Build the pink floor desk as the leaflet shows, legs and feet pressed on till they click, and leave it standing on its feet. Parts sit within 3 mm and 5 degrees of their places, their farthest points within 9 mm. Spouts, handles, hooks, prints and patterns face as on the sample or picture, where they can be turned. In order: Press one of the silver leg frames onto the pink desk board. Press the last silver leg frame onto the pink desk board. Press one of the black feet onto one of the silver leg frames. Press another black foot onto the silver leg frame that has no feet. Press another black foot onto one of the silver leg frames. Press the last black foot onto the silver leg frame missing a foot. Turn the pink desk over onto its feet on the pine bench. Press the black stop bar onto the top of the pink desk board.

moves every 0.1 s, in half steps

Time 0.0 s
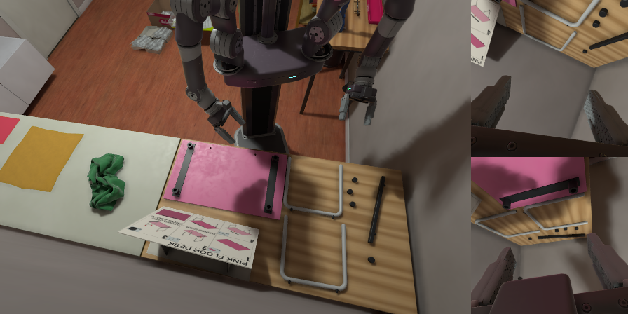C563 R490702381560573467537511592094e463594417 L601694383480550416597523490094e608596437

R499498501 L499498501
B503499496
B510497486
B520494473
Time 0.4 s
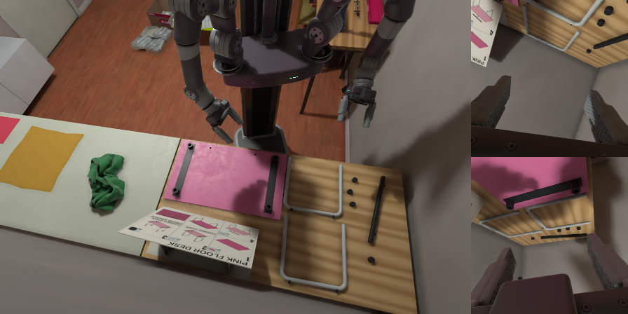C563 R487701380559573465540511591094e461593416 L598693379477549416596523487094e607596434

R498502493 B529491460
B537488449
B544485439
B549483433
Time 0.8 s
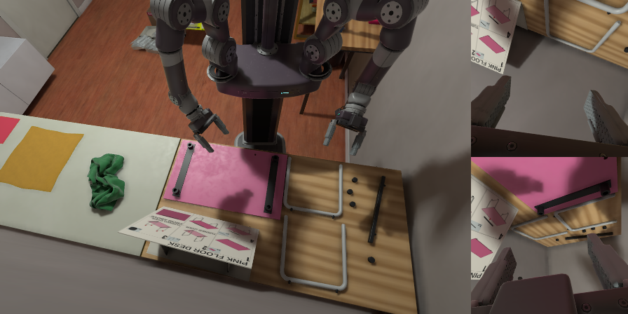C563 R468702368552573456554511583094e450594410 L578694349463550421593523471094e597596406

B552482429
B553481427
B552482428
B549483431
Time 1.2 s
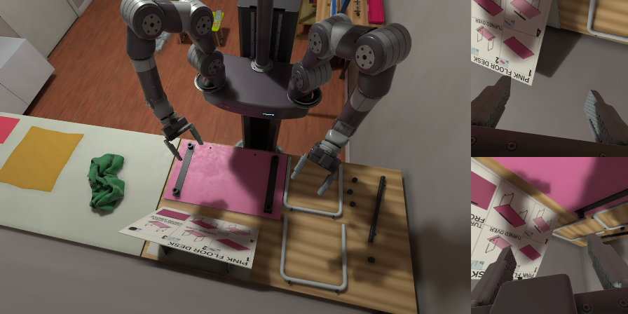C563 R440702359542573446571511569094e432593404 L543694316447550431584523452094e574596368

B544484438
B538487447
B531490458
B522493470
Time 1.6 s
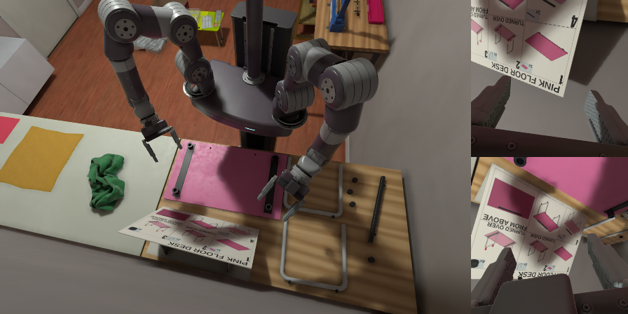C563 R420702357533573440581510558094e418593403 L515694299437550440576523440094e552596343

B512496483
hold
L507498504
hold
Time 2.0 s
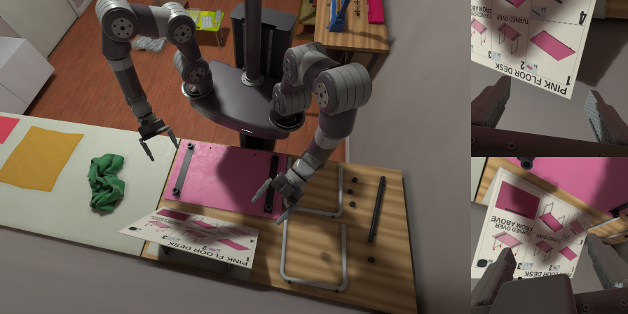C563 R419701358532573439582511556094e416593403 L513694298436550441575523438094e548596339

hold
hold
hold
hold
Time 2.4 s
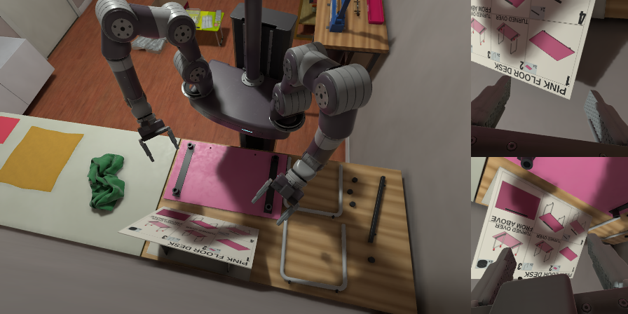C563 R418702357532573440582511556094e416594403 L512694297436550441575523438094e548596339

hold
hold
R501508501e500510500 L501508501e500510500
R500524500e500524500 L500524500e500524500
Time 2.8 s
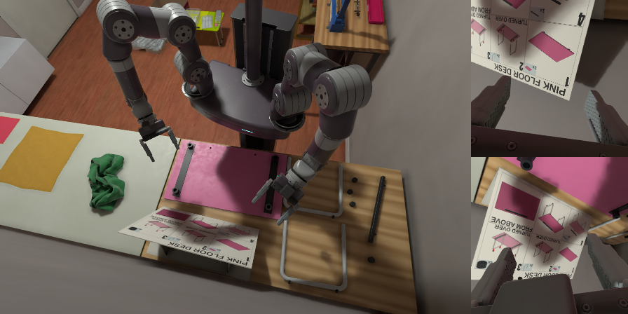C563 R418703357532573439582511556094e416594403 L513696298436550441575523438094e548597339

R500534500e501534501 L499534501e499534501
R500532503e501534501 L500532503e500532503
R500520503e501522501 L501520501e500522503
Le500508500
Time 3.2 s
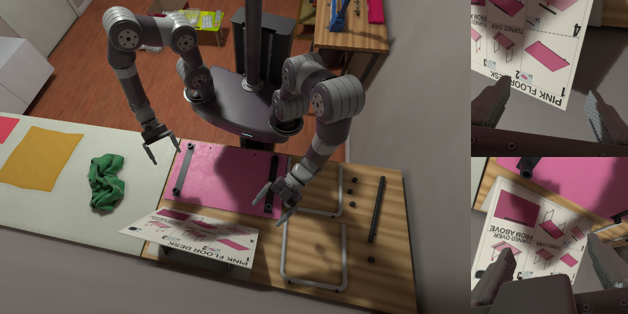C563 R418709357532573439582511556094e416601403 L512702297436550441575523438094e548604339

hold
hold
hold
hold
L515504484508492500496
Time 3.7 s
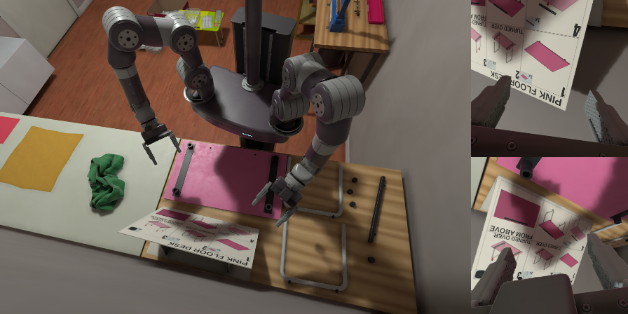C563 R418709357532573439582511556094e416601403 L512702297436550441575523438094e548604339

L535512464517480500482
L552522447527468498500
L566532435537458497486
L570538434541450495500
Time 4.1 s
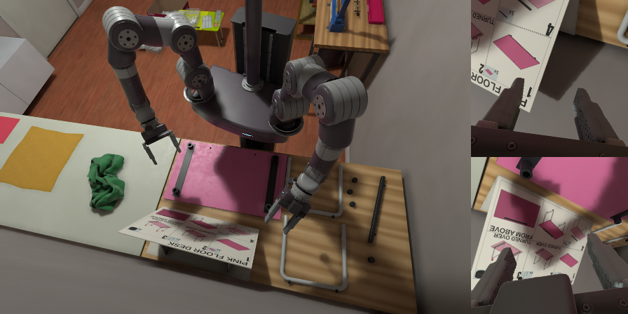C563 R418709357532573439582511556094e416601403 L521706288447560440584531457063e548603337

L570544437542444494487
L566546444542440494500
L562546451541436492492
L559546454535434490500
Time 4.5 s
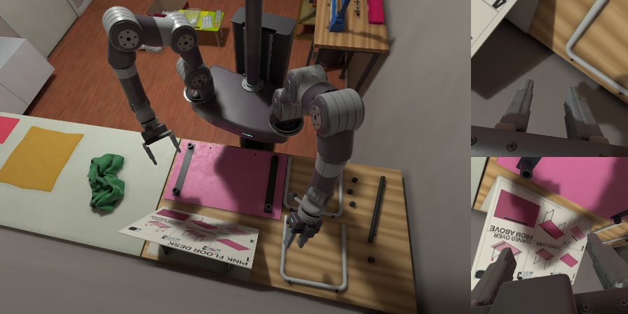C563 R418709357532573439582511556094e416601403 L537717274478582447593534514041e545605330

L555546455531434488500
L548542460527438487500
L539536463522440488500
L535534459520438491500e480568483
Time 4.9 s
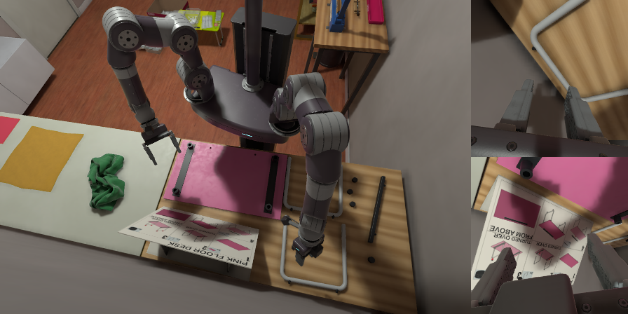C563 R418709357532573440582511556094e416601403 L547728264506593463577519561041e540615324

Re499500499 L536532451517432491500e484574459
L532536444515432493500
L523536442511434497500
L516528449507444501500
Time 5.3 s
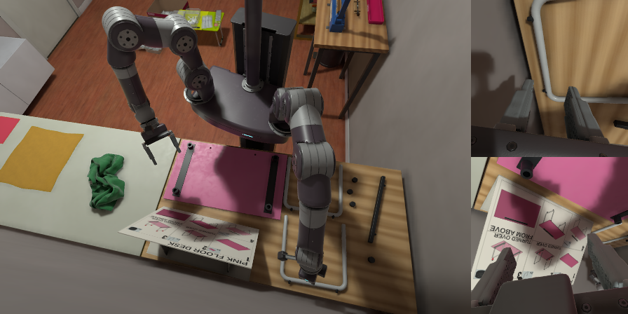C563 R418709357532573439582511556094e416601403 L554736252524596483538507592041e538632313

L509520462506458503500
L505512477501476501500
L501504493499492501500
hold
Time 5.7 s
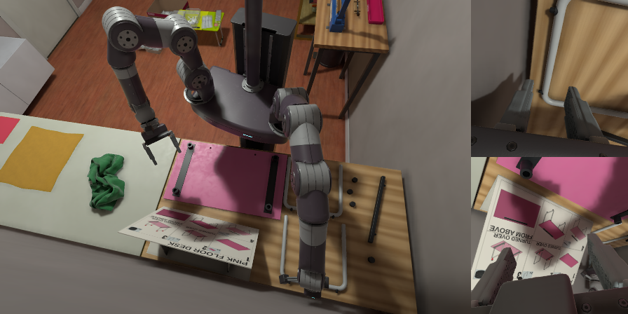C563 R418709357532573440582511556094e416601403 L555740247525596491518505598041e538642308

hold
L500498500
hold
L501502501
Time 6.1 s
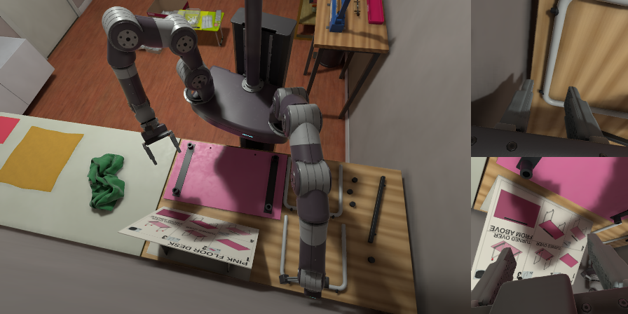C563 R418709357532573440582511556094e416601403 L555739246524596490518505598041e538642308

L504514501
L506530500500498500500
L510548496
L515562496
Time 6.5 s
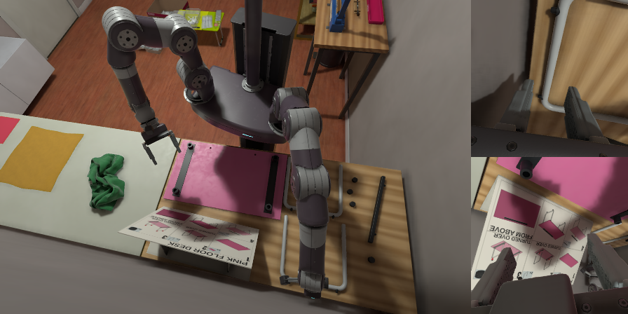C563 R418709357532573439582511556094e416601403 L556745246524597491518505598041e539648307

L515566496
L514562497499498499500
L511550497
L508534497
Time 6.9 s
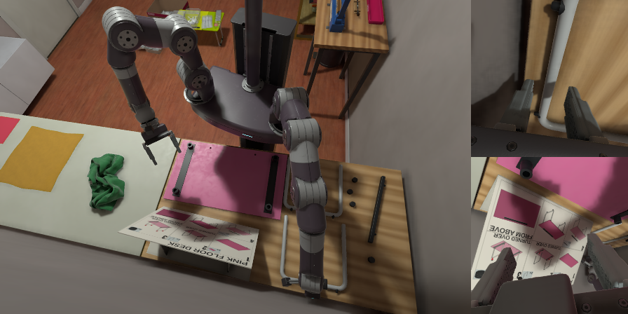C563 R418709357532573440582511556094e416601403 L559760245525596492516504599041e541662305

L504516501
hold
hold
hold
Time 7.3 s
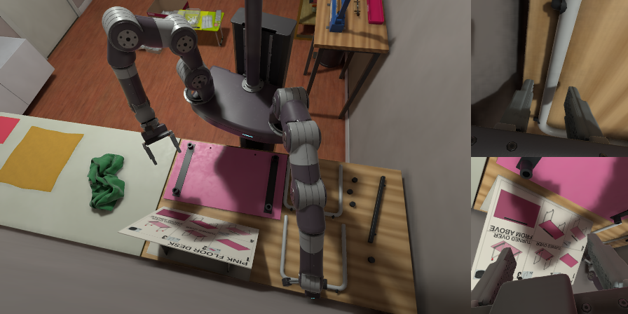C563 R418709357532573440582511556094e416601403 L560762245525596491517505598041e541664305

hold
hold
hold
L500496503
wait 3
L500500503
L500504503
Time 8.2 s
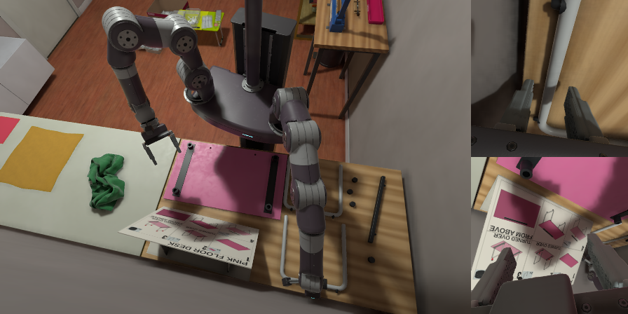C563 R418709357532573440582511556094e416601403 L560762245525596491517505598041e541664305

L500506503
L500506503
L500506503
L500506503
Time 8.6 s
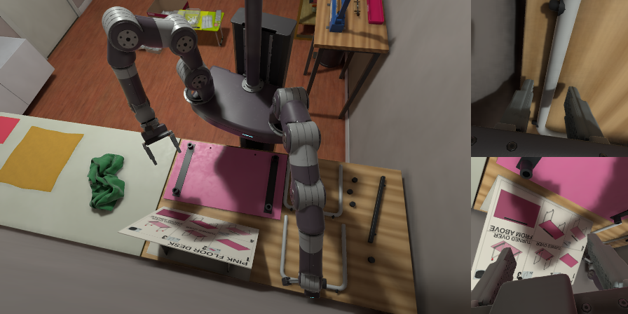C563 R418709357532573440582511556094e416601403 L560764245525596491517505598041e541666305

L500506503
L500506503
L500506500
L500506500
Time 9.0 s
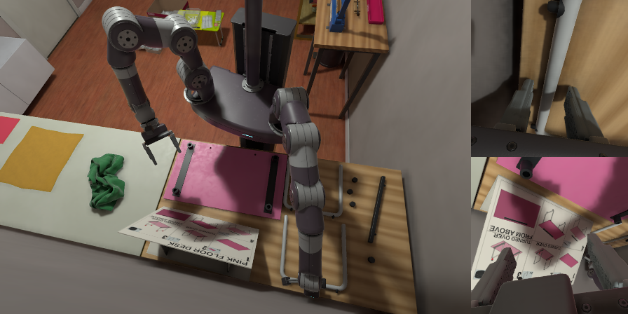C563 R418709357532573440582511556094e416601403 L560766245525596491517505598041e541668305

L500506503
L500506503
L499504501
L500498503
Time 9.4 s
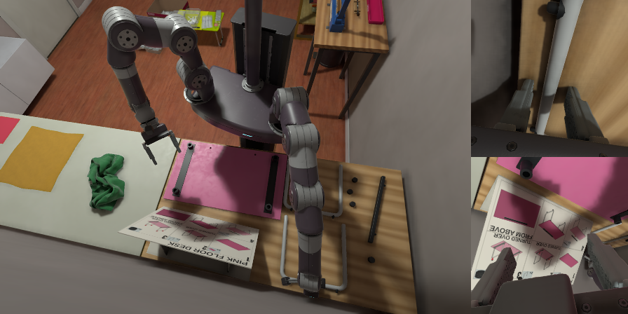C563 R418709357532573439582511556094e416601403 L560767245525596491517505599041e541669305

hold
L500498500
hold
hold
hold
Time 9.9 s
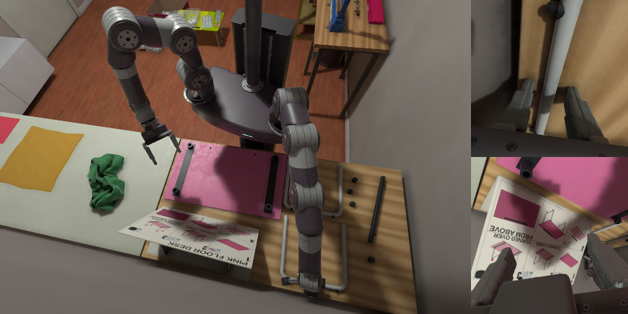C563 R418709357532573440582511556094e416601403 L560767245525596491517505599041e541669305

L500496500
L500494500499500501460
hold
L500498503500500500500
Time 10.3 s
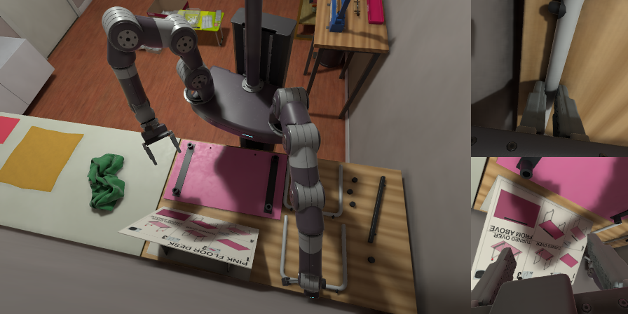C563 R418709357532573440582511556094e416601403 L560767245525596491517505598015e541668305

hold
hold
hold
R501498499496486507494 L489478503492506500500
R503498494492472514478 L476456502482512504500
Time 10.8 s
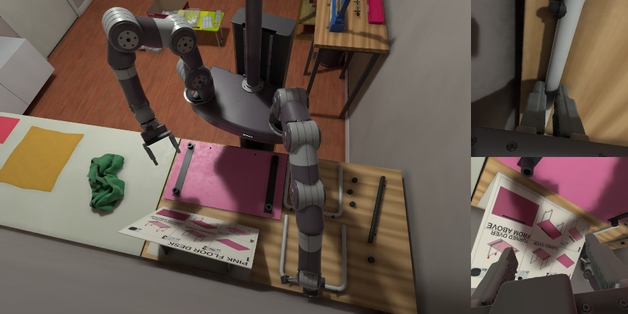C563 R419709356533573440577515562075e416601402 L558764245524596485520510598015e541665306

R503500494488458521500 L459430502472520509500
R504500493483446529484 L445410508465526510500
R503500491481440531500 L437400519461532515500
R503502491478436531484 L435398529458538520500
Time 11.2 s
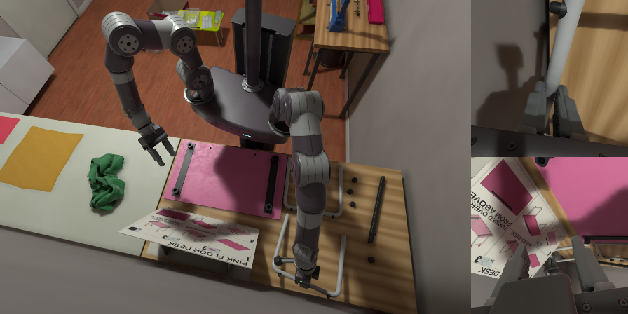C563 R419710354541574447541538583042e415603400 L546745247508589454537540584015e539642315

R503502491478434531500 L441400540458542526500
R500504492478434531484 L448404550459544527500
R500504492478436531500 L463408556462546530500
R498504490476436530485 L478408557466546532500
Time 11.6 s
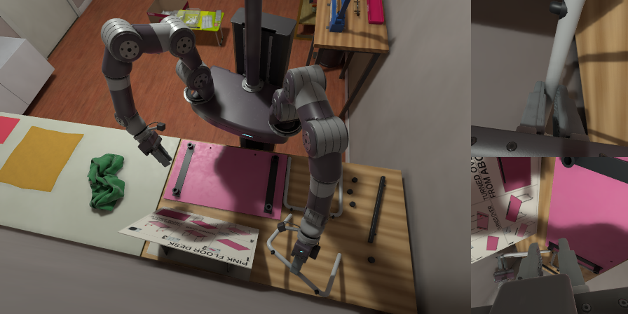C563 R419711352548576455492554584024e415605396 L537726256477571434548568556015e545624327

R497504492476434530500 L489410548475538529500
R496506493476434530492 L498414537482528521500
R493506493475434529500 L502430521487516513500
R490506493476434527500 L503450511494508506500
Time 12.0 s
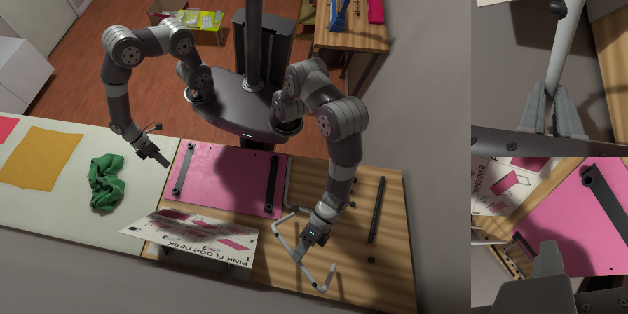C563 R418712350551580468437560550000e415607393 L536707264451554432545583534015e553615334

R489506492476434527500 L502470507497504503500
R487506490476432527500 L503486506
R489506489476432527500 L503492503
R487506490478432526500
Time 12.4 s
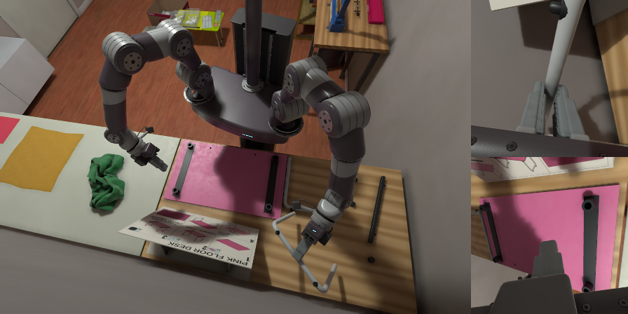C563 R415714347548585479413549498000e415609389 L536705265450553432545583533015e553613336

R483506489478432526500
R481506488476432524500 L500498503
R480506486478432523500 L500498503500502500500
R480504483479432524500
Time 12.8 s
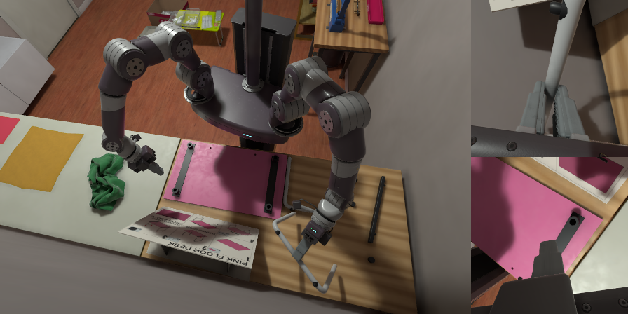C563 R411716344541590488421528446000e416611385 L536705265449553432545583532015e554613335

R480502483481434523500
R481502485483440520500
R484502487487452516500
R489500492489464511500
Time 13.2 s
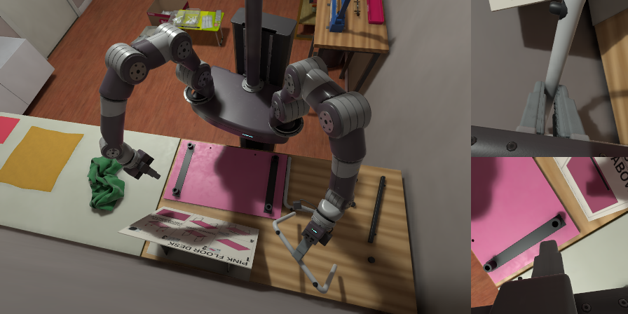C563 R408717340533594493448511415000e418612382 L536705265449553432545583532015e554613335

R493498496493480507500
hold
hold
hold
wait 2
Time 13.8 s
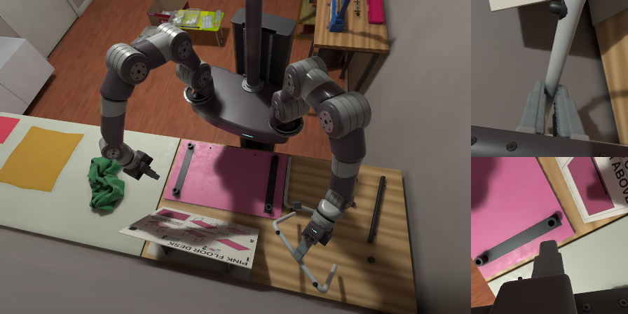C563 R407716339531595492453508412000e418612382 L536705265449553432545583532015e554613335

R500498506
hold
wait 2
R500498503 L500496503
R500494503 L500492503
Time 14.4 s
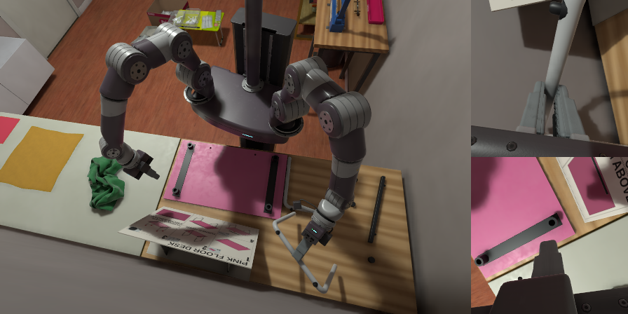C563 R407716340531595492453508412000e418612382 L536705265449553432545583532015e554613335

R500492503e497494497 Le497496506
L500494503
hold
hold
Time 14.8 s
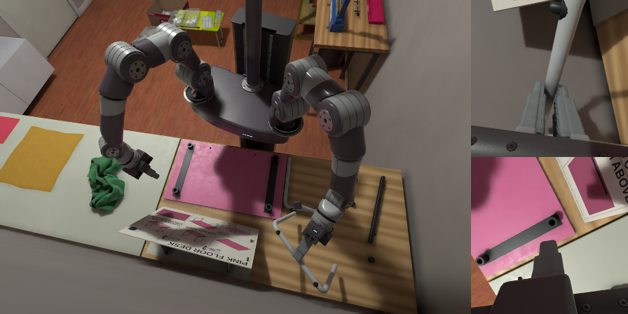C563 R407716340531595492453508412000e418611382 L536704265449553432545583532015e553612336

hold
B498499500
B490495500
R499498504 B478490500
B465484500
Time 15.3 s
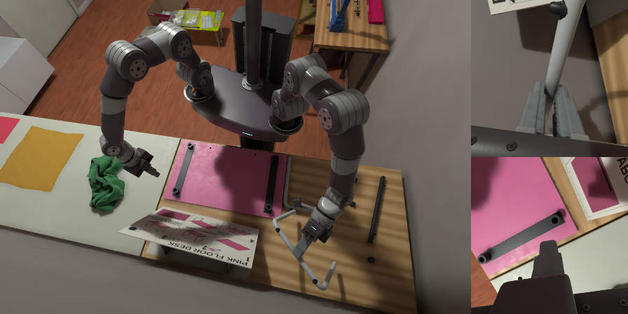C563 R407716344531595493453509412000e418611388 L536705268449554433545583533015e553612341

B455479499
B450476499
B450476499
B454479500
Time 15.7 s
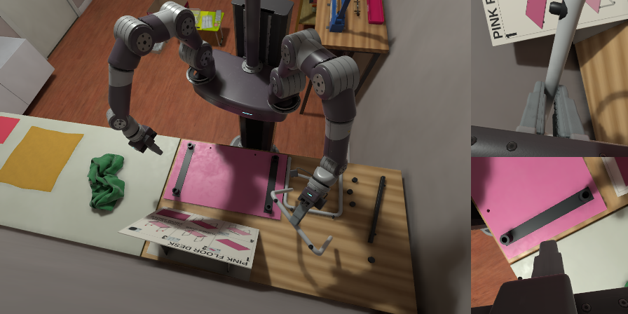C563 R407715370531595492452508412000e418611411 L536703294449553432545584532015e553612365

B463483500
B475488500
B488494500
B492494499
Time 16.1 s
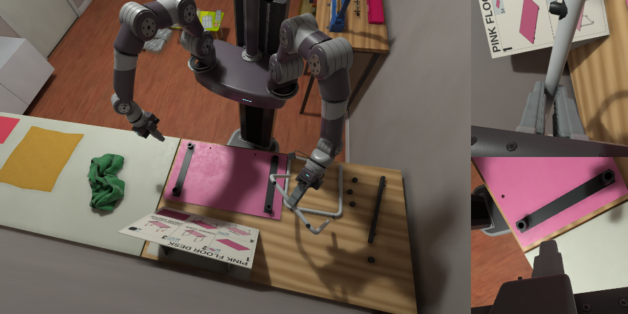C563 R407715383531595492452508412000e418611424 L536703307449553432545584532015e553612378

B485487499
B476478499
B472475499
B476479499
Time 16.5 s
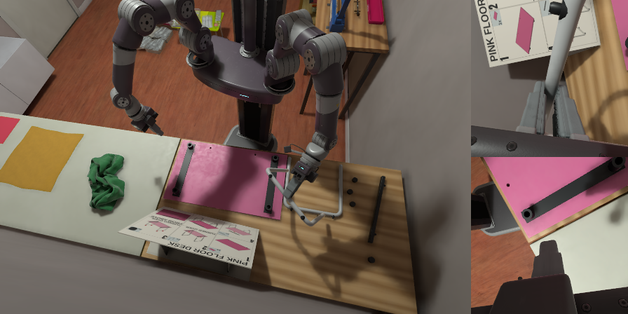C563 R403716393531595492452509413000e414611436 L532704317449553433545583532015e549612389

B487489500
hold
hold
hold
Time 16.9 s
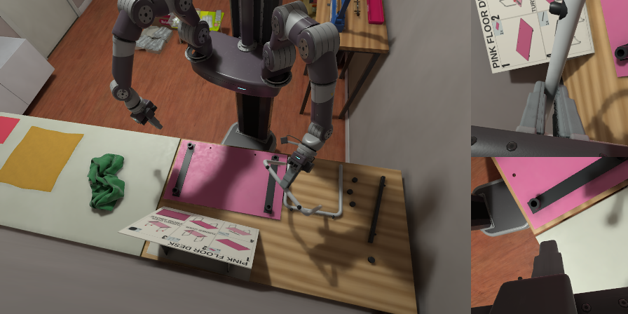C563 R402715399531595492452508413000e413611440 L530704323449553433545583532015e548613393

hold
hold
hold
hold
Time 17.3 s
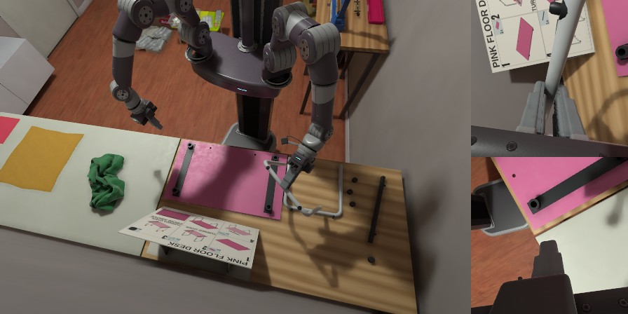C563 R402715398531595492452508413000e413611440 L531704322449553433545583532015e548612393

hold
hold
R493506487499502504500 L477490506497506503500
R485512472497502506500 L449482512494512506500
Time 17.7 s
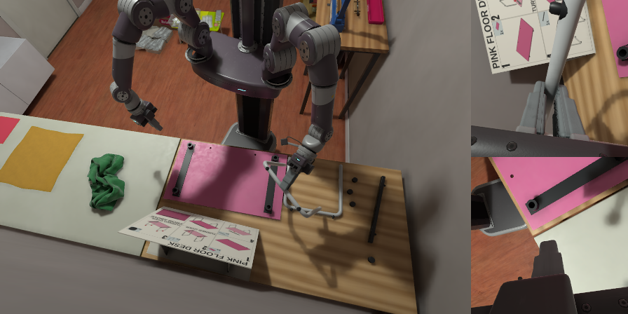C563 R401716396530595492452508413000e413612439 L529704322447552433545584531015e548612393

R475514456497502503500 L420476517492520511500
R471512447 L398474521492526514500
R474508452500500497500 L384472527492528517500
R478502465501498496500 L379472536492528520500
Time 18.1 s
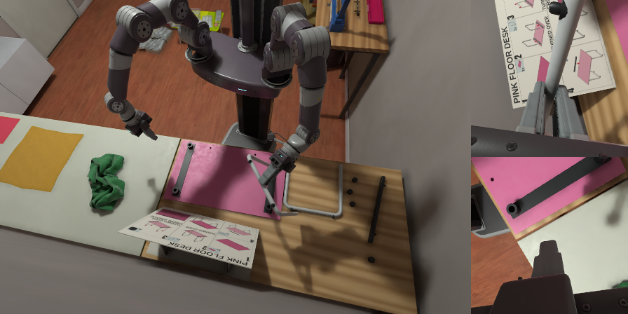C563 R397719387529595491451507413000e409618432 L511700325434544439541589520015e541612391

R488498483 L380472543493528521500
R497498497499500499500 L380474548495528520500
L382476552496528518500
L383480554497528520500
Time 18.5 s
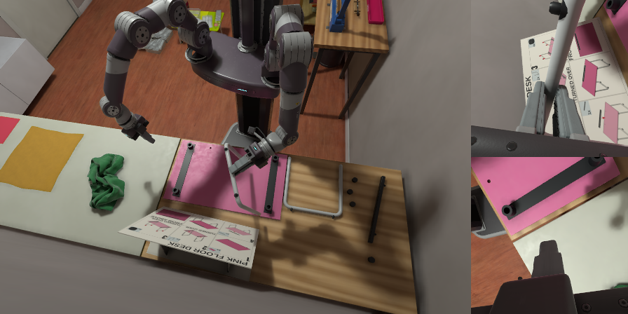C563 R394719383531595492452508413000e408621431 L484694334417531453530595508015e530614390

Re499500499 L383482557497526520500e445520499
L386484560499524518500
L388484564502524518500
L389484565500522520500
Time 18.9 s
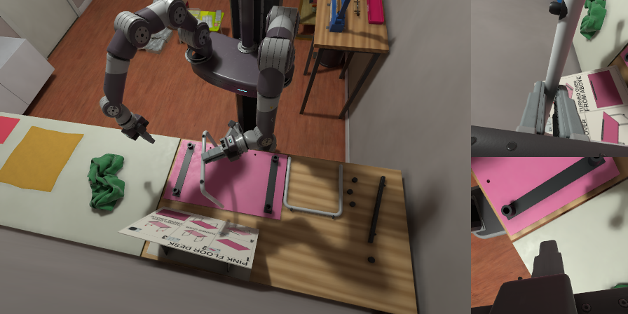C563 R394719383531595492452508413000e408620431 L458691346406517469517598503015e517618390

L392486565499520518500
L395488565500520517500
L400490565500518517500
L410490561500516517500
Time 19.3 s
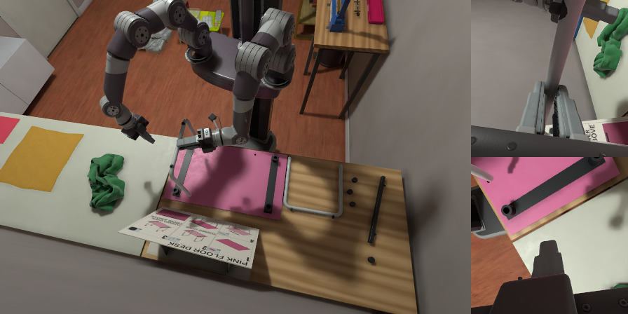C563 R394719383531595492452508413000e408620431 L431689361401503485502600501015e502623392

L431492548499512513500
L451492533499508510500
L476494519500506506500
hold
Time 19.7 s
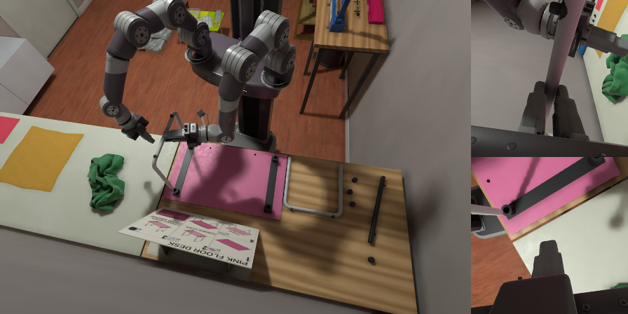C563 R394719383531595492452508413000e408620431 L419688369400495492495600501015e494627394

hold
L501496501
hold
R503498500
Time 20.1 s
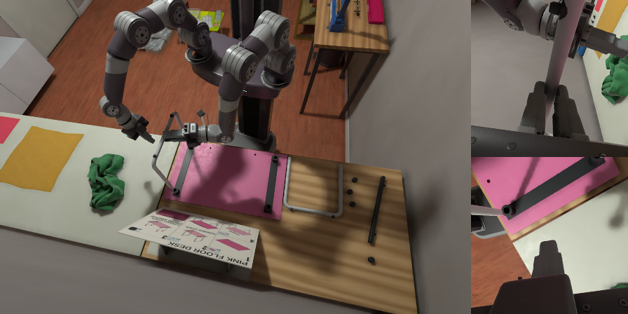C563 R394719383531595492452508413000e408620431 L419688369400495492495600501015e494627394

hold
hold
hold
L503504500500498500500
L503510500499498499500
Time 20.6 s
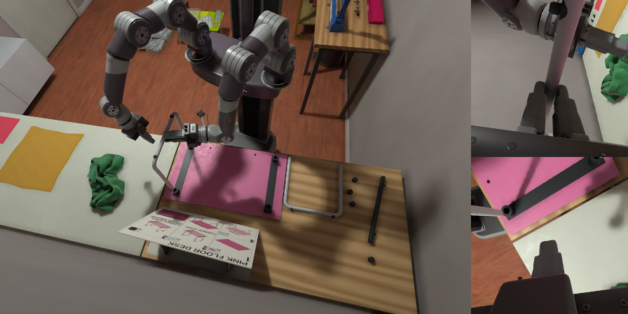C563 R394719383531595492452508413000e408620431 L419689369400496492496600501015e494627394

L501516499499498499500
L501518499497496497500
L500518500499496496500
L501512501
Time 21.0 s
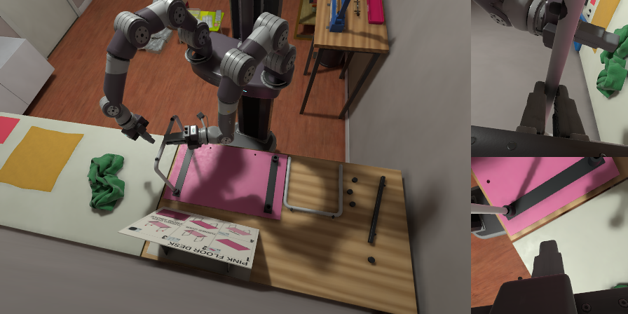C563 R394719383531595492452508413000e408620431 L419693368401498489498600500015e493629394

L501504501500498500500
hold
hold
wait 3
L504498501
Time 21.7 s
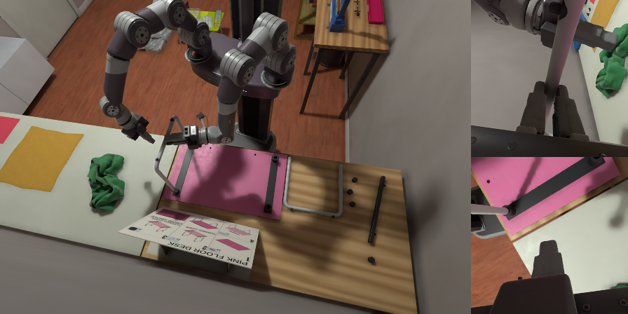C563 R394719383531595492452508413000e408620431 L419694368401498489498600500015e493630394

hold
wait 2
L503498503
L500502503500502500500
L500506503
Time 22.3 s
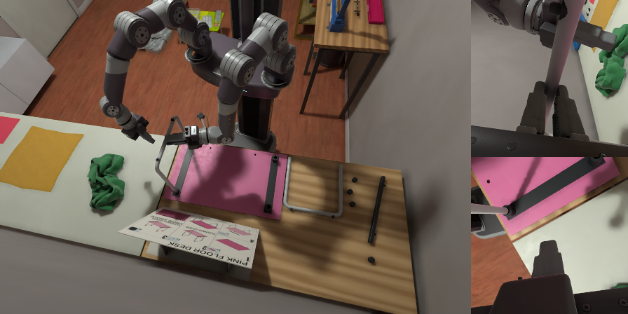C563 R394719383531595492452508413000e408620431 L419694368401499489499600500015e493630393

L501508501
L503506503
L503506503
L501508501
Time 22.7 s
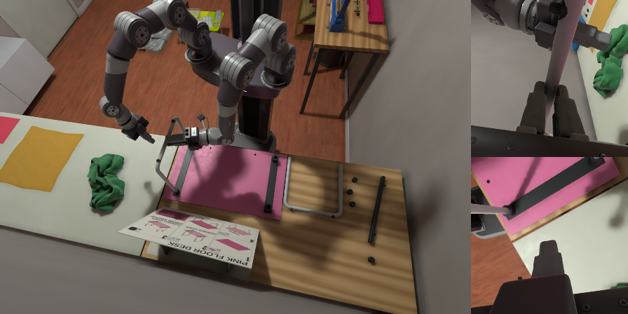C563 R394719383531595492452508413000e408620431 L419696368401499489499600500015e492632393

L501508501
L501508501
L501508501
L503508503
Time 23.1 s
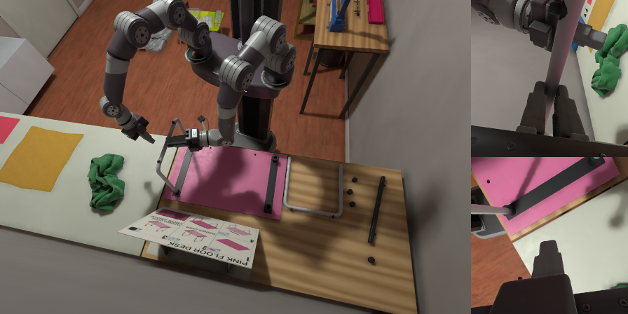C563 R394719383531595492452508413000e408620431 L418699368401499489499600500015e492634392

L503508503
L503508500
L503508500
L503508503
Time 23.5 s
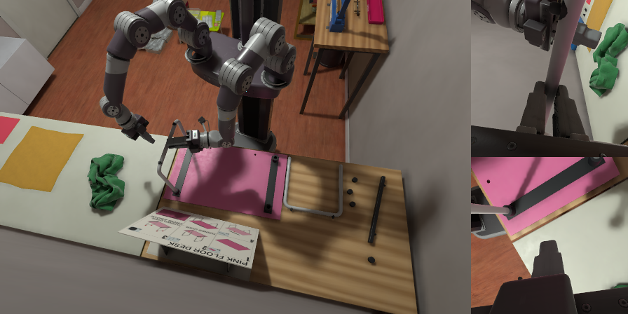C563 R394719383531595492452508413000e408620431 L419701368401499489499600500015e491637391

L503508503
L501510501
L501516501500500497500
L501520501
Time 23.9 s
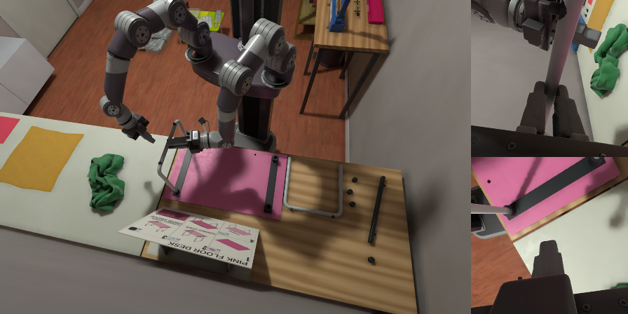C563 R394719383531595492452508413000e408620431 L418702368401497490497600500015e491638391

R501498499 L504524501
R500500500 L500498500500500497500
L500498503
R500498500
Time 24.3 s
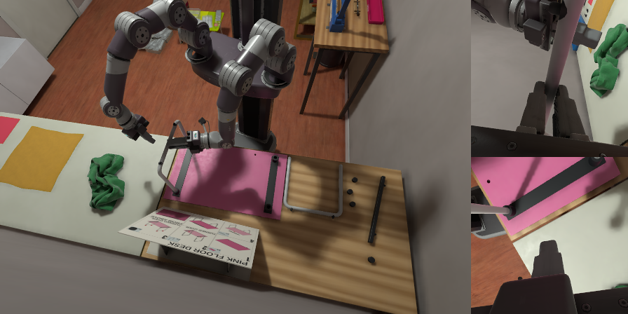C563 R394720383531595492452508413000e408621430 L419702368401497490497600500015e491638391

hold
hold
hold
L501500504499500496526
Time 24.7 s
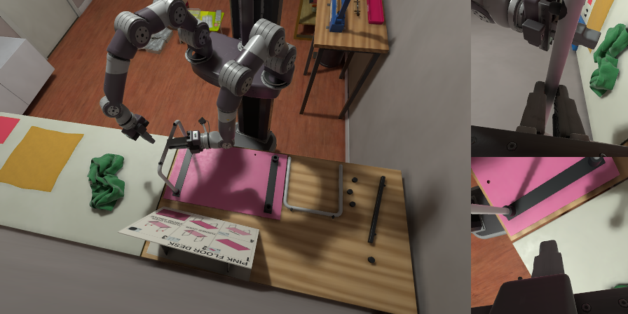C563 R394719383531595492452508413000e408620431 L419702368401498489498600500015e491638391

hold
hold
L503498500
hold
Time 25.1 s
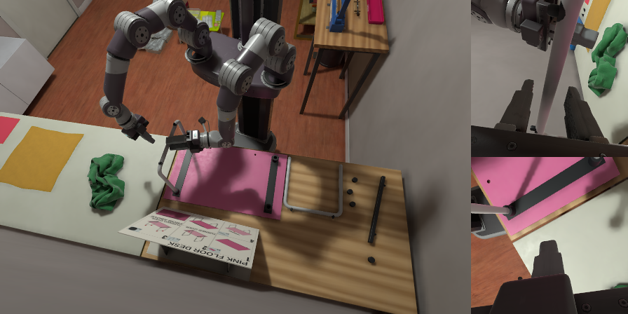C563 R394719383531595492452508413000e408620431 L419702369401499490499600499041e491637391

Re499504499 Le487496485
L501498501
hold
hold
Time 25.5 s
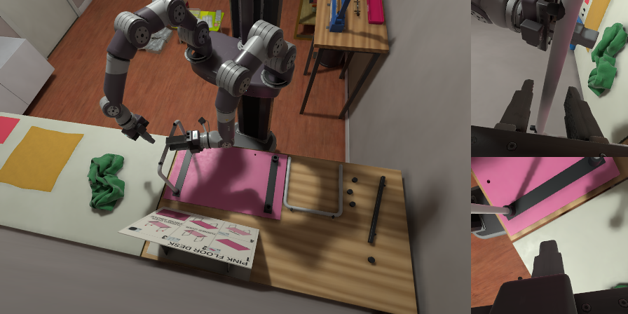C563 R394719383531595492452508413000e408621431 L418702369401499490499600499041e489636389

hold
hold
L501496501
hold
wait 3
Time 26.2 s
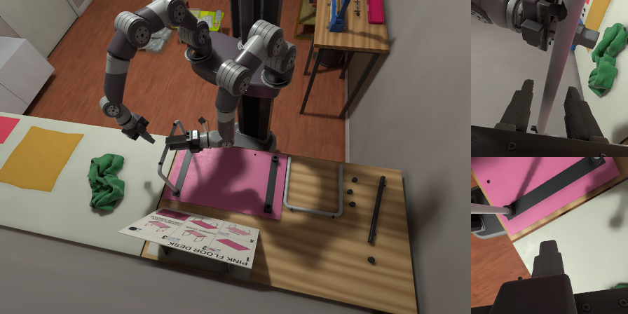C563 R394719383531595492452508413000e408620431 L418702369401499490499600499041e489636390

L520500503
L541502504499500499500
L565510502493502490500
L583518497486506483500
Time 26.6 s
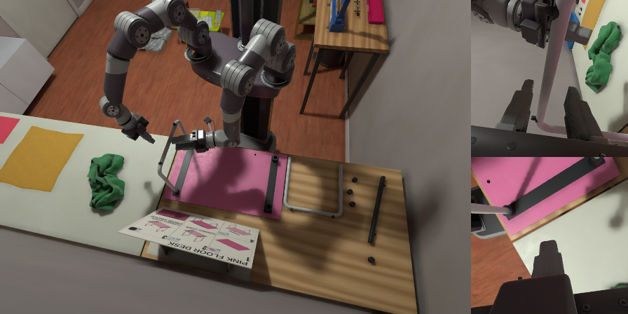C563 R394719383531595492452508413000e408620431 L427703369401503490503600497041e494635388

L593532493476510471500
L595544486465512458500
L597554480458514448500
L600560477455516443500
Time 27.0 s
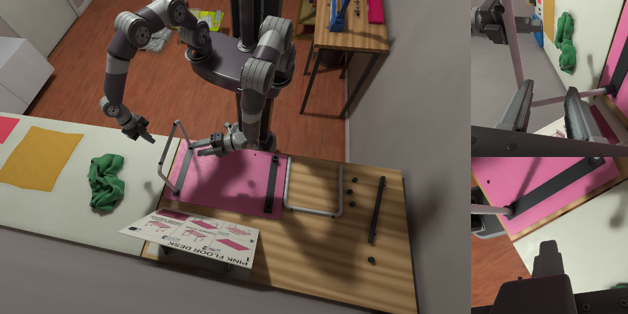C563 R394719383531595492452508413000e408621431 L447713366405529494530591472041e509628384

L603560475454518441500
L607556473453520443500
L611554472454522441500
L616552467457524438500
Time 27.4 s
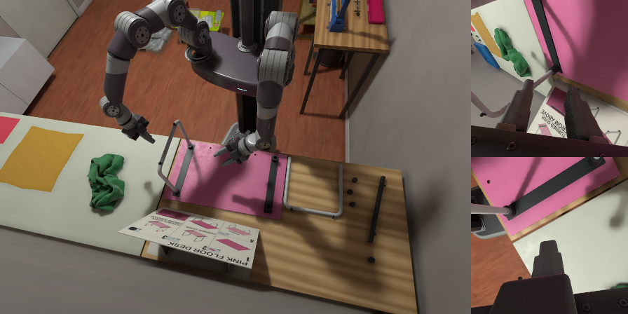C563 R394719383531595492452508413000e408621431 L470725360424564490555557439041e519622385

L617548463460526438500
L620544460462528438500
L624538456467530437500
L628534452474532435500
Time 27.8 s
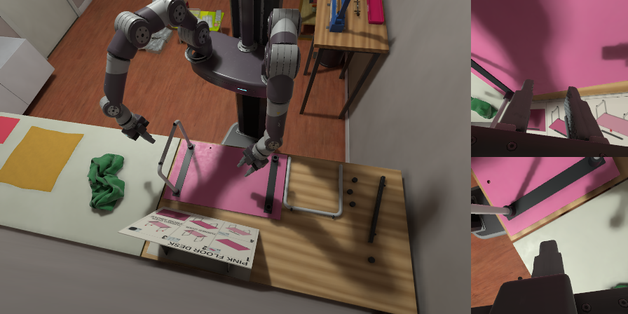C563 R394719383531595492452508413000e408621431 L493734353451585483557516419041e525619386

L628526449481532437500
L627520445486532439500
L625514443492534442500
L625510440501534445500
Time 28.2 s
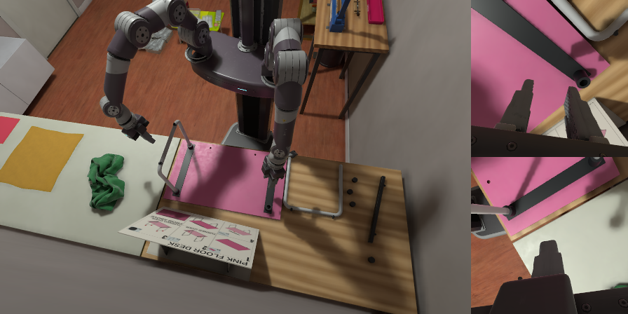C563 R394719383531595492452508413000e408621431 L520740341487597479534485407041e529619377

Re499500499 L624506439506536450500e525514446
L635510433515540450500e533538466
L636500437526540456500e539548483
L632482436533542466500e545542482
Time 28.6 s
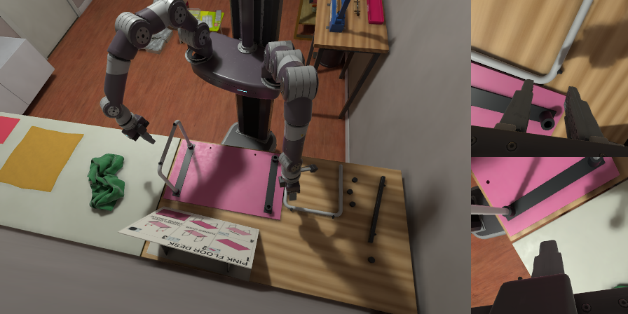C563 R395719382531595492452508413000e408621431 L547742327517597481504480402041e535622368

L610484445534540480500e544546481
L573490457522528488500e534542485
L539494474510514493500
L515494490
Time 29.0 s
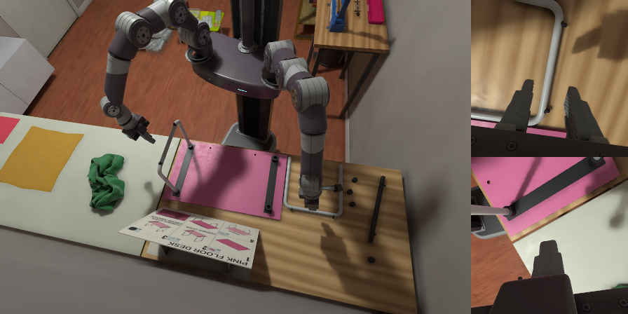C563 R395719382531595492452508413000e408621431 L564740317524597495481499402041e542630365

L503494500499502499500
hold
hold
hold
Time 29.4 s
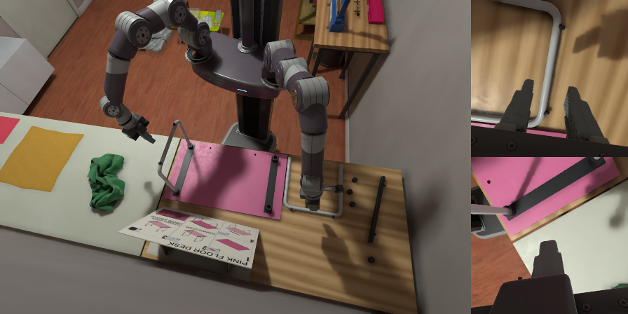C563 R395719383531595492452508413000e408621431 L564740317525597494481499402041e543630365

hold
L497498500
L497498500
hold
hold
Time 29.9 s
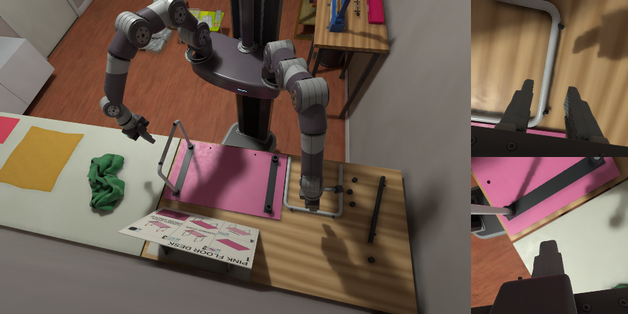C563 R395719383531595492452508413000e408621431 L564740317525597494481499402041e542630365

L500518500
L500540500
L503560500
L504572499
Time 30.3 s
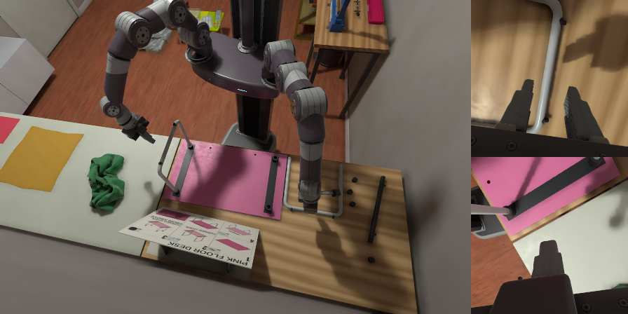C563 R395719383531595492452508413000e408621431 L564750316525597494481499402041e543637363

L507576498
L511568500
L513550498
L511534500
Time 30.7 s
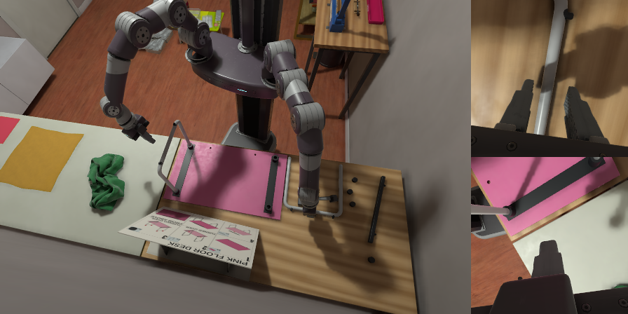C563 R395719383531595492452508413000e408621431 L567764316525597494481499402041e545651360

L506516503
hold
L499498501
hold
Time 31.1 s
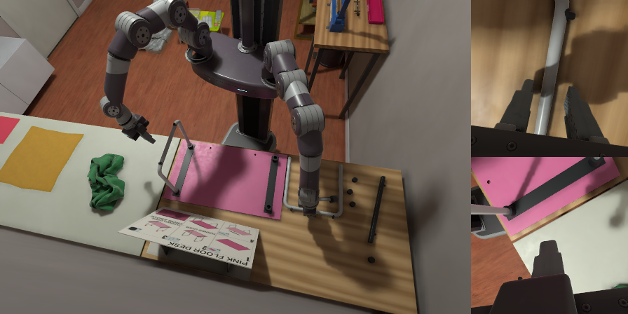C563 R395719383531595492452508413000e408621431 L567766316525597494481499402041e545653360

hold
L500500503
L500504503
L500506503
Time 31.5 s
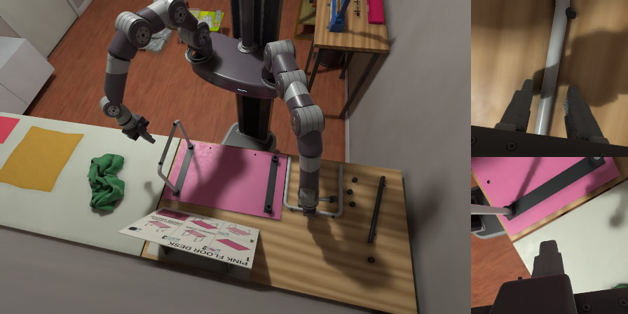C563 R395719383531595492452508413000e408621431 L567766316525597494481499402041e545654360

L500506503
L499506501
L499506501
L500498503
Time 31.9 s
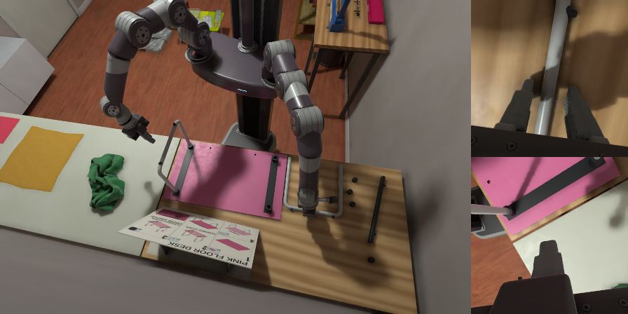C563 R395719383531595492452508413000e408621431 L567768316525597494481499402041e545655360

hold
hold
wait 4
L499496501
L499494501500500500460
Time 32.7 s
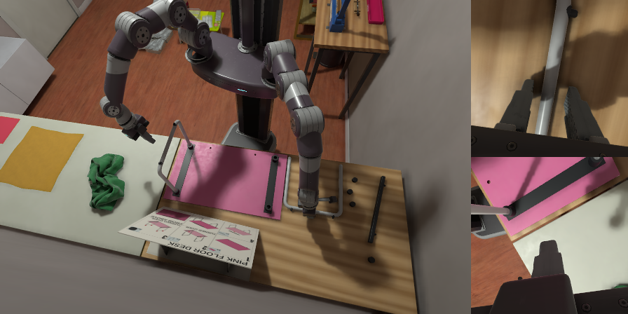C563 R395719383531595492452508413000e408621431 L567768316525597494481499402041e545655360

hold
hold
hold
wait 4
L499496504
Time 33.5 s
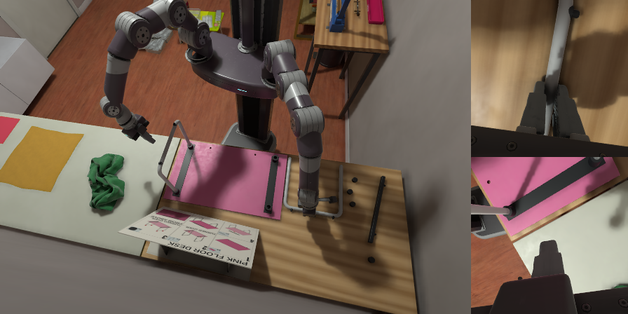C563 R395719383531595492452508413000e408621431 L567767316525597494481499402015e545655360

hold
L500496503
hold
hold
R507478496497502503500 L487476502490506502500
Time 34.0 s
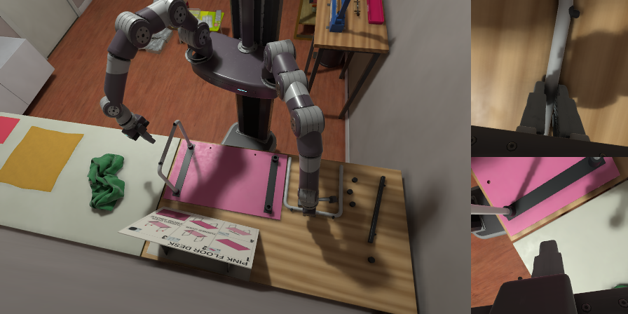C563 R395719383531595492452508413000e408621431 L567767316525597494481499402015e545654360

R515460490493504507500 L477456500483512503500
R520456491493502507500 L475452503482512504500
R521462493494502506500 L476456507485510504500
R517466491494502506500 L477460506485510504500
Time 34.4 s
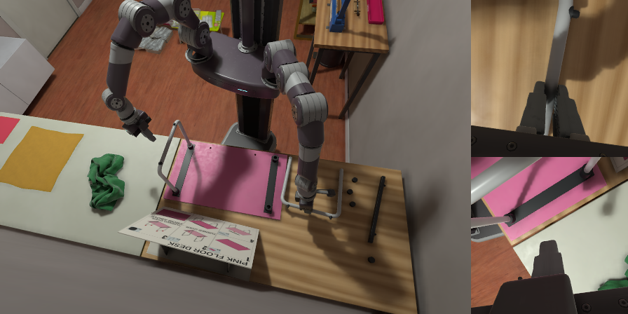C563 R399710380525596486449501414000e414613434 L562757315520595477472483406015e544642362

R517466491494502506500 L476462505485512504500
R517466491496504504500 L473464507486512506500
R520470494496502504500 L475464512486512506500
R521474495494502503500 L478466517487512507500
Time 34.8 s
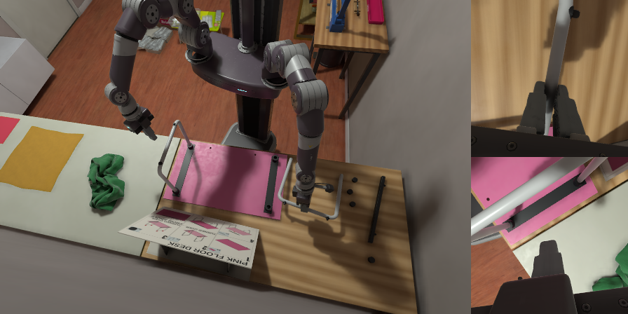C563 R403704378521596483448496415000e419608437 L557750315514593466465472410015e543634367

R524474495496502501500 L478470523489512506500
R524474495496500501500 L479472521489512506500
R523476494497500503500 L479472519489512506500
R523476494497502503500 L479472516489512506500
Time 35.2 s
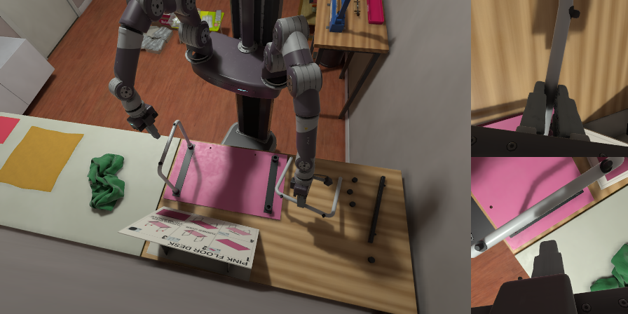C563 R409698376519596480447492416000e423604439 L552743318505589454458461418015e542634383

R525476494496502501500 L480470517487512507500
R540478494 L478460526485518510500
R554476494497500500500 L474452533480524514500e500496578
R559476494 L472448534478526517500e511474549
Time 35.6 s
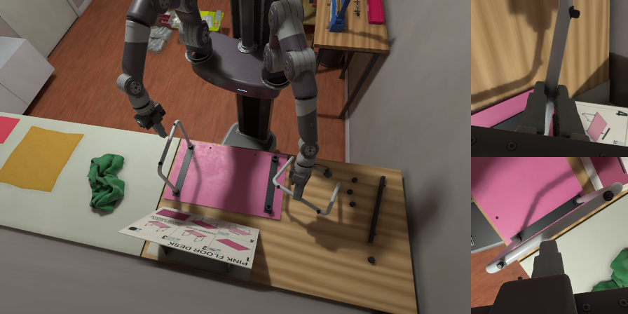C563 R419693374517596477446490416000e429601441 L547733323489581443451445432015e541635400

R571480491499498499500e514496503 L475438537475530520500e520456528
R595490486501496496500 L477430555473540527500
R614502486504496493500 L482406553471546533500
R620516488507494493500 L485398550478550534500
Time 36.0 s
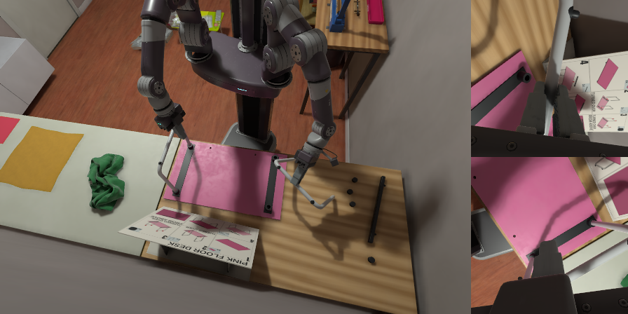C563 R441692371521596480448493415000e437600440 L543715332455562435449423462015e546627408

R619526490508494491500 L482394544483552534500
R616536490510494490500 L474394539491552535500
R614544491511494491500 L467402537493552538500
R612548491510494493500 L462420542495552545500
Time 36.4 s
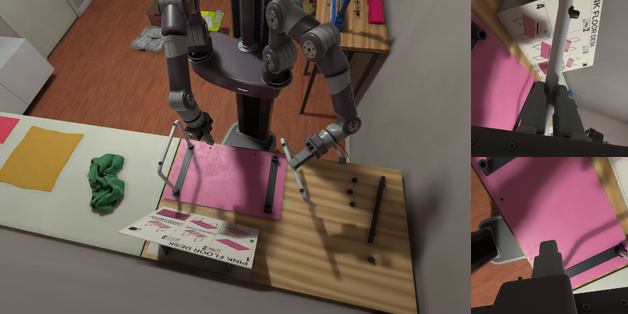C563 R463700369525596488452502413000e446605432 L538695339423543453459410484015e554622407

R609550491508496494500 L461440543495550548500
R609552491506498494500 L461464543494548550500
R606552492503500494500 L462484539495540545500
R599552490500502494500 L468498530496530535500
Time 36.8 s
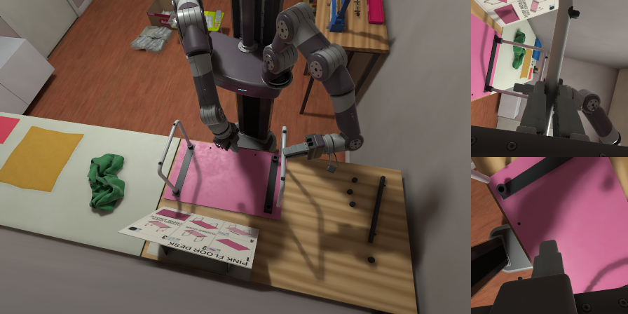C563 R490713366529596494453508412000e458615424 L529687348401507486493400499015e559632397

R585544490 L478502520497518523500
R564532492496504496500 L489500511499508510500
R540518497 L496498507
R517508500
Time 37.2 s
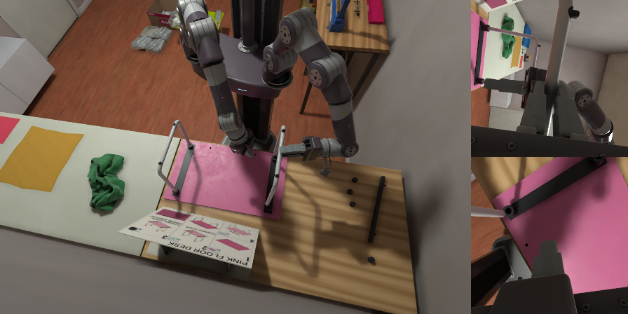C563 R503719364530595492452508413000e466622420 L527688350400500492500400500015e560636394

hold
hold
hold
hold
hold
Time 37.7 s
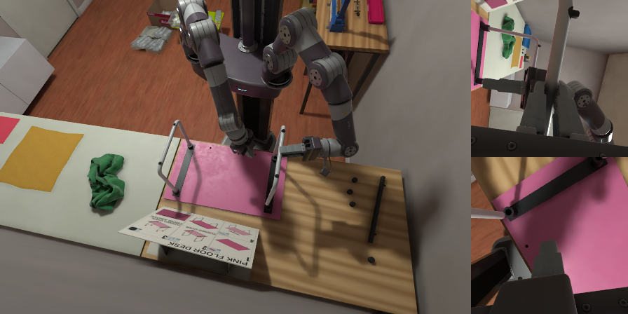C563 R503719364530595492452508413000e466622420 L527688350400500492500400500015e560636394

R496498504
L497498503
L497498503499500501500
Le514482483
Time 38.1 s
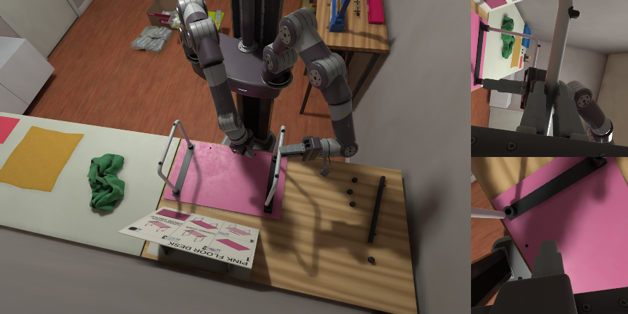C563 R502719364531595492452508413000e466622420 L527688350400499492501400500015e560637394

Le514480483
hold
hold
L497502506499500499500
L496508504
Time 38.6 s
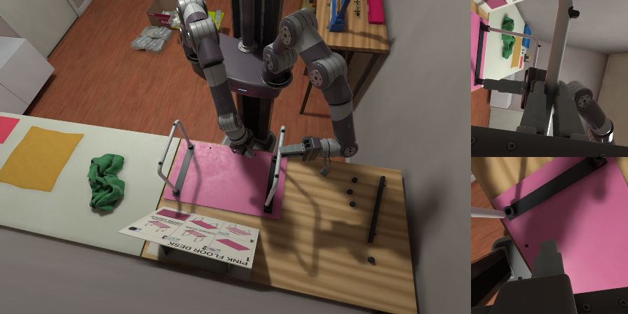C563 R502719364530595492452508413000e466622420 L527688350400500492500400500015e560636393

L496514501499498496500
L496518501497498494500
L496516504499500496500
L496512504500500497500
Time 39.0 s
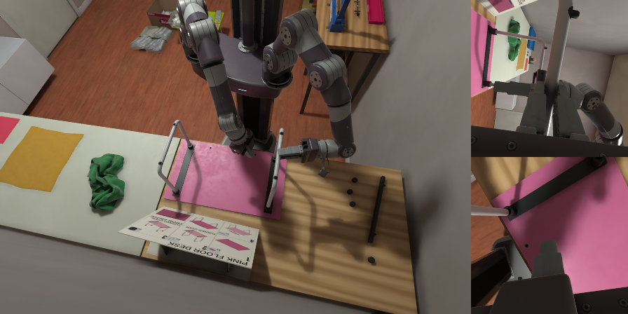C563 R502719364530595492452508413000e466622420 L526693350400503491497400502015e560638393

hold
hold
hold
L499500501499500499500
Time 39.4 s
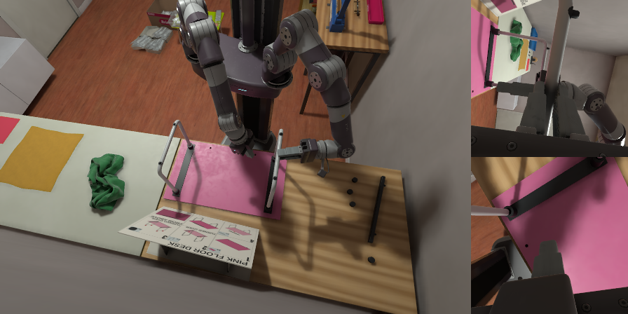C563 R502719364530595492452508413000e466622420 L526694350401504491496400502015e560638393

L497504500
L497506503
L497506503
L500506503
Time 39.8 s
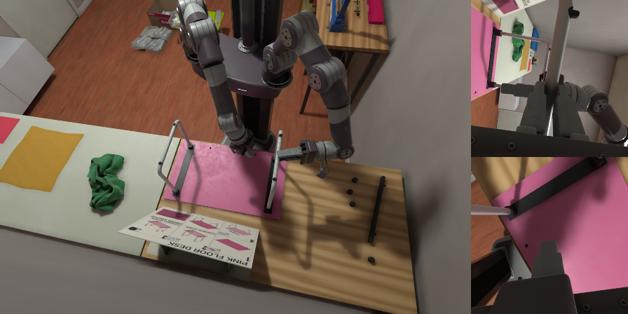C563 R502719364530595492452508413000e466622420 L526695350401505491495400502015e560639392

L500508503
L499508504
L497506503
L497508503
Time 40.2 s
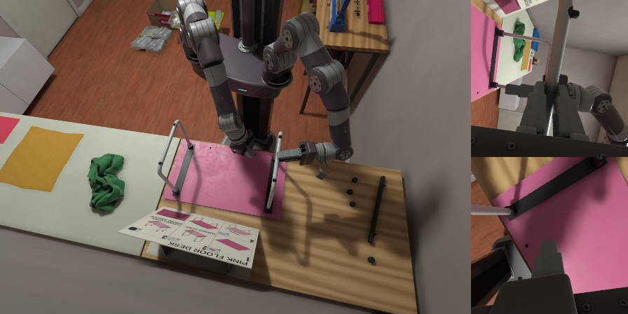C563 R502719364530595492452508413000e466622420 L526698350401505491495400502015e561641392

L500508503
L500506503
L499506504
L499508504
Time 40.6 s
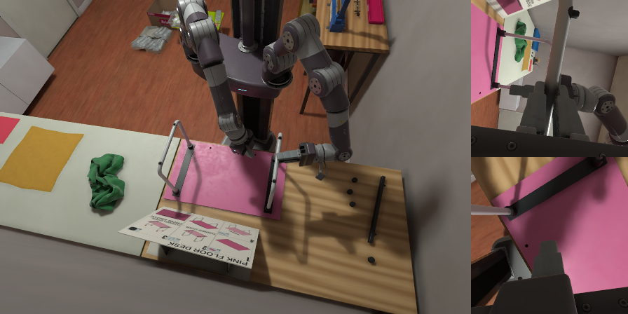C563 R502719364530595492452508413000e466622420 L526700350401505491495400502015e561643391

L500508503
L499508501
L497508503
L497512503499498499500
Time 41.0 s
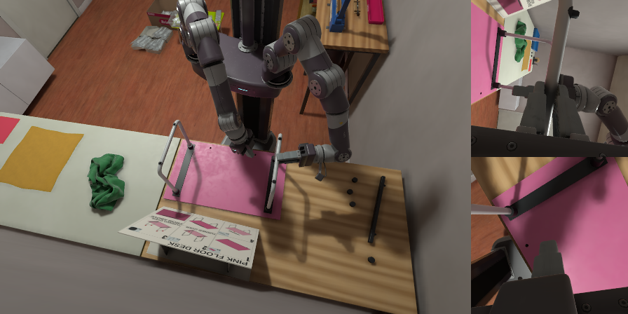C563 R502719364530595491452508413000e466622420 L526702350401504491496400502015e561644391

L499516501
L500498500500500500500
L500498503500500497500
hold
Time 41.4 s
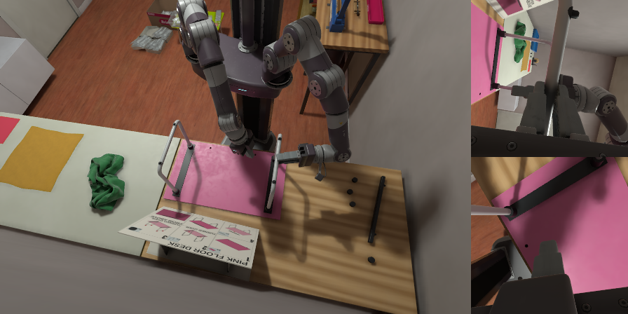C563 R503720364530595492452508413000e466622420 L526702350401504490496400502015e561644391

hold
L500498503499500499500
hold
L500498503499500499526
hold
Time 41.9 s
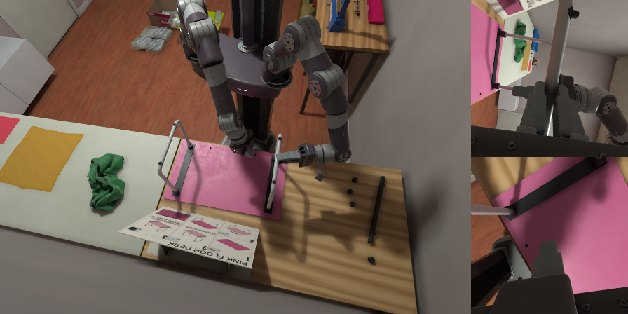C563 R502719364530595492452508413000e466622420 L526702350401504490496400502015e561644391

L499500504499500496500
hold
L499498504
L516498504
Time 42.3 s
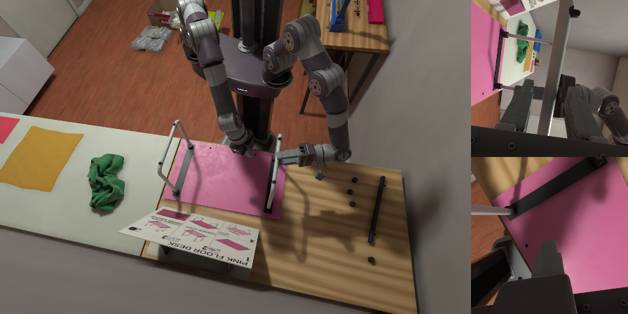C563 R502719364531595492452508413000e466622420 L526702350401506490494400502041e561644391

L541500504500500497500
L568508499498498487500
L589520495497496477503
L603540486497492460500
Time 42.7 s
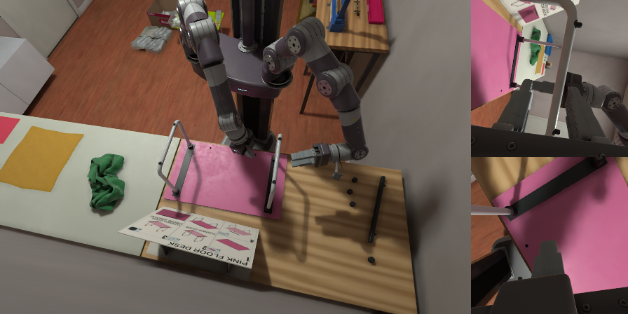C563 R503719364531595492452508413000e466622420 L543706349402518488482402503044e568645392

L610558473495490445500
L614568466495488434500
L618572462496488429503
L620572460495488428500
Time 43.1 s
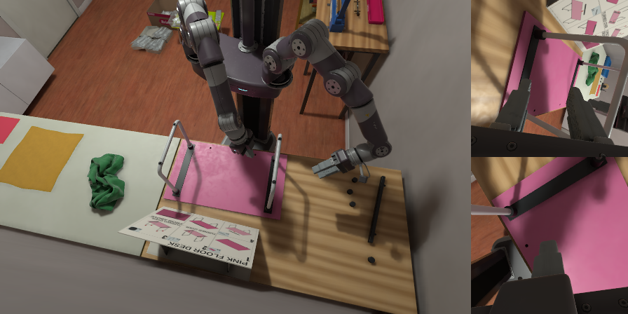C563 R502719364531595492452508413000e465622420 L565719342419555480443418503047e574645394

L623570460493488427500
Re501500499 L627568462495488428500e500514497
Re501498499 L627564462495488428500e497522494
Re501498499 L624560464493488429500e494524492
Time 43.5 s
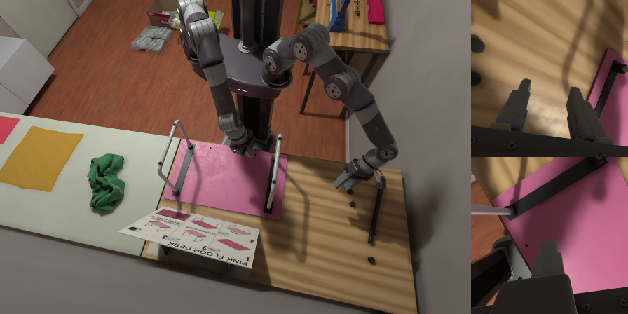C563 R502719364531595491452508413000e466622420 L596737332465589472407463498047e575648392

L618552467492488434500
L596540473494490444500
L570528482494492455500
L541514490494496472500
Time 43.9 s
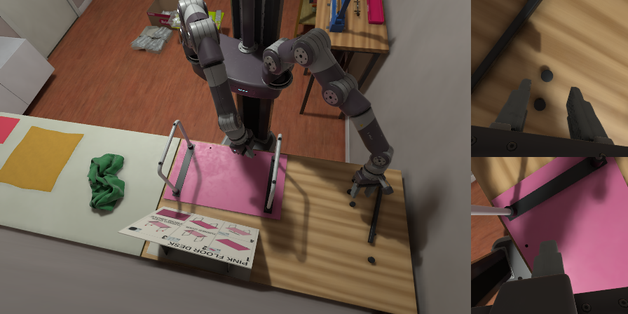C563 R502719364530595492452508413000e466622420 L614745327499594467400496493047e574654391

L514502497
L501498501
hold
hold
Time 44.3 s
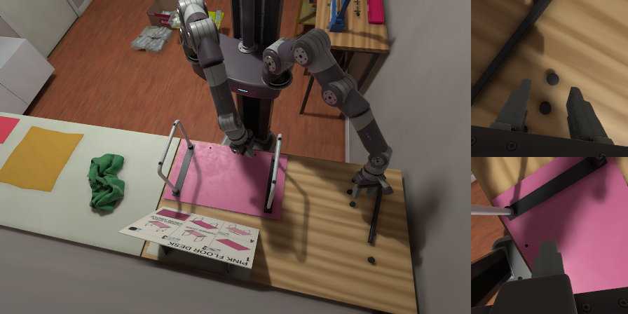C563 R502719364530595492452508413000e466622420 L616746327504594466400501493047e574654390

L496514501
L493538499
L490558493
L490566487
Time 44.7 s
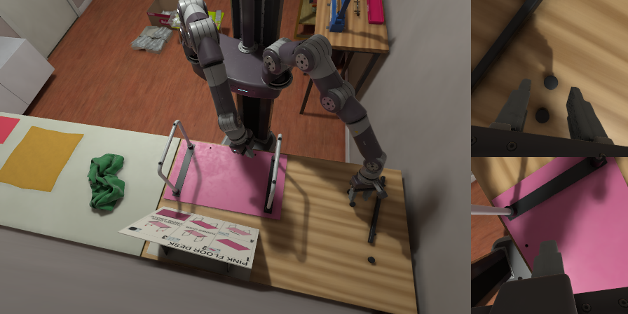C563 R502719364530595492452508413000e466622420 L614754326503594466400501493047e574660389

Re501500499 L493562487e507548479
L497548486
L498526493
L499506499
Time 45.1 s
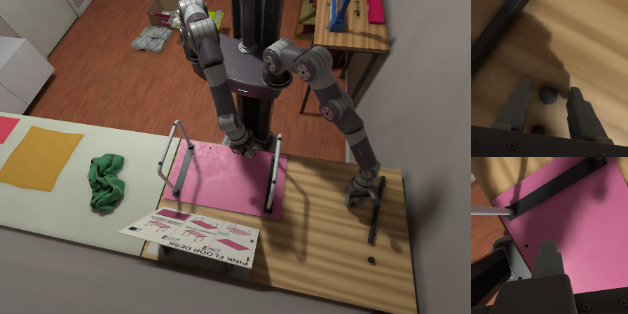C563 R503719364530595492452508413000e466621420 L614765323503594466400501493047e575669385

Le503496494
hold
hold
hold
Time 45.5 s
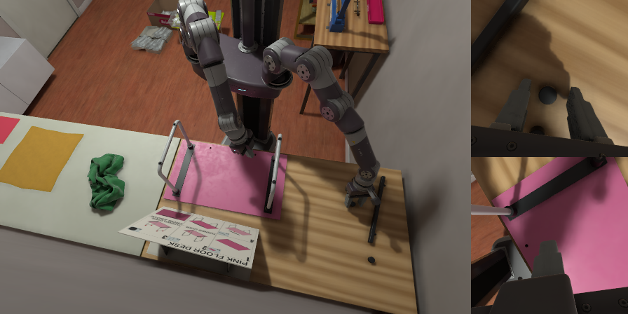C563 R502719364530595492452508413000e466621420 L614765323504594466400501493047e576668385

L500500503
L500502503
L499504501
L499506501
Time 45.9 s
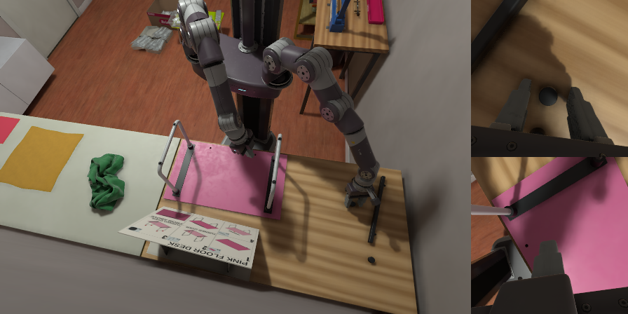C563 R502719364530595492452508413000e466621420 L614767322504594466400501493047e576669385

L499506501
L499504504
L500496503
L499496504
hold
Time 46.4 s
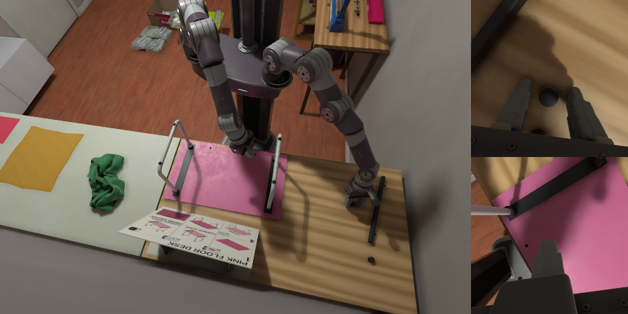C563 R502719364530595492452508413000e466621420 L614767322504594466400501493047e576670385

L497498503
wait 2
L500496503
L500494503500500500460
L499494501500500500460
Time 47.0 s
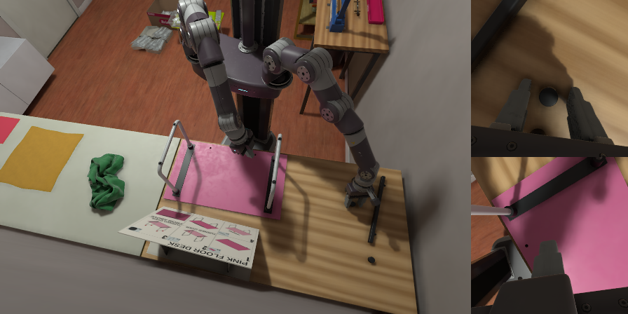C563 R502719364530595492452508413000e466621420 L614767322504594466400501493047e576670385

L497496503500500500460
L499496504500500500478
L500496503
hold
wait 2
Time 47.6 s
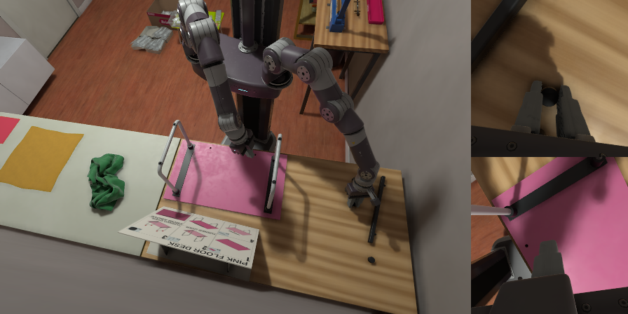C563 R502719364530595492452508413000e466621420 L614767322504594466400501493022e576670385

hold
L497478503
L497458503
L499450504
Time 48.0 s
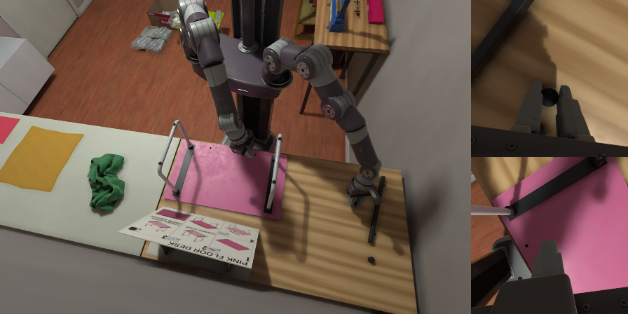C563 R502719364530595492452508413000e466621420 L614761322504594466400501493022e576665385

L499456504
L499472501
L499490501
hold
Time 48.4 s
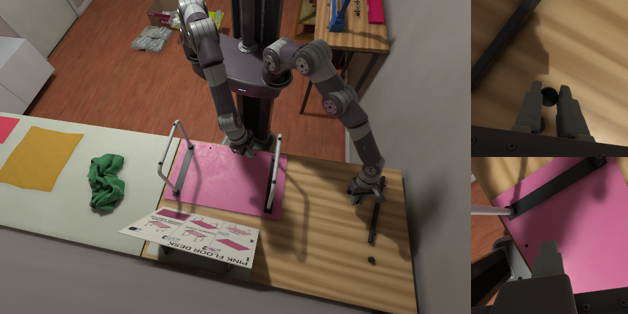C563 R502719364530595492452508413000e466621420 L614757322504594466400501493022e575660385

hold
L500496503
R499488504e501492499 L500486503e500494500
R499474504e501478499 L499472501e500480500
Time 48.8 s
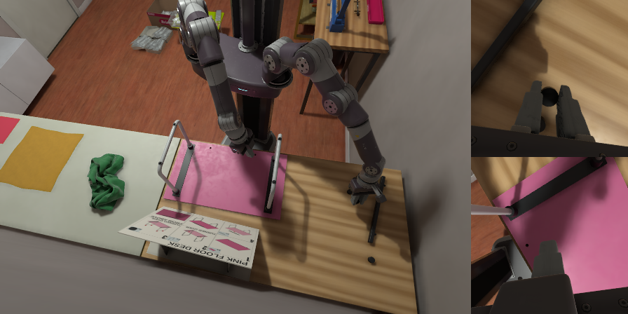C563 R502719364530595492452508413000e466620420 L614756322504594466400501493022e575660385

R499458501e501464499 L497458503e500466500
R499448501e500456500 L499448504e500456500
R500444503e501452501 L500444503e500452500
R499452504e503456500 L499450504e501456499
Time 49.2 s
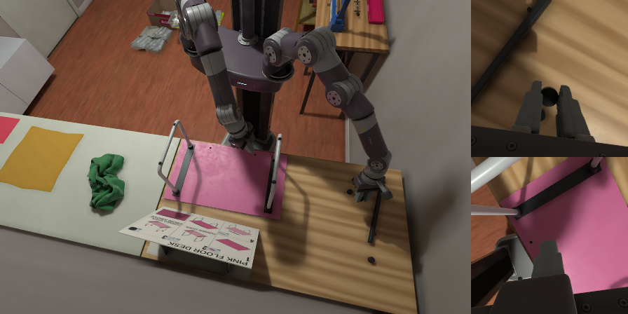C563 R503707364530595492452508413000e466611420 L614744322504594466400501493022e575649386

R500456503e501460499 L497454503e501460499
R499458501e501462499 L499458501e501464499
R499460501e501464499 L499460501e501466499
R499470504e501470496 L499470504e501474499
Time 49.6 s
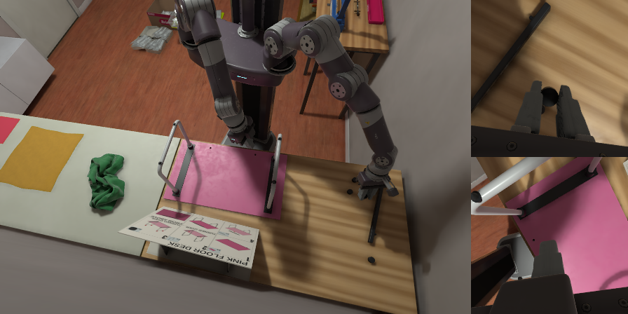C563 R502699364530595492452508413000e465602420 L614736322504594466400501493022e575640385

Re503482494 L499484504e501488499
hold
hold
R499496501
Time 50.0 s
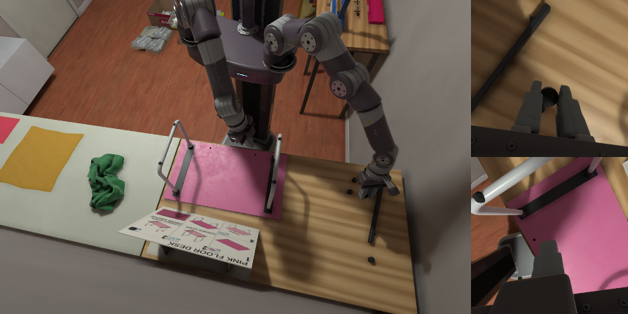C563 R503698364530595492452508413000e466599420 L614735323504594466400501493022e575639385

L499494501
hold
R499498504
B500499500
hold
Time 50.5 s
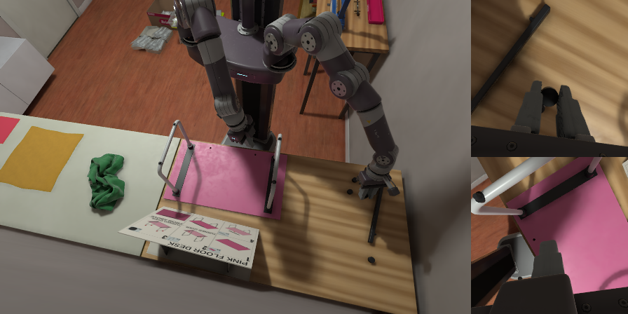C563 R502697364530595492452508413000e466599420 L613735322504594466400501493022e575638385

hold
hold
hold
R477490506500506500500 L479486502500504506500
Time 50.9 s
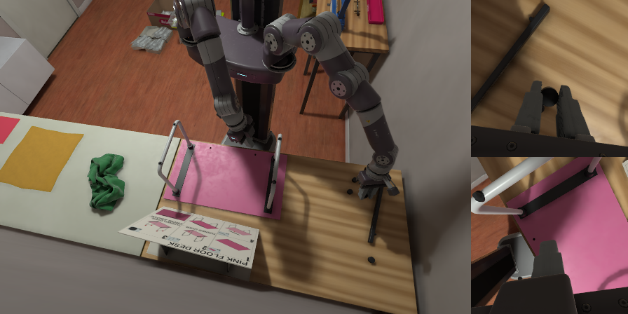C563 R502697364530595492452508413000e465599420 L613735323504594466400501493022e575638385

R451482508501512501500 L453470502502508510500
R421472512503518500500 L427452504502512513500
R400466514503524500500 L408438505502514518500
R387462516503528500500 L400430511503516520500
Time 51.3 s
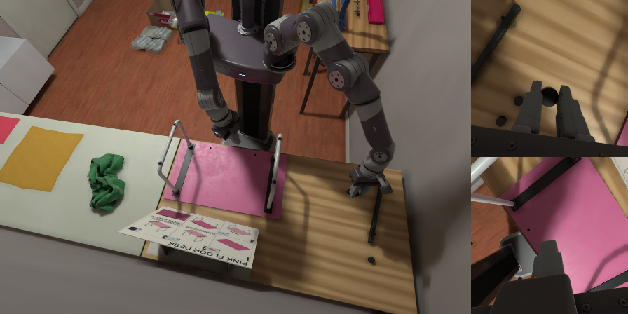C563 R487692366529595489440509420000e457592423 L599726322492594467400492500022e570628386

R381460516503530503500 L397424514503518520500
R380460517503530503500 L397422517504518518500
R379460519501532501500 L397424520506518514500
R379460521499532501500 L393428521506516508500
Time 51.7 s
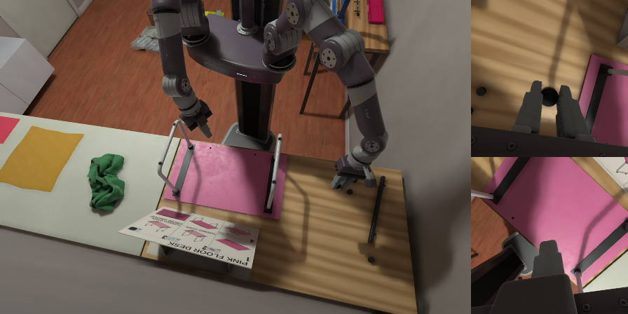C563 R464685368526595485426510434000e444584431 L580711325479593471402482511022e561612389

R377460523499532501500 L391432520504516504500e442444522
R377458523499532501500 L390440521503514500500
R380460523497530503500 L389448520501512496500
R387462524497530503500 L387458516497512489500
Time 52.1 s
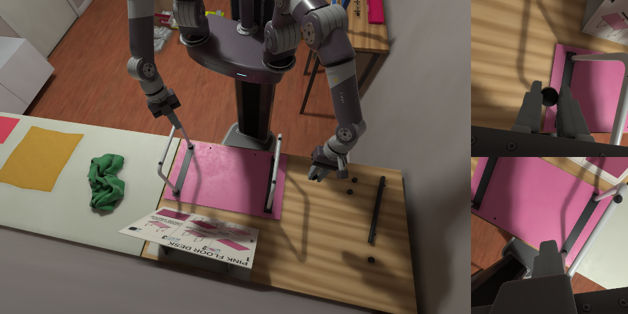C563 R437676372522595477412509453000e434578440 L556698329476594475404481521022e547599395

R394464523497528503500 L387468516494510486500
R415472521499522501500 L396476513490508485500
R441480515499516501500e489498509 L408488511487506485500e448464516
R468488508e494502506 L434500508490504487500e465470499
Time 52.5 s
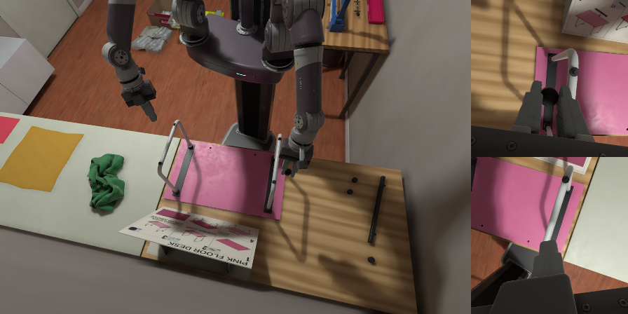C563 R415669377516594471405508471000e429575445 L530692331487594470404496529022e534590401

Re497504503 L460508506493502493500e477484492
L483506503
hold
hold
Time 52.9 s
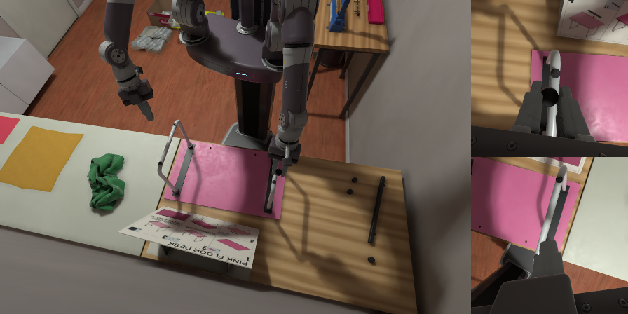C563 R414669377516595471404507472000e429576446 L525693332490594467404500530022e531588400

hold
L490504485
L478510468
L480508469
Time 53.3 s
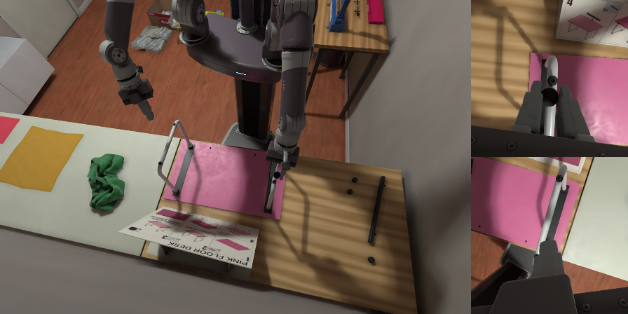C563 R414668377515595471404507472000e429576446 L522694329490594468405500530022e529590396

L488504480
L496504493
L499504501
L499506504
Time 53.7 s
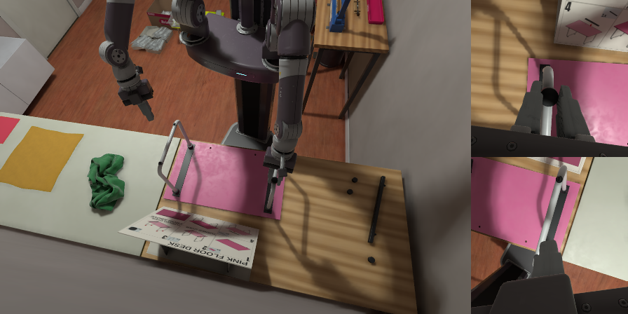C563 R414669377516595471404507472000e429575446 L521696325489594467404500530022e529592394

L500508503
hold
hold
hold
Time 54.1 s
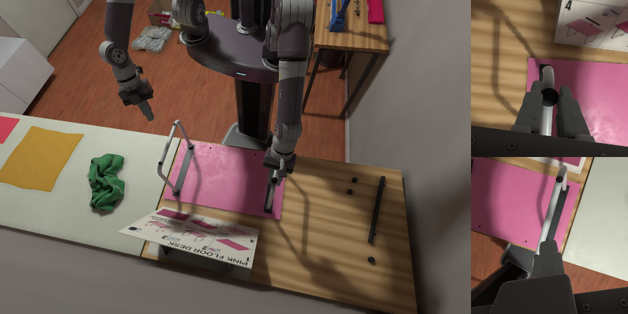C563 R414669377516595471404507472000e429575446 L521697325490594467404500530022e529593393

hold
L500502503
L500508503
L500514503
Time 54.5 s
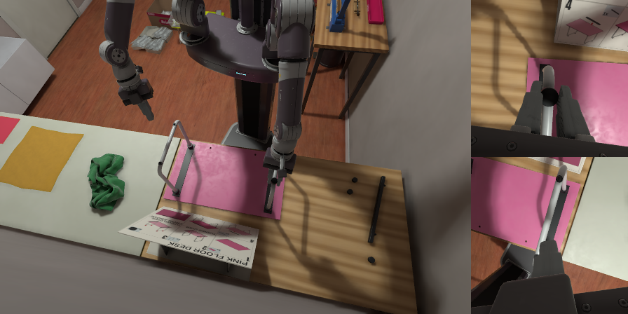C563 R414668377516595471404507472000e429575446 L521698325490594467404500530022e529593393

L500516503
hold
hold
hold
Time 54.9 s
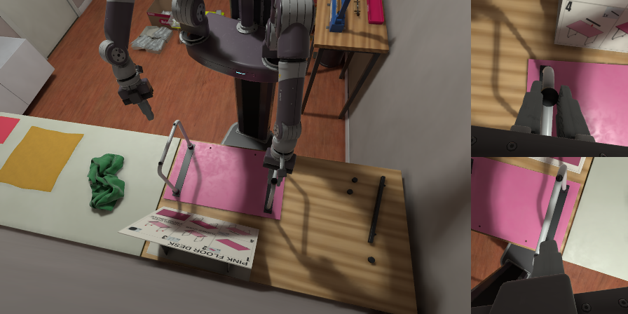C563 R414668377516594471404507472000e429576446 L521698325490593466404500530022e529593393

L500520503
L500522503
L500524503
L500524503
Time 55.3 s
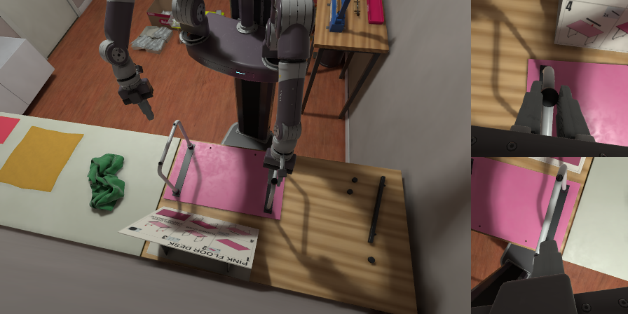C563 R414668378516594471404507472000e429576446 L521699325489593466404500529022e529594392

hold
L499520504
L499520504
hold
L499518504
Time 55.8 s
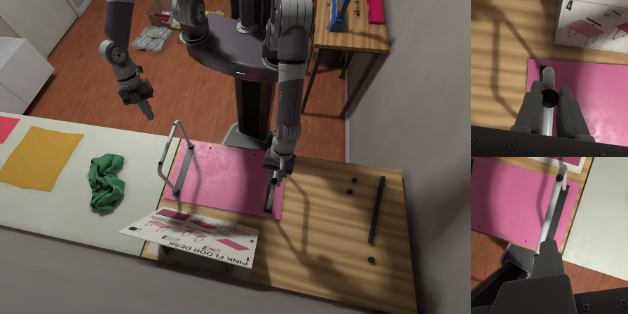C563 R414668378516594471404507472000e429576446 L521699325490593466404500529022e529594392

L499510504
L499500504504500499525
hold
L499498504
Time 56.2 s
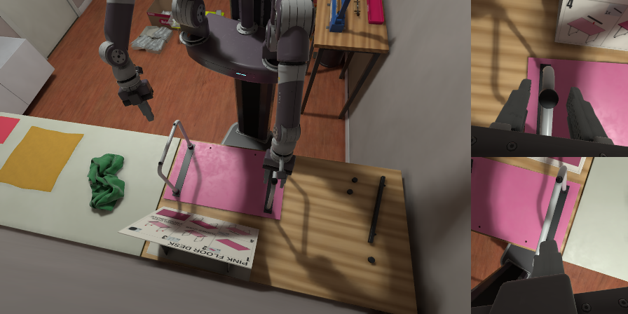C563 R414669377516595471404507472000e429576446 L521700325490594468404500529047e528594392

hold
L503494506
L509482508500500503500
L519466515503498506500
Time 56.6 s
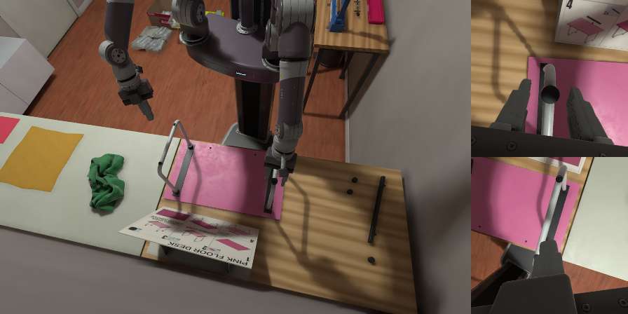C563 R414668377516595471404507472000e429575446 L522697326489594468404499529047e529593393

L541462523510492510500
L565466527516488515500
L589486526517486522500
L605510521516484524500
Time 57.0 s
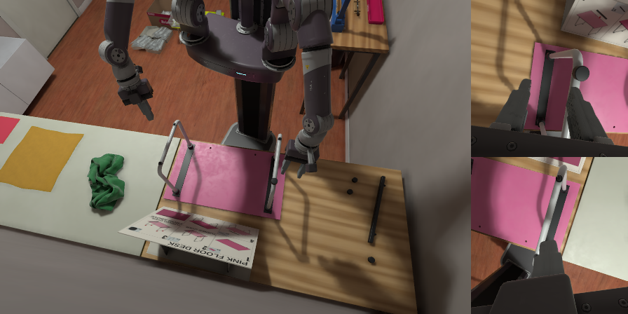C563 R414668377516594471404507472000e429575446 L538692332478595476403483519047e538590396

L609532514512482520500
L609548508506482514500
L608562507502482507500
L605570510500482503500
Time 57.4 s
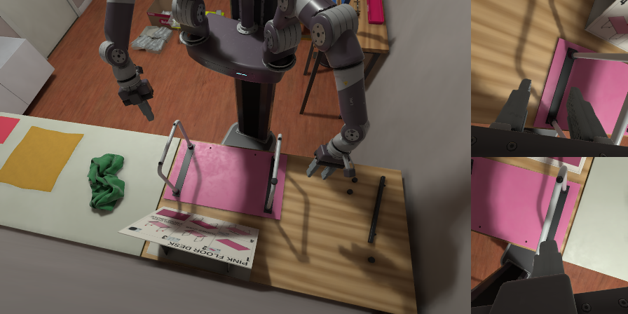C563 R414668377516595471404507472000e429575446 L562704333472593477404472506047e553599391

L602574513499482499500
L599578516498482493500
L598582517497480489500
L598584517497480486500
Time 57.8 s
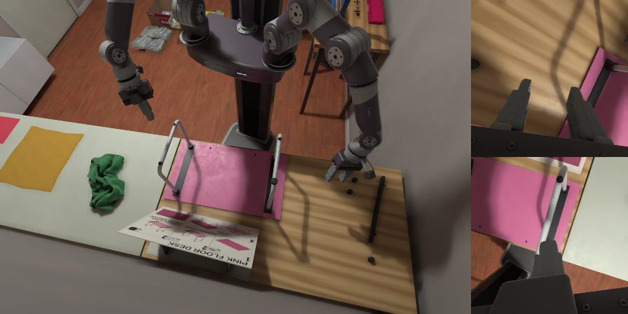C563 R414668377516595471404507472000e429575446 L584721336479594472403476493047e567613390

L598584517497478483500
L598582517497476477500
L598576517497476475500
L592566514497476475500
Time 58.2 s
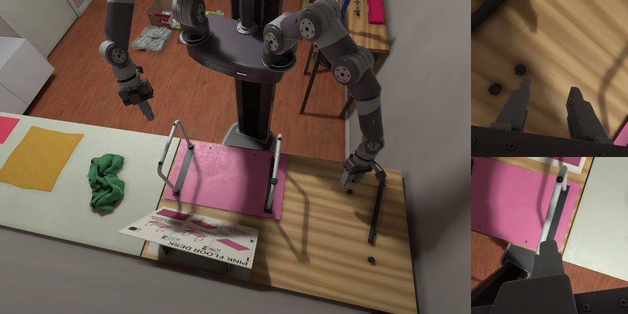C563 R414668377516595471404507472000e429576446 L603737339495595469403488479047e575629390

L577548510497478477500
L555530506497484480500
L530514504497490486500
hold
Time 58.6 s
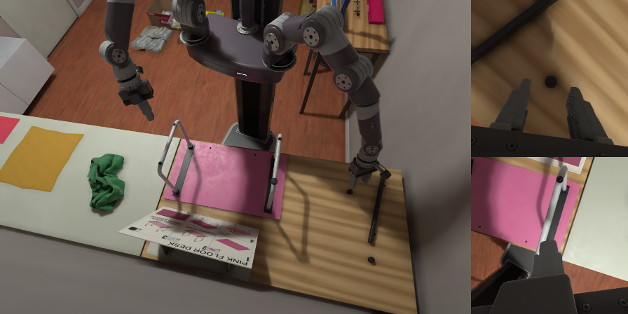C563 R414668377515595471404507472000e429576446 L615746340510594468406499467047e578636390

hold
hold
L496522501500500500500
L492548500
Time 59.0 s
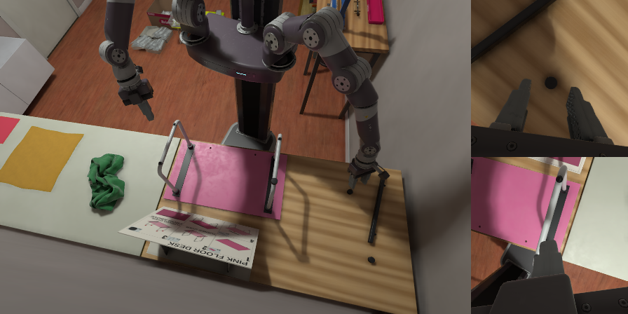C563 R414668377516595471404507472000e429576446 L615749340511594468406500467047e578638390

L491564497
L494568492
L497558489
L500542489
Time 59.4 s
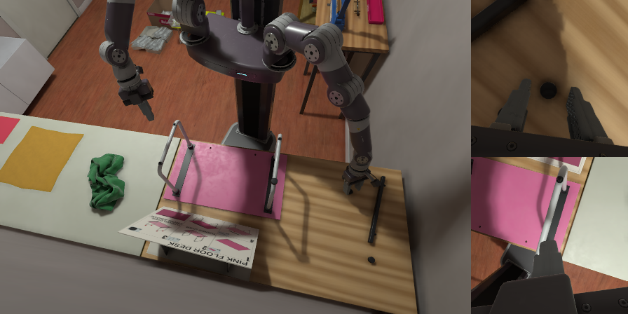C563 R414668377515595471404507472000e429576446 L614762338511594468406500466047e578652388

L501520493
L500504500
hold
hold
hold
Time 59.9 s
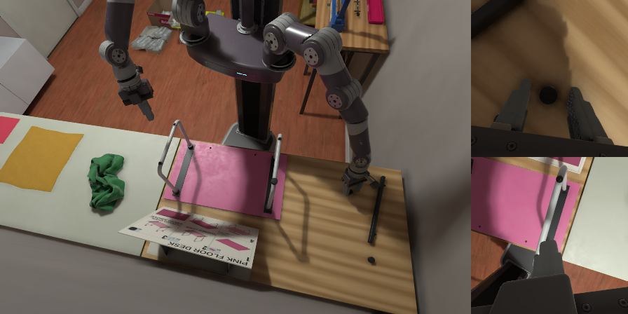C563 R414668377516595471404507472000e429576446 L614765337511594468406500467047e578656388

hold
Re500502500 Le497506503
L500498500
hold
hold
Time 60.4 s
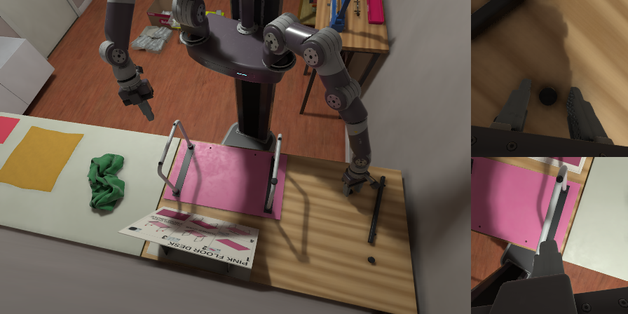C563 R414668377515595471404507472000e429576446 L614765337511594468406500467047e578656388

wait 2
L499502501
L499506501
L500506503
L500506503
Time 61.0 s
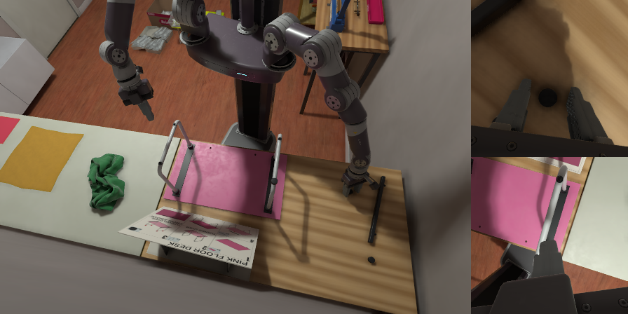C563 R414669377515595471404507472000e429576446 L614766337511594468406500467047e577658388

L499506501
L497506503
L499498501
hold
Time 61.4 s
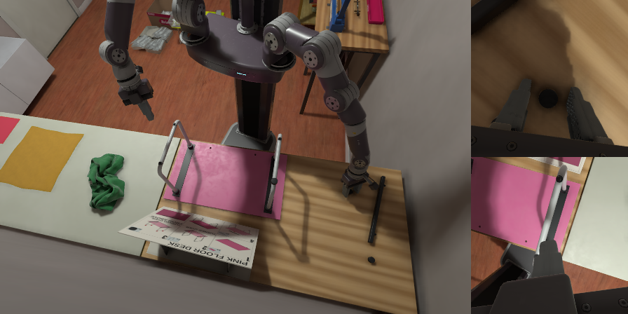C563 R414668377516595471404507472000e429576446 L614767337511594468406500467047e577659388

hold
L500498503
hold
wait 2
L500496503
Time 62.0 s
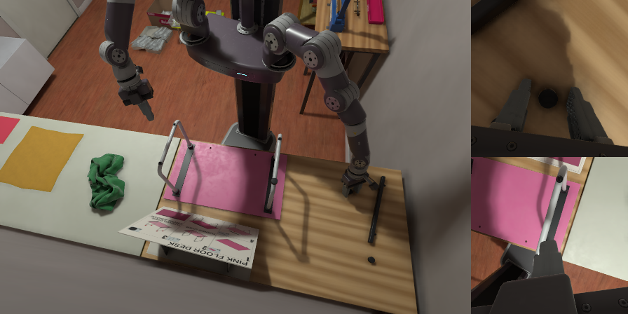C563 R414669377515595471404507472000e429576446 L614767337511594468406500467047e577659388

L500494503500500500460
L499494501500500500460
L497496503500500500468
hold
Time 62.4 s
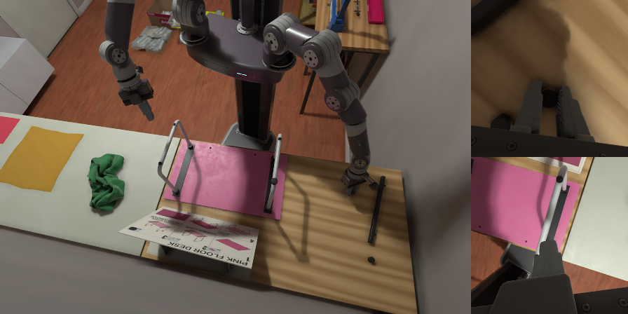C563 R414668377515595471404507472000e429576446 L614767337511594468406500467022e577658388

L500498503
hold
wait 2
L493472504500502500500
L482444507500504503500
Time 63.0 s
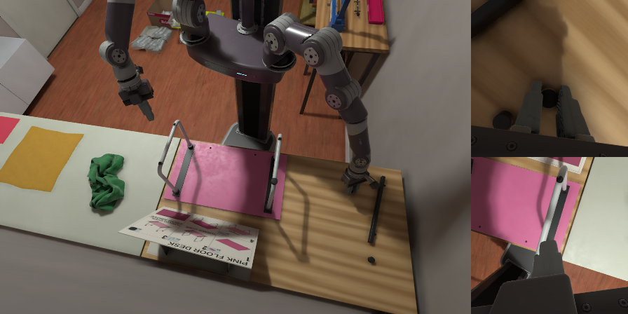C563 R414668377515595471404507472000e429576446 L613763337511594467405500467022e577656388

L462424516500510508500
L442412525499516513500
L430404532499520513500
L423402539499522513500
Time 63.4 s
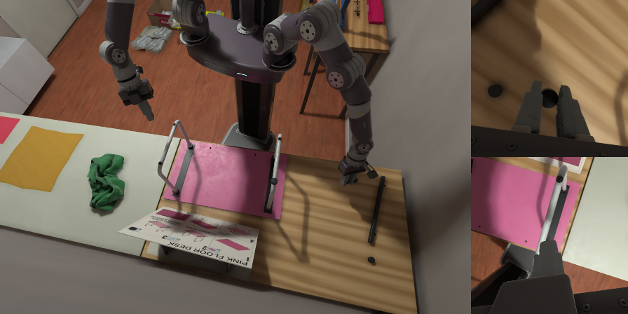C563 R414669377515595471404507472000e429576446 L601744342501594466403493479022e573636392

L423400548500522508500
L426400553503522503500
L426402556506522500500
L424406558507522498500
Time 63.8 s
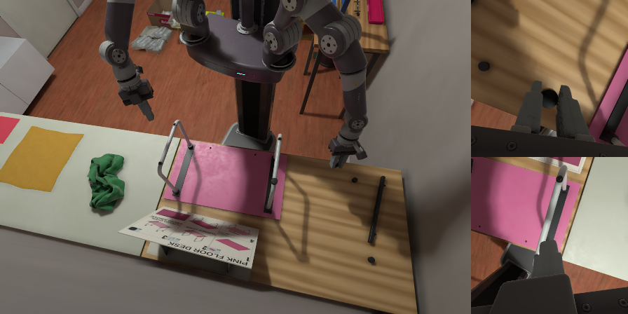C563 R414669377515595471404507472000e429576446 L585722353495594467400493494022e563613401

L419410558507524496500
L413416558507524496500
L405422555504526496500
L399428552504528496500
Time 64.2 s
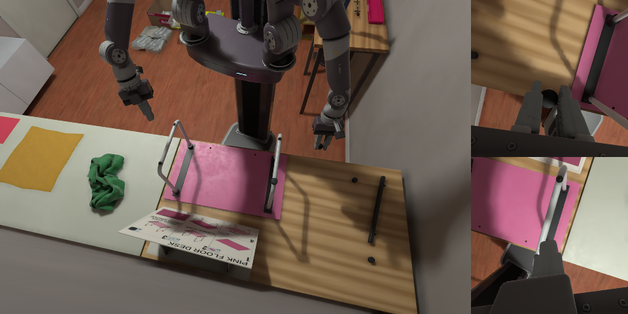C563 R414669377515595471404507472000e429576446 L566704364495596471401498513022e549593413

L393436550501528499500
L390446544499528501500
L393458538496528501500
L401472532493528504500
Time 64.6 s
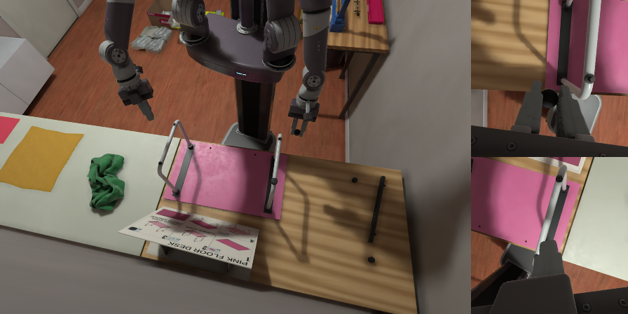C563 R414669377515595471404507472000e429576446 L545694372491595471405500530022e538577420

L424488526493522504500
L449500518494514503500
L473504510497508503500
hold
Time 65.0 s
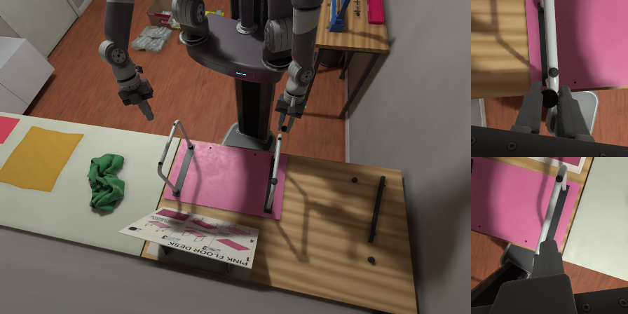C563 R414668377516595471404507472000e429576446 L533693376486594469409500541022e535574420

hold
hold
L493502487
L486504475e497504475
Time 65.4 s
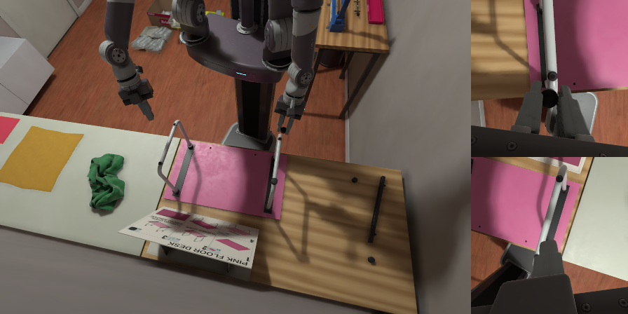C563 R414668377516595471404507472000e429576446 L533693375486594469409500541022e535575419

L484506473e495504473
L487504479e495504479
L491502486e497502486
Re500502500 L494500492e498502487
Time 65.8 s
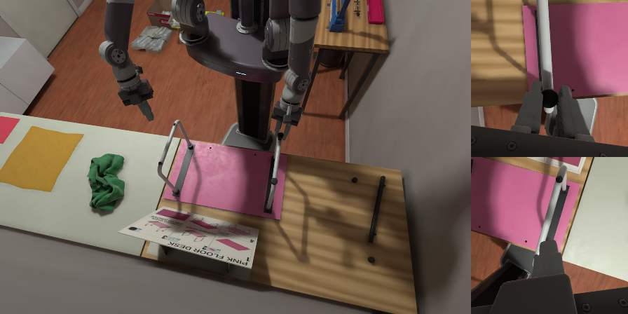C563 R414669377516595471404507472000e429575446 L529695370486594469409500541022e534576414

L497504497
L501506501
L503508503
L500506503
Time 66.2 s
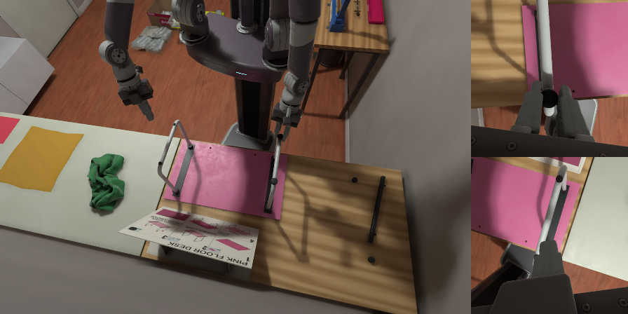C563 R414669377516595471404507472000e429576446 L529697369486594469409500541022e534577412

L499504501
hold
hold
hold
L500504503
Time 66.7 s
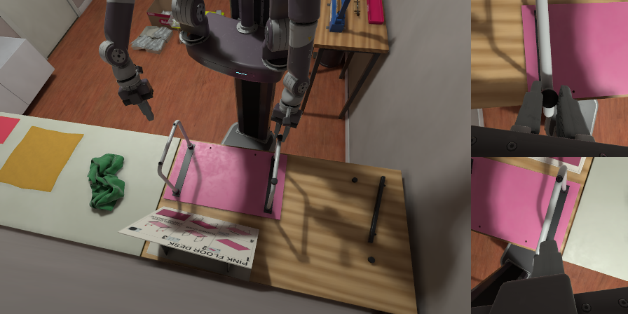C563 R414669377516595471404507472000e429576446 L529697369486594469409500541022e534578412

L500508503
L501512501
L501514501
hold
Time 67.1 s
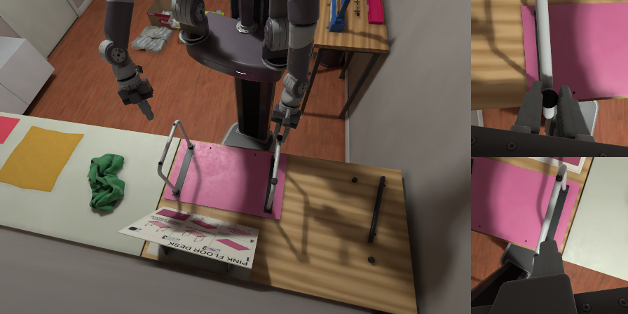C563 R414668378516594471404507472000e429575446 L529698369486594468409500541022e534580412

hold
L500514503
hold
hold
L501514501
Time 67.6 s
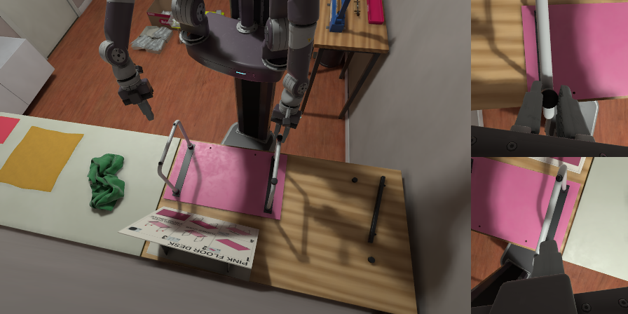C563 R414669377516594471404507472000e429576446 L529698369486594468409500541022e534580413

L501516501
L501518501
L501518501
hold
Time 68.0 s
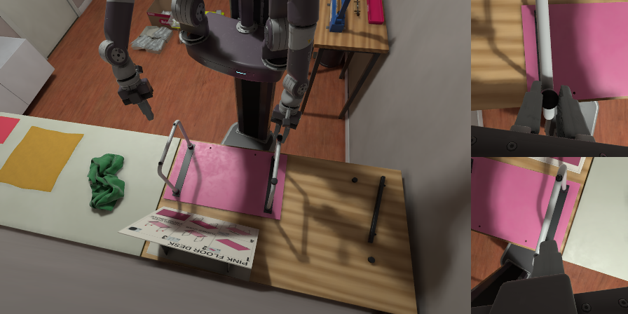C563 R414668378516594471404507472000e429576446 L529699369486593468409500541022e534581412

hold
hold
R486486509499502501500 L499504501
R466472520496504504500 L496492501
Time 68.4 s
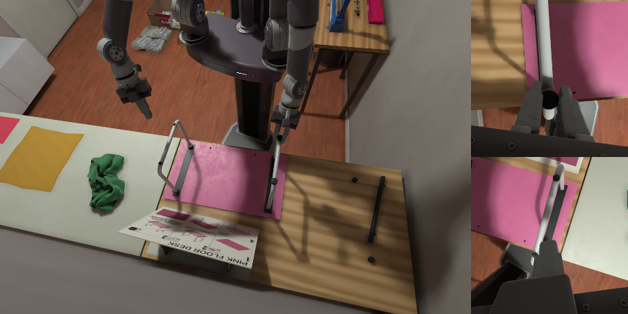C563 R413667378515594471404507473000e429575447 L529699369486594468409500541022e534580413

R444456529493506507500 L479480496501500499500
R425442534490508510500 L460470492501500499500
R414428525486512512500 L432472487504498499500
R411420511485516513500 L406480479
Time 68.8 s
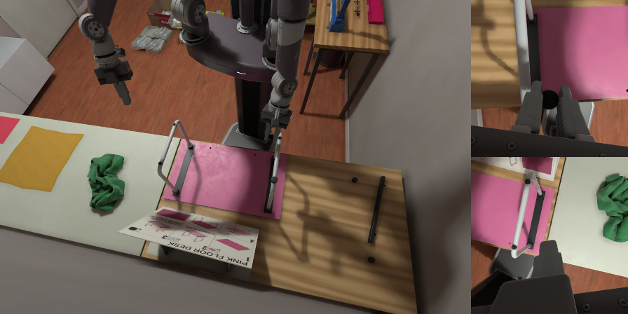C563 R395653384505592461402497480000e428570456 L518694366488595471408501540022e529576411

R409414493480518514500 L391488472500498497500
R412410479478520514500 L385492469500498497500
R416406471478520514500 L381494473499498499500
R420406470479520516500 L379492475496496499500
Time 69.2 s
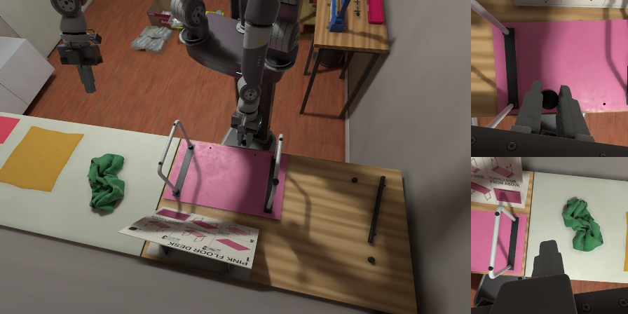C563 R376633379489584447401485496000e427568460 L492693360492595470408504538022e515576407

R423410478479518516500 L379492478494496497500
R429416487480516514500 L380494480496496499500
R445432496485514513500 L378494482496496501500
R460452503490510510500 L378494482496496501500
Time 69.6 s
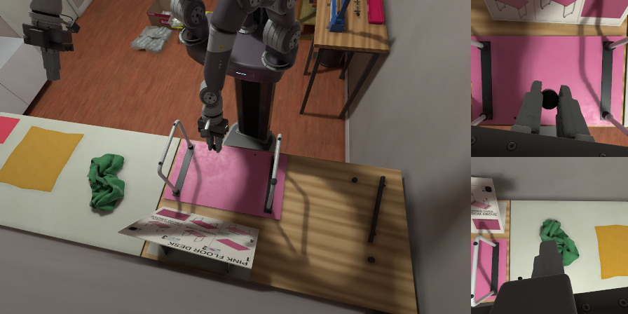C563 R361617376475575439404476510000e425567460 L465692356495594467406507534022e498580404

R480474503494506506500 L378496485496496501500
L378496487497496503500
L378496487500496506500
L381496487502496507500
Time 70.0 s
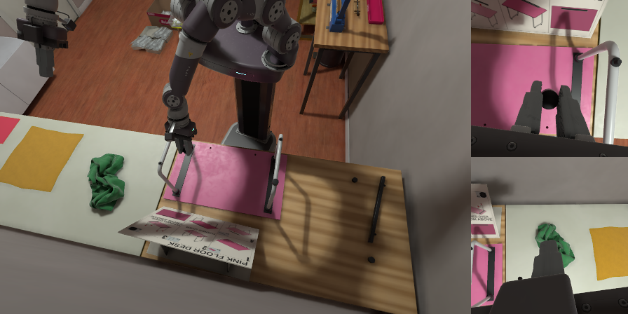C563 R360615376472574438404474512000e425567460 L437692353495594466405506531022e483588403

L391500489500498508500
L404504490500498508500
L432510492500498508500
L460512495
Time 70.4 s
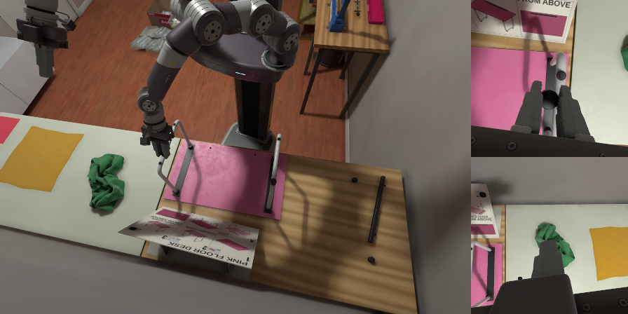C563 R359615376472574438404474512000e425566460 L420693352492594467404502529022e473598402

L483508497
L499502499
hold
L504498501501500501500
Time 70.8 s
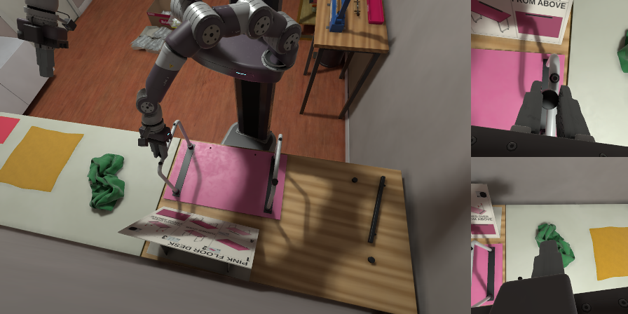C563 R360615376472574438404474512000e425566460 L417694351490594467404501530022e472600402

L503498500
L503498500
hold
hold
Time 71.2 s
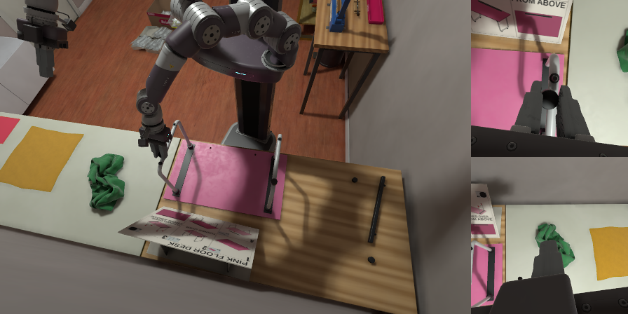C563 R360615376472574438404474512000e425566460 L417694351490594467404500530022e472600401

L504498501
R508496500 L507498501
hold
hold
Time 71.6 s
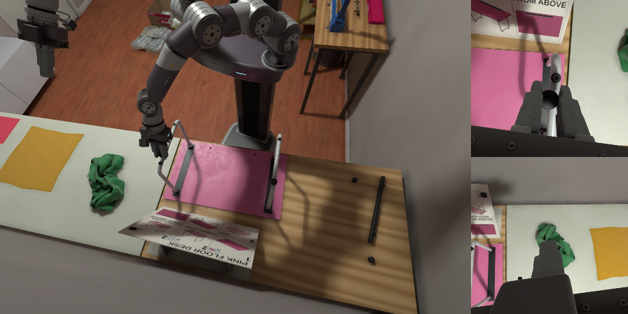C563 R360615376472574438404474512000e425566460 L418694351490594467404500530022e472600401

hold
hold
hold
hold
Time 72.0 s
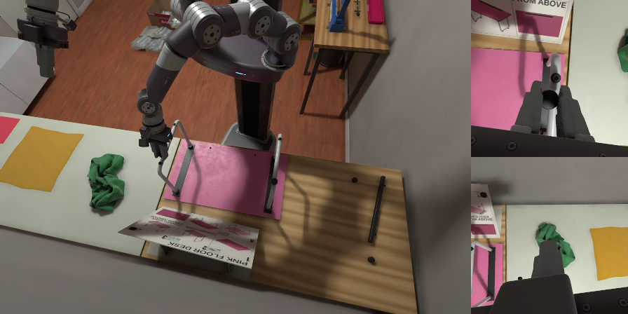C563 R360615376472574438404474512000e425566460 L418694351490594467404500530022e472600401

hold
R504498501
hold
L496504490
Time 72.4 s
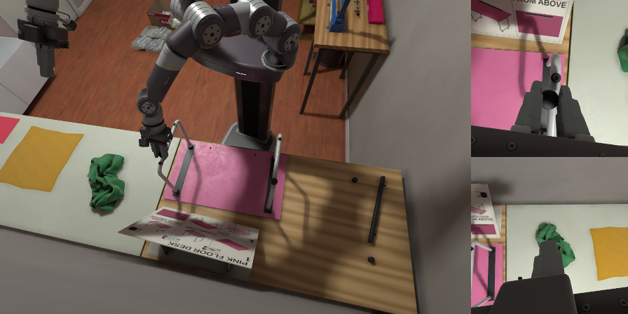C563 R360615376472574438404474512000e425566460 L417694351490594467404500530022e472600401

L486510478
L484512473
L488508480
L496506490
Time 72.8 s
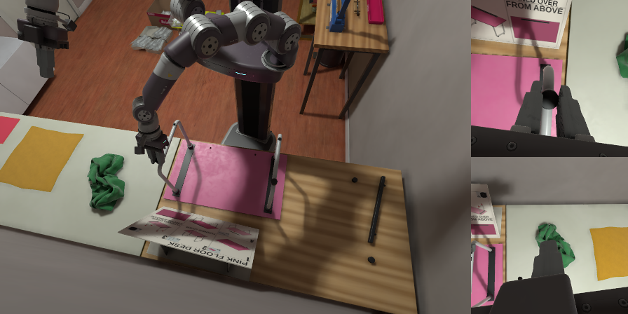C563 R360615376472574438404474512000e425566460 L414697346490594468404500530022e470606399

L501504499
L504506501
L504508501
L503506500
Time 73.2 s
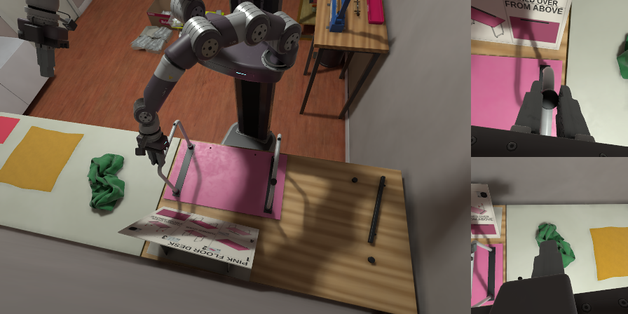C563 R360615376472574438404474512000e425566460 L414699346490594467404500530022e469608398

hold
hold
hold
hold
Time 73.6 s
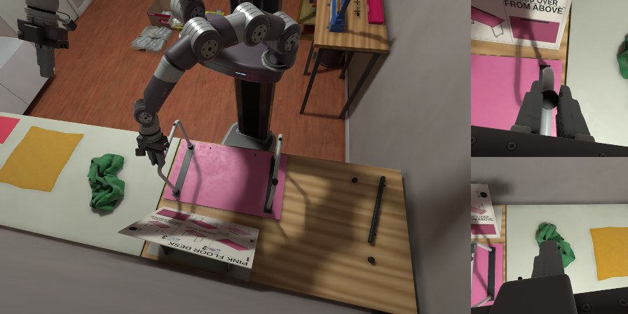C563 R360615376472574438404474512000e425566460 L414699346490594467404500530022e469608398

hold
hold
L503504500
L501508501
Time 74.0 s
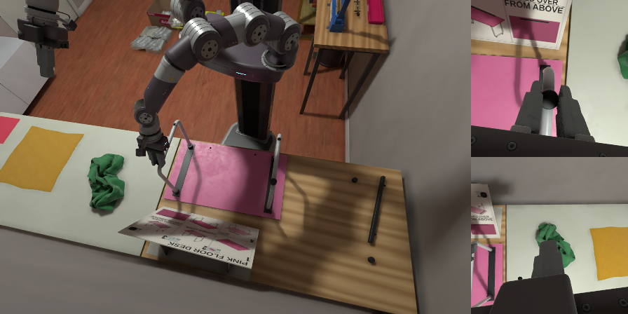C563 R360615376472574438404474512000e425566460 L414700346490594467404500530022e469608398

L503512503
L504518501
L506518503
hold
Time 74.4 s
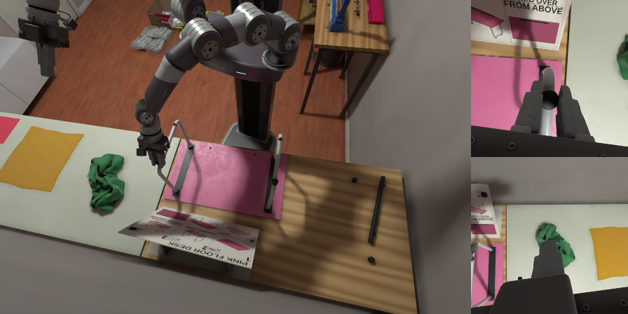C563 R361615376472574438404474512000e425566460 L414700346489594466404500530022e469609398

hold
hold
hold
hold
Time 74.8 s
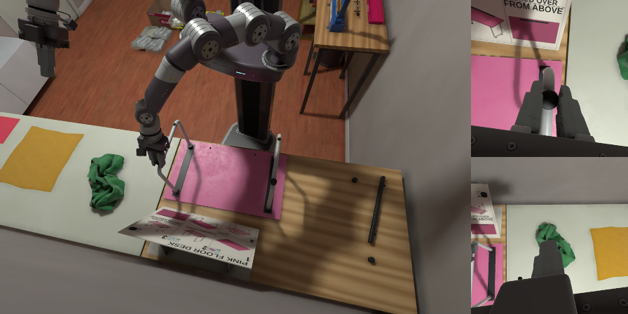C563 R360615376472574438404474512000e425566460 L414700346489594467404500530022e469609398

L504508501
L504502501501500499525
L504500501
hold
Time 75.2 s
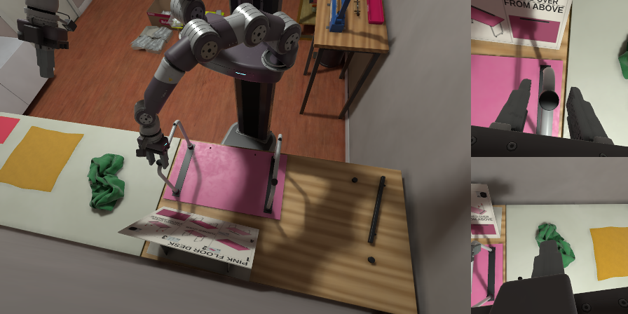C563 R360615376473574438404474512000e425567460 L414701346490594467404500530047e469609398

hold
L506492503
L510480501
L520468497500496500500
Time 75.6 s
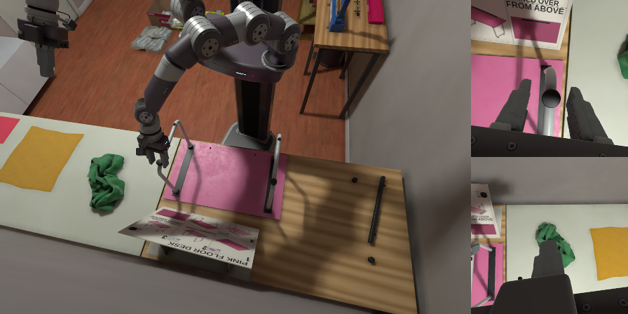C563 R360615376472574438404474512000e425566460 L415698346490594467404500529047e470607398

L541460484500492500500
R504498501 L563458469500488500500
L584466454501484499500
L601476442500482497500
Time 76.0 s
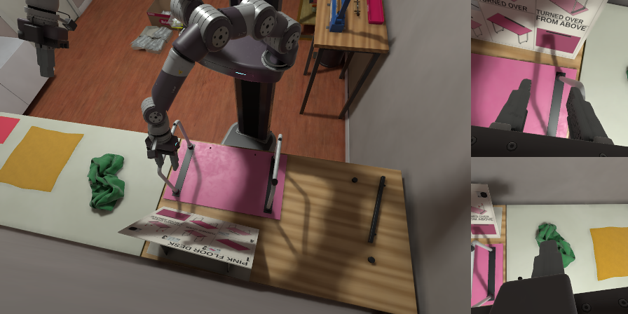C563 R360615376473574438404474512000e425566460 L430690337494594467402500519047e477598396

L610484439500480497500
L614488440500480497500
L615492445499480499500
L618494448497480497500
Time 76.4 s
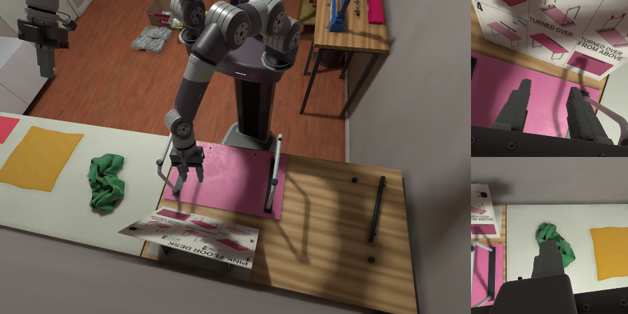C563 R360615376473574438404474512000e425566460 L451688326499594466400501506047e488593389

L622498455499480496500
L624502459500482497500
L625504463497482497500
L625510466497482497500
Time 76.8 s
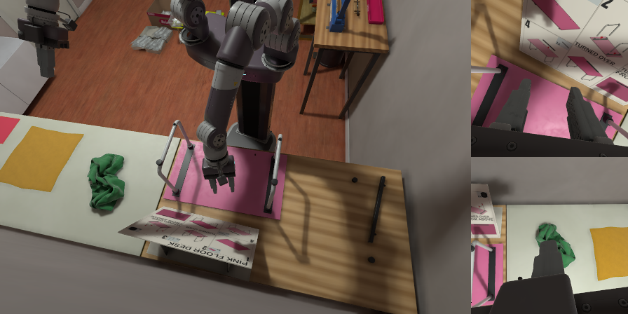C563 R360615376473574438404474512000e425566461 L481689315506594465400503490047e501590384

L624514470497482497500
L626518477499482496500
L624522481499482496500
L624526484499482499500
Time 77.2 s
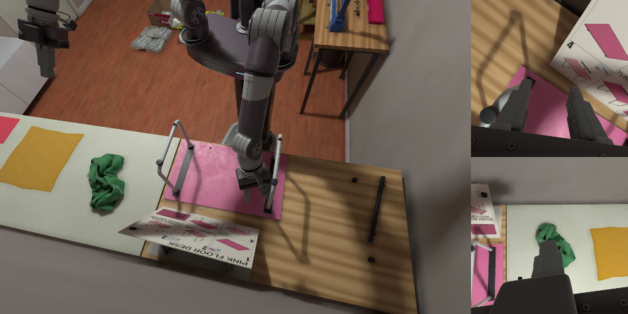C563 R360615376473574438404474512000e425566460 L508694310512593466403504477047e513591379

L623532488499484499500
L622540493499484499500
L619546496499484499500
L617550497499486499500
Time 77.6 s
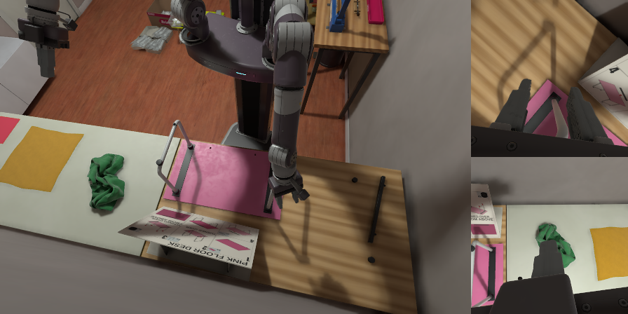C563 R361615376472574438404474512000e425566460 L532701308516593467406504467047e526596374

L613558501499486499500
L608564507499484499500
L603570511500486500500
L599576516499486501500
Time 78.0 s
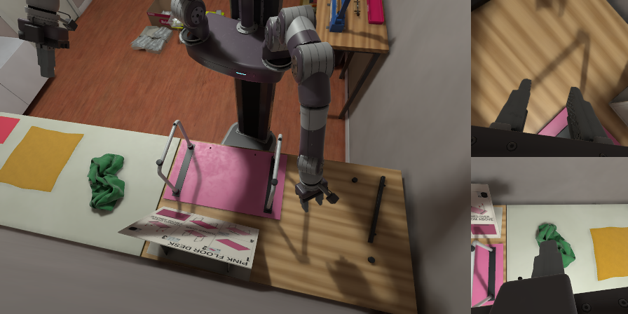C563 R361615376472574438404474512000e425566460 L558718309519593469410503456047e539606370

L592582520499486501500
L587586523500486503500
L577584524500488503500
L565582527500488503500
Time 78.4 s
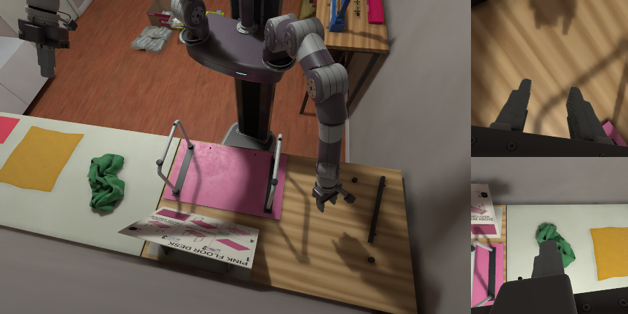C563 R361615376472574438404474512000e425566460 L575735314519594471415502448047e552622367

L550566523499490501500
L534546517499494501500
L516524510
hold
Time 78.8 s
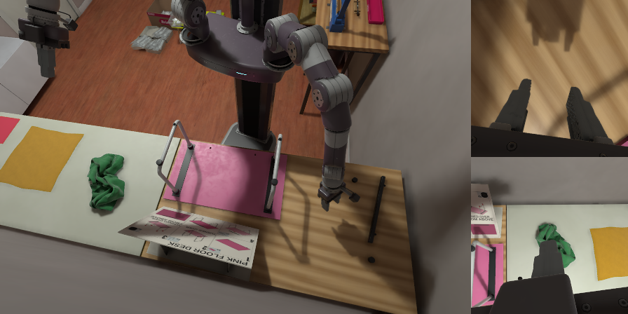C563 R361615376472574438404474512000e425566460 L583746317519594472417500444047e558631368

hold
hold
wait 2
L499498501
L496498501
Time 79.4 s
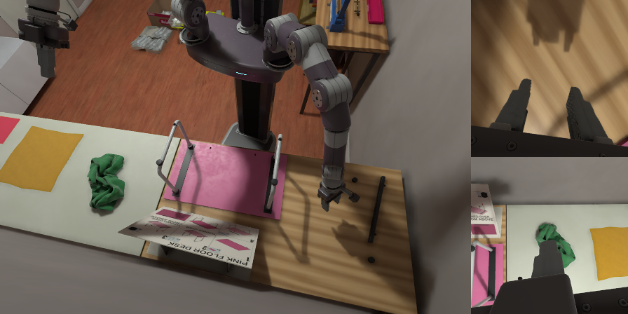C563 R361615376472574438404474512000e425566460 L583746317519594472417500444047e558632368

hold
hold
L500496503
hold
B501503500
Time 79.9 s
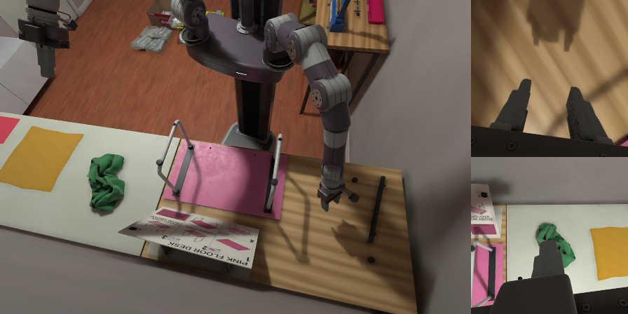C563 R361615376472574438404474512000e425566460 L582746317519594472417500444047e558632368

B505511500
B511523500
B516534500
B521543500
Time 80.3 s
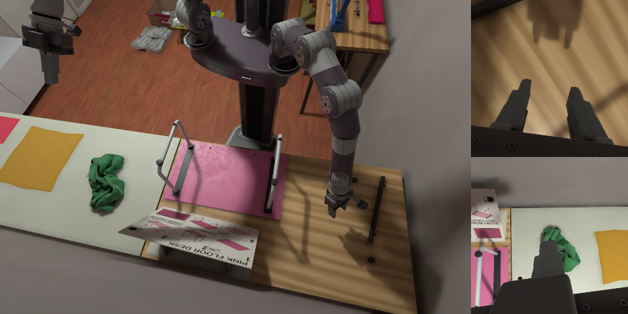C563 R368615367473574438404474512000e432566452 L590745308520594472417500444047e564632360

B524550500
B526554501
B526555501
B526554500
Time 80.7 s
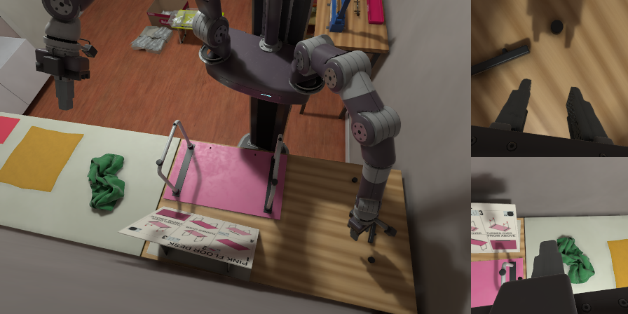C563 R386615345472574438404474512000e448566432 L607746287519594472417500444047e580632340

B524550500
B521543500
B516534500
B511524500
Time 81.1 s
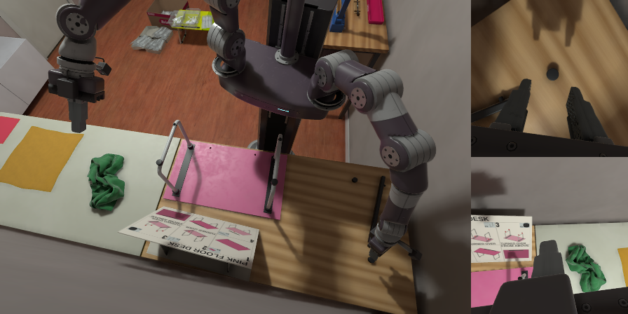C563 R399615329472574439404474512000e461566416 L620746271519594472417500444047e594631324

B506512500
hold
hold
hold
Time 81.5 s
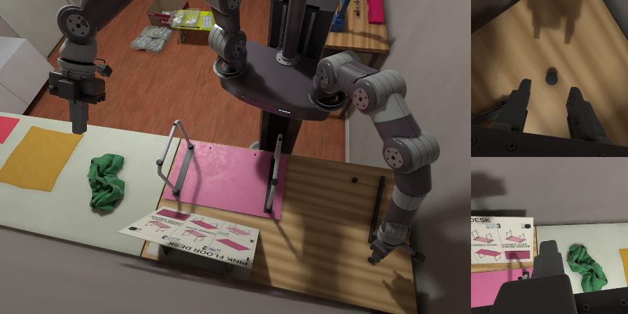C563 R398615329473574438404474512000e463566413 L620745270520594472417500444047e596631321

L501502501500498500500
hold
hold
hold
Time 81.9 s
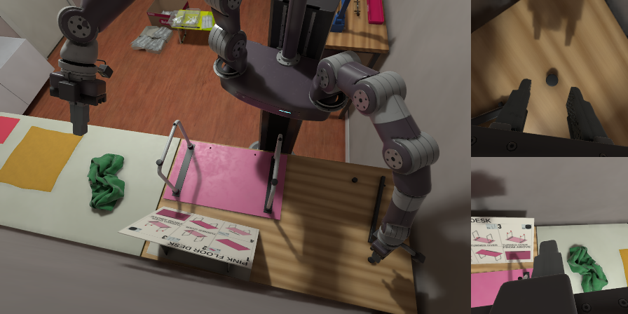C563 R399615328472574438404474512000e463566413 L621746270520594472418500443047e596632321

hold
hold
hold
hold
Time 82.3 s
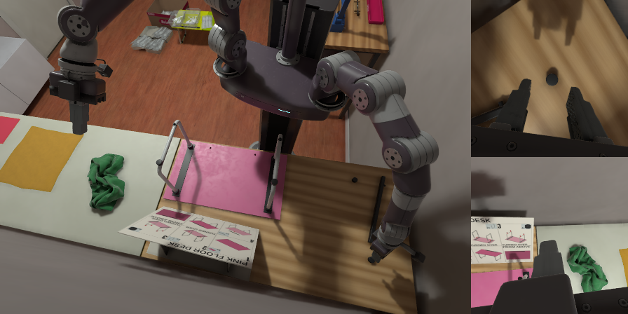C563 R399615328472574438404474512000e464566413 L621746270520594472418500443047e596632321

L499498501
hold
L496496501
hold
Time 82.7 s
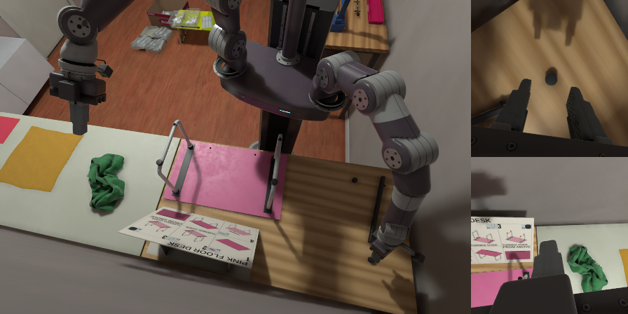C563 R399615328472574438404474512000e463566413 L620746270520594472418500443047e596632321

hold
hold
L497522500
L496546496
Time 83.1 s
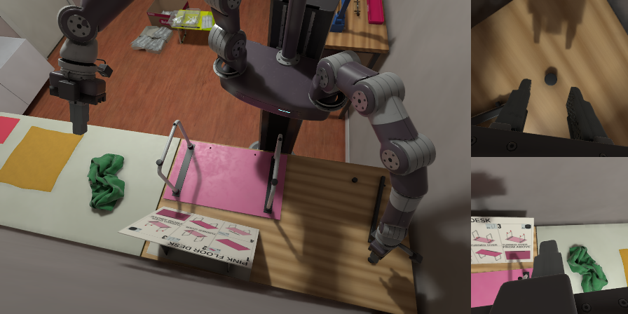C563 R399615328472574438404474512000e463566413 L620748270520594472418500443047e595634321

L498562490
L503568486
L505560486
L507542487497502500500
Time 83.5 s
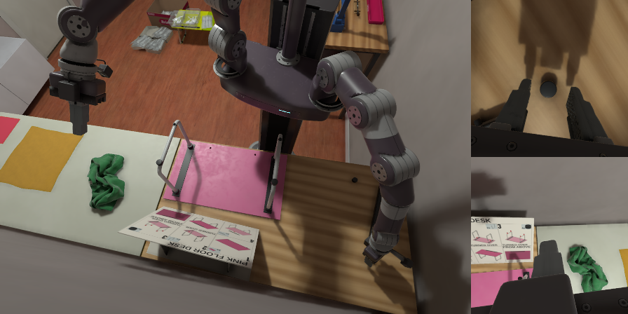C563 R399615328472574438404474512000e463566413 L620763267520594473418500443047e596649319

L504520493
L501504499
hold
hold
hold
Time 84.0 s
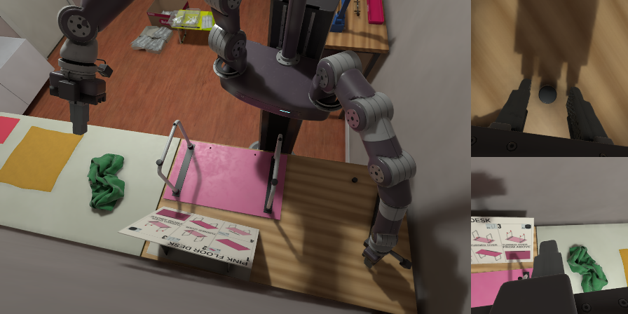C563 R399615328472574438404474512000e464566413 L621765266519594472418500443047e596653319

L501500501
L501504501
L500506503
L499506501
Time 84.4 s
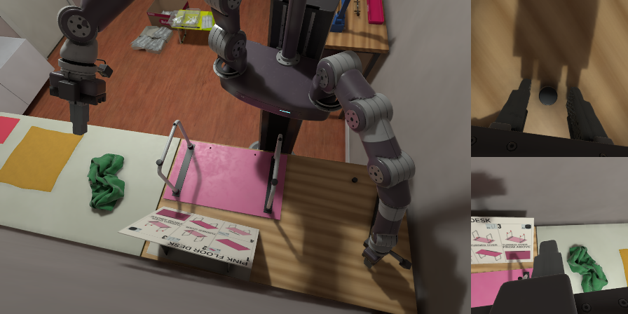C563 R399615328472574438404474512000e464566413 L621766266519594472417500444047e596654320

L499506501
L499506501
L500506503
L500508503
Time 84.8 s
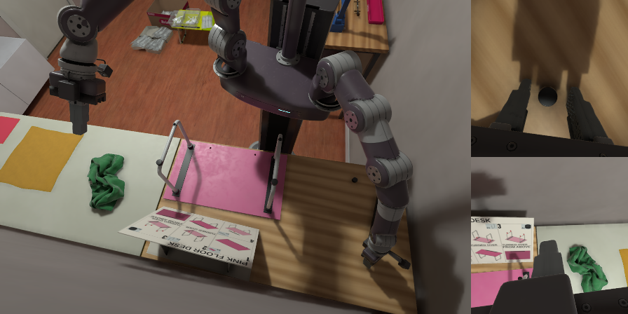C563 R399615329472574438404474512000e463566413 L621767266519594471418500443047e596656320

L500498503
hold
hold
hold
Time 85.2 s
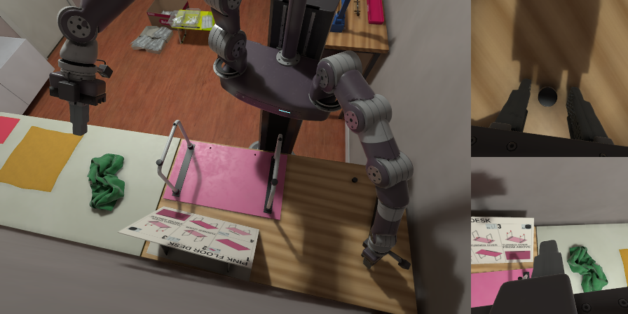C563 R399615328472574438404474512000e463566413 L621767266519594471417500444047e596655320

hold
hold
L500496503
L500496503500500500460
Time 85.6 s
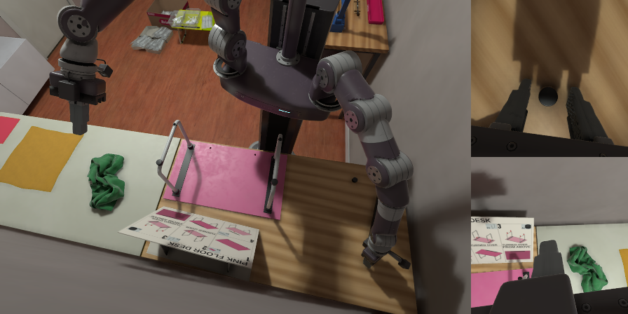C563 R399615328472574438404474512000e464566413 L621767266519594471417500443047e596655320

L499496501500500500460
L499496501500500500462
hold
hold
hold
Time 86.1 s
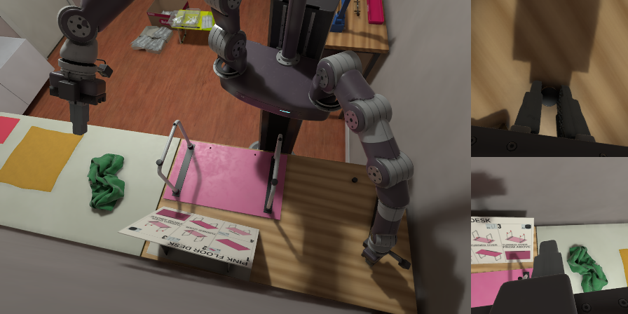C563 R399615328472574438404474512000e464566413 L621767266519594472418500443022e596655320

L500478503
L500458503
L500450503
L499454504
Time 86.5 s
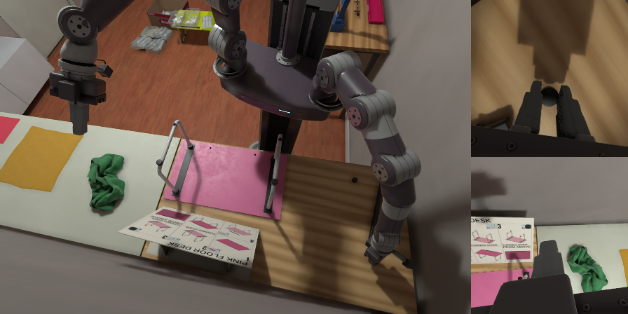C563 R399615328472574438404474512000e464566413 L621760266519594471417500444022e596648319

L497472503
L497490503
hold
hold
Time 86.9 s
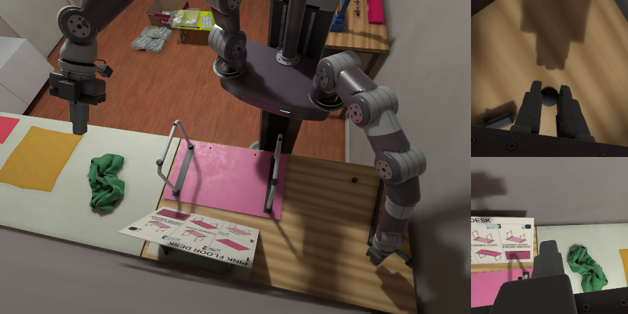C563 R399615328472574438404474512000e463566413 L621757266519594472418500443022e596644319

hold
B495495500
B487487500
B477478500
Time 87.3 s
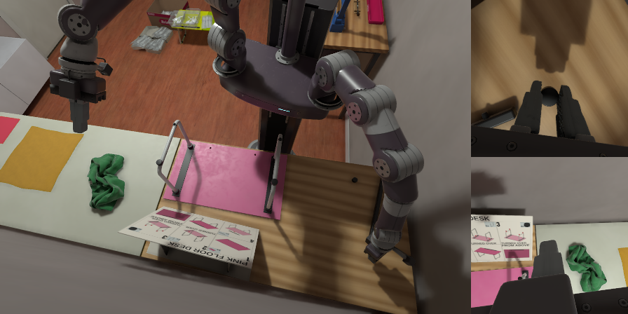C563 R399615330472574439404474512000e462566417 L620758268519594472418500443022e595644322

B469470500
B463464500
B459460500
L499498501 B456457500
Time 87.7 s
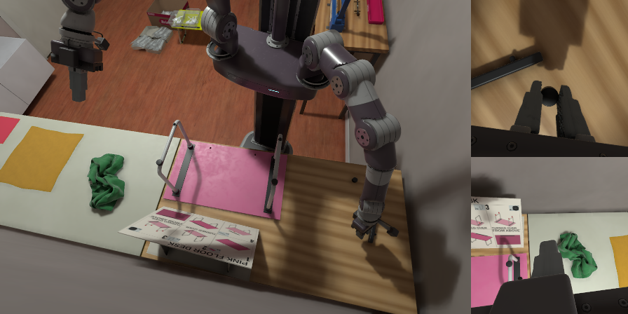C563 R391615353472574438404474512000e455566437 L613757290519594471418500443022e588644343

B455457501
B457459501
B462462500
B468468500
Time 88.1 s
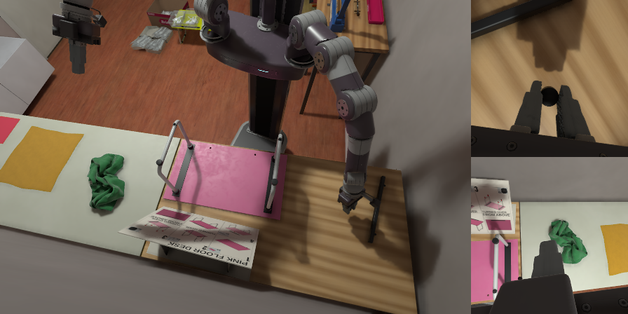C563 R382615380473574438404474512000e447566462 L604757318519594471418500443022e580644367

B474475500
B483484500
B493492500
hold
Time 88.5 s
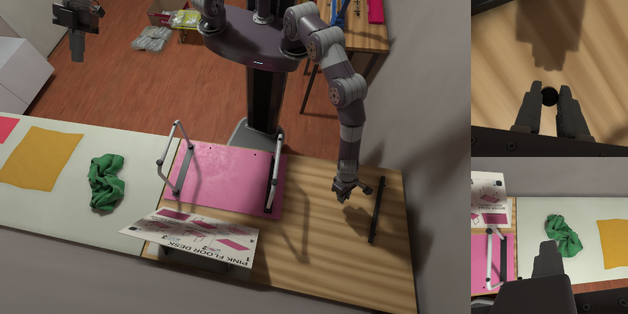C563 R378615389473573438404474512000e443566472 L600756326520594471418500443022e576644378

hold
hold
hold
hold
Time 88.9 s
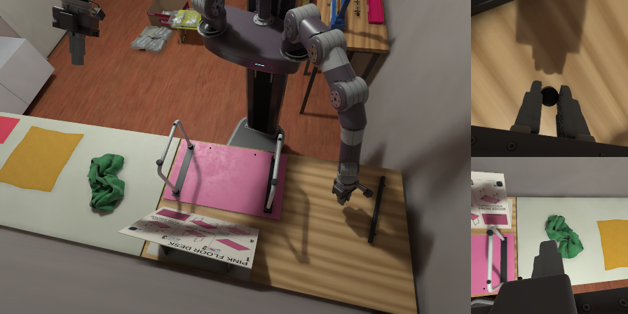C563 R379615387473574438404474512000e443566472 L601757325519594472418500443022e576644378

hold
hold
hold
hold
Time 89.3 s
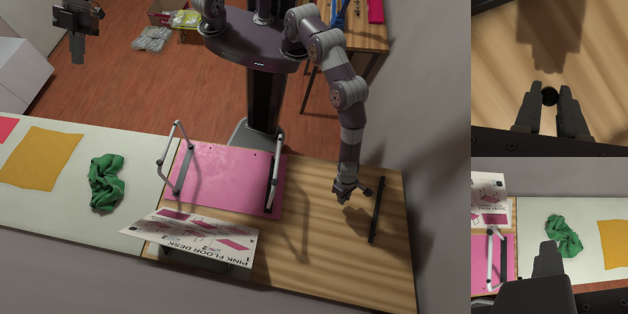C563 R379615387473574438404474512000e443566472 L601757325519594472418500443022e576644378

L483482512501504501500
L466462523503508503500
L451438536503512503500
L438420546506516503500
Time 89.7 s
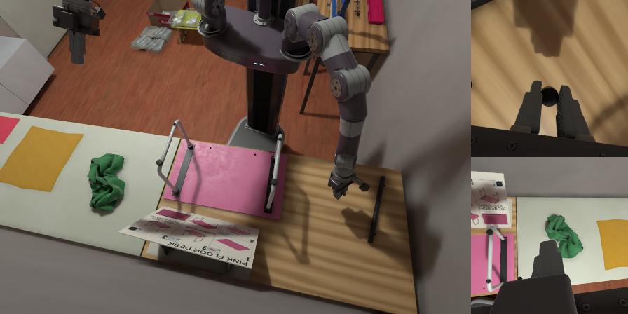C563 R379615387472574438404474512000e443566472 L593747330516595472414499449022e573634379

L438406555509516503500
L441400560509514503500
L447396563507514501500
L450396566507514501500
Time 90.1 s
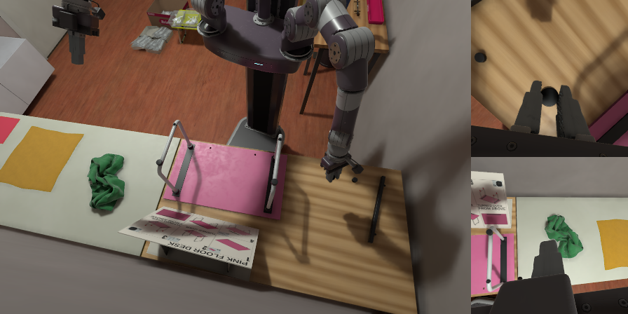C563 R379615387473574438404474512000e443566472 L582725341513596474409501459022e567610385

L449398570507514498500
L446400570504514496500
L440406570501514496500
L434414570501514496500
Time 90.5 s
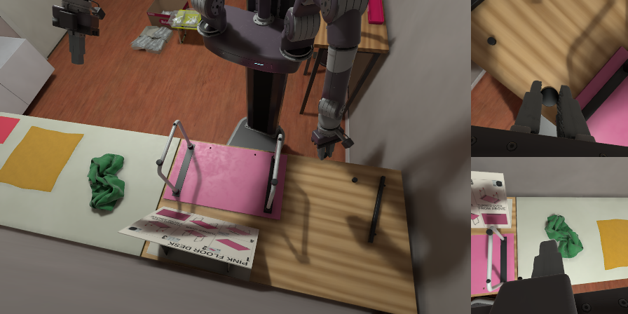C563 R379615387473574438404474512000e443566472 L569703356513596474405505469022e558588400

L423424568499516496500
L412436565497518497500
L399454558496520501500
L392472551496522504500
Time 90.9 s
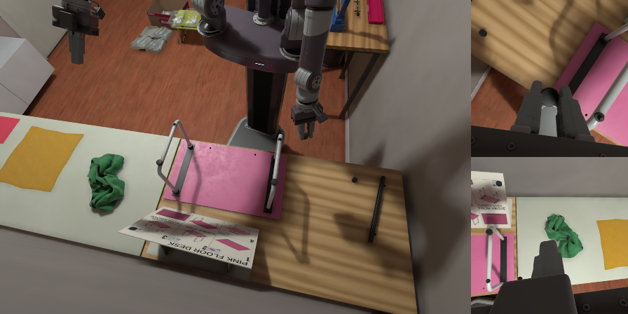C563 R379615388473574438404474512000e443566472 L552691367512594469402506480022e547576420

L396492544496520507500
L406508537497516509500e473504527
L430518526497512509500e479510507
L455520515499508507500
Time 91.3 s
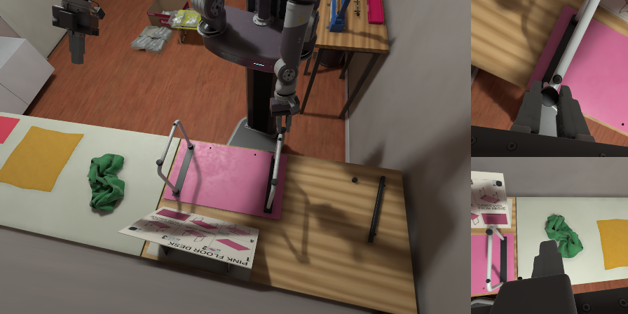C563 R379615388473574438404474512000e443567472 L531692375504594465400501492022e540577428

L479512507
L496504504501502501500
L500500503
hold
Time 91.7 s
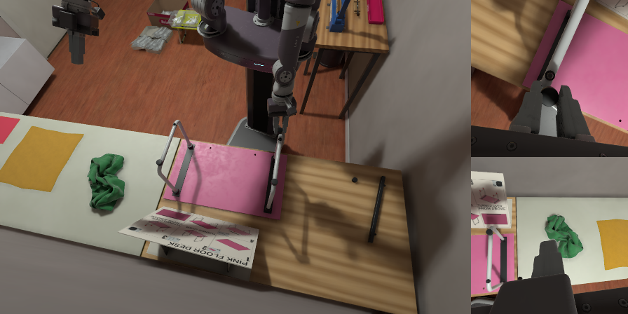C563 R379615387473574438404474512000e443567472 L529693375502594466400500494022e540578427

L501498499
L504502484
L505506472
L504504473
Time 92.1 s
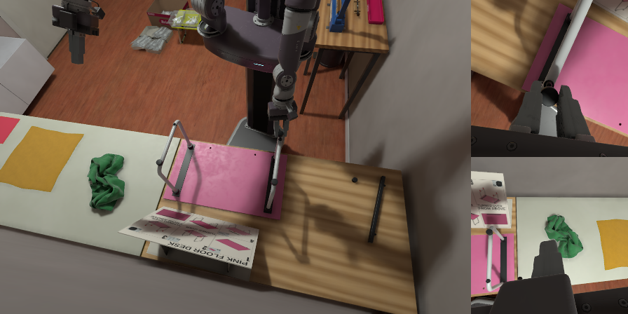C563 R379615388473574438404474512000e443567472 L530694371502594466400500494022e539579424

L501502482
L501502493
L503504500
L501508501
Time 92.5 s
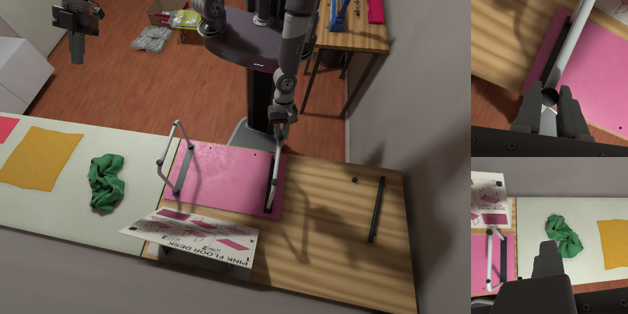C563 R379615388473574438404474512000e443567472 L530696369502594466400500493022e539580422

L501508501
L501504501
hold
hold
hold
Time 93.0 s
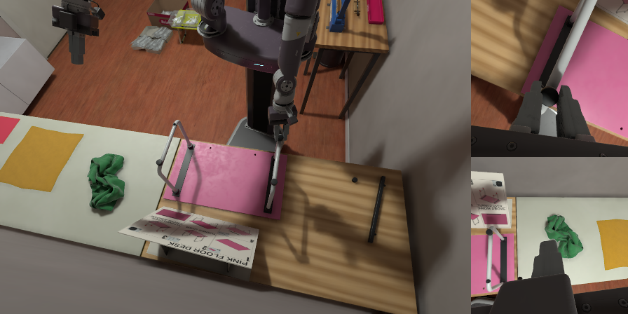C563 R379615387473574438404474512000e443567472 L530697369502594466400500494022e539582421

hold
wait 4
L503504503
L503510503
L501514501
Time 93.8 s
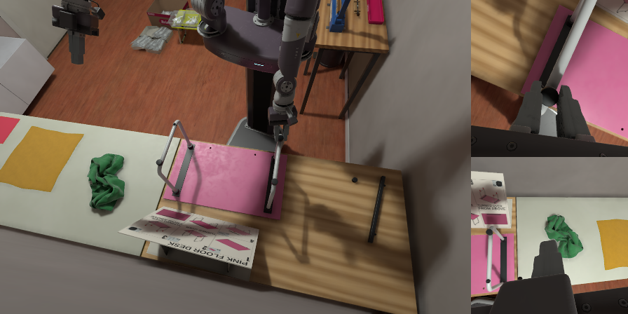C563 R379615387473574438404474512000e443567472 L530698369502594466400500494022e539583421

L501516501
hold
L501514496
hold
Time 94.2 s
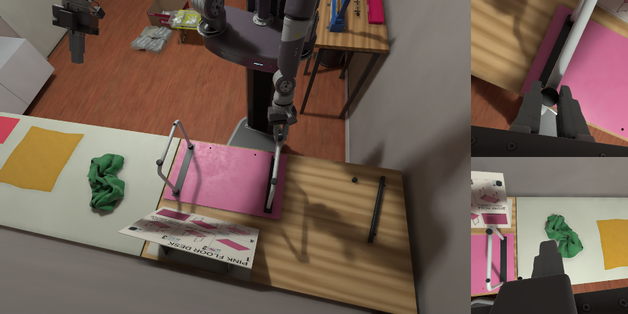C563 R378615388473574438404474512000e443567472 L530699370502594465400500493022e539584422

hold
L503506497
L503500497500500500525
hold
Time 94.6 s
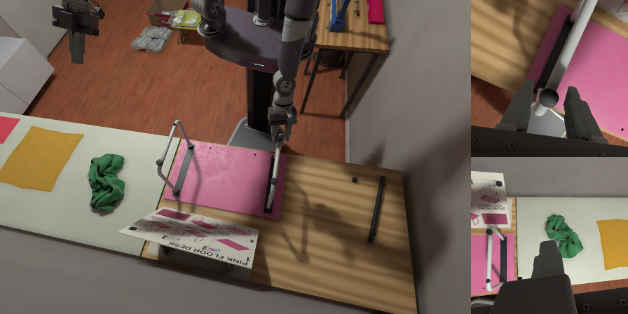C563 R378615388473574438404474512000e443567472 L530699370502594465400500493040e539584422

hold
hold
L503494503
L507482501500498500500
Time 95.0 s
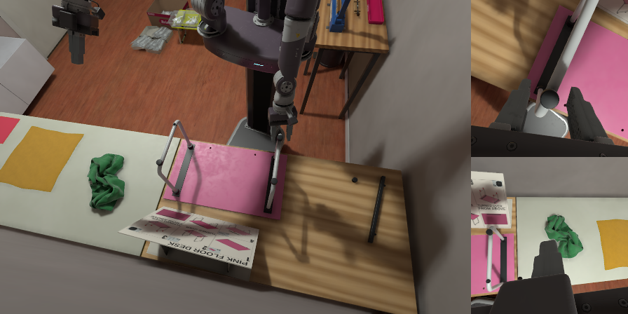C563 R379615388473574438404474512000e443567472 L530698369502594465400500493047e539583422

L513470496500496503500
L531468480499488504500
L553474463497482506500
L576496454499476504500
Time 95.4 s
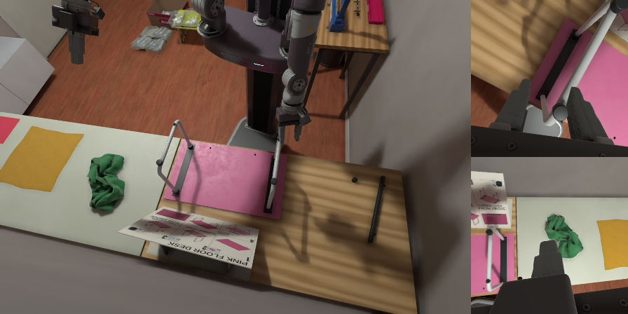C563 R378615388473574438404474512000e443567472 L539692363502593464402496483047e542578419

L596518453501470501500
L607538462504470499500
L613552473506472497500
L613560487507472496500
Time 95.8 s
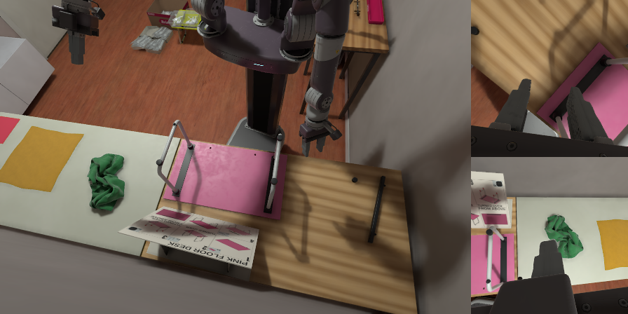C563 R379615387473574438404474512000e443567472 L562702355510595470408497462047e552584406

L612566497507472496500
L609570503506474494500
L606574506506476494500
L605576504506476494500
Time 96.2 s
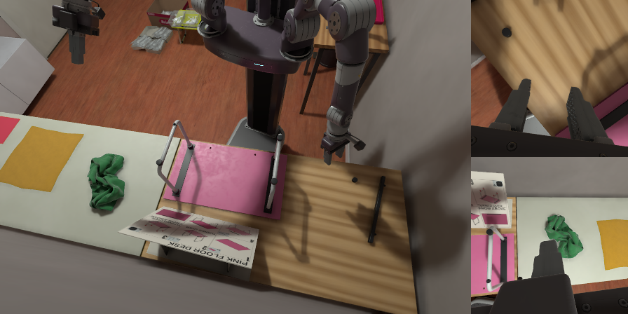C563 R379615388473574438404474512000e443567472 L586719356517596478417502445047e565598397

L605576504503476494500
L603576503499476496500
L602574499496478496500
L599568493493480496500
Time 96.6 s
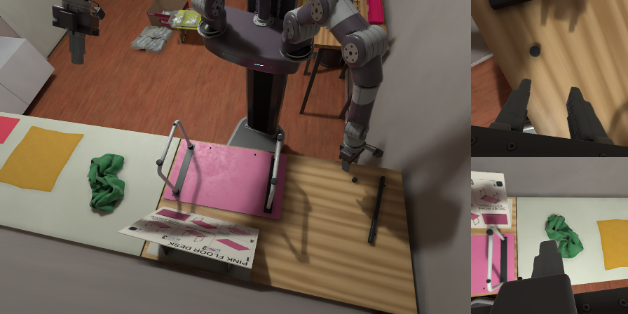C563 R379615387473574438404474512000e443567472 L608736356522596481427503431047e579615393

L592560492490480496500
L573546491490484496500
L554530491491490497500
L528512494494494497500
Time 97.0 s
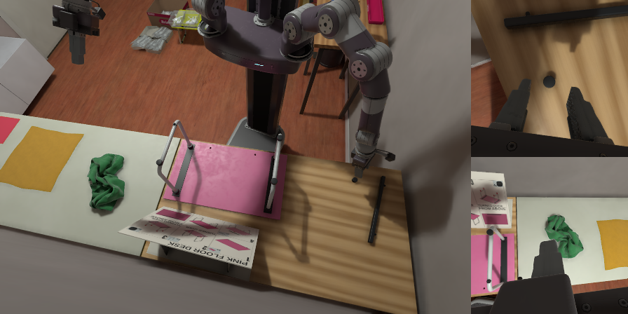C563 R379615387473574438404474512000e443567472 L622746354525594478434500425047e589629393

hold
L500496500
hold
hold
hold
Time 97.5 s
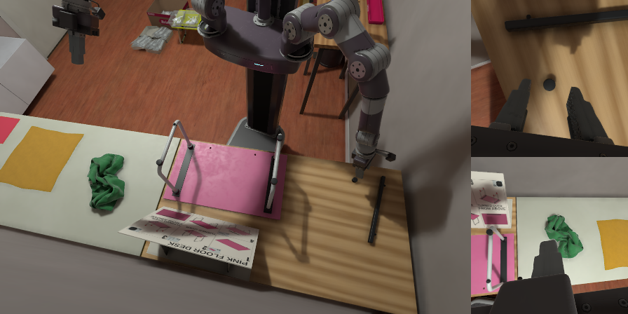C563 R379615387473574438404474512000e443567472 L623746353526594478435500424047e589630394

hold
L499498501
hold
hold
L494520503
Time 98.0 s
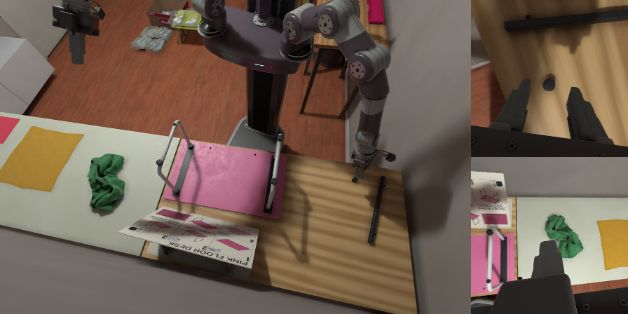C563 R379615387473574438404474512000e443567472 L623746353526594478435500424047e588630394

L492544503
L494562497
L498568493
L504558493
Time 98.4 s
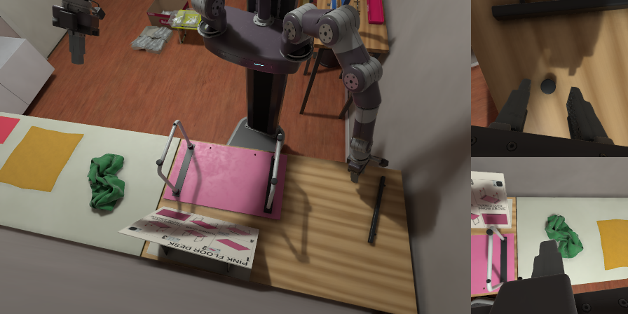C563 R379615387473574438404474512000e443567472 L622757353526594478435500424047e588643393

L507542493
L506520497
L503504500
hold
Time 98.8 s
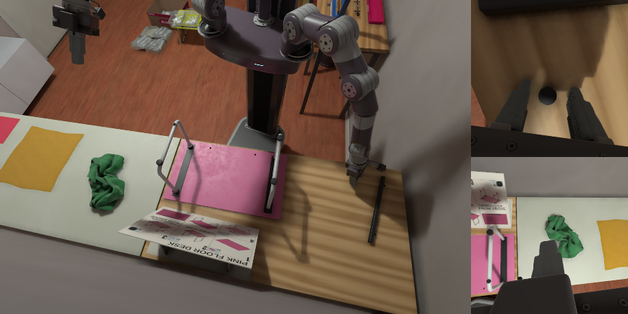C563 R379615387473574438404474512000e443567472 L623765351526594478435500424047e589649392

hold
hold
L499502501
L500504503
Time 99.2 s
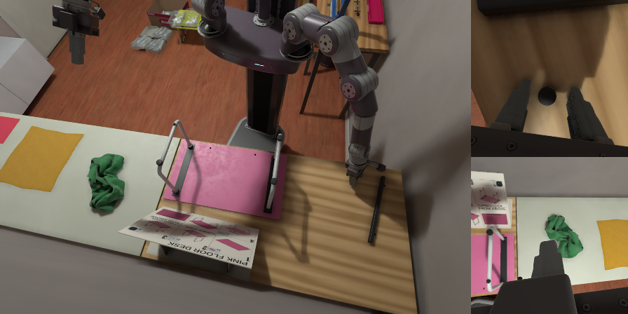C563 R379615387473574438404474512000e443567472 L623766351526594478435500424047e589650392

L500504503
L500504503
L500506500
L500506500
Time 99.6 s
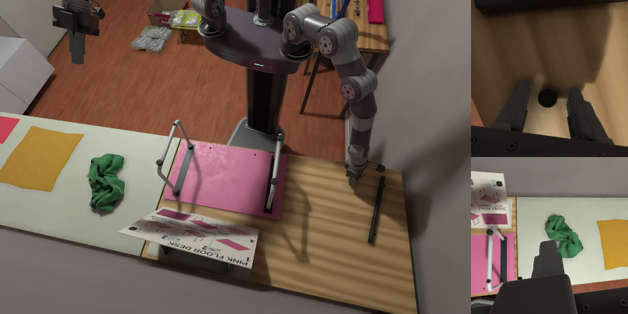C563 R379615387473574438404474512000e443567472 L623767351526594478435500424047e589651392

L499506501
L500498503
hold
hold
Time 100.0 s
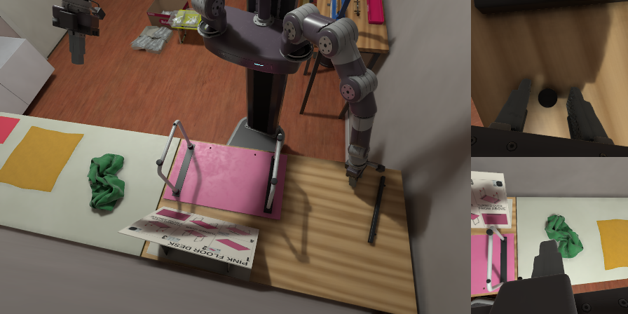C563 R379615387473574438404474512000e443567472 L623767351526594478435500424047e589651392

hold
hold
hold
L497496503
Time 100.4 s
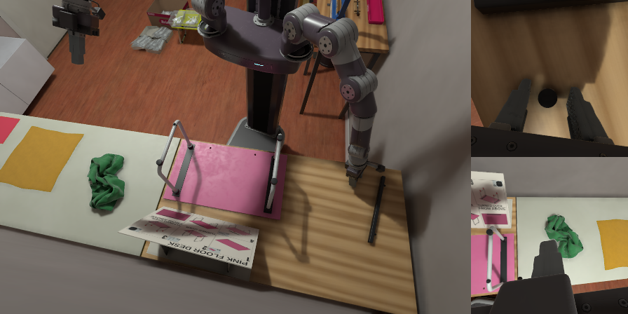C563 R379615387473574438404474512000e443567472 L623767351526594478435500424047e589651392

L497494503500500500460
L500496503500500500460
L500498503500500500468
hold
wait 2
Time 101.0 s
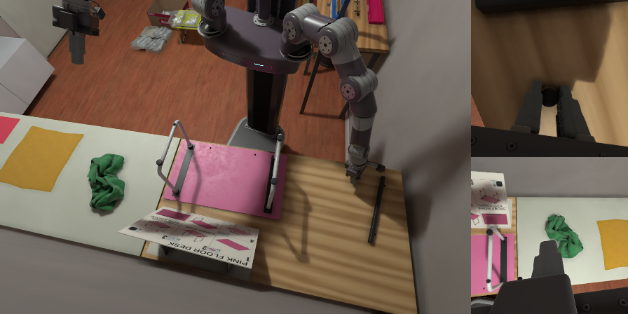C563 R379615387473574438404474512000e443567472 L623767351526594478435500424022e589651392

L494472500500502500500
L486444500
L469422498501504501500
L450408494501508504500
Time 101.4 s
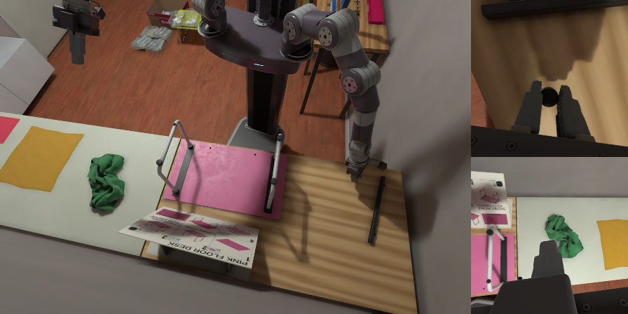C563 R379615387472574438404474512000e443567472 L620757350526594477434500425022e587641392

L429402490503512506500
L415404490504516504500
L405408491504516504500
L400410494503516503500
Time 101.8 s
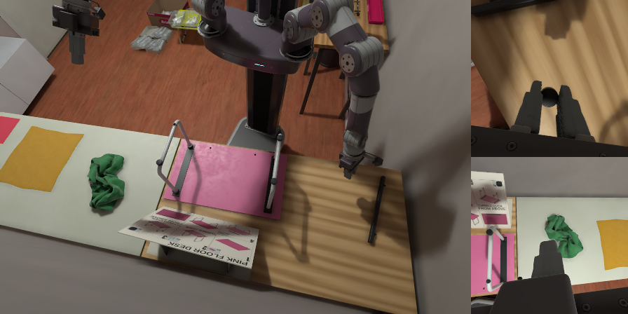C563 R379615387472574438404474512000e443567472 L605738347522595477427500432022e577619390

L397414500503518503500
L394418506504520501500
L393422507503520500500
L391424511503520500500
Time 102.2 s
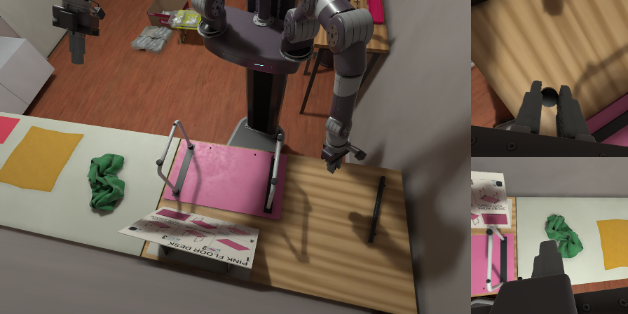C563 R379615387472574438404474512000e443567472 L583720346519595476418501442022e562600392

L388428517503520500500
L386432520503522497500
L387436524503522497500
L386440528501522499500
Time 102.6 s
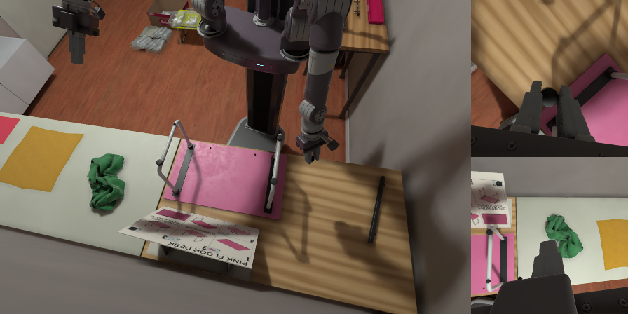C563 R379615387472574438404474512000e443567472 L555702350517595474410504458022e547586399

L384444533503524500500
L384446535503524500500
L385452538503524500500
L382456541503526500500
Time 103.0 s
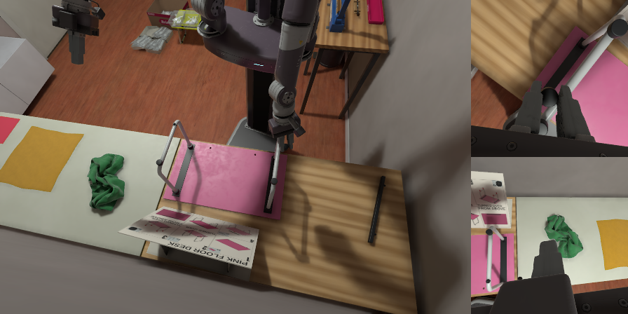C563 R379615387473574438404474512000e443567472 L530690357514595472404506474022e534576408

L380458545503526500500
L382462547501526501500
L380468548503526503500
L379470550503526503500
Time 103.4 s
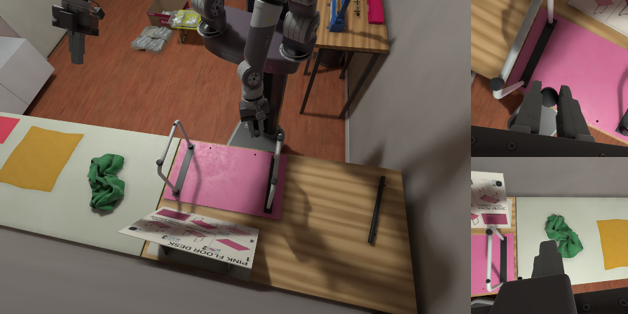C563 R378615388473574438404474512000e443567472 L503682367509595471400507494022e523571418

L380476551503526503500
L379480553503526503500
L379486553501526504500
L378492554502524507500
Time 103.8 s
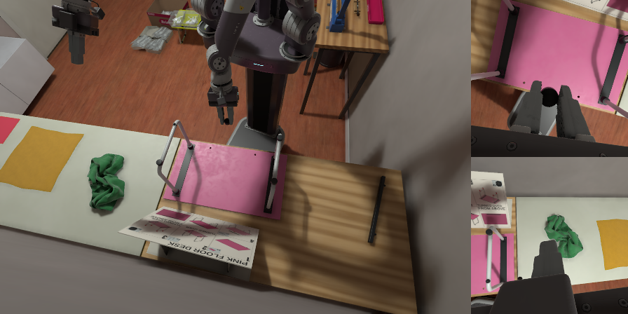C563 R378615388473574438404474512000e443567472 L477678378503595470401507513022e514572425

L376500553502522507500
L376508550500522506500
L378520545499522507500
L380528543497522509500
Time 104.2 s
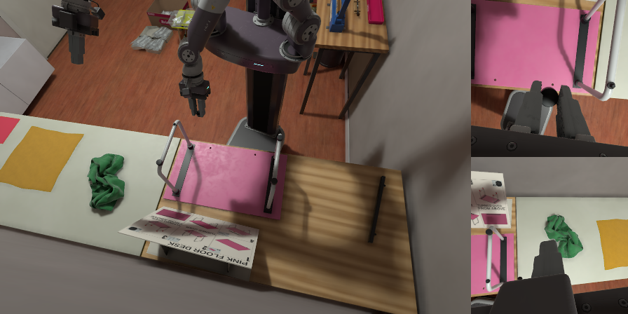C563 R378615388473574438404474512000e443567472 L449680388495595470404504529022e500579428

L392540537496518507500
L406546531496516507500
L431546522499512507500
L456540513497508506500
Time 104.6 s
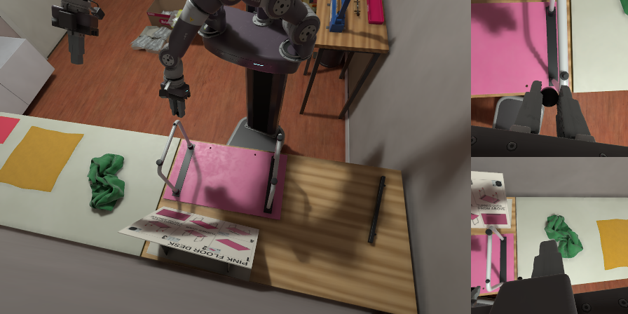C563 R378615388473574438404474512000e443567472 L429690395488594469408501540022e487591430

L480522506
L494504503
hold
hold
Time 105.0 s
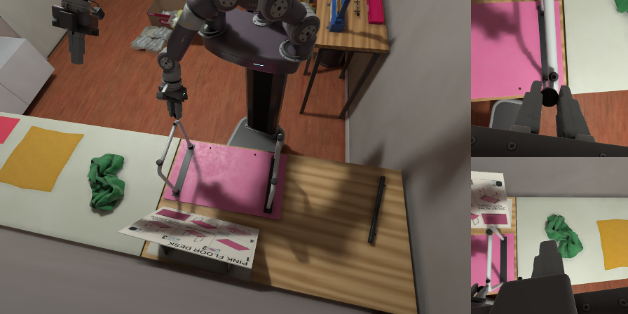C563 R378615388473574438404474512000e443567472 L426693396486594468409500541022e485594431

hold
hold
L504500501
L506500500
hold
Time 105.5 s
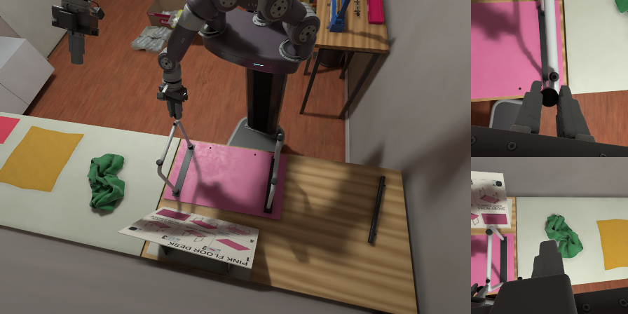C563 R378615388473574438404474512000e443567472 L426693396486594469409500541022e485594431

hold
hold
L491504489
L484510476
L484510476
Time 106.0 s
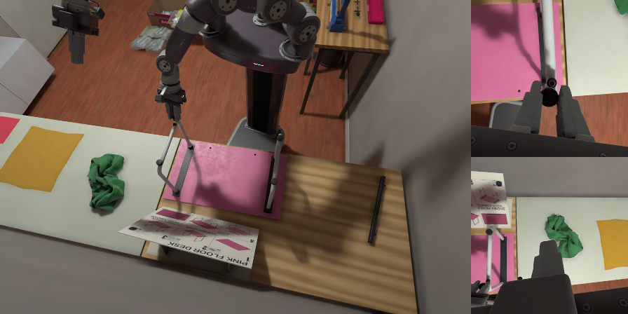C563 R378615388473574438404474512000e443567472 L425694394486594469409501541022e484596429

L490506485
L497506494
L503504500
L504506501
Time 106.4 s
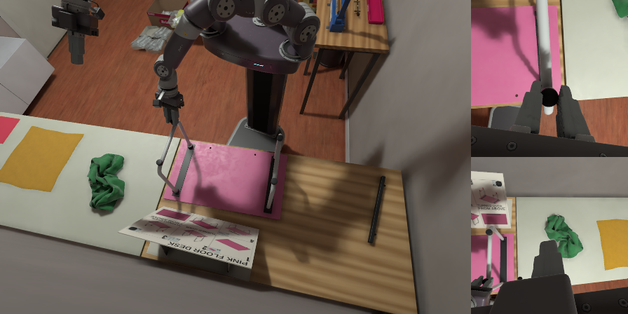C563 R378615387473574438404474512000e443567472 L422696391486594469409500541022e483599428

L503508500
hold
hold
L503498503
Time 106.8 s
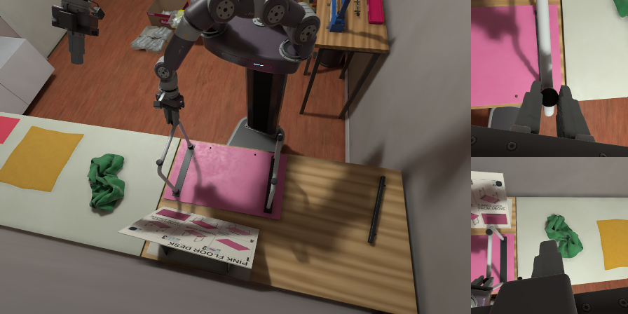C563 R378615388473574438404474512000e443567472 L422698391486594469409500541022e482600427

hold
hold
L503502500
L503508500
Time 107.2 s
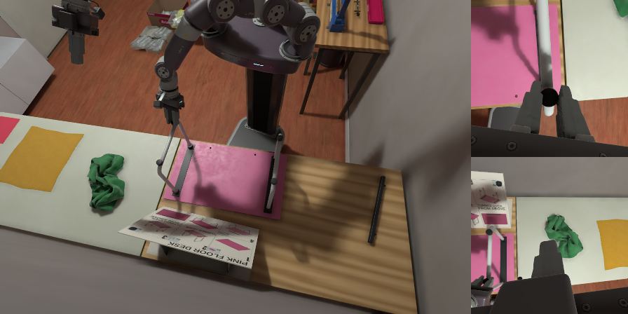C563 R378615388473574438404474512000e443567472 L422698391486594468409500541022e482600428

L501512501
L503516503
hold
L504516501503500500500
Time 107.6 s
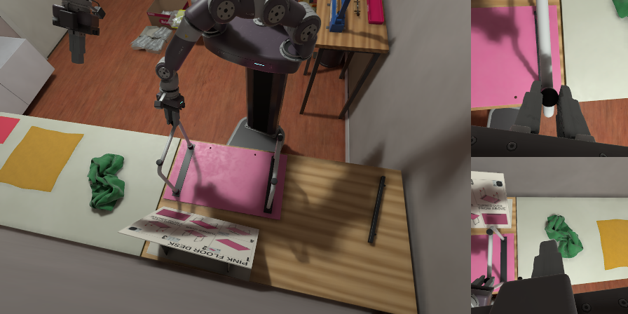C563 R379615388473574438404474512000e443567472 L422699391485593468409500541022e482601427

hold
hold
L504518501
L504522501
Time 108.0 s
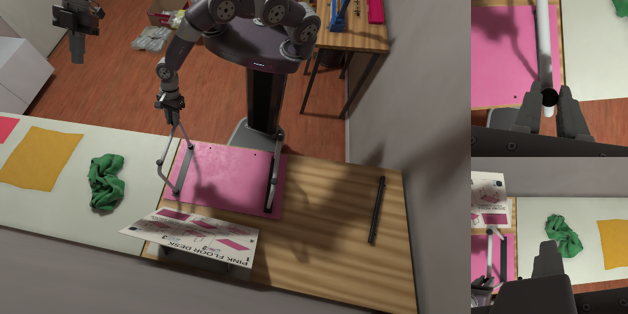C563 R379615388473574438404474512000e443567472 L422699391485594468409500541022e482601427

L503524503
L503524503
hold
hold
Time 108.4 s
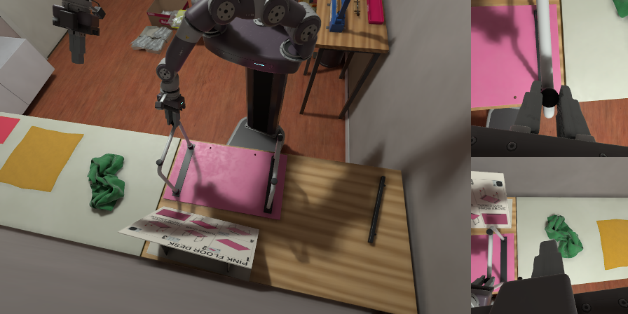C563 R379615388473574438404474512000e443567472 L422700391485594468409500541022e482601427

hold
L503510503
L503502503501500499525
L503500503
hold
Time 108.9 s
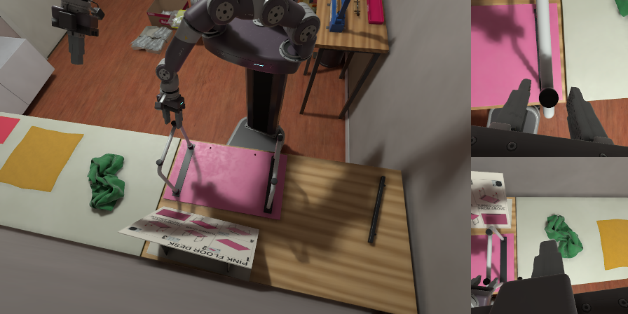C563 R378615387473574438404474512000e443567472 L422700391486594468409500541047e482601427

L504496501
L506494503
L507482504
L506470508
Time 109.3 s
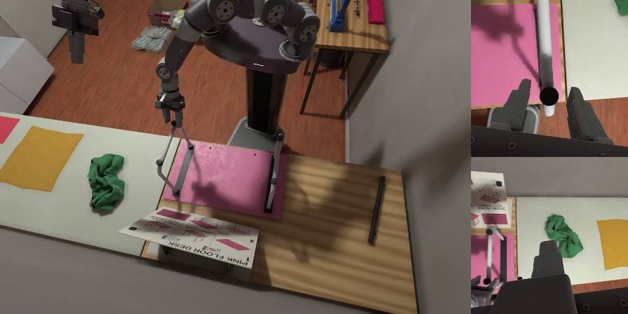C563 R378615388473574438404474512000e443567472 L423698391486594468409500541047e482600428

L506464508
L506464508
L506478506
hold
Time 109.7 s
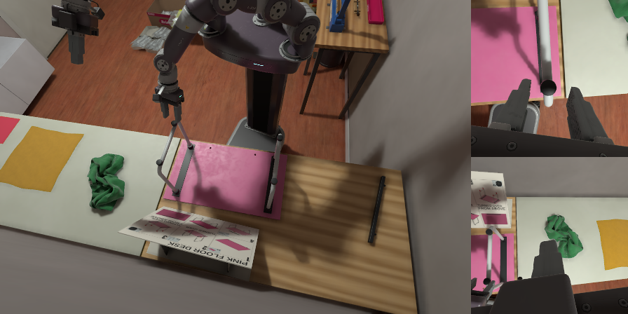C563 R378615388473574438404474512000e443567472 L423692393486594468409500541047e484595429

hold
hold
R503498503500500500527 L517490491496510504503
R503498503500500500540 L535480478490520510513
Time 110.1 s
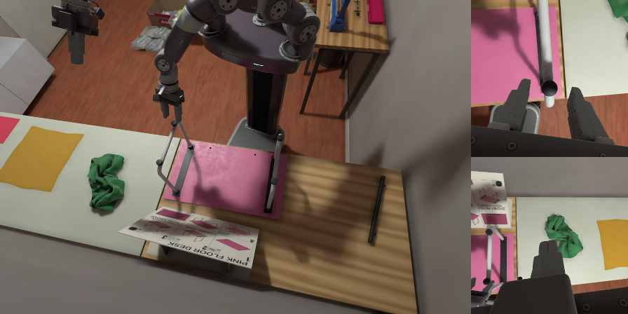C563 R378615388473574438404474512000e443567472 L423692392485594468409500542048e486594429

R506496503500500500540 L555478464489530517500
R507496501500500500521 L570484454490536521500
L579492454495538526500
L579502462498536525500
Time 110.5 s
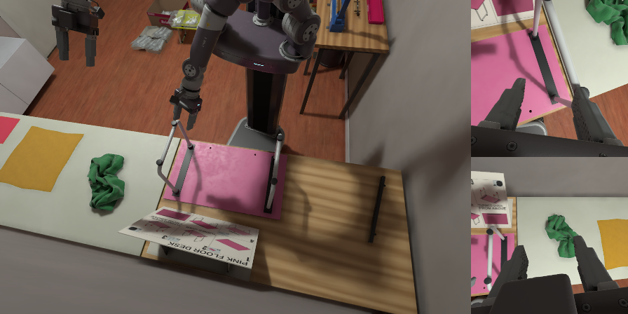C563 R378615388473574438404475512061e443567472 L438688382461586468425490566060e500585423

L566508475497528520500
L551510485496516513500
L528506494496508507500
hold
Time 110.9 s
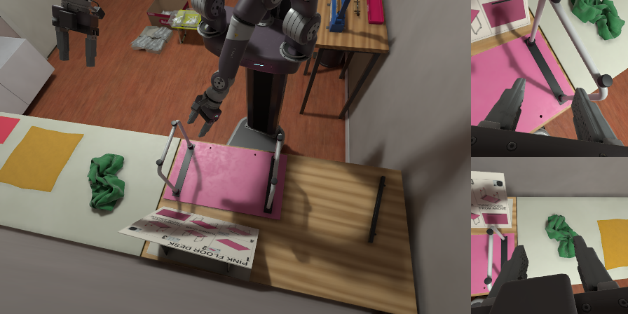C563 R379615388473574438404475512061e443567472 L448689377447580473437484576060e513588421

hold
hold
R503498500 B501500501
B508499509
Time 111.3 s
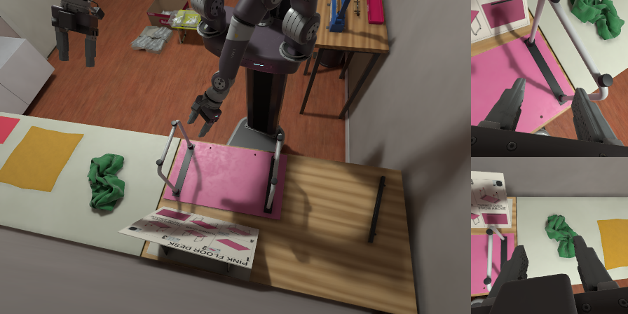C563 R378615387473574438404475512061e443567472 L448689377447580473437484576060e513589421

B520497523
L501502496 B533495537
B544494548
B550494555
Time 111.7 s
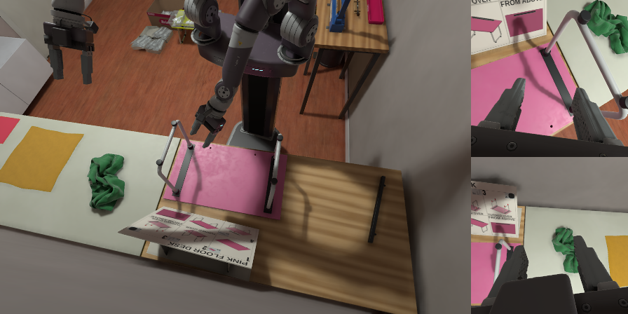C563 R383614364480573435403474502061e437567453 L453689361450580467430484569060e513589410

B551494557
B547495552
R510492510499500501500 B538496543
R510490515 B526497530
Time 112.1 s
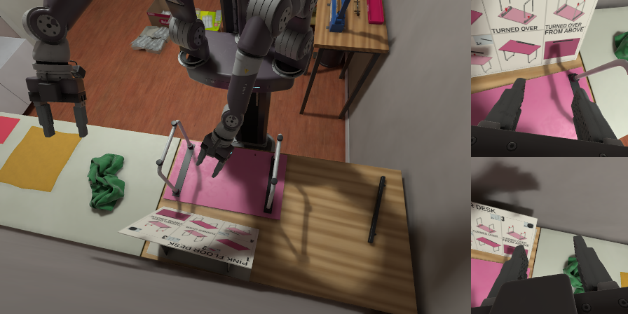C563 R392616324490574434404475486061e433567425 L463690333456580460420484557060e515588394

B512498514
hold
hold
hold
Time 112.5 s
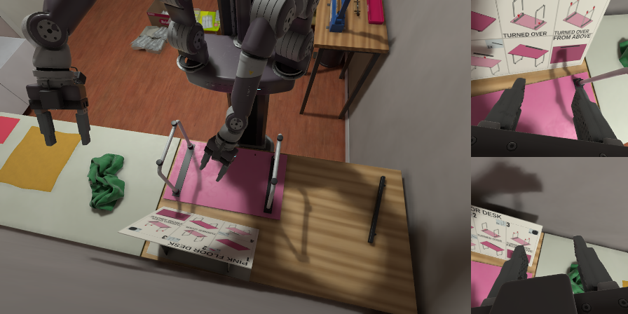C563 R395614322491573433405474484061e433567421 L465689331456580459418484555060e515588392

hold
L501504493
hold
hold
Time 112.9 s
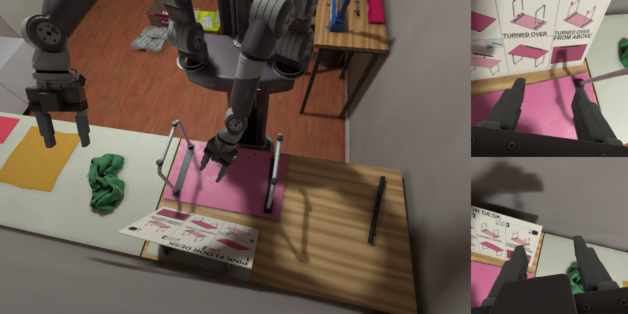C563 R395615320492574433405475484061e433567420 L465690330457580459418484555060e515589391

hold
hold
hold
R501504499 L501506499
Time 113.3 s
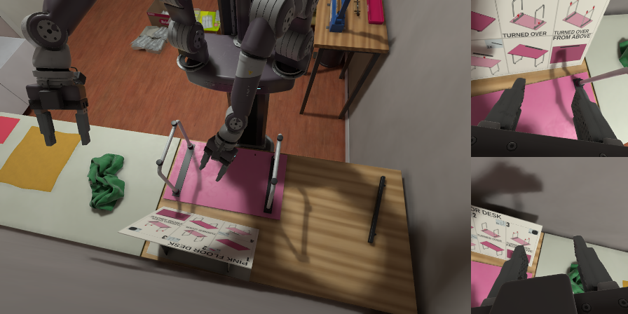C563 R395615321491574433405474484061e433567420 L465689331457580459418484555060e515589391

R503516500e499518499 L501516499e499516499
R503528503e500532500 L503528503e501530501
R503538503e500540500 L503538506e501540501
R503546503e499542499 L501546504e500548500
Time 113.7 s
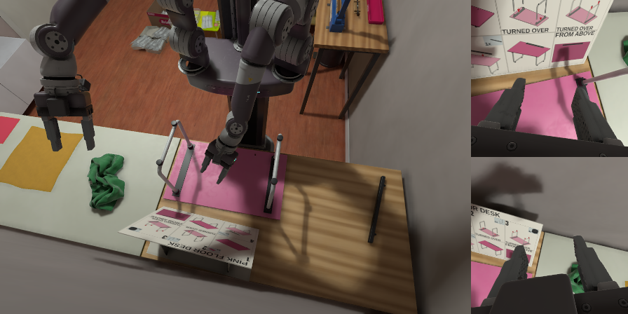C563 R395620320492574433405474484061e433573420 L465694330457580459418484555060e515595391

R503546503e499544499 L501548501e499550499
R503542503e500544500 L501542499e500546500
R503542503e500544500 L501542501e500544500
R503540503e500544500 L503542503e500542500
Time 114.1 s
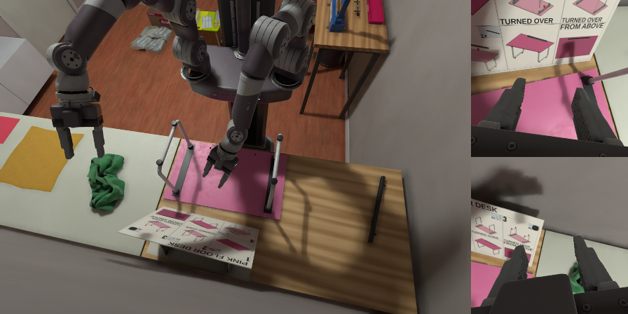C563 R395632320491574433405474484061e433583420 L465706330457580459418484555060e515606391

R503540503e499544499 L503542503e500544500
R503542503e499544499 L503542503e500544500
R503542503e499544499 L503540503e500542500
R501540501e499544499 L501540501e499542499
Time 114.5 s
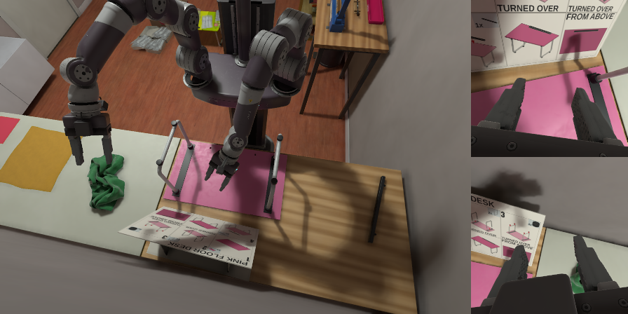C563 R395641321492574433405474484061e433593420 L465715331457580459418484555060e515615391

R501538501e499544499 L501540501e499542499
R503536503e500542500 L501536501e500538500
R503526503e500538500 L501526501e501530501
R503510503e500522500 L501512501
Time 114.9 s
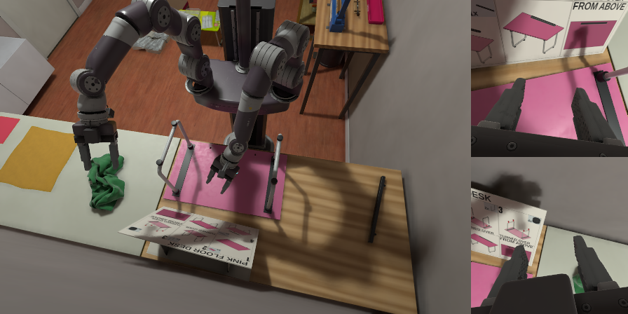C563 R395650321492574433405474484061e433602420 L465724330457580459418484555060e515623391

hold
hold
hold
R501500501
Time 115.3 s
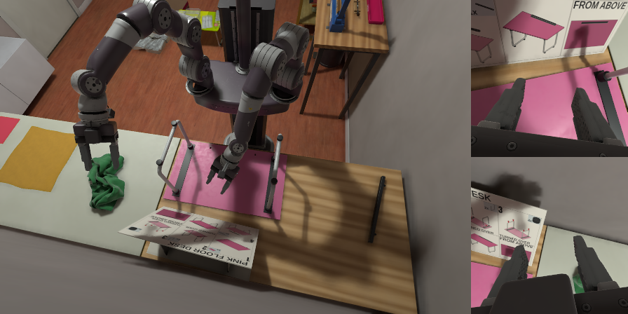C563 R395650321492574433405474484061e433602420 L465724330457580459418484555060e515624391

hold
R491486494493504504500 L510488493497502503500
R476468485483508512500 L522472480494506506500
R460444475472514520500 L539452463492512509500
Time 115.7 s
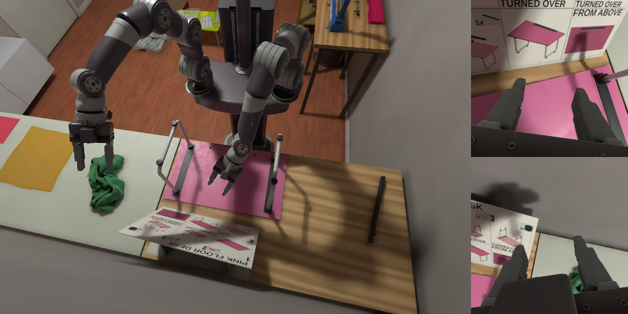C563 R391646318484567427406468490061e433602420 L468720327453578458421483558060e517622391

R442420465459520527500 L552434447487516513500
R433402466451524533500 L563426438486520514500
R430388474445526536500 L570424434485524516500
R433386488445526539500 L580434435487530516500
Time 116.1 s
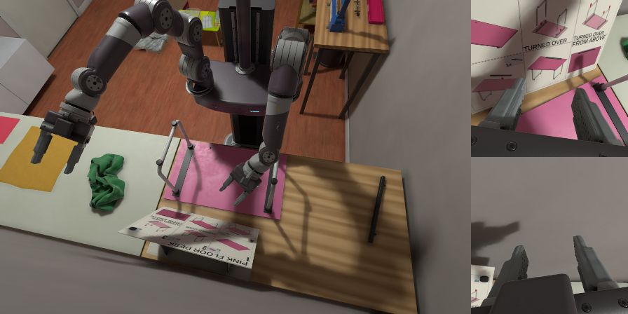C563 R376624311458530414417448522061e433603421 L482704313437567460434482573060e528616386

R442398502448526542500 L588444438489534514500
R458436515455520549500 L597466444489534514500
R476486524467514557500e493518490 L604490451492536514500e539526466
R502532527477504564500 L606516463492538514500
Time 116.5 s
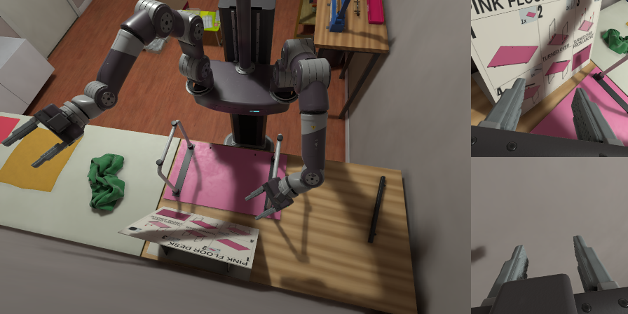C563 R368615313445486417445432548061e433605420 L504698301422557474458483589060e543622374

R526568528488496569500 L603542475493540516500
R544590526498486571500 L595566492493536516500
R560600527502476569500 L584584506490532516500
R566604533505470566500 L570594520489530517500
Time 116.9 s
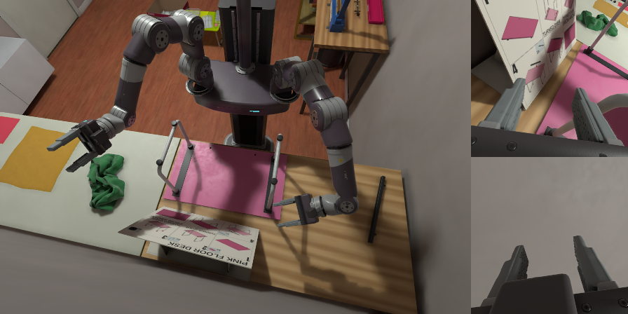C563 R379635319471462412480413544061e427615416 L525715300412547495486485598060e559646360

R566608539506470562500 L556602535488526519500
R560612544508468561500 L543606545488522519500
R554612550505468561500 L530608552489520520500
R549612559504468559500 L516606555489518520500
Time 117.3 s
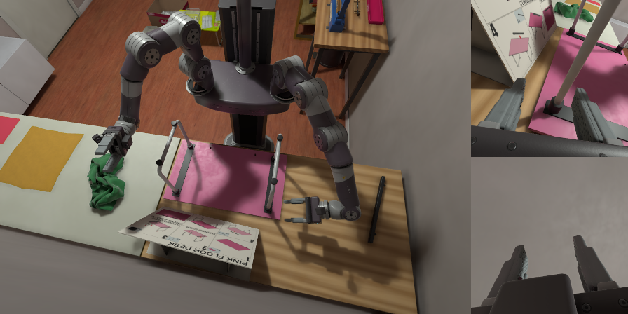C563 R390656327505461408509408539061e417627414 L534735309406535506503492600060e568674358

R543612564502468558500 L505598552489514517500
R538610570499468558500e465540499 L495582542490510513500e502592513
R534608575495470557500 L490564530493506507500
R528608577489468557500 L492540517497502503500
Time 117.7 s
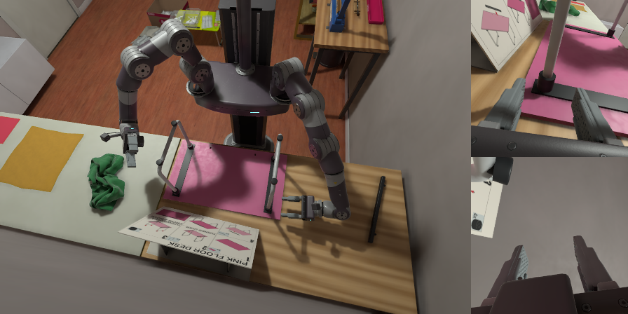C563 R399683344544472415541422547061e405640415 L533755318404525512512500599060e569696360

R528608580489468557500 L494514506
R528608583488466555500
R527606585484464554500
R525608586481462551500
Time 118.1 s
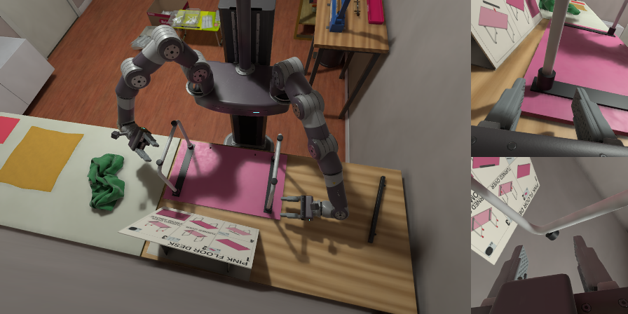C563 R404706362572487432554448567061e397655419 L533756319404525512512500599060e569698361

R527608587479458550500
R527606587478454548500
R524606587477450544500
R522604586475446540500
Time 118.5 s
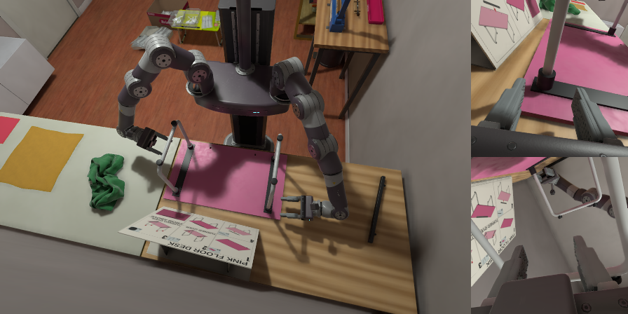C563 R409727378591503458542475587061e392670420 L533756319404525512512500599060e569698361

R521600585475442537500
R522594577479442530500
R521586565485446524500
R519572546489458517500
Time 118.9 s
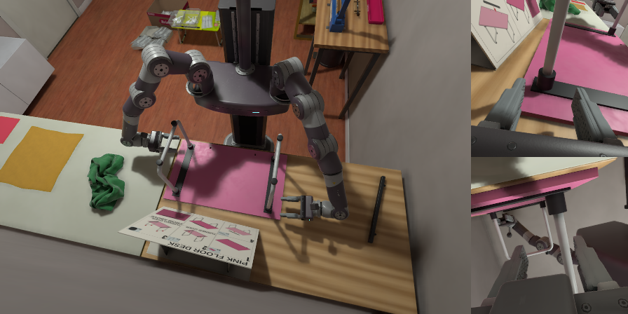C563 R413750396598521499501497600061e393681417 L533756318404525512512500599060e569697361

R516556529492474511500
R512536517496486507500
R504514507
hold
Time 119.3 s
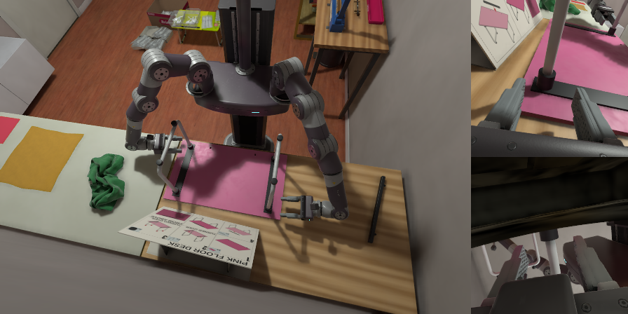C563 R415756398597525507492500600061e394686415 L533756318404525512512500599060e569697361

R501498501500500500500
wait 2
R499498501
R497500500
hold
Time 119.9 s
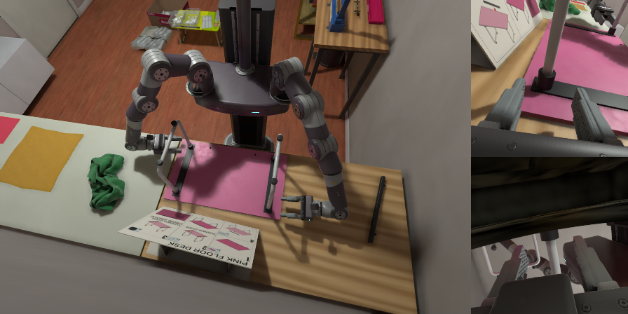C563 R415756398597525507492500600061e394686415 L533756318404525512512500599060e569697361

hold
L497500503
R509502503 L490502502
R517508503500502500500 L479504502
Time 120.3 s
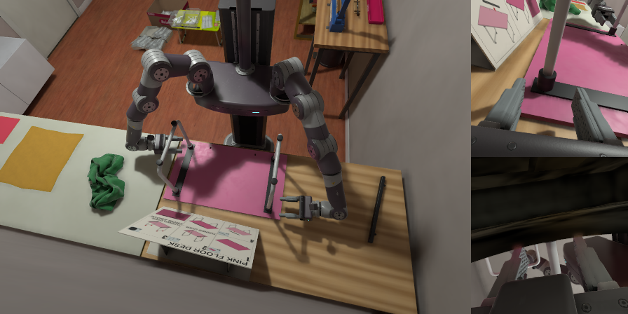C563 R416757398597525507492500600061e394686415 L532756318404525512512500599060e568698361

R525510502 L465508502500502500500
R534512502500502500500 L456512502
R538512504 L453512505500502500500
R538510504e521500501 L455510506
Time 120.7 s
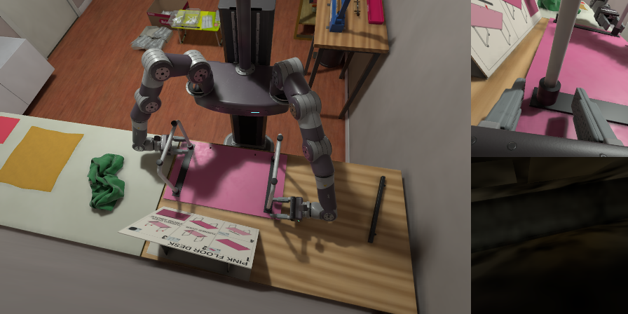C563 R424760399597525506494500600061e396686414 L521759319404525513514500599060e563698359

R533506504 L463508506
R521504504 L475506506
R511502503 L486502503
L496498501
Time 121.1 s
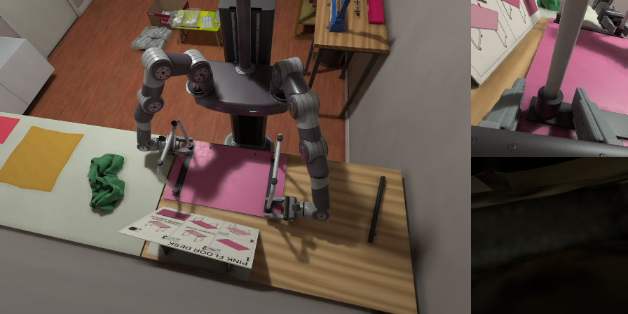C563 R428761399597525506494500600061e399687414 L516761319404525513514500599060e560697359

hold
R501498501500500500460 L503498503500500500460
R501498501500500500460 L501498501500500500460
R500498503500500500460 L500498503500500500460
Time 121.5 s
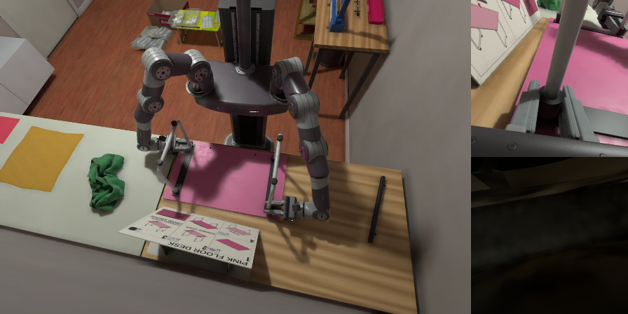C563 R428761399597525506494500600028e399686414 L516761319404525513514500599028e560697359

R499498501499500501472 L500498503499500501472
hold
R500498500
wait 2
R500496500 L500496503
R500486500e500488500 L500486503e500490500
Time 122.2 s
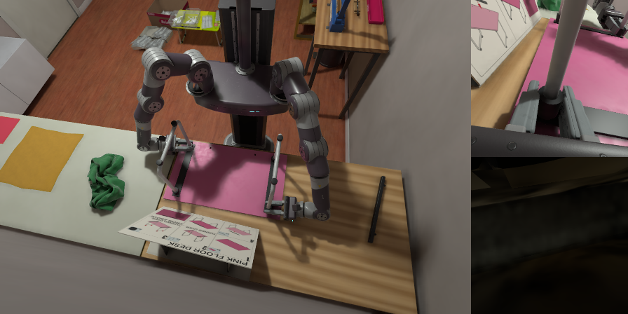C563 R428761399597525507493500600027e399686414 L516761319404525513513500599028e560697359

R500470500e500474500 L500470503e499474499
R501456501e499460501 L500454503e500458497
R501446504e499452501 L501444504e500448497
R500444503e499450501 L501442504e499448499
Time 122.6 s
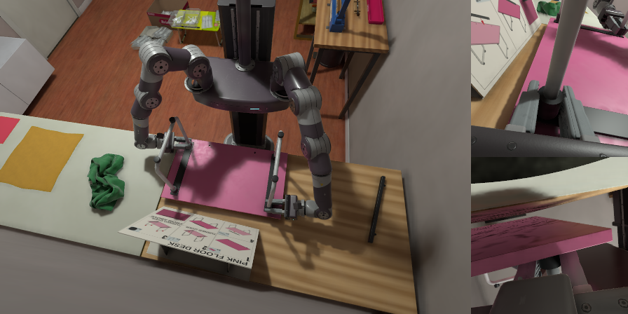C563 R428754399596526507493500600027e399678414 L516754319404525513513501599028e560688358

R500448503e500454500 L501446504e499454499
R501454501e499460501 L501452504503502500500e499462501
R501454501e500458500 L501452501e500462500
R499458501e497462500 L501456504e500466500
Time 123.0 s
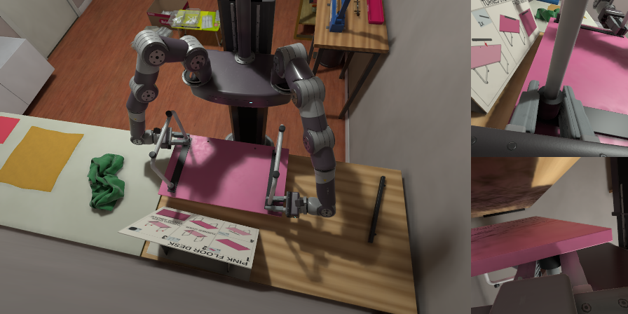C563 R428742399597525507493500600027e400668414 L516743319404526513513500599028e560678358

R500460503e497462500 L501458504e499466501
R500458503e500462500 L501456504e500468500
R500456503e500462500 L501456504e500466500
R500458503e500464500 L501456504e500466500
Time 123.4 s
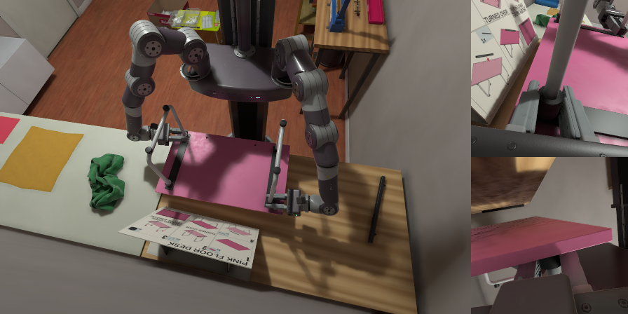C563 R428735399597525507493500600027e400659414 L516735319404525513513500599028e560669358

R501460501e499464499 L501458504e499468501
R500462500499502499500e499466499 L501460504e499470501
R499470501e497472500 L501468504e499480504
R500480503e497484500 L501480504e499494504
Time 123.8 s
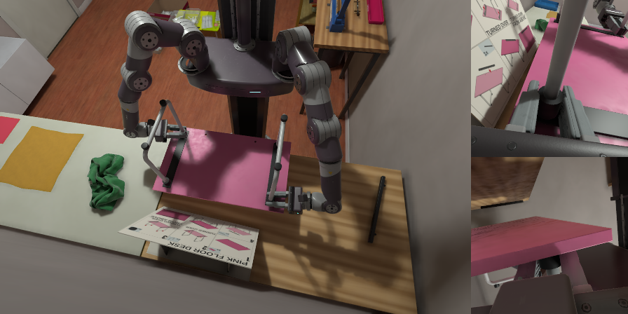C563 R428727399597525507493500600027e399652414 L516728319404526513513500599028e560663358

Re500496500
L501492504501502501500
hold
Re497498500 Le501502501
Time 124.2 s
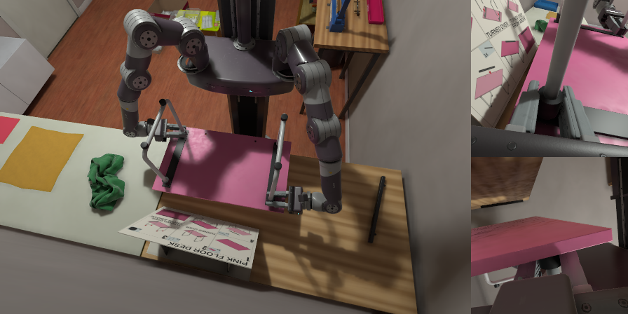C563 R428726399597525507493499600027e399652414 L516727319404526513513500599028e560662359

L503494506
hold
hold
R500486503501502499500 L500492506506502500500
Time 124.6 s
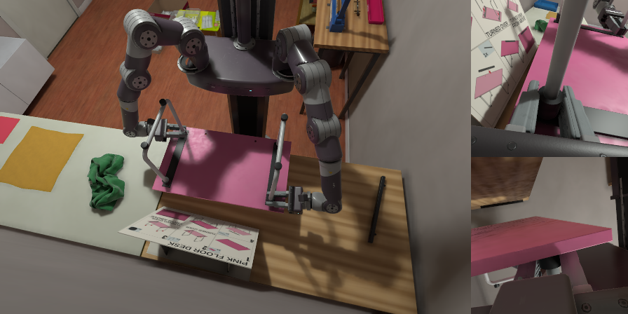C563 R428726399597525507493499600027e399652414 L516727319404525513513500599028e560663359

R497472506507502498500 L500492508511502500500
R497460509514502497500 L499500513520502500500
R496452510523504497500 L496508516527502498500
R493444510530504495500 L495512523534502497500
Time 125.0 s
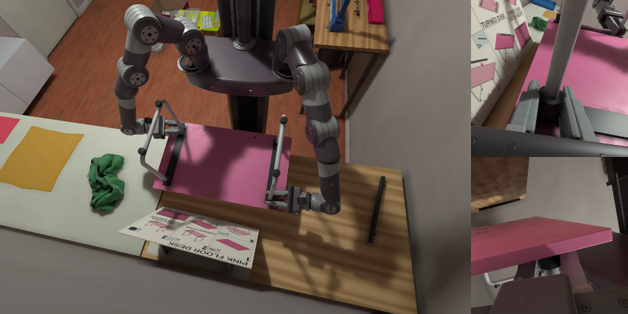C563 R427719400597522509494486599027e399646414 L516728321405525517514486598028e559665359

R492436509534502494500 L493516527537502497500
R492434509532502492500 L495518531537502497500
R494438509530502493500 L495516534532500495500
R496442507528502494500 L498512537531500497500
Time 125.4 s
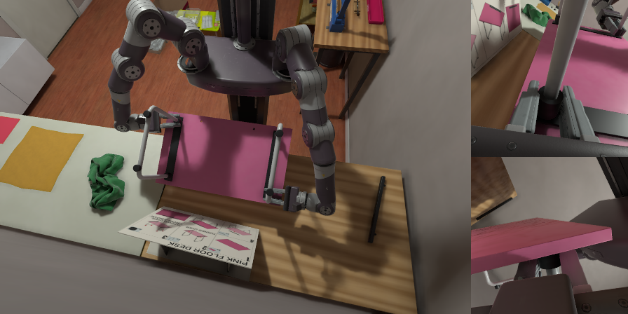C563 R426708402598516513494462592027e398639414 L514733326406523525514461591028e558671360

R497444506528504494500 L499510538530502495500
R497444506528504494500 L501508542530502495500
R497446506527504493500 L502506547530502495500
R497448506527504493500e487472496 L502504549530502495500e503500500
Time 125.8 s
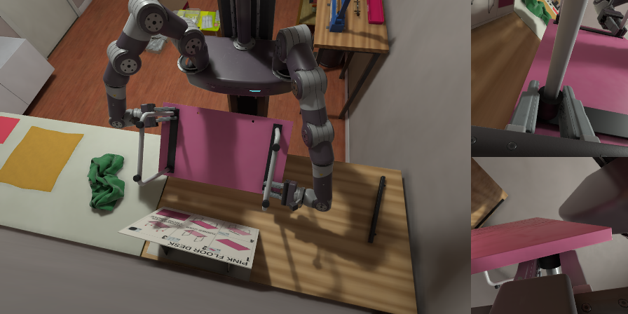C563 R425696403598509515493440580027e398633414 L514736334407520531512439578028e558671360

R499450507528504494500 L504504554528502497500
R500454506528504494500 L505504558528502497500
R500456506528504494500 L506502559528502497500
R503456506530504493500 L509500565531504497500
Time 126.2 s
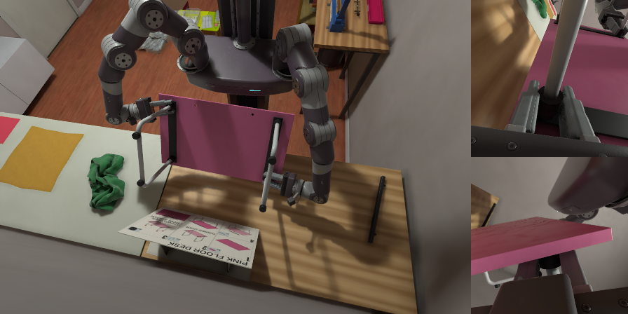C563 R424685404599499515490420560027e396627415 L515738347408516537509419558028e559670361

R503456506534504491500 L512500576535504495500
R503460506534504491500 L514498578535504495500
R503466506530504493500 L514496572531504497500
R503472503528504494500 L514494569530504498500
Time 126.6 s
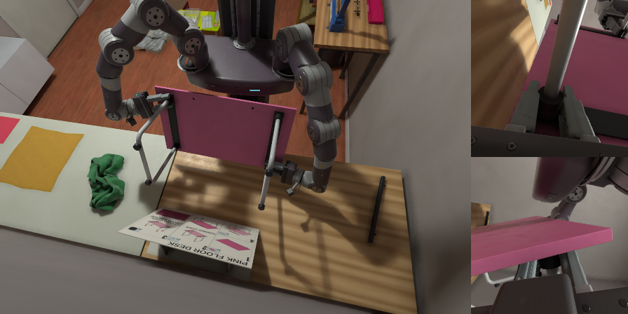C563 R424678404599490511487409538027e396624416 L517739361410511541505407536028e563669363

R503476500528502494500 L515492568531504497500
R503478500528502494500 L516490566530504495500
R504480499528502494500 L518488565528504497500
R506484497527502493500 L518486565528504497500
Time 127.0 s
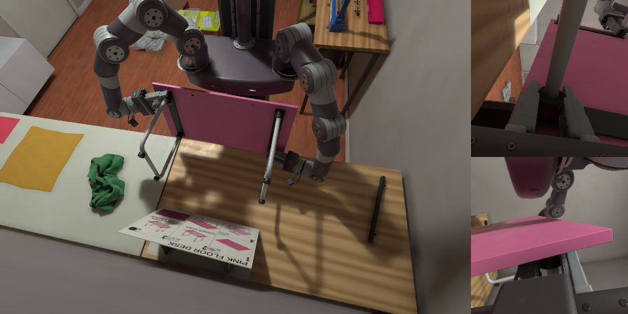C563 R425673404598482505482402512027e393621416 L521738377411504545500400509028e567669366

R504486496527502493500 L518484562530504495500
R504486493528502494500 L519480558531504497500
R506486489528502494500 L519478555531504497500
R505488483530502493500 L522472552531504497500
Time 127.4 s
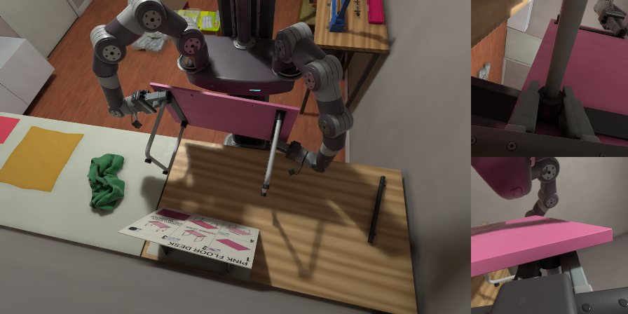C563 R425670402597476498476404487027e391621415 L525735389412498547494402483028e573668369

R504490476532502490500 L525466552534504494500
R504492473532502490500 L523460548534502494500
R504494473528502491500 L522460538531502494500
R504496470528502491500 L520460528530504495500
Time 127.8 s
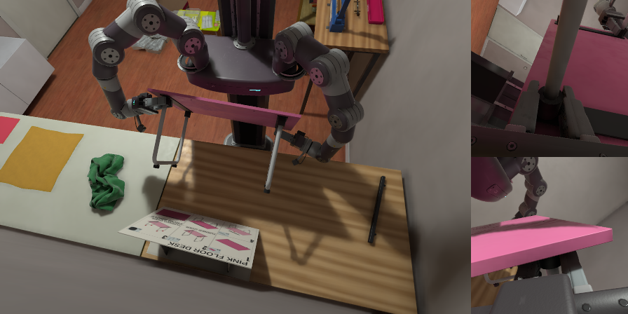C563 R426670396595471490469412465027e389622413 L529729398412492546487409460028e581664373

R502496466528502491500 L520458522530504495500
R502498463527502490500 L520454517530502495500
R502500460525502491500 L519452510527502495500
R501502456525502491500 L518452504528502494500
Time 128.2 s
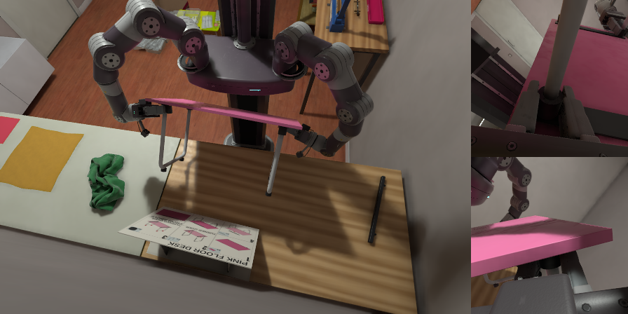C563 R426670386593468480462427443027e389624410 L534719402412486545480425437028e586659376

R501506453527502490500 L517452500528500494500
R502512452527502490500 L517454494528500494500
R502518449527502490500 L517458488528502494500
R502528443530502490500 L517460480531500494500
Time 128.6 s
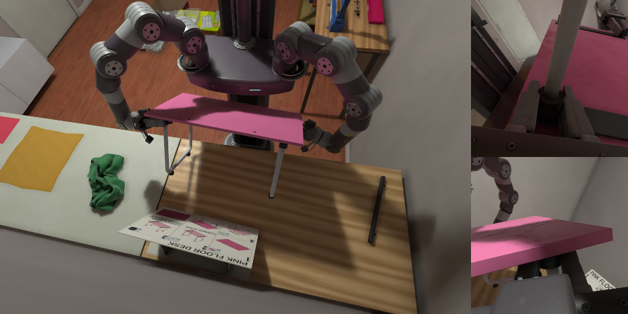C563 R427674375590467471457446427027e390628404 L538710400411481542475444421028e590652376

R502540438532502490500 L515462473534500491500
R502546441530502490500 L515470470532500492500
R502544449525502491500 L512478473527500493500
R501538465520502494500e491534469 L510488479518500496500
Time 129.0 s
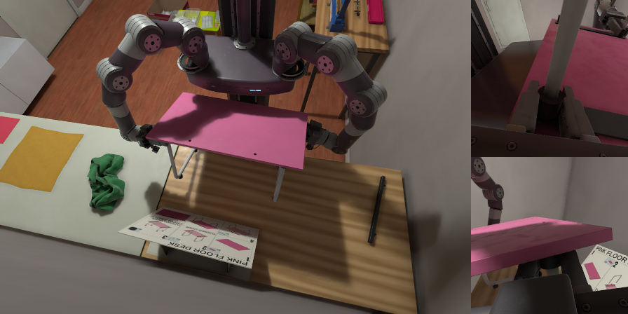C563 R428685361587469462453471417027e392638398 L541704393410478536471469409028e591648376

R500532477511502497500e488530475 L505498486511500497500
R498520490504502499500 L503502494506500500500
R499504499
L503496503
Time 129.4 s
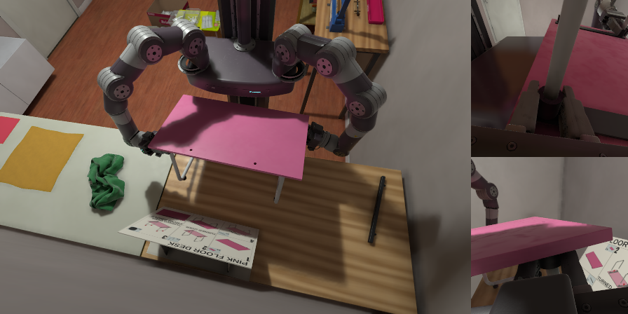C563 R428690358587470460453477415027e390642395 L541705391409477535470476408028e591649375

hold
hold
R497498497499502501500 L500496500499500501500
R494504492501502501500 L499496496501500501500
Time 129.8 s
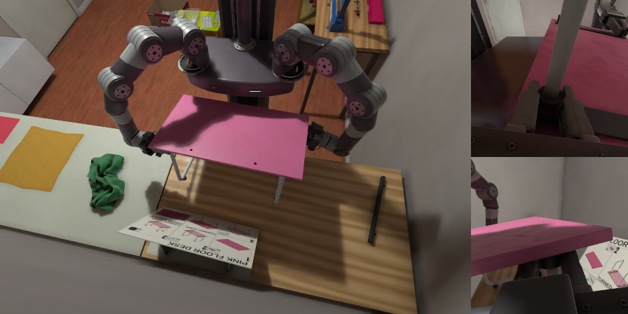C563 R428690358586470460453478415027e391642394 L541705391409477535470476407028e591649375

R494510486504502499500 L498496490504500501500
R491514480506502500500 L497496483506500500500
R490518473507502498500 L495496479508500500500
R490524468511500497500 L494498475511500497500
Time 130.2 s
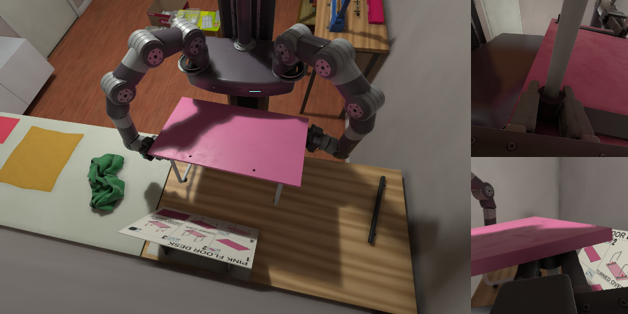C563 R427694354586471458452483414027e391647393 L540705387409476534470482406028e589650373

R488526466513502498500 L493496470513500498500
R488526466513502498500 L494494469513500498500
R488528466511502497500 L493494470511500497500
R488528469511502497500 L493496470511500497500
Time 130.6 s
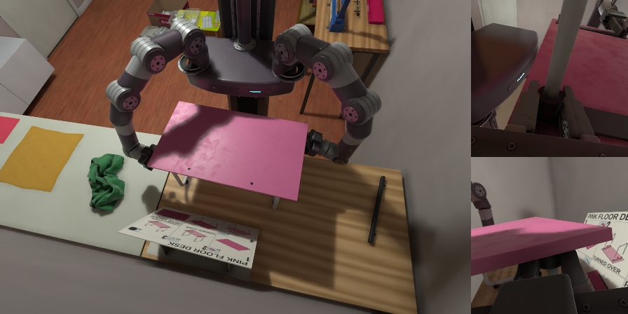C563 R425701345586474455453495412027e393654391 L539705380408475531469494405028e586651370

R490520479506502497500 L495498479506500497500
R493506493500502500500 L498498493
R496504499
hold
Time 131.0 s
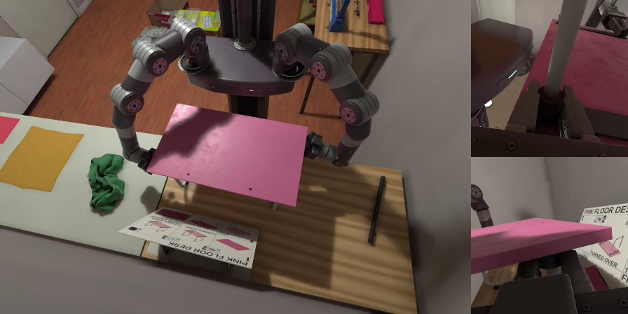C563 R424704342585474454452500412027e394657390 L538704377408474530469500405028e584651369

R499496499500500500500 L497496500499500501500
hold
hold
hold
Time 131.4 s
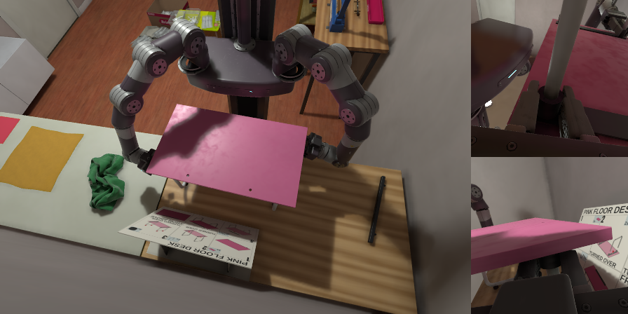C563 R424704341585474454453500412027e394657390 L537704376408474530469500405028e584651369

hold
hold
R500494503
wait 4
R500498503500500500524 L500498503500500500523
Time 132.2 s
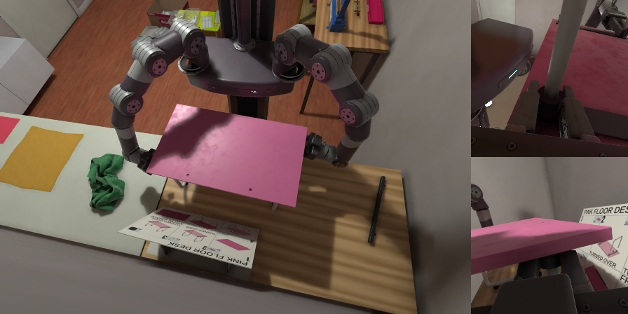C563 R424704341585474454453500412027e394656390 L537704376408474530469500405034e584651369

hold
hold
hold
R492506506 L510504496500498497500
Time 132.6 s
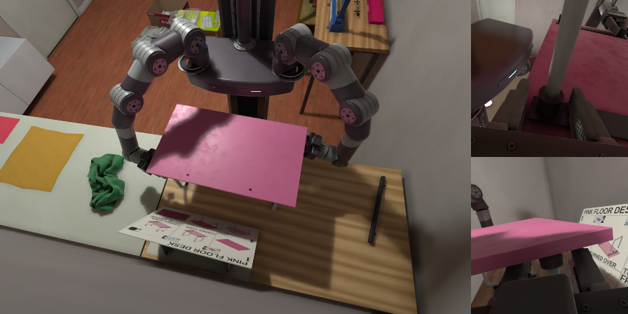C563 R424704341585474454453500412051e394657390 L538704376408474530469500405051e584651369

R472516515501502504500 L532514487503496491500
R448522525503506508500 L553528477507492484500
R427522532506508514500 L565542462511486472500
R416510532507510521500 L562552448516480460500
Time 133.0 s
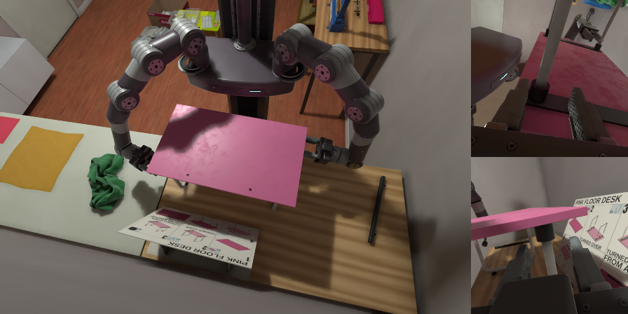C563 R411709347585483449448499414051e388659397 L550712369403488521478511403051e590654373

R417486528509510525500 L554556433522474449500
R430456521509510525500 L547556420526468439500
R452422512506506520500 L541552409529464436500
R480398503500502514500 L534546405529460436500
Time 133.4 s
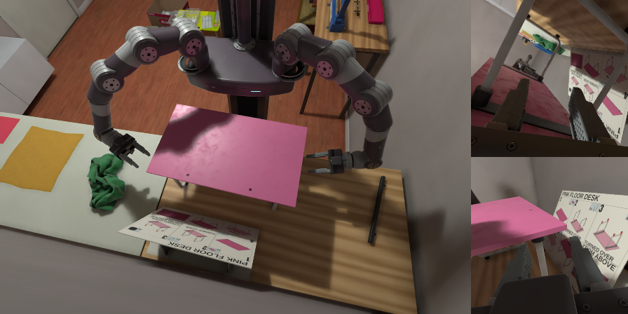C563 R398699350583498444444495417051e380643404 L558723354403524502505531405051e594647374

R504386499497498509500 L527540406527460437500
R523380497496496504500 L523534411529460439500
R537380494494496500500 L519530415530458437500
R547382492494496500500 L516528423527458437500
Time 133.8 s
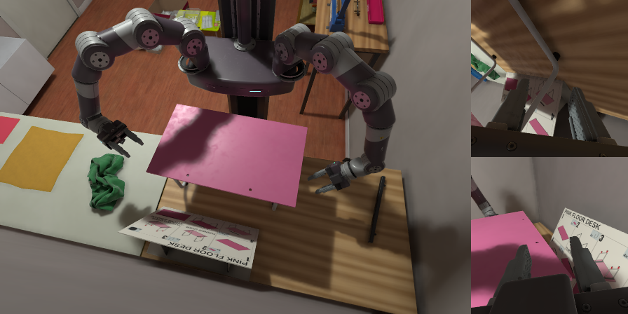C563 R403671349583501444445490417051e385618404 L563732331430570486554539425051e586632368

R554386494493496502500 L513526432522456437500
R558392492493496502500 L515524439518456439500
R559400491493498504500 L518522445512456442500
R554414491494498506500 L516518449506460448500
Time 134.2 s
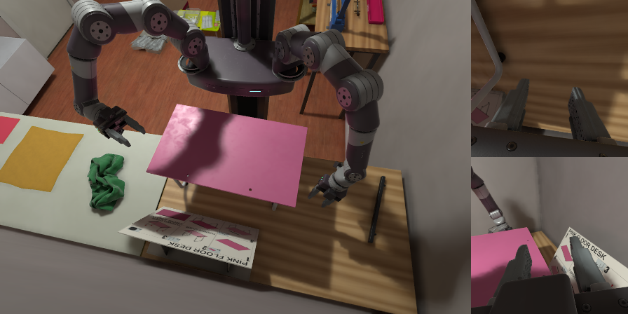C563 R415649347584501445446485417051e397597406 L567738318472594481586516452051e572623361

R542434491496500507500 L514512457501468459500
R527458493 L510506470497478472500
R514480497 L504502487497488486500
hold
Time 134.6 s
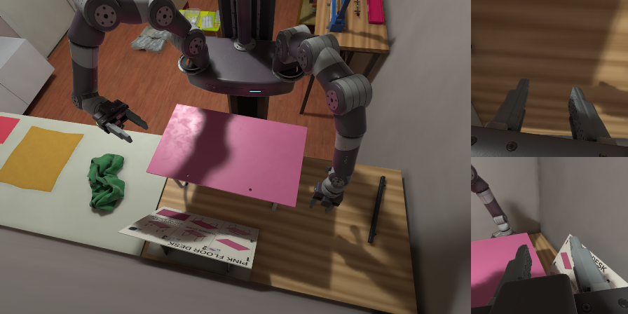C563 R420642345583503445446483418051e404588407 L568740313491597478594501465051e564622357

hold
hold
L501498501
hold
R500498503 B500505500
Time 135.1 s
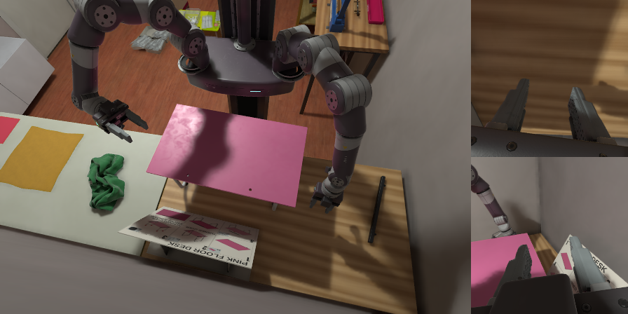C563 R420642345584503445446483417051e404589407 L569740313491597477594500465051e564622357

B499516499
B498528498
B497539498
B496548498
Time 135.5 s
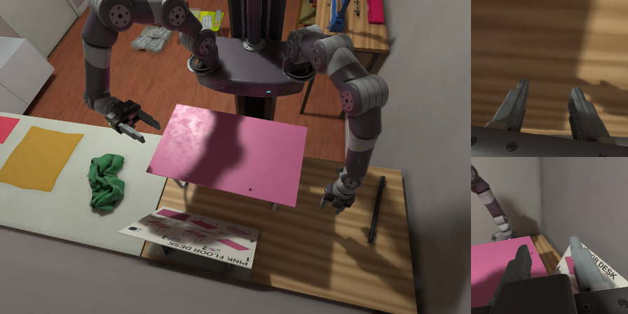C563 R429642345583502445446483418051e415588407 L578740312492597477593500464051e575622356

B496555497
B496560496
B495563496
B495562497
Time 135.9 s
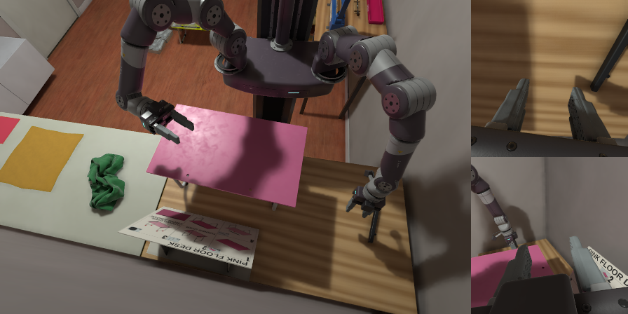C563 R459642343583503444445483418051e440589406 L607740308491597478593500463051e599622353

B496560497
B496556497
B496550497
B497541497
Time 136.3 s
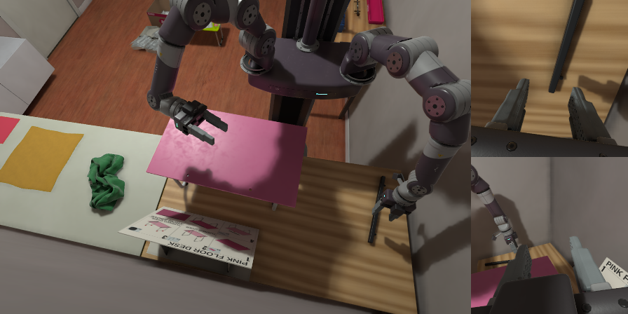C563 R483642341582503443444482419051e465589404 L630740305490597478593501462051e623622350

B498531498
B499519499
B499508500
hold
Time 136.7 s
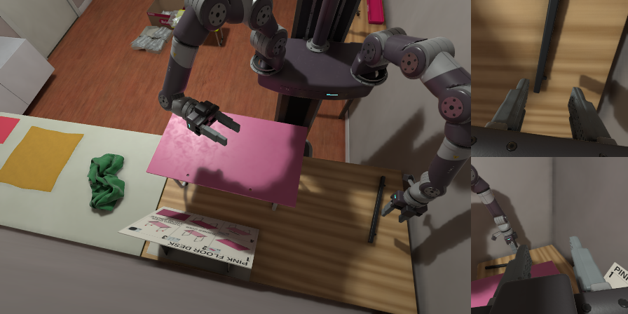C563 R489642340582503443444482419051e474589403 L637740304490597478593501462051e632622349

hold
hold
hold
hold
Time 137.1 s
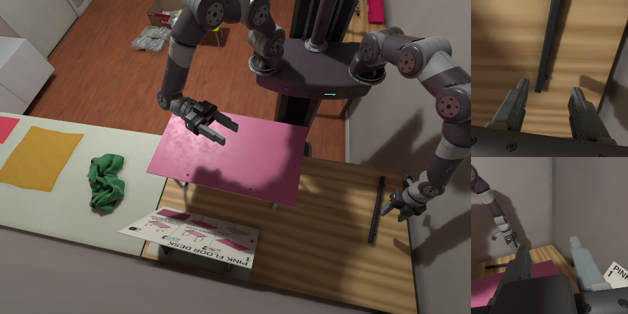C563 R488642341582503443444482419051e474589403 L636740305491597478593500462051e632622349

hold
hold
hold
hold
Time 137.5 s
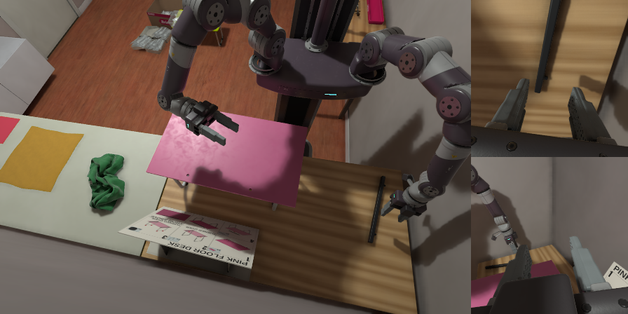C563 R488642341582503443444483419051e474589403 L636740304491597478593500462051e632622349

L496498501497498503500
L493500499494494506500
R499496501 L494500500
L496496499
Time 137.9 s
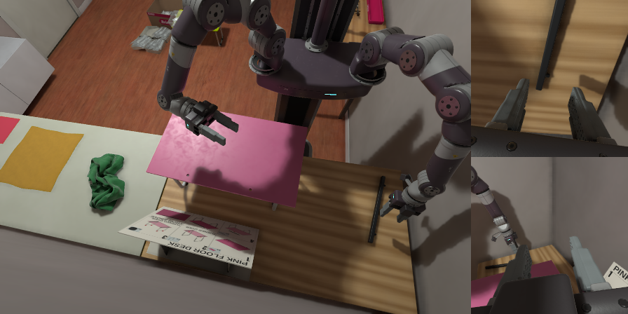C563 R488642341582503443444482419051e474589403 L635740304489596475594502465051e632622350

R497498503 L499496501503504497500
R497498503 L504498501504506493500
L504498501
hold
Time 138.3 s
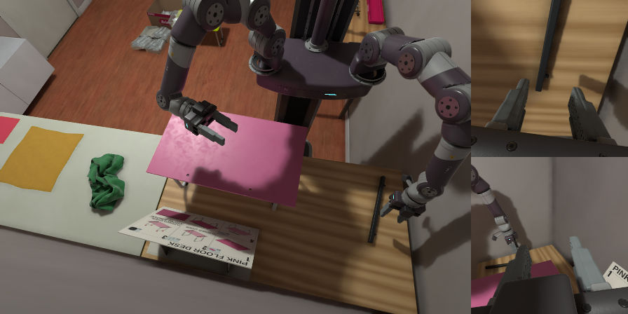C563 R488642341582503443444483419051e474589404 L635740304491597477593499462051e631622349

hold
hold
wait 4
R501498504e493494493 L496518501501502501500
Re493492493 L492540500
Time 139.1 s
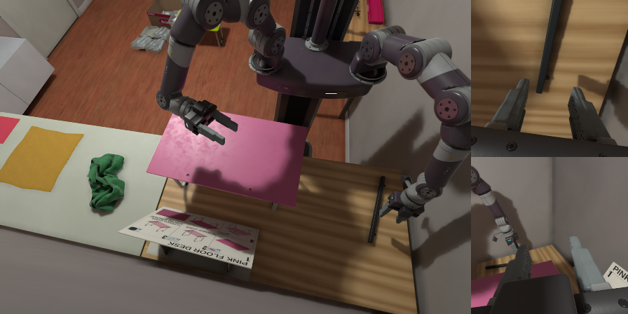C563 R488641341582503443444482419051e473588403 L634742304491597478592500461051e631623348

L489562497500502500500
L486576497499504499500
L487574493
L490568490
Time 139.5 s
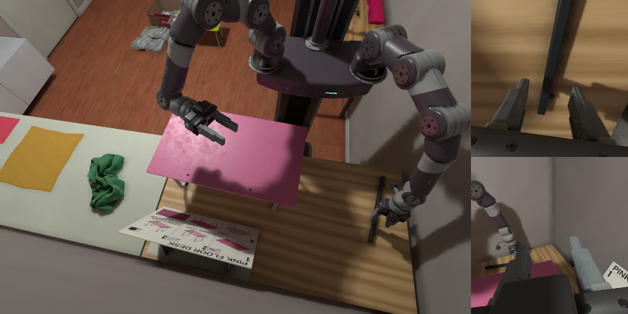C563 R488642341582503443444483419051e473587403 L632757303491597478592500460051e630638346

L491552489
R500498503 L494536492499500501500
L497518497
hold
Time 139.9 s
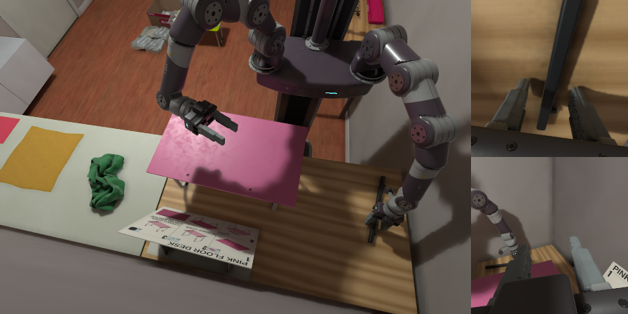C563 R488642341582503443444483419051e473587403 L631766301490597478591500460051e629647346

hold
hold
hold
L499502501
L499506501
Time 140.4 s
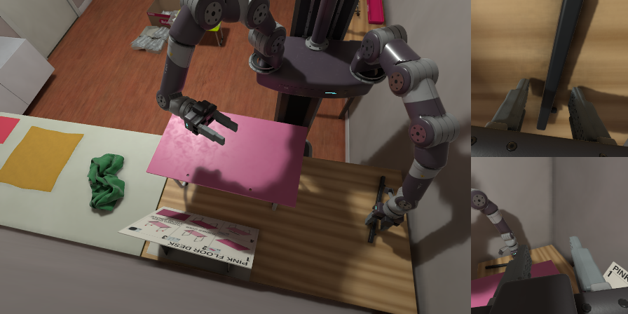C563 R488642341582503443444483419051e473588403 L631766301490597478591500460051e629648346

L500508503
L500508503
L500506503
L501506501
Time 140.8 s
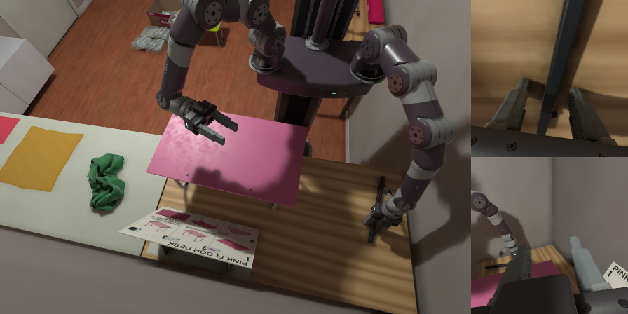C563 R488642341582503443444482419051e473587403 L630768301490597478592500460051e629650346

L500498503
hold
hold
L501498501
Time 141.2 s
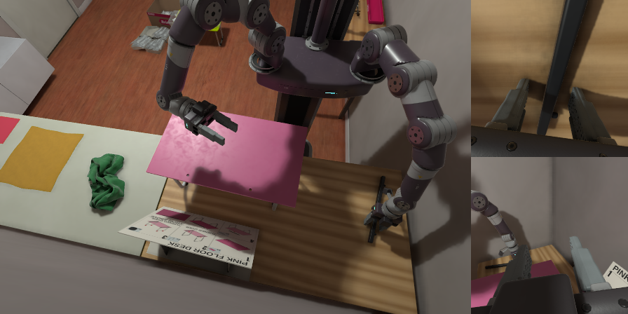C563 R488642341582503443444483419051e473588403 L630768301490597478591500460051e629650346

hold
hold
L501496501
L501496501500500500460
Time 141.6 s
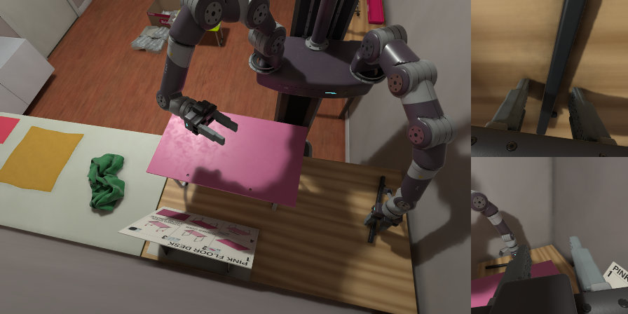C563 R488642341582503443444483419051e473588403 L631767301490597478591500460048e629649346

L501496501500500500460
L500498503500500500467
hold
hold
hold
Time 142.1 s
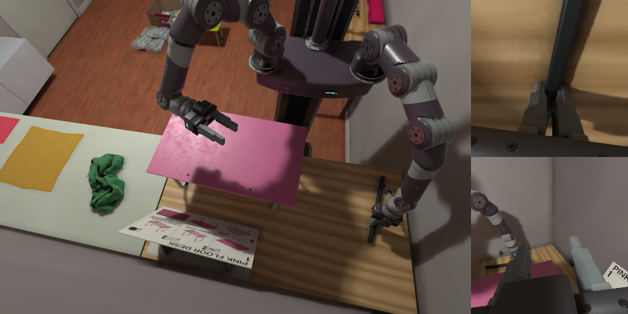C563 R488642341582503443444483419051e473588403 L631767301490597478592500460013e629649346

L500474503
L500448503
L499440504
L499446504
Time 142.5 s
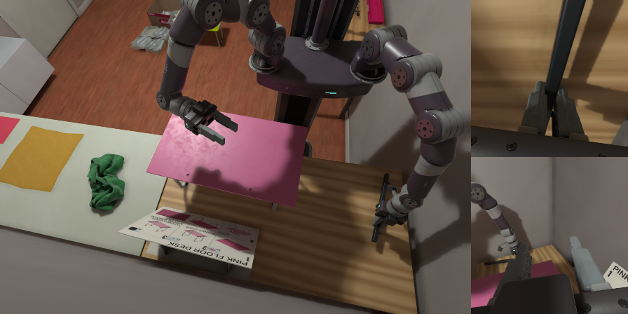C563 R488642341582503443444483419051e473588403 L631757300490597478592500460013e629640345

L500466506
L501488504
hold
hold
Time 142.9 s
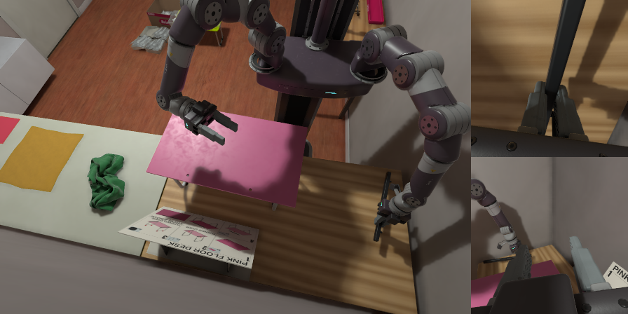C563 R488642341582503443444483419051e473588403 L631755301490597478592500460013e629636345

hold
B499494503
B498483508
B497472514
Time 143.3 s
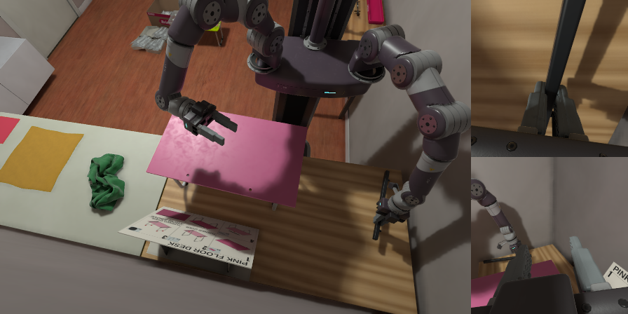C563 R487641341583503444445482418051e470587403 L630755303490597478592501461013e627636347

B496461519
B495452524
B494445527
B493440530
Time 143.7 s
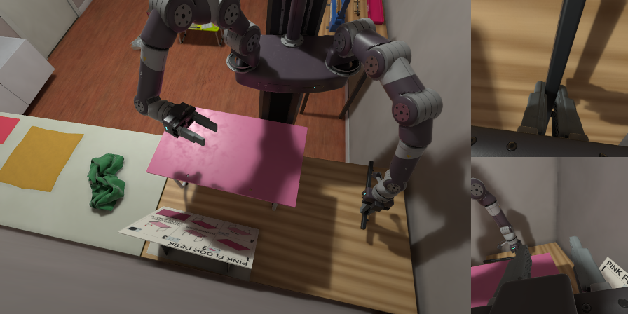C563 R471642341587503451452483414051e454588402 L618755314492597477595500468013e614636357

B493437531
B494437532
L499498501 B494438531
B494442529
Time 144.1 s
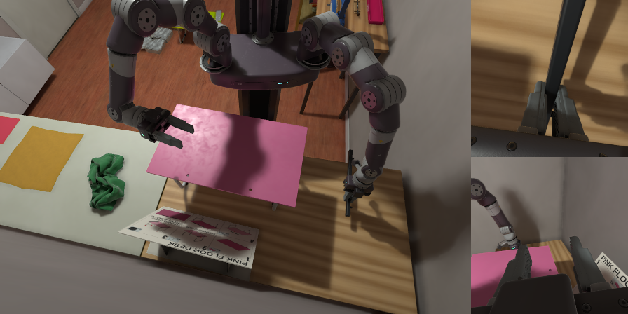C563 R457642340591503458459482410051e432588398 L605755326494597476597500477013e595637369

B494447526
B495455522
B496465517
B497476512
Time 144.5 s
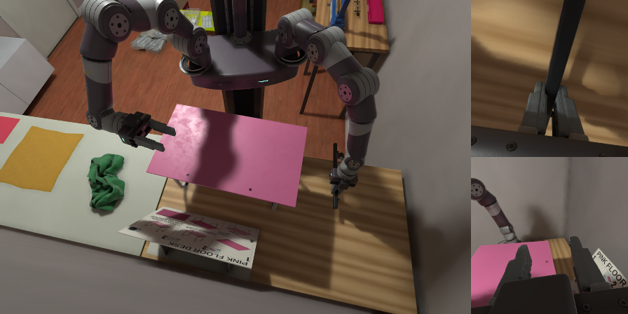C563 R443642338594502465466483408051e416587395 L592754335496597476599500484013e581637377

B499487507
hold
hold
hold
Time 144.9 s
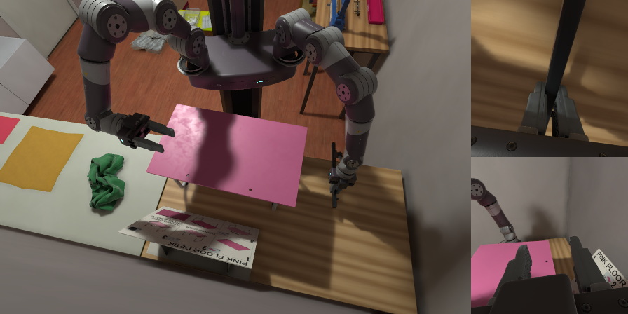C563 R444642337594503466467483407051e413587394 L592755335496597476599500485013e579637378

hold
hold
hold
hold
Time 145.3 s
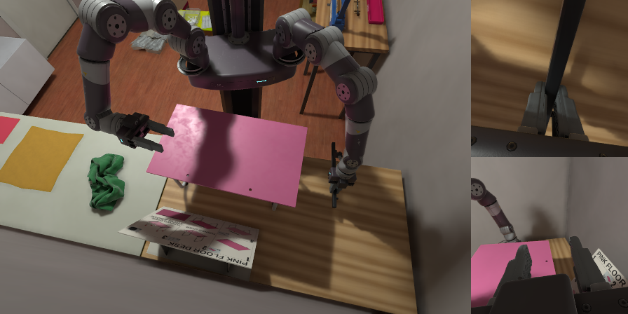C563 R443642338594503466467483407051e413587394 L591755335496597476599500485013e579636378

hold
hold
hold
R500500503 L500500503
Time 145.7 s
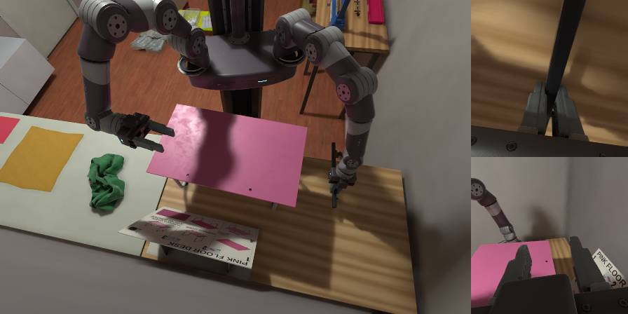C563 R443642337594503466467482407051e413588394 L592755335496597476599500485013e579636378

R500508503e500510497 L500506503e500510500
R500512503e500516500 L500510503e500514500
L499506501
hold
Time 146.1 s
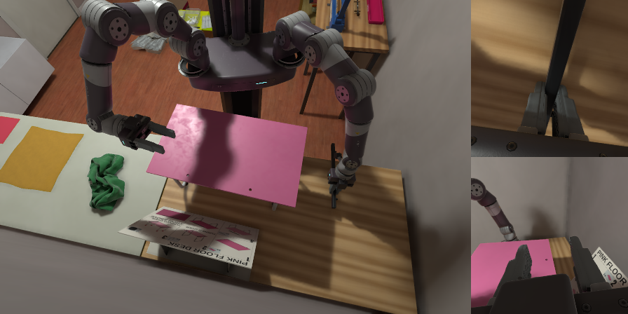C563 R443644337594503466467483407051e413590394 L592757335496597476599500485013e579638378

hold
hold
hold
R510502496503510508500 L493476502502500507500
R521508490509520520500 L486450500503502517500
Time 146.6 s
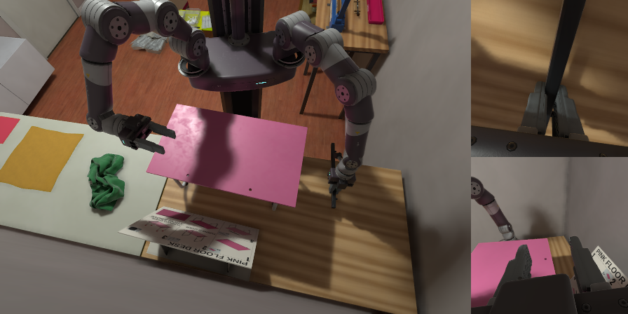C563 R444644337593505463464483408051e414588395 L591755335494597476599502485013e579637378

R535514487515530531500 L479424502506502525500
R548522482518538542497 L473402502508500532500
R551530480520542551500 L470388507510498535500
R551534480523542553500 L465380513512498537500
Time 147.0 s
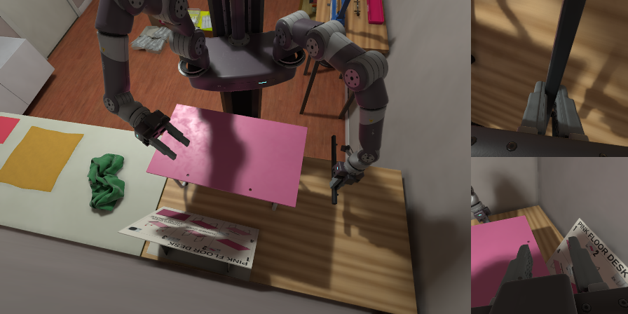C563 R454649332574536443446480418048e429575405 L586735335474595481596524486013e581623381

R548530480522544555500 L461378517510496535500
R544522484521546556500 L455380520509494534500
R538510498522546555500 L442384519509490534500
R533496509520544548500 L434394516506488534500
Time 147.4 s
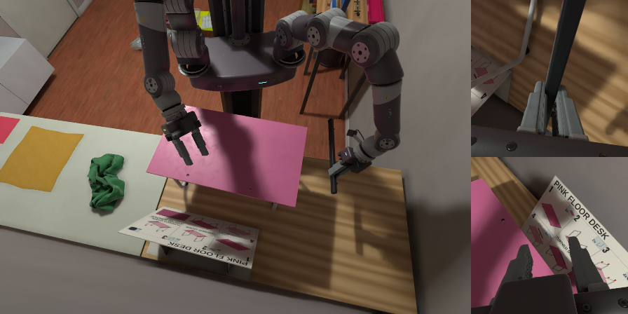C563 R464655329530568434432467435048e446567417 L576709338452586484588547493013e579606386

R520488511515532531500 L445426511502490527500
R510498515514518514500 L463458503500494517500
R506508517516510507500e510492493 L472472500500496511500e493490504
R506502517514508505500e506506506 L473476499499494510500e492490509
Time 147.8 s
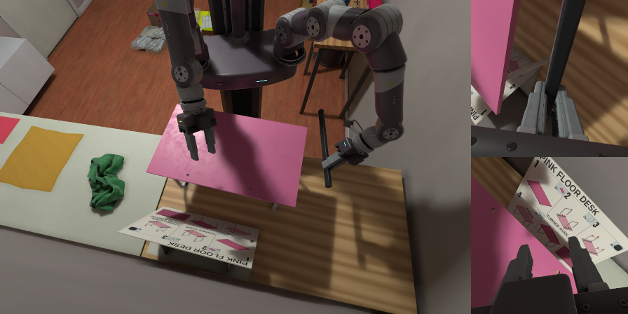C563 R467654331507578438427462443048e451562417 L567698339441579482580559498013e577599389

R510502527517508505500e507506510 L472474503499494510500
R510496524513510504500e507498501 L473470505499496510500
R507500518511510506500e508500497 L473476505499496510500
R510502524521510501500 L458468498497490514500
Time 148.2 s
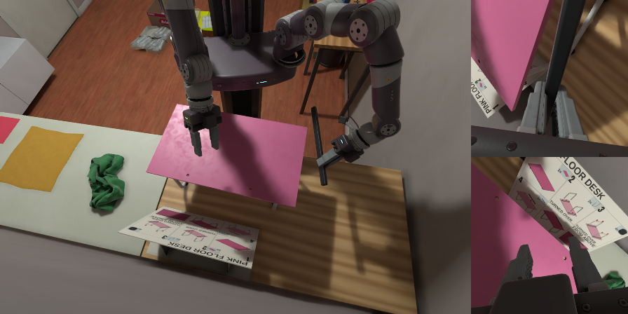C563 R469655336500585447425465444048e453563419 L561692339437574478576565501013e575596391

R520512542539512491500 L423450490496482527500
R530518549546510478500 L395440482493478535500
R532516536541506467500 L382442478492476537500
R526514517529502467500 L378450476491474538500
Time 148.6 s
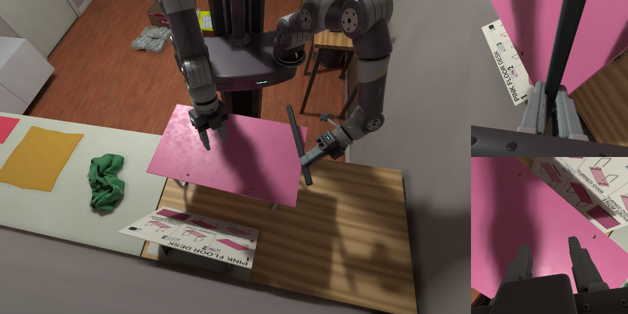C563 R475657344506596471418488443048e454564415 L544683336427560467561579508013e567591392

R518516501517500474500 L379460475492472540500
R510516496508500483500 L379470472492472540500
L379478472488470538500
L384486476486468537500
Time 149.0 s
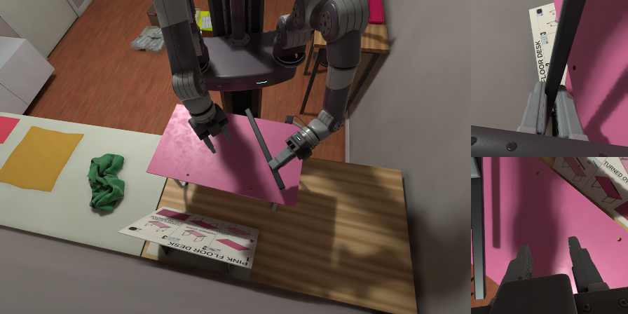C563 R478661344522596483418509443048e453566410 L514675328423532445530594513013e554592387

L392492482486470531500
L406496487485472524500
L429500492485478519500
L456502499489486511500
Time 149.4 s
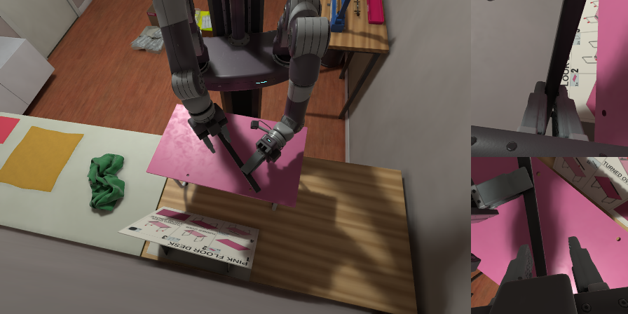C563 R478661344522596483418509443048e453566410 L496674325431514429511599508013e536600382

L482500502494492506500
hold
hold
hold
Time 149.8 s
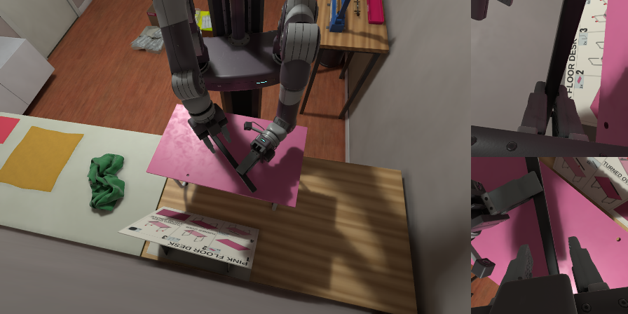C563 R478661344522596483418509443048e453566410 L492674324435508425507600505013e532602382

R504508501
R509518503
R513526501
R516534498
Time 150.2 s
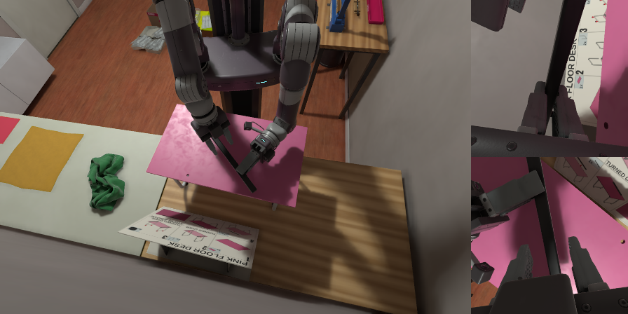C563 R479664344522596483418509443048e454567408 L492674324435508425507600505013e532602382

R514538497499498499500
R511538497
R508530497
R506520497
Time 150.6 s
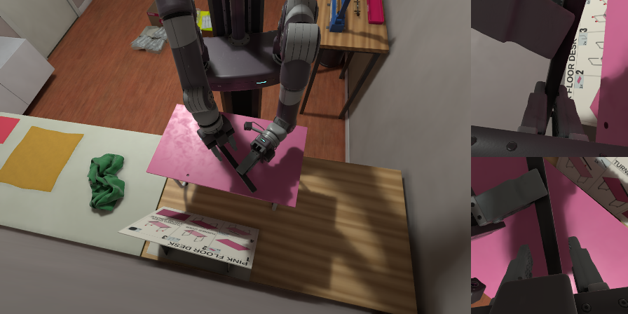C563 R482673343523596482419509443048e456570402 L492675324435508425507600505013e532602382

R503510500
hold
hold
R500498503500500500460
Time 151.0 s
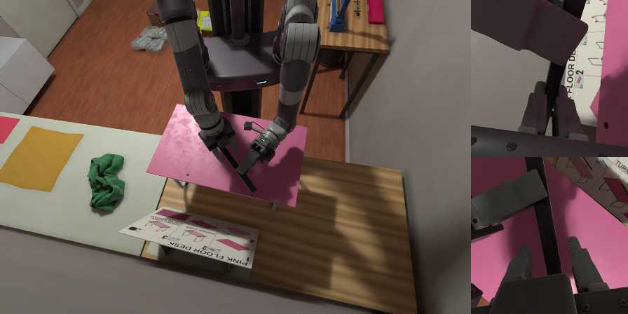C563 R483674342523596482419509443048e457571401 L492674324435508425507600505013e532602382

R500498503500500500460
R500498503500500500460
R500498503
hold
hold
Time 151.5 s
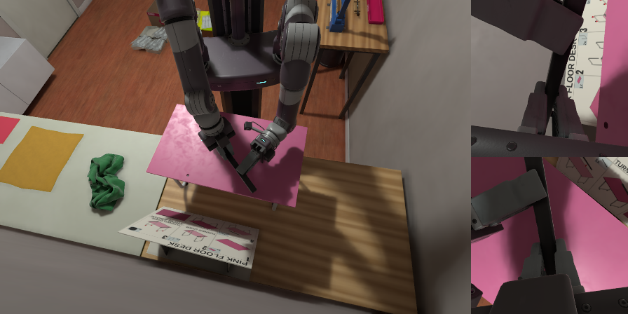C563 R483675342523596482418509443018e457571401 L492674324435508425507600505013e532602382

L499498501500502500529
hold
L500500503500500500500
hold
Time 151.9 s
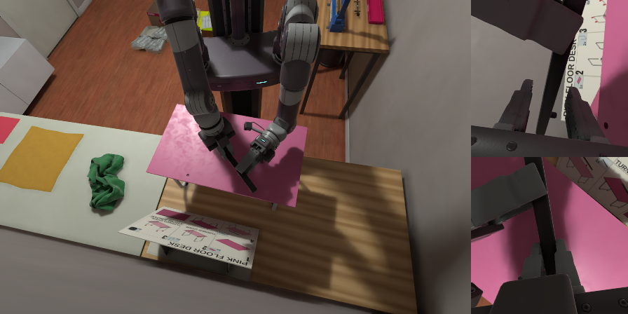C563 R483675343523596483419509443018e457571401 L492675324434508425507600505042e532602382

R493496493499496501500 L507498513
R481492479499490501500 L520496528500502497500
R468490464500480500500 L529496539498504490494
R458494451499466501500 L529500548498508482500
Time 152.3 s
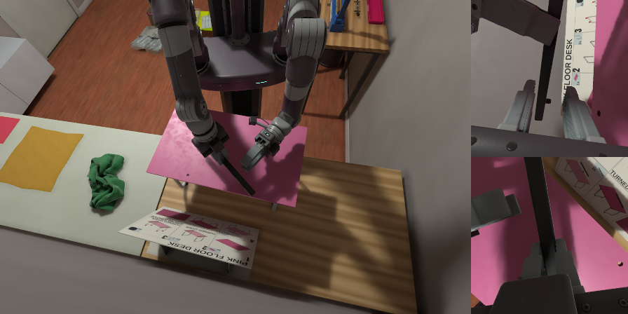C563 R479673338524596485424509436018e455573398 L496674329434510426511599504037e536600383

R461510448497454503500 L519506546497516466485
R474530455494446503500 L503512540494524452500
R487546468492444503500 L491516533492530442487
R498556479490448504500 L483518529491534435500
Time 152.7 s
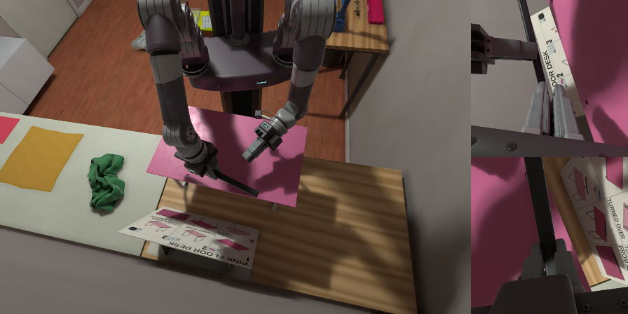C563 R473681327527596493459505409018e451581386 L497678338429535438548587494008e539591389

R503556489490458504500 L483516526488536432492
R501548496492472503500 L485514527486538434500
R500530500496486501500 L486512526488538435500
R500512503 L486508523486538437500
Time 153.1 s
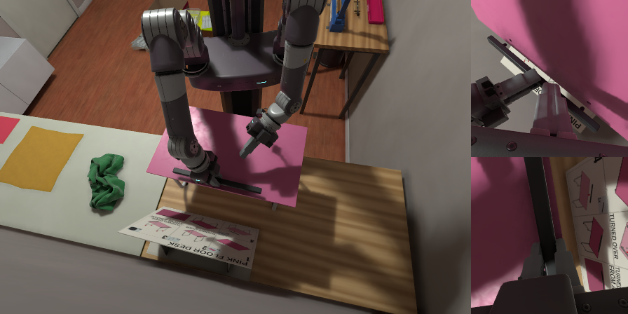C563 R473690325527596494476500403018e452588380 L493681343436560451577557471000e534581398

L488506521485536438500
L489504520485534441500
L490502519488530449500
L492500514491524463500
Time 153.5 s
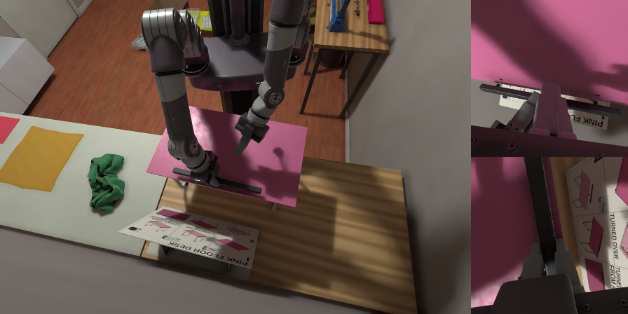C563 R473690325527596494476500403018e452588380 L490682347457580458581514443000e527576406

L496500510494514477500
L500500506498506490500
hold
hold
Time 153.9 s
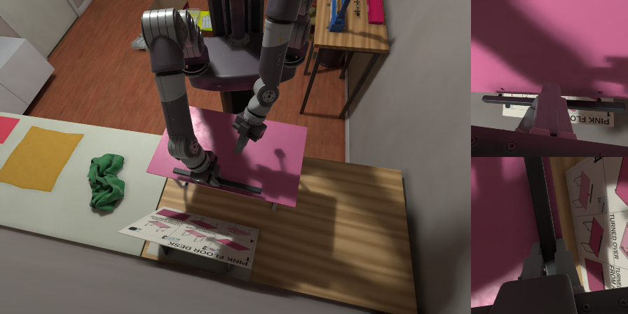C563 R473690325527596494476500403018e452588380 L490682348461583459579507439000e526575407

hold
hold
hold
L499500504
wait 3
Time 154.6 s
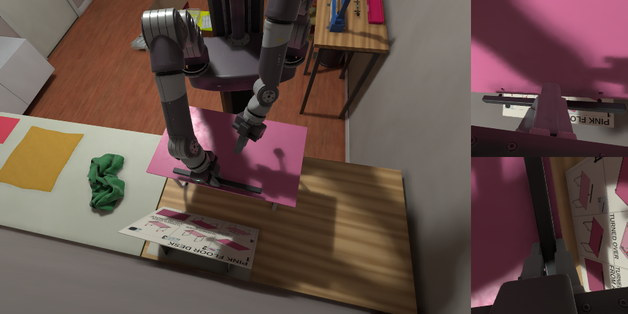C563 R473690325527596494476500403018e452588380 L489682348461583459579508439000e526575407

R503502503
R504506504
R506508506
R506506506
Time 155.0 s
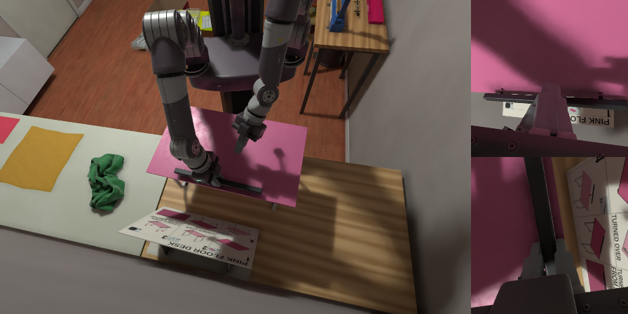C563 R474692326527596494476500403018e453588379 L490682348461583459579508439000e526575407

R503502506
hold
hold
hold
R500500500
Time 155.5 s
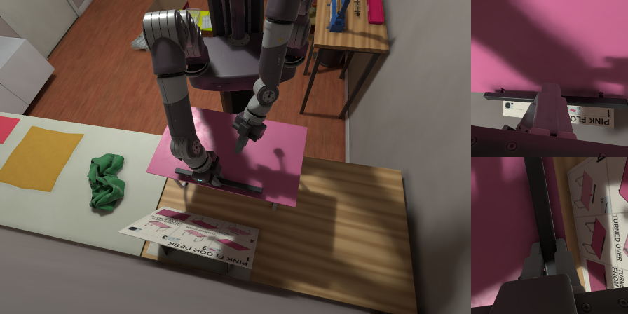C563 R474692326527596494476500403018e453589379 L490682348461583459579508439000e526575407

R500502500
R500504500
R500506500
R501506501
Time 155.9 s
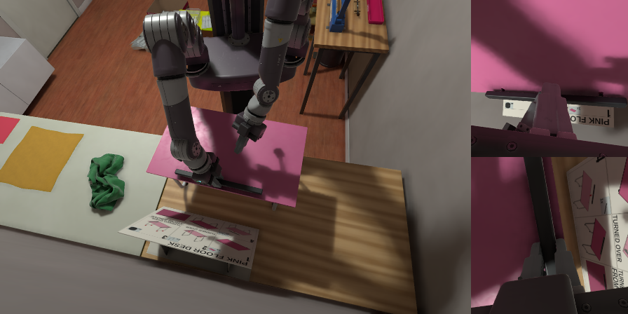C563 R474693325527596493476500403018e453589379 L490682348461583459579508439000e526575407

R500508503
R500510503
R501498501500500500500
hold
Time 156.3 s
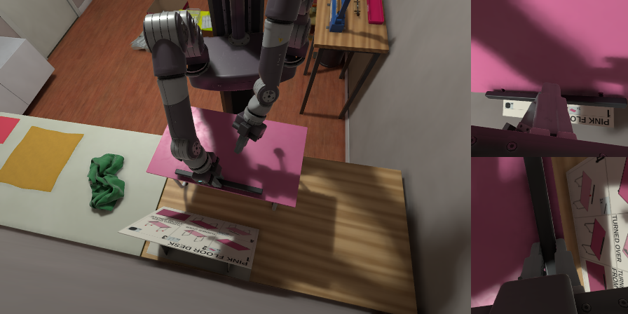C563 R474693325527596493476500403017e453589379 L490682348461583459579508439000e526575407

hold
hold
hold
hold
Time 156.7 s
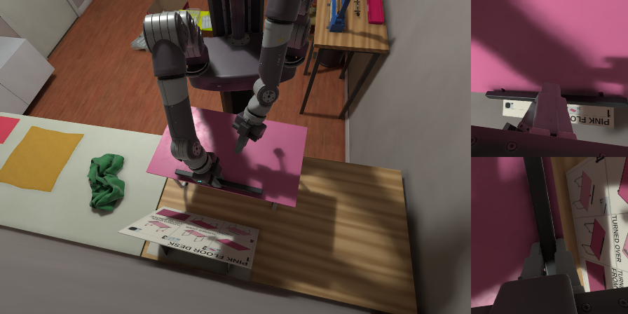C563 R474693325527596493476500403017e453589379 L490682348461583459579508439000e526575407

R500498503
R500496503
R500494503
R500494503501500501500
R501494504
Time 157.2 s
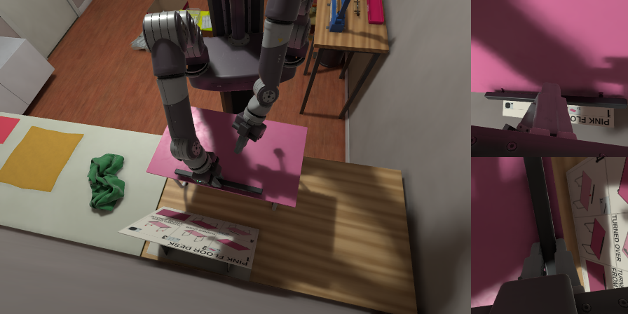C563 R474692325527596494476500403017e453589379 L490682348461583459579508439000e526575407

hold
hold
hold
R500500503
hold
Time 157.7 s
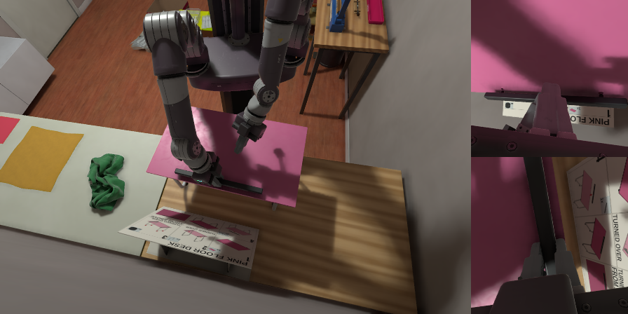C563 R474692326526596494476500403017e453589379 L490682348461583459579508439000e526575407

R501502504
R501504504
R500506503
R500506503500500500500
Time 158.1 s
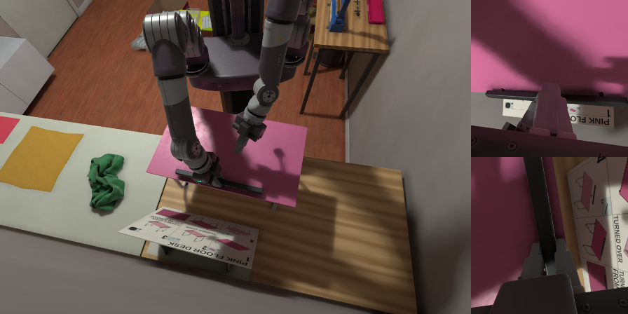C563 R474693326528596493476500403017e453589379 L490682348461583459579508439000e526575407

R499508504
R500510503
R501498501500500500500
hold
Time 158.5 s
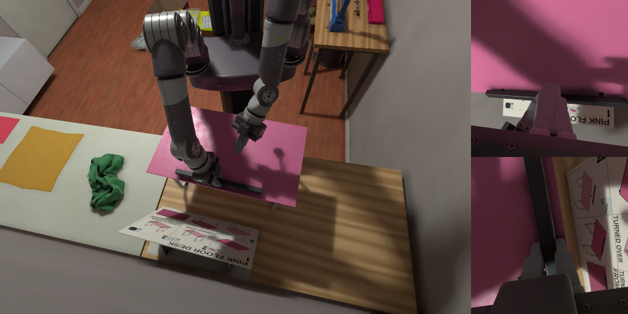C563 R474693326528596493476500403017e452589379 L490682348461583459579508439000e526575407

hold
hold
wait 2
R500498503500500503500
R500496503
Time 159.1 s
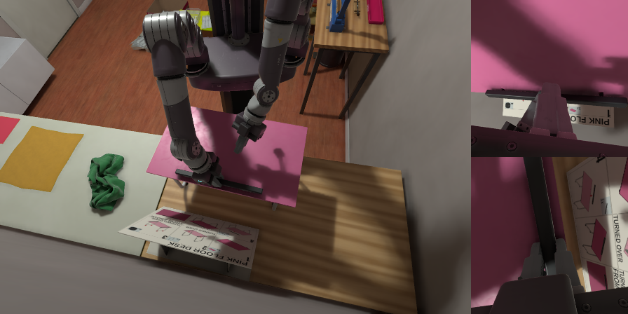C563 R474693326528596493476500403018e453589379 L489682348461583459579508439000e526575407

R500494503
R500492503
R501490504
hold
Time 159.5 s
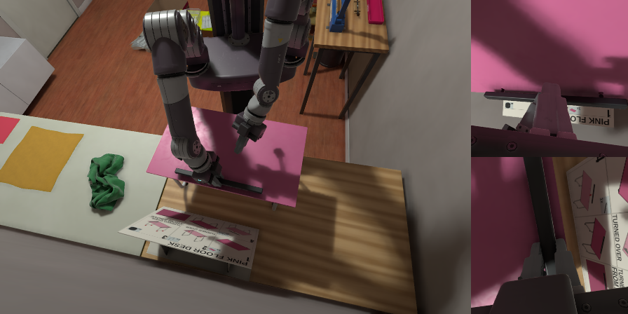C563 R474692326527596493476500403017e453589379 L490682348461583459579508439000e526575407

R500496503
hold
hold
hold
R501494501
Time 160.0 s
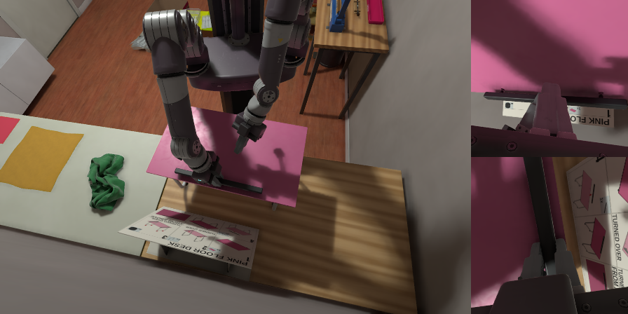C563 R474692326527596493476500403017e453588379 L490682348461583459579508439000e526575407

R501490499500498500500
R501494499
R500502500
R500506503
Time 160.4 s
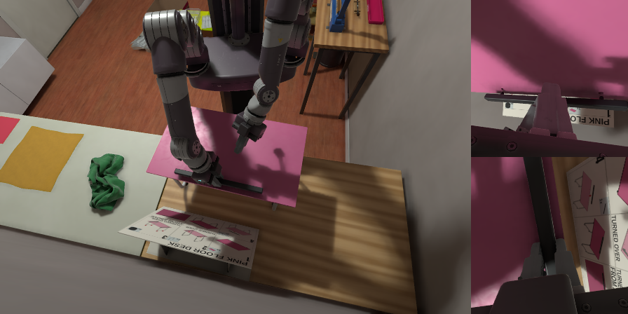C563 R474692325527596494477500403017e453589379 L490682348461583459579508439000e526575407

R500506503
R500504503
R501504501
R501504501
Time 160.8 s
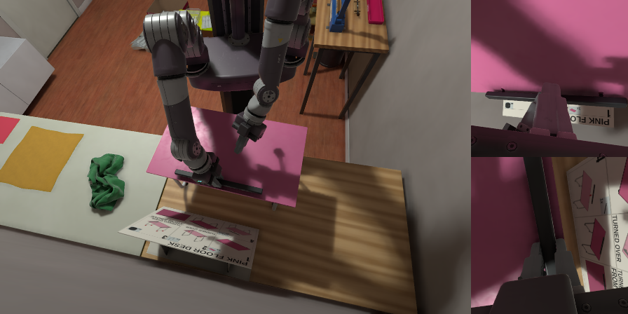C563 R474693325527596493477500403018e453589379 L490682348461583459579508439000e526575407

R500506503
R500508503
R501498501
R500498503
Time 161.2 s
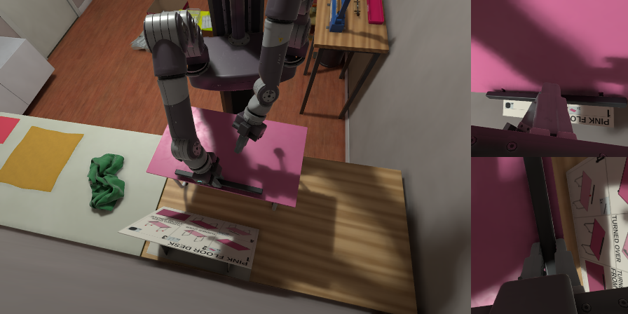C563 R474693325527596493477500403017e453590379 L490682348461583459579508439000e526575407

hold
hold
hold
hold
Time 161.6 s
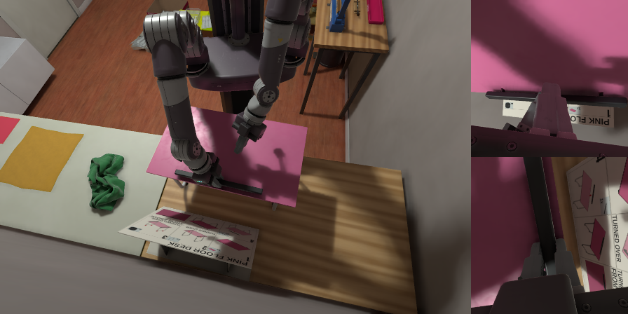C563 R474693325527596493477500403017e453589379 L490682348461583459579508439000e526575407

R500494503
R501488501
R501484501
R500484503
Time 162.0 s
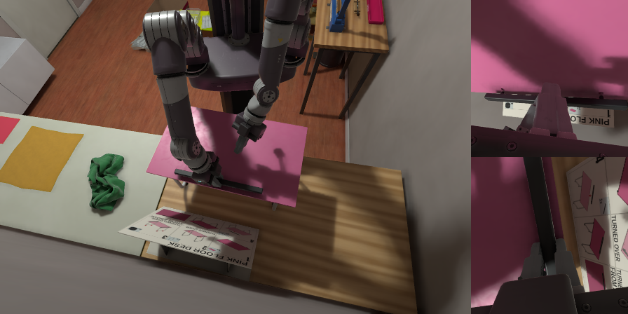C563 R474691325527596494477500403017e453588379 L490682348461583459579508439000e526575407

hold
hold
R501498501
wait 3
R501500504
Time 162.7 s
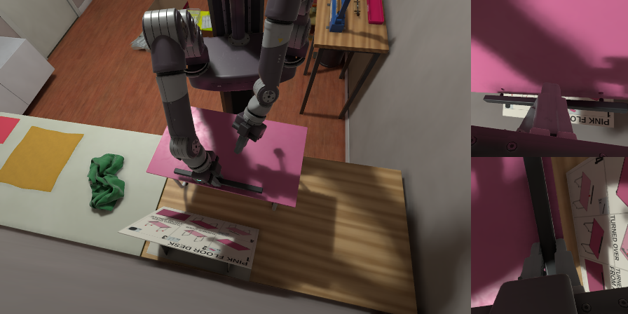C563 R474690325527596494477500403017e453588380 L490682348461583459579508439000e526575407

R501504504
R500508506
R500510506
R501508504500502500500
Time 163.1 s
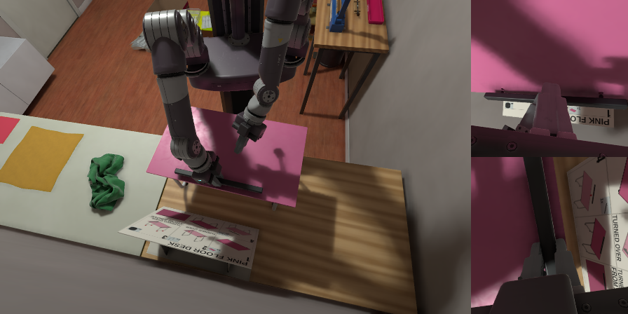C563 R474692326527596494477500403017e453589379 L490682348461583459579508439000e526575407

R501506504
R500504503
R500504503
R500504503
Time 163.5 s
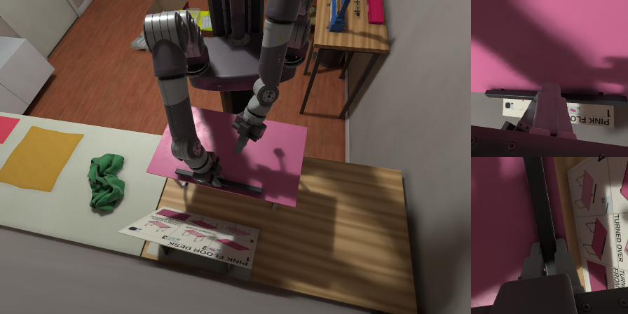C563 R474694326527596494476500403017e453589379 L490682348461583459579508439000e526575407

R500508503
R500510503
R500510503
R500510503
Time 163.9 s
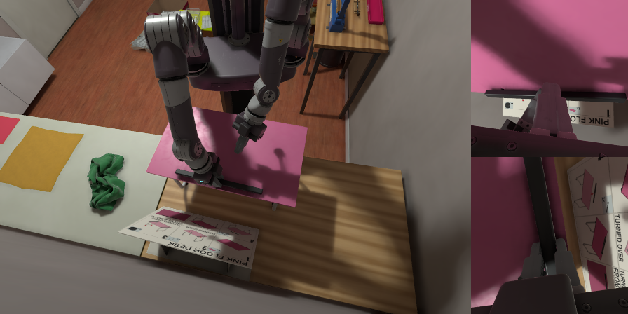C563 R474695326526596494476500403018e453590378 L490682348461583459579508439000e526575407

R500498503500500500500
hold
hold
hold
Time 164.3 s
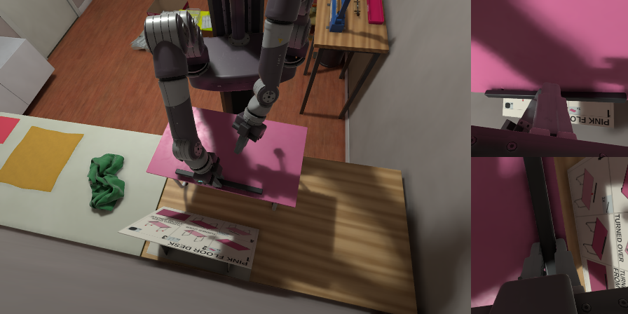C563 R474694326526596494476500403017e453590379 L490682348461583459579508439000e526575407

hold
hold
R500498503499500499500 L503510514
L506524525
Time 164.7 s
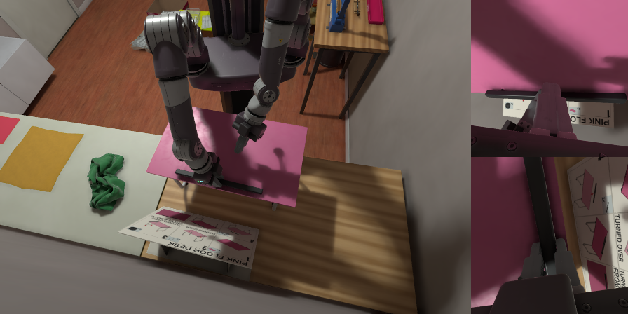C563 R474694326526596494476500403017e453590379 L490682348461583459579508439000e526576407

L508534535
L509538542
L509534539
L507528530
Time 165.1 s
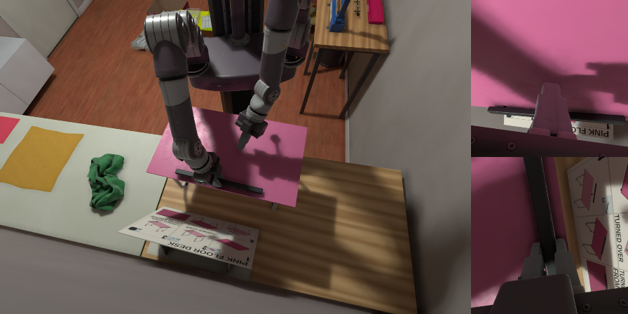C563 R474694326526596493476500403017e453590379 L492691357461582459579507439000e525580408

L504520518
L500510508
L500506503
L499506501
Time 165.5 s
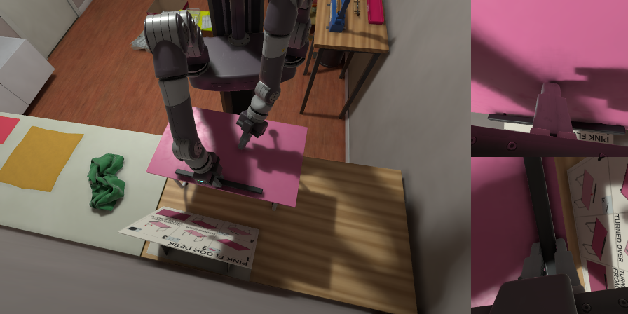C563 R474694326526596493476500403017e453590379 L492694359461583459579507439000e525582407

L499506501
L500506503
L500508503
L500512503
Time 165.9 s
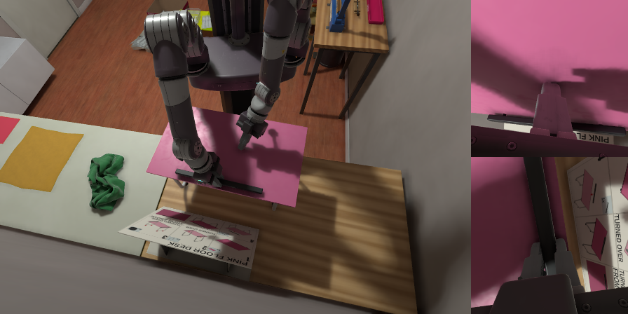C563 R474694326526596493476499403017e453590379 L492695359461582459579507439000e524582406

hold
hold
R501502501
R501506501
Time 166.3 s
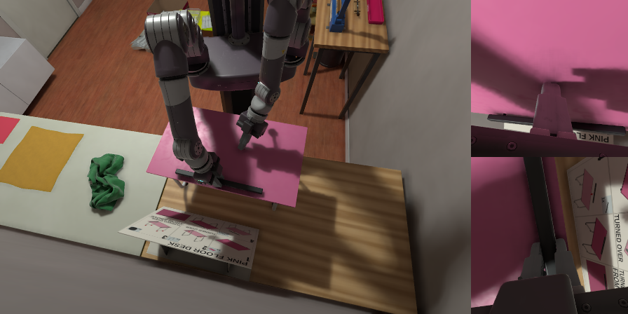C563 R474695326526596493476499403017e453590378 L492695359461582458579507439000e525582406

R500508503
R500512503
R500514503
R500518503
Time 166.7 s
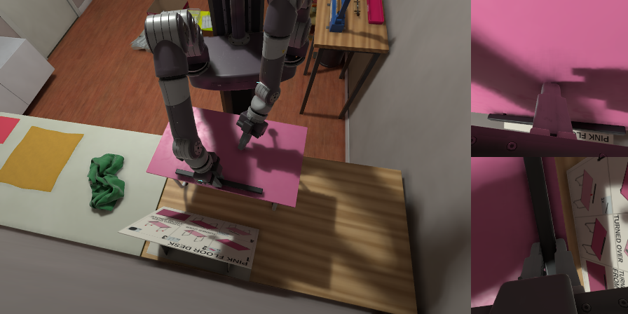C563 R474695326526596492477499403018e453590378 L492695359461582458579507439000e524583406

R500522503
R500522503
R500524503
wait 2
R500524503
R500528503
R500530503
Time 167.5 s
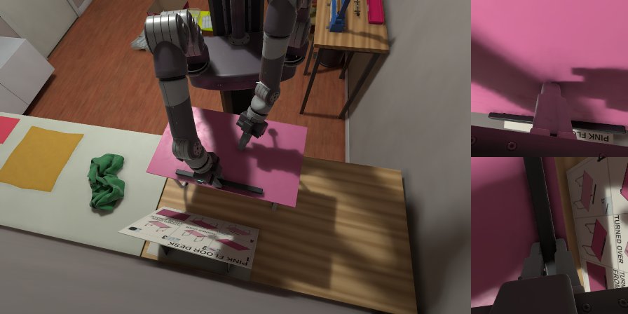C563 R474695326527596492476499403018e453591378 L492695359461582458579507439000e524583406

R500532503
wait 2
R500516503
R500504503503500500520
R500502503
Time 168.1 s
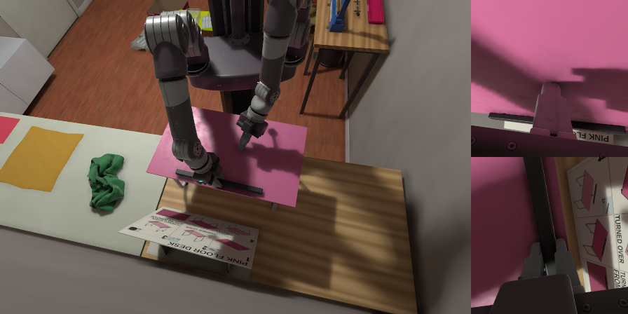C563 R474695326527596493476500403017e453591378 L492695359461582458579507439000e525583406

R500500503
hold
hold
hold
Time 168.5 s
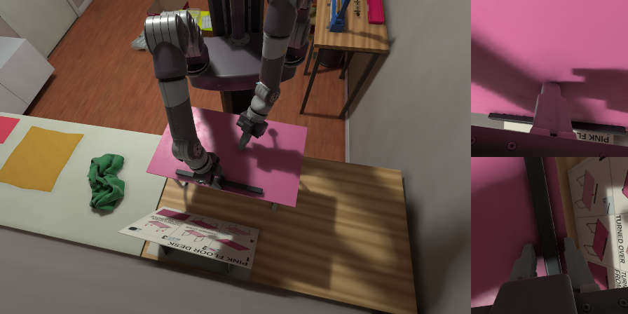C563 R474695326527596493476500403037e453591378 L492695359461582458579507439000e525582406

R500500500
R500492500
R500484500
R497476500
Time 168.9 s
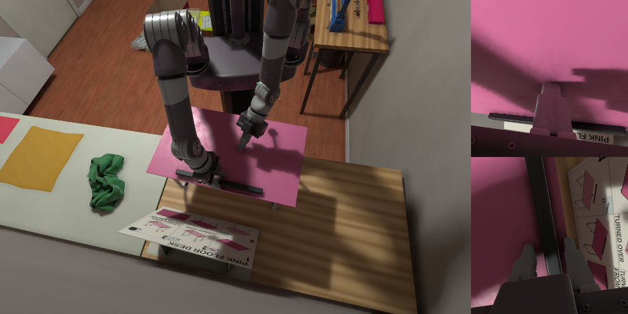C563 R474693326527596494476500403038e453590379 L492695359461582459579507439000e524582406

R492470503500500500492
R482474504
R475484506500500500490
R466492509
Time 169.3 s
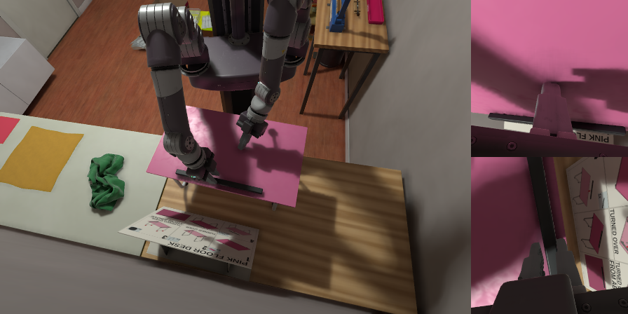C563 R470688327527596493476500403020e450586381 L492695359461582458579507439000e524582406

R461498512500500500491
R458500512
R456500510501500501489
R461502509
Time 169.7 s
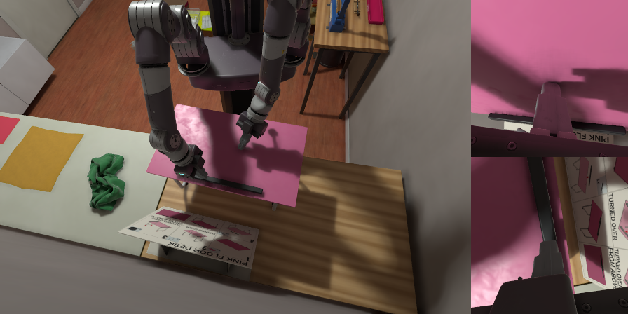C563 R460688330527596494476500403000e446585383 L492695359461582458579507439000e525582406

R466504509
R476506507
R485506504
hold
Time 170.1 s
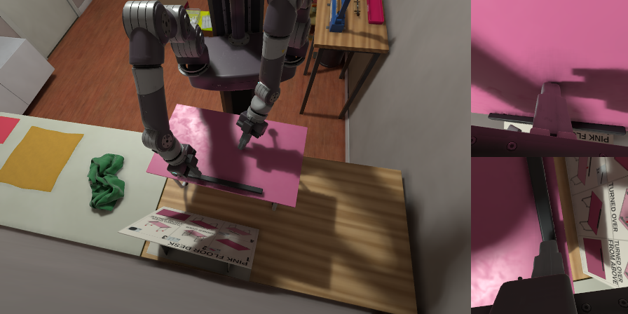C563 R455689331527596494476500403000e442585383 L492695359461582458579507439000e525582406

R499500501
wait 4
R500500500
R501500499
R501500499
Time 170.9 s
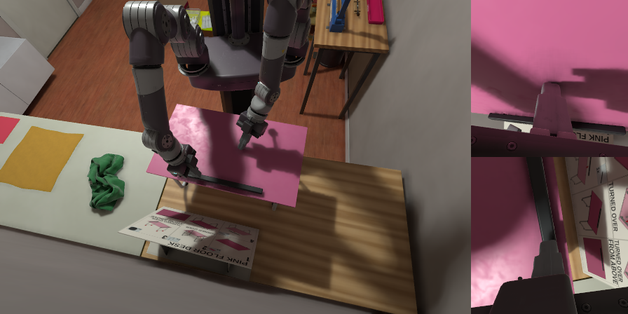C563 R455689331527596494476500403000e442585383 L492695359461582458579507439000e525582406

hold
hold
R500506500
R500518500
R500522500
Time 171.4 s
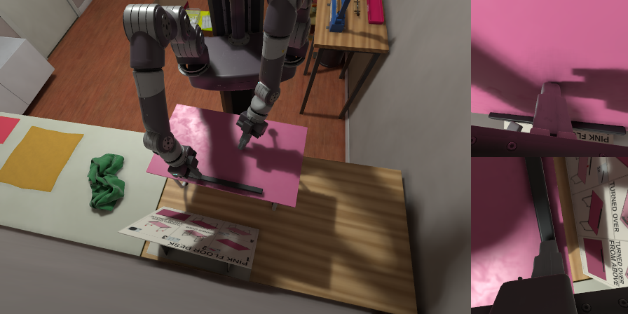C563 R455691331527596494476500403000e442586382 L492695359461582458579507439000e524582406

R500518500
R501522501
R501528501500500500500
R500530503
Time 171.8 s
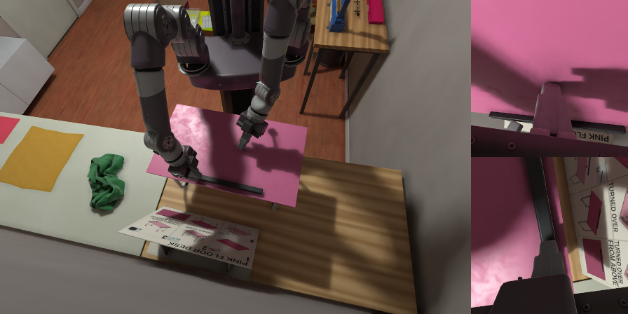C563 R455692331526596492476499403000e442586381 L492695359461582458579507439000e524583406

R500534503
hold
R501536501
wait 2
R500520503 L501490504
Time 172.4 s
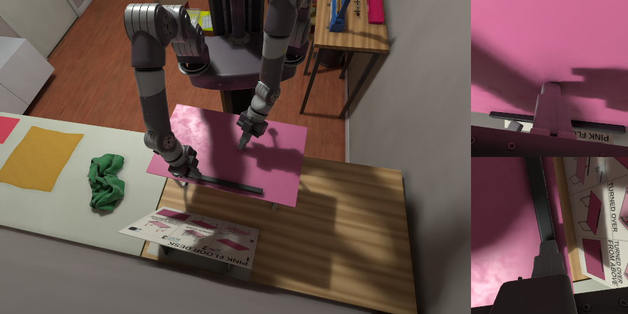C563 R455692331526596492476499403000e442587381 L492695359460581458579507439000e524583406

R500500503503500500510 L502464507504500499530
R502472507 L500432511
R503440514499500499536 L503416525501500499540
R506418528 L506408537500500500540
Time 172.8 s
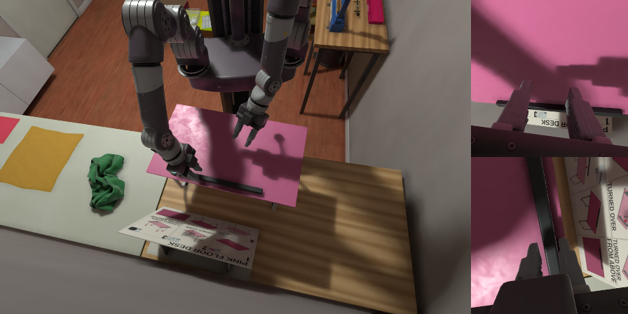C563 R455688331526596494476500403025e443582386 L492685360461583459579508440045e528573416

R509416534500500500540 L508412541500500500540
R508422532500500500537 L509428534500500500524
R506432528501500499518 L506448523
R505446521 L502472510
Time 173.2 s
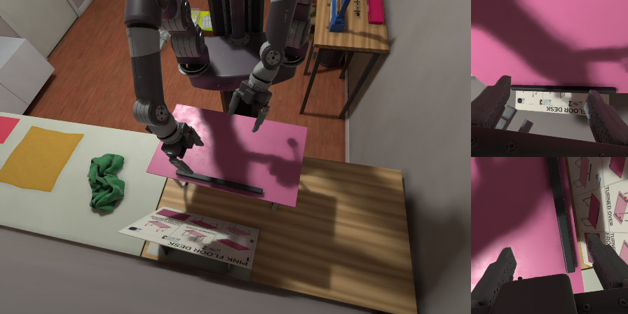C563 R457668338527596493476499403094e444573398 L494666369461582459579507440094e533563430

R503462517 L500492503
R503478511
hold
hold
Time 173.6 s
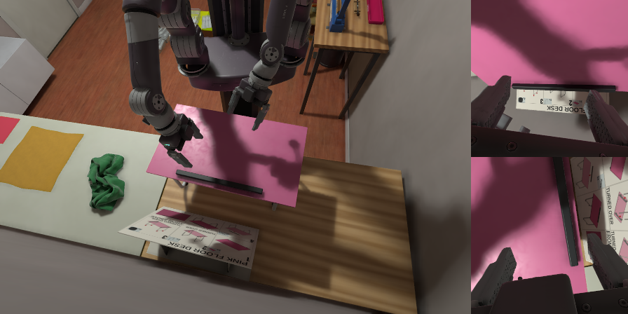C563 R457663340527596493476500403094e444570402 L494665369461583459579508440094e534562431

hold
hold
hold
hold
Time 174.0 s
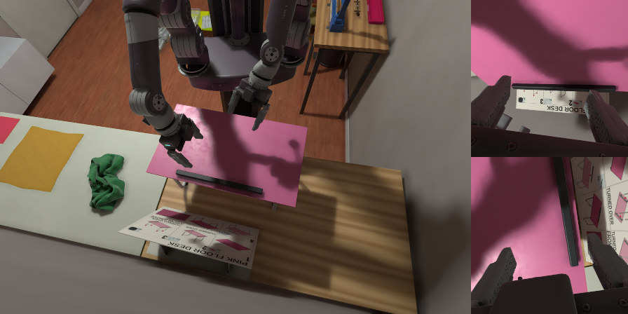C563 R457663340527596494476500403094e444570402 L494665369461583459579508440094e534562431

hold
hold
hold
hold
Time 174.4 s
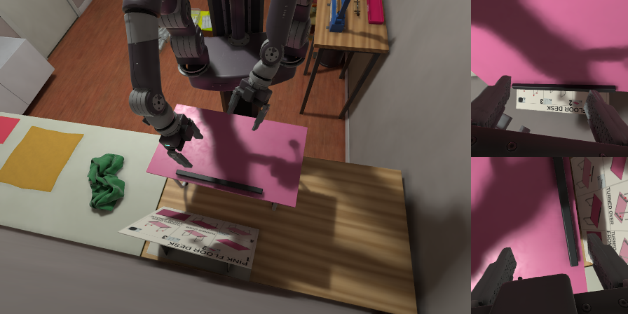C563 R457663340527596494476500403094e444570402 L494665369461583459579508440094e534562431

done
